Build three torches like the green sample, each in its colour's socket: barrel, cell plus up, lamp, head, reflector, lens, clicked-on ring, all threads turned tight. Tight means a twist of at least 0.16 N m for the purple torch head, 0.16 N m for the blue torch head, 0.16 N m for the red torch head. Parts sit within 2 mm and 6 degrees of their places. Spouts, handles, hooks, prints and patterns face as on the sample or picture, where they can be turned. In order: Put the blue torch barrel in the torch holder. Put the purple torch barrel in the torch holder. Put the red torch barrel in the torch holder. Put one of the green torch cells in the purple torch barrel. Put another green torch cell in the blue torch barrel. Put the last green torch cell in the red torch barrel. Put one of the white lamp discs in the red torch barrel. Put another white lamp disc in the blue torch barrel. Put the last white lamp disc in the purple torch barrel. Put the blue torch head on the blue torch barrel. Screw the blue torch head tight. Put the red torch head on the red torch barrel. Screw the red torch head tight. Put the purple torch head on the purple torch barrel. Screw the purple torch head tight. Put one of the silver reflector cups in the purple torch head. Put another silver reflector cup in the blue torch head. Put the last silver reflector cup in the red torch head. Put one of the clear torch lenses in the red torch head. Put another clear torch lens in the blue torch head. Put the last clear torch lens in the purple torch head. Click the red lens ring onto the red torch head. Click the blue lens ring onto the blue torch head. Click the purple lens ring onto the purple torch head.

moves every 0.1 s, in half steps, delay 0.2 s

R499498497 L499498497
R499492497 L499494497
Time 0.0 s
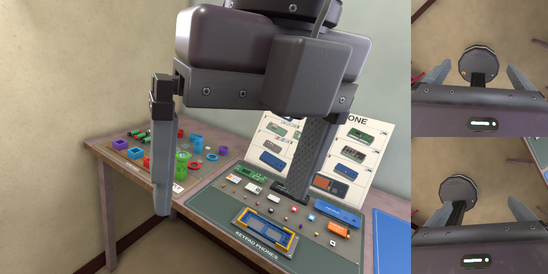C524 R508528287500600500595500530110e567434249 L419560284500600500595500530110e404536200

R499480497e496480503 L499480497e500480504
R499464497e498462504 L499462497e501462503
R498452495e499454502 L497452496e500454504
R498450495e498454499 L497452496e502456505
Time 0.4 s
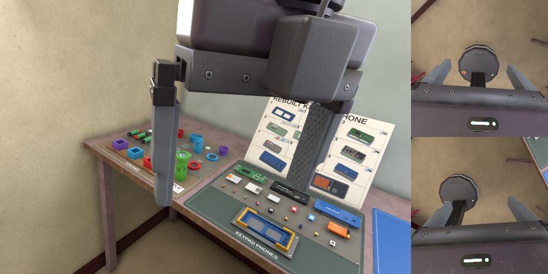C524 R508524288500600500595500530110e567430249 L419555284500600500595500530110e404532200

R499452497e497456501 L499454497e502458505
R499462497e497460505 L499462497e501460503
R499478497e496468507 L499478497e500466500
hold
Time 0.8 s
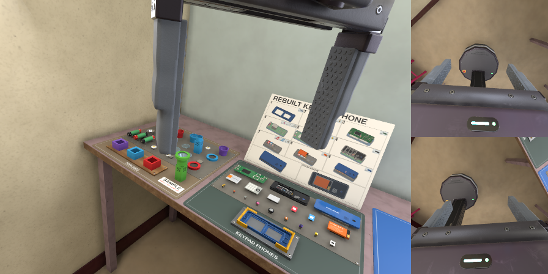C524 R508514287500600500595500530110e567421249 L419545284500600500595500530110e404522201

R499498497
hold
hold
hold
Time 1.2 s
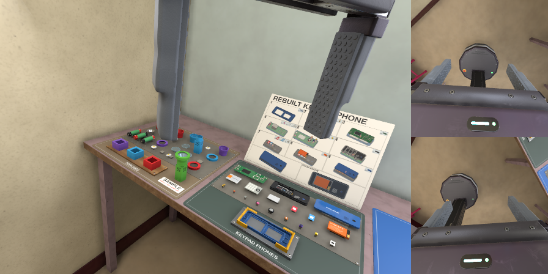C524 R508513287500600500595500530110e567419249 L419545284500600500595500530110e404520200

L495500497500486500500
L487502498500470500500
L483506498500456500500
L480508499501446498500
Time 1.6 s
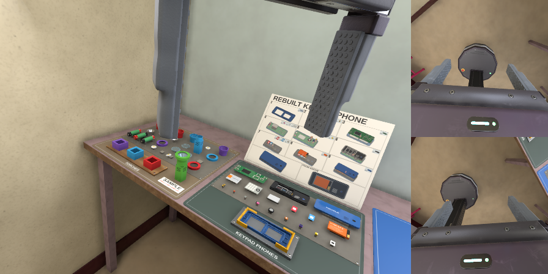C524 R508513287500600500595500530110e567419249 L418545284500600499591500541110e402520200

L476510499502440501500
L474510498502438501500
L472512497500438500500
L471512499500438500500
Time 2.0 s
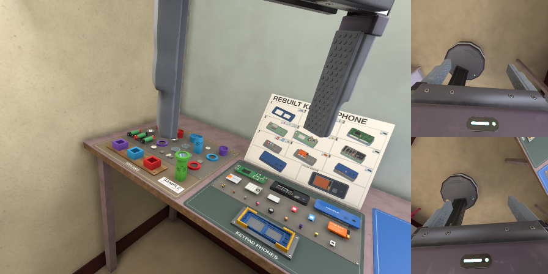C524 R508513287500600500595500530110e567419249 L414547284500600500569500572110e399521200

L469514500500438500500
L465516498500438500500
L461516498500438500500
L455518500502438501500
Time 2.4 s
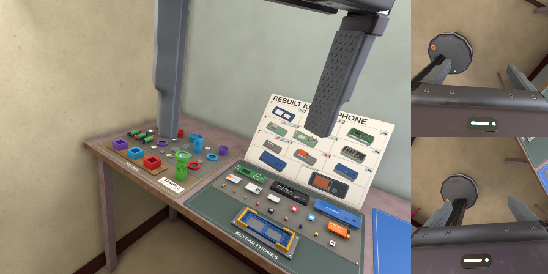C524 R508513287500600500595500530110e567419249 L406551285500600500521500598110e394521199

L446524500502442501500
L438530498500450500500
L446526500501468498500
L461518498500486500500
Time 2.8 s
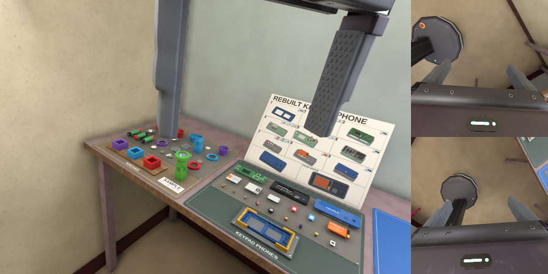C524 R508513287500600500595500530110e567419249 L395557285500600500477500597110e391520199

L480508499
L495500497502500501500
L499498497
L499498497500500500500
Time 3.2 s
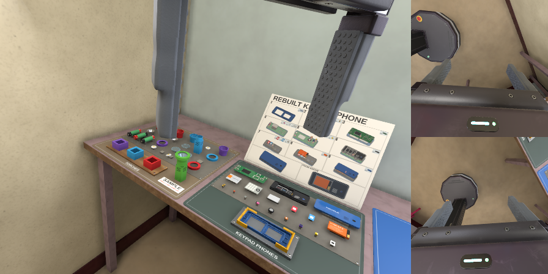C524 R508513287500600500595500530110e567419249 L389559286500600500470500596110e391520198

hold
hold
B502501498
B506502494
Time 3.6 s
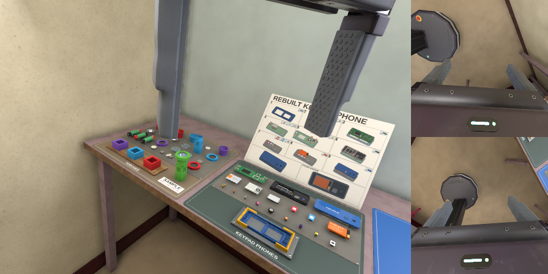C524 R508513287500600500595500530110e567419249 L390559286500600500470500595110e391520198

B511503490
B516505486
B520507483
B524508479
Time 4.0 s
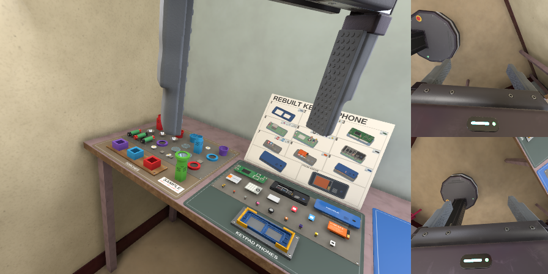C524 R509513289500600500596500528110e566419249 L390559290500600500472500596110e390520202

L497500496 B528508475
B532509472
B535511469
B538512465
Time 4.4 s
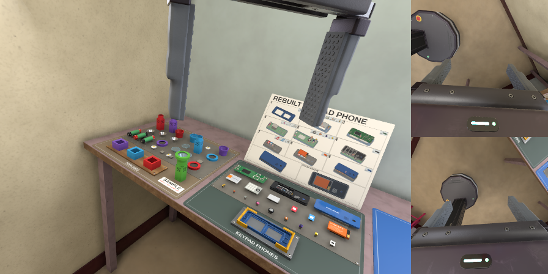C524 R509513295500600500598500521110e564419252 L391559305500600500479500598110e385520215

B541512463
B544512461
B547513458
B549514456
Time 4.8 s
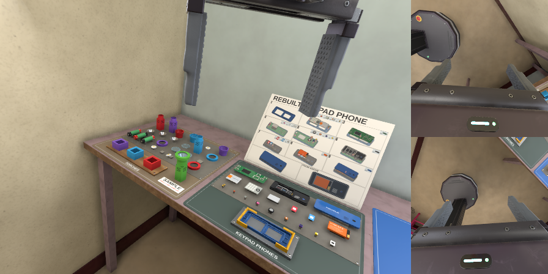C524 R512513306500600500600500508110e561419256 L396559330500600500492500600110e378520244

B551515455
B552515454
B554515452
B554515452
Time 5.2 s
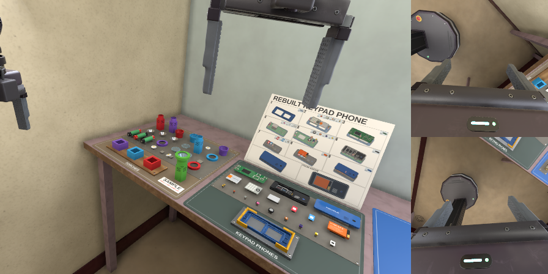C524 R516513316500600500600500496110e559419259 L404559354500600500504500600110e376520267

B554515452
B554515452
B554516452
B553515453
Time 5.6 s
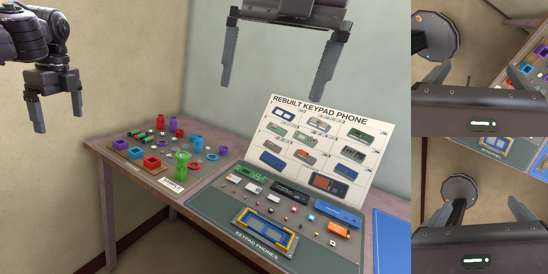C524 R524513328500600500598500479110e556419266 L419559385500600500521500598110e378520308

B552515454
B550514455
B548514456
B546513459
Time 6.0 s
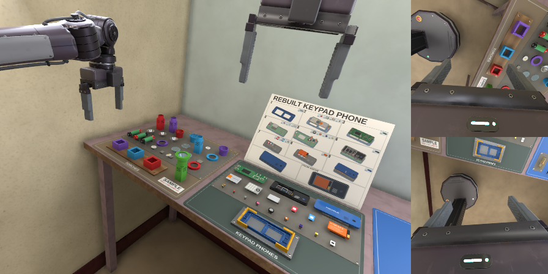C524 R532513338500600500594500465110e555419272 L437559409500600500535500594110e384521339

B544513461
B541512464
B537511466
B534510470
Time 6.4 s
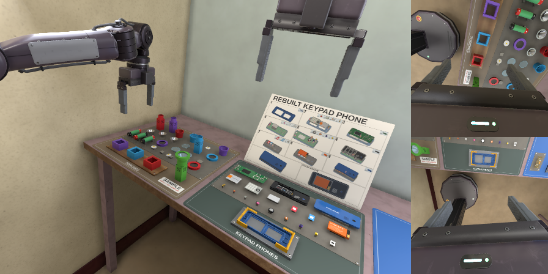C524 R540513345500600500589500454110e554419277 L454559428500600500546500589110e393521365

B530509473
B526508476
B522507479
B519506483
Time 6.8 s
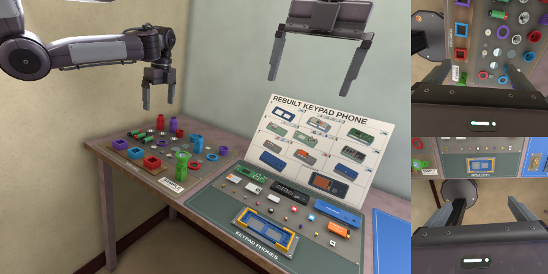C524 R546513350500600500584500446110e554419280 L468559439500600500554500584110e401521381

B514505488
B510503492
B505502495
hold
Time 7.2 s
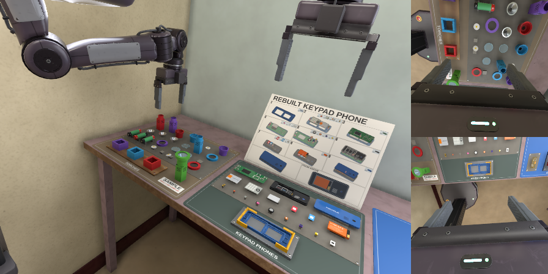C524 R548513352500600500582500443110e554419281 L474559444500600500557500582110e405521388

hold
hold
hold
hold
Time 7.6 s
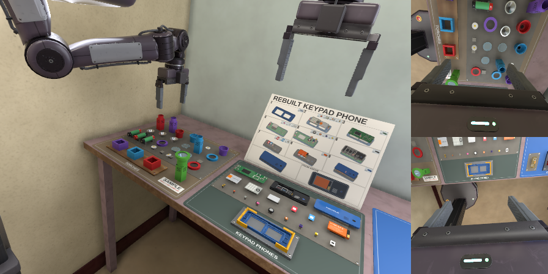C524 R549513351500600500582500443110e554419281 L474559444500600500557500582110e406521390

hold
B506494499
B514485499
B520478498
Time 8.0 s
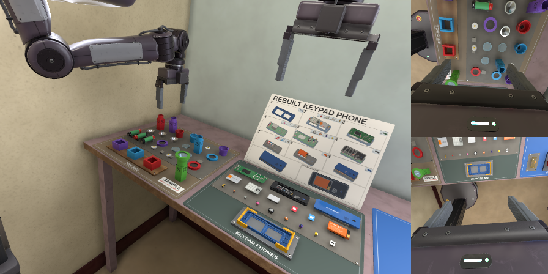C524 R549513352500600500582500443110e554419282 L475559445500600500557500582110e406520390

B518480498
B510489499
hold
hold
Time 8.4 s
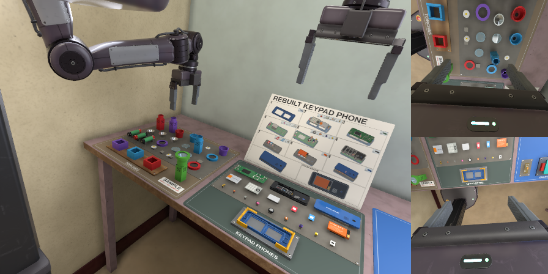C524 R562514353499600500582500442110e564418283 L488559446500600500558500582110e417520392

hold
hold
hold
hold
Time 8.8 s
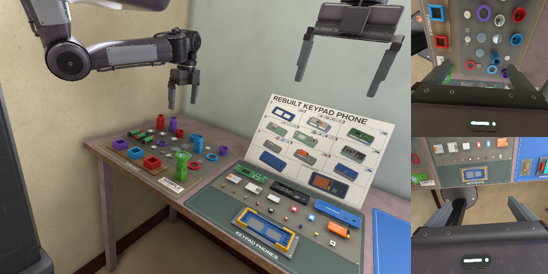C524 R558512352501600500582500443110e565419282 L484559445501600500558499582110e417521391

hold
hold
hold
R490496497 L492498498
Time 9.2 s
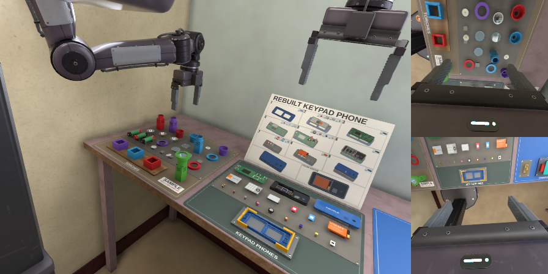C524 R561514353499600500582500442110e565419283 L487559446500600500558500582110e418520392

R496506500e501504507 L496508500e507506504
R500520500e501518507 L500520500e505520503
R503528499e500526504 L502526501e505528503
R500522500e501522503 L500522500e504524502
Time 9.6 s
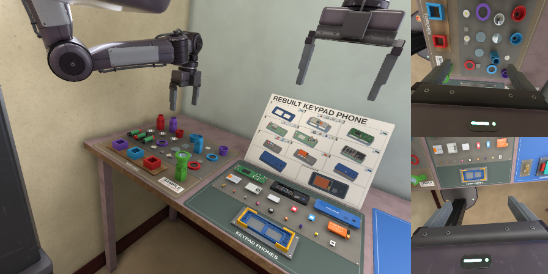C524 R559515352500600500582500442110e565419283 L486561446500600500558500582110e418521392

hold
hold
hold
hold
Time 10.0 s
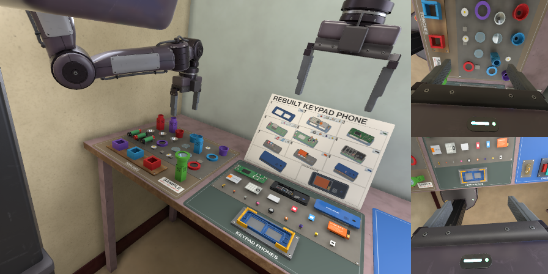C524 R560518353500600500582500442110e565424283 L487564446500600500558500582110e418526392

hold
hold
hold
Le506502492
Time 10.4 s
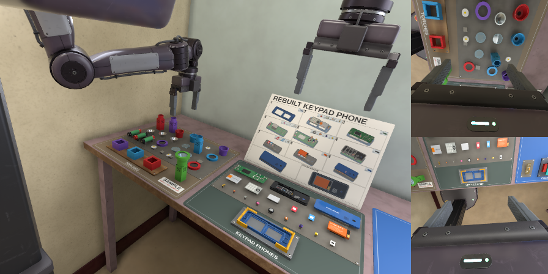C524 R560519353500600500582500442110e565424283 L486564446500600500558500582110e418526392

L498498499500500500460
L507504504500498500460
L520514510500496500460
L537534516500492500460
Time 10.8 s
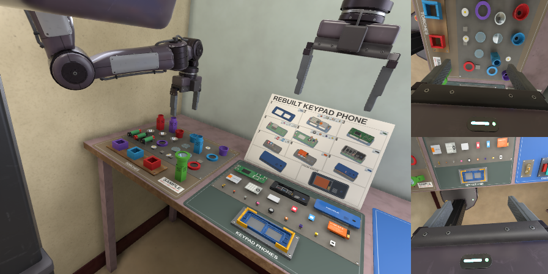C524 R560518352500600500582500442110e565424283 L487565446500600500557500582109e419526391

R498500499 L552554521501486498460
L556568523501482498461
L552574521500482500500
L536564513500488500500
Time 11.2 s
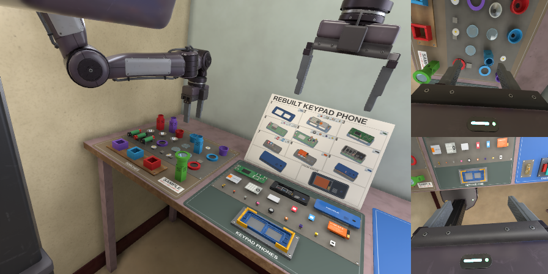C524 R560519352500600500582500442110e565424283 L498576450500600500549500587069e430523392

L519548507501494498500
L505526503501496498500
hold
hold
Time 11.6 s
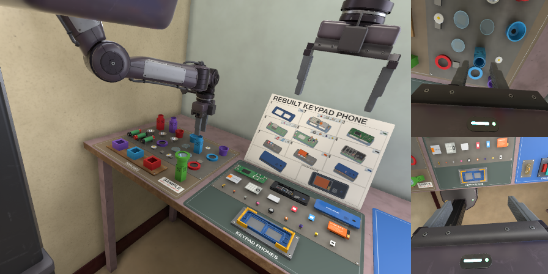C524 R560519352500600500582500442110e565424283 L504587453499600499543501590041e439520393

hold
hold
hold
hold
L496498500
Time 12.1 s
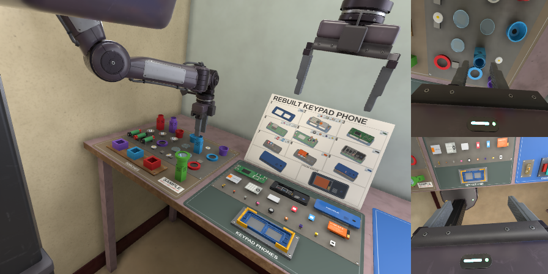C524 R560519352500600500582500442110e565424283 L504587453500600499543501590041e439520393

hold
L496498500
hold
hold
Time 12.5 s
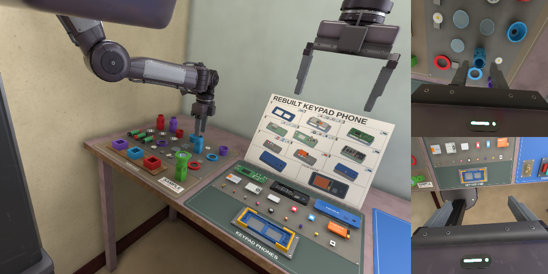C524 R560519352500600500582500442110e565424283 L504587453500600499543501590041e439520393

L496512498e496500503
L498526499501498498500e498500504
L496534498e505496503
L497534496e508494506
L498528499e505496507
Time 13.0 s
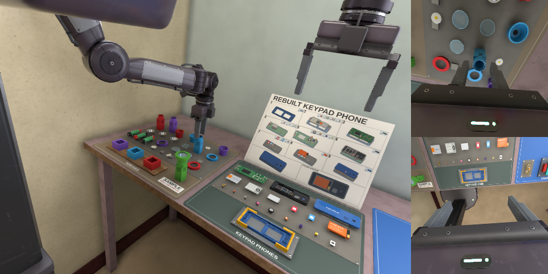C524 R560519352500600500582500442110e565424283 L504591453500600500542500591041e438520393

L498520499
hold
hold
hold
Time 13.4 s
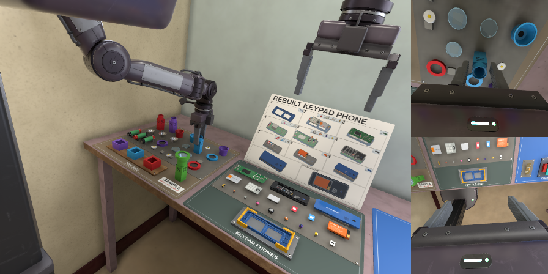C524 R560519352500600500582500442110e565424283 L504597453500600500542500591041e438520394

hold
L496500500500500500481
hold
hold
hold
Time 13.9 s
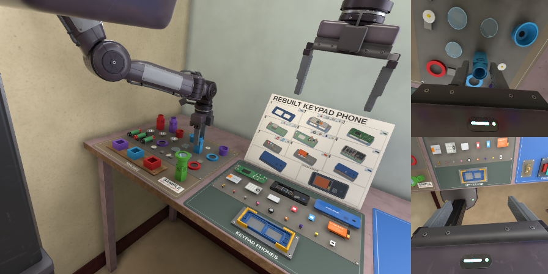C524 R560519352500600500582500442110e565424283 L504597452500600500542500591041e438520394

L498498499
hold
hold
hold
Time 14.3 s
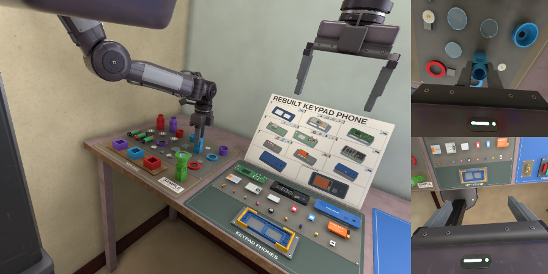C524 R560519352500600500582500442110e565424283 L504597453500600500542500591027e438520394

L494486499500500500493
L488466496500502500504
L469458487500504500500
L437458473500506500500
L413468464500508500500
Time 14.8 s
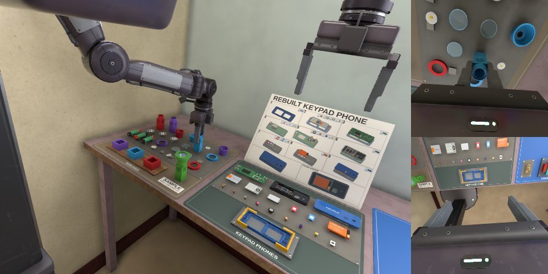C524 R560519353500600500582500442110e565424283 L502593452500600500543500590026e434522392

L403482461500508500500
L401494460500508500500
L401498460499508502500
L401500460499510502500
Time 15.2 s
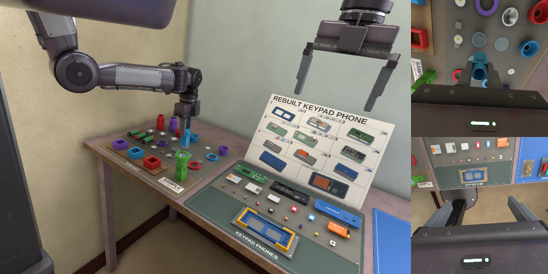C524 R560519352500600500582500442110e565424283 L484587444501600501548499587027e416528380

L401500460500510500500
L403498461500508500500
L405498462499508502500
L419498466499506502500
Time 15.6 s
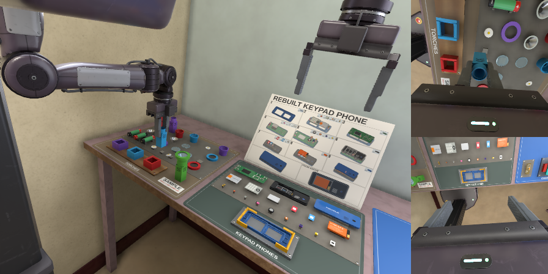C524 R560519352500600500582500442110e565424283 L462587435501600500554499584027e401528365

L439500474
L462500486
L485500495500500500500
hold
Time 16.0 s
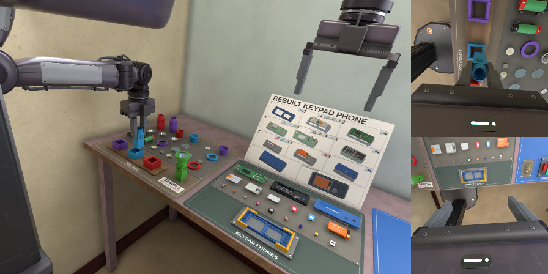C524 R560519352500600500582500442110e565424283 L448586429500600500557500582027e395525356

hold
hold
L498512499
L498526499
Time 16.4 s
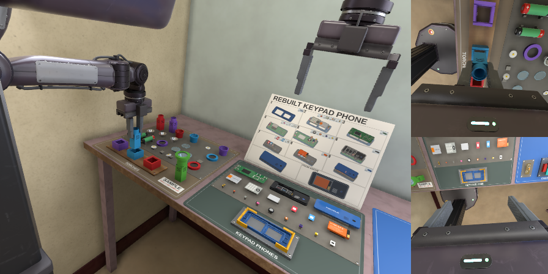C524 R560519352500600500582500442110e565424283 L446586429500600500558500582027e395524354

L499532502
L499532502
L497528501
L496522500
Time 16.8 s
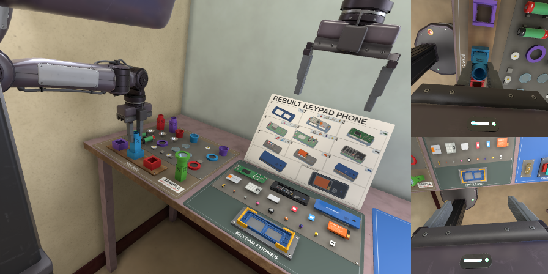C524 R560519352500600500582500442110e565424283 L446592429500600500558500582027e397525354

L496512498
hold
L498500499
hold
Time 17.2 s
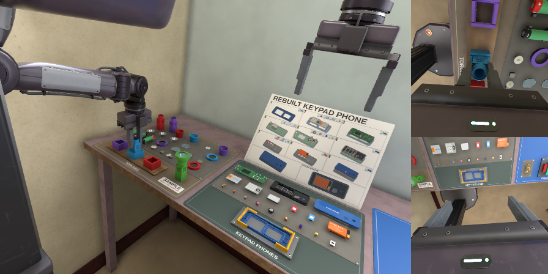C524 R560519352500600500582500442110e565424283 L446596429500600500557500582027e398525354

L498500499500500500513
hold
hold
hold
hold
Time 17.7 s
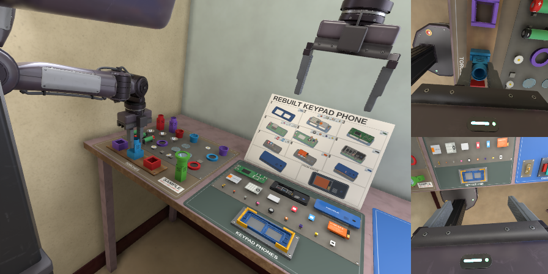C524 R560519352500600500582500442110e565424283 L446596429500600500557500582034e397525354

hold
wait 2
L497478501
L498454504
L502436514
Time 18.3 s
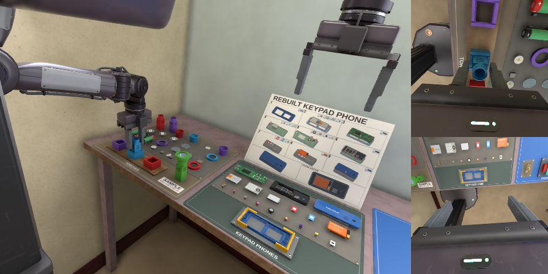C524 R560519352500600500582500442110e565424283 L446594429500600500557500582040e397525354

L507428530
L518436554498502499500e531514546
L527454576e548516564
L531474587e553514578
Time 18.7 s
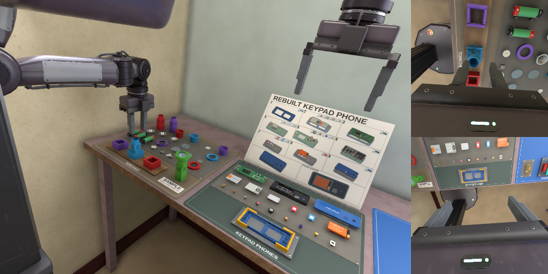C524 R560519352500600500582500442110e565424283 L448581434500600500558500582040e396526358

L532488589e552508579
L532496589
L529502590
L529506590503502499500
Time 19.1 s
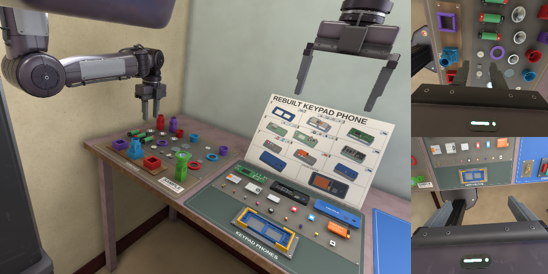C524 R560519353500600500582500442110e565424283 L456577456500600499558501581040e411528378

L531506591
L532506589
L532506589
L531508587
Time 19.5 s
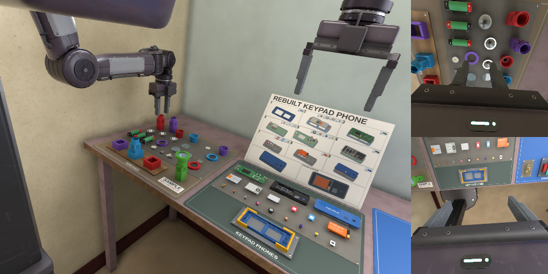C524 R560519352500600500582500442110e565424283 L464578476500600500559500581040e421524396

L529506581
L521504562
L513502542
L504500520
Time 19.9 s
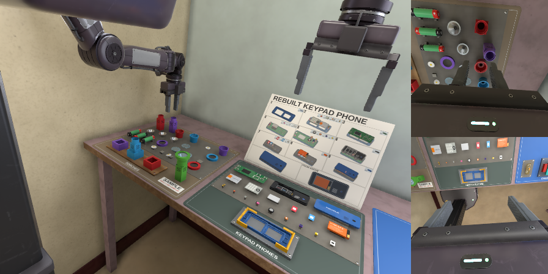C524 R560519353500600500582500442110e565424283 L470580492500600500559500581040e429516410

hold
hold
hold
hold
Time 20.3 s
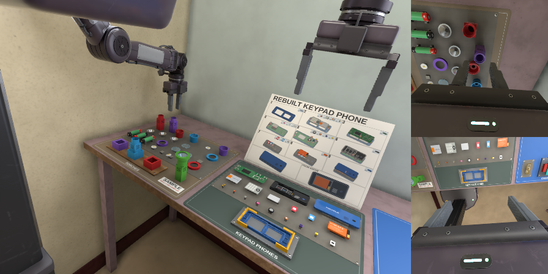C524 R560519352500600500582500442110e565424282 L471580496501600500559500581040e431512416

hold
L499500497
L499500497
hold
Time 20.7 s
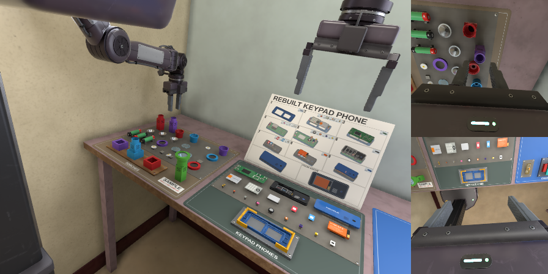C524 R560519353500600500582500442110e565424283 L471580496501600500559500581040e431512416

hold
L498500499
R496508498e501506507 L498508499e500504509
R496522498e501520507 L498522499e500520509
R498532499e499530506 L496532498e502530505
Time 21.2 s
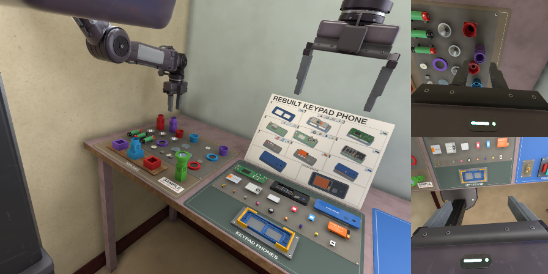C524 R560519352500600500582500442110e565424283 L472581496501600500559500581040e431512416

R498528499e499528506 L496528498500502500500e504526506
R497514496e500514504 L496514498e504514506
R497502496
hold
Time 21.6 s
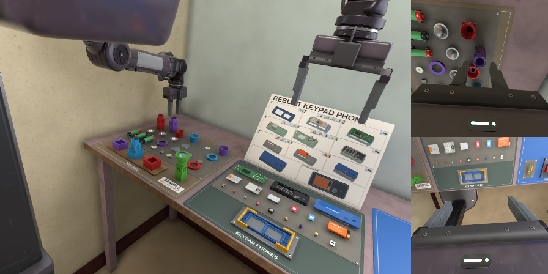C524 R560525353500600500582500442110e565431282 L472588496500600500560500580040e431519416

hold
hold
L500514500500498500500
L500526500500496500500
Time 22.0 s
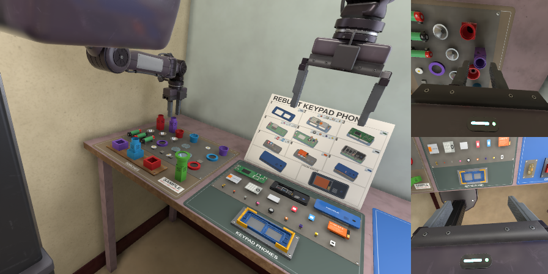C524 R560525352500600500582500442110e565431282 L471587496500600500560500580040e431519416

L498532499500496500500
L498532499
R496498498 L496528498
L496518498500500500500
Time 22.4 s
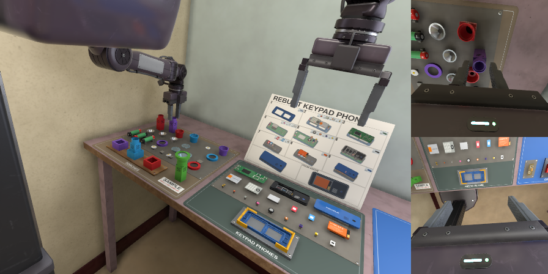C524 R560525352500600500582500442110e565431282 L472594497500600500558500582040e432517418

L498508499
hold
L497498496
hold
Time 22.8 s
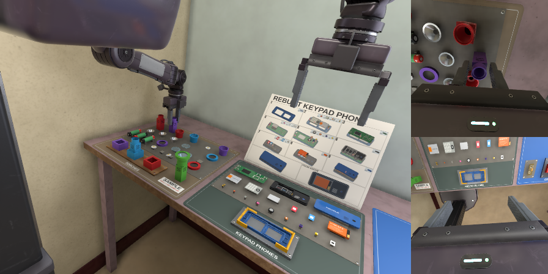C524 R560525352500600500582500442110e565431282 L472597497500600500558500582040e433515419

hold
hold
hold
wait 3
L496498498500500500482
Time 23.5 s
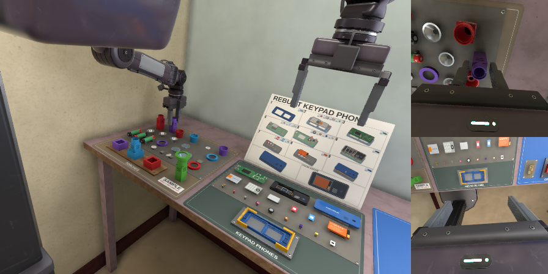C524 R560525352500600500582500442110e565431282 L472597496500600500558500582040e433516419

hold
hold
hold
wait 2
L496496498500500500493
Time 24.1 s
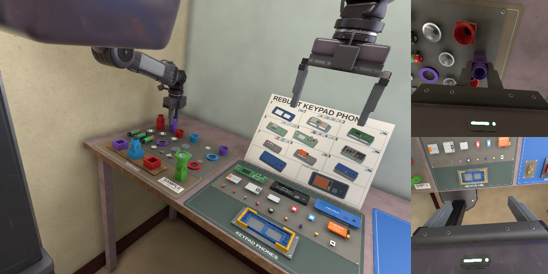C524 R560525352500600500582500442110e565431282 L472597497500600500558500582027e433515419

L496496498500500500504
L497498496
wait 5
R496494498 L496492498
R496480498e501480507 L496480498e502478505
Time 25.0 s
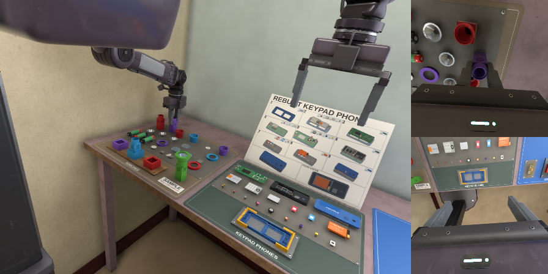C524 R560525352500600500582500442110e565431282 L472597496500600500558501582027e433516419

R496468498e503464508 L496468498e503460508
R498466499e503460508 L496464498e503454508
R497476496e503470508 L497474496e504466506
hold
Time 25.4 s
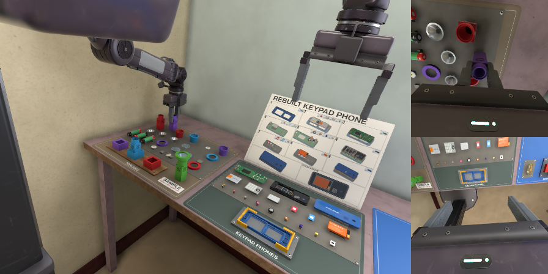C524 R560521353500600500582500442110e565426282 L472592497500600500558500582027e433510419

hold
R498498499
hold
hold
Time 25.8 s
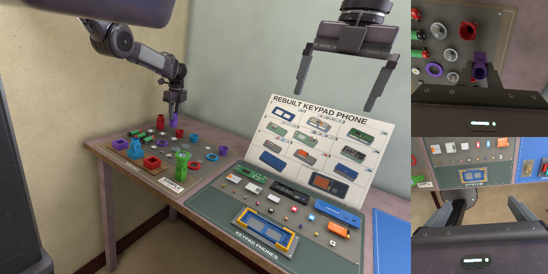C524 R560519352500600500582500442110e565424283 L472590496500600500558501582027e433509419

L486482484
L471470468
L452476443
L438486422
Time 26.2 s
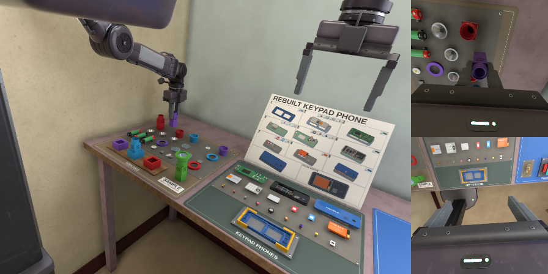C524 R560519353500600500582500442110e565424282 L471589495500600500558501582027e432511416

L430496412
L429500413500500500500
L429502413
L429504413
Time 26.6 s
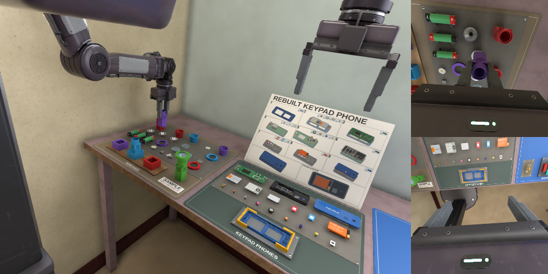C524 R560519352500600500582500442110e565424282 L459585480500600500558500582027e421524398

L429504413
L429502413
L433502415
L434502421
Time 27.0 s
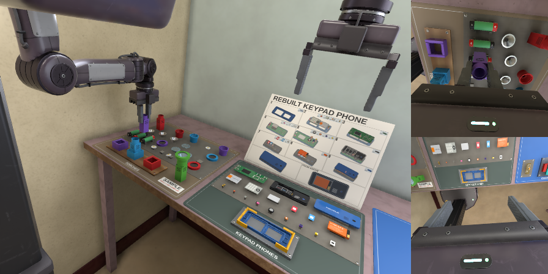C524 R560519352500600500582500442110e565424283 L443586461500600500558500582027e410528376

L448502438
L463502457
L481500479
L492500494
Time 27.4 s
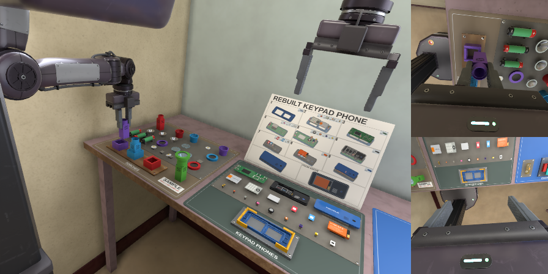C524 R560519352500600500582500442110e565424283 L430586444500600500558500582027e404526357

hold
hold
hold
hold
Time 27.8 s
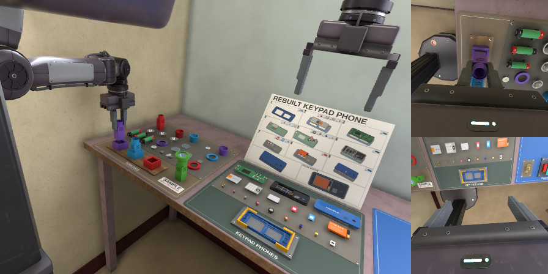C524 R560519353500600500582500442110e565424283 L428586441500600500558500582027e403526354

L500512500501500498500
L502528501
L502532501
L500532500
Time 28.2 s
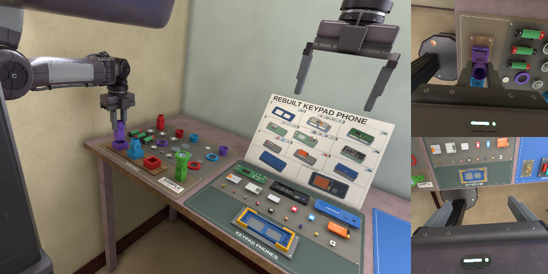C524 R560519352500600500582500442110e565424283 L428589441500600500558500582027e404526354

L498530499
L496522498
L496512498
hold
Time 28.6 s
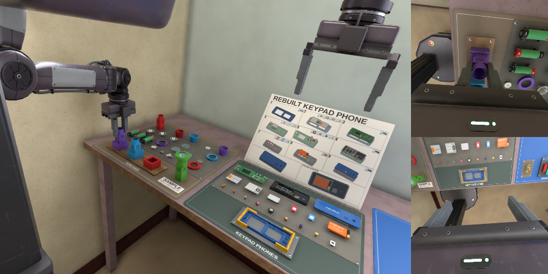C524 R560519352500600500582500442110e565424283 L428595441500600500558500582027e405526355

hold
hold
L498500499500500500512
hold
hold
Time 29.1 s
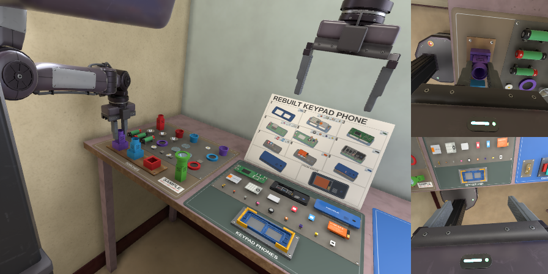C524 R560519352500600500582500442110e565424283 L428596441500600500558500582027e405526355

hold
hold
hold
hold
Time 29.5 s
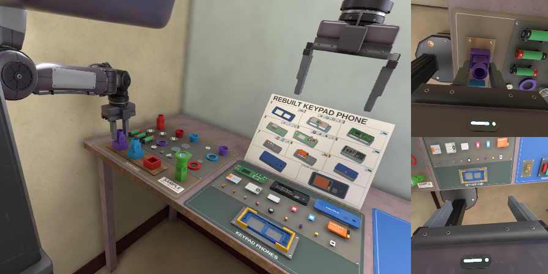C524 R560519352500600500582500442110e565424283 L428596441500600500558500582039e405526355

hold
hold
L497500501
hold
L497500501
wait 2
L497476501500500500503
L499450502
L504428511500502500500
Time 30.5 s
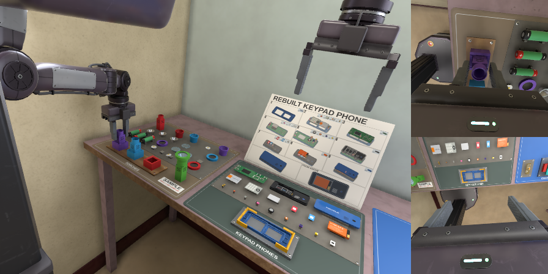C524 R560519352500600500582500442110e565424283 L428596442500600500558500582039e405526355

L511418528
L523430554498502499500
L532454574498502499500
L539480588500502500500
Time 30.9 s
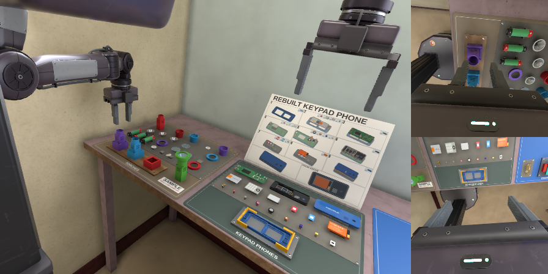C524 R560519352500600500582500442110e565424283 L431578448500600500559499581042e405527362

L543502593500504500500
L541516592
L541522592501502498500
L541524589503502499500
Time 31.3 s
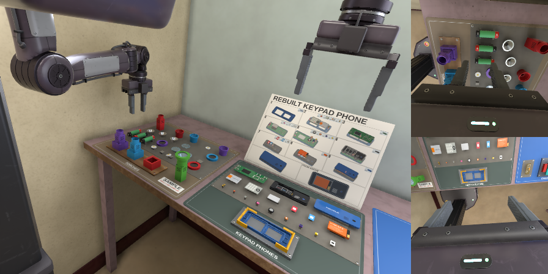C524 R560519353500600500582500442110e565424283 L441578469500600499560500580042e412528383

L541526588503504499500
L541526589
L539526584501502498500
L530520566
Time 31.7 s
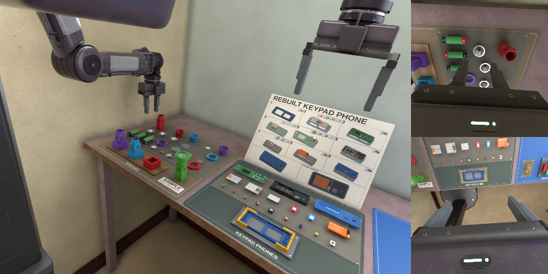C524 R560519352500600500582500442110e565424283 L450584489500600500562500578042e421521404

L521514544
L508506520
hold
hold
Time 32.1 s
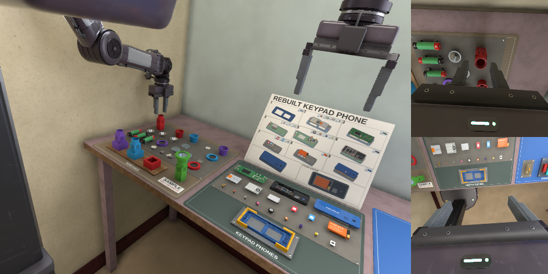C524 R560519353500600500582500442110e565424282 L456587500501600499562500578042e426513416

hold
hold
hold
L501498498
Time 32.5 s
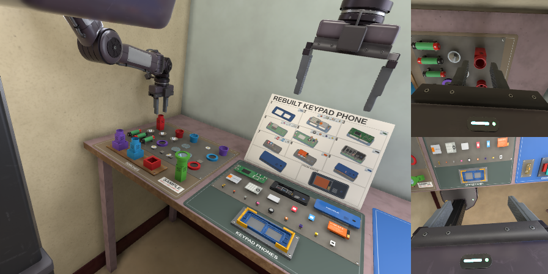C524 R560519352500600500582500442110e565424282 L455587500501600500562499578042e426513416

hold
hold
hold
L498512499500502500500
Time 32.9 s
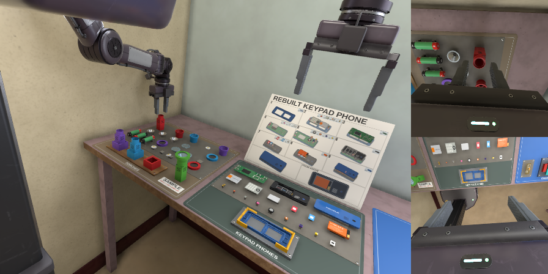C524 R560519352500600500582500442110e565424283 L456587500501600500562499578042e426513416

L498528499e498488517
L498534499501502503500
L496534498
L496526498
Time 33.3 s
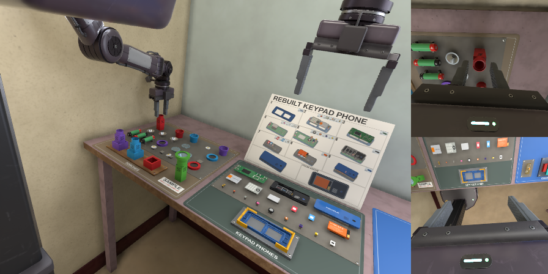C524 R560519353500600500582500442110e565424283 L456592500500600500563500577042e425512418

L497518496
L499508497
hold
hold
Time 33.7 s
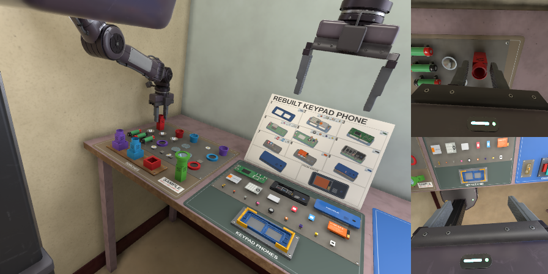C524 R560519352500600500582500442110e565424282 L456597500499600500564500577042e426510420

hold
hold
hold
L497498496
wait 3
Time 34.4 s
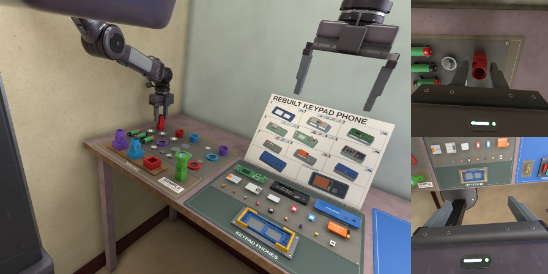C524 R560519352500600500582500442110e565424283 L456597500499600500563500577042e426511419

L496496498500500500480
hold
hold
hold
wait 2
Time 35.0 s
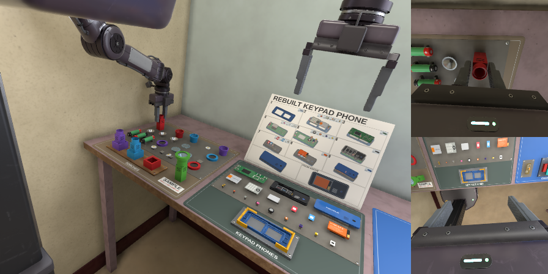C524 R560519352500600500582500442110e565424283 L456597500499600500564500577027e426511419

L498488495501500498493
L499468488501500498504
L501458467
L503458435500498500500
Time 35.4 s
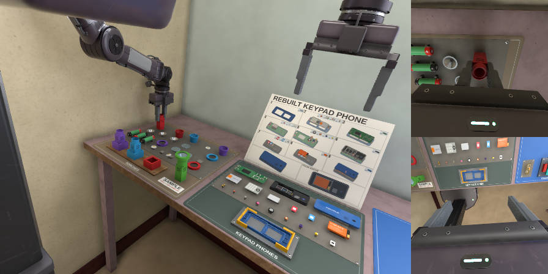C524 R560519353500600500582500442110e565424283 L456594499500600501563499577027e425513416

L507468410
L510482400497498501500
L510494395497498501500
L510500395500496500500
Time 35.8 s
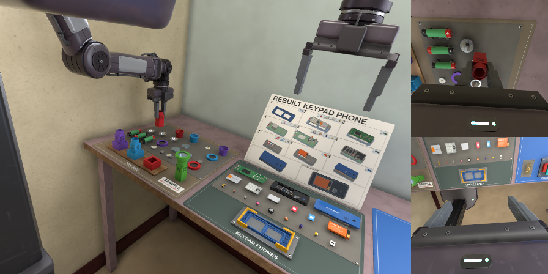C524 R560519352500600500582500442110e565424283 L457587481500600501562499578027e420523398

L509500397
L509500397497498501500
L509500397497498501500
L508498399500496500500
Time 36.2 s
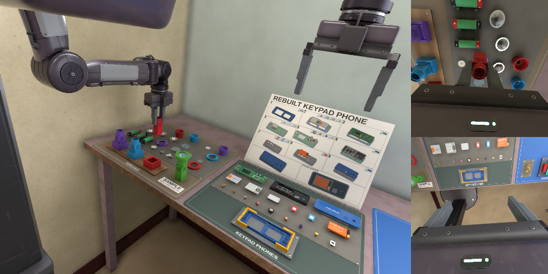C524 R560519352500600500582500442110e565424283 L460587458500600501561500579027e413528381

L506498398
L506500398500498500500
L508500399
L508498403498498499500
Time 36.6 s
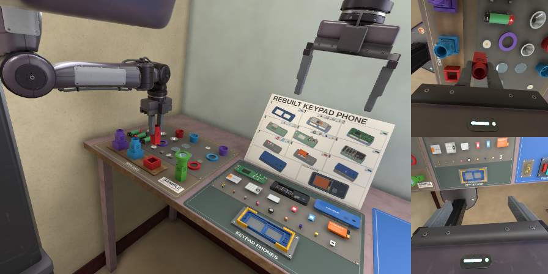C524 R560519352500600500582500442110e565424283 L462586438500600501559499581027e405528371

L506498416
L504500437
L503500463
L500500487
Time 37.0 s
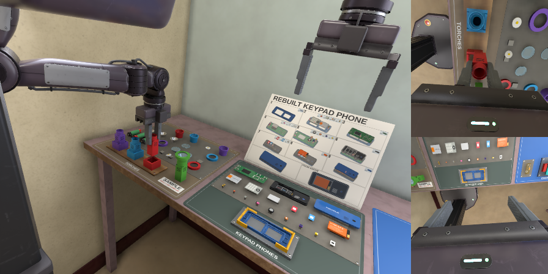C524 R560519352500600500582500442110e565424283 L464586417500600501558500581027e392526364

hold
hold
hold
L496498498
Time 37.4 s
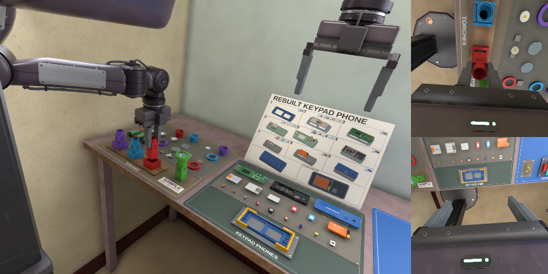C524 R560519352500600500582500442110e565424283 L464586415500600500558500581027e391526363

L496500498
L497512501
L496526503500498500500
L499532502
L500532500
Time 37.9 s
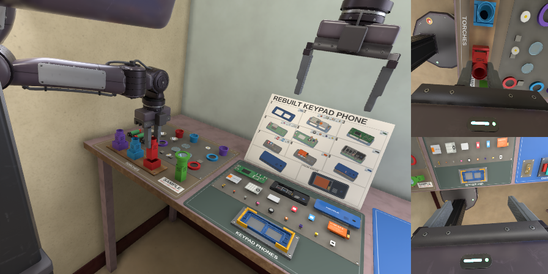C524 R560519352500600500582500442110e565424283 L464588415500600500558500581027e392526363

L496528500
L496520500
L496510498
L498502499502500501500
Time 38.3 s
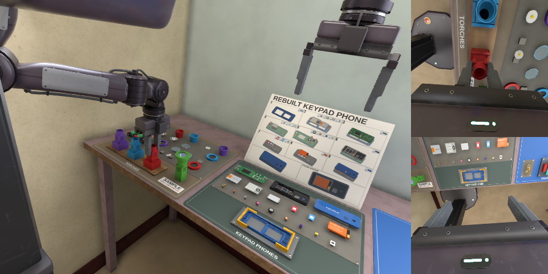C524 R560519352500600500582500442110e565424283 L464595416500600500558500582027e394526361

hold
hold
L496500500500500500512
hold
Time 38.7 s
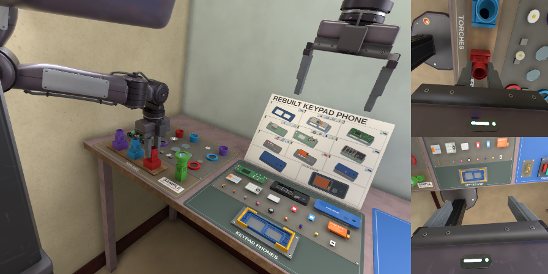C524 R560519352500600500582500442110e565424283 L464596416499600501558500582027e394526362

hold
hold
L498500499
hold
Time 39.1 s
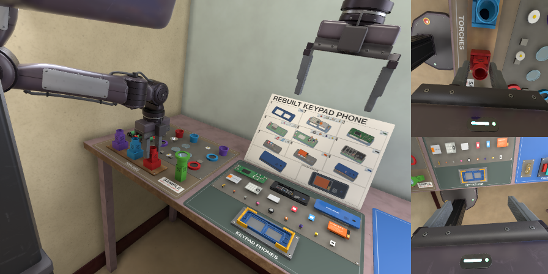C524 R560519352500600500582500442110e565424283 L464596416499600501558500582039e394526362

hold
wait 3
L497500501
L496500503
hold
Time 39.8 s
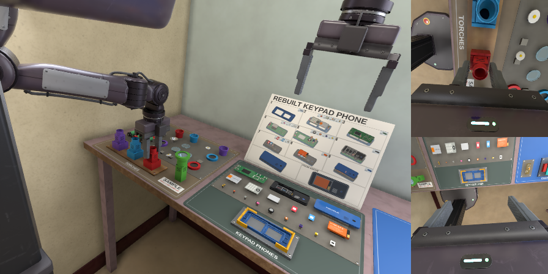C524 R560519352500600500582500442110e565424283 L464596416499600501558500582039e394526362

hold
hold
L498476499
L495452502500496500500
L485442517500478500500
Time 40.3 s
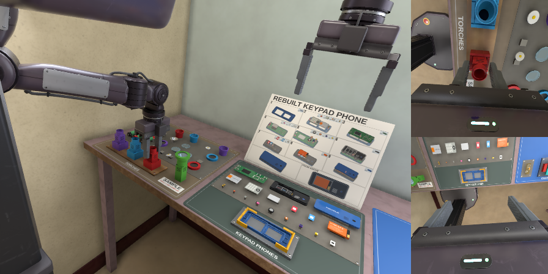C524 R560519352500600500582500442110e565424283 L464596416499600501558500582039e394526362

L474446534500458500500
L465466552499444497500
L456488565499436497500
L455504569500432500500
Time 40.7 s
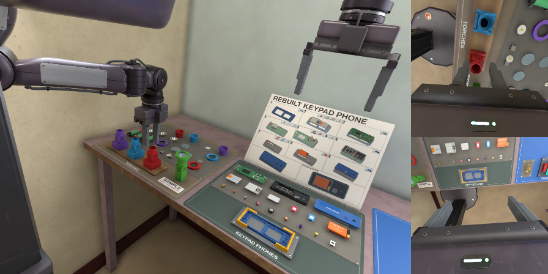C524 R560519352500600500582500442110e565424283 L462585420499600501543500590039e392526364

L454512571502430501500
L452518570500432500500
L453520568500432500500
L455520569500430500500
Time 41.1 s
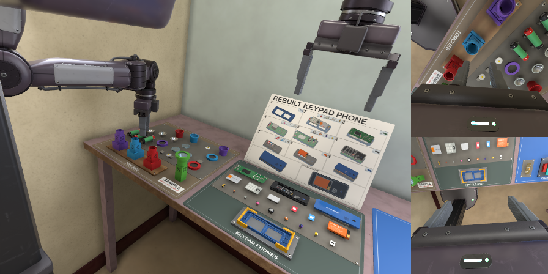C524 R560519352500600500582500442110e565424283 L451585437500600500485500599039e401528366

L455520569502432501500e541504529
L455526567502434501500e542502532
L456532561500440500500
L470536543500460500500
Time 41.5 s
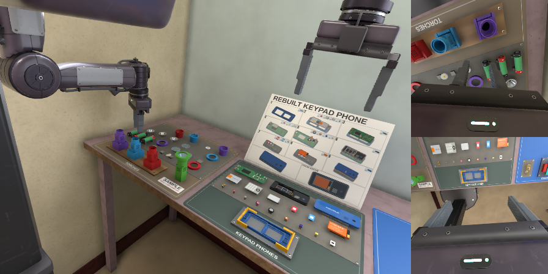C524 R560519352500600500582500442110e565424283 L442589451500600500442500582039e408528371

L480534526502482501500
L491520509502494501500
hold
hold
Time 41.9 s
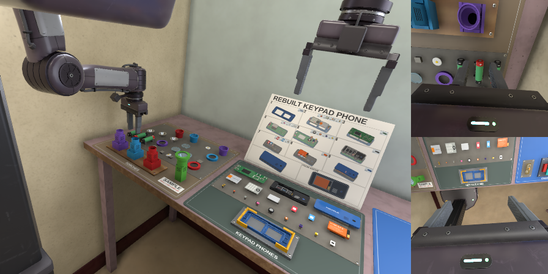C524 R560519353500600500582500442110e565424283 L435598461500600499419500558039e417528378

hold
L497500501501500498491
hold
hold
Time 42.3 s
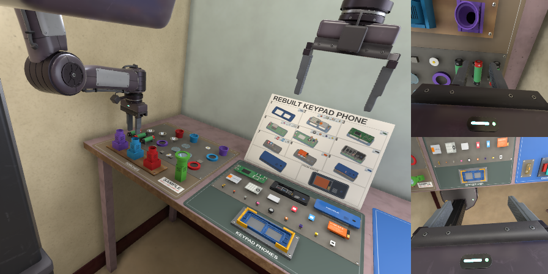C524 R560519352500600500582500442110e565424283 L435598461500600500419500558039e417528377

hold
hold
hold
L498502499
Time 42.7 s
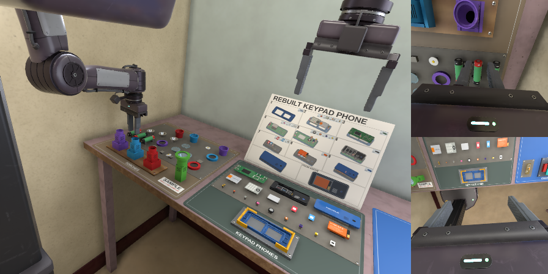C524 R560519352500600500582500442110e565424283 L435598461500600500419500558030e418528377

L501516498
L501530498
L498532499
L497526501
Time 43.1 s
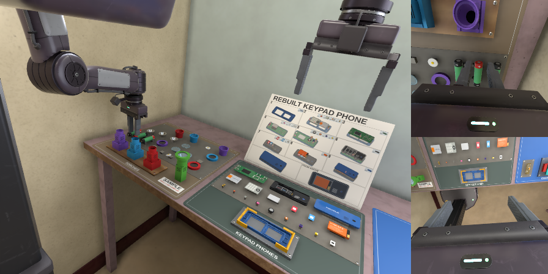C524 R560519352500600500582500442110e565424283 L436602461500600500419500558030e420528377

L498514499
hold
hold
L498498499500500500481
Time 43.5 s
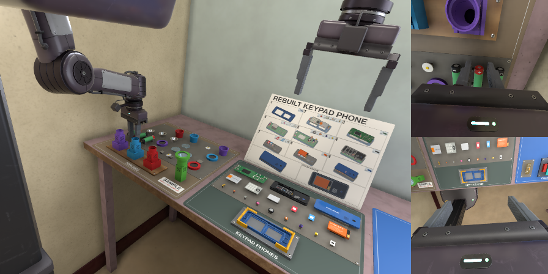C524 R560519352500600500582500442110e565424283 L436605461500600500419500558030e422527378

hold
L497500501
hold
hold
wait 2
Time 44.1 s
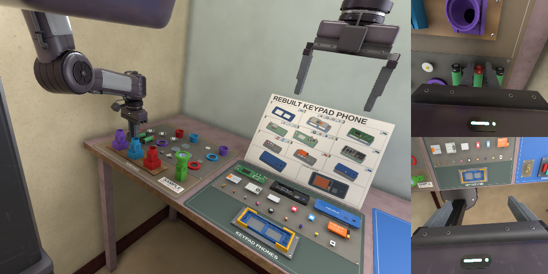C524 R560519352500600500582500442110e565424283 L436605461500600500419500558017e422527378

Le489502499
L497498501500498500493e479504496
Le477504497
L496498498502500501500
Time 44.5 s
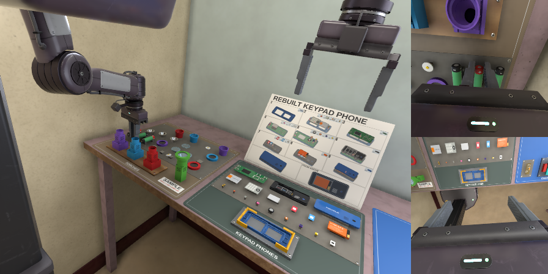C524 R560519352500600500582500442110e565424283 L436605461500600500418500558017e419528377

L496484498505510498500e482502487
L500464500512522495500
L499454502523544494500
L499456502535566493500e489496432
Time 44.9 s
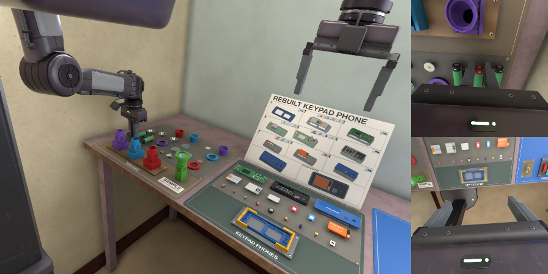C524 R560519353500600500582500442110e565424283 L436601461502600505424498564017e415528373

L499458502542574496500e485492428
L498460499545576500500e467490432
L497462496548574506500e445486439
L496462496551572510500e430482447
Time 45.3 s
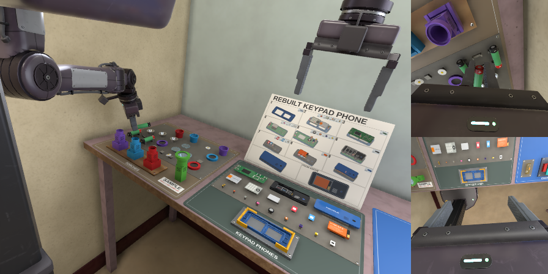C524 R560519352500600500582500442110e565424283 L436593462511596527460479590017e412527361

L495464493553570515500e416474454
L495464488556566521500
L494466486558562527500
L491468482561558530500
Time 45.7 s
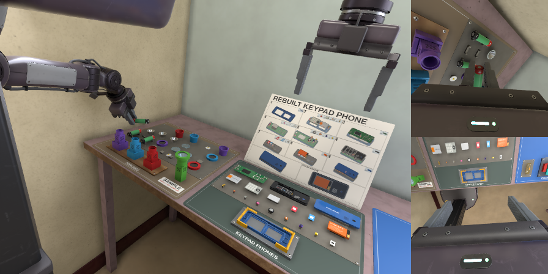C524 R560519352500600500582500442110e565424283 L435585460524581553515443581017e397523349

L490468479564554534500
L489468477565548539500
L487470476568542543500
L487472476569536545500
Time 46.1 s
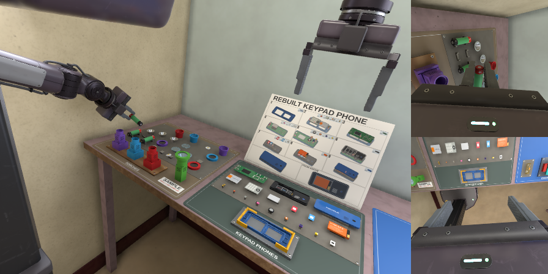C524 R560519352500600500582500442110e565424283 L434577455536555575563426524017e375511340

L487474473570530548500
L487474471570526548500
L486476471569520550500
L484480470567512549500
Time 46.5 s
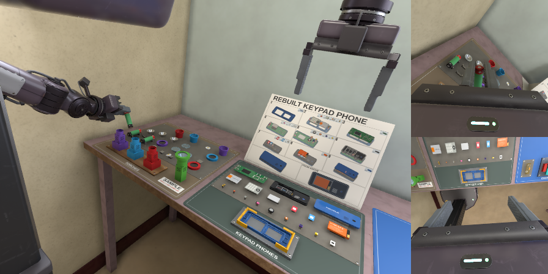C524 R560519352500600500582500442110e565424283 L431571449541525588585456473017e369506338

L486494471555506538500
L488508474537502525500
L495510484518502513500
L498504495
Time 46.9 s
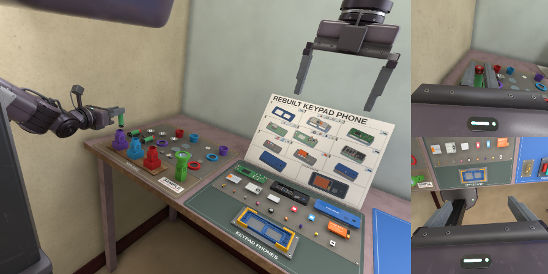C524 R560519352500600500582500442110e565424283 L428569444543503590590495457017e369507339

hold
hold
L497506501
L497512501500498500500
L498512499
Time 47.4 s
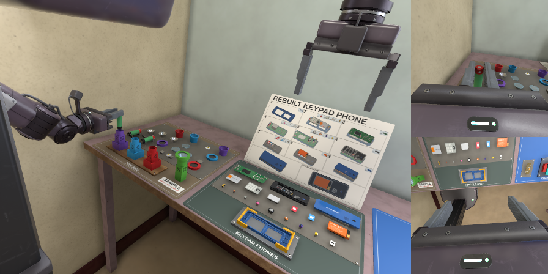C524 R560519352500600500582500442110e565424283 L428570442543500590590500457017e370508340

L498514499
L498524499
L498534499
L498540499
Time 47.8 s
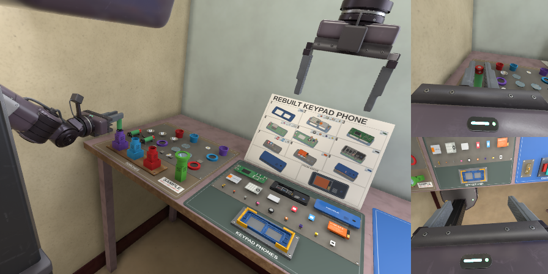C524 R560519352500600500582500442110e565424283 L428574442543500590590500457017e373510341

L497544501
L497538501
L498528499
L496516498
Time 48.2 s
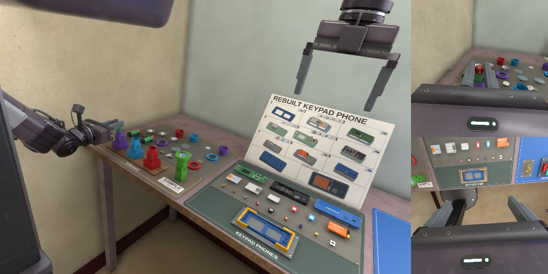C524 R560519352500600500582500442110e565424283 L428582442543500590590500457017e377514343

hold
L498500499
hold
L498500499501500498510
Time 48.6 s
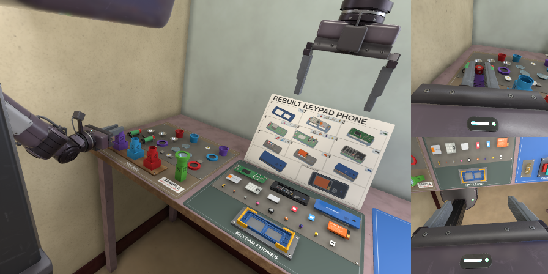C524 R560519352500600500582500442110e565424283 L428586442543500590590500457017e379515345

L498500499501500498509
hold
hold
hold
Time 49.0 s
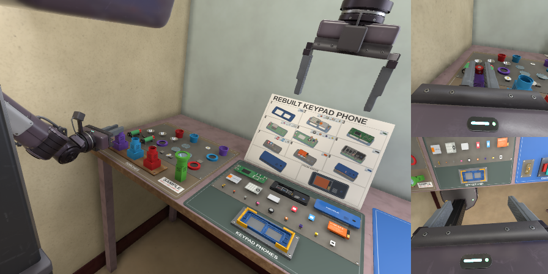C524 R560519352500600500582500442110e565424283 L428586442543500590590500457026e379516345

hold
hold
hold
hold
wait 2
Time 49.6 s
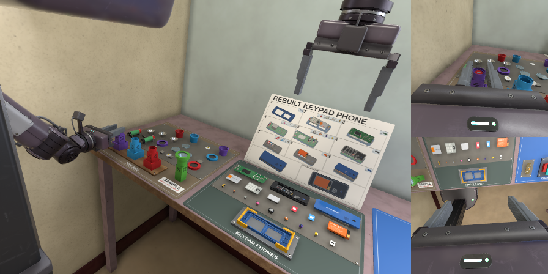C524 R560519352500600500582500442110e565424283 L428586442543500590590500457026e379516345

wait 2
L497486496497500501504
L501476498495500502500
L517484515484500510500
L532500534471500519500
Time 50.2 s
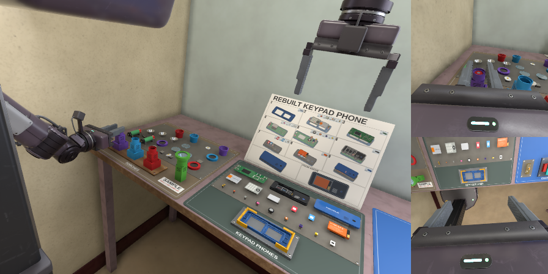C524 R560519352500600500582500442110e565424283 L428585442542501591591500457026e378515344

L539514542458500526500
L536522545448502532500
L530524544443502534500
L523524543443502534500
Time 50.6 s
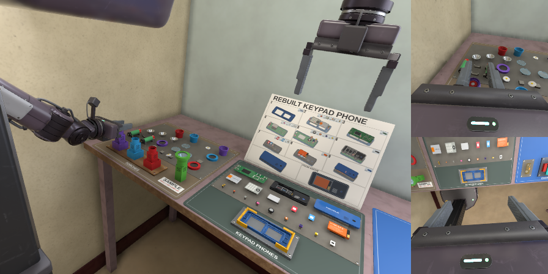C524 R560519352500600500582500442110e565424283 L436585450540531586590503457030e371513347

L517524542441504533500
L511522541440504535500
L503520544440504535500
L496518545441504533500
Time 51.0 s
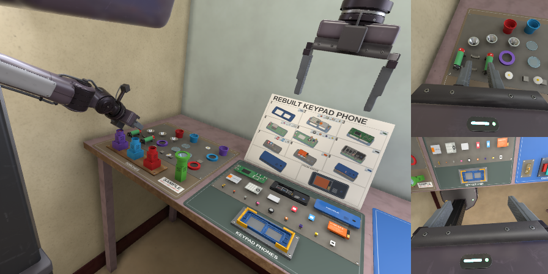C524 R560519352500600500582500442110e565424283 L441590458531569566588506453030e372516358

L487516545441504533500
L486514542439506532500
L486512542441506529500
L484512541445506526500
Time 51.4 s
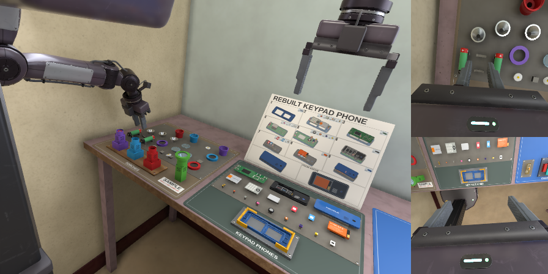C524 R560519353500600500582500442110e565424283 L440594471507597523584506447030e397526385

L485514535460504518500e560464604
L485514526479502510500e528470570
L488510512493500505500e507482539
hold
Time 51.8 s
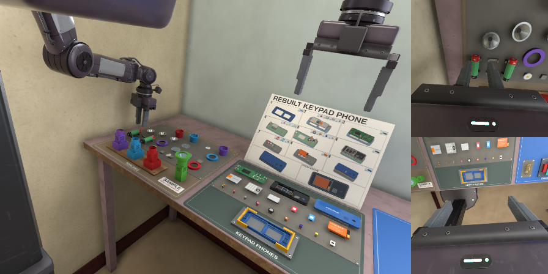C524 R560519353500600500582500442110e565424283 L438598480491599488582500442030e412520408

L499500497
hold
hold
hold
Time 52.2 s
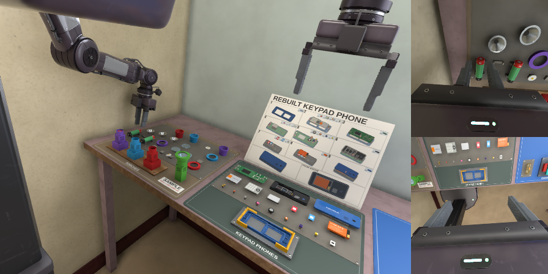C524 R560518352500600500582500442110e565424283 L436598481490599486582501442030e412520409

L500516500498500499500
L501532498
L500532500
L498524499
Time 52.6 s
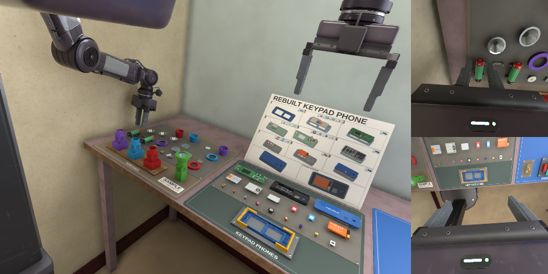C524 R560519352500600500582500442110e565424283 L437601481490598485582500442030e412518411

L498512499
hold
hold
L499498497
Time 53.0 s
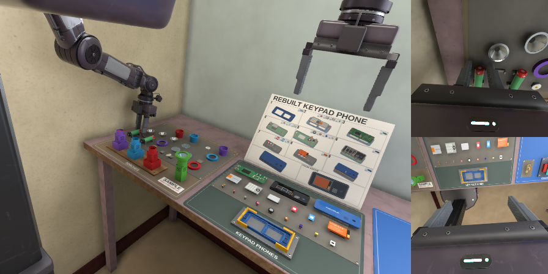C524 R560519353500600500582500442110e565424283 L437606481490598485582500442030e412518413

hold
L499498497
L500498496
hold
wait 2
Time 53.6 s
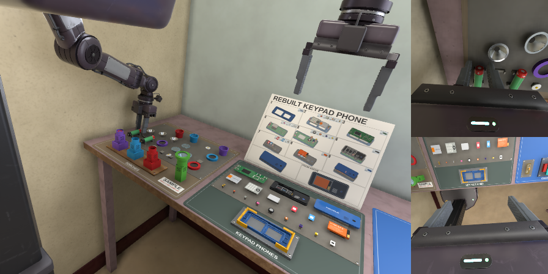C524 R560519353500600500582500442110e565424283 L437606481490598485582500442030e412518412

L498498499501500498481
hold
hold
hold
hold
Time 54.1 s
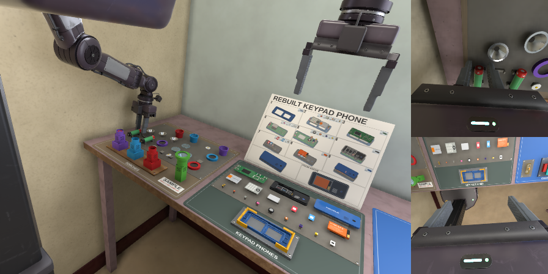C524 R560519353500600500582500442110e565424283 L437606481490599486582500442023e412518412

hold
L501486498503500499493
L502464496505500498500
L503450486513500491500
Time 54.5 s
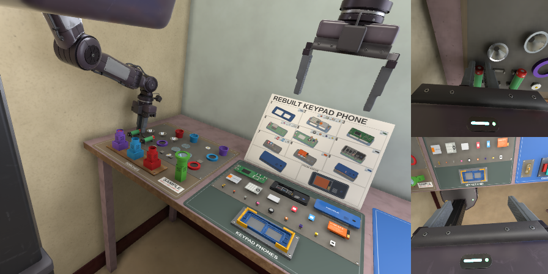C524 R560519353500600500582500442110e565424283 L437606481491599486582500442017e412518412

L505446476525500481500
L506446465535500475500
L507446454542500469500
L511450443548500466500e427512363
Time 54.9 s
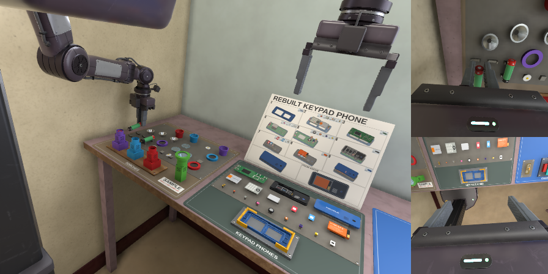C524 R560519353500600500582500442110e565424283 L439593476503600505582500442017e407526392

L514454436552500463500
L518456428553500461500
L518458424554500460500
L516458423556500459500e449434359
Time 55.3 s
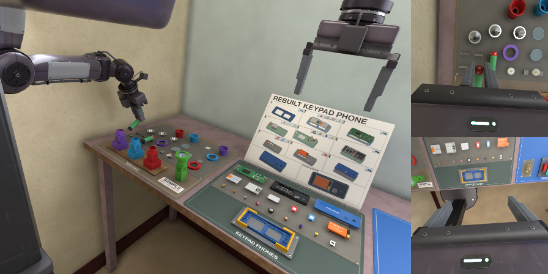C524 R560519352500600500582500442110e565424283 L442583462528587541582500443017e387524361

L514454422558500460500
L512452421558500460500
L510458418554500462500
L507466414551498465500
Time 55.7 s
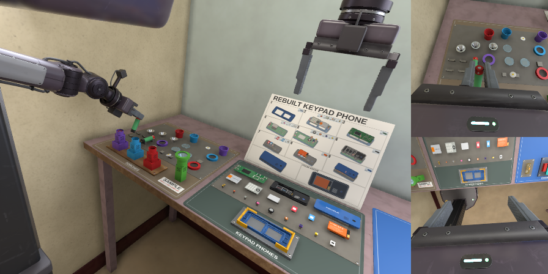C524 R560519352500600500582500442110e565424283 L446573445550550570582500442017e380509333

L504484428537498474500
L502508452521500486500
L499514475
L500508491504500497500
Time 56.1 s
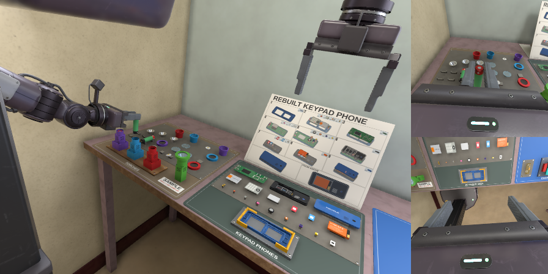C524 R560519352500600500582500442110e565424283 L447569430556519581582500443017e382503325

L499502497501500498500
hold
hold
hold
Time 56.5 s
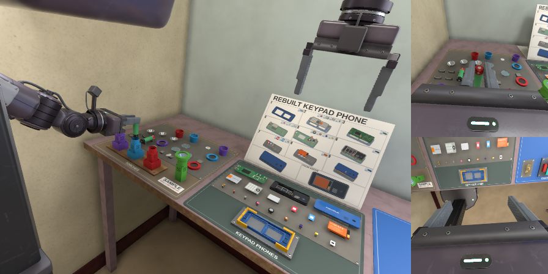C524 R560519352500600500582500442110e565424283 L447570429556517581582500443017e382503325

L496500500
L495502502
hold
hold
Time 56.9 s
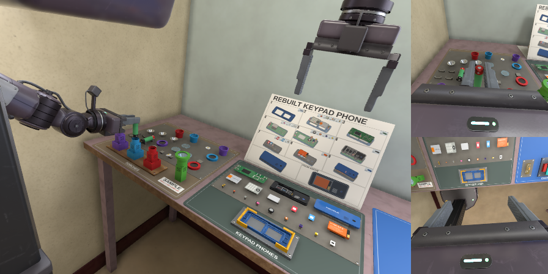C524 R560519352500600500582500442110e565424283 L447570429556518581582500443017e382503325

L498500499
L498504499
L498510499
L497514501
L497516501
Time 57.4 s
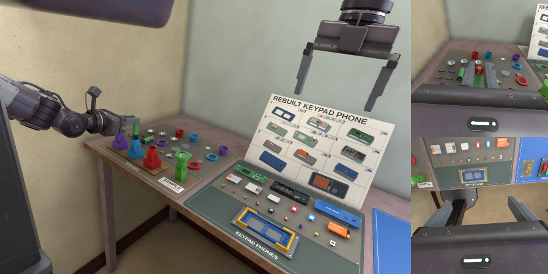C524 R560519352500600500582500442110e565424283 L447571430556518581582500443017e382504325

L497524501
L496532498
L496540498
L497544501
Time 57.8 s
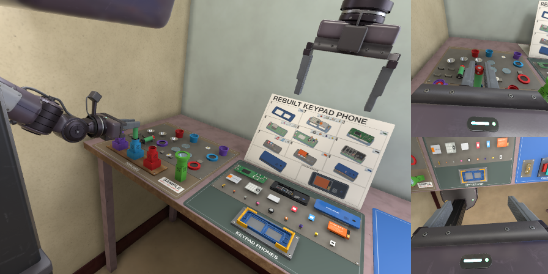C524 R560519352500600500582500442110e565424283 L447576430556517581582500443017e383507328

L497538501
L498528499
L498514499
L496504498
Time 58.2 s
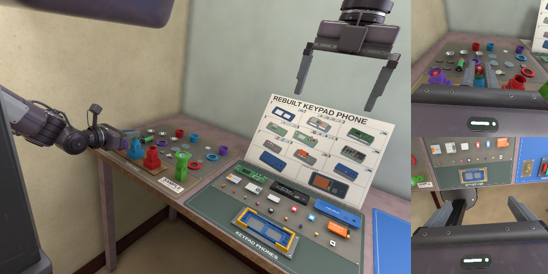C524 R560519352500600500582500442110e565424283 L447584430556517581582500443017e384510331

hold
hold
L498500499500500500510
L498500499500500500509
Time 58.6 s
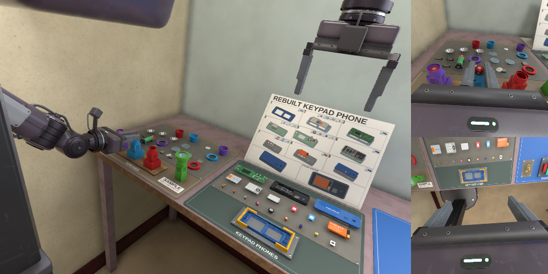C524 R560519352500600500582500442110e565424283 L447586430556518581582500443017e385511332

hold
L497498501
hold
hold
hold
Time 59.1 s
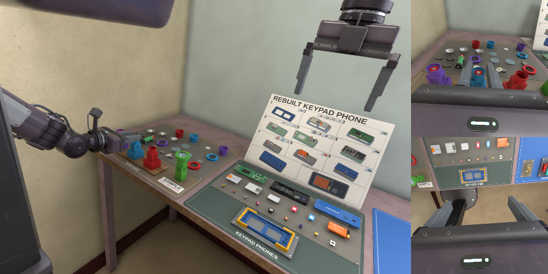C524 R560519352500600500582500442110e565424283 L447586430556518581582500443026e385511332

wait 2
L496486498500500500504
L496476500497500501500
L500484518487500507500
L507498539476500517500
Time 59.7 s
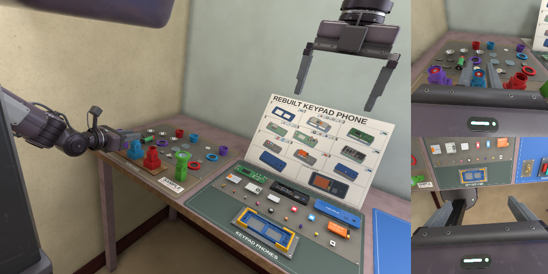C524 R560519352500600500582500442110e565424283 L447584430556519581582500443026e384509331

L513510555463500526500
L512518562453500532500
L510522561448500537500
L508522555447502539500
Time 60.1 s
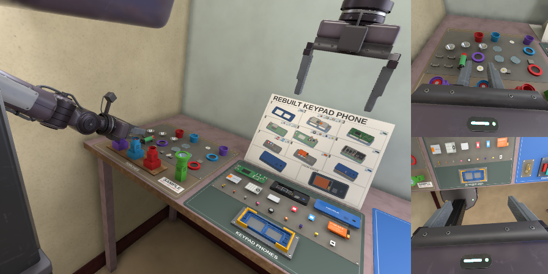C524 R560519352500600500582500442110e565424283 L450585441550549572582500443030e385512334

L506520555447502539500
L506518555447500539500e555556605
L506518552446500538500
L506518552446500538500
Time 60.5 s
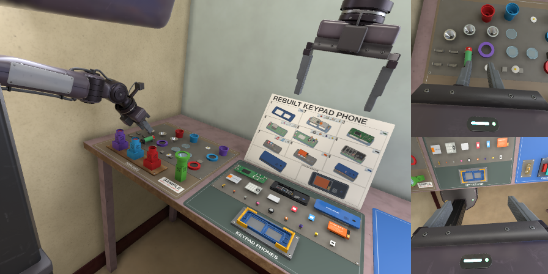C524 R560519352500600500582500442110e565424283 L452590454531584544582501442030e392523353

L504520551448502537500
L506522547453502532500
L504522533469500522500
L500522518485500513500
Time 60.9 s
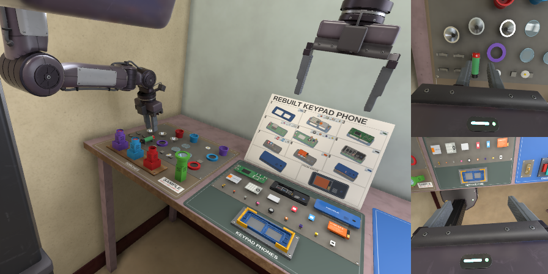C524 R560519353500600500582500442110e565424283 L454594464509599512581500441030e406528375

L497516505493500505500
hold
hold
hold
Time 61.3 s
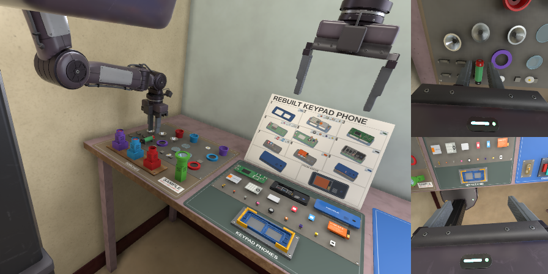C524 R560519352500600500582500442110e565424283 L454598468500600499581500442030e413527390

hold
hold
hold
L500498500
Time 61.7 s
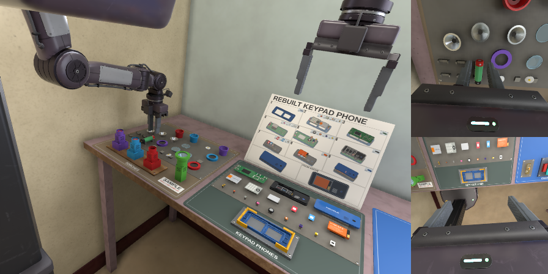C524 R560519352500600500582500442110e565424283 L455598468500600500581500442030e413527390

hold
hold
hold
L498516499
L496532498
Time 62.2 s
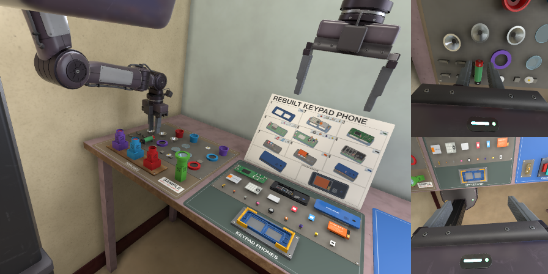C524 R560519352500600500582500442110e565424283 L455598468500600500581500442030e413527390

L496534498
L498524499
L498512499
hold
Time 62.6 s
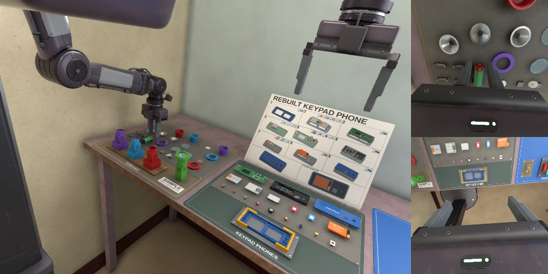C524 R560519352500600500582500442110e565424283 L455604468500600500581500442030e413526392

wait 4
L496500498
hold
hold
L498498499
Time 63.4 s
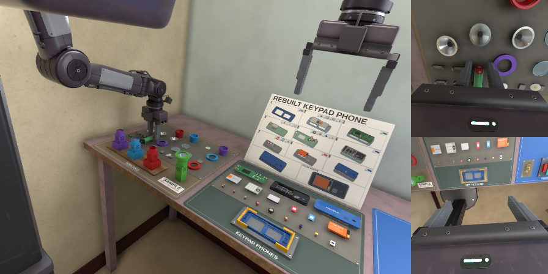C524 R560519352500600500582500442110e565424283 L455605468500600500581500442030e413526392

hold
L498498499501498498481
hold
L498500499500500500500
hold
L498498499
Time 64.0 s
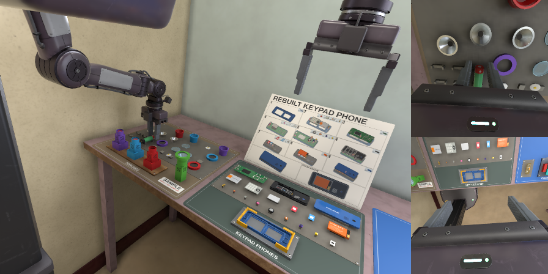C524 R560519352500600500582500442110e565424283 L455605468500600500582500442030e413526391

hold
L498496499
L499476497504500497500
L502454492509502491493
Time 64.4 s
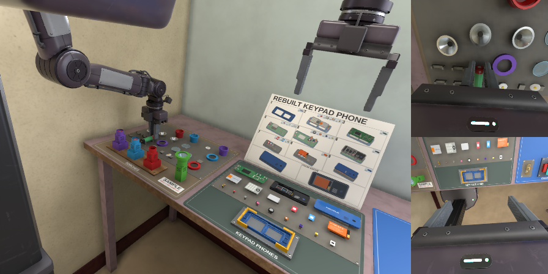C524 R560519352500600500582500442110e565424283 L455605468500600500582500442017e413526391

L507438477522504478500
L512432459537504465500
L512436444546506456500
L515442434550506453500
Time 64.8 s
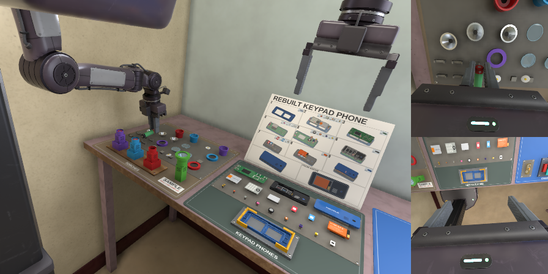C524 R560519353500600500582500442110e565424283 L457593463516597517580497440017e408528374

L518450428552506454500
L519456427552506454500
L515458425552504454500e435438396
L515456420554504455500e441438417
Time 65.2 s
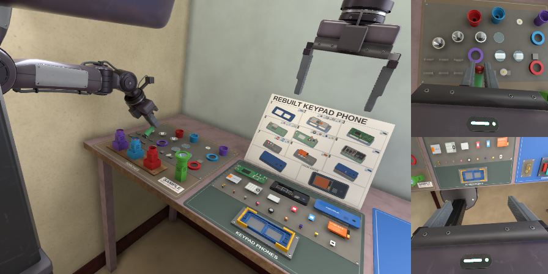C524 R560519352500600500582500442110e565424283 L460583450544577545576495435017e400524349

L512456417554504455500e467444432
L510458416554502455500
L510462413552502459500
L506472416545502464500
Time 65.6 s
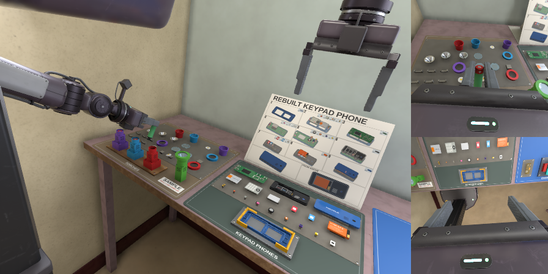C524 R560519352500600500582500442110e565424283 L463573433565536567573497431017e389510329

L502494436528500476500
L501514462512500488500
L499514484
hold
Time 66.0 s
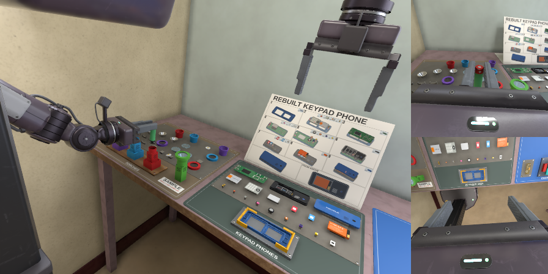C524 R560519352500600500582500442110e565424283 L465570417569501572572500431017e387507326

hold
L498498499501500498500
hold
hold
L497506501
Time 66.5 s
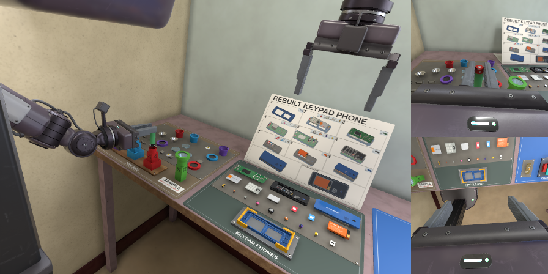C524 R560519352500600500582500442110e565424283 L465570416570500572572500430017e387508327

L499512502501500503500
L498514499
L498516499
L498524499
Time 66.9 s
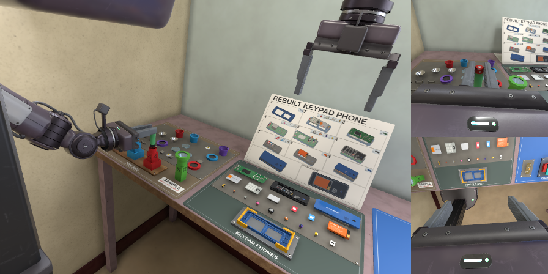C524 R560519352500600500582500442110e565424283 L465572416570500572572501430017e387509328

L497532501
L496540500
L497544501
L498538499
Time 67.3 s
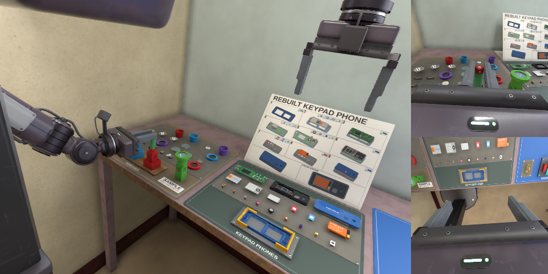C524 R560519352500600500582500442110e565424283 L465577416570500572572501430017e388511331

L498528499
L496514498
hold
hold
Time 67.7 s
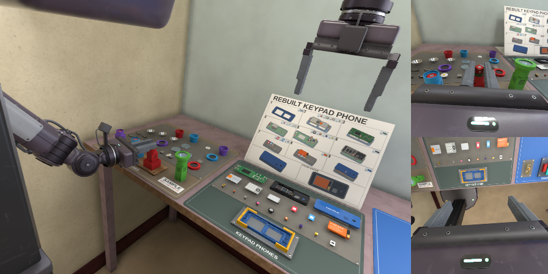C524 R560519352500600500582500442110e565424283 L465586416570500572572501430017e390515336

hold
L497500501500500500510
hold
hold
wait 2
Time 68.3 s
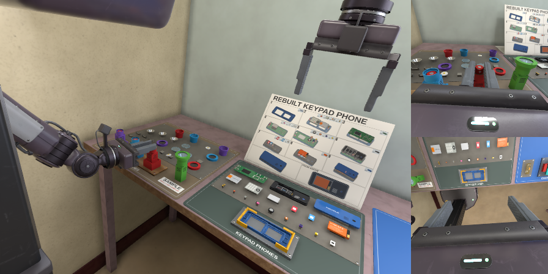C524 R560519352500600500582500442110e565424283 L465586416570501572572501430017e390515336

hold
hold
hold
hold
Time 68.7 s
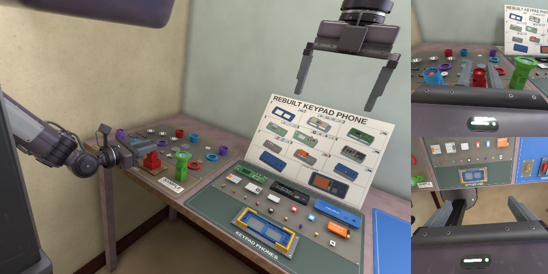C524 R560519352500600500582500442110e565424283 L465586416570501572572501430027e390515336

hold
L497484496500500500505
L498468499496500503500
L516468517491500513500
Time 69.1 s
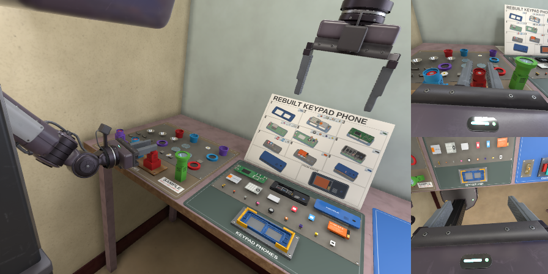C524 R560519352500600500582500442110e565424283 L465585416570501572572501430027e389514335

L539476537485500526500
L556492554474502539500e517500493
L563506562467504548500e513518520
L562512564464506554500e522534540
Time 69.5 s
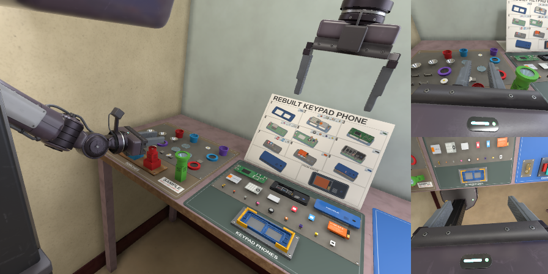C524 R560519352500600500582500442110e565424283 L473580423568523570571506429032e391512330

L558512562464506554500e538546563
L557512560463508553500e555554587
L557512557460510554500e580552604
L558510553461510552500e597542624
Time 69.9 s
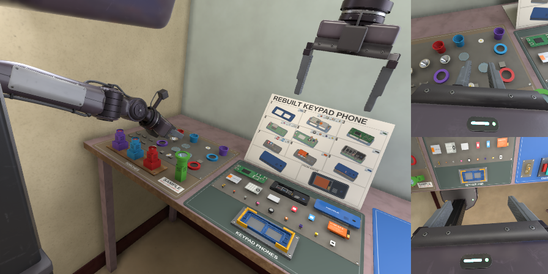C524 R560519352500600500582500442110e565424283 L488583438553565555563513423032e399522344

L559506552459512551500e604526645
L555504552458514548500e608504656
L551500554460512545500
L547498550465510539500
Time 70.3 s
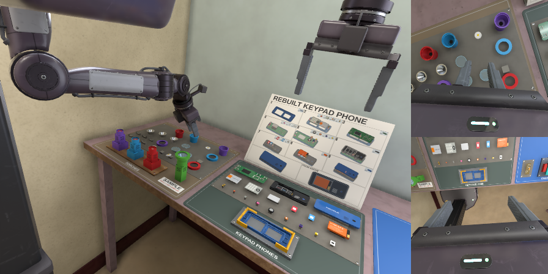C524 R560519352500600500582500442110e565424283 L500585449529591530552511415032e415528366

L542494545471510530500
L537494538478508522500e584430595
L530494530487504513500e562436573
L521496521494502504500
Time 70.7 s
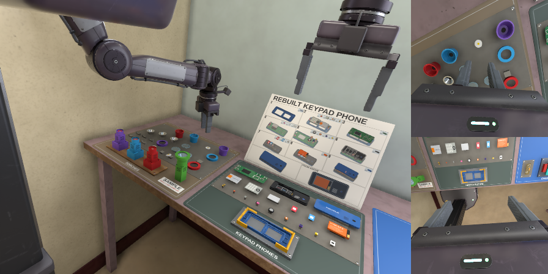C524 R560519353500600500582500442110e565424283 L512585461502600503542502409032e443515400

L509496509
L500496500500500500500
hold
hold
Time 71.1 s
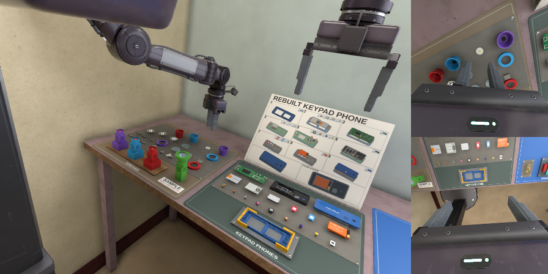C524 R560519352500600500582500442110e565424283 L515584464500600500542500409032e448509405

L496500500
hold
L493498501
hold
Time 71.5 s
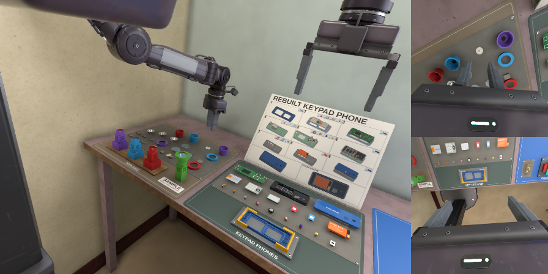C524 R560519352500600500582500442110e565424283 L515584464500600500542500409032e448509405

hold
hold
R496500498 L496502498
R498510499e502510505 L496512498e504508504
R496528498e502528505 L498526499e504526504
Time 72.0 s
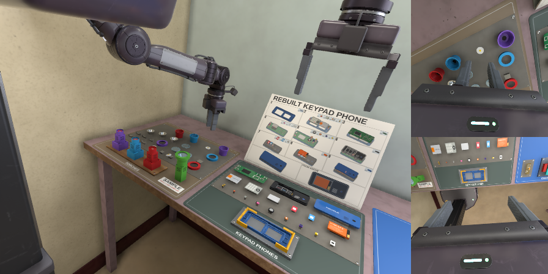C524 R560519352500600500582500442110e565424283 L514584464500600500542500409032e448509405

R496542498e501538507 L496540498e504536504
R498548499e503540508 L496548500e506534505
R498546499e503540508 L497548501e506532505
R496542500e501540507 L498542499e506534505
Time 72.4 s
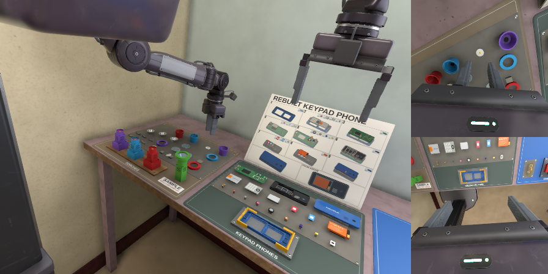C524 R560526352500600500582500442110e565432283 L514592464500600500542500409032e448517406

R496538500e502538505 L496538498e504536502
R496534498e500536504 L496534498e504536502
R496526498e497536501 L496524498e502538501
Re499520502 L496510498e501522503
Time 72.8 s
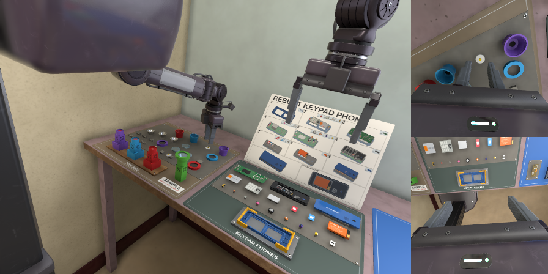C524 R560535352500600500582500442110e565439283 L514601464500600500542500409032e448524406

hold
R496498498
hold
hold
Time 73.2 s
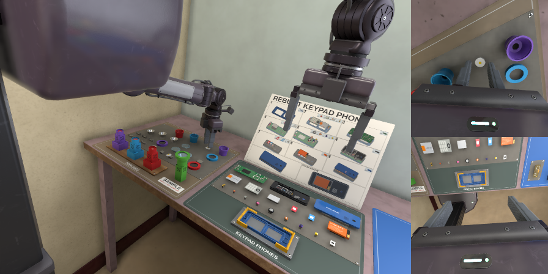C524 R560539352500600500582500442110e565445283 L514605464500600500542500409032e448530405

L501508498
L502514496
L499514497
L498510499
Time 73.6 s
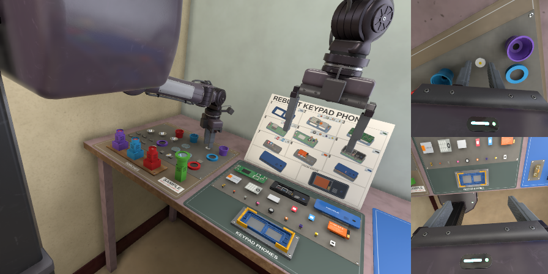C524 R560539352500600500582500442110e565445283 L515606464500600500542500409032e449529406

hold
L496500498
hold
hold
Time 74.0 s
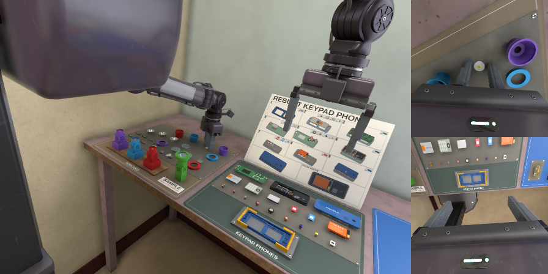C524 R560539352500600500582500442110e565445283 L515608464500600500542500409032e449528406

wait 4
L496496498
hold
hold
hold
L496498498501500498487
hold
hold
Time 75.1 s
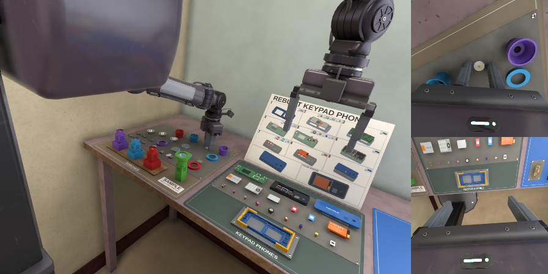C524 R560539352500600500582500442110e565445283 L515608464500600500542500409032e449529406

hold
hold
L498498499
L498498499500500500497
hold
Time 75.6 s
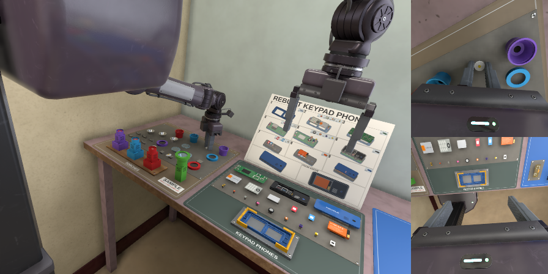C524 R560539352500600500582500442110e565445283 L515608464500600500542500409021e449529406

hold
R496494498 L496494498
R498482499e501480507 L496482498e506478505
R498466499e501462507 L496466498e506458505
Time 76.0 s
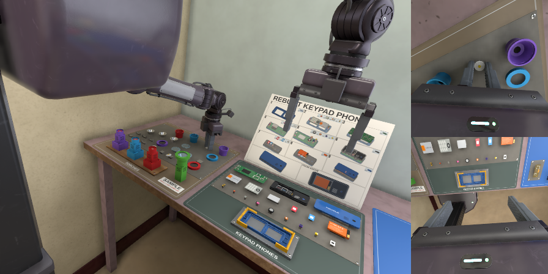C524 R560539352500600500582500442110e565445282 L515608464500600500542500409021e449529406

R496454498e500454504 L496452498e504450504
R495446497e498452504 L495446497e503454504
R496448498e500452504 L494448499e503454504
R498454499e501454507 L496454500e506452505
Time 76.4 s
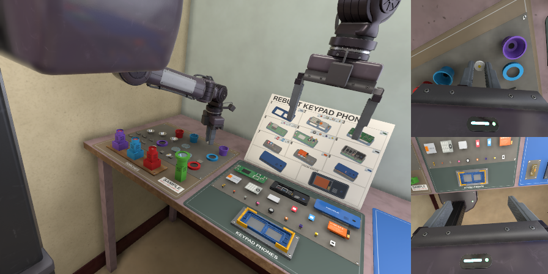C524 R560529352500600500582500442110e565436282 L515598464500600500542500409021e448521406

R498458499e501456507 L496458498e506452505
R497464501e503458508 L498462499e508450506
R496474498e504462511 L496474498e509452509
R496488498e503480508
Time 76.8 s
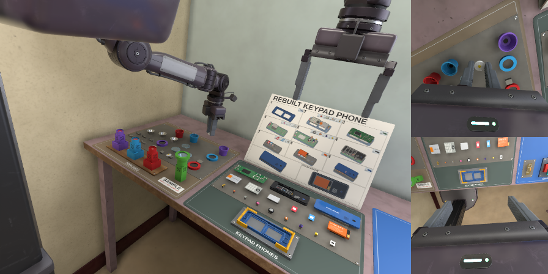C524 R560520352500600500582500442110e565426282 L515589464500600500542500409021e449511406

hold
hold
hold
hold
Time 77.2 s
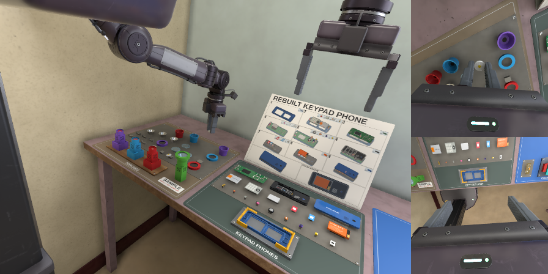C524 R560519352500600500582500442110e565424283 L515588464500600500542500409021e449508406

L480490486
L461482467500504500500
L440486446500510500500
L427492430500514500500
L419496424498516499500
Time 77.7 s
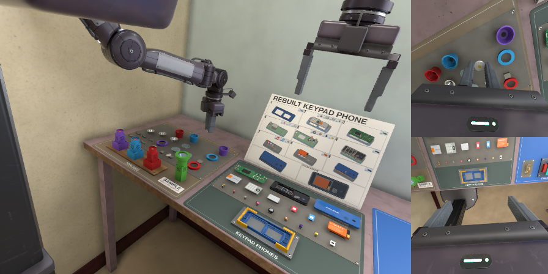C524 R560519353500600500582500442110e565424283 L511586461500600500541500409021e443514401

L419496424497518501500
L419496424499518502500
L419498424499518502500
L419498424499518502500
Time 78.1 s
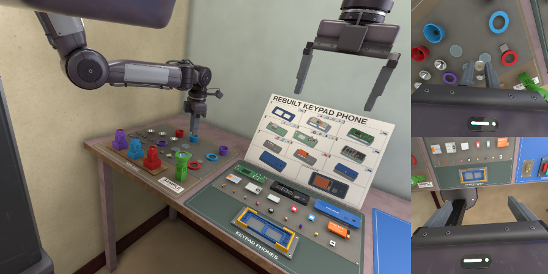C524 R560518352500600500582500442110e565424283 L493585443500600500528500404021e420527383

L418498426500518500500
L420498427498516499500
L425500431497514501500
L443508447499510502500
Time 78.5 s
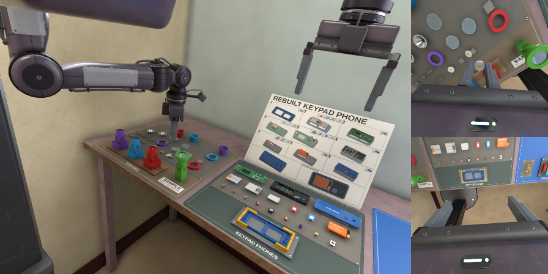C524 R560519352500600500582500442110e565424283 L478584428500600500516500401021e406528372

L463514466
L481510484
hold
L498500499
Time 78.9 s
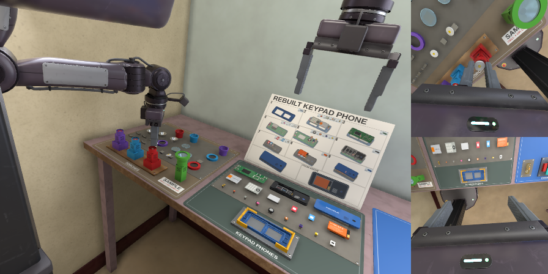C524 R560518352500600500582500442110e565424283 L465586416500600500508500400021e393526362

hold
L496500498
L496506498
L496510500
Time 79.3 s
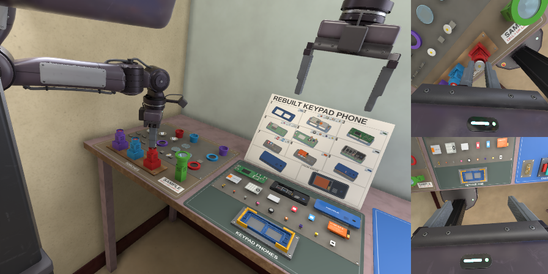C524 R560519352500600500582500442110e565424283 L465586415499600499509499400021e392525361

L497510501
L498506499
L498502499
hold
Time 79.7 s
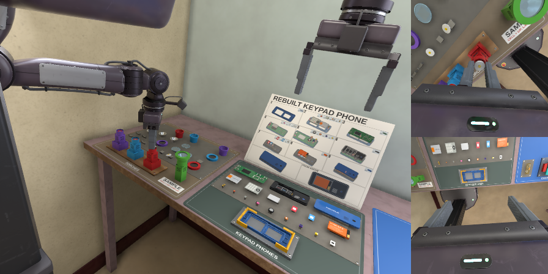C524 R560518352500600500582500442110e565424283 L464588415499600499509499400021e392525362

hold
L498500499501500498508
hold
hold
hold
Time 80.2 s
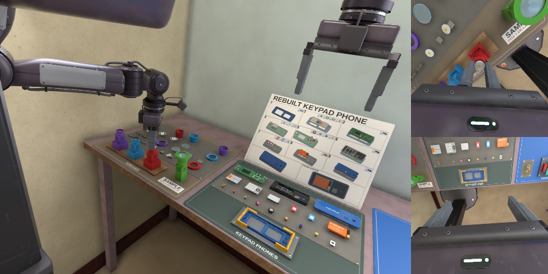C524 R560518352500600500582500442110e565424283 L465589415500600500509500400021e392525361

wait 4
L497500501
hold
hold
hold
L502486505500504500503
L505474516499510497500
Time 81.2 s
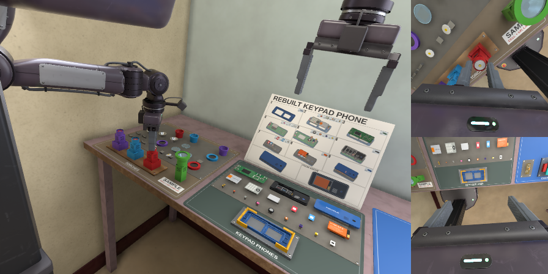C524 R560518352500600500582500442110e565424283 L465589416500600500509500400029e392525361

L510480529496518494500
L514494538496526494500
L519506543497530492500
L519512547496532491500
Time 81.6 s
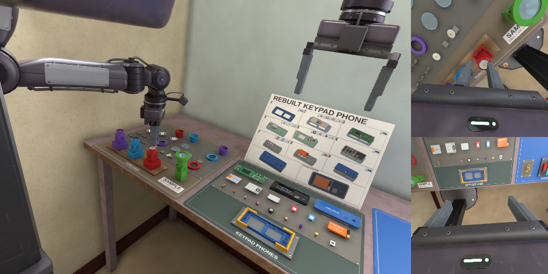C524 R560518352500600500582500442110e565424283 L467585420503600498498498400029e400527361

L520518546496532489500
L517522542498532490500
L514530536498532490500
L513536533499532488500
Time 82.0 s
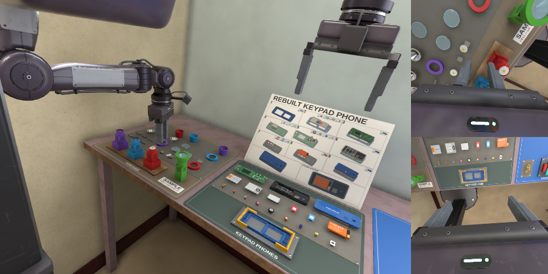C524 R560519352500600500582500442110e565424283 L472589430509599494473496404032e412528364

L511542523499532488500
L505544516499530488500
L503542508500520491500
L501536503501512494500
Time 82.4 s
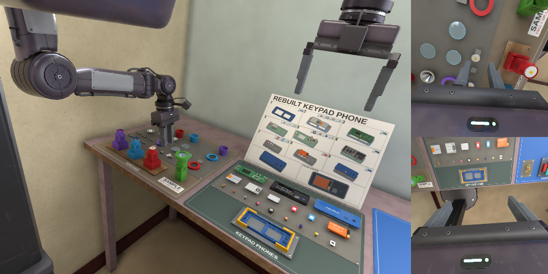C524 R560518352500600500582500442110e565424283 L475598437515598489450498413032e419528370

L497520501
hold
hold
L497506501503502504500
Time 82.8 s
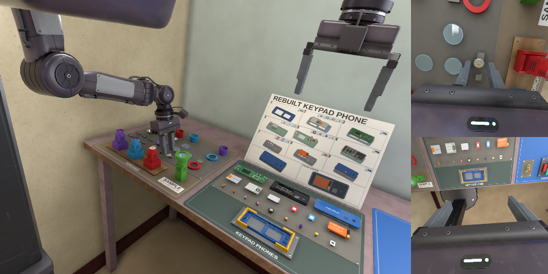C524 R560518352500600500582500442110e565424283 L475604438517598488443500418032e419528372

L497512501505504507500
L497514501
L497512501e503500504
hold
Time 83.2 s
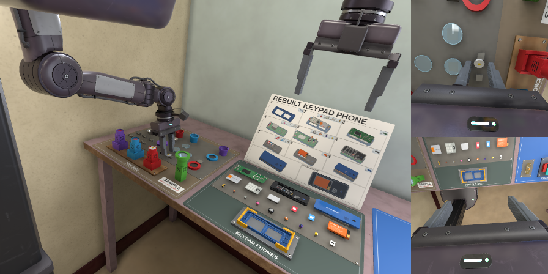C524 R560519352500600500582500442110e565424283 L475605438514598489442500419032e417528374

hold
hold
L498500499
L498500499500500500487
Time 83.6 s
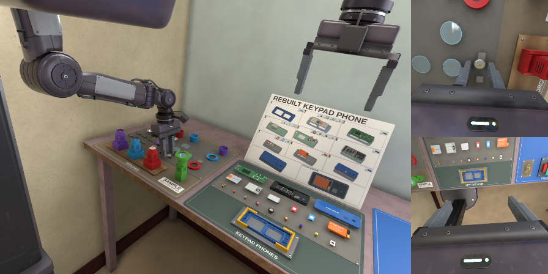C524 R560518352500600500582500442110e565424283 L475607438514599490441500419032e417528374

hold
hold
hold
L496496500
L496476500501496503500
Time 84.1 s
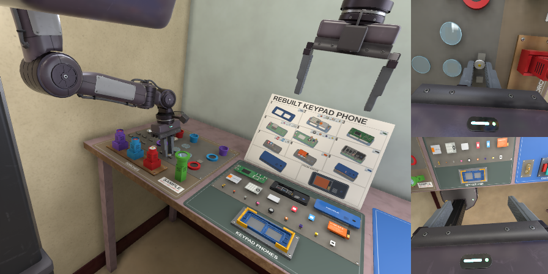C524 R560518352500600500582500442110e565424283 L475607438514599490441500419021e417528374

L492454498501486507497
L479434494501470516500
L461422489502454523500
L440430481503448526500
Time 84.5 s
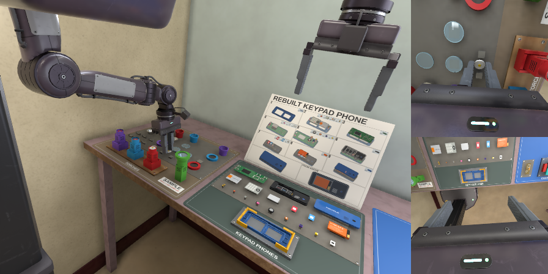C524 R560519352500600500582500442110e565424283 L474600438510599491448498414021e415528371

L421450474505446525500
L407470472509446527500
L403484470510448525500
L423498475507464517500
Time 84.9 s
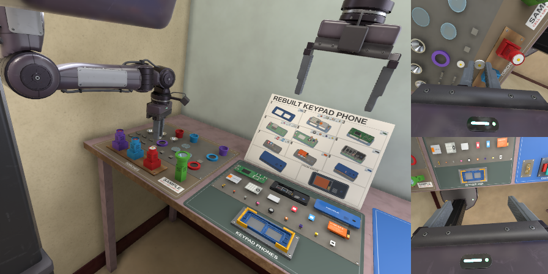C524 R560519352500600500582500442110e565424283 L463587434496600495481495402021e405528369

L451508482504482509500
L477506493
L492502498499498502500
hold
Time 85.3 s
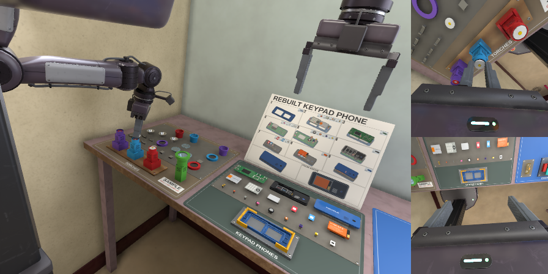C524 R560518352500600500582500442110e565424283 L446586428483599499510500401021e390526367

hold
L498506499
L496512498
L496508498
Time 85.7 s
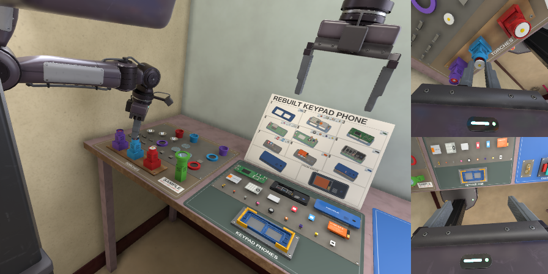C524 R560519352500600500582500442110e565424283 L446587429483598498511500401021e390526367

hold
hold
L498500499501502498508
hold
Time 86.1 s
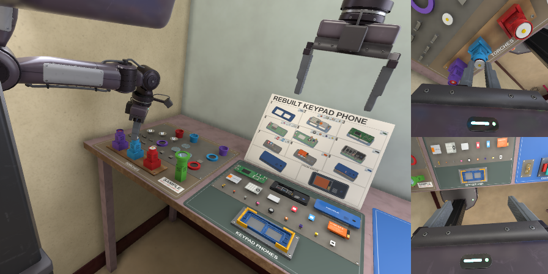C524 R560518352500600500582500442110e565424283 L446588428483598498511500401021e390526367

L497500501500500500500
hold
hold
hold
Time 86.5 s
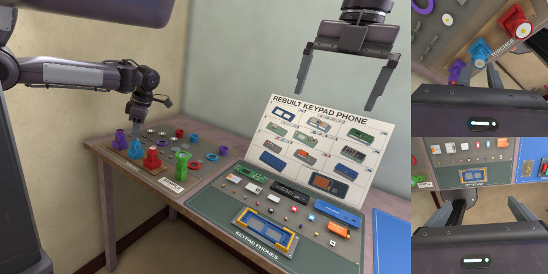C524 R560518352500600500582500442110e565424283 L446588429483598498510500401029e390526367

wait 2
L502484505500498496503
L509474513502494492500
L521484530504490484500
L531500549504484479500
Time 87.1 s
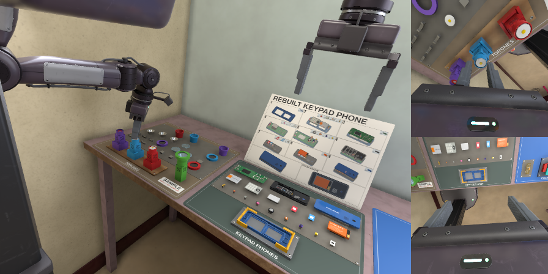C524 R560518352500600500582500442110e565424283 L447585430486599499512500401029e392526366

L541518561503478481500
L543534566502474487500
L532554556503472495500
L521568539502474496500
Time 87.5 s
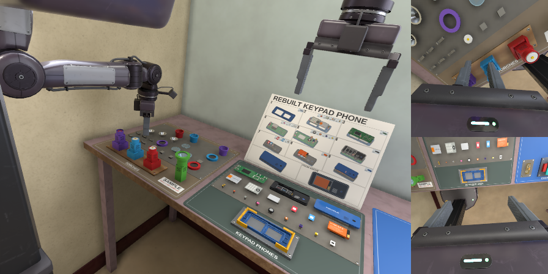C524 R560518352500600500582500442110e565424283 L455588441498600499525500403032e402528366

L508560520501482498500
L500542504503490499500
L498522499
L496506498500500500500
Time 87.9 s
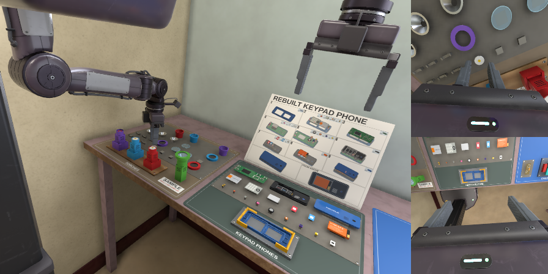C524 R560519353500600500582500442110e565424283 L459601449500600499541499409032e410528374

hold
hold
L499508502
L500516500
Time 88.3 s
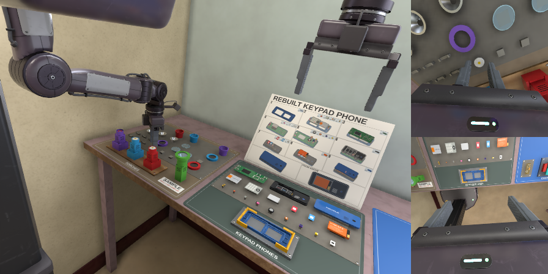C524 R560518352500600500582500442110e565424283 L459603448500600500541500409032e411528374

L498514499
L498510499
hold
hold
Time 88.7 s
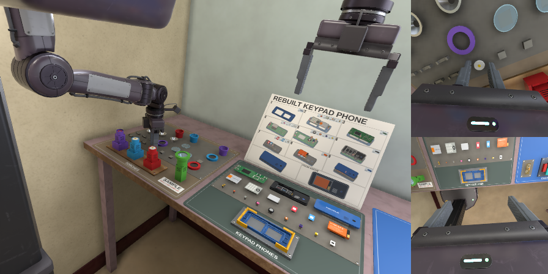C524 R560518352500600500582500442110e565424283 L459606449500600500541500409032e411528375

hold
L497500501500498500487
hold
hold
hold
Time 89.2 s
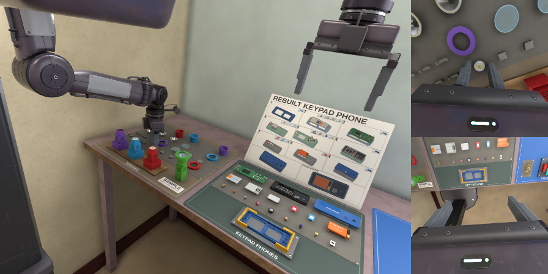C524 R560518352500600500582500442110e565424283 L459606449500600500542500409029e412528375

hold
hold
L496488498500500500497
L495466497
L482446496
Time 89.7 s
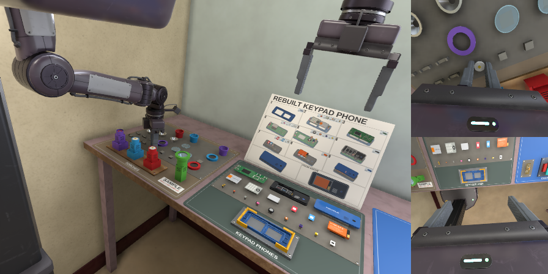C524 R560518352500600500582500442110e565424283 L459605449500600500542500409021e411528375

L462436492
L437438487
L418450481
L408462479
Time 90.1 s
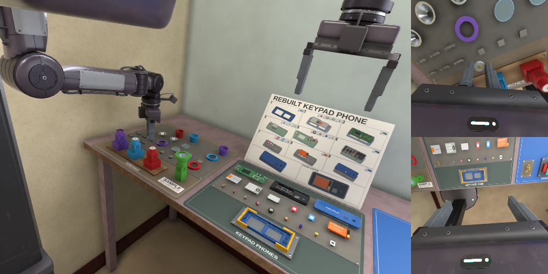C524 R560519352500600500582500442110e565424283 L451592447500600500542500409021e406528369

L408472479
L420484481
L442500487
L465506494
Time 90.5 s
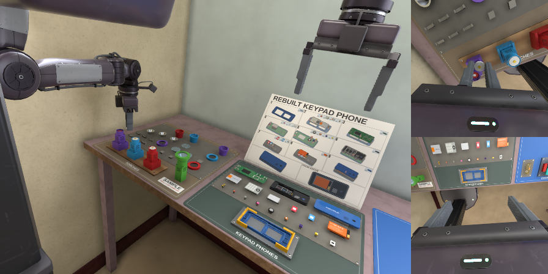C524 R560518352500600500582500442110e565424283 L432586442500600500542500409021e403526357

L484504496
hold
hold
hold
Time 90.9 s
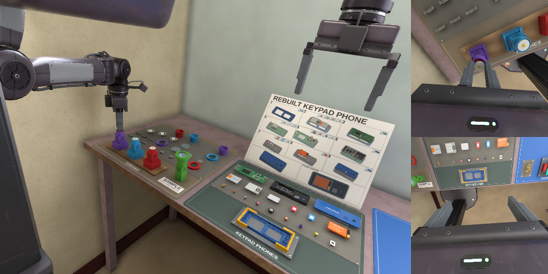C524 R560518352500600500582500442110e565424283 L428587441500600500542500409021e404526354

L497506501
L499512502
L499510502
L500504500501502498500
L498500499
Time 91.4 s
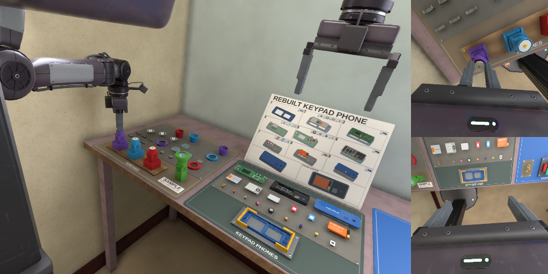C524 R560518352500600500582500442110e565424283 L428588442500600500542500409021e404526355

L496498498500500500500
hold
L498500499500500500508
hold
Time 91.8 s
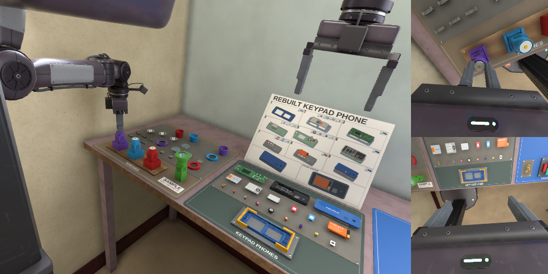C524 R560518352500600500582500442110e565424283 L428589442500600500542500409021e404526355

hold
hold
hold
hold
hold
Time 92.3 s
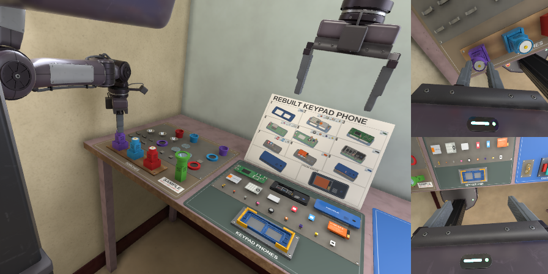C524 R560518352500600500582500442110e565424283 L428589442500600500542500409029e404526355

hold
L508482506500498500523
L522466513
L549470527500494500500
L577482538500488500500
L590492544500486500500
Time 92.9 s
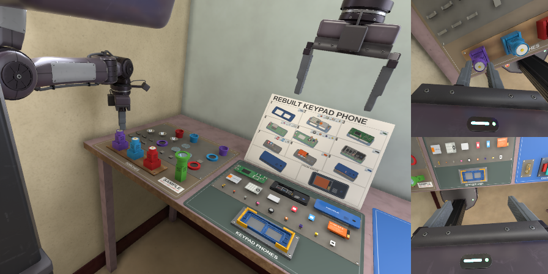C524 R560518352500600500582500442110e565424283 L432584444500600500543500410029e404527360

L592498548500486500500
L592498548501484498500
L593498546501484498500
L591498545501486498500
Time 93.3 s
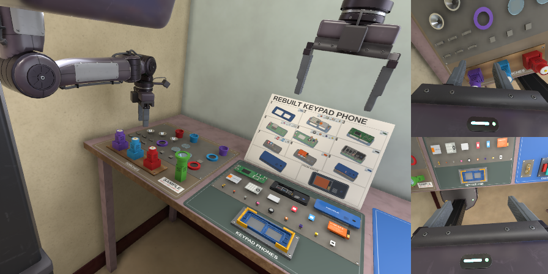C524 R560518353500600500582500442110e565424283 L453583454499600500553500415052e410528377

L591498545501486498500
L593498546501484498500
L593498546501486498500
L590498544500488500500
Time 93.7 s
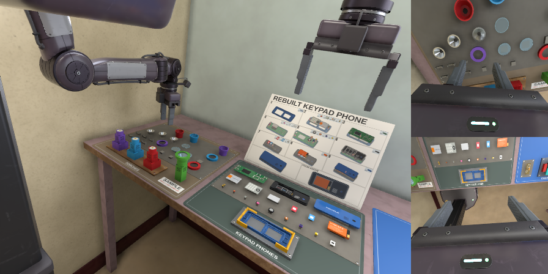C524 R560518352500600500582500442110e565424283 L471583463500600500561500421052e419526389

L583498544500488500500
L566498533501492498500
L543498521
R495498497 L518498509
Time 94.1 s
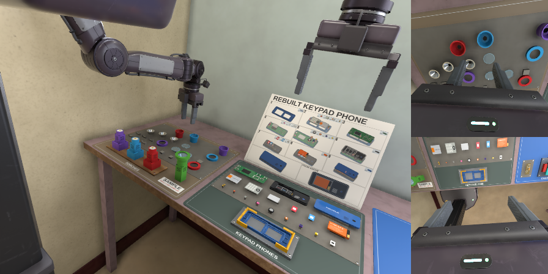C524 R560519352500600500582500442110e565424283 L494583475499600500570500428052e439514406

L502498501
hold
hold
R498500499
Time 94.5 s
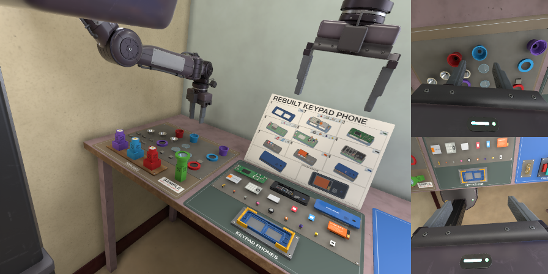C524 R560519352500600500582500442110e565424282 L498583477500600500570500429052e441512408

R498508499e501506507 L498508499e510504503
R498524499e501522507 L498524499e509520504
R496540498e501534507 L496540498e506532505
R496546498e503538508 L496548500e506534505
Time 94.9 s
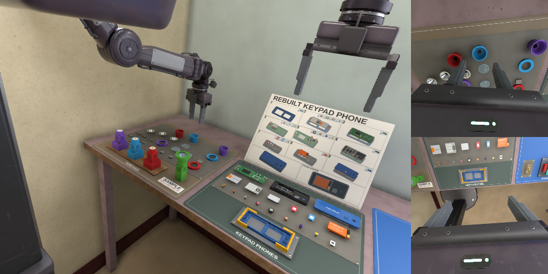C524 R560520352500600500582500442110e565427283 L498585477500600500570500428052e442514408

R496546498e503540508 L496546498e506534505
R498540499e501538507 L496540498e504534504
R498528499e498534504 L496528498e503536504
R496510498e497520501 Le500524504
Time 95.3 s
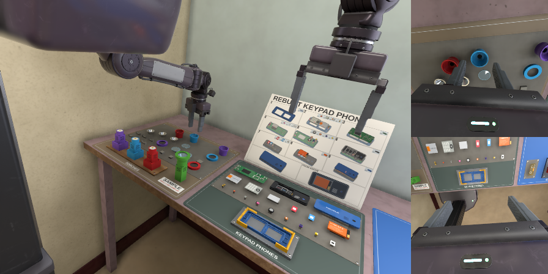C524 R560530352500600500582500442110e565434283 L498594477500600500570500429052e442521408

Re498504504
hold
hold
hold
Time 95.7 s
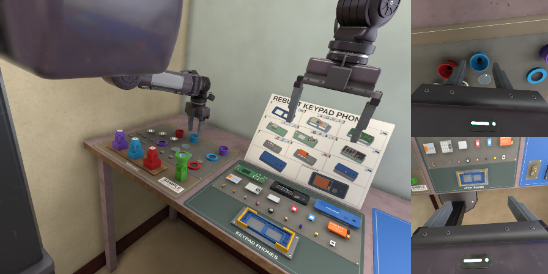C524 R560534352500600500582500442110e565439282 L498598477500600500570500428052e442527408

L500514500500498500500
L500526500
L498532499
L498532499
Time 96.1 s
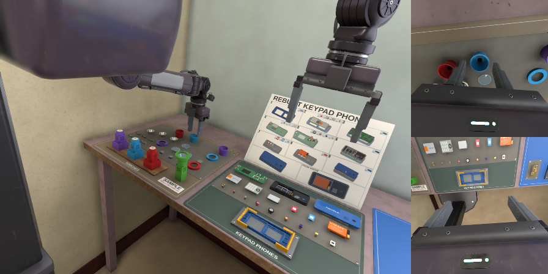C524 R560534352500600500582500442110e565439283 L498600477500600500571500429052e443526409

L496526498
L496516498
L496508498
hold
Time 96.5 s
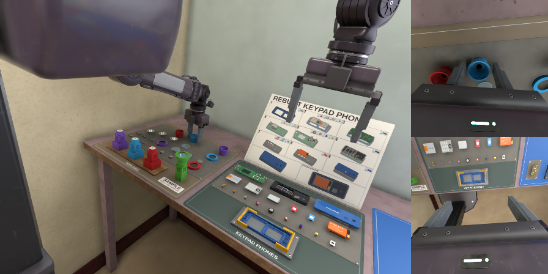C524 R560534352500600500582500442110e565439282 L499607477500600500570500429052e444524410

hold
hold
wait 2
L494496499
hold
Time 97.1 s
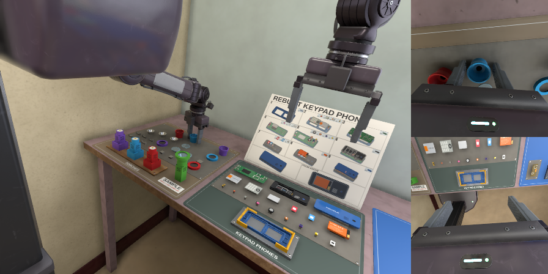C524 R560534352500600500582500442110e565439282 L499608477500600500571500429052e444524410

L496498498
hold
hold
L496498498498500499485
hold
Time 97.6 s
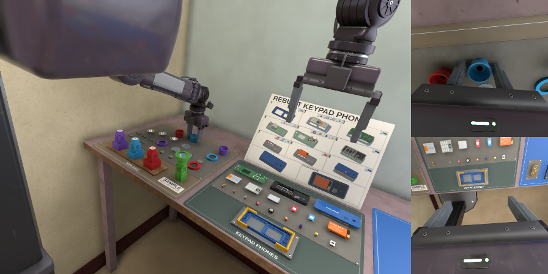C524 R560534352500600500582500442110e565439282 L498608477500600500571500429052e444524410

hold
hold
hold
hold
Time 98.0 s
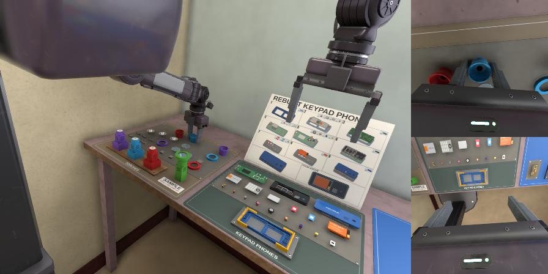C524 R560534352500600500582500442110e565439282 L498608477500600499571500429041e444524410

hold
L496498498500500500494
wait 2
R496494498 L496494498e504490504
R496480498e503480508 L496480498e504476504
R496464498e501464507 L496462498e503462504
R496452498e499454506 L496452498e501456503
R496448498e500454504 L496450498e502458501
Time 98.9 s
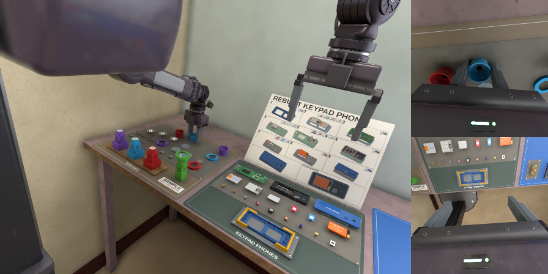C524 R560532352500600500582500442110e565438282 L498606477500600499571500429041e444523410

R496454500e501458507 L496454500e503458504
R496464498e503460508 L496462498e504456504
R498476499e504462511 L496474498e509450509
R498490499e504476511 Le509466509
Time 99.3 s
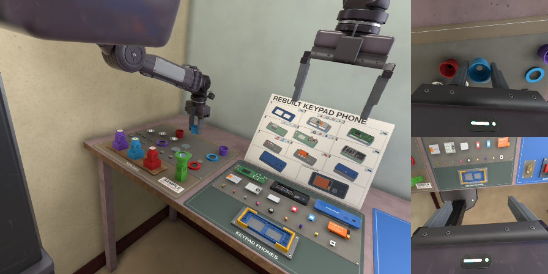C524 R560521352500600500582500442110e564429282 L498595477500600500571500429041e444515410

Re503492508 L498498499
hold
hold
hold
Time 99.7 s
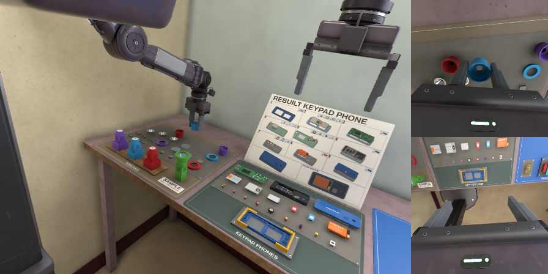C524 R560519352500600500582500442110e565424283 L498593477500600499571500429041e444508410

L488478492502488501500
L479460483502472501500
L466460470501450498500
L453468459498430499500
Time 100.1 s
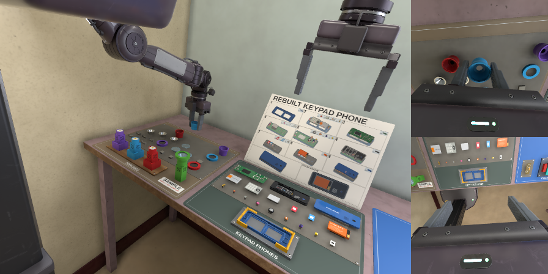C524 R560519352500600500582500442110e565424283 L498591477500600500573500432041e443510409

L445478453500420500500
L446488451500416500500
L444496450497416501500
L444498450497416501500
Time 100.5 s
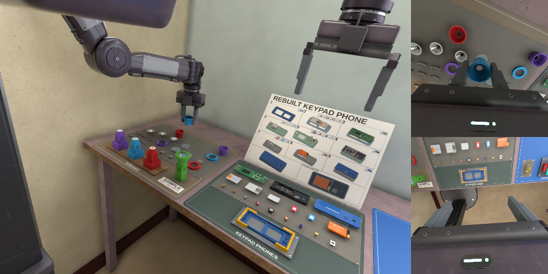C524 R560519352500600500582500442110e565424283 L488583467501600501598499482041e433521396

L444498452499414502500
L444498450500416500500
L444498450500416500500
L446498451499416502500e441514484
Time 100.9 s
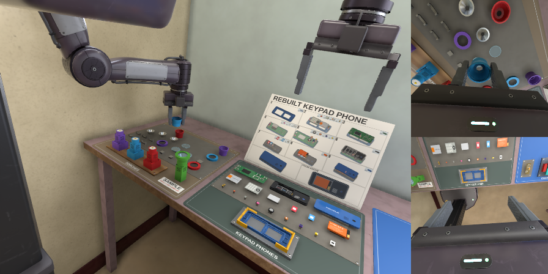C524 R560519352500600500582500442110e565424283 L477583458501600500593499538041e426524391

L445498453497416501500e433512478
L444500452498416499500e436508471
L444498450500416500500e440504464
L444498450500416500500e440500464
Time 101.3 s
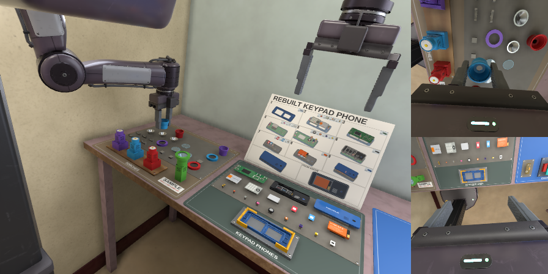C524 R560519352500600500582500442110e565424283 L466582447500600500551500586041e412527386

L444498450500420500500e444498459
L444498450500428500500e446494455
L452498458500452500500e458492459
L462500468500476500500e473492464
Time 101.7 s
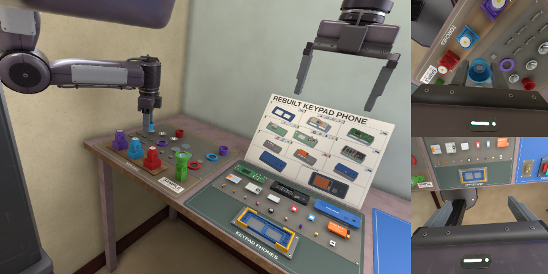C524 R560519352500600500582500442110e565424283 L452582434500600501483500599041e395527374

L479500483500490500500e487496482
L494500495e497500496
Le501500503
hold
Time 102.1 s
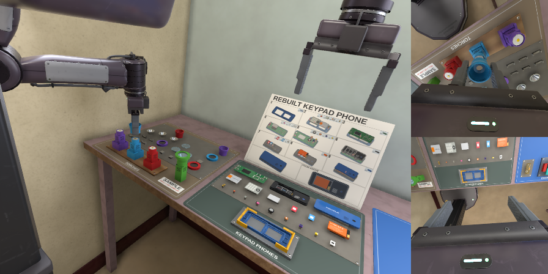C524 R560518352500600500582500442110e565424283 L446582428500600501465499594041e391526368

hold
hold
hold
L498500499
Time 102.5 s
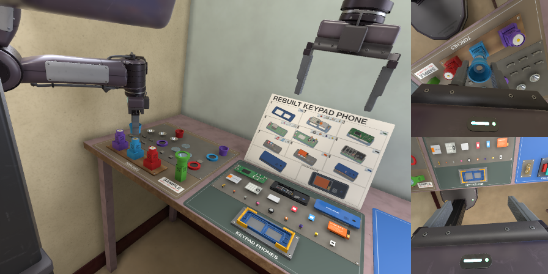C524 R560519352500600500582500442110e565424283 L446582428500600501466500594041e391526368

hold
L498500499
hold
hold
L498512499510500503500
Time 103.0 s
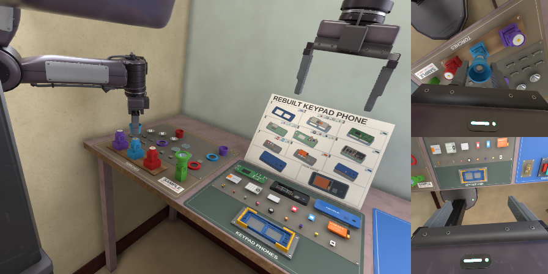C524 R560519352500600500582500442110e565424283 L446582428500600501466500594041e391526368

L498524499522502504500
L497524496522502504500
L497518496518500504500
L498514499510504503500
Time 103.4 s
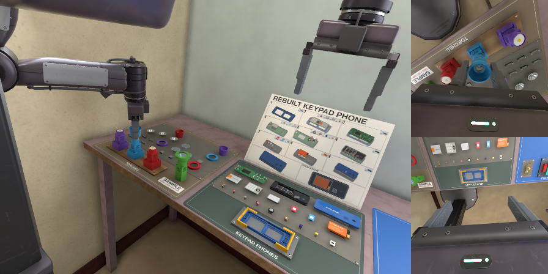C524 R560518352500600500582500442110e565424283 L446586428498599512467488593041e394526361

L497510501504512502500
L496504504499518502500
L497502505498522504500
L496502503493528501500
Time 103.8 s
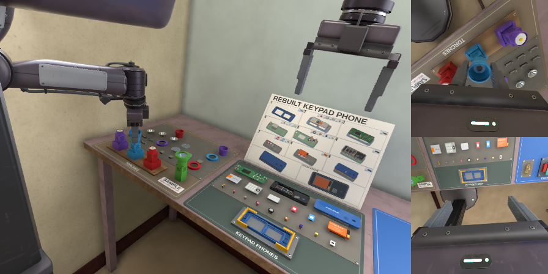C524 R560519352500600500582500442110e565424283 L446588428497599517475483595041e395525357

L496502498485530499500
L498504499482530500500
L498504499483530498500
L498504499487528498500
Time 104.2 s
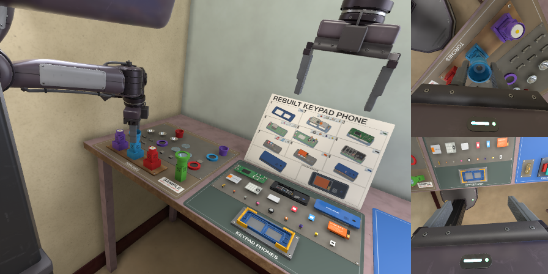C524 R560518352500600500582500442110e565424283 L446589428499600510494490599041e395525357

L497504501492524498500
L496504498496516500500
hold
hold
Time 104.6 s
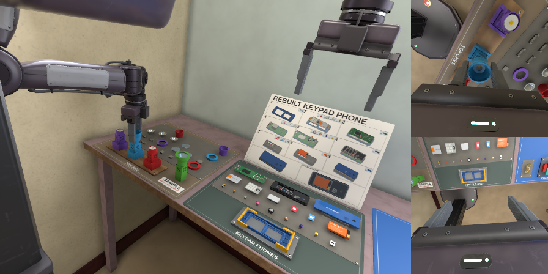C524 R560519352500600500582500442110e565424283 L446589429501600501513499599041e398526358

L496504498500544500500
L496504498500588500500
L496504498499602502500
L496504498499604502500
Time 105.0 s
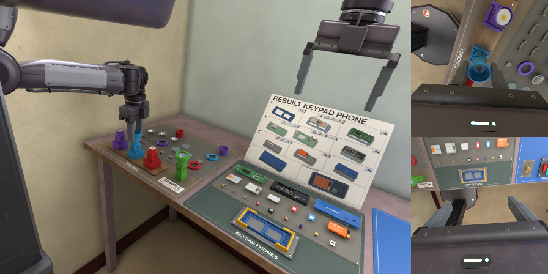C524 R560519352500600500582500442110e565424283 L446589429501600501546498589041e397525356

L496504498499604502500
L497504496499604502500
L496504498499604502500
L496504498499604502500
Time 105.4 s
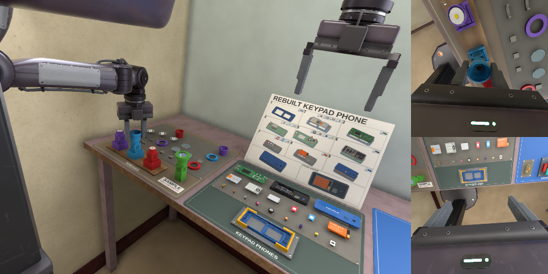C524 R560519352500600500582500442110e565424283 L447589429501600501596499529041e396524354

L495504497501604503500
L495504497501606503500
L494504499501606503500
L496504500501604503500
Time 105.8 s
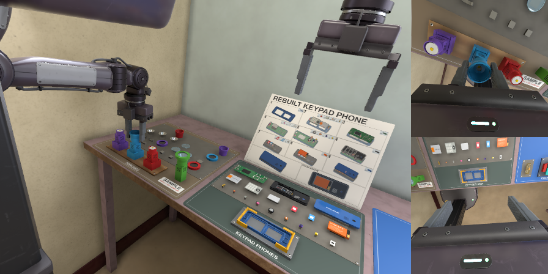C524 R560519352500600500582500442110e565424283 L447589429501600501587500451041e396524354

L496504500502604501500
L496504500502604501500
L496504500502604501500
L496504500502604501500
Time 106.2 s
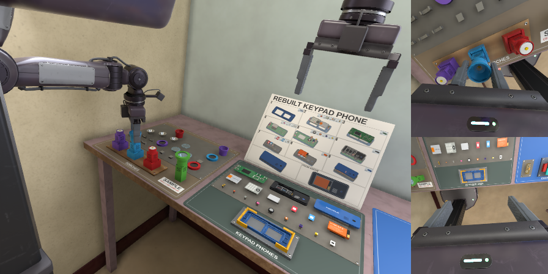C524 R560518352500600500582500442110e565424283 L447589428501600500525500403041e397525355

L496504500502604501500
L497504501502606501500
L497504501502606501500
L497504501502604501500
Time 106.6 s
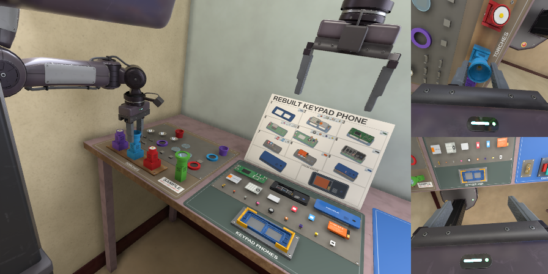C524 R560518352500600500582500442110e565424283 L446589428501600500448500415041e398526358

L497504501502604501500
L497504501501604498500e495504524
L498504499501604498500e496502512
L498504499500604500500e494500508
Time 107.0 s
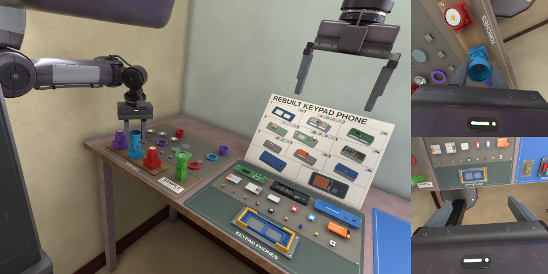C524 R560519352500600500582500442110e565424283 L446590429500600501405500469041e399527363

L498504499500604500500e493498505
L498504499500604500500e494500504
L498504499500606500500e496502504
L498504499500598500500e496502509
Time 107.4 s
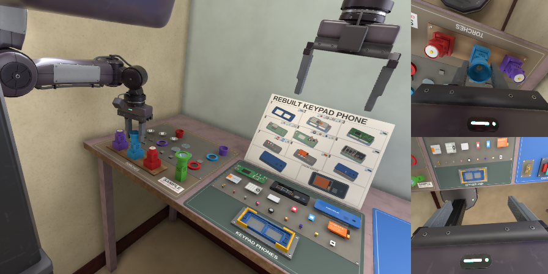C524 R560518352500600500582500442110e565424283 L446590429500600501411500546041e399527364

L496504498500560500500
L496502498500520500500
hold
hold
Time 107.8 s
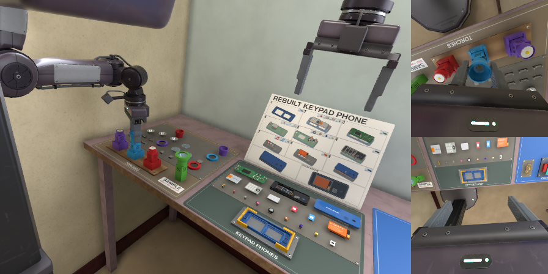C524 R560519352500600500582500442110e565424283 L446590429500600501450499587041e398527365

L498504499500500500510
hold
hold
hold
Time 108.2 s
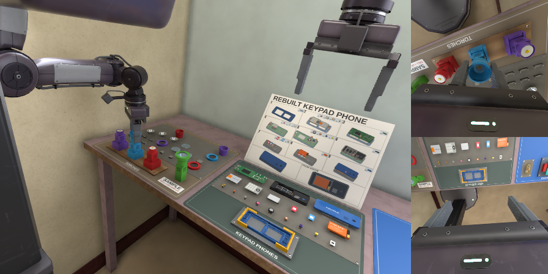C524 R560518352500600500582500442110e565424283 L446590429500600501451499587041e398527365

L497500501500492500500
L498498499501456498500
L499498497501416498500
L499498497499398497500
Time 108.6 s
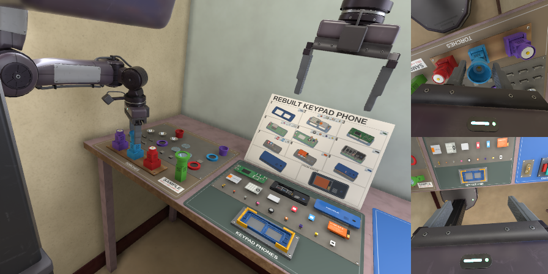C524 R560518353500600500582500442110e565424283 L446590429500600501438499579051e397527364

L498498499498396499500
L497498501500398500500
L497500501500398500500
L497500501501398498500
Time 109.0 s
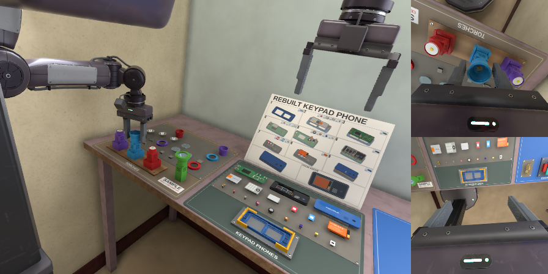C524 R560518352500600500582500442110e565424283 L446590428500600500401500511051e398526358

L498500499501398498500
L498500499500398500500
L496498500500398500500
L496498500500398500500
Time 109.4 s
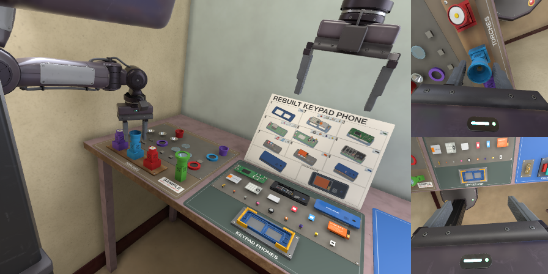C524 R560518352500600500582500442110e565424283 L447590429500600501423501437051e396525355

L498500499501398498500
L498500499501398498500
L497500501498396499500
L497500501498396499500
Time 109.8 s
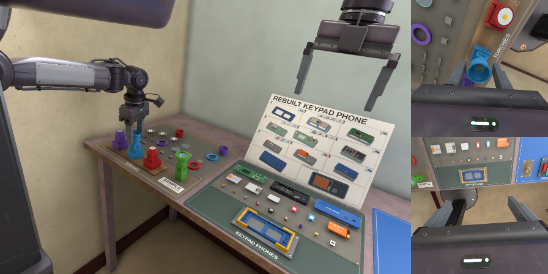C524 R560518352500600500582500442110e565424283 L446590428501600501491501400051e395524354

L498500499500398500500
L498498499500398500500
L497498501501398498500
L497500501501398498500
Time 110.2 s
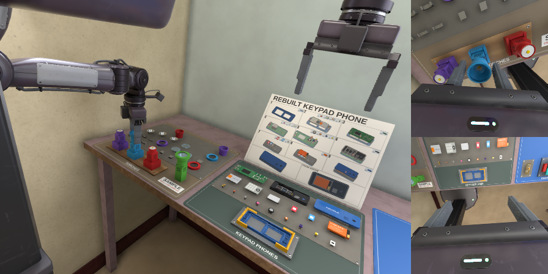C524 R560519352500600500582500442110e565424283 L446590428500600501566501425051e395525355

L498500499498398499500
L498498499498396499500
L498500499501398498500e519506516
L496500500501398498500
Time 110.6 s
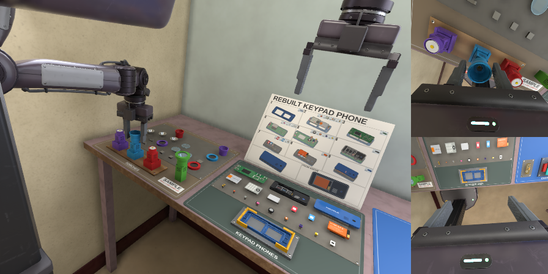C524 R560518352500600500582500442110e565424283 L447590428500600500600500494051e397525356

L496498498498396499500
L497500501498398499500
L497500501500398500500
L498500499500398500500e512504512
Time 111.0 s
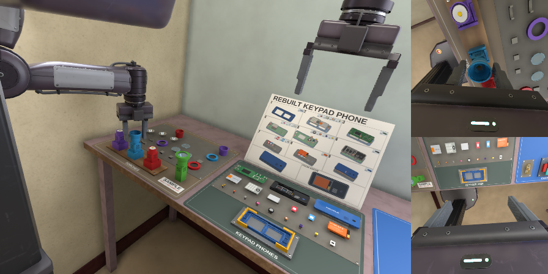C524 R560519352500600500582500442110e565424283 L446590429501600501574499568051e402527359

L496500498498398499500e500500504
L496498500498398499500e496500503
L496498500501396498500e499500502
L498500499501396498500e504502502
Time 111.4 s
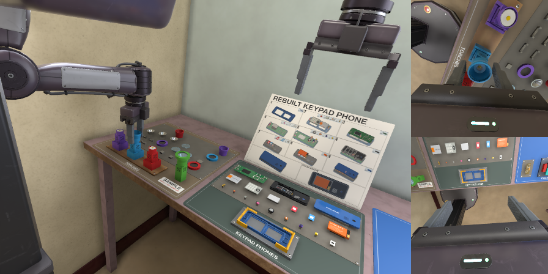C524 R560518352500600500582500442110e565424283 L447590428500600500513500599051e403527360

L498500499500396500500e503502504
L497498501500398500500e498500504
L497500501501404498500e498500499
L498500499501440498500
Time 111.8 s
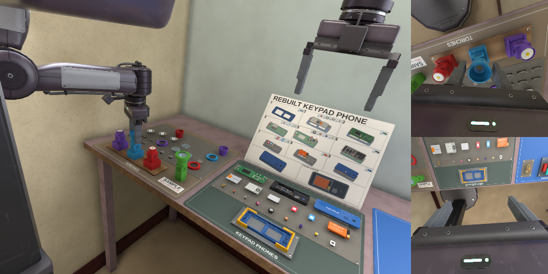C524 R560518352500600500582500442110e565424283 L446590429500600501438499578051e403527361

hold
hold
hold
hold
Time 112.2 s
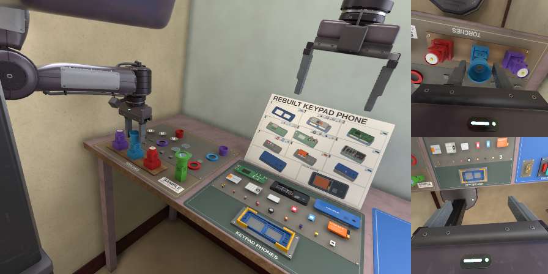C524 R560519352500600500582500442110e565424283 L447590429500600501414500551051e403527360

hold
L497500501
hold
hold
L498500499498500499485
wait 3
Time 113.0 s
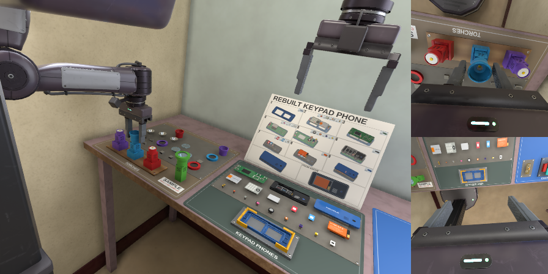C524 R560519352500600500582500442110e565424283 L447590429501600501414500551051e404527361

hold
hold
L496498500502506501493
L496498500502544501504
L496500500502584501500
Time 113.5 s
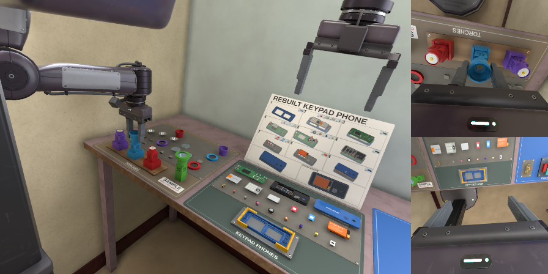C524 R560519352500600500582500442110e565424283 L447590429501600501415500552041e403527360

L496500500502600501500
L496500500501604503500
L496500503501604503500
L496500503502604501500
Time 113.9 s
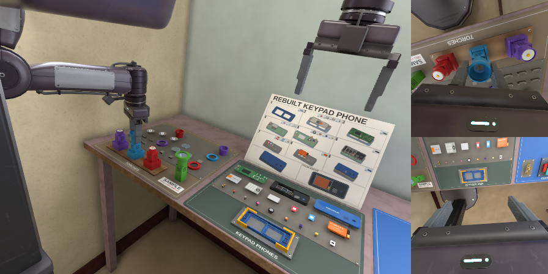C524 R560519352500600500582500442110e565424283 L447590428501600501452500588041e401526358

L496500503503606499500
L497500501503606499500
L499500502502604501500
L499500502502604501500
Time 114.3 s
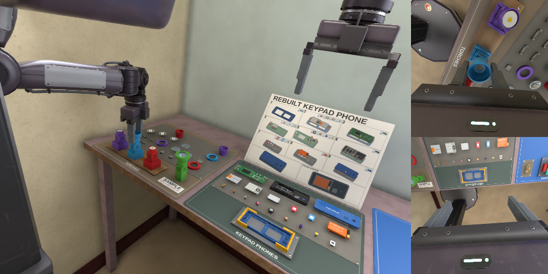C524 R560518352500600500582500442110e565424283 L446590428500600500539500592041e397525355

L498500504503604499500
L499500502501604498500
L500500500501602498500
L500500500501604498500
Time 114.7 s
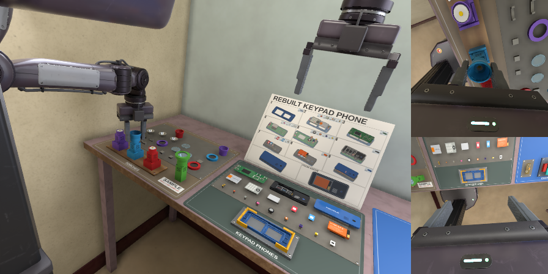C524 R560518352500600500582500442110e565424283 L446590429500600501593500536041e395525355

L498500499500604500500
L498500499500602500500
L498500499500602500500
L500500500500602500500
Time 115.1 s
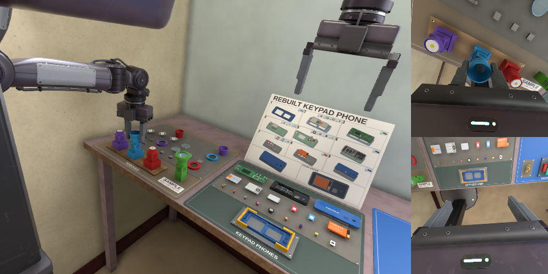C524 R560518352500600500582500442110e565424283 L446590429500600501591500458041e395525355

L498500499500604500500
L498500499500604500500
L498500499502602501500e505506525
L498500499500602500500
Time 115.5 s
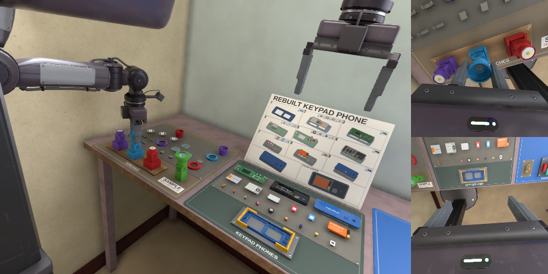C524 R560518352500600500582500442110e565424283 L447590429500600501533500405041e397525357

L497502501500602500500
L498500499502604501500
L498500499502604501500
L497502501500602500500e497502523
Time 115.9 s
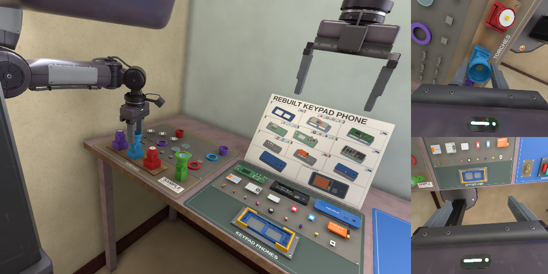C524 R560518352500600500582500442110e565424283 L447590429500600500464500407041e398527361

L497500501500602500500e500500509
L498500499500602500500e497500505
L498500499500602500500e496502503
L498500499500604500500e496502503
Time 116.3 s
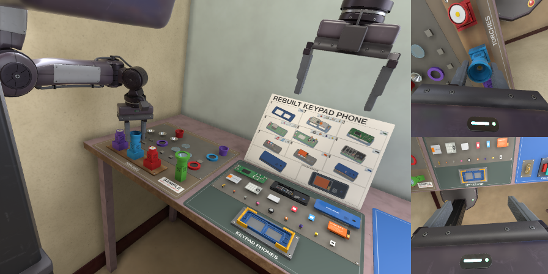C524 R560519352500600500582500442110e565424283 L447590429500600501405500470041e398527365

L498500499500604500500e496502503
L498500499500604500500e496502503
L498502499502604501500e498502504
L496502498502596501500e496502507
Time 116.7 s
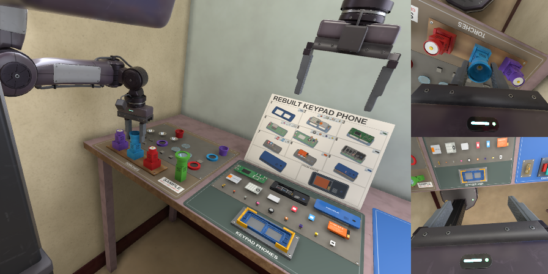C524 R560519352500600500582500442110e565424283 L447590429500600501408500539041e398527365

L496500500500558500500
L497500501500520500500
L497500501500504500500
hold
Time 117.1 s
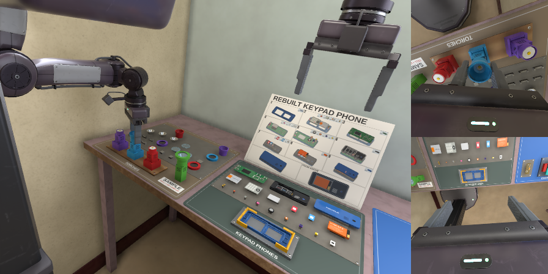C524 R560518352500600500582500442110e565424283 L447591429500600501451500587041e398527366

hold
L496500498500498500510
hold
hold
hold
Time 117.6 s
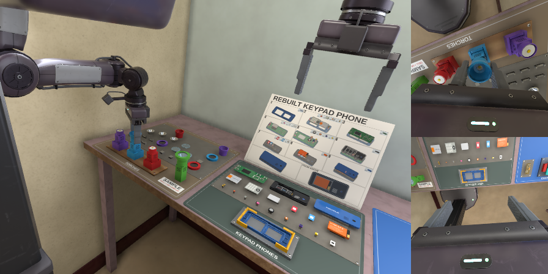C524 R560519352500600500582500442110e565424283 L447591429500600500451500587041e398527366

L497500501
hold
L498500499501494498500
L498498499501456498500
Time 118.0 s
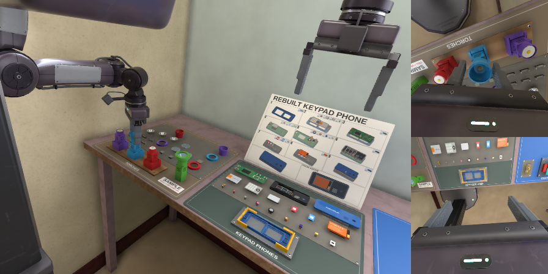C524 R560518352500600500582500442110e565424283 L446591429500600500451500587051e398527366

L498498499500416500500
L498500499500400500500
L498500499500398500500
L498498499501398498500
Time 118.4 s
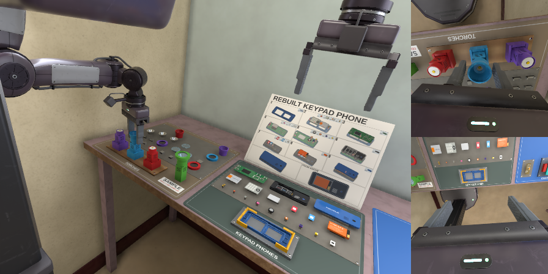C524 R560518352500600500582500442110e565424283 L447591429500600501419500558051e397527362

L497498501501398498500
L497500501499398497500
L498500499498398499500
L498500499500398500500
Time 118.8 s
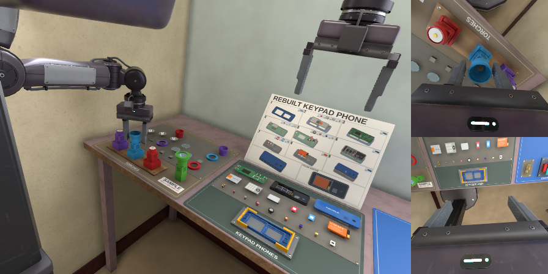C524 R560519352500600500582500442110e565424283 L447591429500600501400500492051e396526358

L497500501500398500500
L496500500500398500500
L496498498500398500500
L497498501501398498500
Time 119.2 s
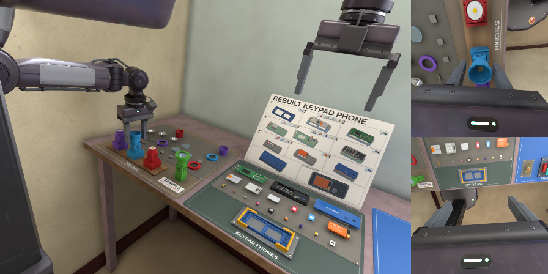C524 R560519352500600500582500442110e565424283 L447591429500600500444501417051e396525355

L497500501501398498500
L498500499500396500500
L498500499498398499500
L497500501499398497500
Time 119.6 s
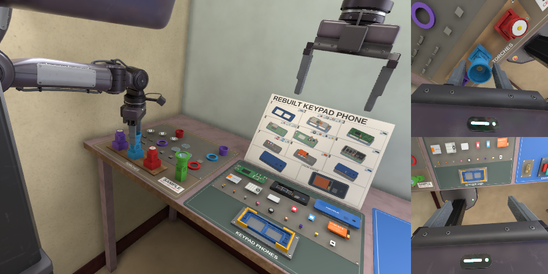C524 R560518352500600500582500442110e565424283 L447591429500600501520501402051e395525354

L497498501500398500500
L498498499500398500500
L496500500500398500500e515506514
L496500498498398499500
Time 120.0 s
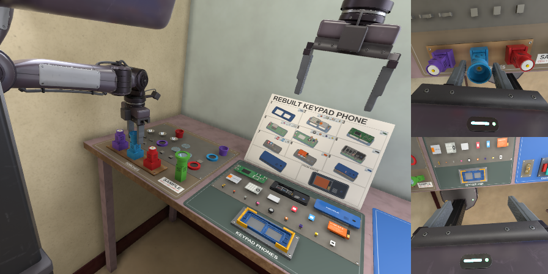C524 R560519352500600500582500442110e565424283 L447591429500600501584500446051e396525355

L498500499498396499500
L497500501500396500500
L498500499500398500500
L496500498501398498500
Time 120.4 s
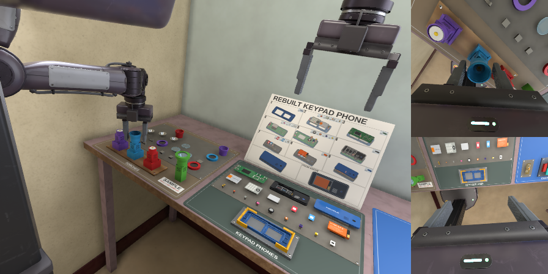C524 R560519352500600500582500442110e565424283 L447591429500600500597499523051e401526358

L496500500501398498500
L497500501498398499500e512504512
L498498499498398499500e495502511
L496500500500398500500e495500506
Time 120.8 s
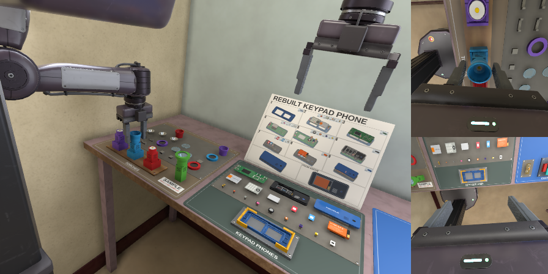C524 R560518352500600500582500442110e565424283 L447591429501600501551499586051e406527359

L496500500500398500500e501500503
L498500499501398498500e503500504
L498498499501396498500e502502501
L498498499499396497500e499500502
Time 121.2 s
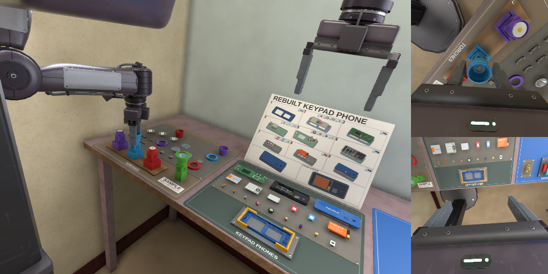C524 R560518352500600500582500442110e565424283 L446591429500600501485499599051e405527360

L498500499498404499500e499500502
L498500499500442500500
L497500501500480500500
L498500499
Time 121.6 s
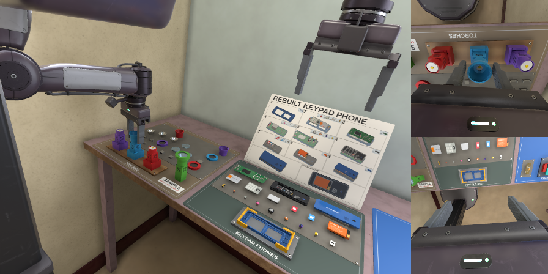C524 R560518352500600500582500442110e565424283 L447591429500600501417500556051e405527360

hold
hold
hold
L496500498501500498482
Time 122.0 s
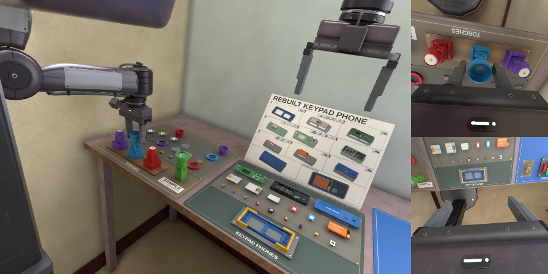C524 R560519352500600500582500442110e565424283 L447591429500600500415500552051e405527360

hold
hold
hold
hold
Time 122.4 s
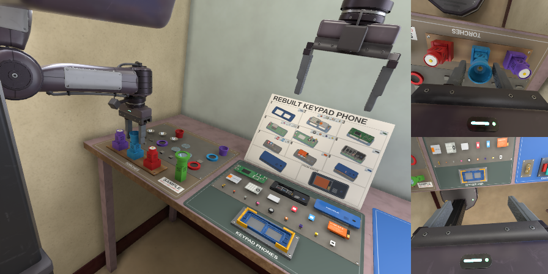C524 R560519352500600500582500442110e565424283 L447591428501600501415500552042e406527359

hold
L497498501500524500500
L497500501502566501500
L496500503502594501500
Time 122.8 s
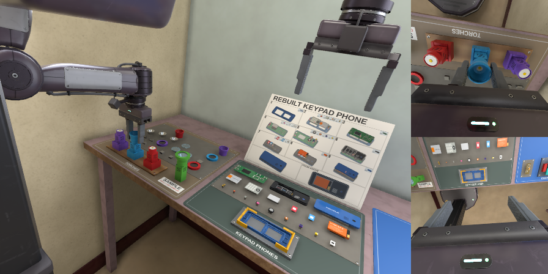C524 R560519352500600500582500442110e565424283 L447591428501600500419501559041e405527359

L495500502502602501500
L496500503502604501500
L497500501504604502500
L497500501504604502500
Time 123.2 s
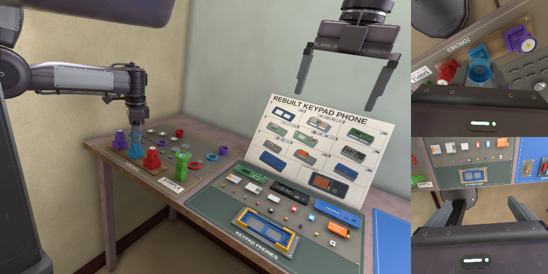C524 R560518352500600500582500442110e565424283 L447591428501600500472500596041e402526357

L496500503502604501500
L496500503503604499500
L499500502503604499500
L499500502503602499500
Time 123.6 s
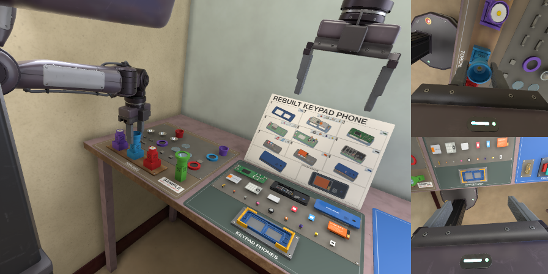C524 R560518352500600500582500442110e565424283 L446591428500600500558500582041e397525355

L499500502503602499500
L500500500501604498500
L500500500500602500500
L500500500500602500500
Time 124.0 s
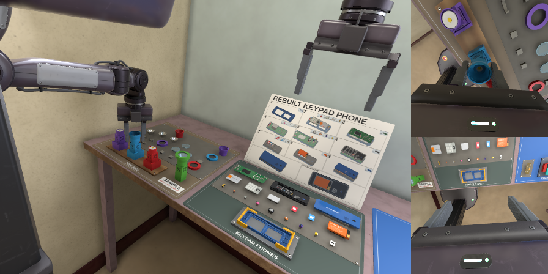C524 R560518352500600500582500442110e565424283 L446591429500600501599500516041e395524354

L500500500501602498500
L500500500501602498500
L498500499500602500500
L498500499500604500500
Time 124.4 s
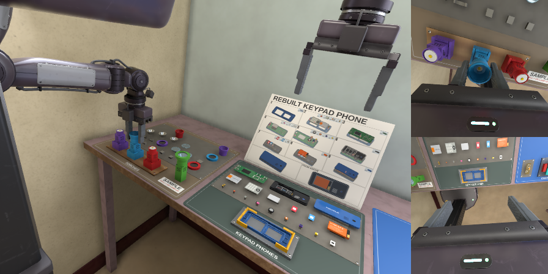C524 R560518352500600500582500442110e565424283 L446591429500600501586500449041e395524355

L498500499500602500500
L498500499500602500500
L498500499500602500500
L498500499502602501500e502508532
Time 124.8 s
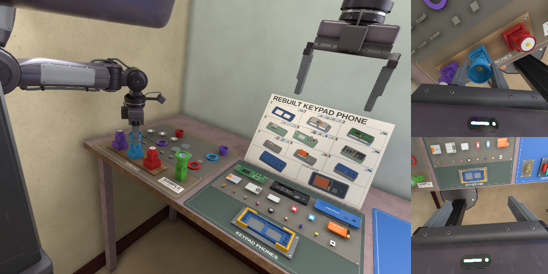C524 R560519352500600500582500442110e565424283 L447591429501600501514500401041e396525358

L498500499502602501500
L497500501500604500500
L497500501500604500500
L497500501502602501500e492500521
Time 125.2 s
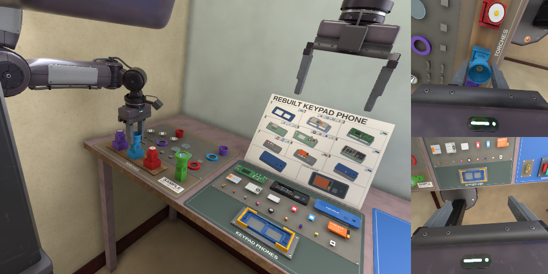C524 R560518352500600500582500442110e565424283 L447591429501600501439501421041e397527364

L497500501502602501500e493498505
L498502499502602501500e494500504
L498502499500602500500e496500507
L498502499500602500500e496500507
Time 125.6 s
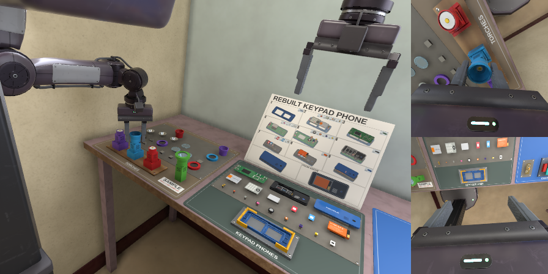C524 R560519352500600500582500442110e565424283 L447591429500600501401500488041e396527366

L497502501500604500500e498500504
L497502501500594500500e500502500
L497502501502574501500e496500503
L497502501502554501500
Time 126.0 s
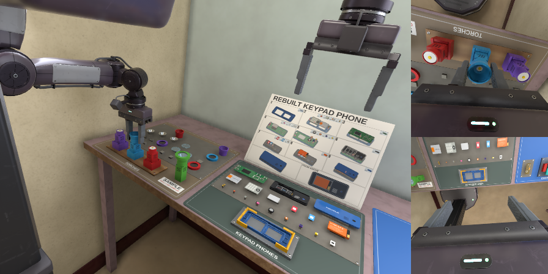C524 R560518352500600500582500442110e565424283 L447591429501600500416500553041e396527366

L496500498502538501500
L496500498500524500500e498500504
hold
L496500498500506500490
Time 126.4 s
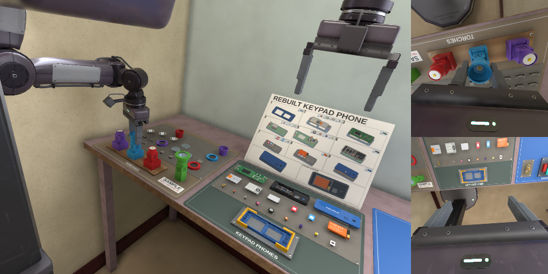C524 R560518353500600500582500442110e565424283 L447591429500600501440500580041e395527367

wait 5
L498500499500506500511
hold
hold
hold
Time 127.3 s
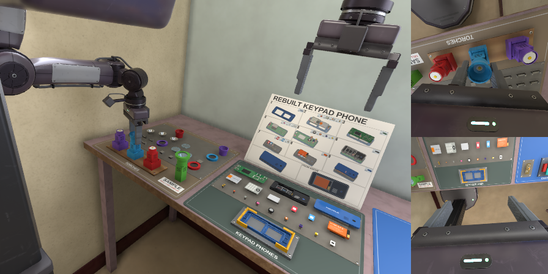C524 R560518352500600500582500442110e565424283 L447591429500600501441500581041e395527367

hold
hold
hold
L498500499500500500500
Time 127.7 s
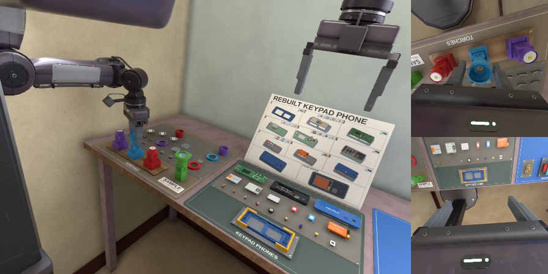C524 R560518352500600500582500442110e565424283 L447592429500600501442500582052e395527367

hold
hold
L497496501500482500500
L497492501500462500500
L498484499500442500500
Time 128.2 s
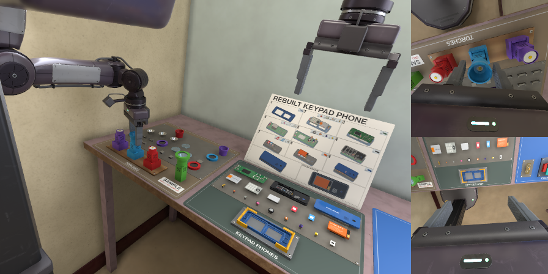C524 R560518352500600500582500442110e565424283 L447592429500600501441499581052e395527367

L496474498500428500500
L498468499501430498500
L501466503500438500500
L509468518500448500500
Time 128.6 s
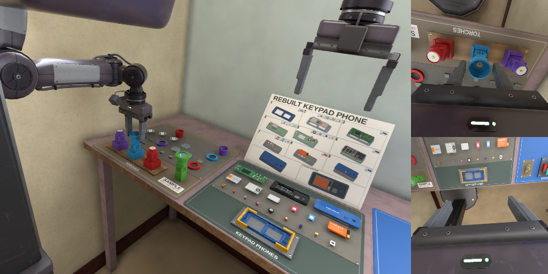C524 R560519352500600500582500442110e565424283 L447586429500600501408500540052e403527358

L519472538500452500500
L528484552500440500500
L533498559500426500500
L534506562500420500500
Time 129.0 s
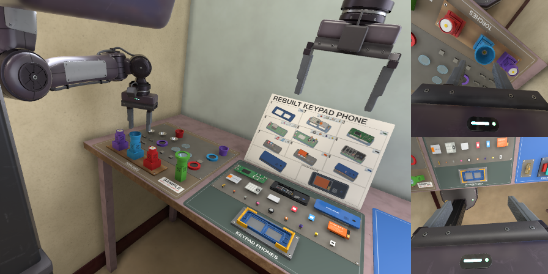C524 R560518352500600500582500442110e565424283 L450581434500600501400500504052e410527358

L535506560501418498500
L533506559501418498500
L533506559501418498500
L535506560500418500500
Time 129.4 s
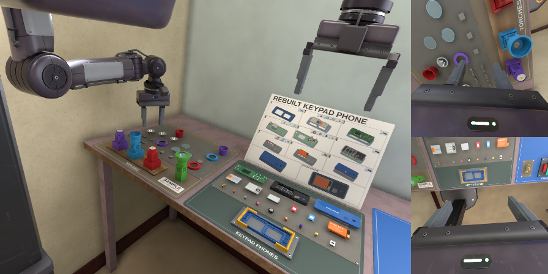C524 R560518352500600500582500442110e565424283 L459582450500600500421500438052e413528375

L535506560500418500500
L535506560503418499500
L533508559503418499500
L533506559501418498500
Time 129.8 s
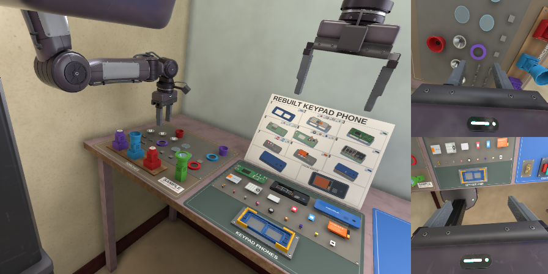C524 R560519352500600500582500442110e565424283 L468584463500600500474500403052e418527388

L533506559500420500500
L535508560500422500500
L535510560501430498500
L528514547501452498500
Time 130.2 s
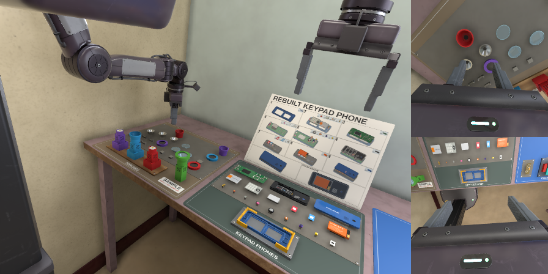C524 R560519352500600500582500442110e565424283 L476586477500600500536500407052e427521401

L518516531500476500500
L506510514
hold
L496498498
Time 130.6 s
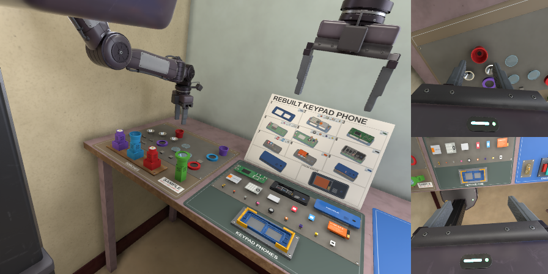C524 R560519353500600500582500442110e565424282 L481590485500600500557500418052e434515409

hold
R498500499 L498500499
R498510499e500504509 L498510499e508506502
R498524499e501522507 L498526499e508522502
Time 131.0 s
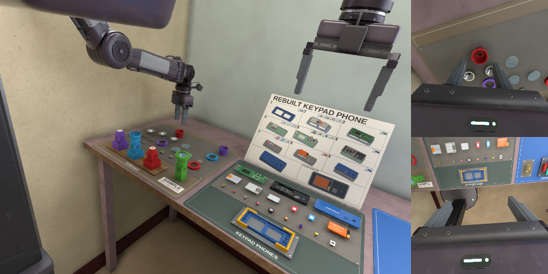C524 R560519352500600500582500442110e565425282 L481590485500600500557500418052e434514410

R496534498e502534505 L496536498e504534502
R496534498e502534505 L496534500e501534503
R496524498e501522507 L496524498e503524504
Re501506507
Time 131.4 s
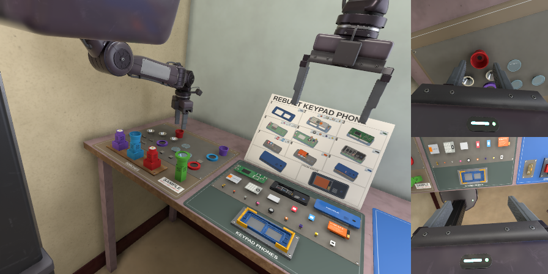C524 R560526352500600500582500442110e565431283 L481597485500600500557500418052e435521410

hold
hold
hold
hold
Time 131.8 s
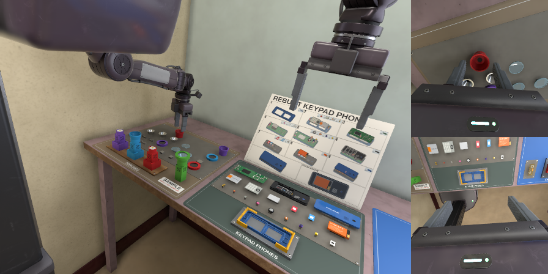C524 R560527352500600500582500442110e565433282 L481598485500600500557500418052e435523409

L498512499
L498524499501498498500
L498530499
L498532499
L498526499
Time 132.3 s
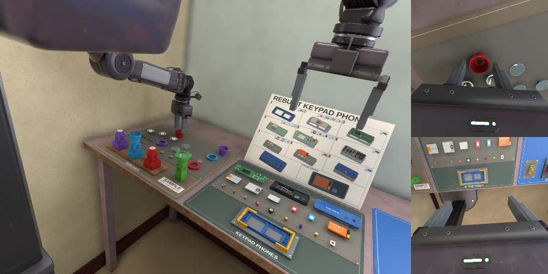C524 R560527352500600500582500442110e565433283 L481602485500600500557500418052e436521411

L496516498
hold
L496500498
hold
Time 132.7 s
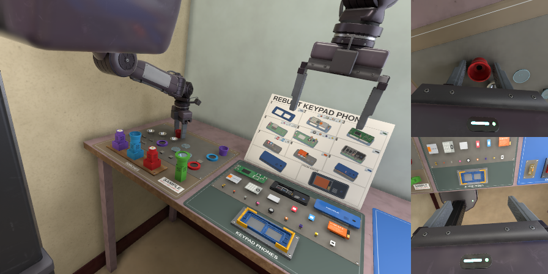C524 R560527352500600500582500442110e565433282 L481607485500600500557500418052e437520412

hold
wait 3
L496496498
hold
hold
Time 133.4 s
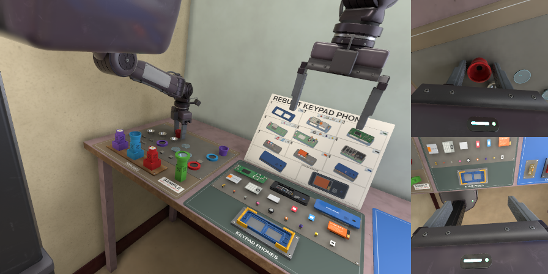C524 R560527352500600500582500442110e565433283 L481607485500600500557500418052e437520412

hold
L496498498500500500485
hold
hold
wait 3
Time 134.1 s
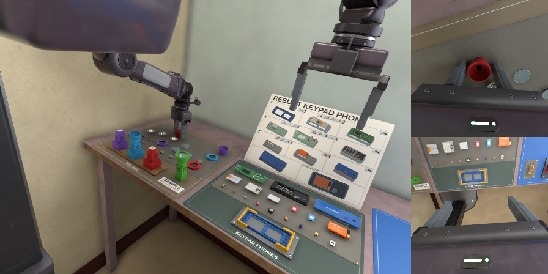C524 R560527352500600500582500442110e565433283 L481607485500600500557500418043e437520412

hold
hold
L498498499500500500493
L498498499500500500504
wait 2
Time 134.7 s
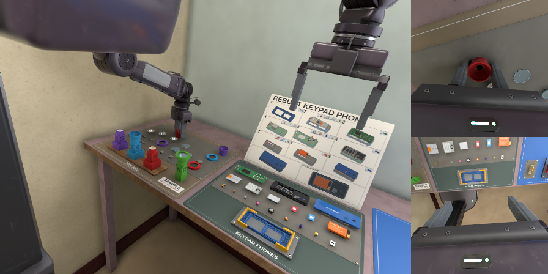C524 R560527352500600500582500442110e565433283 L481607485500600500557500418041e437520412

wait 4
R496492498 L496494498
R496480498e501478507 L496480498e503480504
R496466498e503462508 L496466498e503462504
R498460499e503456508 L496460498e504454506
R496466498e503462508 L496466496e504458506
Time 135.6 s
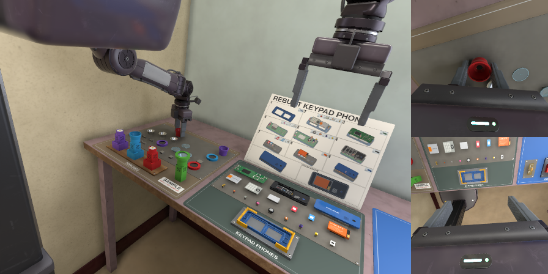C524 R560523352500600500582500442110e565429282 L481603485500600500557500418041e437517412

R496480498e503476508 L496480498e504472506
hold
hold
hold
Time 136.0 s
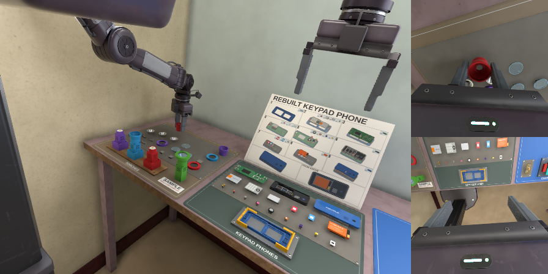C524 R560519352500600500582500442110e565424283 L481599485500600500557500418041e437512412

hold
R496498498 L494476490500488500500
L492452480500470500500
L489448463500446500500
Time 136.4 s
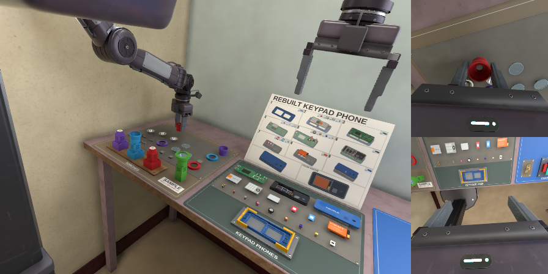C524 R560519352500600500582500442110e565424282 L481598485500600500559500419041e437512412

L486454446500426500500
L483466436500414500500
L481476430498412499500
L482484429497412501500
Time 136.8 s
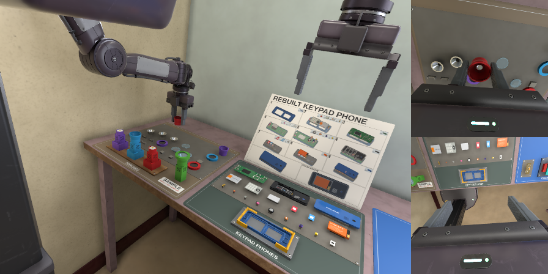C524 R560519352500600500582500442110e565424282 L478587474500600501592500461041e432521398

L480490428497410501500
L479494429500410500500
L479496429500412500500
L479494429499412502500
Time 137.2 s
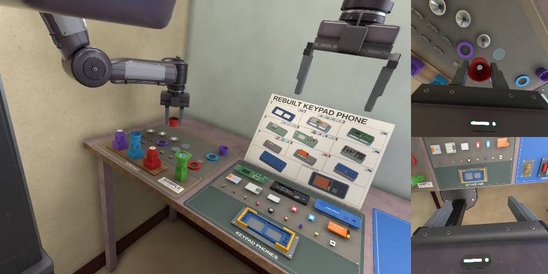C524 R560519352500600500582500442110e565424283 L475584460501600501598499520041e427524392

L480494428497412501500e453510490
L479496429498412499500e444510483
L477496429500412500500e442506482
L479496429500410500500e443504485
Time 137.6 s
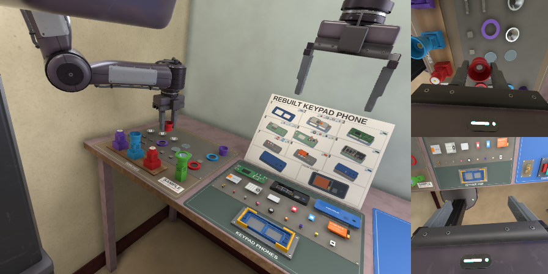C524 R560519352500600500582500442110e565424283 L471583442500600500557499582041e414527386

L480496428498410499500e445502484
L479494425498414499500e445498484
L479494425500422500500e446494482
L483496436500446500500e455494482
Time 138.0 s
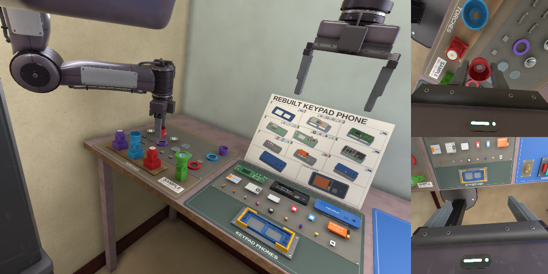C524 R560519352500600500582500442110e565424283 L467582426500600500493500600041e400528382

L486496451500474500500e469496487
L491498473500490500500e483498494
Le499500497
hold
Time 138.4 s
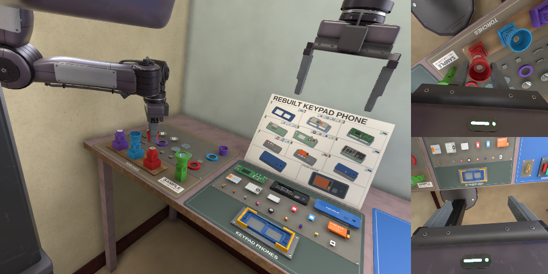C524 R560519352500600500582500442110e565424283 L464581415500600501467499595041e393526380

hold
hold
hold
L498510499510500498500
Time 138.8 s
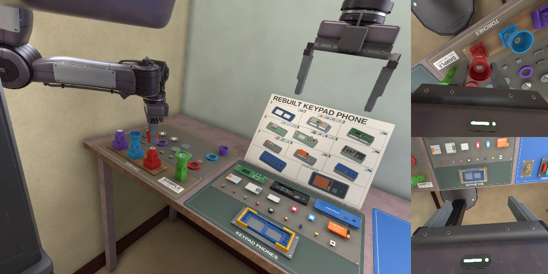C524 R560519352500600500582500442110e565424283 L464581415500600500467500594041e393526379

L499524497521498499500e495502460
L500524496521498497500e494500454
R496498498 L499518497519502498500e498502459
L498512499512506499500e503498472
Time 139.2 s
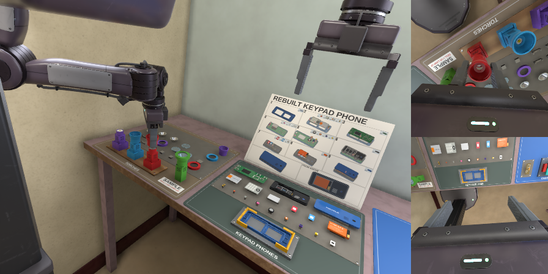C524 R560519352500600500582500442110e565424283 L464585415500599512466489593041e392526372

L497508501504510502500e501500485
L498506504499518502500e497500496
L497502505498524504500
L496500503494528504500
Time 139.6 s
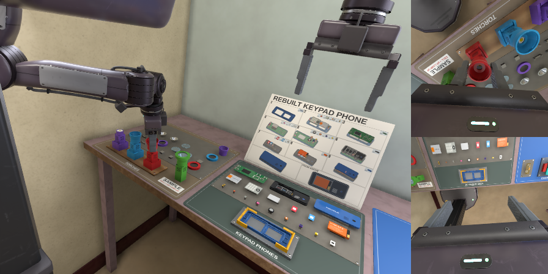C524 R560519352500600500582500442110e565424283 L465588415501599516474485595041e391526368

L498502499487530505500
L496504498482530505500
L498504499483530503500
L498504499487528503500
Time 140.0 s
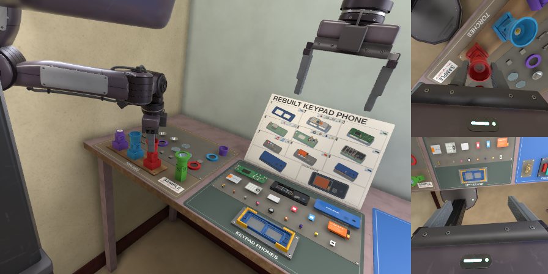C524 R560519352500600500582500442110e565424283 L464588415500600507497493600041e393526367

L497502501493524501500
L496502498496514500500
hold
hold
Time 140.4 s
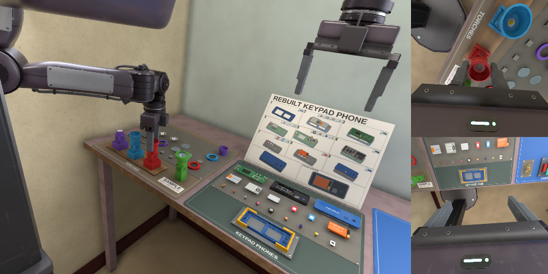C524 R560519352500600500582500442110e565424283 L465589416500600501514499599041e395527366

L497502496499544502500
L497502496499588502500
L495502497497602501500
L495502497497602501500
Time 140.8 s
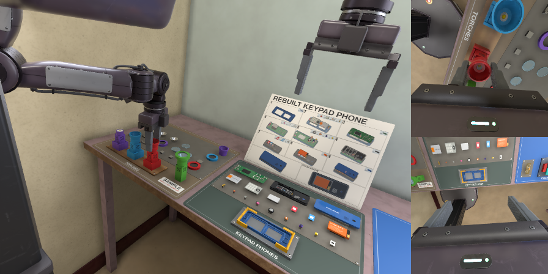C524 R560519352500600500582500442110e565424283 L465589416500600501537499593041e394527366

L496502496499602502500
L496502496499604502500
L495502497499604502500
L495502497499602502500
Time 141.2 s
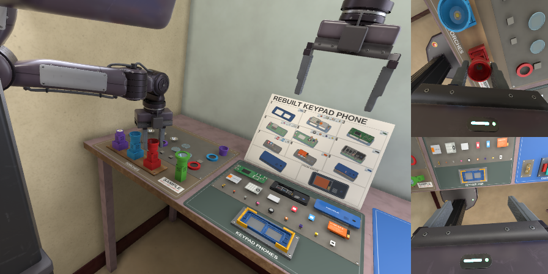C524 R560519352500600500582500442110e565424283 L465589415500600501592499539041e392526363

L495502497499602502500
L496502498499604502500
L496502498499604502500
L496502498501602503500
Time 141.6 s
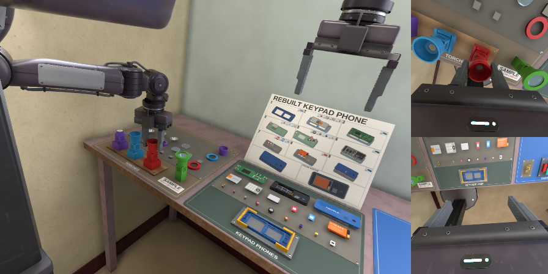C524 R560519352500600500582500442110e565424283 L465589415501600500588500453041e392525361

L496502498501602503500
L496504500499602502500
L496504500500602500500
L496502498502604501500
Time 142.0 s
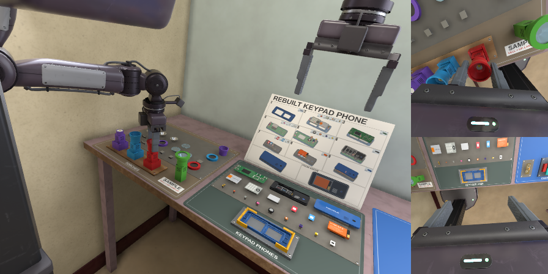C524 R560519352500600500582500442110e565424283 L465589415500600500538500407041e393526362

L496502498502604501500
L496502500500602500500
L498502499500602500500
L498504499500602500500
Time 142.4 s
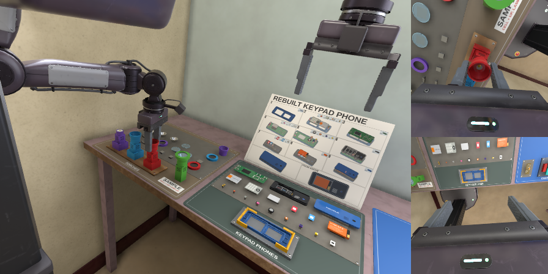C524 R560519352500600500582500442110e565424283 L465589415500600501460500408041e395526363

L498504499500604500500
L498502499500604500500
L498502499500602500500e511502514
L498502499498602499500e505500507
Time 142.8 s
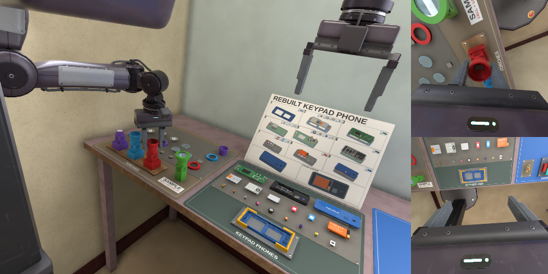C524 R560519352500600500582500442110e565424283 L465589415500600501407500464041e398527366

L497502496500604500500e500500504
L499502497500602500500e498500504
L498502499498602499500e501500503
L498502499498602499500e498500504
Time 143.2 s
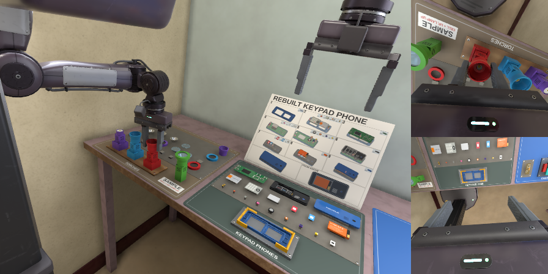C524 R560519352500600500582500442110e565424283 L465589415499600501413499550041e400528368

L499502497500604500500e500500504
L497502496500596500500e504502506
L497502496498560499500
hold
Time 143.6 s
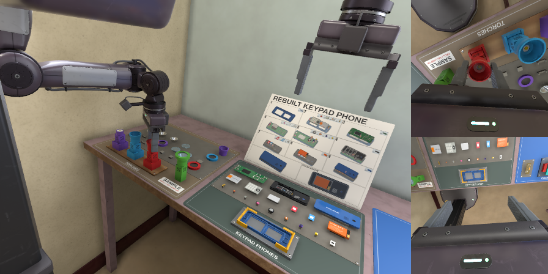C524 R560519352500600500582500442110e565424283 L465589416499600501465499594041e399528368

hold
L499502497498500499510
L499502497498500499509
hold
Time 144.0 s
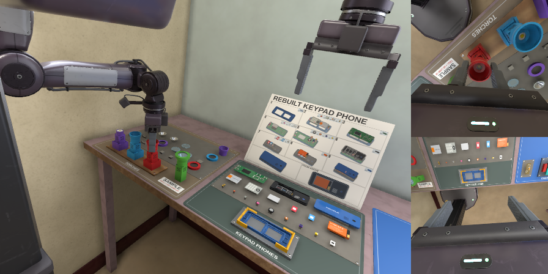C524 R560519352500600500582500442110e565424283 L464589416500600501482499598041e400528369

hold
hold
L498500499
L498500499500492500500
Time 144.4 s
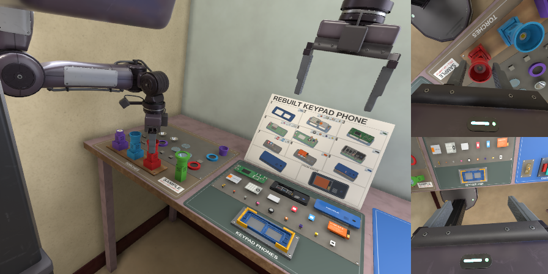C524 R560519352500600500582500442110e565424283 L465589415500600501482499598050e400528369

L498500499500454500500
L498498499500412500500
L498498499501396498500
L496500498501394498500
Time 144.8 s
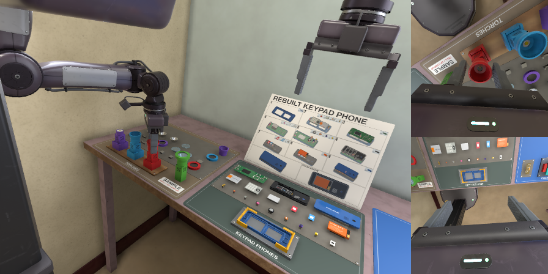C524 R560519352500600500582500442110e565424283 L465589415499600500449499586050e399528367

L497498501500392500500
L497498501500392500500
L497500501501394498500
L497500501503394499500
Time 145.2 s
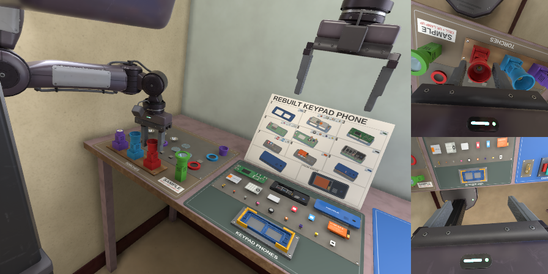C524 R560519352500600500582500442110e565424283 L465589415499600500402500520050e396527363

L498498499502394501500
L496498498500394500500
L498500499501394498500
L497500501501394498500
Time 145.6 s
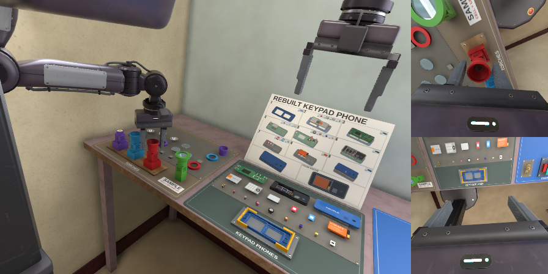C524 R560519352500600500582500442110e565424283 L465589415499600500419500441050e393526362

L497498501500394500500
L498498499500394500500
L497500501500394500500
L496500500500394500500
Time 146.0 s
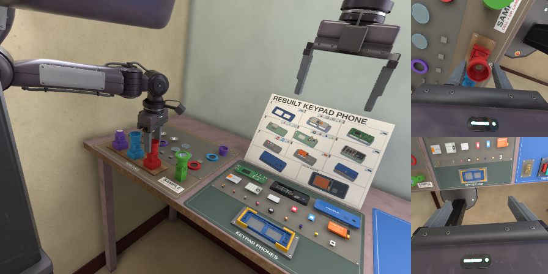C524 R560519352500600500582500442110e565424283 L465589415500600500478500402050e392526362

L496498498500394500500
L497498501502394501500
L497500501503392499500
L497500501501392498500e519504512
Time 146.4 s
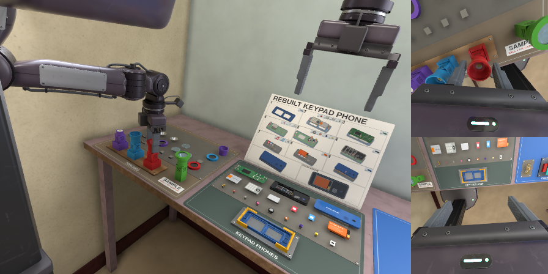C524 R560519352500600500582500442110e565424283 L465589415499600500565501424050e392526363

L498498499498394499500
L498498499500394500500
L496500500502394501500
L497500501500394500500
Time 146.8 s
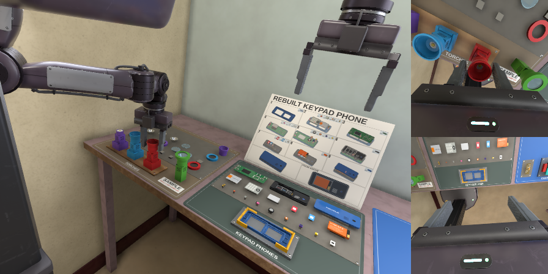C524 R560519352500600500582500442110e565424283 L465589415500600500600500497050e396527366

L498500499501394498500
L498498499501394498500e513502509
L496498498500394500500e504502509
L496498500500392500500e504500506
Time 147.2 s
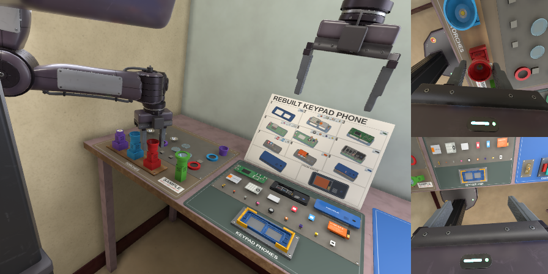C524 R560519352500600500582500442110e565424283 L465589415500600501577500564050e399527367

L497500501500392500500e502500501
L497500501501394498500e500500500
L498498499501394498500e501502503
L498498499501400498500e503500504
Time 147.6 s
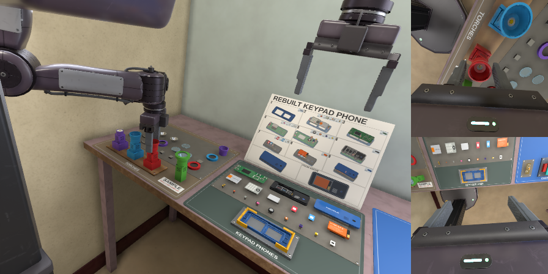C524 R560519352500600500582500442110e565424283 L465589415499600500505500600050e400528368

L497498501500438500500
L498500499500480500500
hold
L496500498
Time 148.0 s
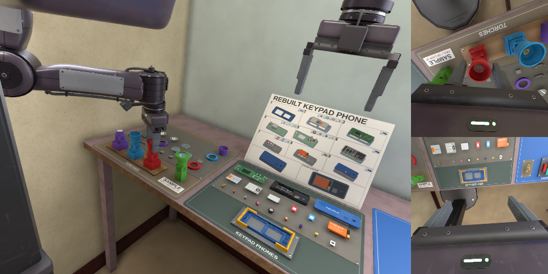C524 R560519352500600500582500442110e565424283 L465589415500600500449500586050e400528369

hold
hold
L497498501500500500486
hold
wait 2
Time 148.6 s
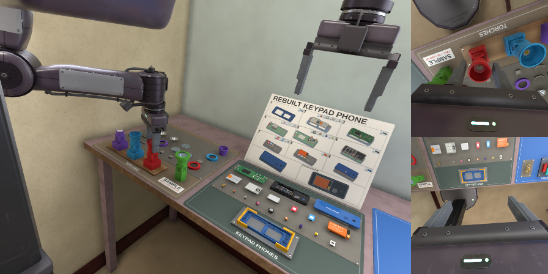C524 R560519352500600500582500442110e565424283 L465589415500600500449499586050e400528369

hold
hold
L498500499500524500500
L498500499500568500493
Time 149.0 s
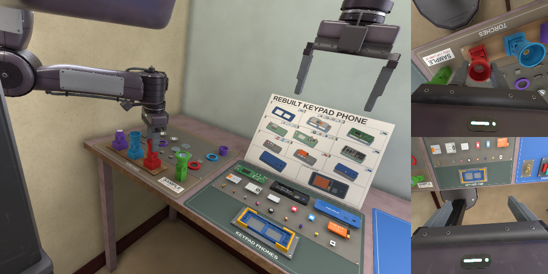C524 R560519352500600500582500442110e565424283 L465589415500600500449499586042e400528369

L496500498500598500504
L496500498498606499500
L496500498498608499500
L497500496499608502500
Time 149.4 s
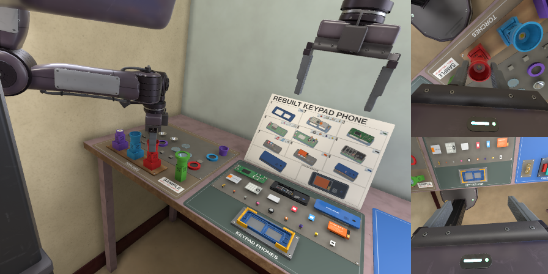C524 R560519352500600500582500442110e565424283 L465589415500600501502499600041e396527366

L497500496499606502500
L496502498497606501500
L496502498497606501500
L497502496499606502500
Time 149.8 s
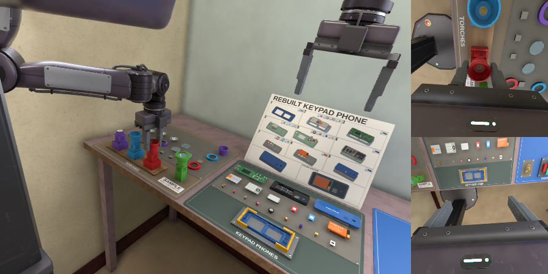C524 R560519352500600500582500442110e565424283 L465589416500600501575499566041e393526364

L495502497499606502500
L495502497499608502500
L496502498499608502500
L496502500499606502500
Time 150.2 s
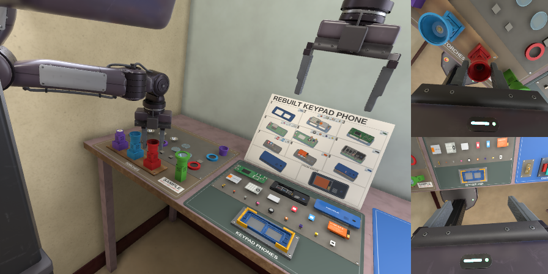C524 R560519352500600500582500442110e565424283 L465589415500600501599500489041e392526362

L496502500499606502500
L496502498499606502500
L496502500499606502500
L496502500500608500500
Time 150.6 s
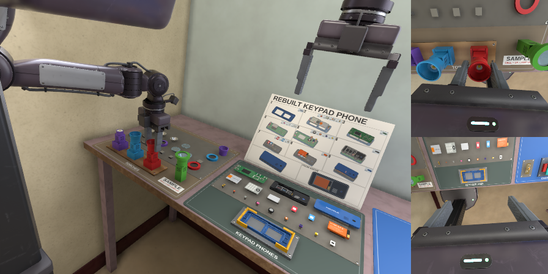C524 R560519352500600500582500442110e565424283 L465589415500600500559500419041e393526362

L496502498500608500500
L496502498500606500500
L498502499500606500500
L498502499500608500500
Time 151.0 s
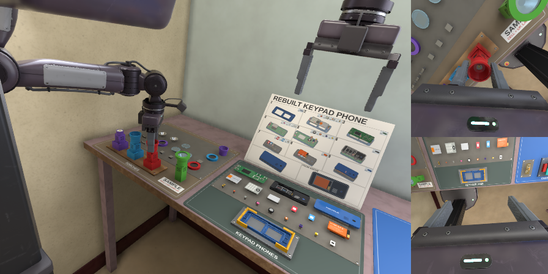C524 R560519352500600500582500442110e565424283 L465589415500600500491500400041e394526362

L496502500499606502500e522506522
L496502498499606502500
L497502501499608502500
L498502499500606500500e513504515
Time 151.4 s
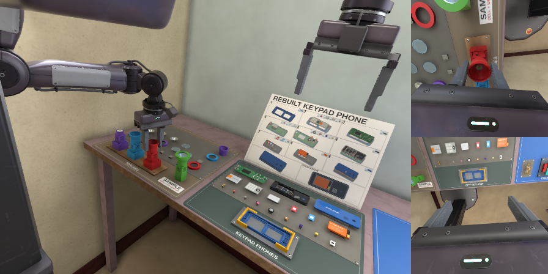C524 R560519352500600500582500442110e565424283 L465589415500600501415500448041e398527367

L496502498498606499500e505502507
L496502498498606499500e502500505
L498502499500606500500e502500505
L498502499500608500500e501500503
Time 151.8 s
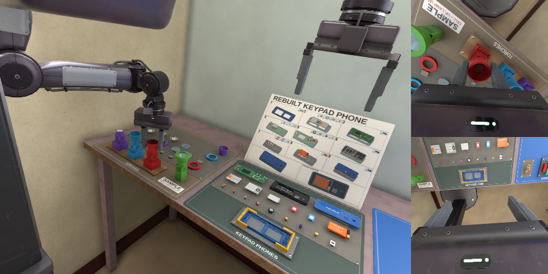C524 R560519352500600500582500442110e565424283 L465589415500600501402500518041e399528368

L498502499500608500500e501500503
L498502499500606500500e503500508
L498502499498582499500
L499502497498538499500
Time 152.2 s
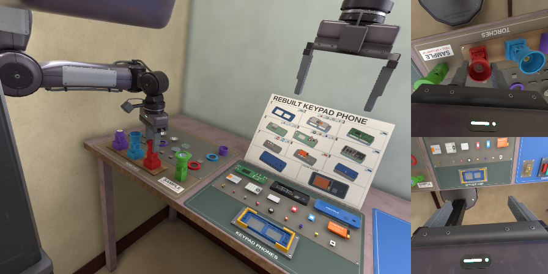C524 R560519352500600500582500442110e565424283 L464589415499600501456499590041e399528369

L499502497e501498498
hold
hold
hold
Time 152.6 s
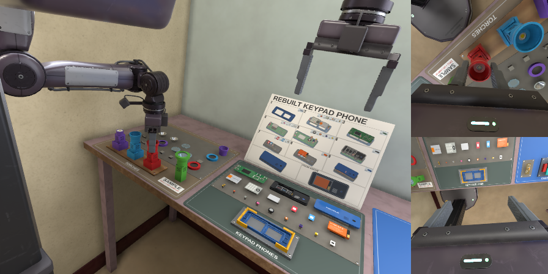C524 R560519352500600500582500442110e565424283 L464589416500600501482499598041e399528370

L499502497498498499510
L499502497498498499509
hold
hold
hold
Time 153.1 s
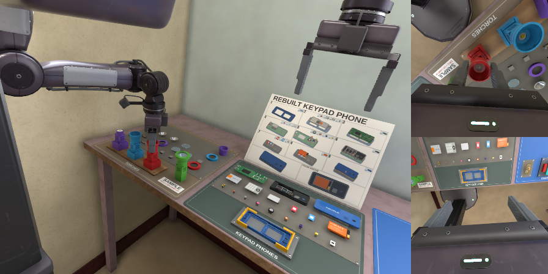C524 R560519352500600500582500442110e565424283 L464590415500600501482499598050e399528369

L497500501500500500500
L497500501500476500500
L498498499500430500500
L498498499500400500500
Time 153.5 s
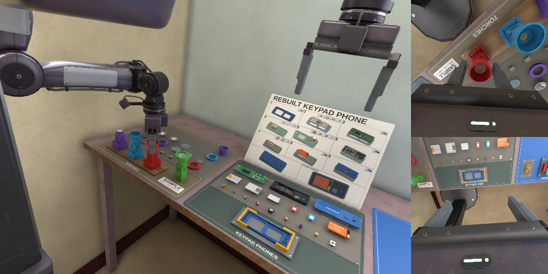C524 R560519352500600500582500442110e565424283 L464590415500600500479500598050e399528369

L498498499501394498500
L498498499501394498500
L498500499500394500500
L498500499502394501500
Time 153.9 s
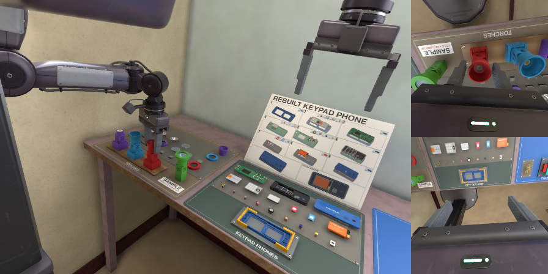C524 R560519352500600500582500442110e565424283 L465590415500600500418500558050e396527364

L497500501502394501500
L497498501501394498500
L498498499501394498500
L496500498500394500500
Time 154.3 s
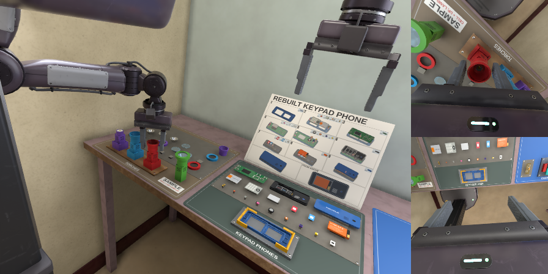C524 R560519352500600500582500442110e565424283 L465590415499600500402499479050e394526362

L497498501500394500500
L497498501502394501500
L497500501502394501500
L497500501501394498500
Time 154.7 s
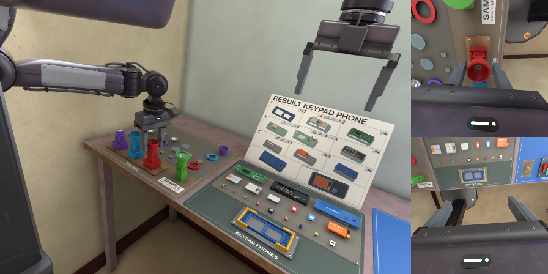C524 R560519352500600500582500442110e565424283 L465590415500600500441500419050e393526362

L498498499501394498500
L498498499500392500500
L496500500500392500500
L497500501500394500500
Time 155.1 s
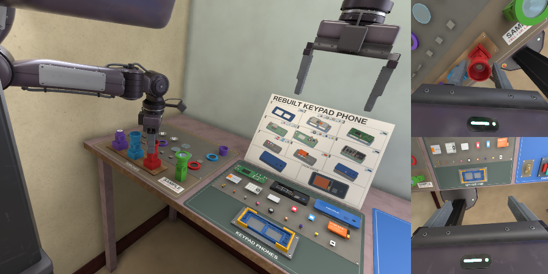C524 R560519352500600500582500442110e565424283 L465590415500600500519500402050e392525362

L498498499500394500500
L498498499501394498500
L496500500501394498500e521504512
L496500500500394500500
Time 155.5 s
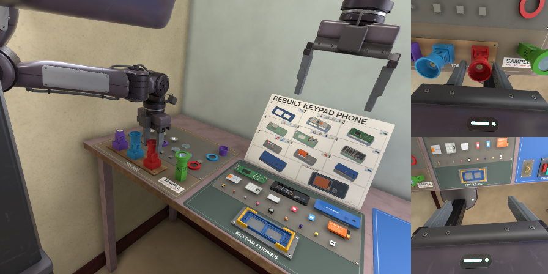C524 R560519352500600500582500442110e565424283 L465590415500600500586500448050e394526364

L498498499500394500500
L498498499500394500500
L498500499500394500500
L497500501500394500500e510502507
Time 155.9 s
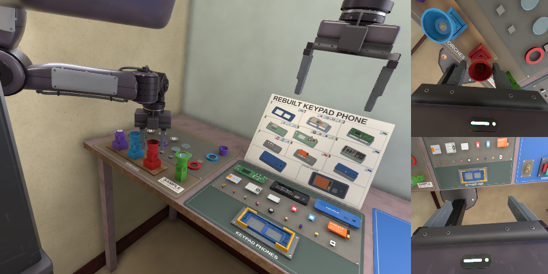C524 R560519352500600500582500442110e565424283 L465589415500600500596500528050e398527366

L496500500500394500500e500500504
L496498500500392500500e500500504
L498498499501392498500e501500503
L498498499503394499500e502500501
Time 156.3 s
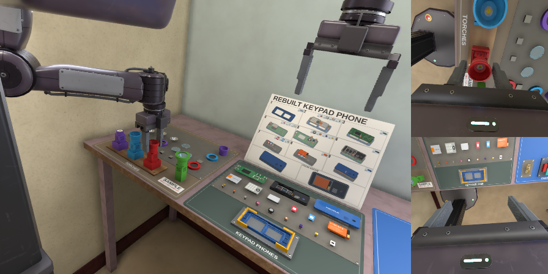C524 R560519352500600500582500442110e565424283 L465590415500600500535500594050e400528367

L498500499500394500500e504500502
L497500501500418500500
L497500501500460500500
hold
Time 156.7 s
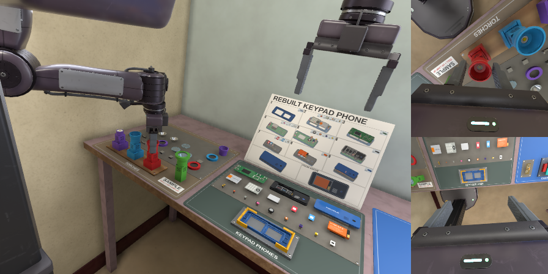C524 R560519352500600500582500442110e565424283 L465590415499600500458500591050e401528368

L496500498
hold
hold
L498498499500500500483
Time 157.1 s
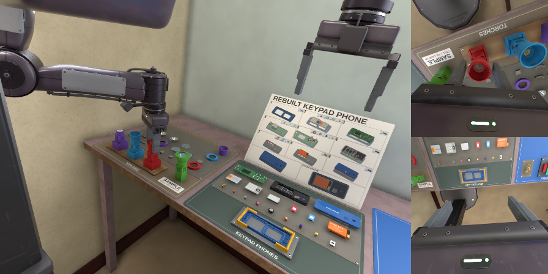C524 R560519352500600500582500442110e565424283 L465590415499600500449500586050e401528368

hold
hold
L496500500
hold
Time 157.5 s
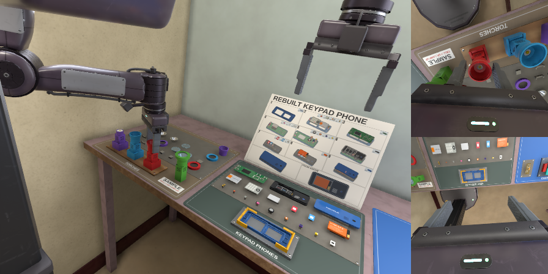C524 R560519352500600500582500442110e565424283 L465589415499600500449500586050e401528369

hold
L497500501500508500500
L497500501500546500500
L496500498500586500490
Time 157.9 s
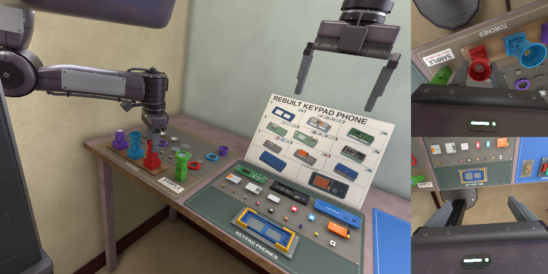C524 R560519352500600500582500442110e565424283 L465589415499600500449500586041e401528368

L496500498500604500500
L498500499500608500500
L498500499500608500500
L496500498500606500500
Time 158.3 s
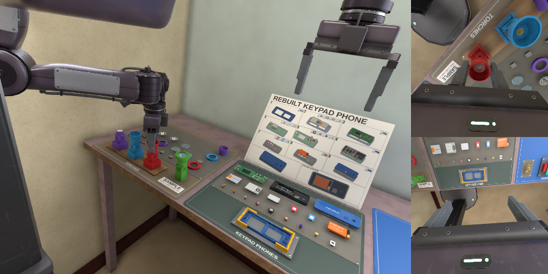C524 R560519352500600500582500442110e565424283 L465589415499600500502500600041e397527367

L496500498498606499500
L496500498497606501500
L496500498499606502500
L496500498500606500500
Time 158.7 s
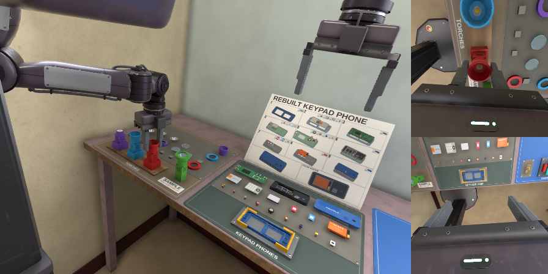C524 R560519352500600500582500442110e565424283 L465589416500600501582500558041e393526364

L496500498499606502500
L496500498499606502500
L496502498497606501500
L496502498499606502500
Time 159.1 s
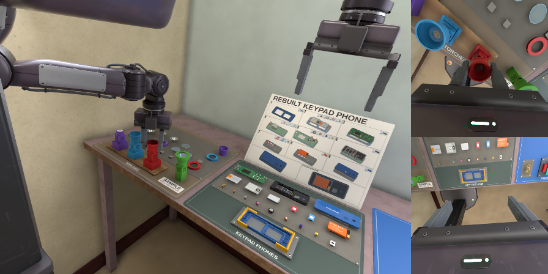C524 R560519352500600500582500442110e565424283 L465590415500600501599500490041e392525363

L496502498499608502500
L496502498499606502500
L496502498500606500500
L496502498500606500500
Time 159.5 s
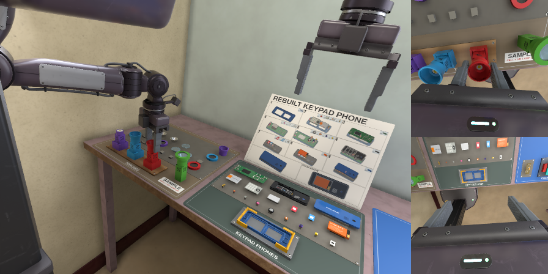C524 R560519352500600500582500442110e565424283 L465590415500600501551501414041e392526362

L496502498499606502500
L496502498499608502500
L496502498497606501500
L496502498499606502500e526508520
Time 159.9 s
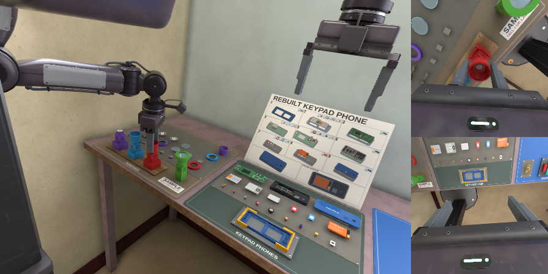C524 R560519352500600500582500442110e565424283 L465590415500600501471501404041e394526364

L496502498499606502500
L496502498497606501500
L496502498497606501500
L496502498500608500500e507500513
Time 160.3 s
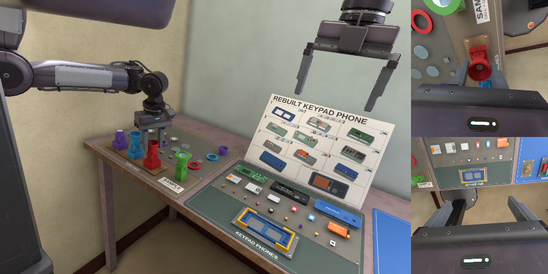C524 R560519352500600500582500442110e565424283 L465590415500600501410500456041e398528368

L496502498500608500500e497498505
L496502498500606500500e500498504
L496502498499606502500e503500504
L498502499499604502500e504500502
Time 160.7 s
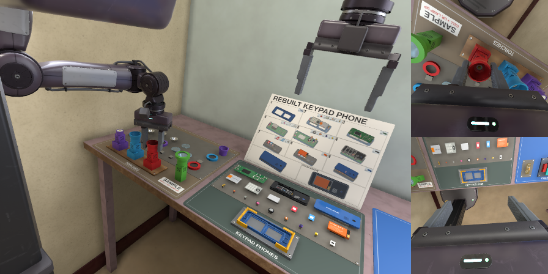C524 R560519352500600500582500442110e565424283 L465590415500600501407500537041e399528369

L498502499500586500500e503500504
L498502499500566500500e500502504
L498502499500546500500
L498502499500534500500
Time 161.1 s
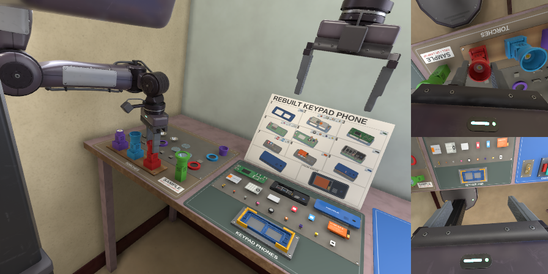C524 R560519352500600500582500442110e565424283 L464590415500600501452499588041e399528369

L500500500498520499500
hold
hold
L499500497501502498510
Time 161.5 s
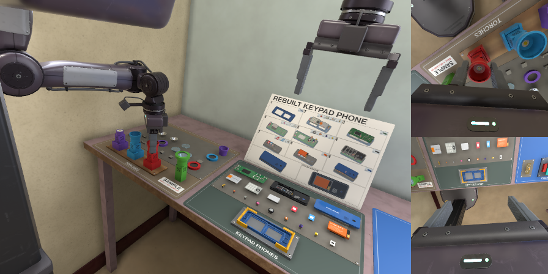C524 R560519352500600500582500442110e565424283 L464590415499600500470500595041e400528370

hold
hold
hold
hold
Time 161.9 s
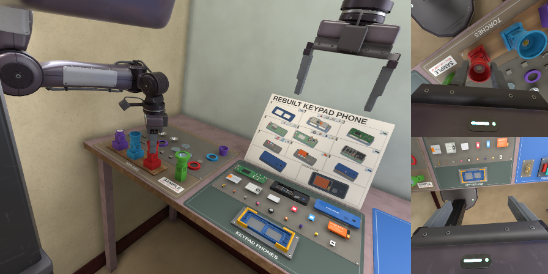C524 R560519352500600500582500442110e565424283 L464590415500600501470499595041e399528370

hold
L497500501500502500500
hold
hold
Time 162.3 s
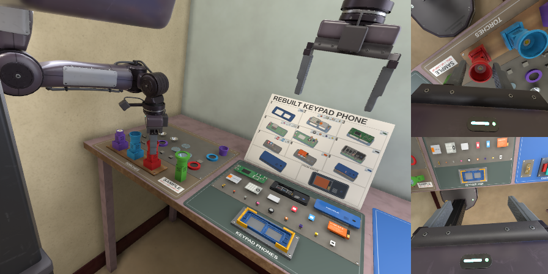C524 R560519352500600500582500442110e565424283 L465590415500600501471499596051e399528370

hold
hold
Le499500488
Le495498482
Le494496486
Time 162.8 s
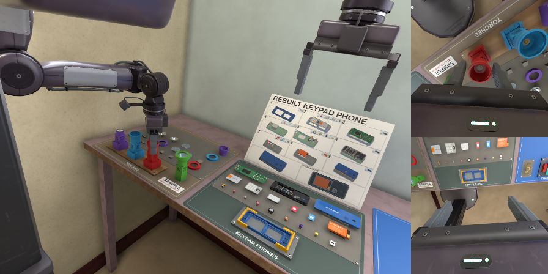C524 R560519352500600500582500442110e565424283 L465590415500600501471499596051e398528369

L498492499
L500472500
L500452504500494500500
L505436512500474500500
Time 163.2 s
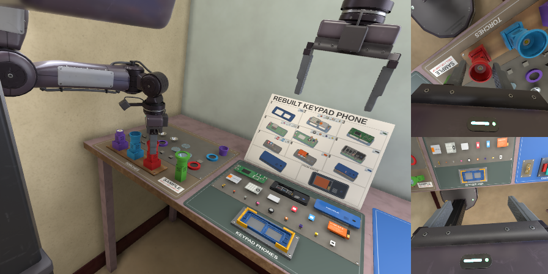C524 R560519352500600500582500442110e565424283 L465589415500600500471500596051e400527364

L513432520500450500500e557494466
L521446530500432500500e534500499
L526464537500422500500e524506528
L532474543500418500500
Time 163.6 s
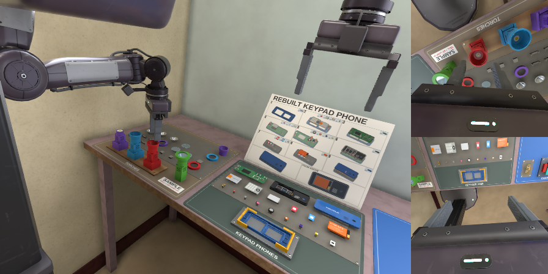C524 R560519352500600500582500442110e565424283 L467577418500600500452500588051e410526356

L537480547500418500500
L541486547502418501500
L547488545503418499500
L551490545501418498500
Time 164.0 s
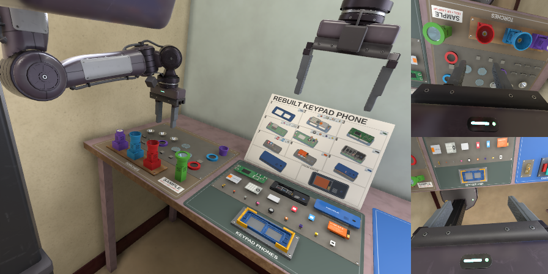C524 R560519353500600500582500442110e565424283 L475570429500600499407500536051e417528367

L556492545501418498500
L564494547500418500500
L570494548500418500500
L580492546501422498500
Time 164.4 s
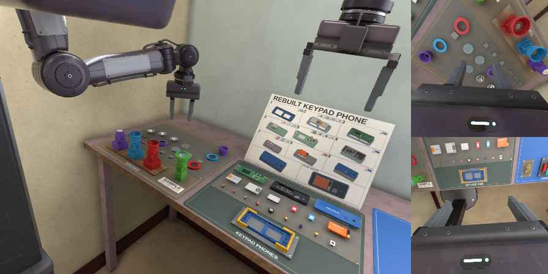C524 R560519352500600500582500442110e565424283 L486569438500600500402500481051e421527377

L585492540501428498500
L590490536501438498500
L590490529503448499500
L591492523501462498500
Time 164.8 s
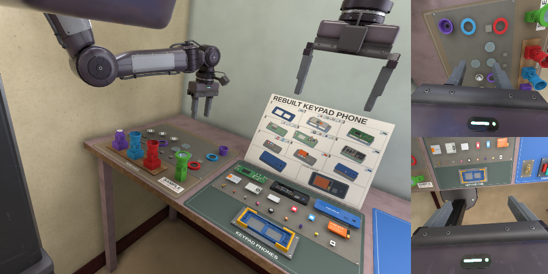C524 R560519353500600500582500442110e565424283 L504568448500600499430499428051e433522392

L583492517501476498500
L563492509501488498500
L539494502501496498500
L516496499
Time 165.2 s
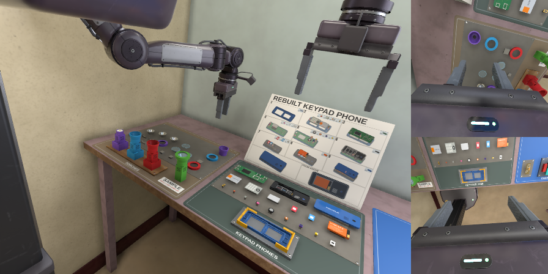C524 R560519352500600500582500442110e565424283 L526566454500600500457500410051e452507403

hold
L496500498
hold
hold
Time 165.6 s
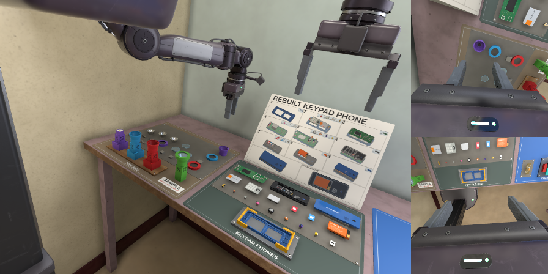C524 R560519352500600500582500442110e565424283 L530566454500600500457500409051e454505404

R498500499
R496508498e502506505 L496506498e504502506
R496520498e502520505 L496520498e504516506
R496534498e502532505 L496534500e506528505
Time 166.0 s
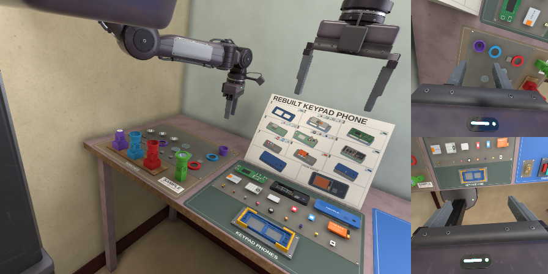C524 R560519352500600500582500442110e565425283 L531566454500600500457500410051e454506404

R496544498e503538508 L496544500e507532504
R498548499e503538508 L496548498e507530504
R497538501e501536507 L496540498e506530505
R496532500e500534504 L496532498500500500500e506530505
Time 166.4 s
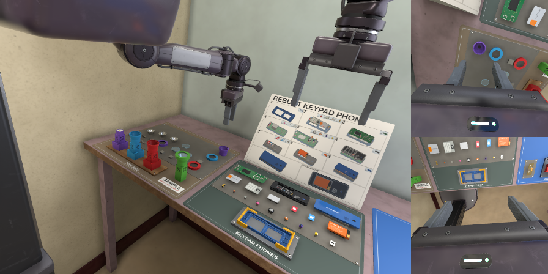C524 R560526352500600500582500442110e565431283 L530573455500600500457500410051e454512404

R495534497e500534504 L496532500e506530505
R496536498e502536505 L496536498e505532503
R498536499e502536505 L496536498e505532503
R498534499e500534504 L498534499e505532503
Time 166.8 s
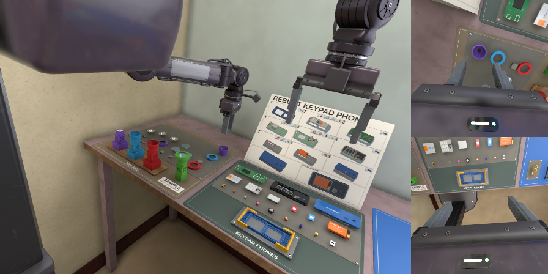C524 R560537352500600500582500442110e565442283 L530584454500600500457500410051e454522404

R498536499e500536504 L498534499e504534504
R496538500e502540505 L496538498e504536504
R496538500e502540505 L496538500e505536503
R496530498e499538502 L496532500e504536502
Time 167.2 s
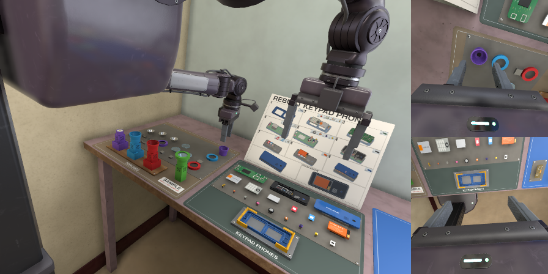C524 R560544352500600500582500442110e565448283 L531591454500600500457500410051e455529404

R496516498e497526501 L496516498e504526502
R496504498
L496498498
hold
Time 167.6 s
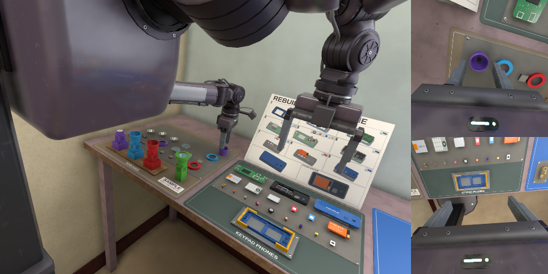C524 R560551352500600500582500442110e565457283 L530598454500600500457500410051e454538404

hold
hold
L498512499
L498526499
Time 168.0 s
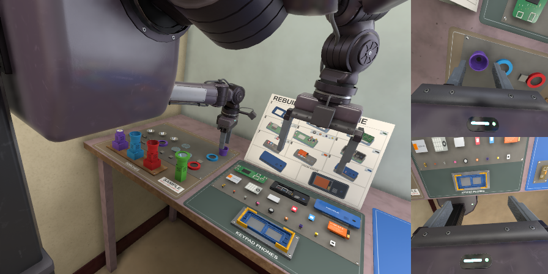C524 R560551352500600500582500442110e565457283 L530598454500600500457500410051e454537404

L497532501
L497530501
L496526498
L496518498
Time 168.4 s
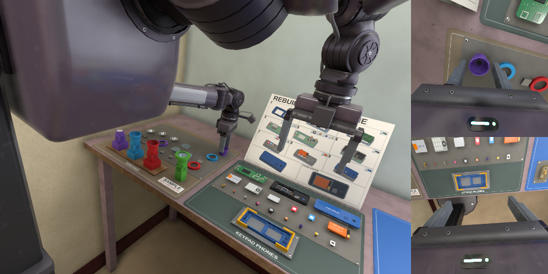C524 R560551352500600500582500442110e565457283 L531604455500600500457500410051e456536405

L496508498
hold
hold
L496498500500500500485
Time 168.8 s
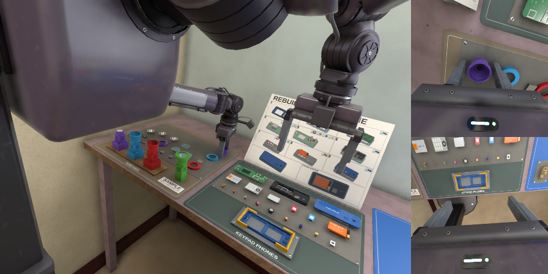C524 R560551352500600500582500442110e565457283 L531608455500600500457500410051e456535405

hold
hold
hold
hold
hold
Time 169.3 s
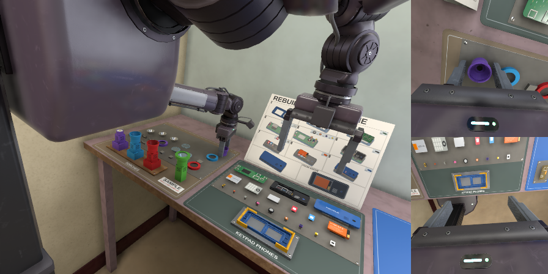C524 R560551352500600500582500442110e565457283 L531608455500600500457500410044e456535405

hold
L496498498500500500494
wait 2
R498494499 L496494498
R498484499e502484505 L496484498e504480504
R496472498e502468505 L496470500e504464504
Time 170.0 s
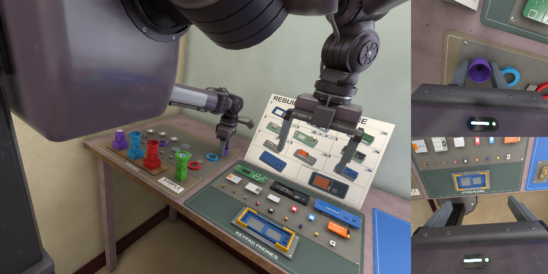C524 R560551352500600500582500442110e565456283 L531607455500600500457500410041e456535405

R496460498e502458505 L496458500e505454503
R496450498e500454504 L496450498e504454502
R496446498e498454504 L496446498e504456502
R496454498e500458504 L496452498e503456504
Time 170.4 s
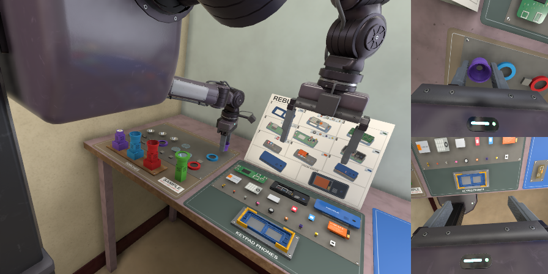C524 R560542352500600500582500442110e565449282 L531599455500600500457500410041e456528405

R496462498e504460506 L495462497e504454504
R497460501e503458508 L496460500e505452503
R497458501e501456507 L496460498e505452503
R496458498e500458504 L496458498e504452504
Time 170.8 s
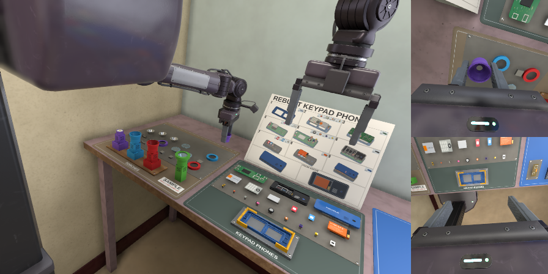C524 R560533352500600500582500442110e565440282 L531589455500600500457500410041e456519405

R496458498e500458504 L496458498e504452504
R496462498e502458505 L496460498e505452503
R496462498e501458507 L496460498e505452503
R496464498e503460508 L496464498e506452505
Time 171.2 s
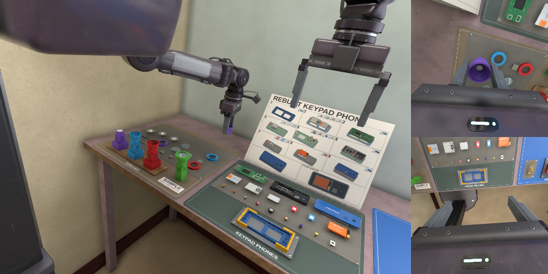C524 R560524352500600500582500442110e564431282 L531580455500600500457500410041e456510405

R498474499e504464509 L496474500e508452506
Le507470504
L496496498
R496498498
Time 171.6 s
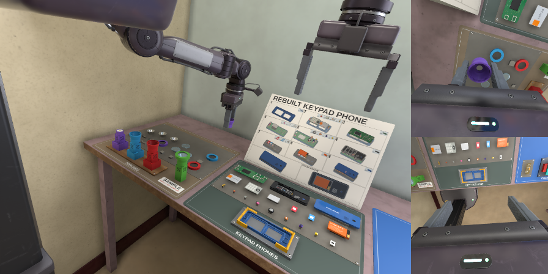C524 R560518352500600500582500442110e565425283 L531575455500600500457500410041e456503405

hold
hold
L475490496500476500500
L456486494500452500500
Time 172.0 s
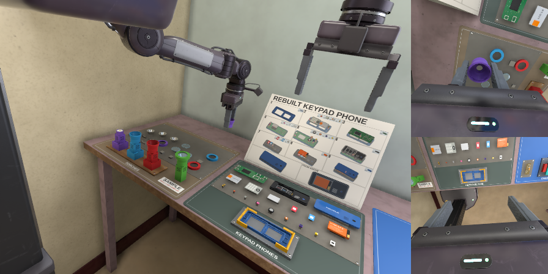C524 R560519352500600500582500442110e565424283 L531575455500600500457500410041e456503405

L446492491500428500500
L444496492500408500500
L448500492500400500500
L454502493500398500500
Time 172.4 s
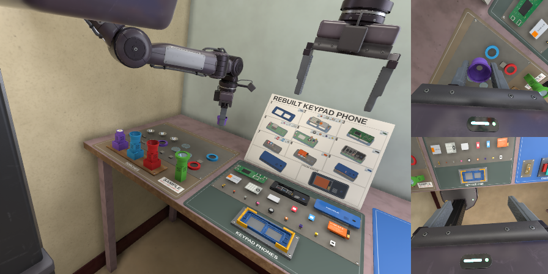C524 R560519352500600500582500442110e565424283 L520574453500600500509500400041e448513399

L456502494500398500500
L455500496500398500500
L453500495500398500500
L450502493499398502500
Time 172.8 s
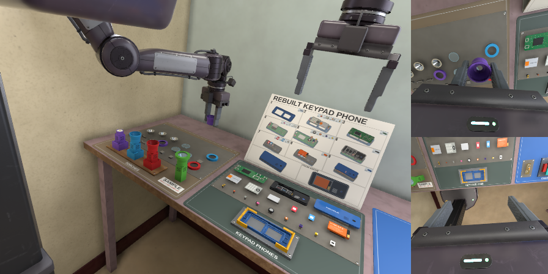C524 R560519352500600500582500442110e565424283 L511574452501600500578500437041e443517396

L448502492499396502500
L448502492500396500500
L445502493500398500500
L444500492498398499500e466510505
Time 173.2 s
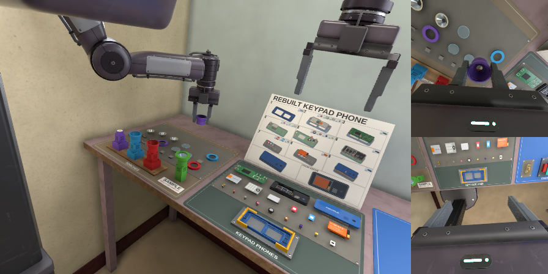C524 R560519352500600500582500442110e565424283 L502575451500600500600500503041e439519396

L438502494500398500500e451516500
L435502492500398500500e444518497
L431502490498396499500e439518492
L427504490498396499500e436518484
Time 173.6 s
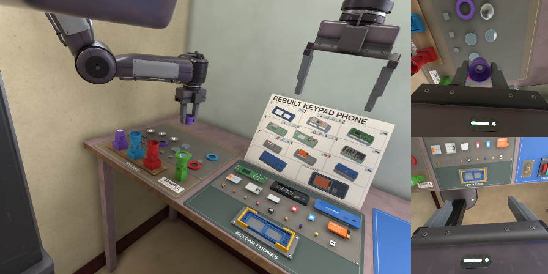C524 R560519352500600500582500442110e565424283 L489576449500600500568500573041e430522396

L416504490500396500500e432514480
L408504488500398500500e430510474
L400506486500404500500e429508467
L394506485499416502500e431506459
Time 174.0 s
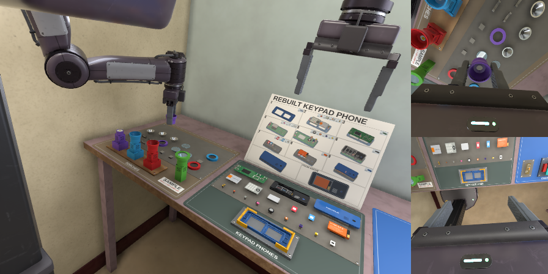C524 R560519352500600500582500442110e565424283 L469577447501600500485500599041e410526391

L391506486499436502500e438502449
L391506486500454500500e450500444
L392508484500474500500
L400510486
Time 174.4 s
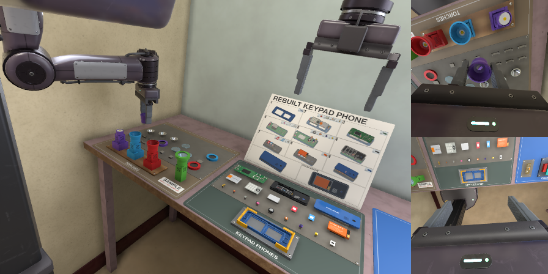C524 R560519352500600500582500442110e565424283 L446578444501600500438500579041e396527379

L422514490
L449518495
L475514496
hold
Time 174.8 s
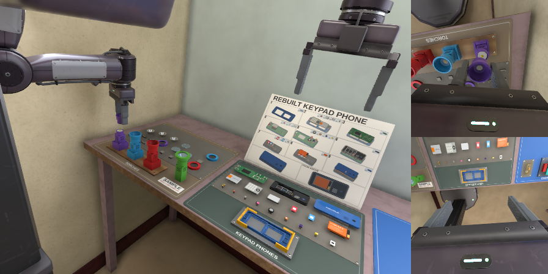C524 R560518352500600500582500442110e565424283 L428581441501600500436501576041e394527368

hold
hold
L501512498509500504500
L503524499518500509500
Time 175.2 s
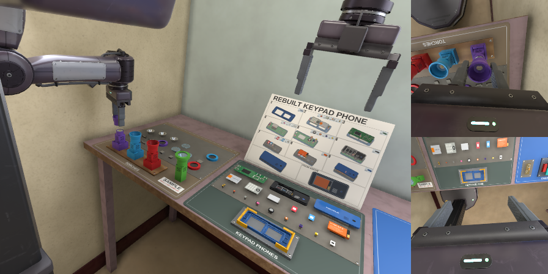C524 R560519352500600500582500442110e565424283 L428582441500600500436500577041e395527367

L503524499519500512500
L501520498515502510500
L498514499508506506500
L498510499503510504500
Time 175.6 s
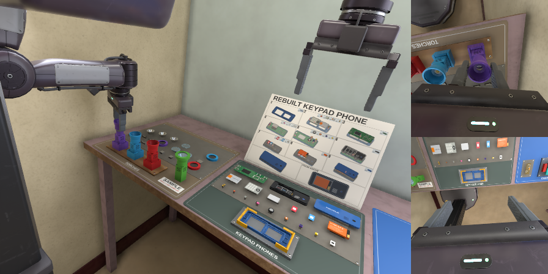C524 R560519352500600500582500442110e565424283 L428586441493599511436487576041e400527362

L495504502499518502500
L494502504497524501500
L496502503492528498500
L498504499487530496500
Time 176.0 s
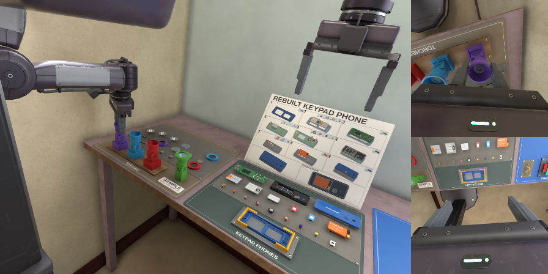C524 R560519352500600500582500442110e565424283 L428588442492599513448485584041e402526358

L498504499485530495500
L498504499484530492500
L498504499487528494500
L498502499494524495500
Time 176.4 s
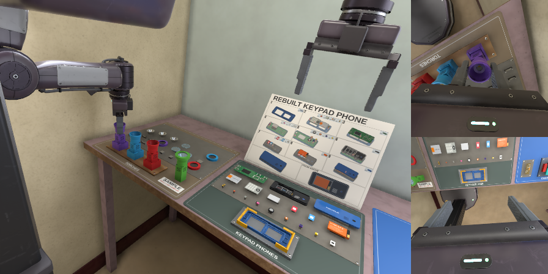C524 R560519352500600500582500442110e565424283 L428589442497600505466495594041e403527359

L498502499497514496500
R496498498
hold
L496502498500500500500
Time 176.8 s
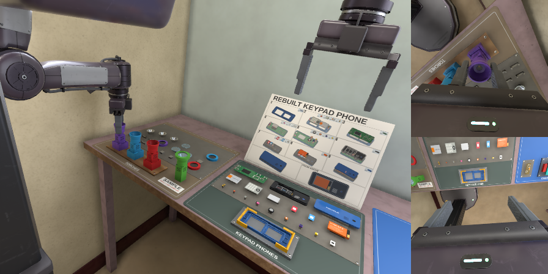C524 R560519352500600500582500442110e565424283 L428589442501600500479500598041e405527359

hold
L498502499500508500500
L498502499500544500500
L498502499500584500500
L496502498500602500500
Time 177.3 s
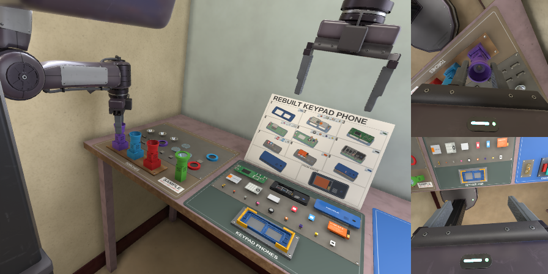C524 R560519352500600500582500442110e565424283 L428589442501600500487500599041e405527359

L496502498500604500500
L498502499500604500500
L498502499500604500500
L496502498500604500500
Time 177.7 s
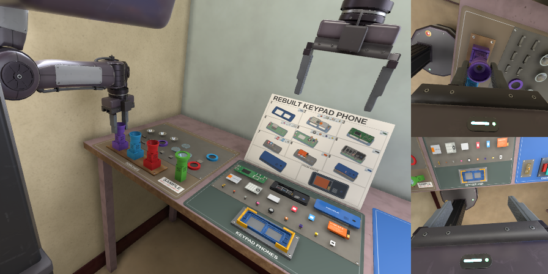C524 R560519352500600500582500442110e565424283 L428589442501600500551499586041e405526356

L496502498502604501500
L498502499502606501500
L498502499500604500500
L498502499500604500500
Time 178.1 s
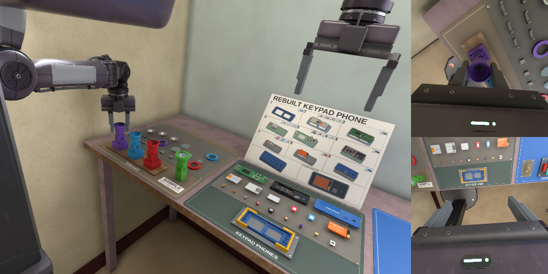C524 R560519352500600500582500442110e565424283 L428589442501600500597499523041e404526355

L498502499502604501500
L498502499502604501500
L497502501500604500500
L497502501501604498500
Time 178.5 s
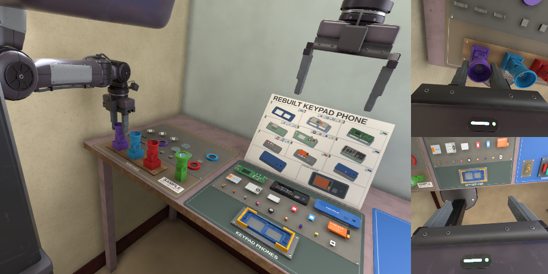C524 R560519352500600500582500442110e565424283 L428589441500600500578500437041e405526355

L498502499503606499500
L498502499503606499500
L497502501500604500500
L497502501500604500500
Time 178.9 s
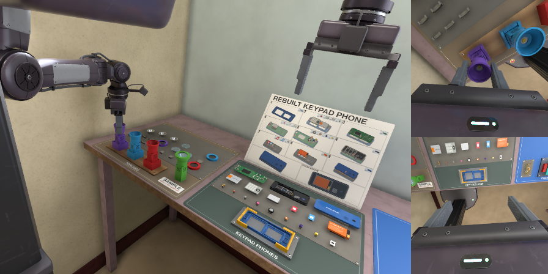C524 R560519352500600500582500442110e565424283 L428589441500600500508500400041e406527358

L497502501503604499500
L498502499503604499500
L498502499501604498500
L499502502501604498500e498502517
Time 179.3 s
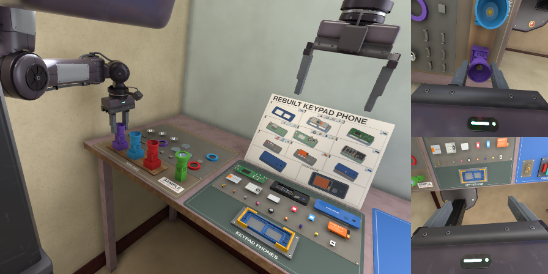C524 R560519352500600500582500442110e565424283 L428589441500600500433500425041e406528363

L499502502501604498500e497500505
L500502500501604498500e495500502
L500502500501604498500e496500500
L500502500501604498500e497500501
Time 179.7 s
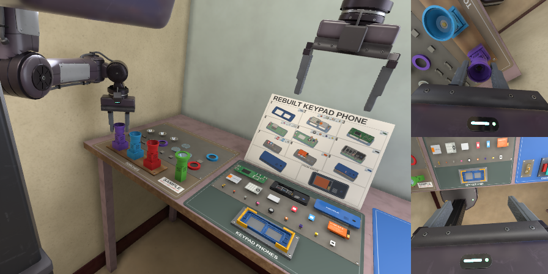C524 R560518352500600500582500442110e565424283 L428589442500600500400500496041e406528365

L500502500501598498500
L499502497501560498500e499500506
L498502499499520497500
hold
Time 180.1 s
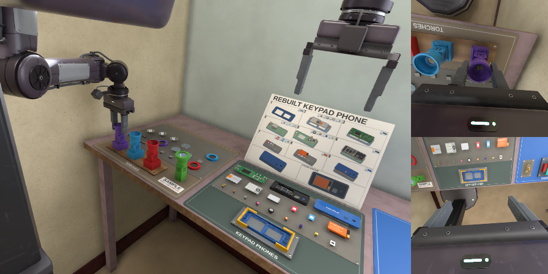C524 R560519352500600500582500442110e565424283 L428590442500600500424500565041e405528365

L501502498
L501502498500498500510
hold
hold
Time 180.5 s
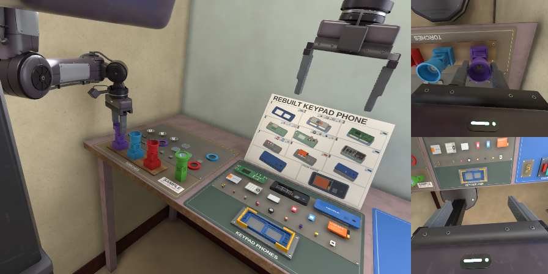C524 R560519352500600500582500442110e565424283 L428590442500600500426500568041e405528365

hold
hold
hold
L498500499498492499500
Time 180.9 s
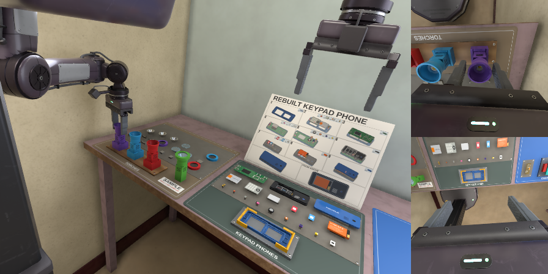C524 R560519352500600500582500442110e565424283 L428590441500600500426500567051e405528365

L498500499498456499500
L498498499500416500500
L498498499500400500500
L498498499500398500500
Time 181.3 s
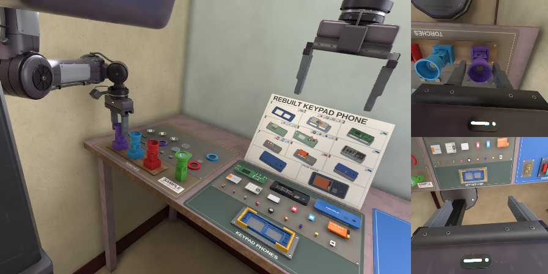C524 R560519352500600500582500442110e565424283 L428590442501600499417501555051e406528365

L497500501500398500500
L497500501500398500500
L498498499500398500500
L496500498500398500500
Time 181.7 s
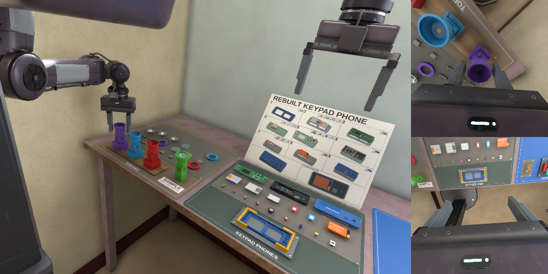C524 R560519352500600500582500442110e565424283 L428590442501600500402501480051e406527360

L498500499500398500500
L498498499499398502500
L497498501499398502500
L497500501500398500500
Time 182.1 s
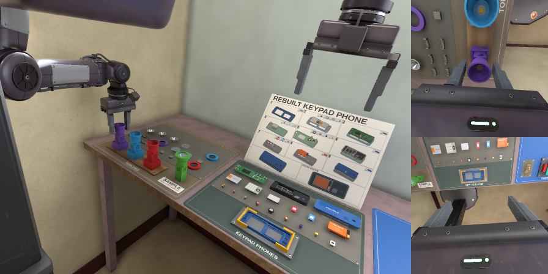C524 R560519352500600500582500442110e565424283 L428590441501600500454500411051e405526356

L498500499500398500500
L496500498500398500500
L496500498500396500500
L498498499500396500500
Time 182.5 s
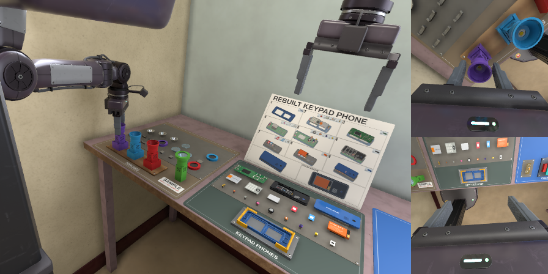C524 R560519352500600500582500442110e565424283 L428590442500600500522500402051e404526355

L497498501500398500500
L497500501500398500500
L497500501498398499500
L497498501498398499500
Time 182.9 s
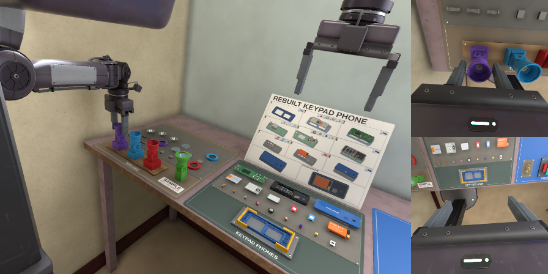C524 R560519352500600500582500442110e565424283 L428590441500600500585500448051e404526355

L498500499500398500500
L496500498500398500500e506504523
L498498499500398500500
L498500499500398500500
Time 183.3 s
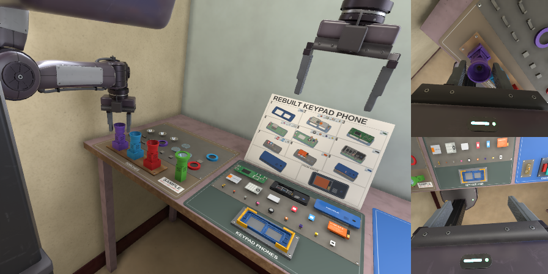C524 R560519352500600500582500442110e565424283 L428590442501600500594499534051e405527359

L496500498498398499500
L498498499498398499500
L498500499499398502500e502502519
L496500500499398502500e498500508
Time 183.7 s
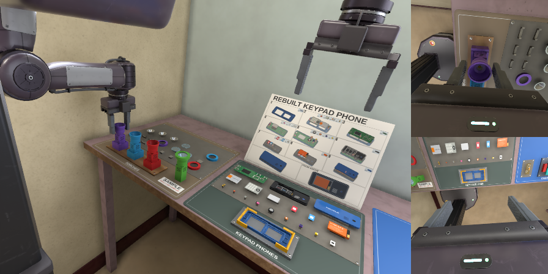C524 R560519352500600500582500442110e565424283 L428590442501600500550499587051e407528362

L494500499500398500500e500500504
L498500499500398500500e501502503
L498500499500398500500e499500502
L496500498500396500500e501500503
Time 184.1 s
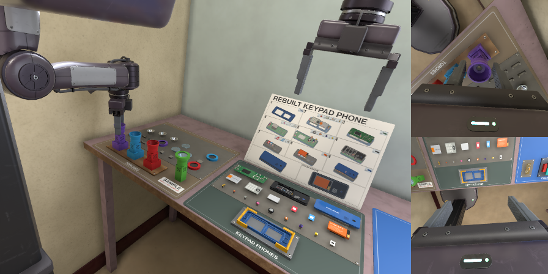C524 R560519352500600500582500442110e565424283 L428590442500600500464500593051e407528364

L498498499501396498500e502502501
L500498500501404498500e498500499
L498500499498440499500
hold
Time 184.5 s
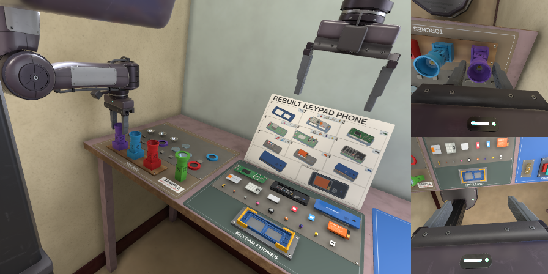C524 R560519352500600500582500442110e565424283 L428589442500600500408500540051e407528364

hold
hold
hold
L496500498500500500485
hold
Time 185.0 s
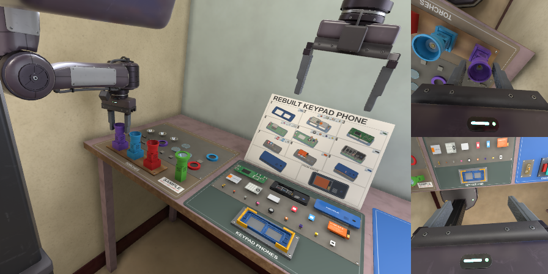C524 R560519352500600500582500442110e565424283 L428589442501600500403501524051e407528365

hold
hold
hold
hold
L497498501500508500500
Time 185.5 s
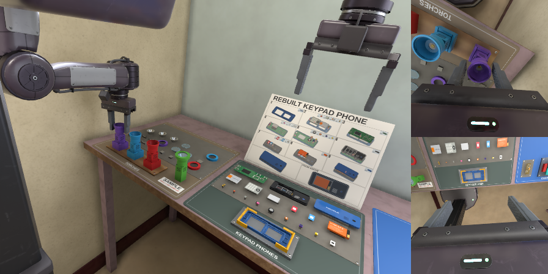C524 R560519352500600500582500442110e565424283 L428590441500600499403501524043e407528364

L497500501500544500500
L498500499503584499493
L498500499503600499504
L498500499500602500500
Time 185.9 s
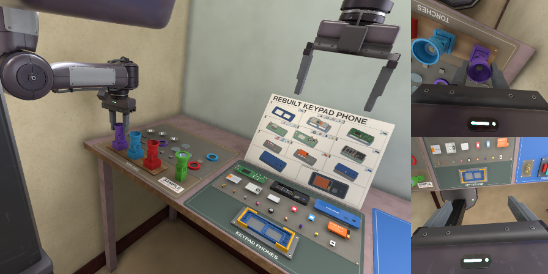C524 R560519352500600500582500442110e565424283 L428590442500600499407500538041e406528364

L498500499500602500500
L498500499501602498500
L498500499500602500500
L498500499500602500500
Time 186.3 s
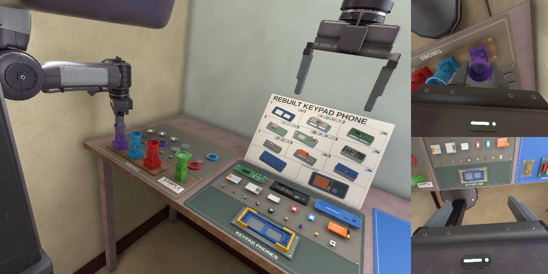C524 R560519352500600500582500442110e565424283 L428590442500600500461500592041e405527359

L498500499500602500500
L498500499500602500500
L498500499500604500500
L498500499501602498500
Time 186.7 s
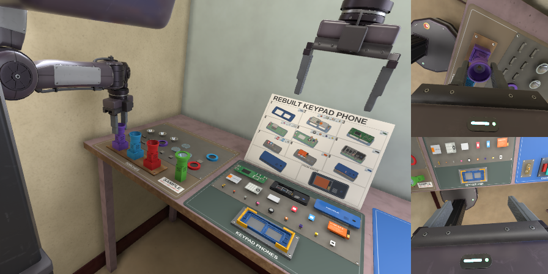C524 R560519352500600500582500442110e565424283 L428590442500600500548500588041e403526356

L498500499501602498500
L498500499500602500500
L498500499500604500500
L498500499500602500500
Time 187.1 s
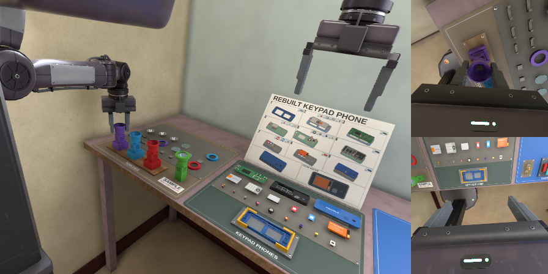C524 R560519352500600500582500442110e565424283 L428590442500600500596499527041e404526355

L498500499500602500500
L498500499501602498500
L498500499501602498500
L498500499500604500500
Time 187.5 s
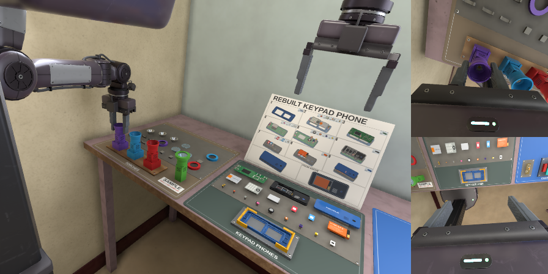C524 R560519352500600500582500442110e565424283 L428590442500600500587500450041e405526356

L498500499500604500500
L498502499501602498500e502506528
L498502499501602498500
L498500499500602500500
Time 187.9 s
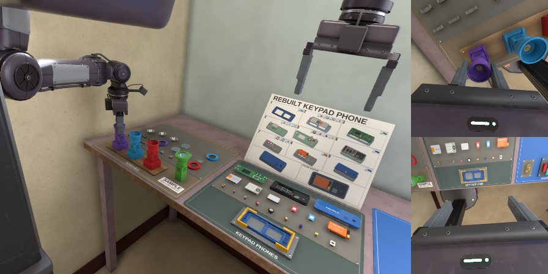C524 R560519352500600500582500442110e565424283 L428590442500600500534500406041e405527358

L498500499500602500500
L498502499500602500500e497502519
L498502499501604498500e495502511
L498500499501602498500e495502506
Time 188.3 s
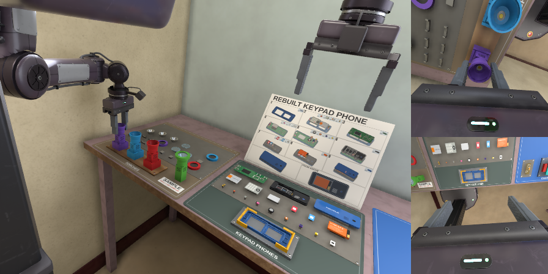C524 R560519352500600500582500442110e565424283 L428590442500600500448500415041e406528365

L497502501501602498500e495500502
L497502501503602499500e493500501
L498502499503602499500e491500500
L498502499501604498500e497500501
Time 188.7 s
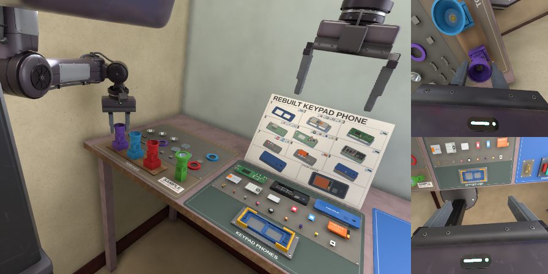C524 R560519352500600500582500442110e565424283 L428590442500600499403500478041e405528365

L498502499501604498500e498500504
L500502500501596498500e497500505
L500502500500558500500
hold
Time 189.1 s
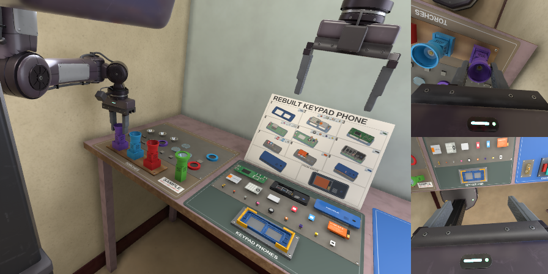C524 R560519352500600500582500442110e565424283 L428590442500600500416500554041e405528365

L498502499499502497500
hold
hold
L499502497500498500510
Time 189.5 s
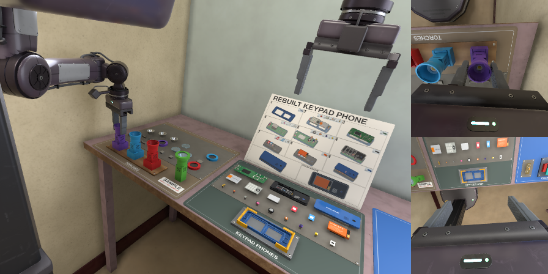C524 R560519352500600500582500442110e565424283 L428590442500600500426500568041e405528366

L498502499500498500509
hold
hold
L498498499500492500500
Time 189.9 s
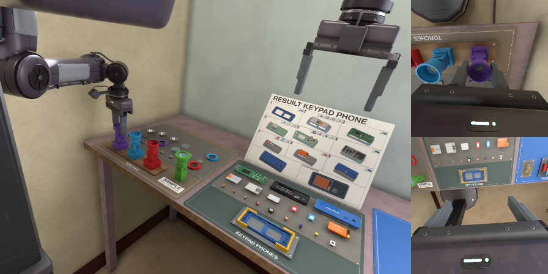C524 R560519352500600500582500442110e565424283 L428590442500600500426500568051e404528366

L498498499500454500500
L498498499500416500500
L499500497500400500500
L499500497500396500500
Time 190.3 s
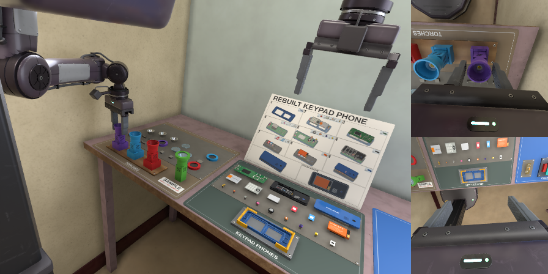C524 R560519352500600500582500442110e565424283 L428590442500600500412500548050e405528363

L498498499500398500500
L497498501500398500500
L497500501500398500500
L498500499500398500500
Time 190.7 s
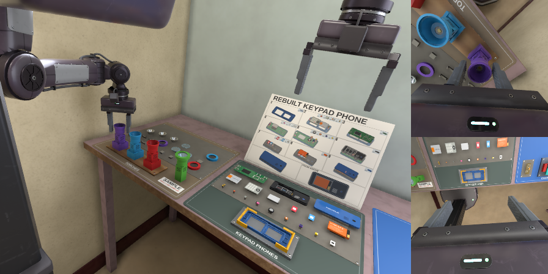C524 R560519352500600500582500442110e565424283 L428590441500600500402500480050e405527360

L498500499500398500500
L498500499500398500500
L498498499500398500500
L498498499500398500500
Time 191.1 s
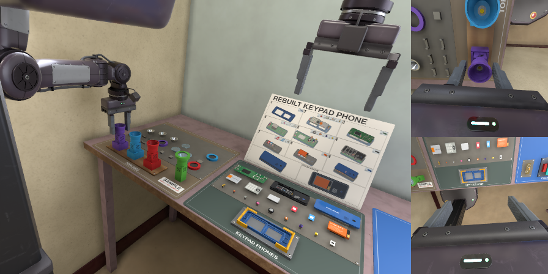C524 R560519352500600500582500442110e565424283 L428590442501600500455500411050e405526356

L498500499500398500500
L496500500500398500500
L496500500500398500500
L497500501500398500500
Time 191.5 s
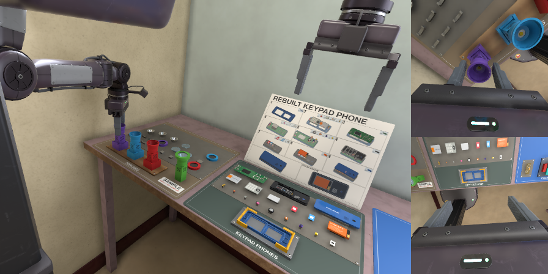C524 R560519352500600500582500442110e565424283 L428590441501600500532500405050e404526355

L497500501498398499500
L498498499498396499500
L498498499499398502500
L498500499499398502500
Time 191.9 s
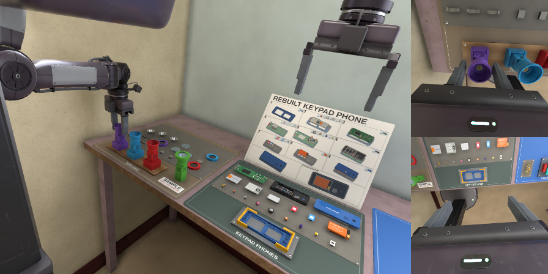C524 R560519352500600500582500442110e565424283 L428590442501600500590499457050e405526355

L496500500500398500500
L497500501500398500500e512504521
L498500499500398500500
L498500499500398500500
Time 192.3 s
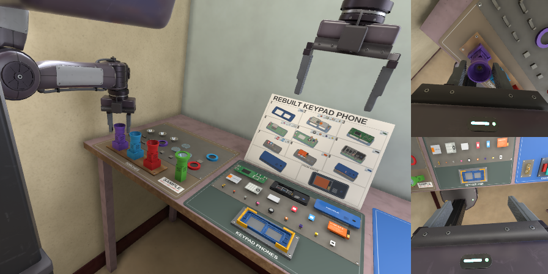C524 R560519352500600500582500442110e565424283 L428590442500600500594500534050e406527359

L498498499498398499500
L496498498498398499500
L496500498500398500500e507504517
L498500499500398500500e502502510
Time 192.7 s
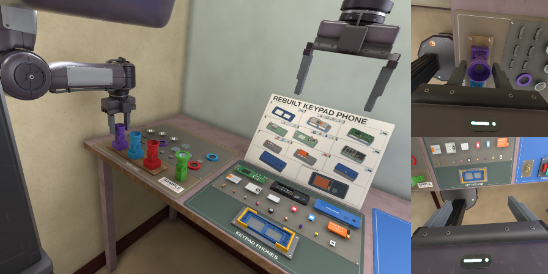C524 R560519352500600500582500442110e565424283 L428590442501600500541500591050e408527363

L496500498500398500500e499502506
L496500500500396500500e498500504
L497500501500396500500e497500501
L498498499500398500500e501498503
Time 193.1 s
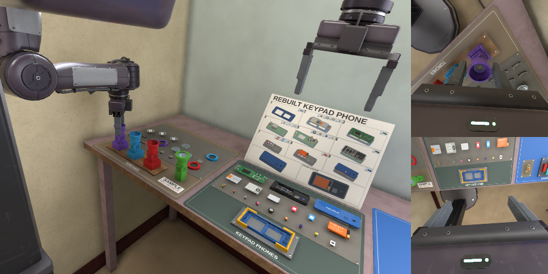C524 R560519352500600500582500442110e565424283 L428590441500600500464500593050e409528364

L498500499498398499500e501500503
L497500501498404499500e499500502
L496500498500440500500
hold
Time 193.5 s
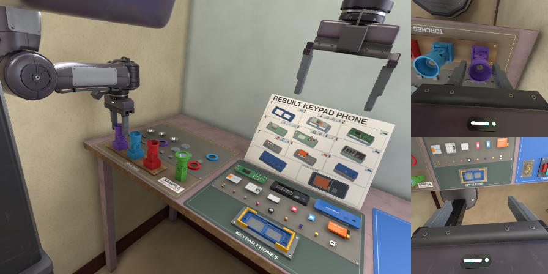C524 R560519352500600500582500442110e565424283 L428590442501600499408501540050e408528364

hold
L497498501500500500500
hold
L498500499
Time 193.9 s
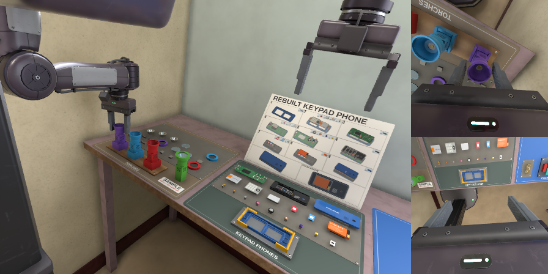C524 R560519352500600500582500442110e565424283 L428590441500600500403500524050e409528364

hold
hold
hold
L498502499
hold
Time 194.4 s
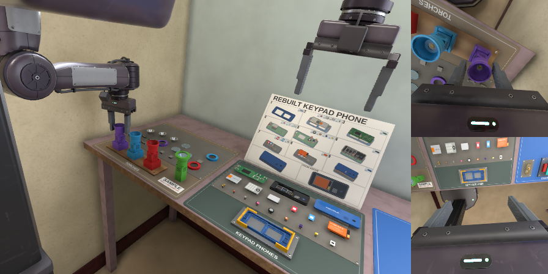C524 R560519352500600500582500442110e565424283 L428590441500600500403500524050e408528364

hold
hold
L497498501500500500483
hold
hold
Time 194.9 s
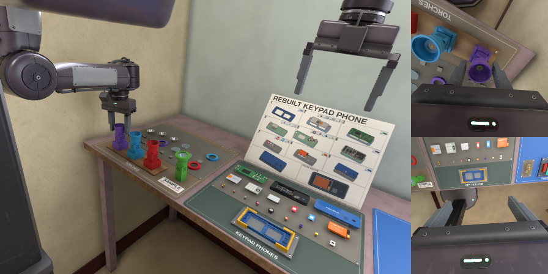C524 R560519352500600500582500442110e565424283 L428590441500600500403500524050e409528364

hold
hold
hold
L496500498501524498500
L498500499501566498500
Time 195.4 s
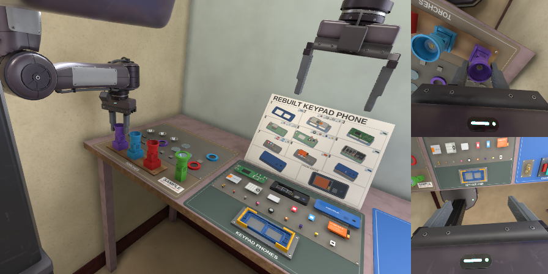C524 R560519352500600500582500442110e565424283 L428590442500600500403500524041e408528364

L498500499502594501500
L498500499500602500500
L498500499500602500500
L498500499501602498500
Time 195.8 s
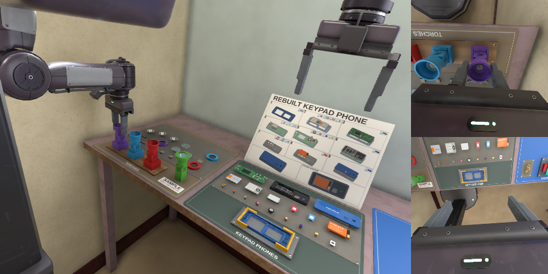C524 R560519352500600500582500442110e565424283 L428590442500600500429500570041e407527361

L496500498501602498500
L498502499500602500500
L498502499500602500500
L498502499501602498500
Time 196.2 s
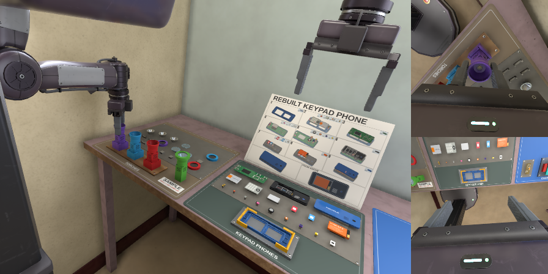C524 R560519352500600500582500442110e565424283 L428590441500600500500500600041e405526357

L497502501501602498500
L497502501501602498500
L497502501503602499500
L498502499503602499500
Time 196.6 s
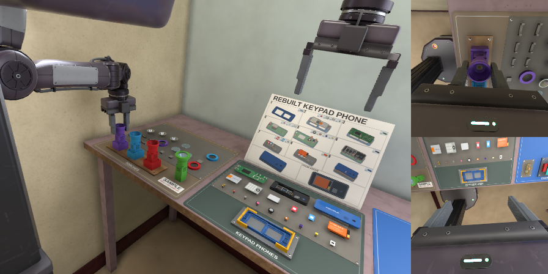C524 R560519352500600500582500442110e565424283 L428590441501600499578500563041e405526355

L500502500501602498500
L500502500501602498500
L500502500501602498500
L500502500501602498500
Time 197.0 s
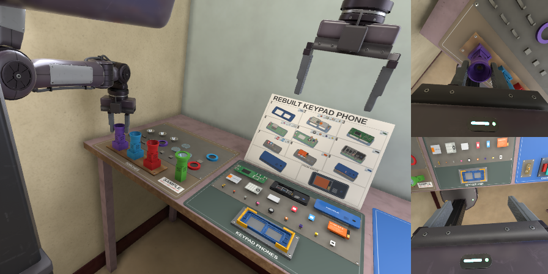C524 R560519352500600500582500442110e565424283 L428590441500600500599500489041e404526355

L500502500500604500500
L500502500500604500500
L500502500501602498500
L500502500499602497500
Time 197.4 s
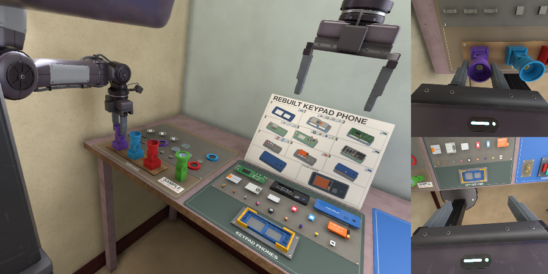C524 R560519352500600500582500442110e565424283 L428590442500600500569500427041e404526356

L498502499498602499500
L499502497500602500500e498506530
L499502497501602498500
L498502499500602500500
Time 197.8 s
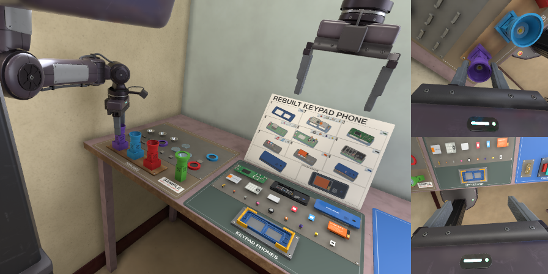C524 R560519352500600500582500442110e565424283 L428590442500600500486500401041e404527362

L498502499500602500500e497502519
L498502499500602500500e498500508
L498502499500602500500e497500505
L498502499500604500500e499500502
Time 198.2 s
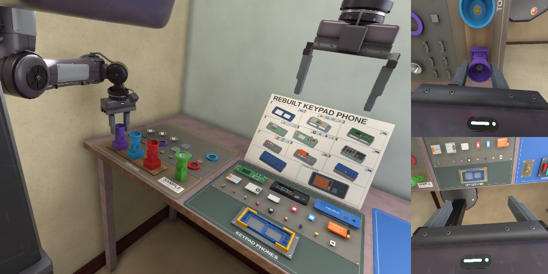C524 R560518352500600500582500442110e565424283 L428591442500600500420500440041e404528365

L498502499500602500500e496500503
L498502499501602498500e496500504
L498502499501594498500e496502503
L498502499500576500500e496502503
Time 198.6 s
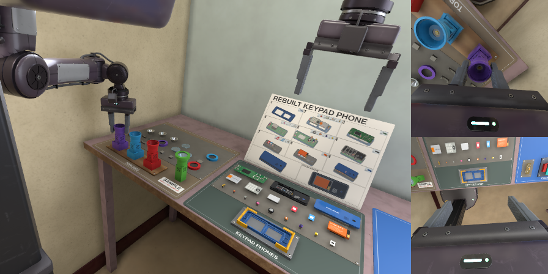C524 R560519352500600500582500442110e565424283 L428591442500600500401500515041e404528366

L498502499500556500500
L500502500501538498500e496500503
L500502500501524498500
L499502497500512500500
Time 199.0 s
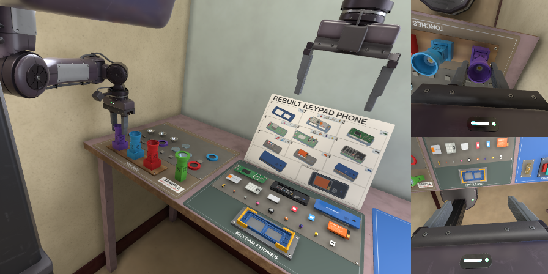C524 R560519352500600500582500442110e565424283 L428591442500600500415500552042e403528366

hold
hold
L500502500500504500510
hold
hold
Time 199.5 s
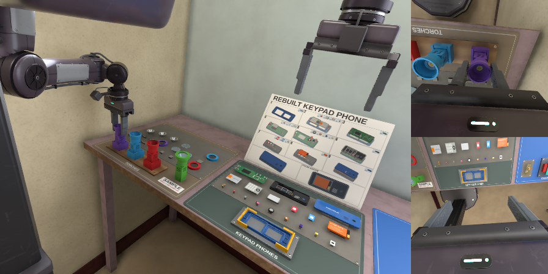C524 R560519352500600500582500442110e565424283 L428591442500600500418500558041e403528366

hold
hold
hold
hold
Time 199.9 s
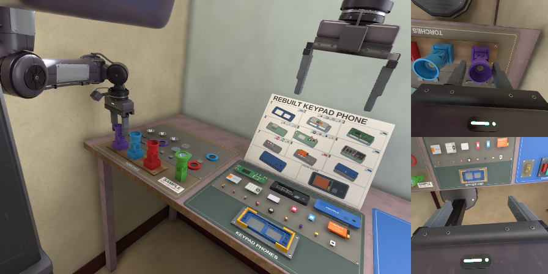C524 R560519352500600500582500442110e565424283 L428591442500600500419500559051e403528366

L496498498
hold
hold
hold
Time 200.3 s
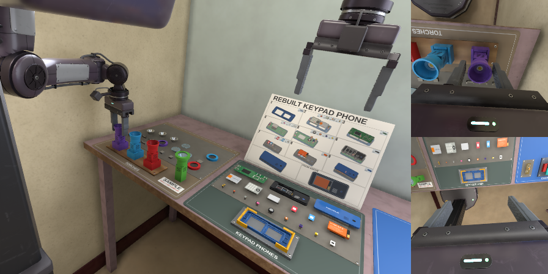C524 R560518352500600500582500442110e565424283 L428591441500600500419500559051e403528366

L500498500500480500500
L498498499500456500500
L498496499500438500500
L497494501500424500500
L498492499500416500500
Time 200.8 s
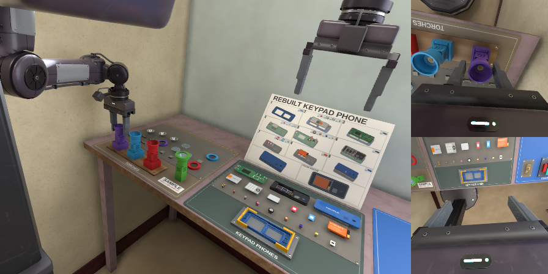C524 R560519352500600500582500442110e565424283 L428591442500600500408500540051e404528363

L496490498500412500500
L498488499500412500500
L497486501500414500500
L498486499500414500500
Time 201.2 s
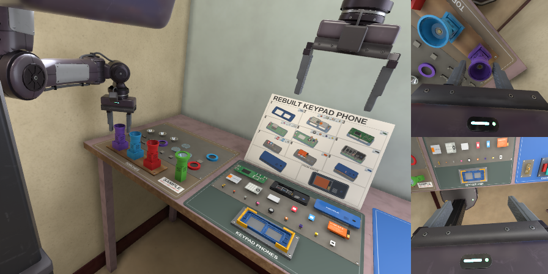C524 R560519352500600500582500442110e565424283 L428589442500600500403500475051e407527359

L498486499500414500500
L498484499500416500500
L497482501500422500500
L501474507500442500500
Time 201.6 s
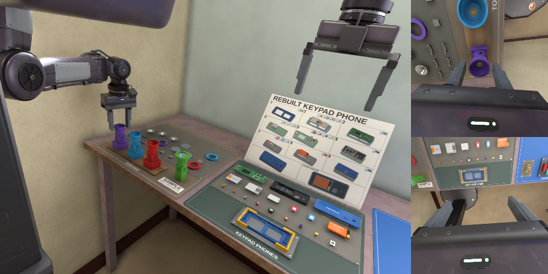C524 R560519352500600500582500442110e565424283 L428586442500600500440500420051e408526356

L506468519500462500500
L519482547500466500500
L531504573500464500500
L538524586500460500500
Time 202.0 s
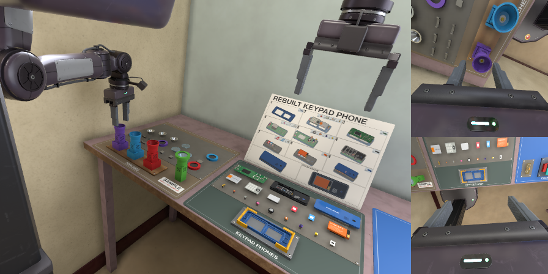C524 R560519352500600500582500442110e565424283 L429581444500600500474500403051e409526357

L539538588500458500500
L537542588500456500500
L538542586500456500500
L538546581503458499500
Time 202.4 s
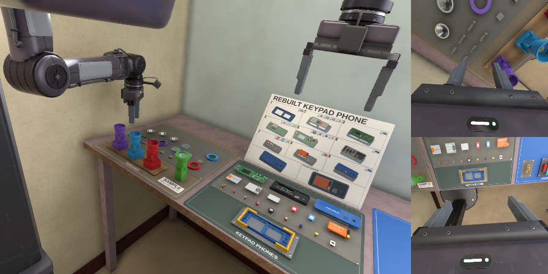C524 R560519353500600500582500442110e565424283 L439587464500600499509499400051e411528381

L533550572503462499500
L523548549501474498500
L512540526501488498500
L503524508
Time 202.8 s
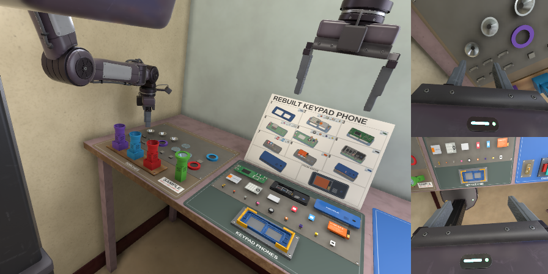C524 R560519352500600500582500442110e565424283 L446597481500600499539499408051e418524399

hold
hold
hold
hold
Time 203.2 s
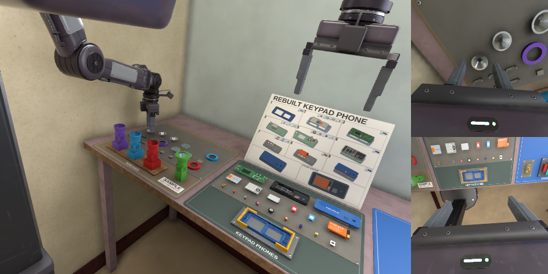C524 R560519352500600500582500442110e565424282 L447602483501600500542499409051e418523401

hold
L500498500
L500498500
hold
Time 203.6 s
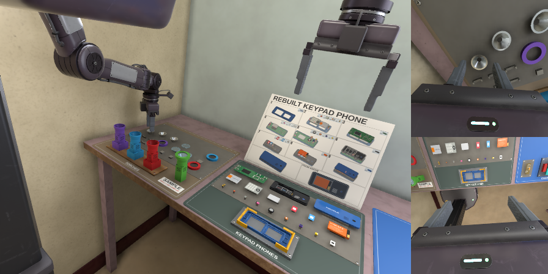C524 R560519352500600500582500442110e565424283 L448602483501600500542499409051e418523401

hold
hold
L500508500
L500514500501500503500
L498514499
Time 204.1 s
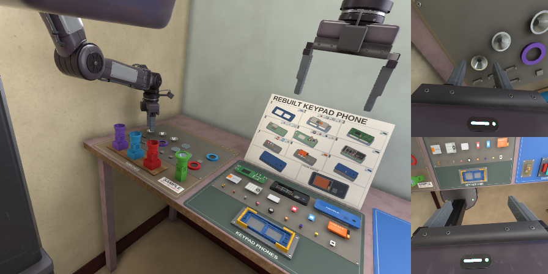C524 R560519352500600500582500442110e565424283 L448602484501600500542499409051e419523401

L496510498500500500500
hold
L499500497
hold
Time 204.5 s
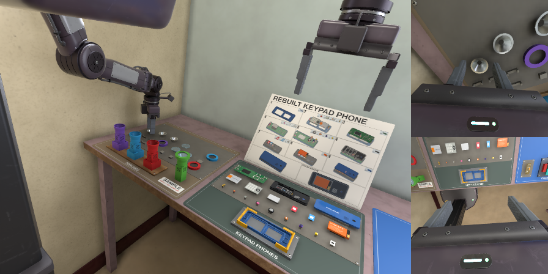C524 R560519353500600500582500442110e565424283 L448605484500600500542500409051e419522402

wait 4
L496498498
hold
hold
hold
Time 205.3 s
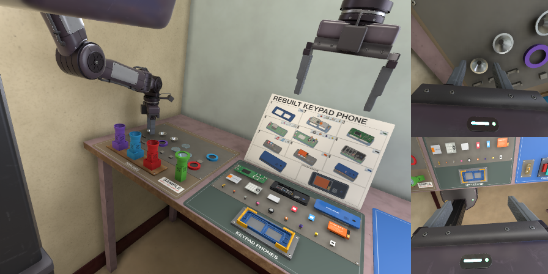C524 R560519352500600500582500442110e565424283 L448605483500600500542500409051e419522402

L498498499500500500480
hold
hold
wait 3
L496488498
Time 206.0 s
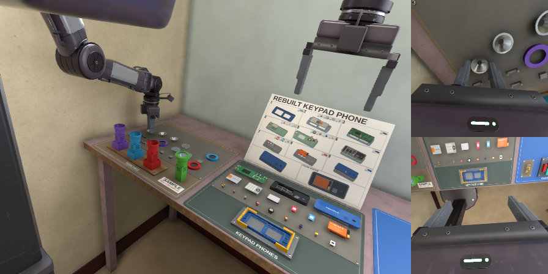C524 R560519352500600500582500442110e565424283 L448605483500600500542500409035e419522402

L496470496500500500496
L493452483
L484438465
L474436449
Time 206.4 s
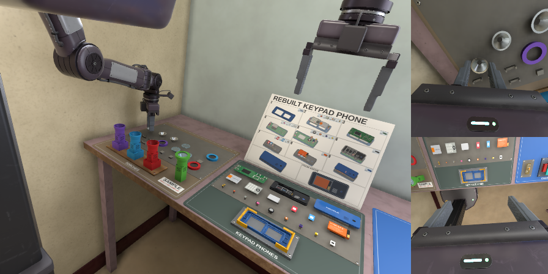C524 R560519353500600500582500442110e565424283 L447599482500600500542500409034e417524399

L468442435
L463450426
L460460422
L460466420
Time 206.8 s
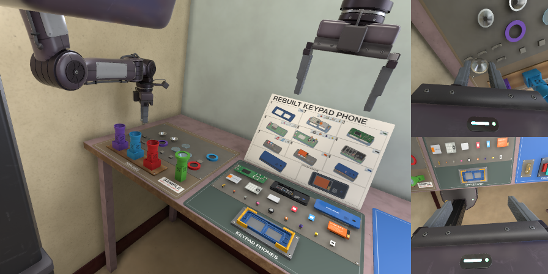C524 R560519352500600500582500442110e565424283 L441586469500600501542501409034e412528383

L460468418
L460472420
L462480423e473490429
L468494439
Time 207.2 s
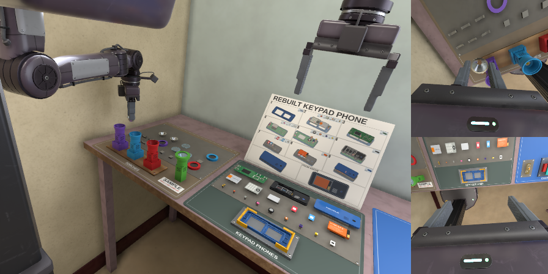C524 R560519352500600500582500442110e565424283 L432579451500600500542500409034e406528364

L478512462
L489518481
hold
L498502499
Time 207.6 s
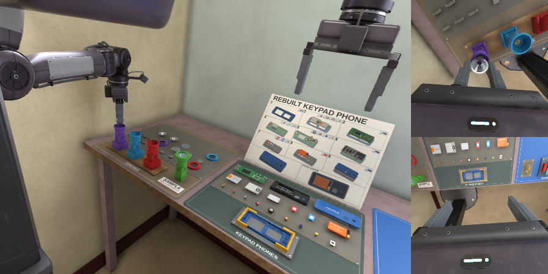C524 R560518352500600500582500442110e565424283 L428579442500600500542500409034e403526355

hold
hold
L498510499
L499518502
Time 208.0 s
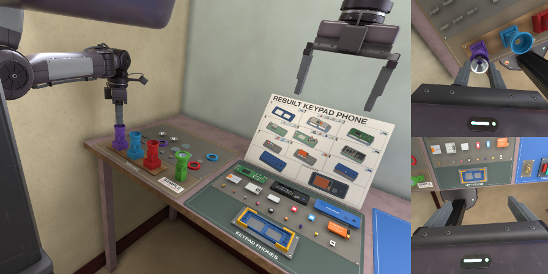C524 R560519352500600500582500442110e565424283 L428580441499600500542500409034e403526354

L499518502
L497512501
L498506499
hold
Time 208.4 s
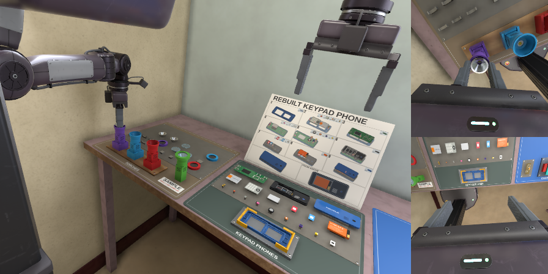C524 R560519352500600500582500442110e565424283 L428584442499600500542500409034e403526355

hold
hold
L497500501500500500510
L497500501500500500508
hold
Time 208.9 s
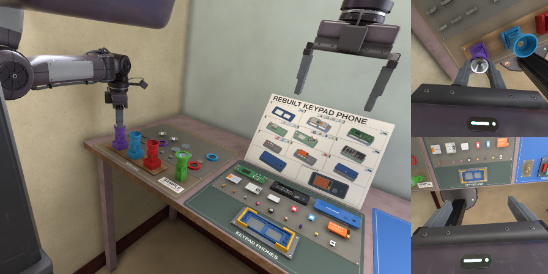C524 R560519352500600500582500442110e565424283 L428584441499600500542500409034e403526355

hold
hold
hold
hold
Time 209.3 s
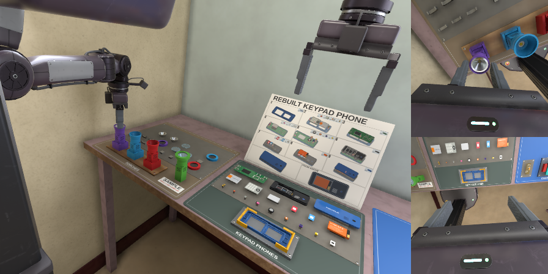C524 R560519352500600500582500442110e565424283 L428584442499600500542500409042e403526355

hold
L502486505
L511476514501500498503
L526486533
L542506550
L554520562
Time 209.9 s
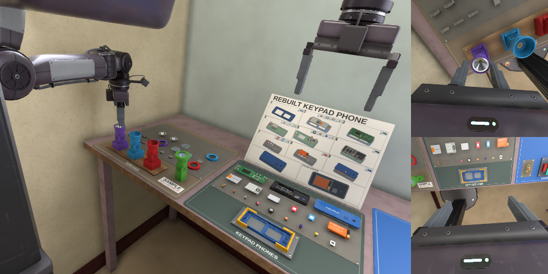C524 R560518352500600500582500442110e565424283 L430581444500600500542500409042e404527359

L557528566
L556530568
L557530566
L557530566
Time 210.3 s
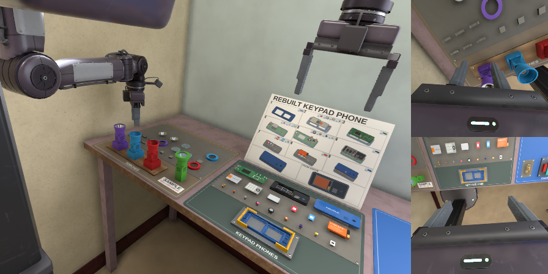C524 R560519353500600500582500442110e565424283 L443586458500600500542500409045e410528376

L557532564
L555536561
L547540554
L531538536
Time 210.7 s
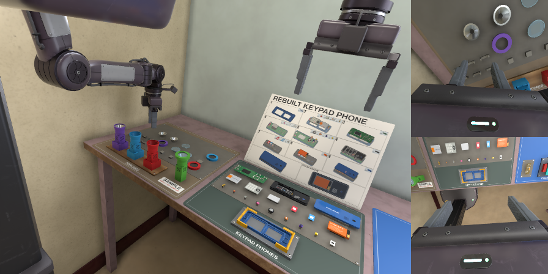C524 R560519352500600500582500442110e565424283 L454592471500600500542500409045e416526390

L514532516
L503518504
hold
hold
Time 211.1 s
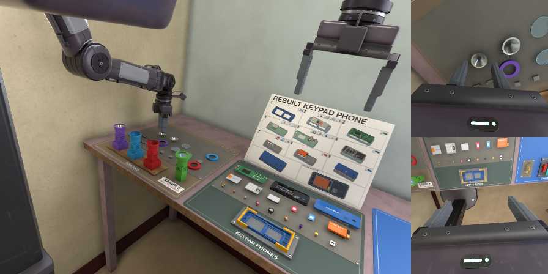C524 R560519353500600500582500442110e565424282 L462602480500600500542500409045e423522402

hold
L500508500
L500516500
L500514500
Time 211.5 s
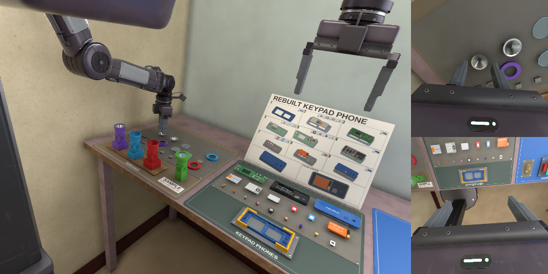C524 R560519352500600500582500442110e565424283 L462602480500600500542500409045e423522402

L498508499
L496504498
hold
hold
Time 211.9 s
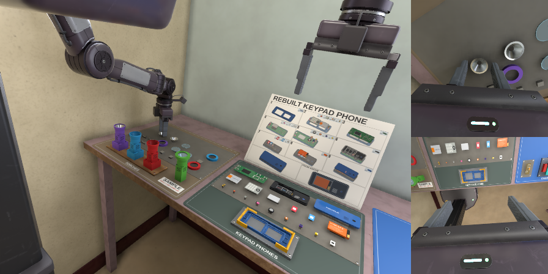C524 R560519353500600500582500442110e565424283 L462605480500600500542500409045e424521403

hold
L498498499500500500486
hold
hold
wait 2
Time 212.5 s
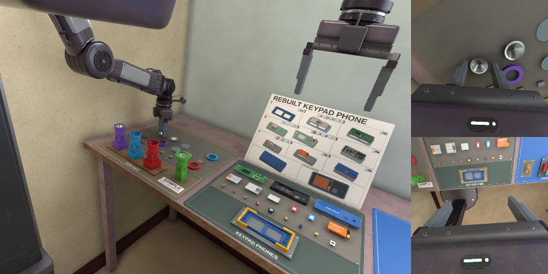C524 R560519352500600500582500442110e565424283 L462605480500600500542500409045e424521403

hold
L498496499
L497476496500500500496
L495454488
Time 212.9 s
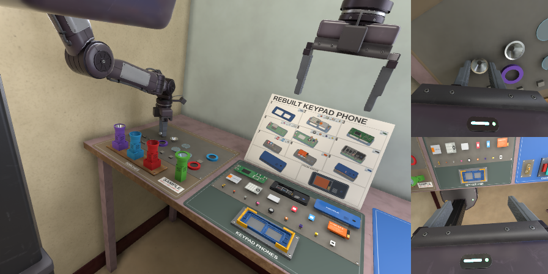C524 R560519352500600500582500442110e565424283 L462605480500600500542500409034e424521403

L487440467
L481432444
L475438425
L471450414498500499500
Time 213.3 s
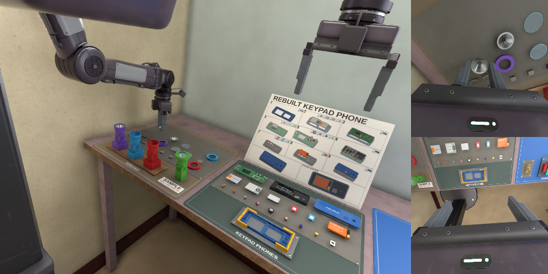C524 R560519353500600500582500442110e565424283 L461594475500600501542501409034e421524397

L470460407
L471466405
L469470404
L469472404
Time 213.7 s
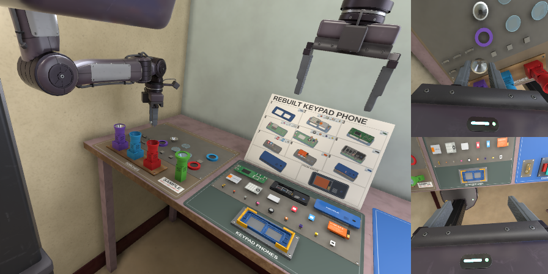C524 R560519352500600500582500442110e565424283 L454582454500600501542500409034e409528374

L468478406
L471486414
L477502437
L486518464
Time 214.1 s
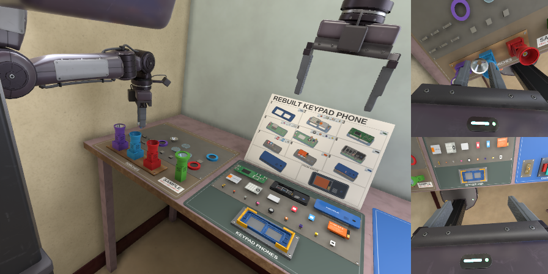C524 R560519352500600500582500442110e565424283 L448578435500600500542500409034e400527361

L494516486
hold
hold
hold
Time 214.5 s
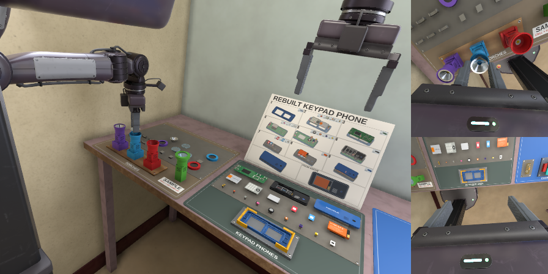C524 R560519352500600500582500442110e565424283 L446580429500600500542500409034e395524354

L496508498
L496518498
L498518499
L497512501
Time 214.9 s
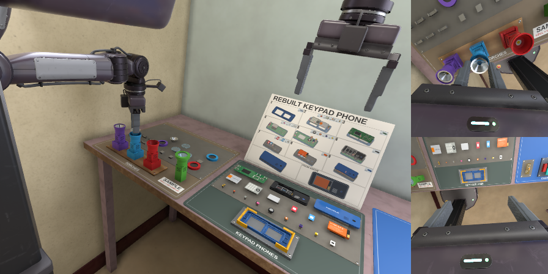C524 R560519352500600500582500442110e565424283 L446582428500600500542500409034e395524354

L497506501
hold
hold
L498498499500500500510
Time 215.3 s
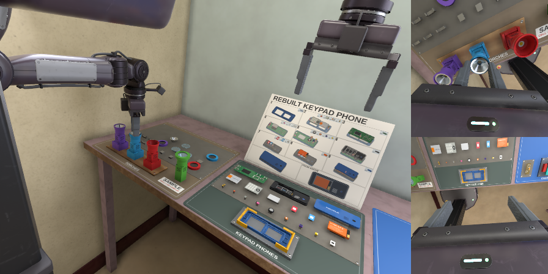C524 R560519352500600500582500442110e565424283 L446584428500600500542500409034e395524354

L498500499500500500508
hold
hold
hold
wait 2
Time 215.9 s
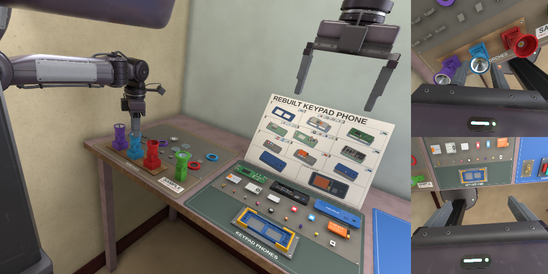C524 R560519352500600500582500442110e565424283 L446584429500600500542500409042e395524354

hold
L502486505500500500503
L508476515
L522486536
L538504554
L547518568
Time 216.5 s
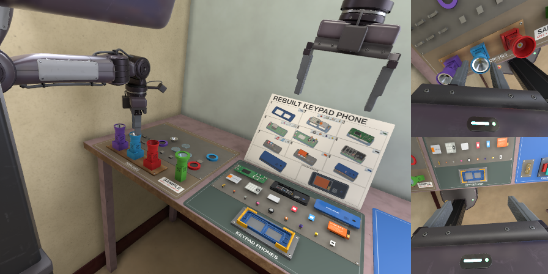C524 R560519352500600500582500442110e565424283 L448581430500600500542500409045e396525356

L551528572
L551530572
L549530571
L549530571
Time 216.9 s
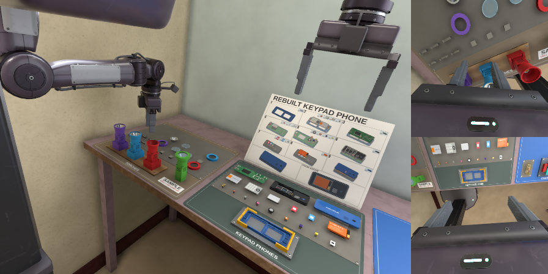C524 R560519353500600500582500442110e565424283 L458585444500600499542500409045e406528370

L549530571
L545536567
L540540558
L526538537
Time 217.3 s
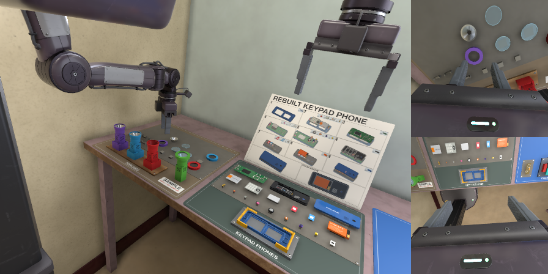C524 R560519352500600500582500442110e565424283 L471593463500600499542500409045e421525391

L511532519
L502518505
L497504501
hold
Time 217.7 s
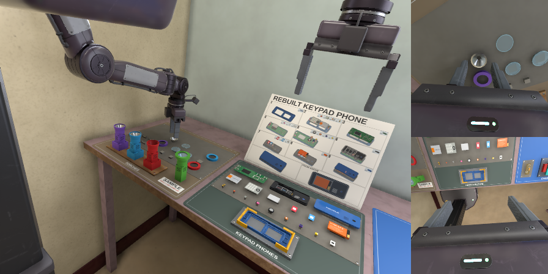C524 R560519353500600500582500442110e565424282 L476602470500600499542500409045e427522398

hold
hold
hold
hold
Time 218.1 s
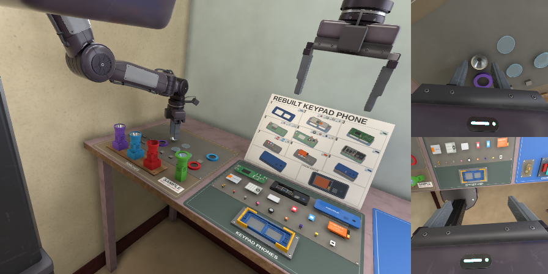C524 R560519352500600500582500442110e565424283 L476602470500600500542500409045e427522398

hold
hold
L497506501
L499514502
L500514500
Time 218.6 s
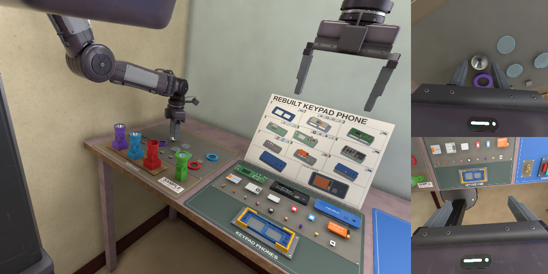C524 R560519352500600500582500442110e565424283 L476602470500600500542500409045e427522399

L498512499
hold
hold
hold
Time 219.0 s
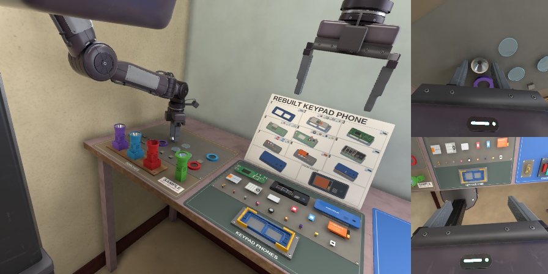C524 R560519352500600500582500442110e565424283 L477605470500600500542500409045e428522399

hold
L498500499500500500486
hold
hold
L496498498
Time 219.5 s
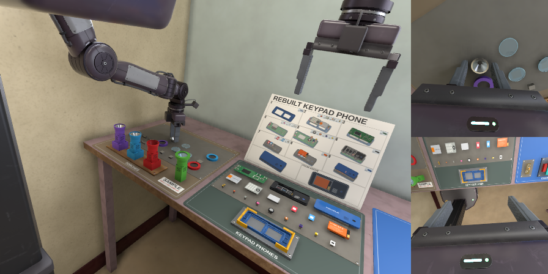C524 R560519352500600500582500442110e565424283 L477605470500600500542500409045e428521400

L496494498
L496476494501502498500
L495454487501504498496
L489438463500508500500
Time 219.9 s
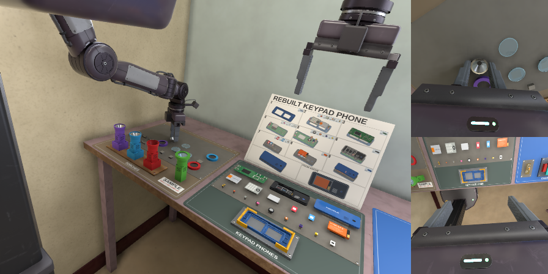C524 R560519352500600500582500442110e565424283 L477604470500600500542500409034e427522398

L483430440499514502500
L479438420500518500500
L477450411500518500500
L476462403497518501500
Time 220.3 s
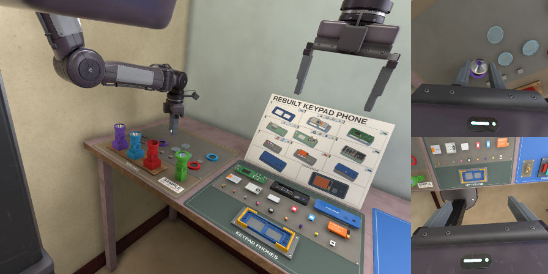C524 R560519352500600500582500442110e565424283 L475592463500600500536500407034e421526390

L476468401497518501500
L477470402500518500500
L477472402500518500500e438494449
L476476401497518501500
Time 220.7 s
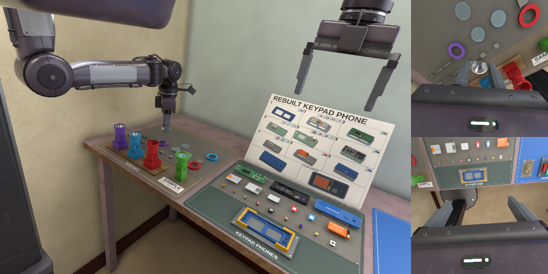C524 R560519352500600500582500442110e565424283 L470582439500600501521501402034e406528371

L476486408497514501500
L484504434500508500500
L490518462500504500500
L495514484
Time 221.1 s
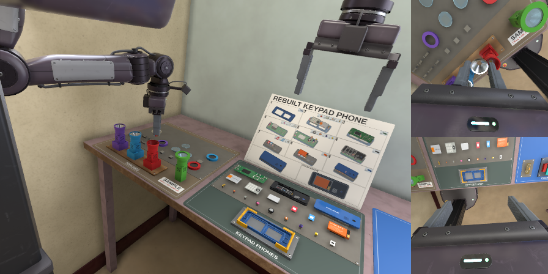C524 R560519352500600500582500442110e565424283 L465578419500600500510500400034e393526363

hold
hold
hold
L496510498
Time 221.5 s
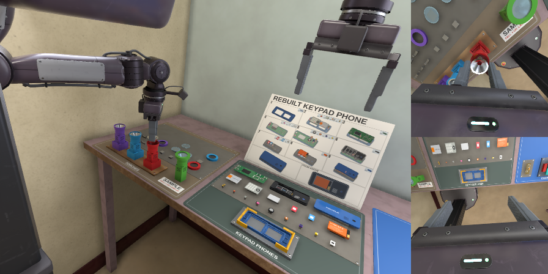C524 R560519352500600500582500442110e565424283 L465580416500600500509500400034e392525362

L496520498
L498518499
L498512499
L498506499
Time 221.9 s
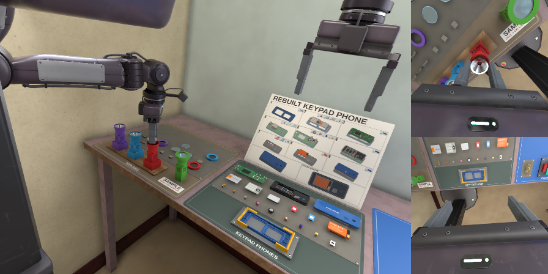C524 R560519352500600500582500442110e565424283 L465583415500600500509500400034e392525362

hold
hold
L497500501500502500510
L497500501500502500508
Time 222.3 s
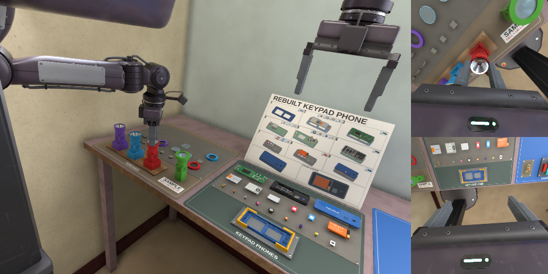C524 R560519352500600500582500442110e565424283 L465584415500600500509500400034e392525362

hold
hold
hold
hold
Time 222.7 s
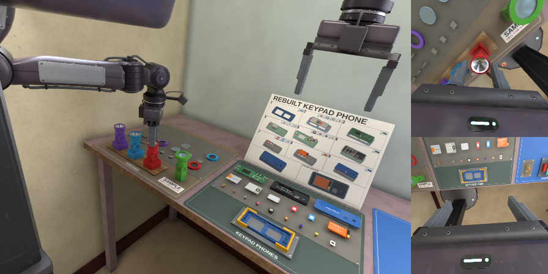C524 R560519352500600500582500442110e565424283 L465584416500600500508500400044e392525362

hold
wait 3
L504486504500500500504
L513474513
L535484533
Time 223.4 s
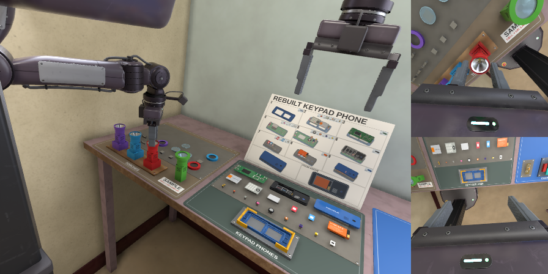C524 R560519352500600500582500442110e565424283 L465584416500600500508500400042e392525362

L554504549
L567516558
L568526561
L566536560
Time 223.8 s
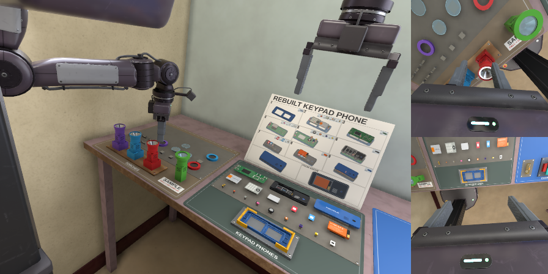C524 R560519352500600500582500442110e565424283 L474582424499600500508500400046e405528371

L560544554
L549556545
L537566534
L520558519
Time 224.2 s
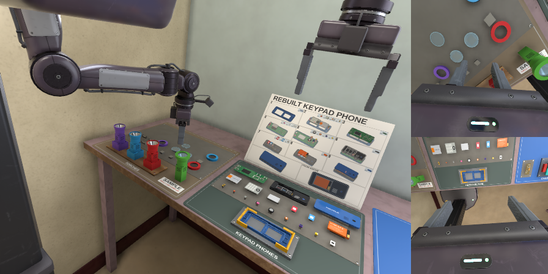C524 R560519353500600500582500442110e565424283 L488590436499600500508500400046e417528380

L505544507
L499522502
L496506498
hold
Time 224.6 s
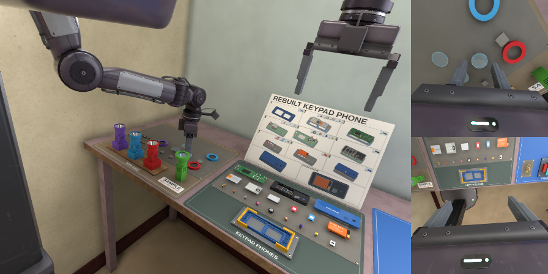C524 R560519352500600500582500442110e565424283 L494603441499600500508500400046e425526386

hold
L498506499501498498500
L500514500
L498514499
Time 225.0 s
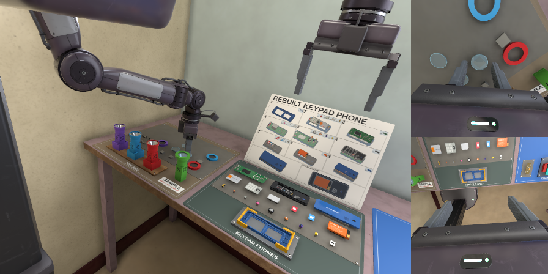C524 R560519352500600500582500442110e565424283 L494604441500600500508500400046e425526386

L498510499
L498506499
hold
hold
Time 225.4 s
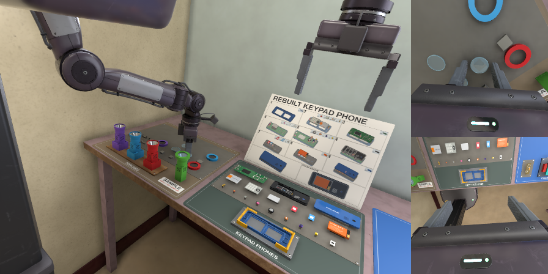C524 R560519352500600500582500442110e565424283 L494606441500600500509500400046e425525387

hold
L496498500498500499487
hold
L498498499500500500500
hold
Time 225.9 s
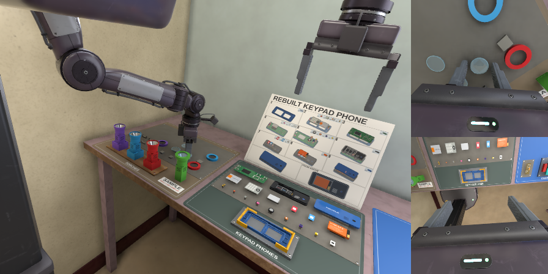C524 R560519352500600500582500442110e565424283 L494607441500600500509500400046e426525387

hold
hold
L496488498
L495468497
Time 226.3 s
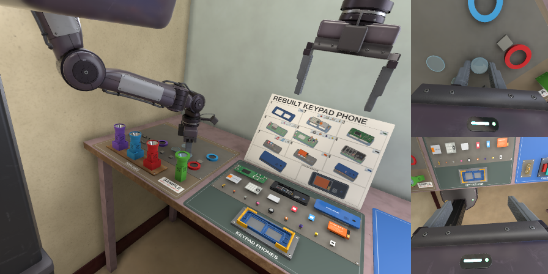C524 R560519352500600500582500442110e565424283 L494607441500600500509500400035e426525387

L484448488
L468432475
L452428461
L442436451
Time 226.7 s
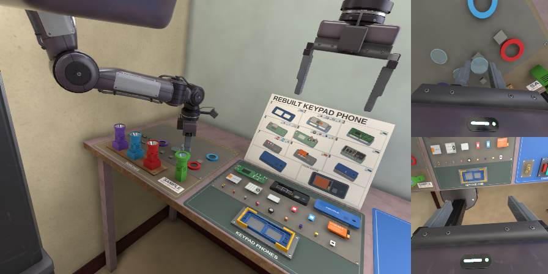C524 R560519352500600500582500442110e565424283 L491596438500600500509500400035e420527382

L434448445
L428456442
L429464440
L431474441
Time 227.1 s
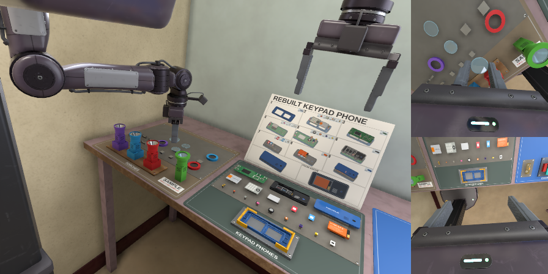C524 R560519352500600500582500442110e565424283 L477584426501600500509500400035e405528371

L441490453
L463508471
L480514486
L492508494
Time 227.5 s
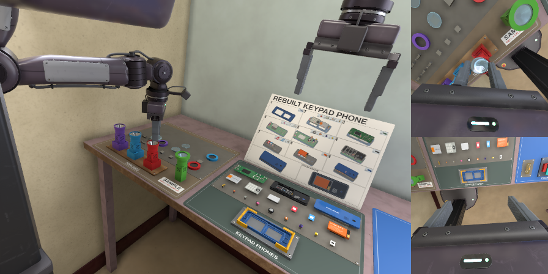C524 R560518352500600500582500442110e565424283 L465581416501600500509500400035e393526362

hold
hold
hold
L496506500
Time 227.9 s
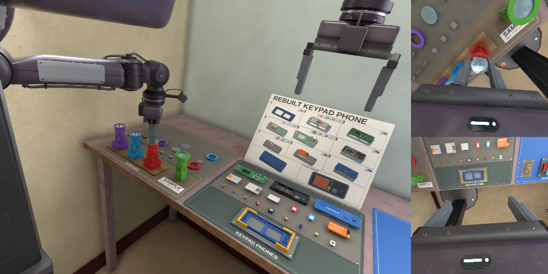C524 R560519352500600500582500442110e565424283 L465582415500600500509500400035e392525361

L496510500
L497508501
hold
hold
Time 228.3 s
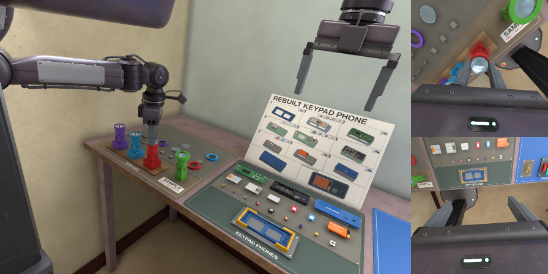C524 R560519352500600500582500442110e565424283 L464584416500600500509500400035e392525361

hold
L498500499500500500508
hold
hold
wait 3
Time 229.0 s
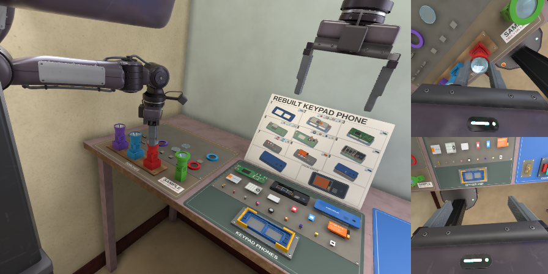C524 R560519352500600500582500442110e565424283 L465584416500600500509500400036e392525361

L496498498
hold
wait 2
L503484508501500498503
L509472522501496498500
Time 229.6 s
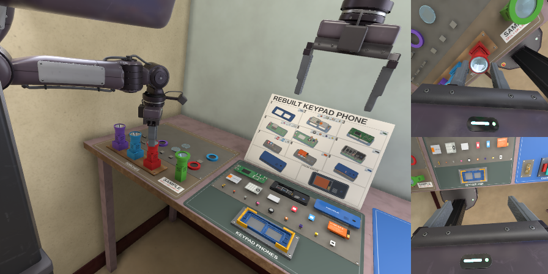C524 R560519352500600500582500442110e565424283 L465584415500600500509500400043e392525361

L521480548500490500500
L533494572500484500500
L540508587500480500500
L541520589500478500500
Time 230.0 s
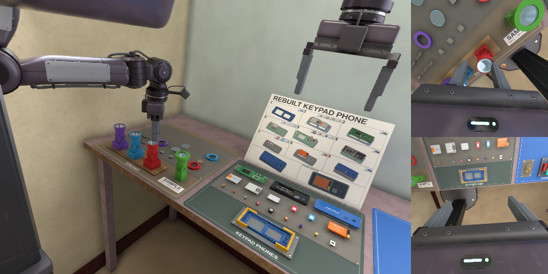C524 R560518352500600500582500442110e565424283 L468580423500600500514500401046e400527367

L537534583500478500500
L532548574500478500500
L524564554501480498500
L515576537503482499500
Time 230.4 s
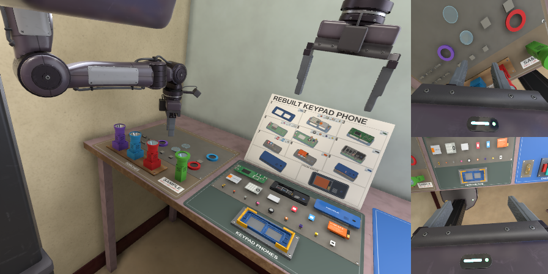C524 R560519353500600500582500442110e565424283 L478586442500600499530499405046e415528380

L506568519503486499500
L501546507
L496524498
L496506498
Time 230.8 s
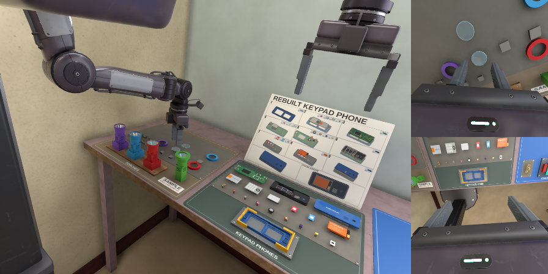C524 R560519352500600500582500442110e565424283 L481601450500600500541500409046e421527385

hold
hold
L497508501
L500516500500498500500
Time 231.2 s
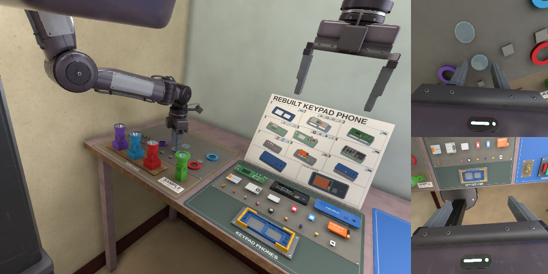C524 R560519352500600500582500442110e565424283 L481603450500600500541500409046e421527385

L500514500
L498510499500500500500
L496506498
hold
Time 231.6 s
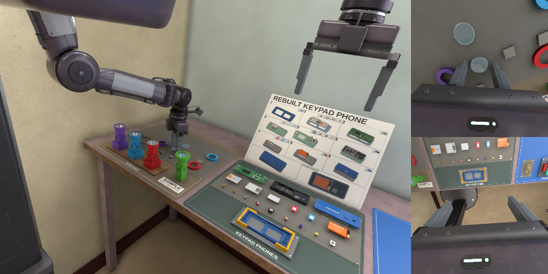C524 R560519352500600500582500442110e565424283 L482606450500600500542500409046e422526386

hold
L498500499500500500487
hold
L497498501
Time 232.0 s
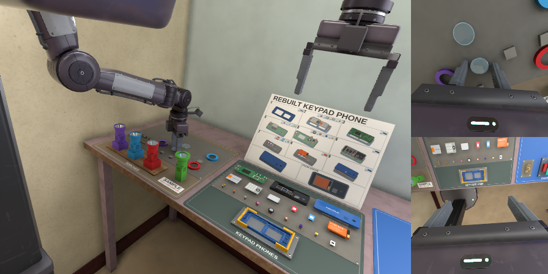C524 R560519352500600500582500442110e565424283 L481607450500600500542500409046e422526386

hold
hold
hold
L496496498
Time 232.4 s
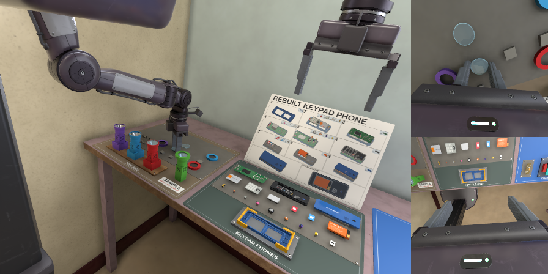C524 R560519352500600500582500442110e565424283 L481607450500600500542500409035e422526386

L496478498
L493454496
L479434489
L463422480
L445428466
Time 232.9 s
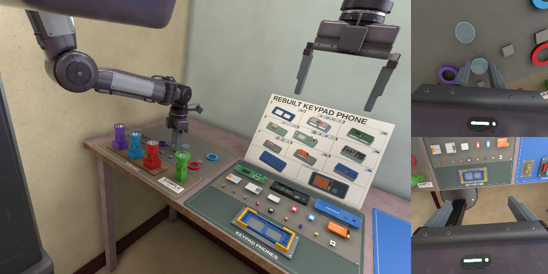C524 R560519352500600500582500442110e565424283 L480600449500600500542500409035e419527383

L427442457
L417460452
L414472448
L416480449
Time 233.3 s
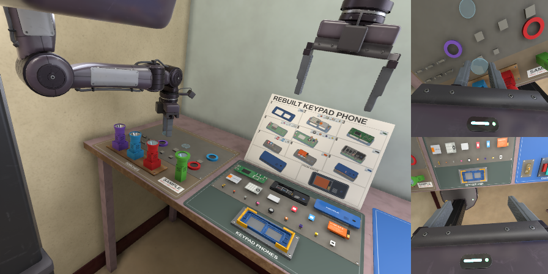C524 R560519352500600500582500442110e565424283 L468585442500600501542500409035e406528371

L421486452
L438496463
L458506477
L479506489
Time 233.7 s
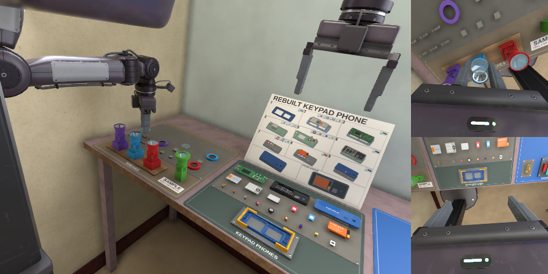C524 R560519352500600500582500442110e565424283 L450581431500600500542500409035e396525356

L493502496
hold
hold
L496506498
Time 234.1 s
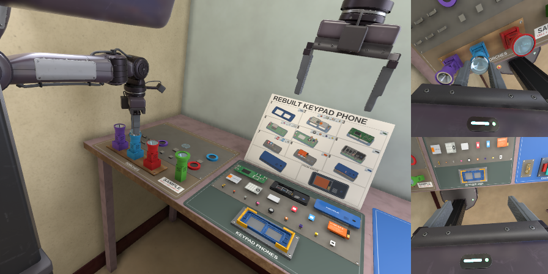C524 R560519352500600500582500442110e565424283 L446582429500600500542500409035e395524354

L496512498
L498508499
hold
hold
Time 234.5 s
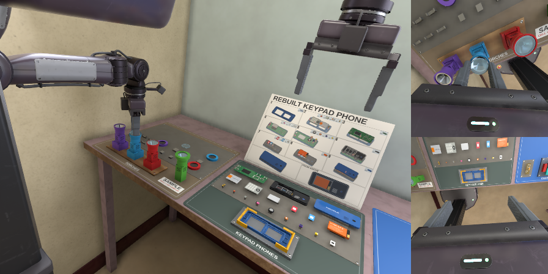C524 R560519352500600500582500442110e565424283 L446584428500600500542500409035e395524354

hold
L498500499500500500508
hold
hold
hold
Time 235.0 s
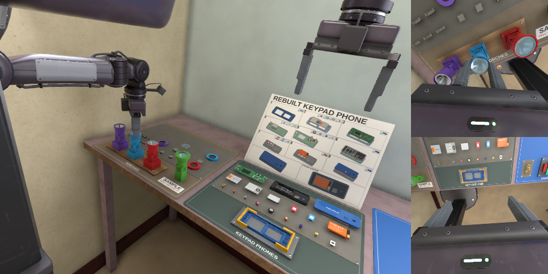C524 R560519352500600500582500442110e565424283 L447584429500600500542500409035e395524354

L497500501
hold
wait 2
L504486504500500500503
L516476512e505508525
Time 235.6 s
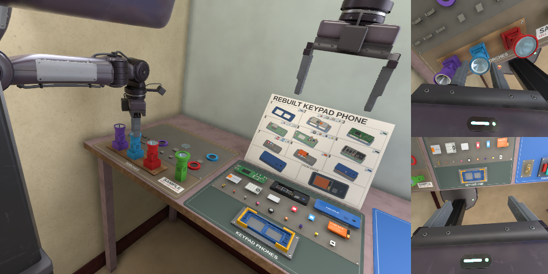C524 R560519352500600500582500442110e565424283 L447584429500600500542500409043e395524354

L537490529e522514546
L555510547e540518562
L568524556e555516570
L572532558e561510570
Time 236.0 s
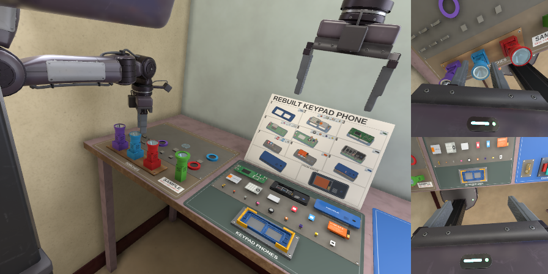C524 R560518352500600500582500442110e565424283 L455582435500600500542500409046e400527364

L573536556
L573534556501500498500
L573534556
L573536556
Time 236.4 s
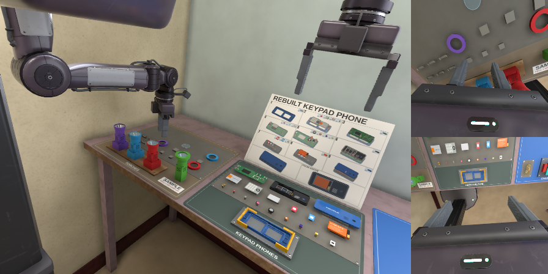C524 R560519353500600500582500442110e565424283 L472591448499600500542500409046e413528379

L569540554e579474566
L561544548
L540542531
L519536516
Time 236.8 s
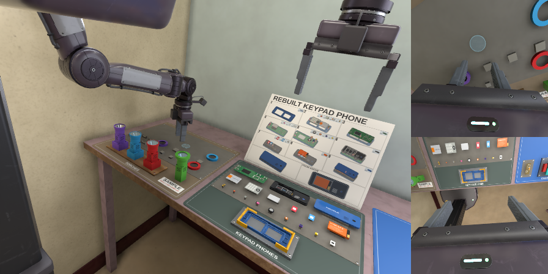C524 R560519352500600500582500442110e565424283 L487600460499600499542500409046e430523394

L504520504
L498504499
hold
hold
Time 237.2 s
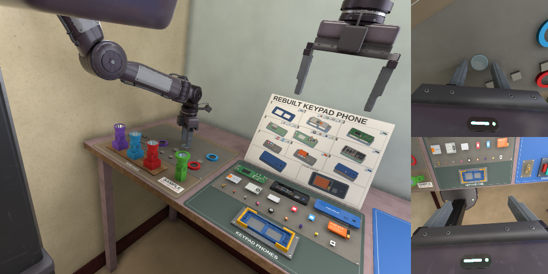C524 R560519352500600500582500442110e565424283 L490605463500600500542500409046e434520398

L498508499
L500516500
L497514501
L497510501
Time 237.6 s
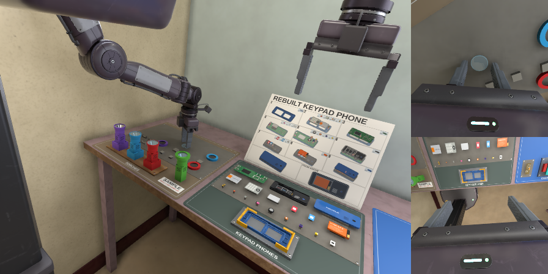C524 R560519352500600500582500442110e565424283 L491607463500600500542500409046e435519399

hold
hold
hold
hold
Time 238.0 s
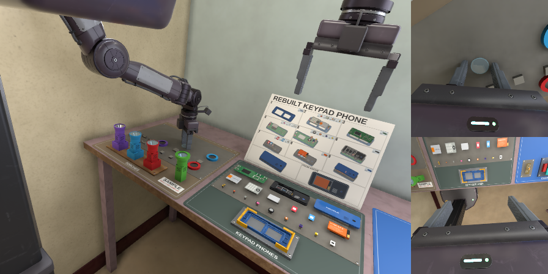C524 R560519352500600500582500442110e565424283 L491608463500600500542500409046e435519400

L496500498501500498488
hold
L496500498500500500500
hold
hold
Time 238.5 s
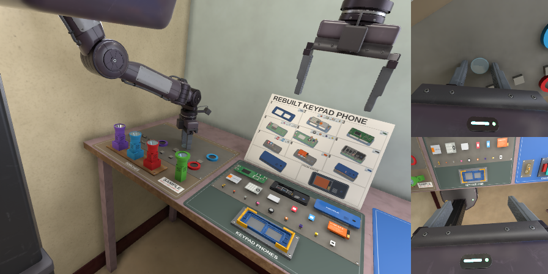C524 R560519352500600500582500442110e565424283 L491608463500600500542500409035e435519399

L496500498500500500497
hold
L496500498500500500496
L496490498500500500508
L495468497
L480444495
L460428487
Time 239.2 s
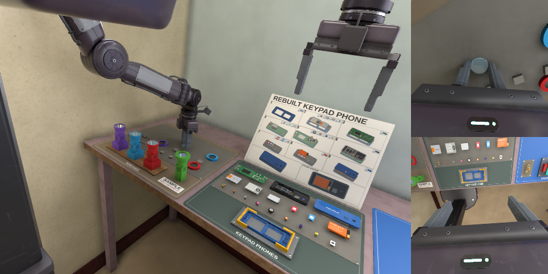C524 R560519352500600500582500442110e565424283 L490607463500600500542500409034e434520398

L439428479
L422440473
L410456471
L405466471
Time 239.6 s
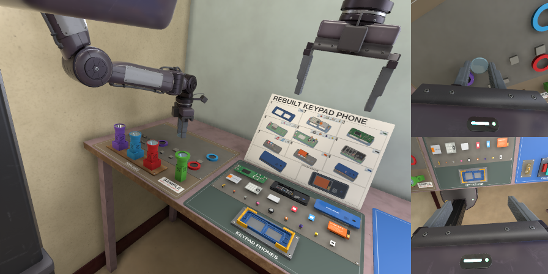C524 R560519352500600500582500442110e565424283 L481592459501600501542500409034e421526388

L403474470
L402480467
L401484466
L402484467
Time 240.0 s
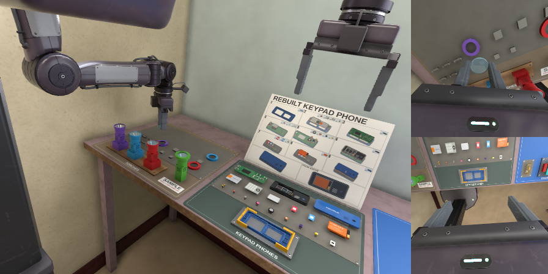C524 R560519352500600500582500442110e565424283 L463585453501600500542500409034e412528378

L402486467
L406488469
L419494473
L443504480
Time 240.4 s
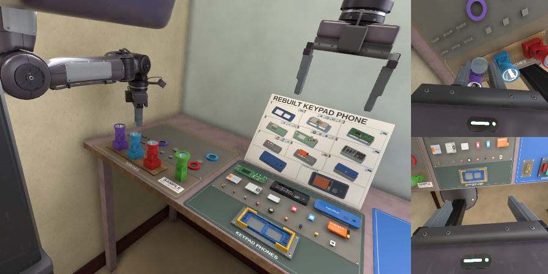C524 R560519352500600500582500442110e565424283 L439581445501600500542500409034e404527359

L467508490
L486506497
hold
hold
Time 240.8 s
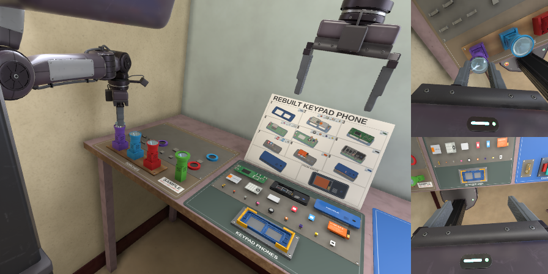C524 R560519352500600500582500442110e565424283 L428582442500600500542500409034e404526354

hold
L496506498
L498512499
L498508499
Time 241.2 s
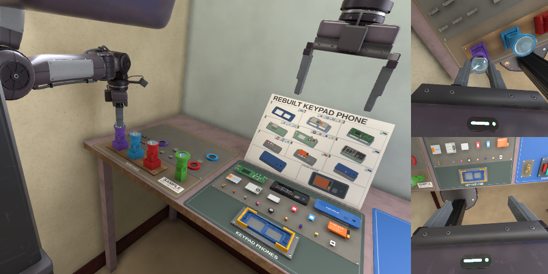C524 R560519352500600500582500442110e565424283 L428582442500600500542500409034e404526354

L498502499
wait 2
L498500499500500500510
L498500499500500500509
hold
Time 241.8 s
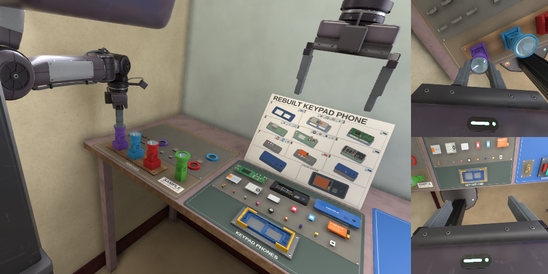C524 R560519352500600500582500442110e565424283 L428584442500600500542500409034e404526354

hold
hold
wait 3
L503480499500500500515
L513464495
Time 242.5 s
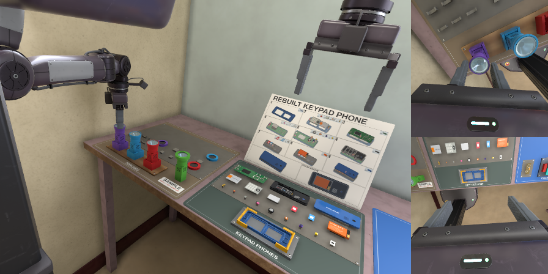C524 R560519352500600500582500442110e565424283 L428584442500600500542500409043e403526354

L541472489
L567488482
L582504478
L589518477
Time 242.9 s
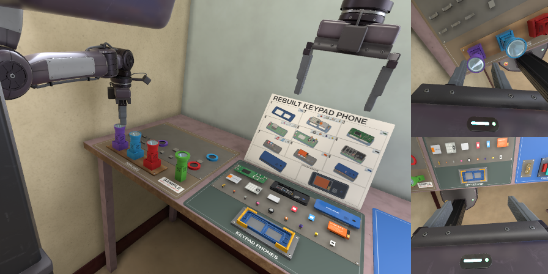C524 R560518352500600500582500442110e565424283 L435579440500600500542500409058e401526357

L589526477
L589530477
L589530477
L589528477
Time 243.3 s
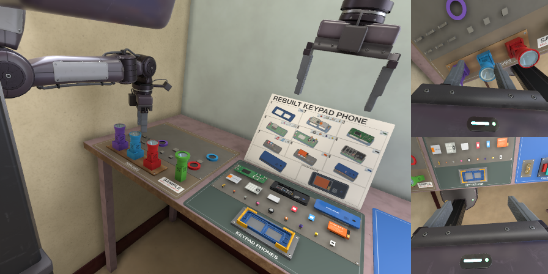C524 R560519352500600500582500442110e565424283 L453582436499600500542500409058e399527363

L590528476
L588528475
L589528477
L589528477
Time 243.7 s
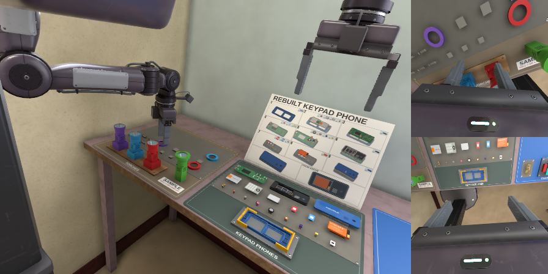C524 R560519352500600500582500442110e565424283 L476590430499600500542500409058e408528373

L582534478
L572538480
L549538486
L526532493
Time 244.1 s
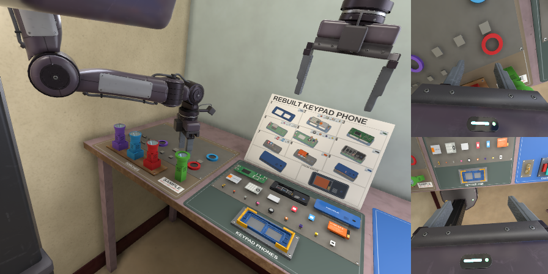C524 R560519352500600500582500442110e565424283 L495598425499600500542500409058e421527379

L506518496
hold
hold
L498498499
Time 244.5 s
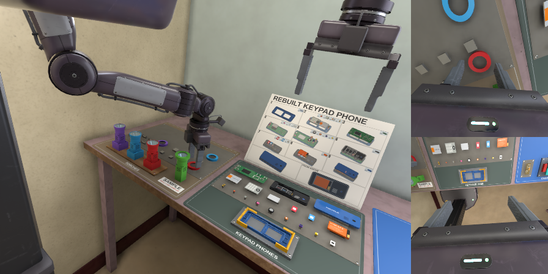C524 R560519352500600500582500442110e565424283 L501603424500600500542500409058e425527380

L500500500
L500510500
L498520499
L497520501
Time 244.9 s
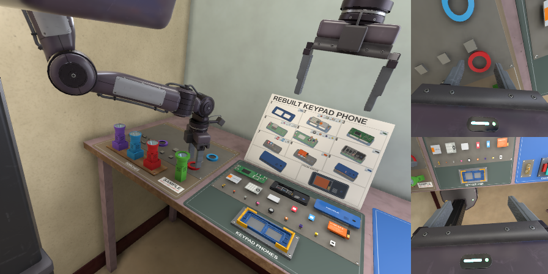C524 R560519352500600500582500442110e565424283 L501604424500600500542500409058e425526380

L497514501
L498506499
hold
hold
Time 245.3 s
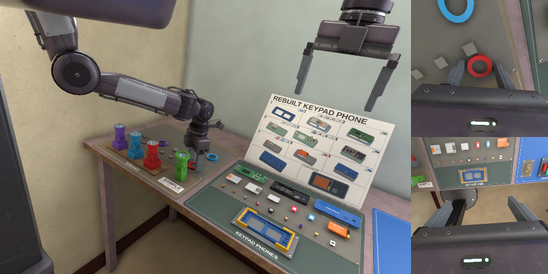C524 R560519352500600500582500442110e565424283 L501608424500600500542500409058e427526380

hold
hold
L497498501500500500485
hold
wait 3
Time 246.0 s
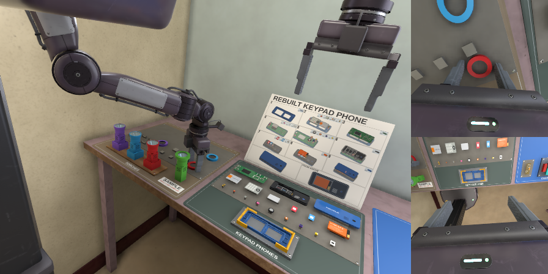C524 R560519352500600500582500442110e565424283 L502608424500600500542500409057e427526380

hold
L496488498501502498494
L495468497
L486444497500508500500
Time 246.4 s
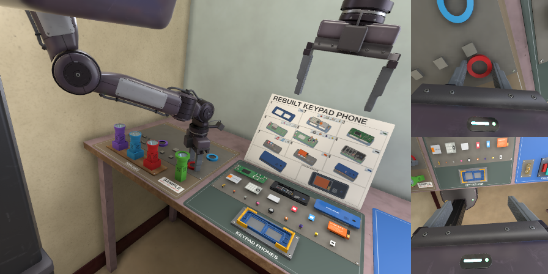C524 R560519352500600500582500442110e565424283 L502607424500600500541500409048e426526380

L473426496499514502500
L455422491499518502500
L436430486500522500500
L420442481498522499500
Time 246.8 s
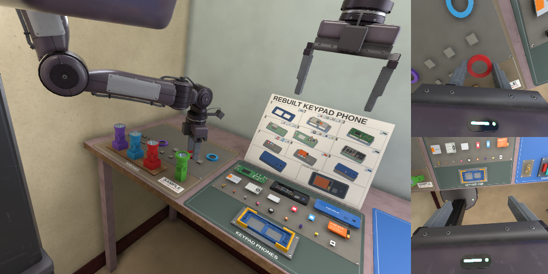C524 R560519352500600500582500442110e565424283 L496592423500600500533500405047e417528378

L410454480497522501500
L405466480499522502500
L408472479499520502500
L422482481500514500500
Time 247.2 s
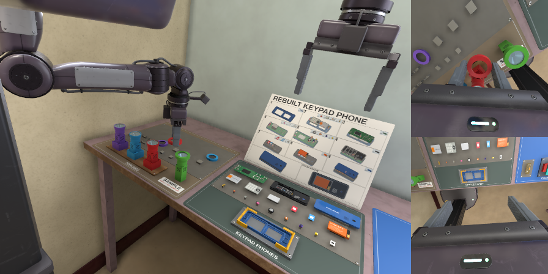C524 R560518352500600500582500442110e565424283 L478581418500600500516500401047e401528369

L444496488502508501500
L467504495
L486504497
L496502500
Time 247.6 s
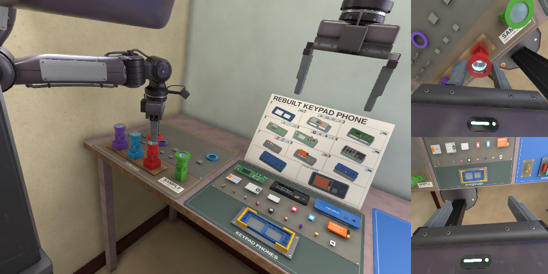C524 R560518352500600500582500442110e565424283 L465580415500600500509500400047e392526362

hold
hold
L496506498503502495500
L496514498507502490500
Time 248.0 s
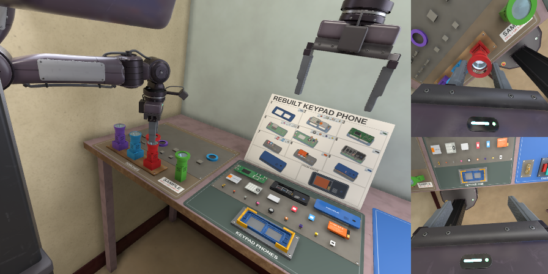C524 R560519352500600500582500442110e565424283 L465580416500600500509500400047e392525362

L496514498508500488500
L496510498507500490500
L496508498504500493500
L498506499
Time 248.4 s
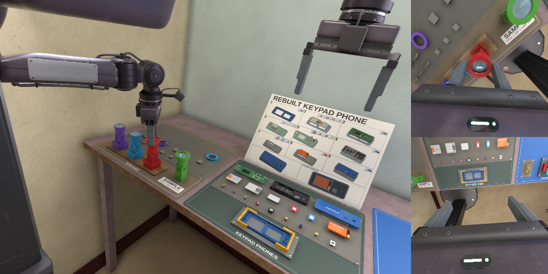C524 R560519352500600500582500442110e565424283 L465583415506600505508504400047e389524359

L502504501
L501502503499500502500
L499502502498500504500
L497504501495500506500
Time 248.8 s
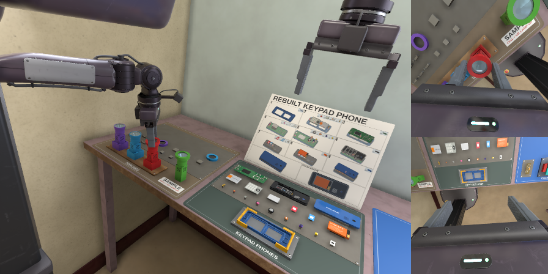C524 R560519352500600500582500442110e565424283 L465584416508599506508505400047e388524358

L496504498494500508500
L496504498493500510500
L496504498494500508500
L498504499
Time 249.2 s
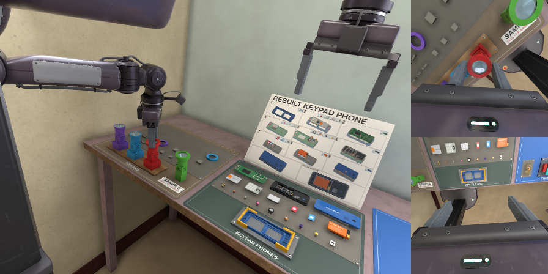C524 R560519352500600500582500442110e565424283 L465585416502600501508501400047e391525361

hold
L496504500500500500500
hold
hold
L496504498500500500510
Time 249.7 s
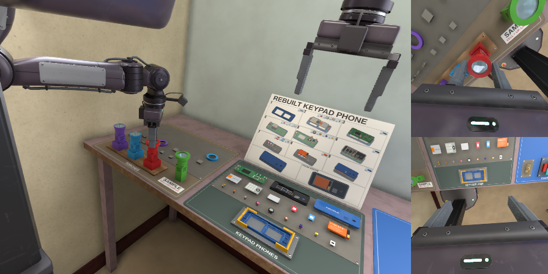C524 R560519352500600500582500442110e565424283 L465585416500600500508500400047e392526361

L496504498500500500509
hold
hold
L498496499
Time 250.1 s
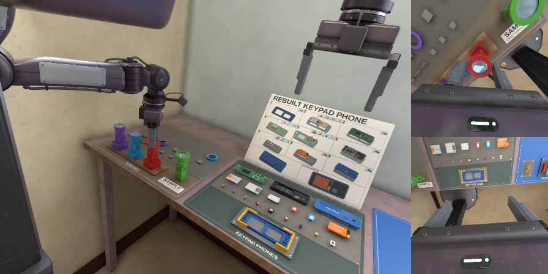C524 R560519352500600500582500442110e565424283 L465585416500600500508500400057e392526361

L498484499
L498476499
L497484501
hold
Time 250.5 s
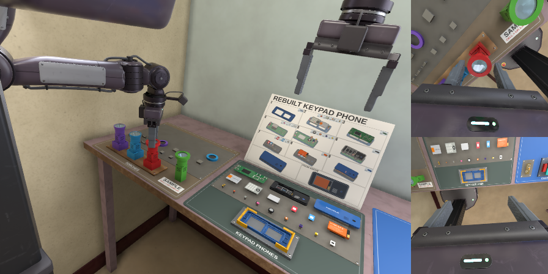C524 R560519352500600500582500442110e565424283 L465583416500600500508500400056e392526361

hold
hold
L496498498500500500478
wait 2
L498500499
hold
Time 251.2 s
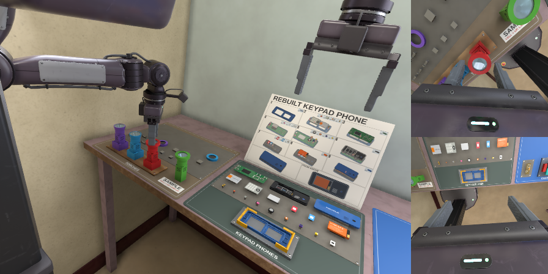C524 R560519352500600500582500442110e565424283 L465582416500600500508500400056e392526361

hold
hold
hold
L497502501
L497508501
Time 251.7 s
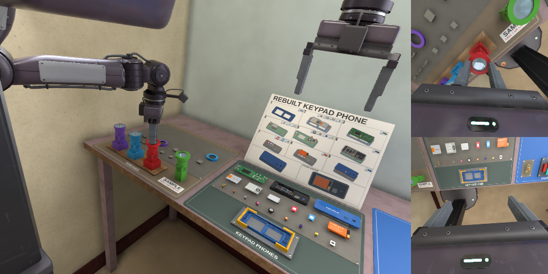C524 R560519352500600500582500442110e565424283 L465582416500600500508500400034e392526361

L498514499
L496518498
L496524498
L496530498
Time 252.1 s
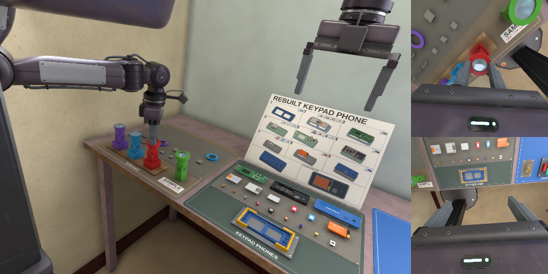C524 R560518352500600500582500442110e565424283 L465583416500600500508500400034e393526362

L496532498
L496532500
L496526500
L496518500
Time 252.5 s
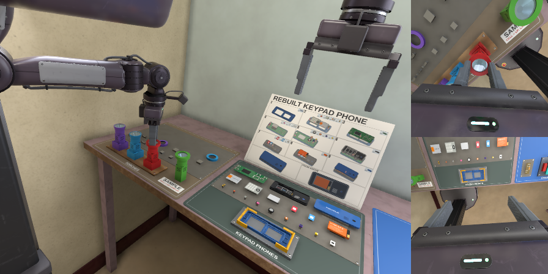C524 R560518352500600500582500442110e565424284 L465584416500600500508500400034e393526362

L496508498
L496498498
L496492498
hold
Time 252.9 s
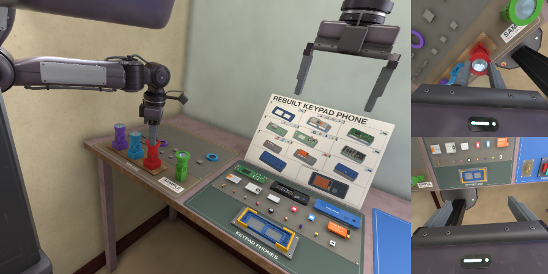C524 R560519353500600500582500442110e565424283 L465583416499600499508499400034e393526362

hold
hold
hold
L512492508501502498524
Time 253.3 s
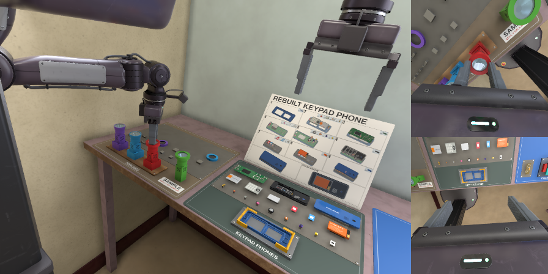C524 R560518352500600500582500442110e565424283 L465582415500600500508500400034e392526361

L530486517501506498500
L553494528500516500500
L574506539500528500500
L587510545500534500500
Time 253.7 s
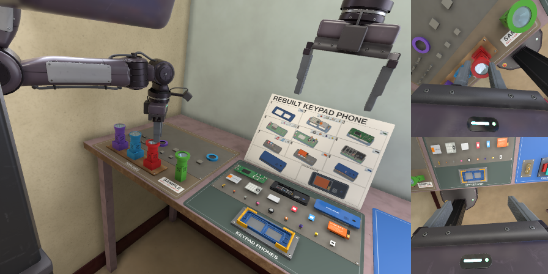C524 R560518352500600500582500442110e565424283 L472581419500600500502500400039e398527366

L590510544500534500500
L590510544500536500500
L587512545501536498500
L587514545501536498500
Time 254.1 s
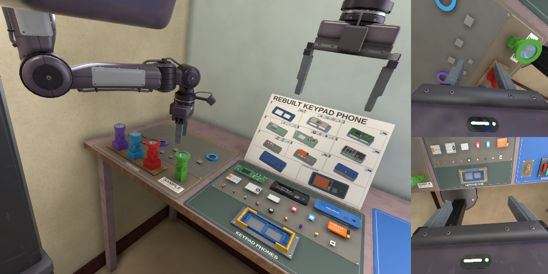C524 R560519352500600500582500442110e565424283 L492584429499600500475499403058e417528379

L587518545501534498500
L582530541501532498500
L572542536501530498500
L544544524501520498500
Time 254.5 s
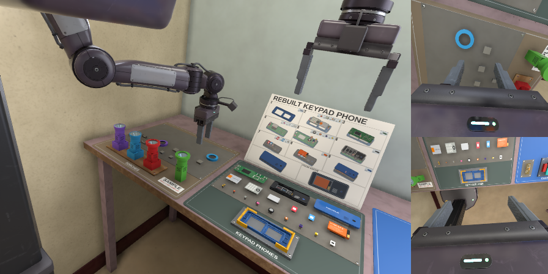C524 R560519352500600500582500442110e565424283 L512589439499600500450500413058e435521394

L517538511499508497500e538472519
L501524503
L496506498501500498500
hold
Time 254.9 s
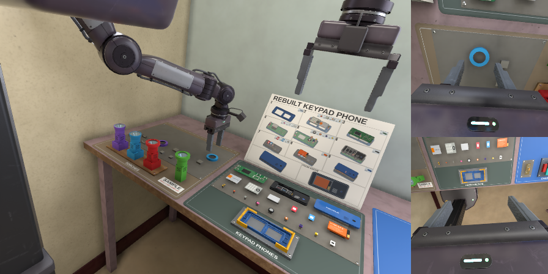C524 R560519353500600500582500442110e565424283 L519597443500600499442499419058e444515399

hold
R498500499
R498508499e502508505 L497508501e504506504
R496522498e502522505 L496522498e505520503
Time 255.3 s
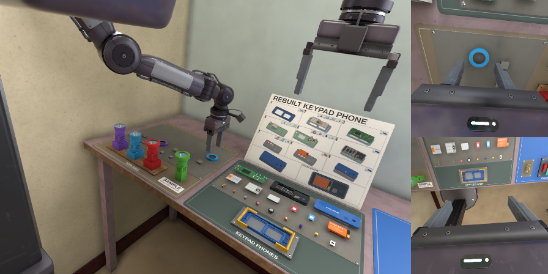C524 R560519352500600500582500442110e565424283 L519597443500600500442500419058e444515399

R496530498e500530504 L496530498e505530503
R496524498e500526504 L498524499e505526503
R496510500 L498510499e504510504
R496500500 L496500498
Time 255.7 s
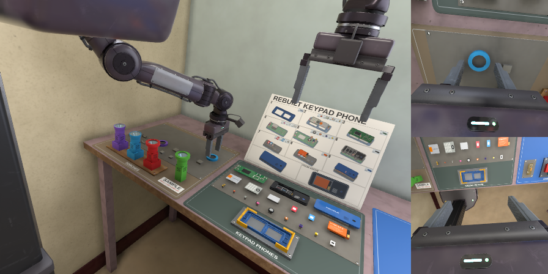C524 R560525352500600500582500442110e565430283 L519603443500600500442500419058e444521399

hold
hold
hold
L498510499
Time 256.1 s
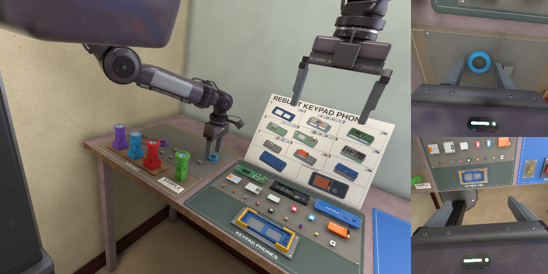C524 R560525352500600500582500442110e565430283 L519603443500600500442500418058e444521399

L498520499
L498520499502500501500
L496514498
L496506500
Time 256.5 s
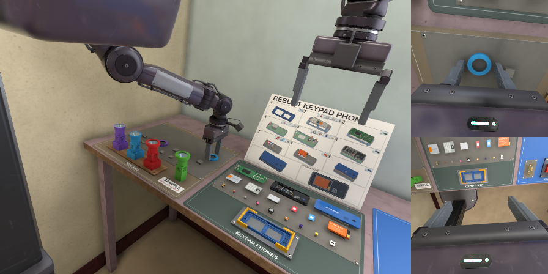C524 R560525352500600500582500442110e565430283 L519607443500600500442500418058e446520400

hold
hold
L496498498
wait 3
L497496496
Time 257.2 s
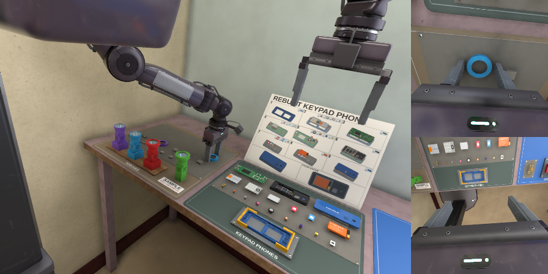C524 R560525352500600500582500442110e565430283 L519608443500600500442500418058e446519401

hold
hold
hold
L496498500500500500485
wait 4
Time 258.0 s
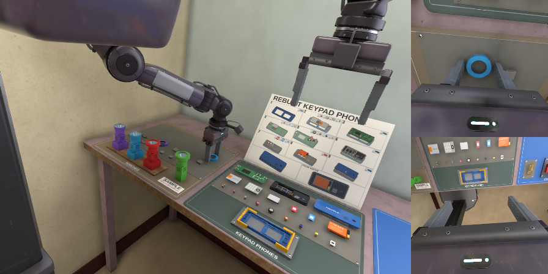C524 R560525352500600500582500442110e565430283 L519608443499600500442500418058e446519400

hold
hold
L496498498500500500493
L496498498500500500504
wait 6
R496494498 L498494499
R496482498e502482505 L498482499e506480501
R498470499e502466505 L496468498e505464503
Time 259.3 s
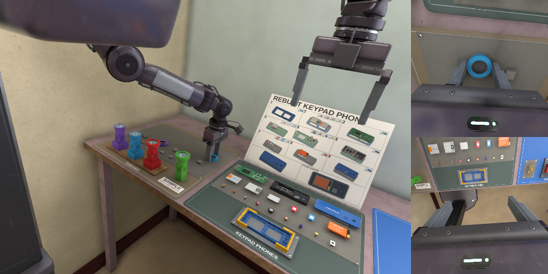C524 R560525352500600500582500442110e565430283 L519608443499600500442500418048e446519400

R498468499e501462507 L496466498e505460503
R496478498e502476505 L496478500e507470504
Le507486504
hold
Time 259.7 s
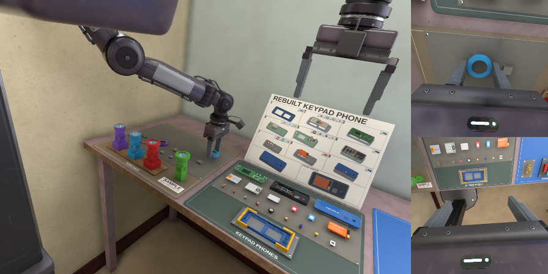C524 R560520352500600500582500442110e565425283 L519603443499600501442500418048e446514400

hold
hold
hold
L488474496501496498500
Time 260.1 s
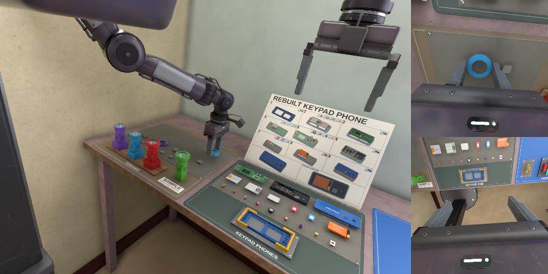C524 R560519352500600500582500442110e565424283 L519602443499600500442500419048e446513400

L478452496499492497500
L451442491498484499500
L425440485499476502500
L407452481499472502500
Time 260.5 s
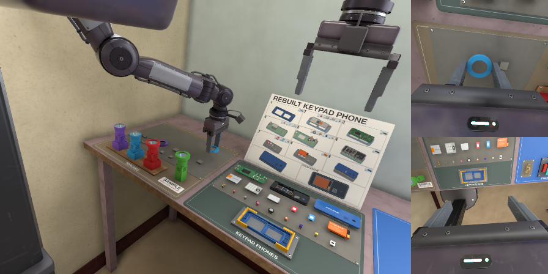C524 R560519352500600500582500442110e565424283 L516595442501600500446501416048e438520395

L399466479500472500500
L393476478500470500500
L392482480499470502500
L392484480499470502500
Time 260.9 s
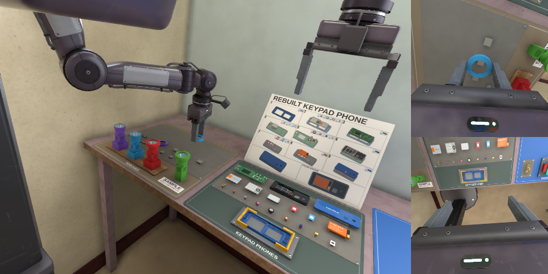C524 R560519352500600500582500442110e565424283 L499586439501600501462501407048e424526386

L393486478499470502500
L393486478497470501500
L394484479498470499500
L396484480500472500500
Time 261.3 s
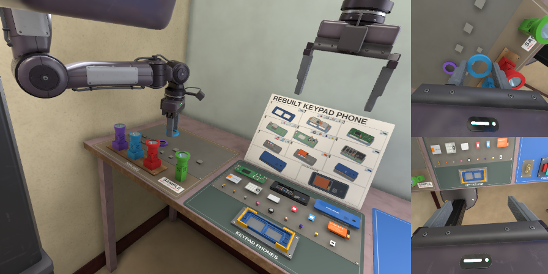C524 R560519352500600500582500442110e565424283 L475582434500600500484500401048e408529373

L402488481499476502500
L425498485499486502500
L449508490500494500500
L473508496
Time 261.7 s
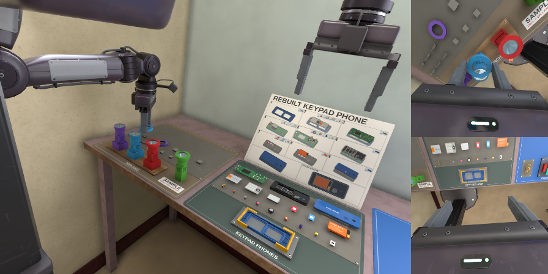C524 R560519352500600500582500442110e565424283 L453579429501600500506500400048e398526357

hold
hold
hold
hold
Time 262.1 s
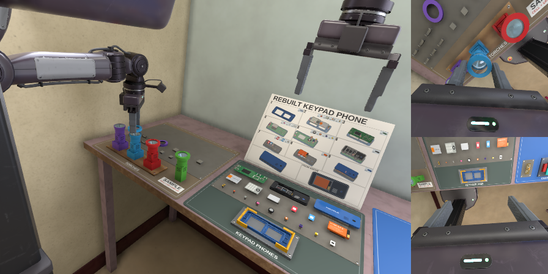C524 R560519352500600500582500442110e565424283 L446580428501600500508500400048e396524353

hold
L498500499
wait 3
L497508501505500498500
L497514501512500495500
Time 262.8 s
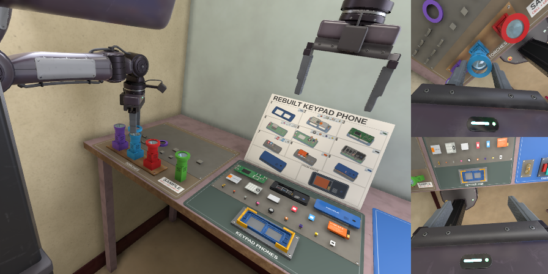C524 R560519352500600500582500442110e565424283 L446580428500600500508500400048e396524353

L498514499513500493500
L498510499510500494500
L497508501
L497506501501500498500
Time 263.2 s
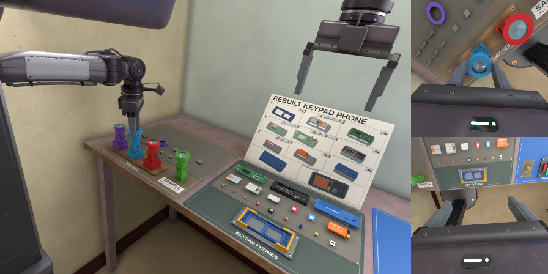C524 R560519352500600500582500442110e565424283 L446583428504600507509507401048e393523351

L499504502
L501502503
L499502502496500503500
L496504498493500505500
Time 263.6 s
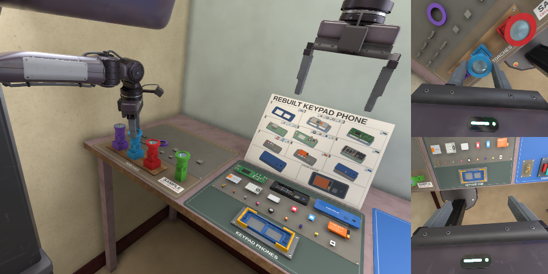C524 R560519352500600500582500442110e565424283 L447584429505600508509508401048e392523350

L496504498493500505500
L498504499492500507500
L498504499493500505500
L497504501495500502500
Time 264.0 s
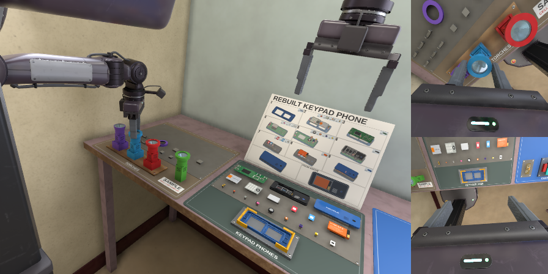C524 R560519352500600500582500442110e565424283 L447585429501600503508503400048e394524353

hold
hold
L496504498500500500510
R496498500 L496504498500500500508
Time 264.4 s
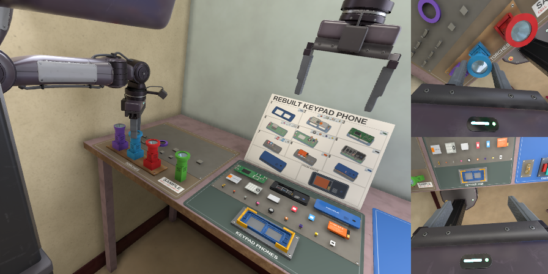C524 R560519352500600500582500442110e565424283 L447585429499600500508500400048e396525355

hold
hold
L497496501
L498486499
L498478499
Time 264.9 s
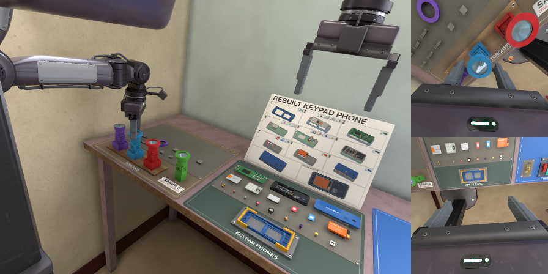C524 R560519352500600500582500442110e565424283 L446586429499600500508500400057e395525355

L498484499
hold
L497498501
hold
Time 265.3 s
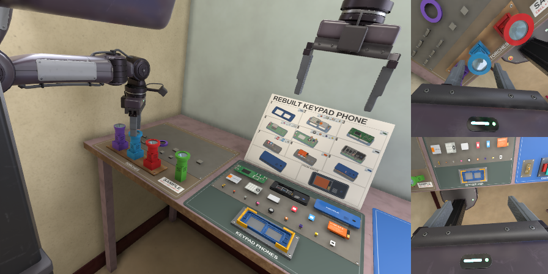C524 R560519352500600500582500442110e565424283 L447582429499600500508500400056e396525354

hold
hold
L498500499500500500479
hold
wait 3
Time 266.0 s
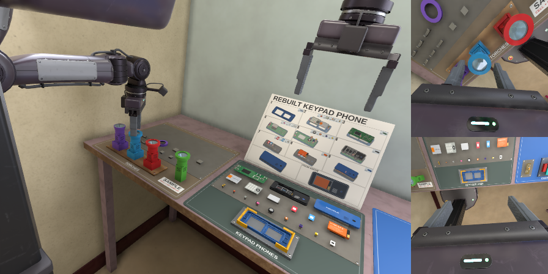C524 R560519352500600500582500442110e565424283 L447582429499600500508500400053e396525355

hold
L498502499501500498500
L498508499
L496514498
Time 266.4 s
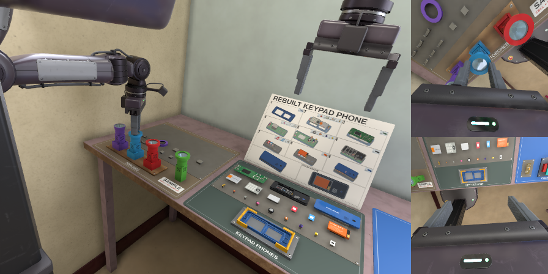C524 R560519352500600500582500442110e565424283 L447582429499600500508500400035e396525355

L496518498
L496526498
L496532500
L496534500
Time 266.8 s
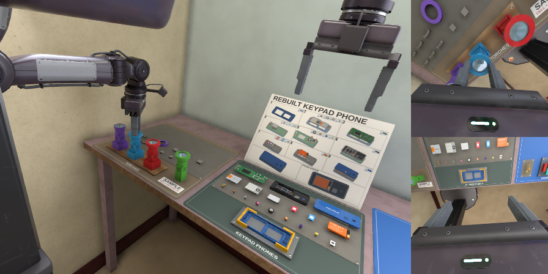C524 R560519352500600500582500442110e565424283 L447583429500600501509501400035e396525355

hold
L494528499
L495520497
L496510498
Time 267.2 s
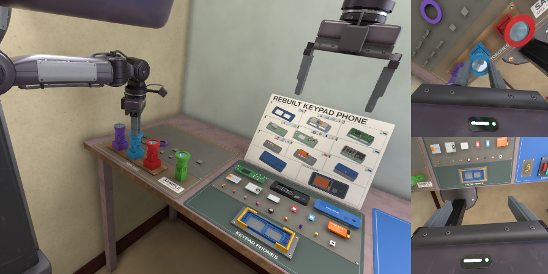C524 R560519352500600500582500442110e565424284 L447584429500600500509500400035e396525355

L496498498
L496494498
L496494498
hold
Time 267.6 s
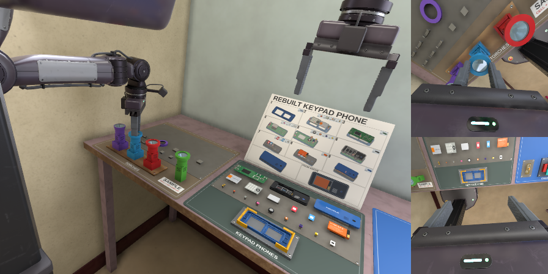C524 R560519353500600500582500442110e565424283 L447583429499600500508500400035e396525354

hold
hold
L504486511500498500523
L511474523500496500500
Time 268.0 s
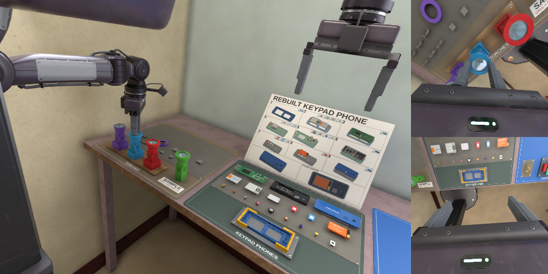C524 R560518352500600500582500442110e565424283 L447583428499600500508500400035e396525354

L525482548501490498500
L537500570500484500500
L543514579500480500500
L546524583500478500500
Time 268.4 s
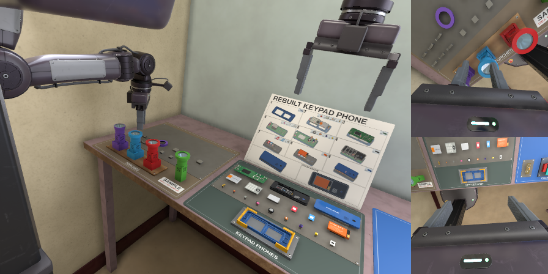C524 R560518352500600500582500442110e565424283 L452580439499600500516500401055e402528364

L541538579500478500500
L537552570501478498500
L526568551501478498500
L517578533503482499500
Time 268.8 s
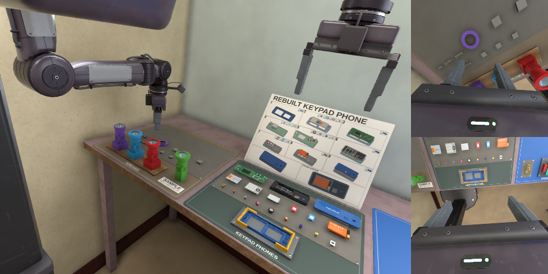C524 R560519353500600500582500442110e565424283 L462588456499600499533500405058e413528381

L508568515503488499500
L500548504
L498524499501498498500
hold
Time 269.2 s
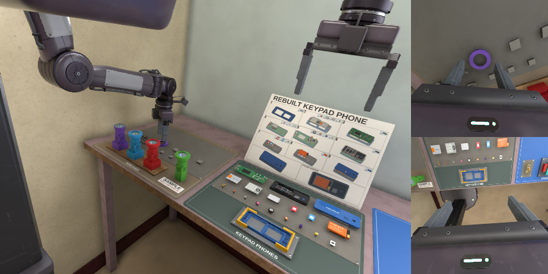C524 R560519352500600500582500442110e565424283 L465603461499600500542500409058e418527387

hold
hold
L498512499
L499522497
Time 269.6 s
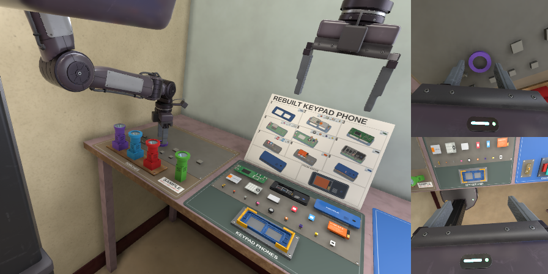C524 R560519352500600500582500442110e565424283 L465603461500600500542500409058e418527387

L499520497
L498514499
L497506501
hold
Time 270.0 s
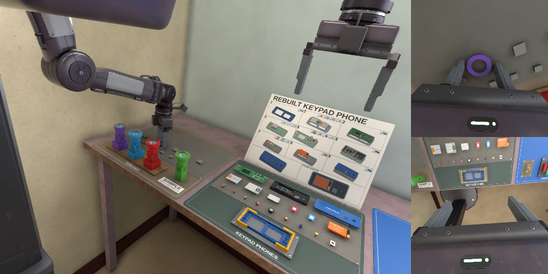C524 R560519352500600500582500442110e565424283 L465608461500600500542500409058e418527387

hold
L498500499500500500485
hold
hold
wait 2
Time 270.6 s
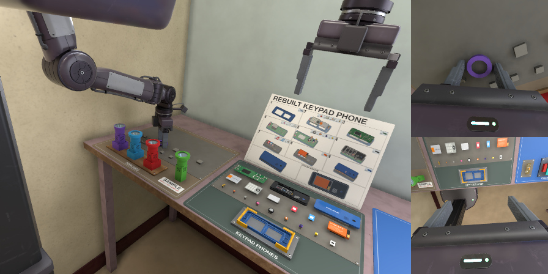C524 R560519352500600500582500442110e565424283 L465608461500600500542500409058e419527388

hold
L496496498500500500494
L496476498
L493452496
L477430488
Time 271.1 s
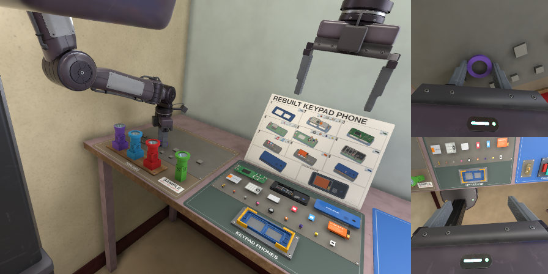C524 R560519352500600500582500442110e565424283 L465607461500600500542500409048e418527387

L459418480
L441424471
L426438461
L415454456
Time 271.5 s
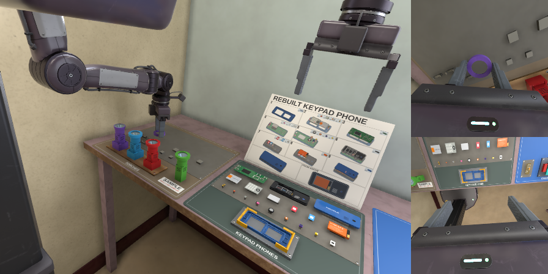C524 R560519352500600500582500442110e565424283 L459591458500600501542501409048e411528379

L411464454
L409470455
L415476456
L433490464
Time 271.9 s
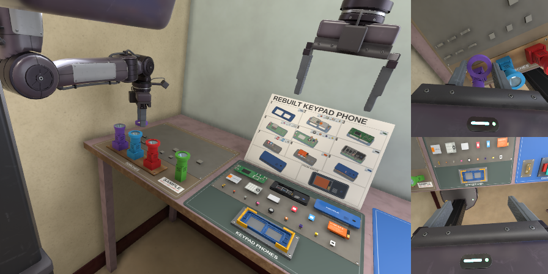C524 R560519352500600500582500442110e565424283 L441581448500600500542500409048e405528363

L453502477
L476506490
hold
hold
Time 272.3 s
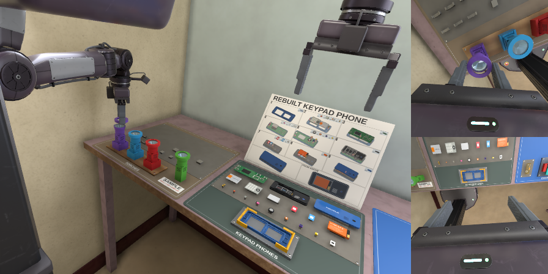C524 R560519352500600500582500442110e565424283 L429579442500600500542500409048e404526355

hold
L499506497506500496500
L497514496513500495500
L497514496513500495500
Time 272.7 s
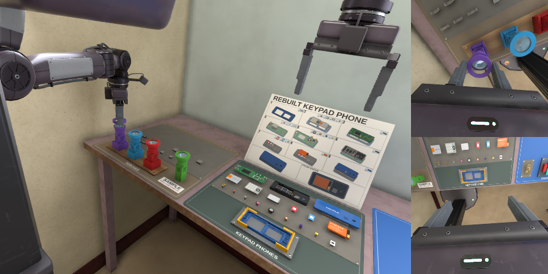C524 R560519353500600500582500442110e565424283 L428580442500600501542501409048e404526353

L498510499511500496500
L497508501
L497506501503500499500
L498504504
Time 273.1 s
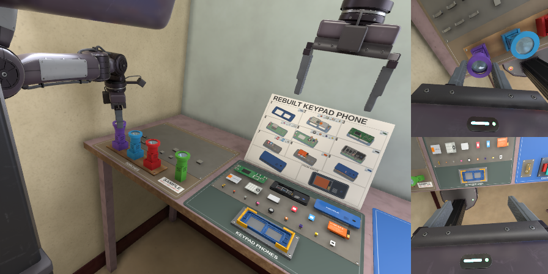C524 R560519352500600500582500442110e565424283 L428583441503600509542507410048e402524349

L499504502
L497504501495500502500
L496504498490500502500
L498504499489500504500
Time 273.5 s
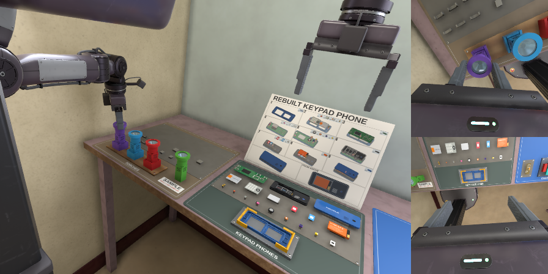C524 R560519352500600500582500442110e565424283 L428584442503600509542508410048e402524350

L498504499489500504500
L496502500492500503500
L496504498496500500500
hold
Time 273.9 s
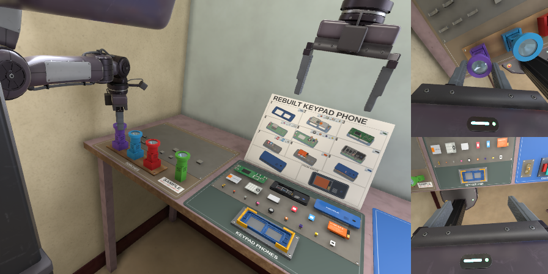C524 R560519352500600500582500442110e565424283 L428585442500600501542501409048e403526354

hold
L498502499500500500510
L498502499500500500509
hold
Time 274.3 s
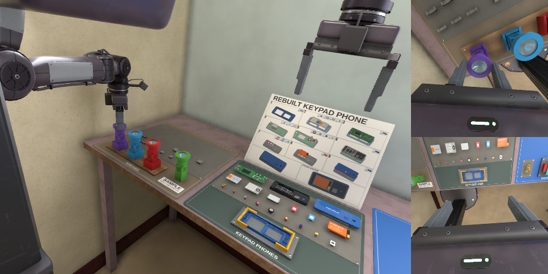C524 R560519352500600500582500442110e565424283 L428585442500600500542500409048e404526355

hold
hold
hold
L498492499
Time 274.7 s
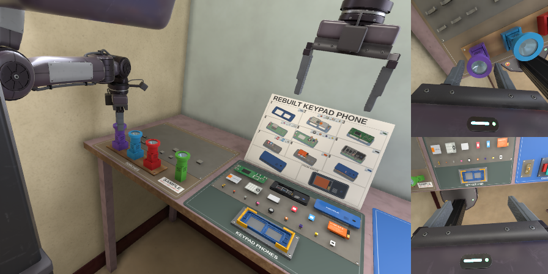C524 R560519352500600500582500442110e565424283 L428585442500600500542500409057e404526355

L498480499
L498478499
hold
hold
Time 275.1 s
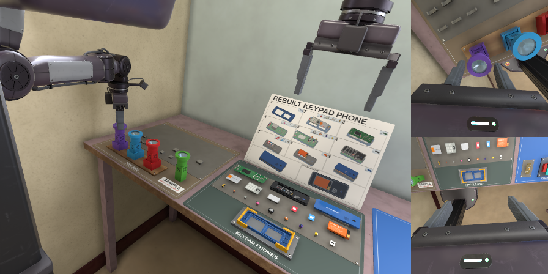C524 R560519352500600500582500442110e565424283 L428583442500600500542500409057e404526354

hold
L497500501500500500478
hold
hold
hold
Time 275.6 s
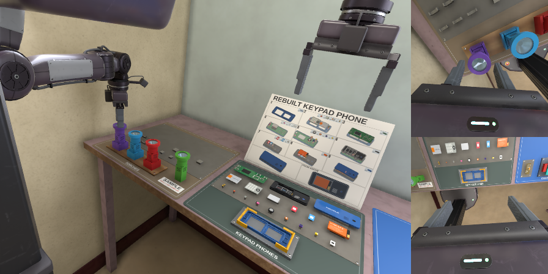C524 R560519352500600500582500442110e565424283 L428582442500600500542500409057e404526354

hold
hold
L496502498
L496508498
L498514499
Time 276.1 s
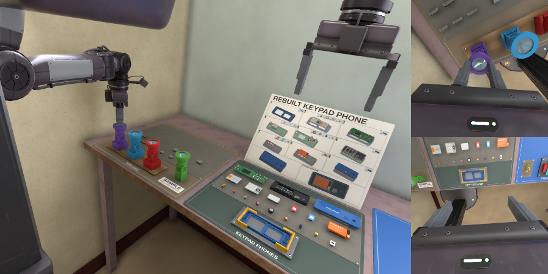C524 R560519352500600500582500442110e565424283 L428582442500600500542500409035e404526354

L498518499
L498524499
L498530499
L496534498
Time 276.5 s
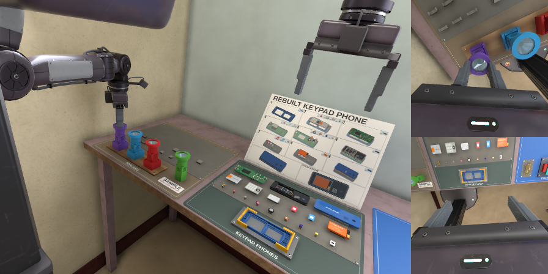C524 R560519352500600500582500442110e565424283 L428583442500600501542501409035e404526355

hold
L496526500
L496518500
L498508499
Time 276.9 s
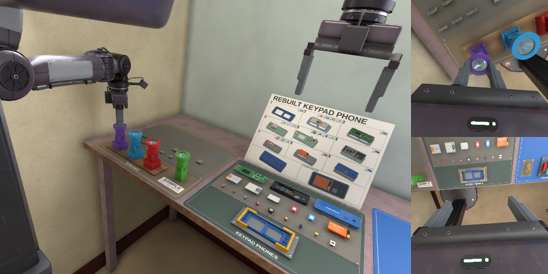C524 R560519351500600500582500442110e565424284 L428584442500600501542501409035e404526355

L498498499
L498492499
hold
hold
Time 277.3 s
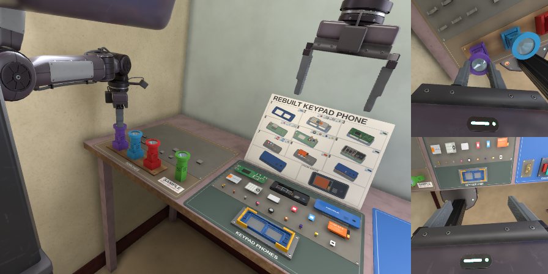C524 R560519353500600500582500442110e565424283 L428583442500600500542500409035e404526355

hold
hold
L498480499500500500540
L497458496500500500540e495498502
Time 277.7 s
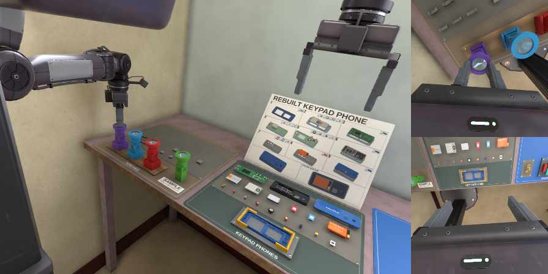C524 R560518352500600500582500442110e565424283 L428582441500600500542500409035e404526354

L500444487500500500540e491496496
L502438474498500499540e488494488
L507448454498500499540e482490473
L511464443500500500527
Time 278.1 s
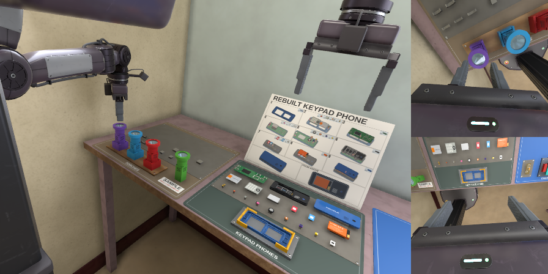C524 R560519353500600500582500442110e565424283 L429573440500600500542500409056e402525353

L511478447
L506488461
L502496479
hold
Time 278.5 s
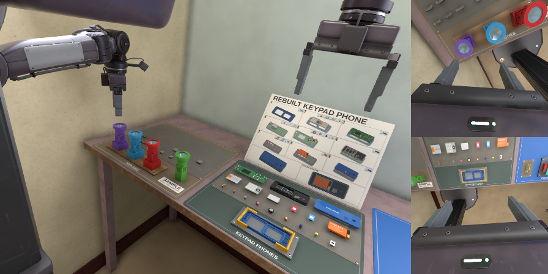C524 R560519352500600500582500442110e565424283 L431565428499600500542501409090e396521345

hold
hold
hold
hold
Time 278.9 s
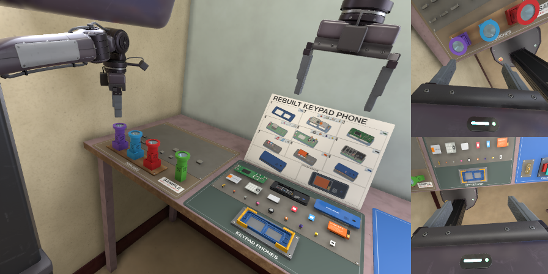C524 R560519352500600500582500442110e565424283 L432565427500600500542500409090e396521345

hold
hold
L498500499
hold
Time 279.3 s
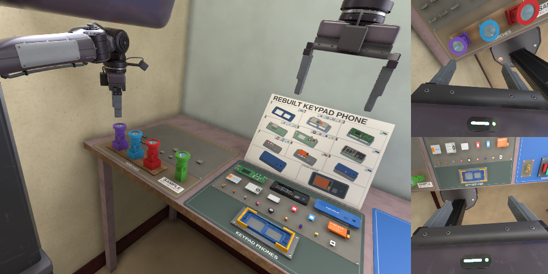C524 R560519352500600500582500442110e565424283 L432565427500600500542500409090e396521345

hold
hold
hold
hold
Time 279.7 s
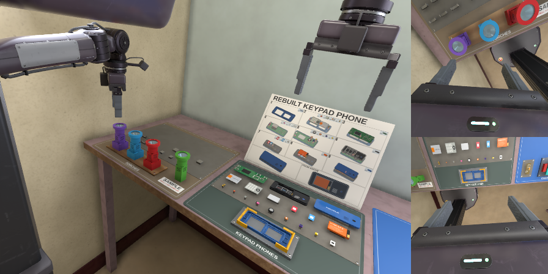C524 R560519352500600500582500442110e565424283 L432565427500600500542500409090e396521345

hold
hold
hold
hold
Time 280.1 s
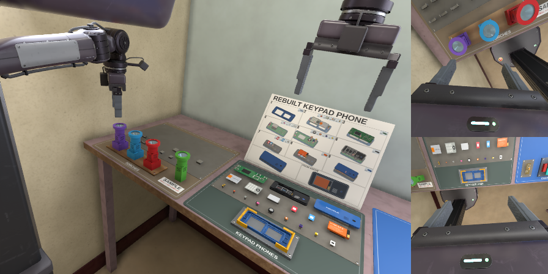C524 R560519352500600500582500442110e565424283 L432565427500600500542500409090e396521345

done
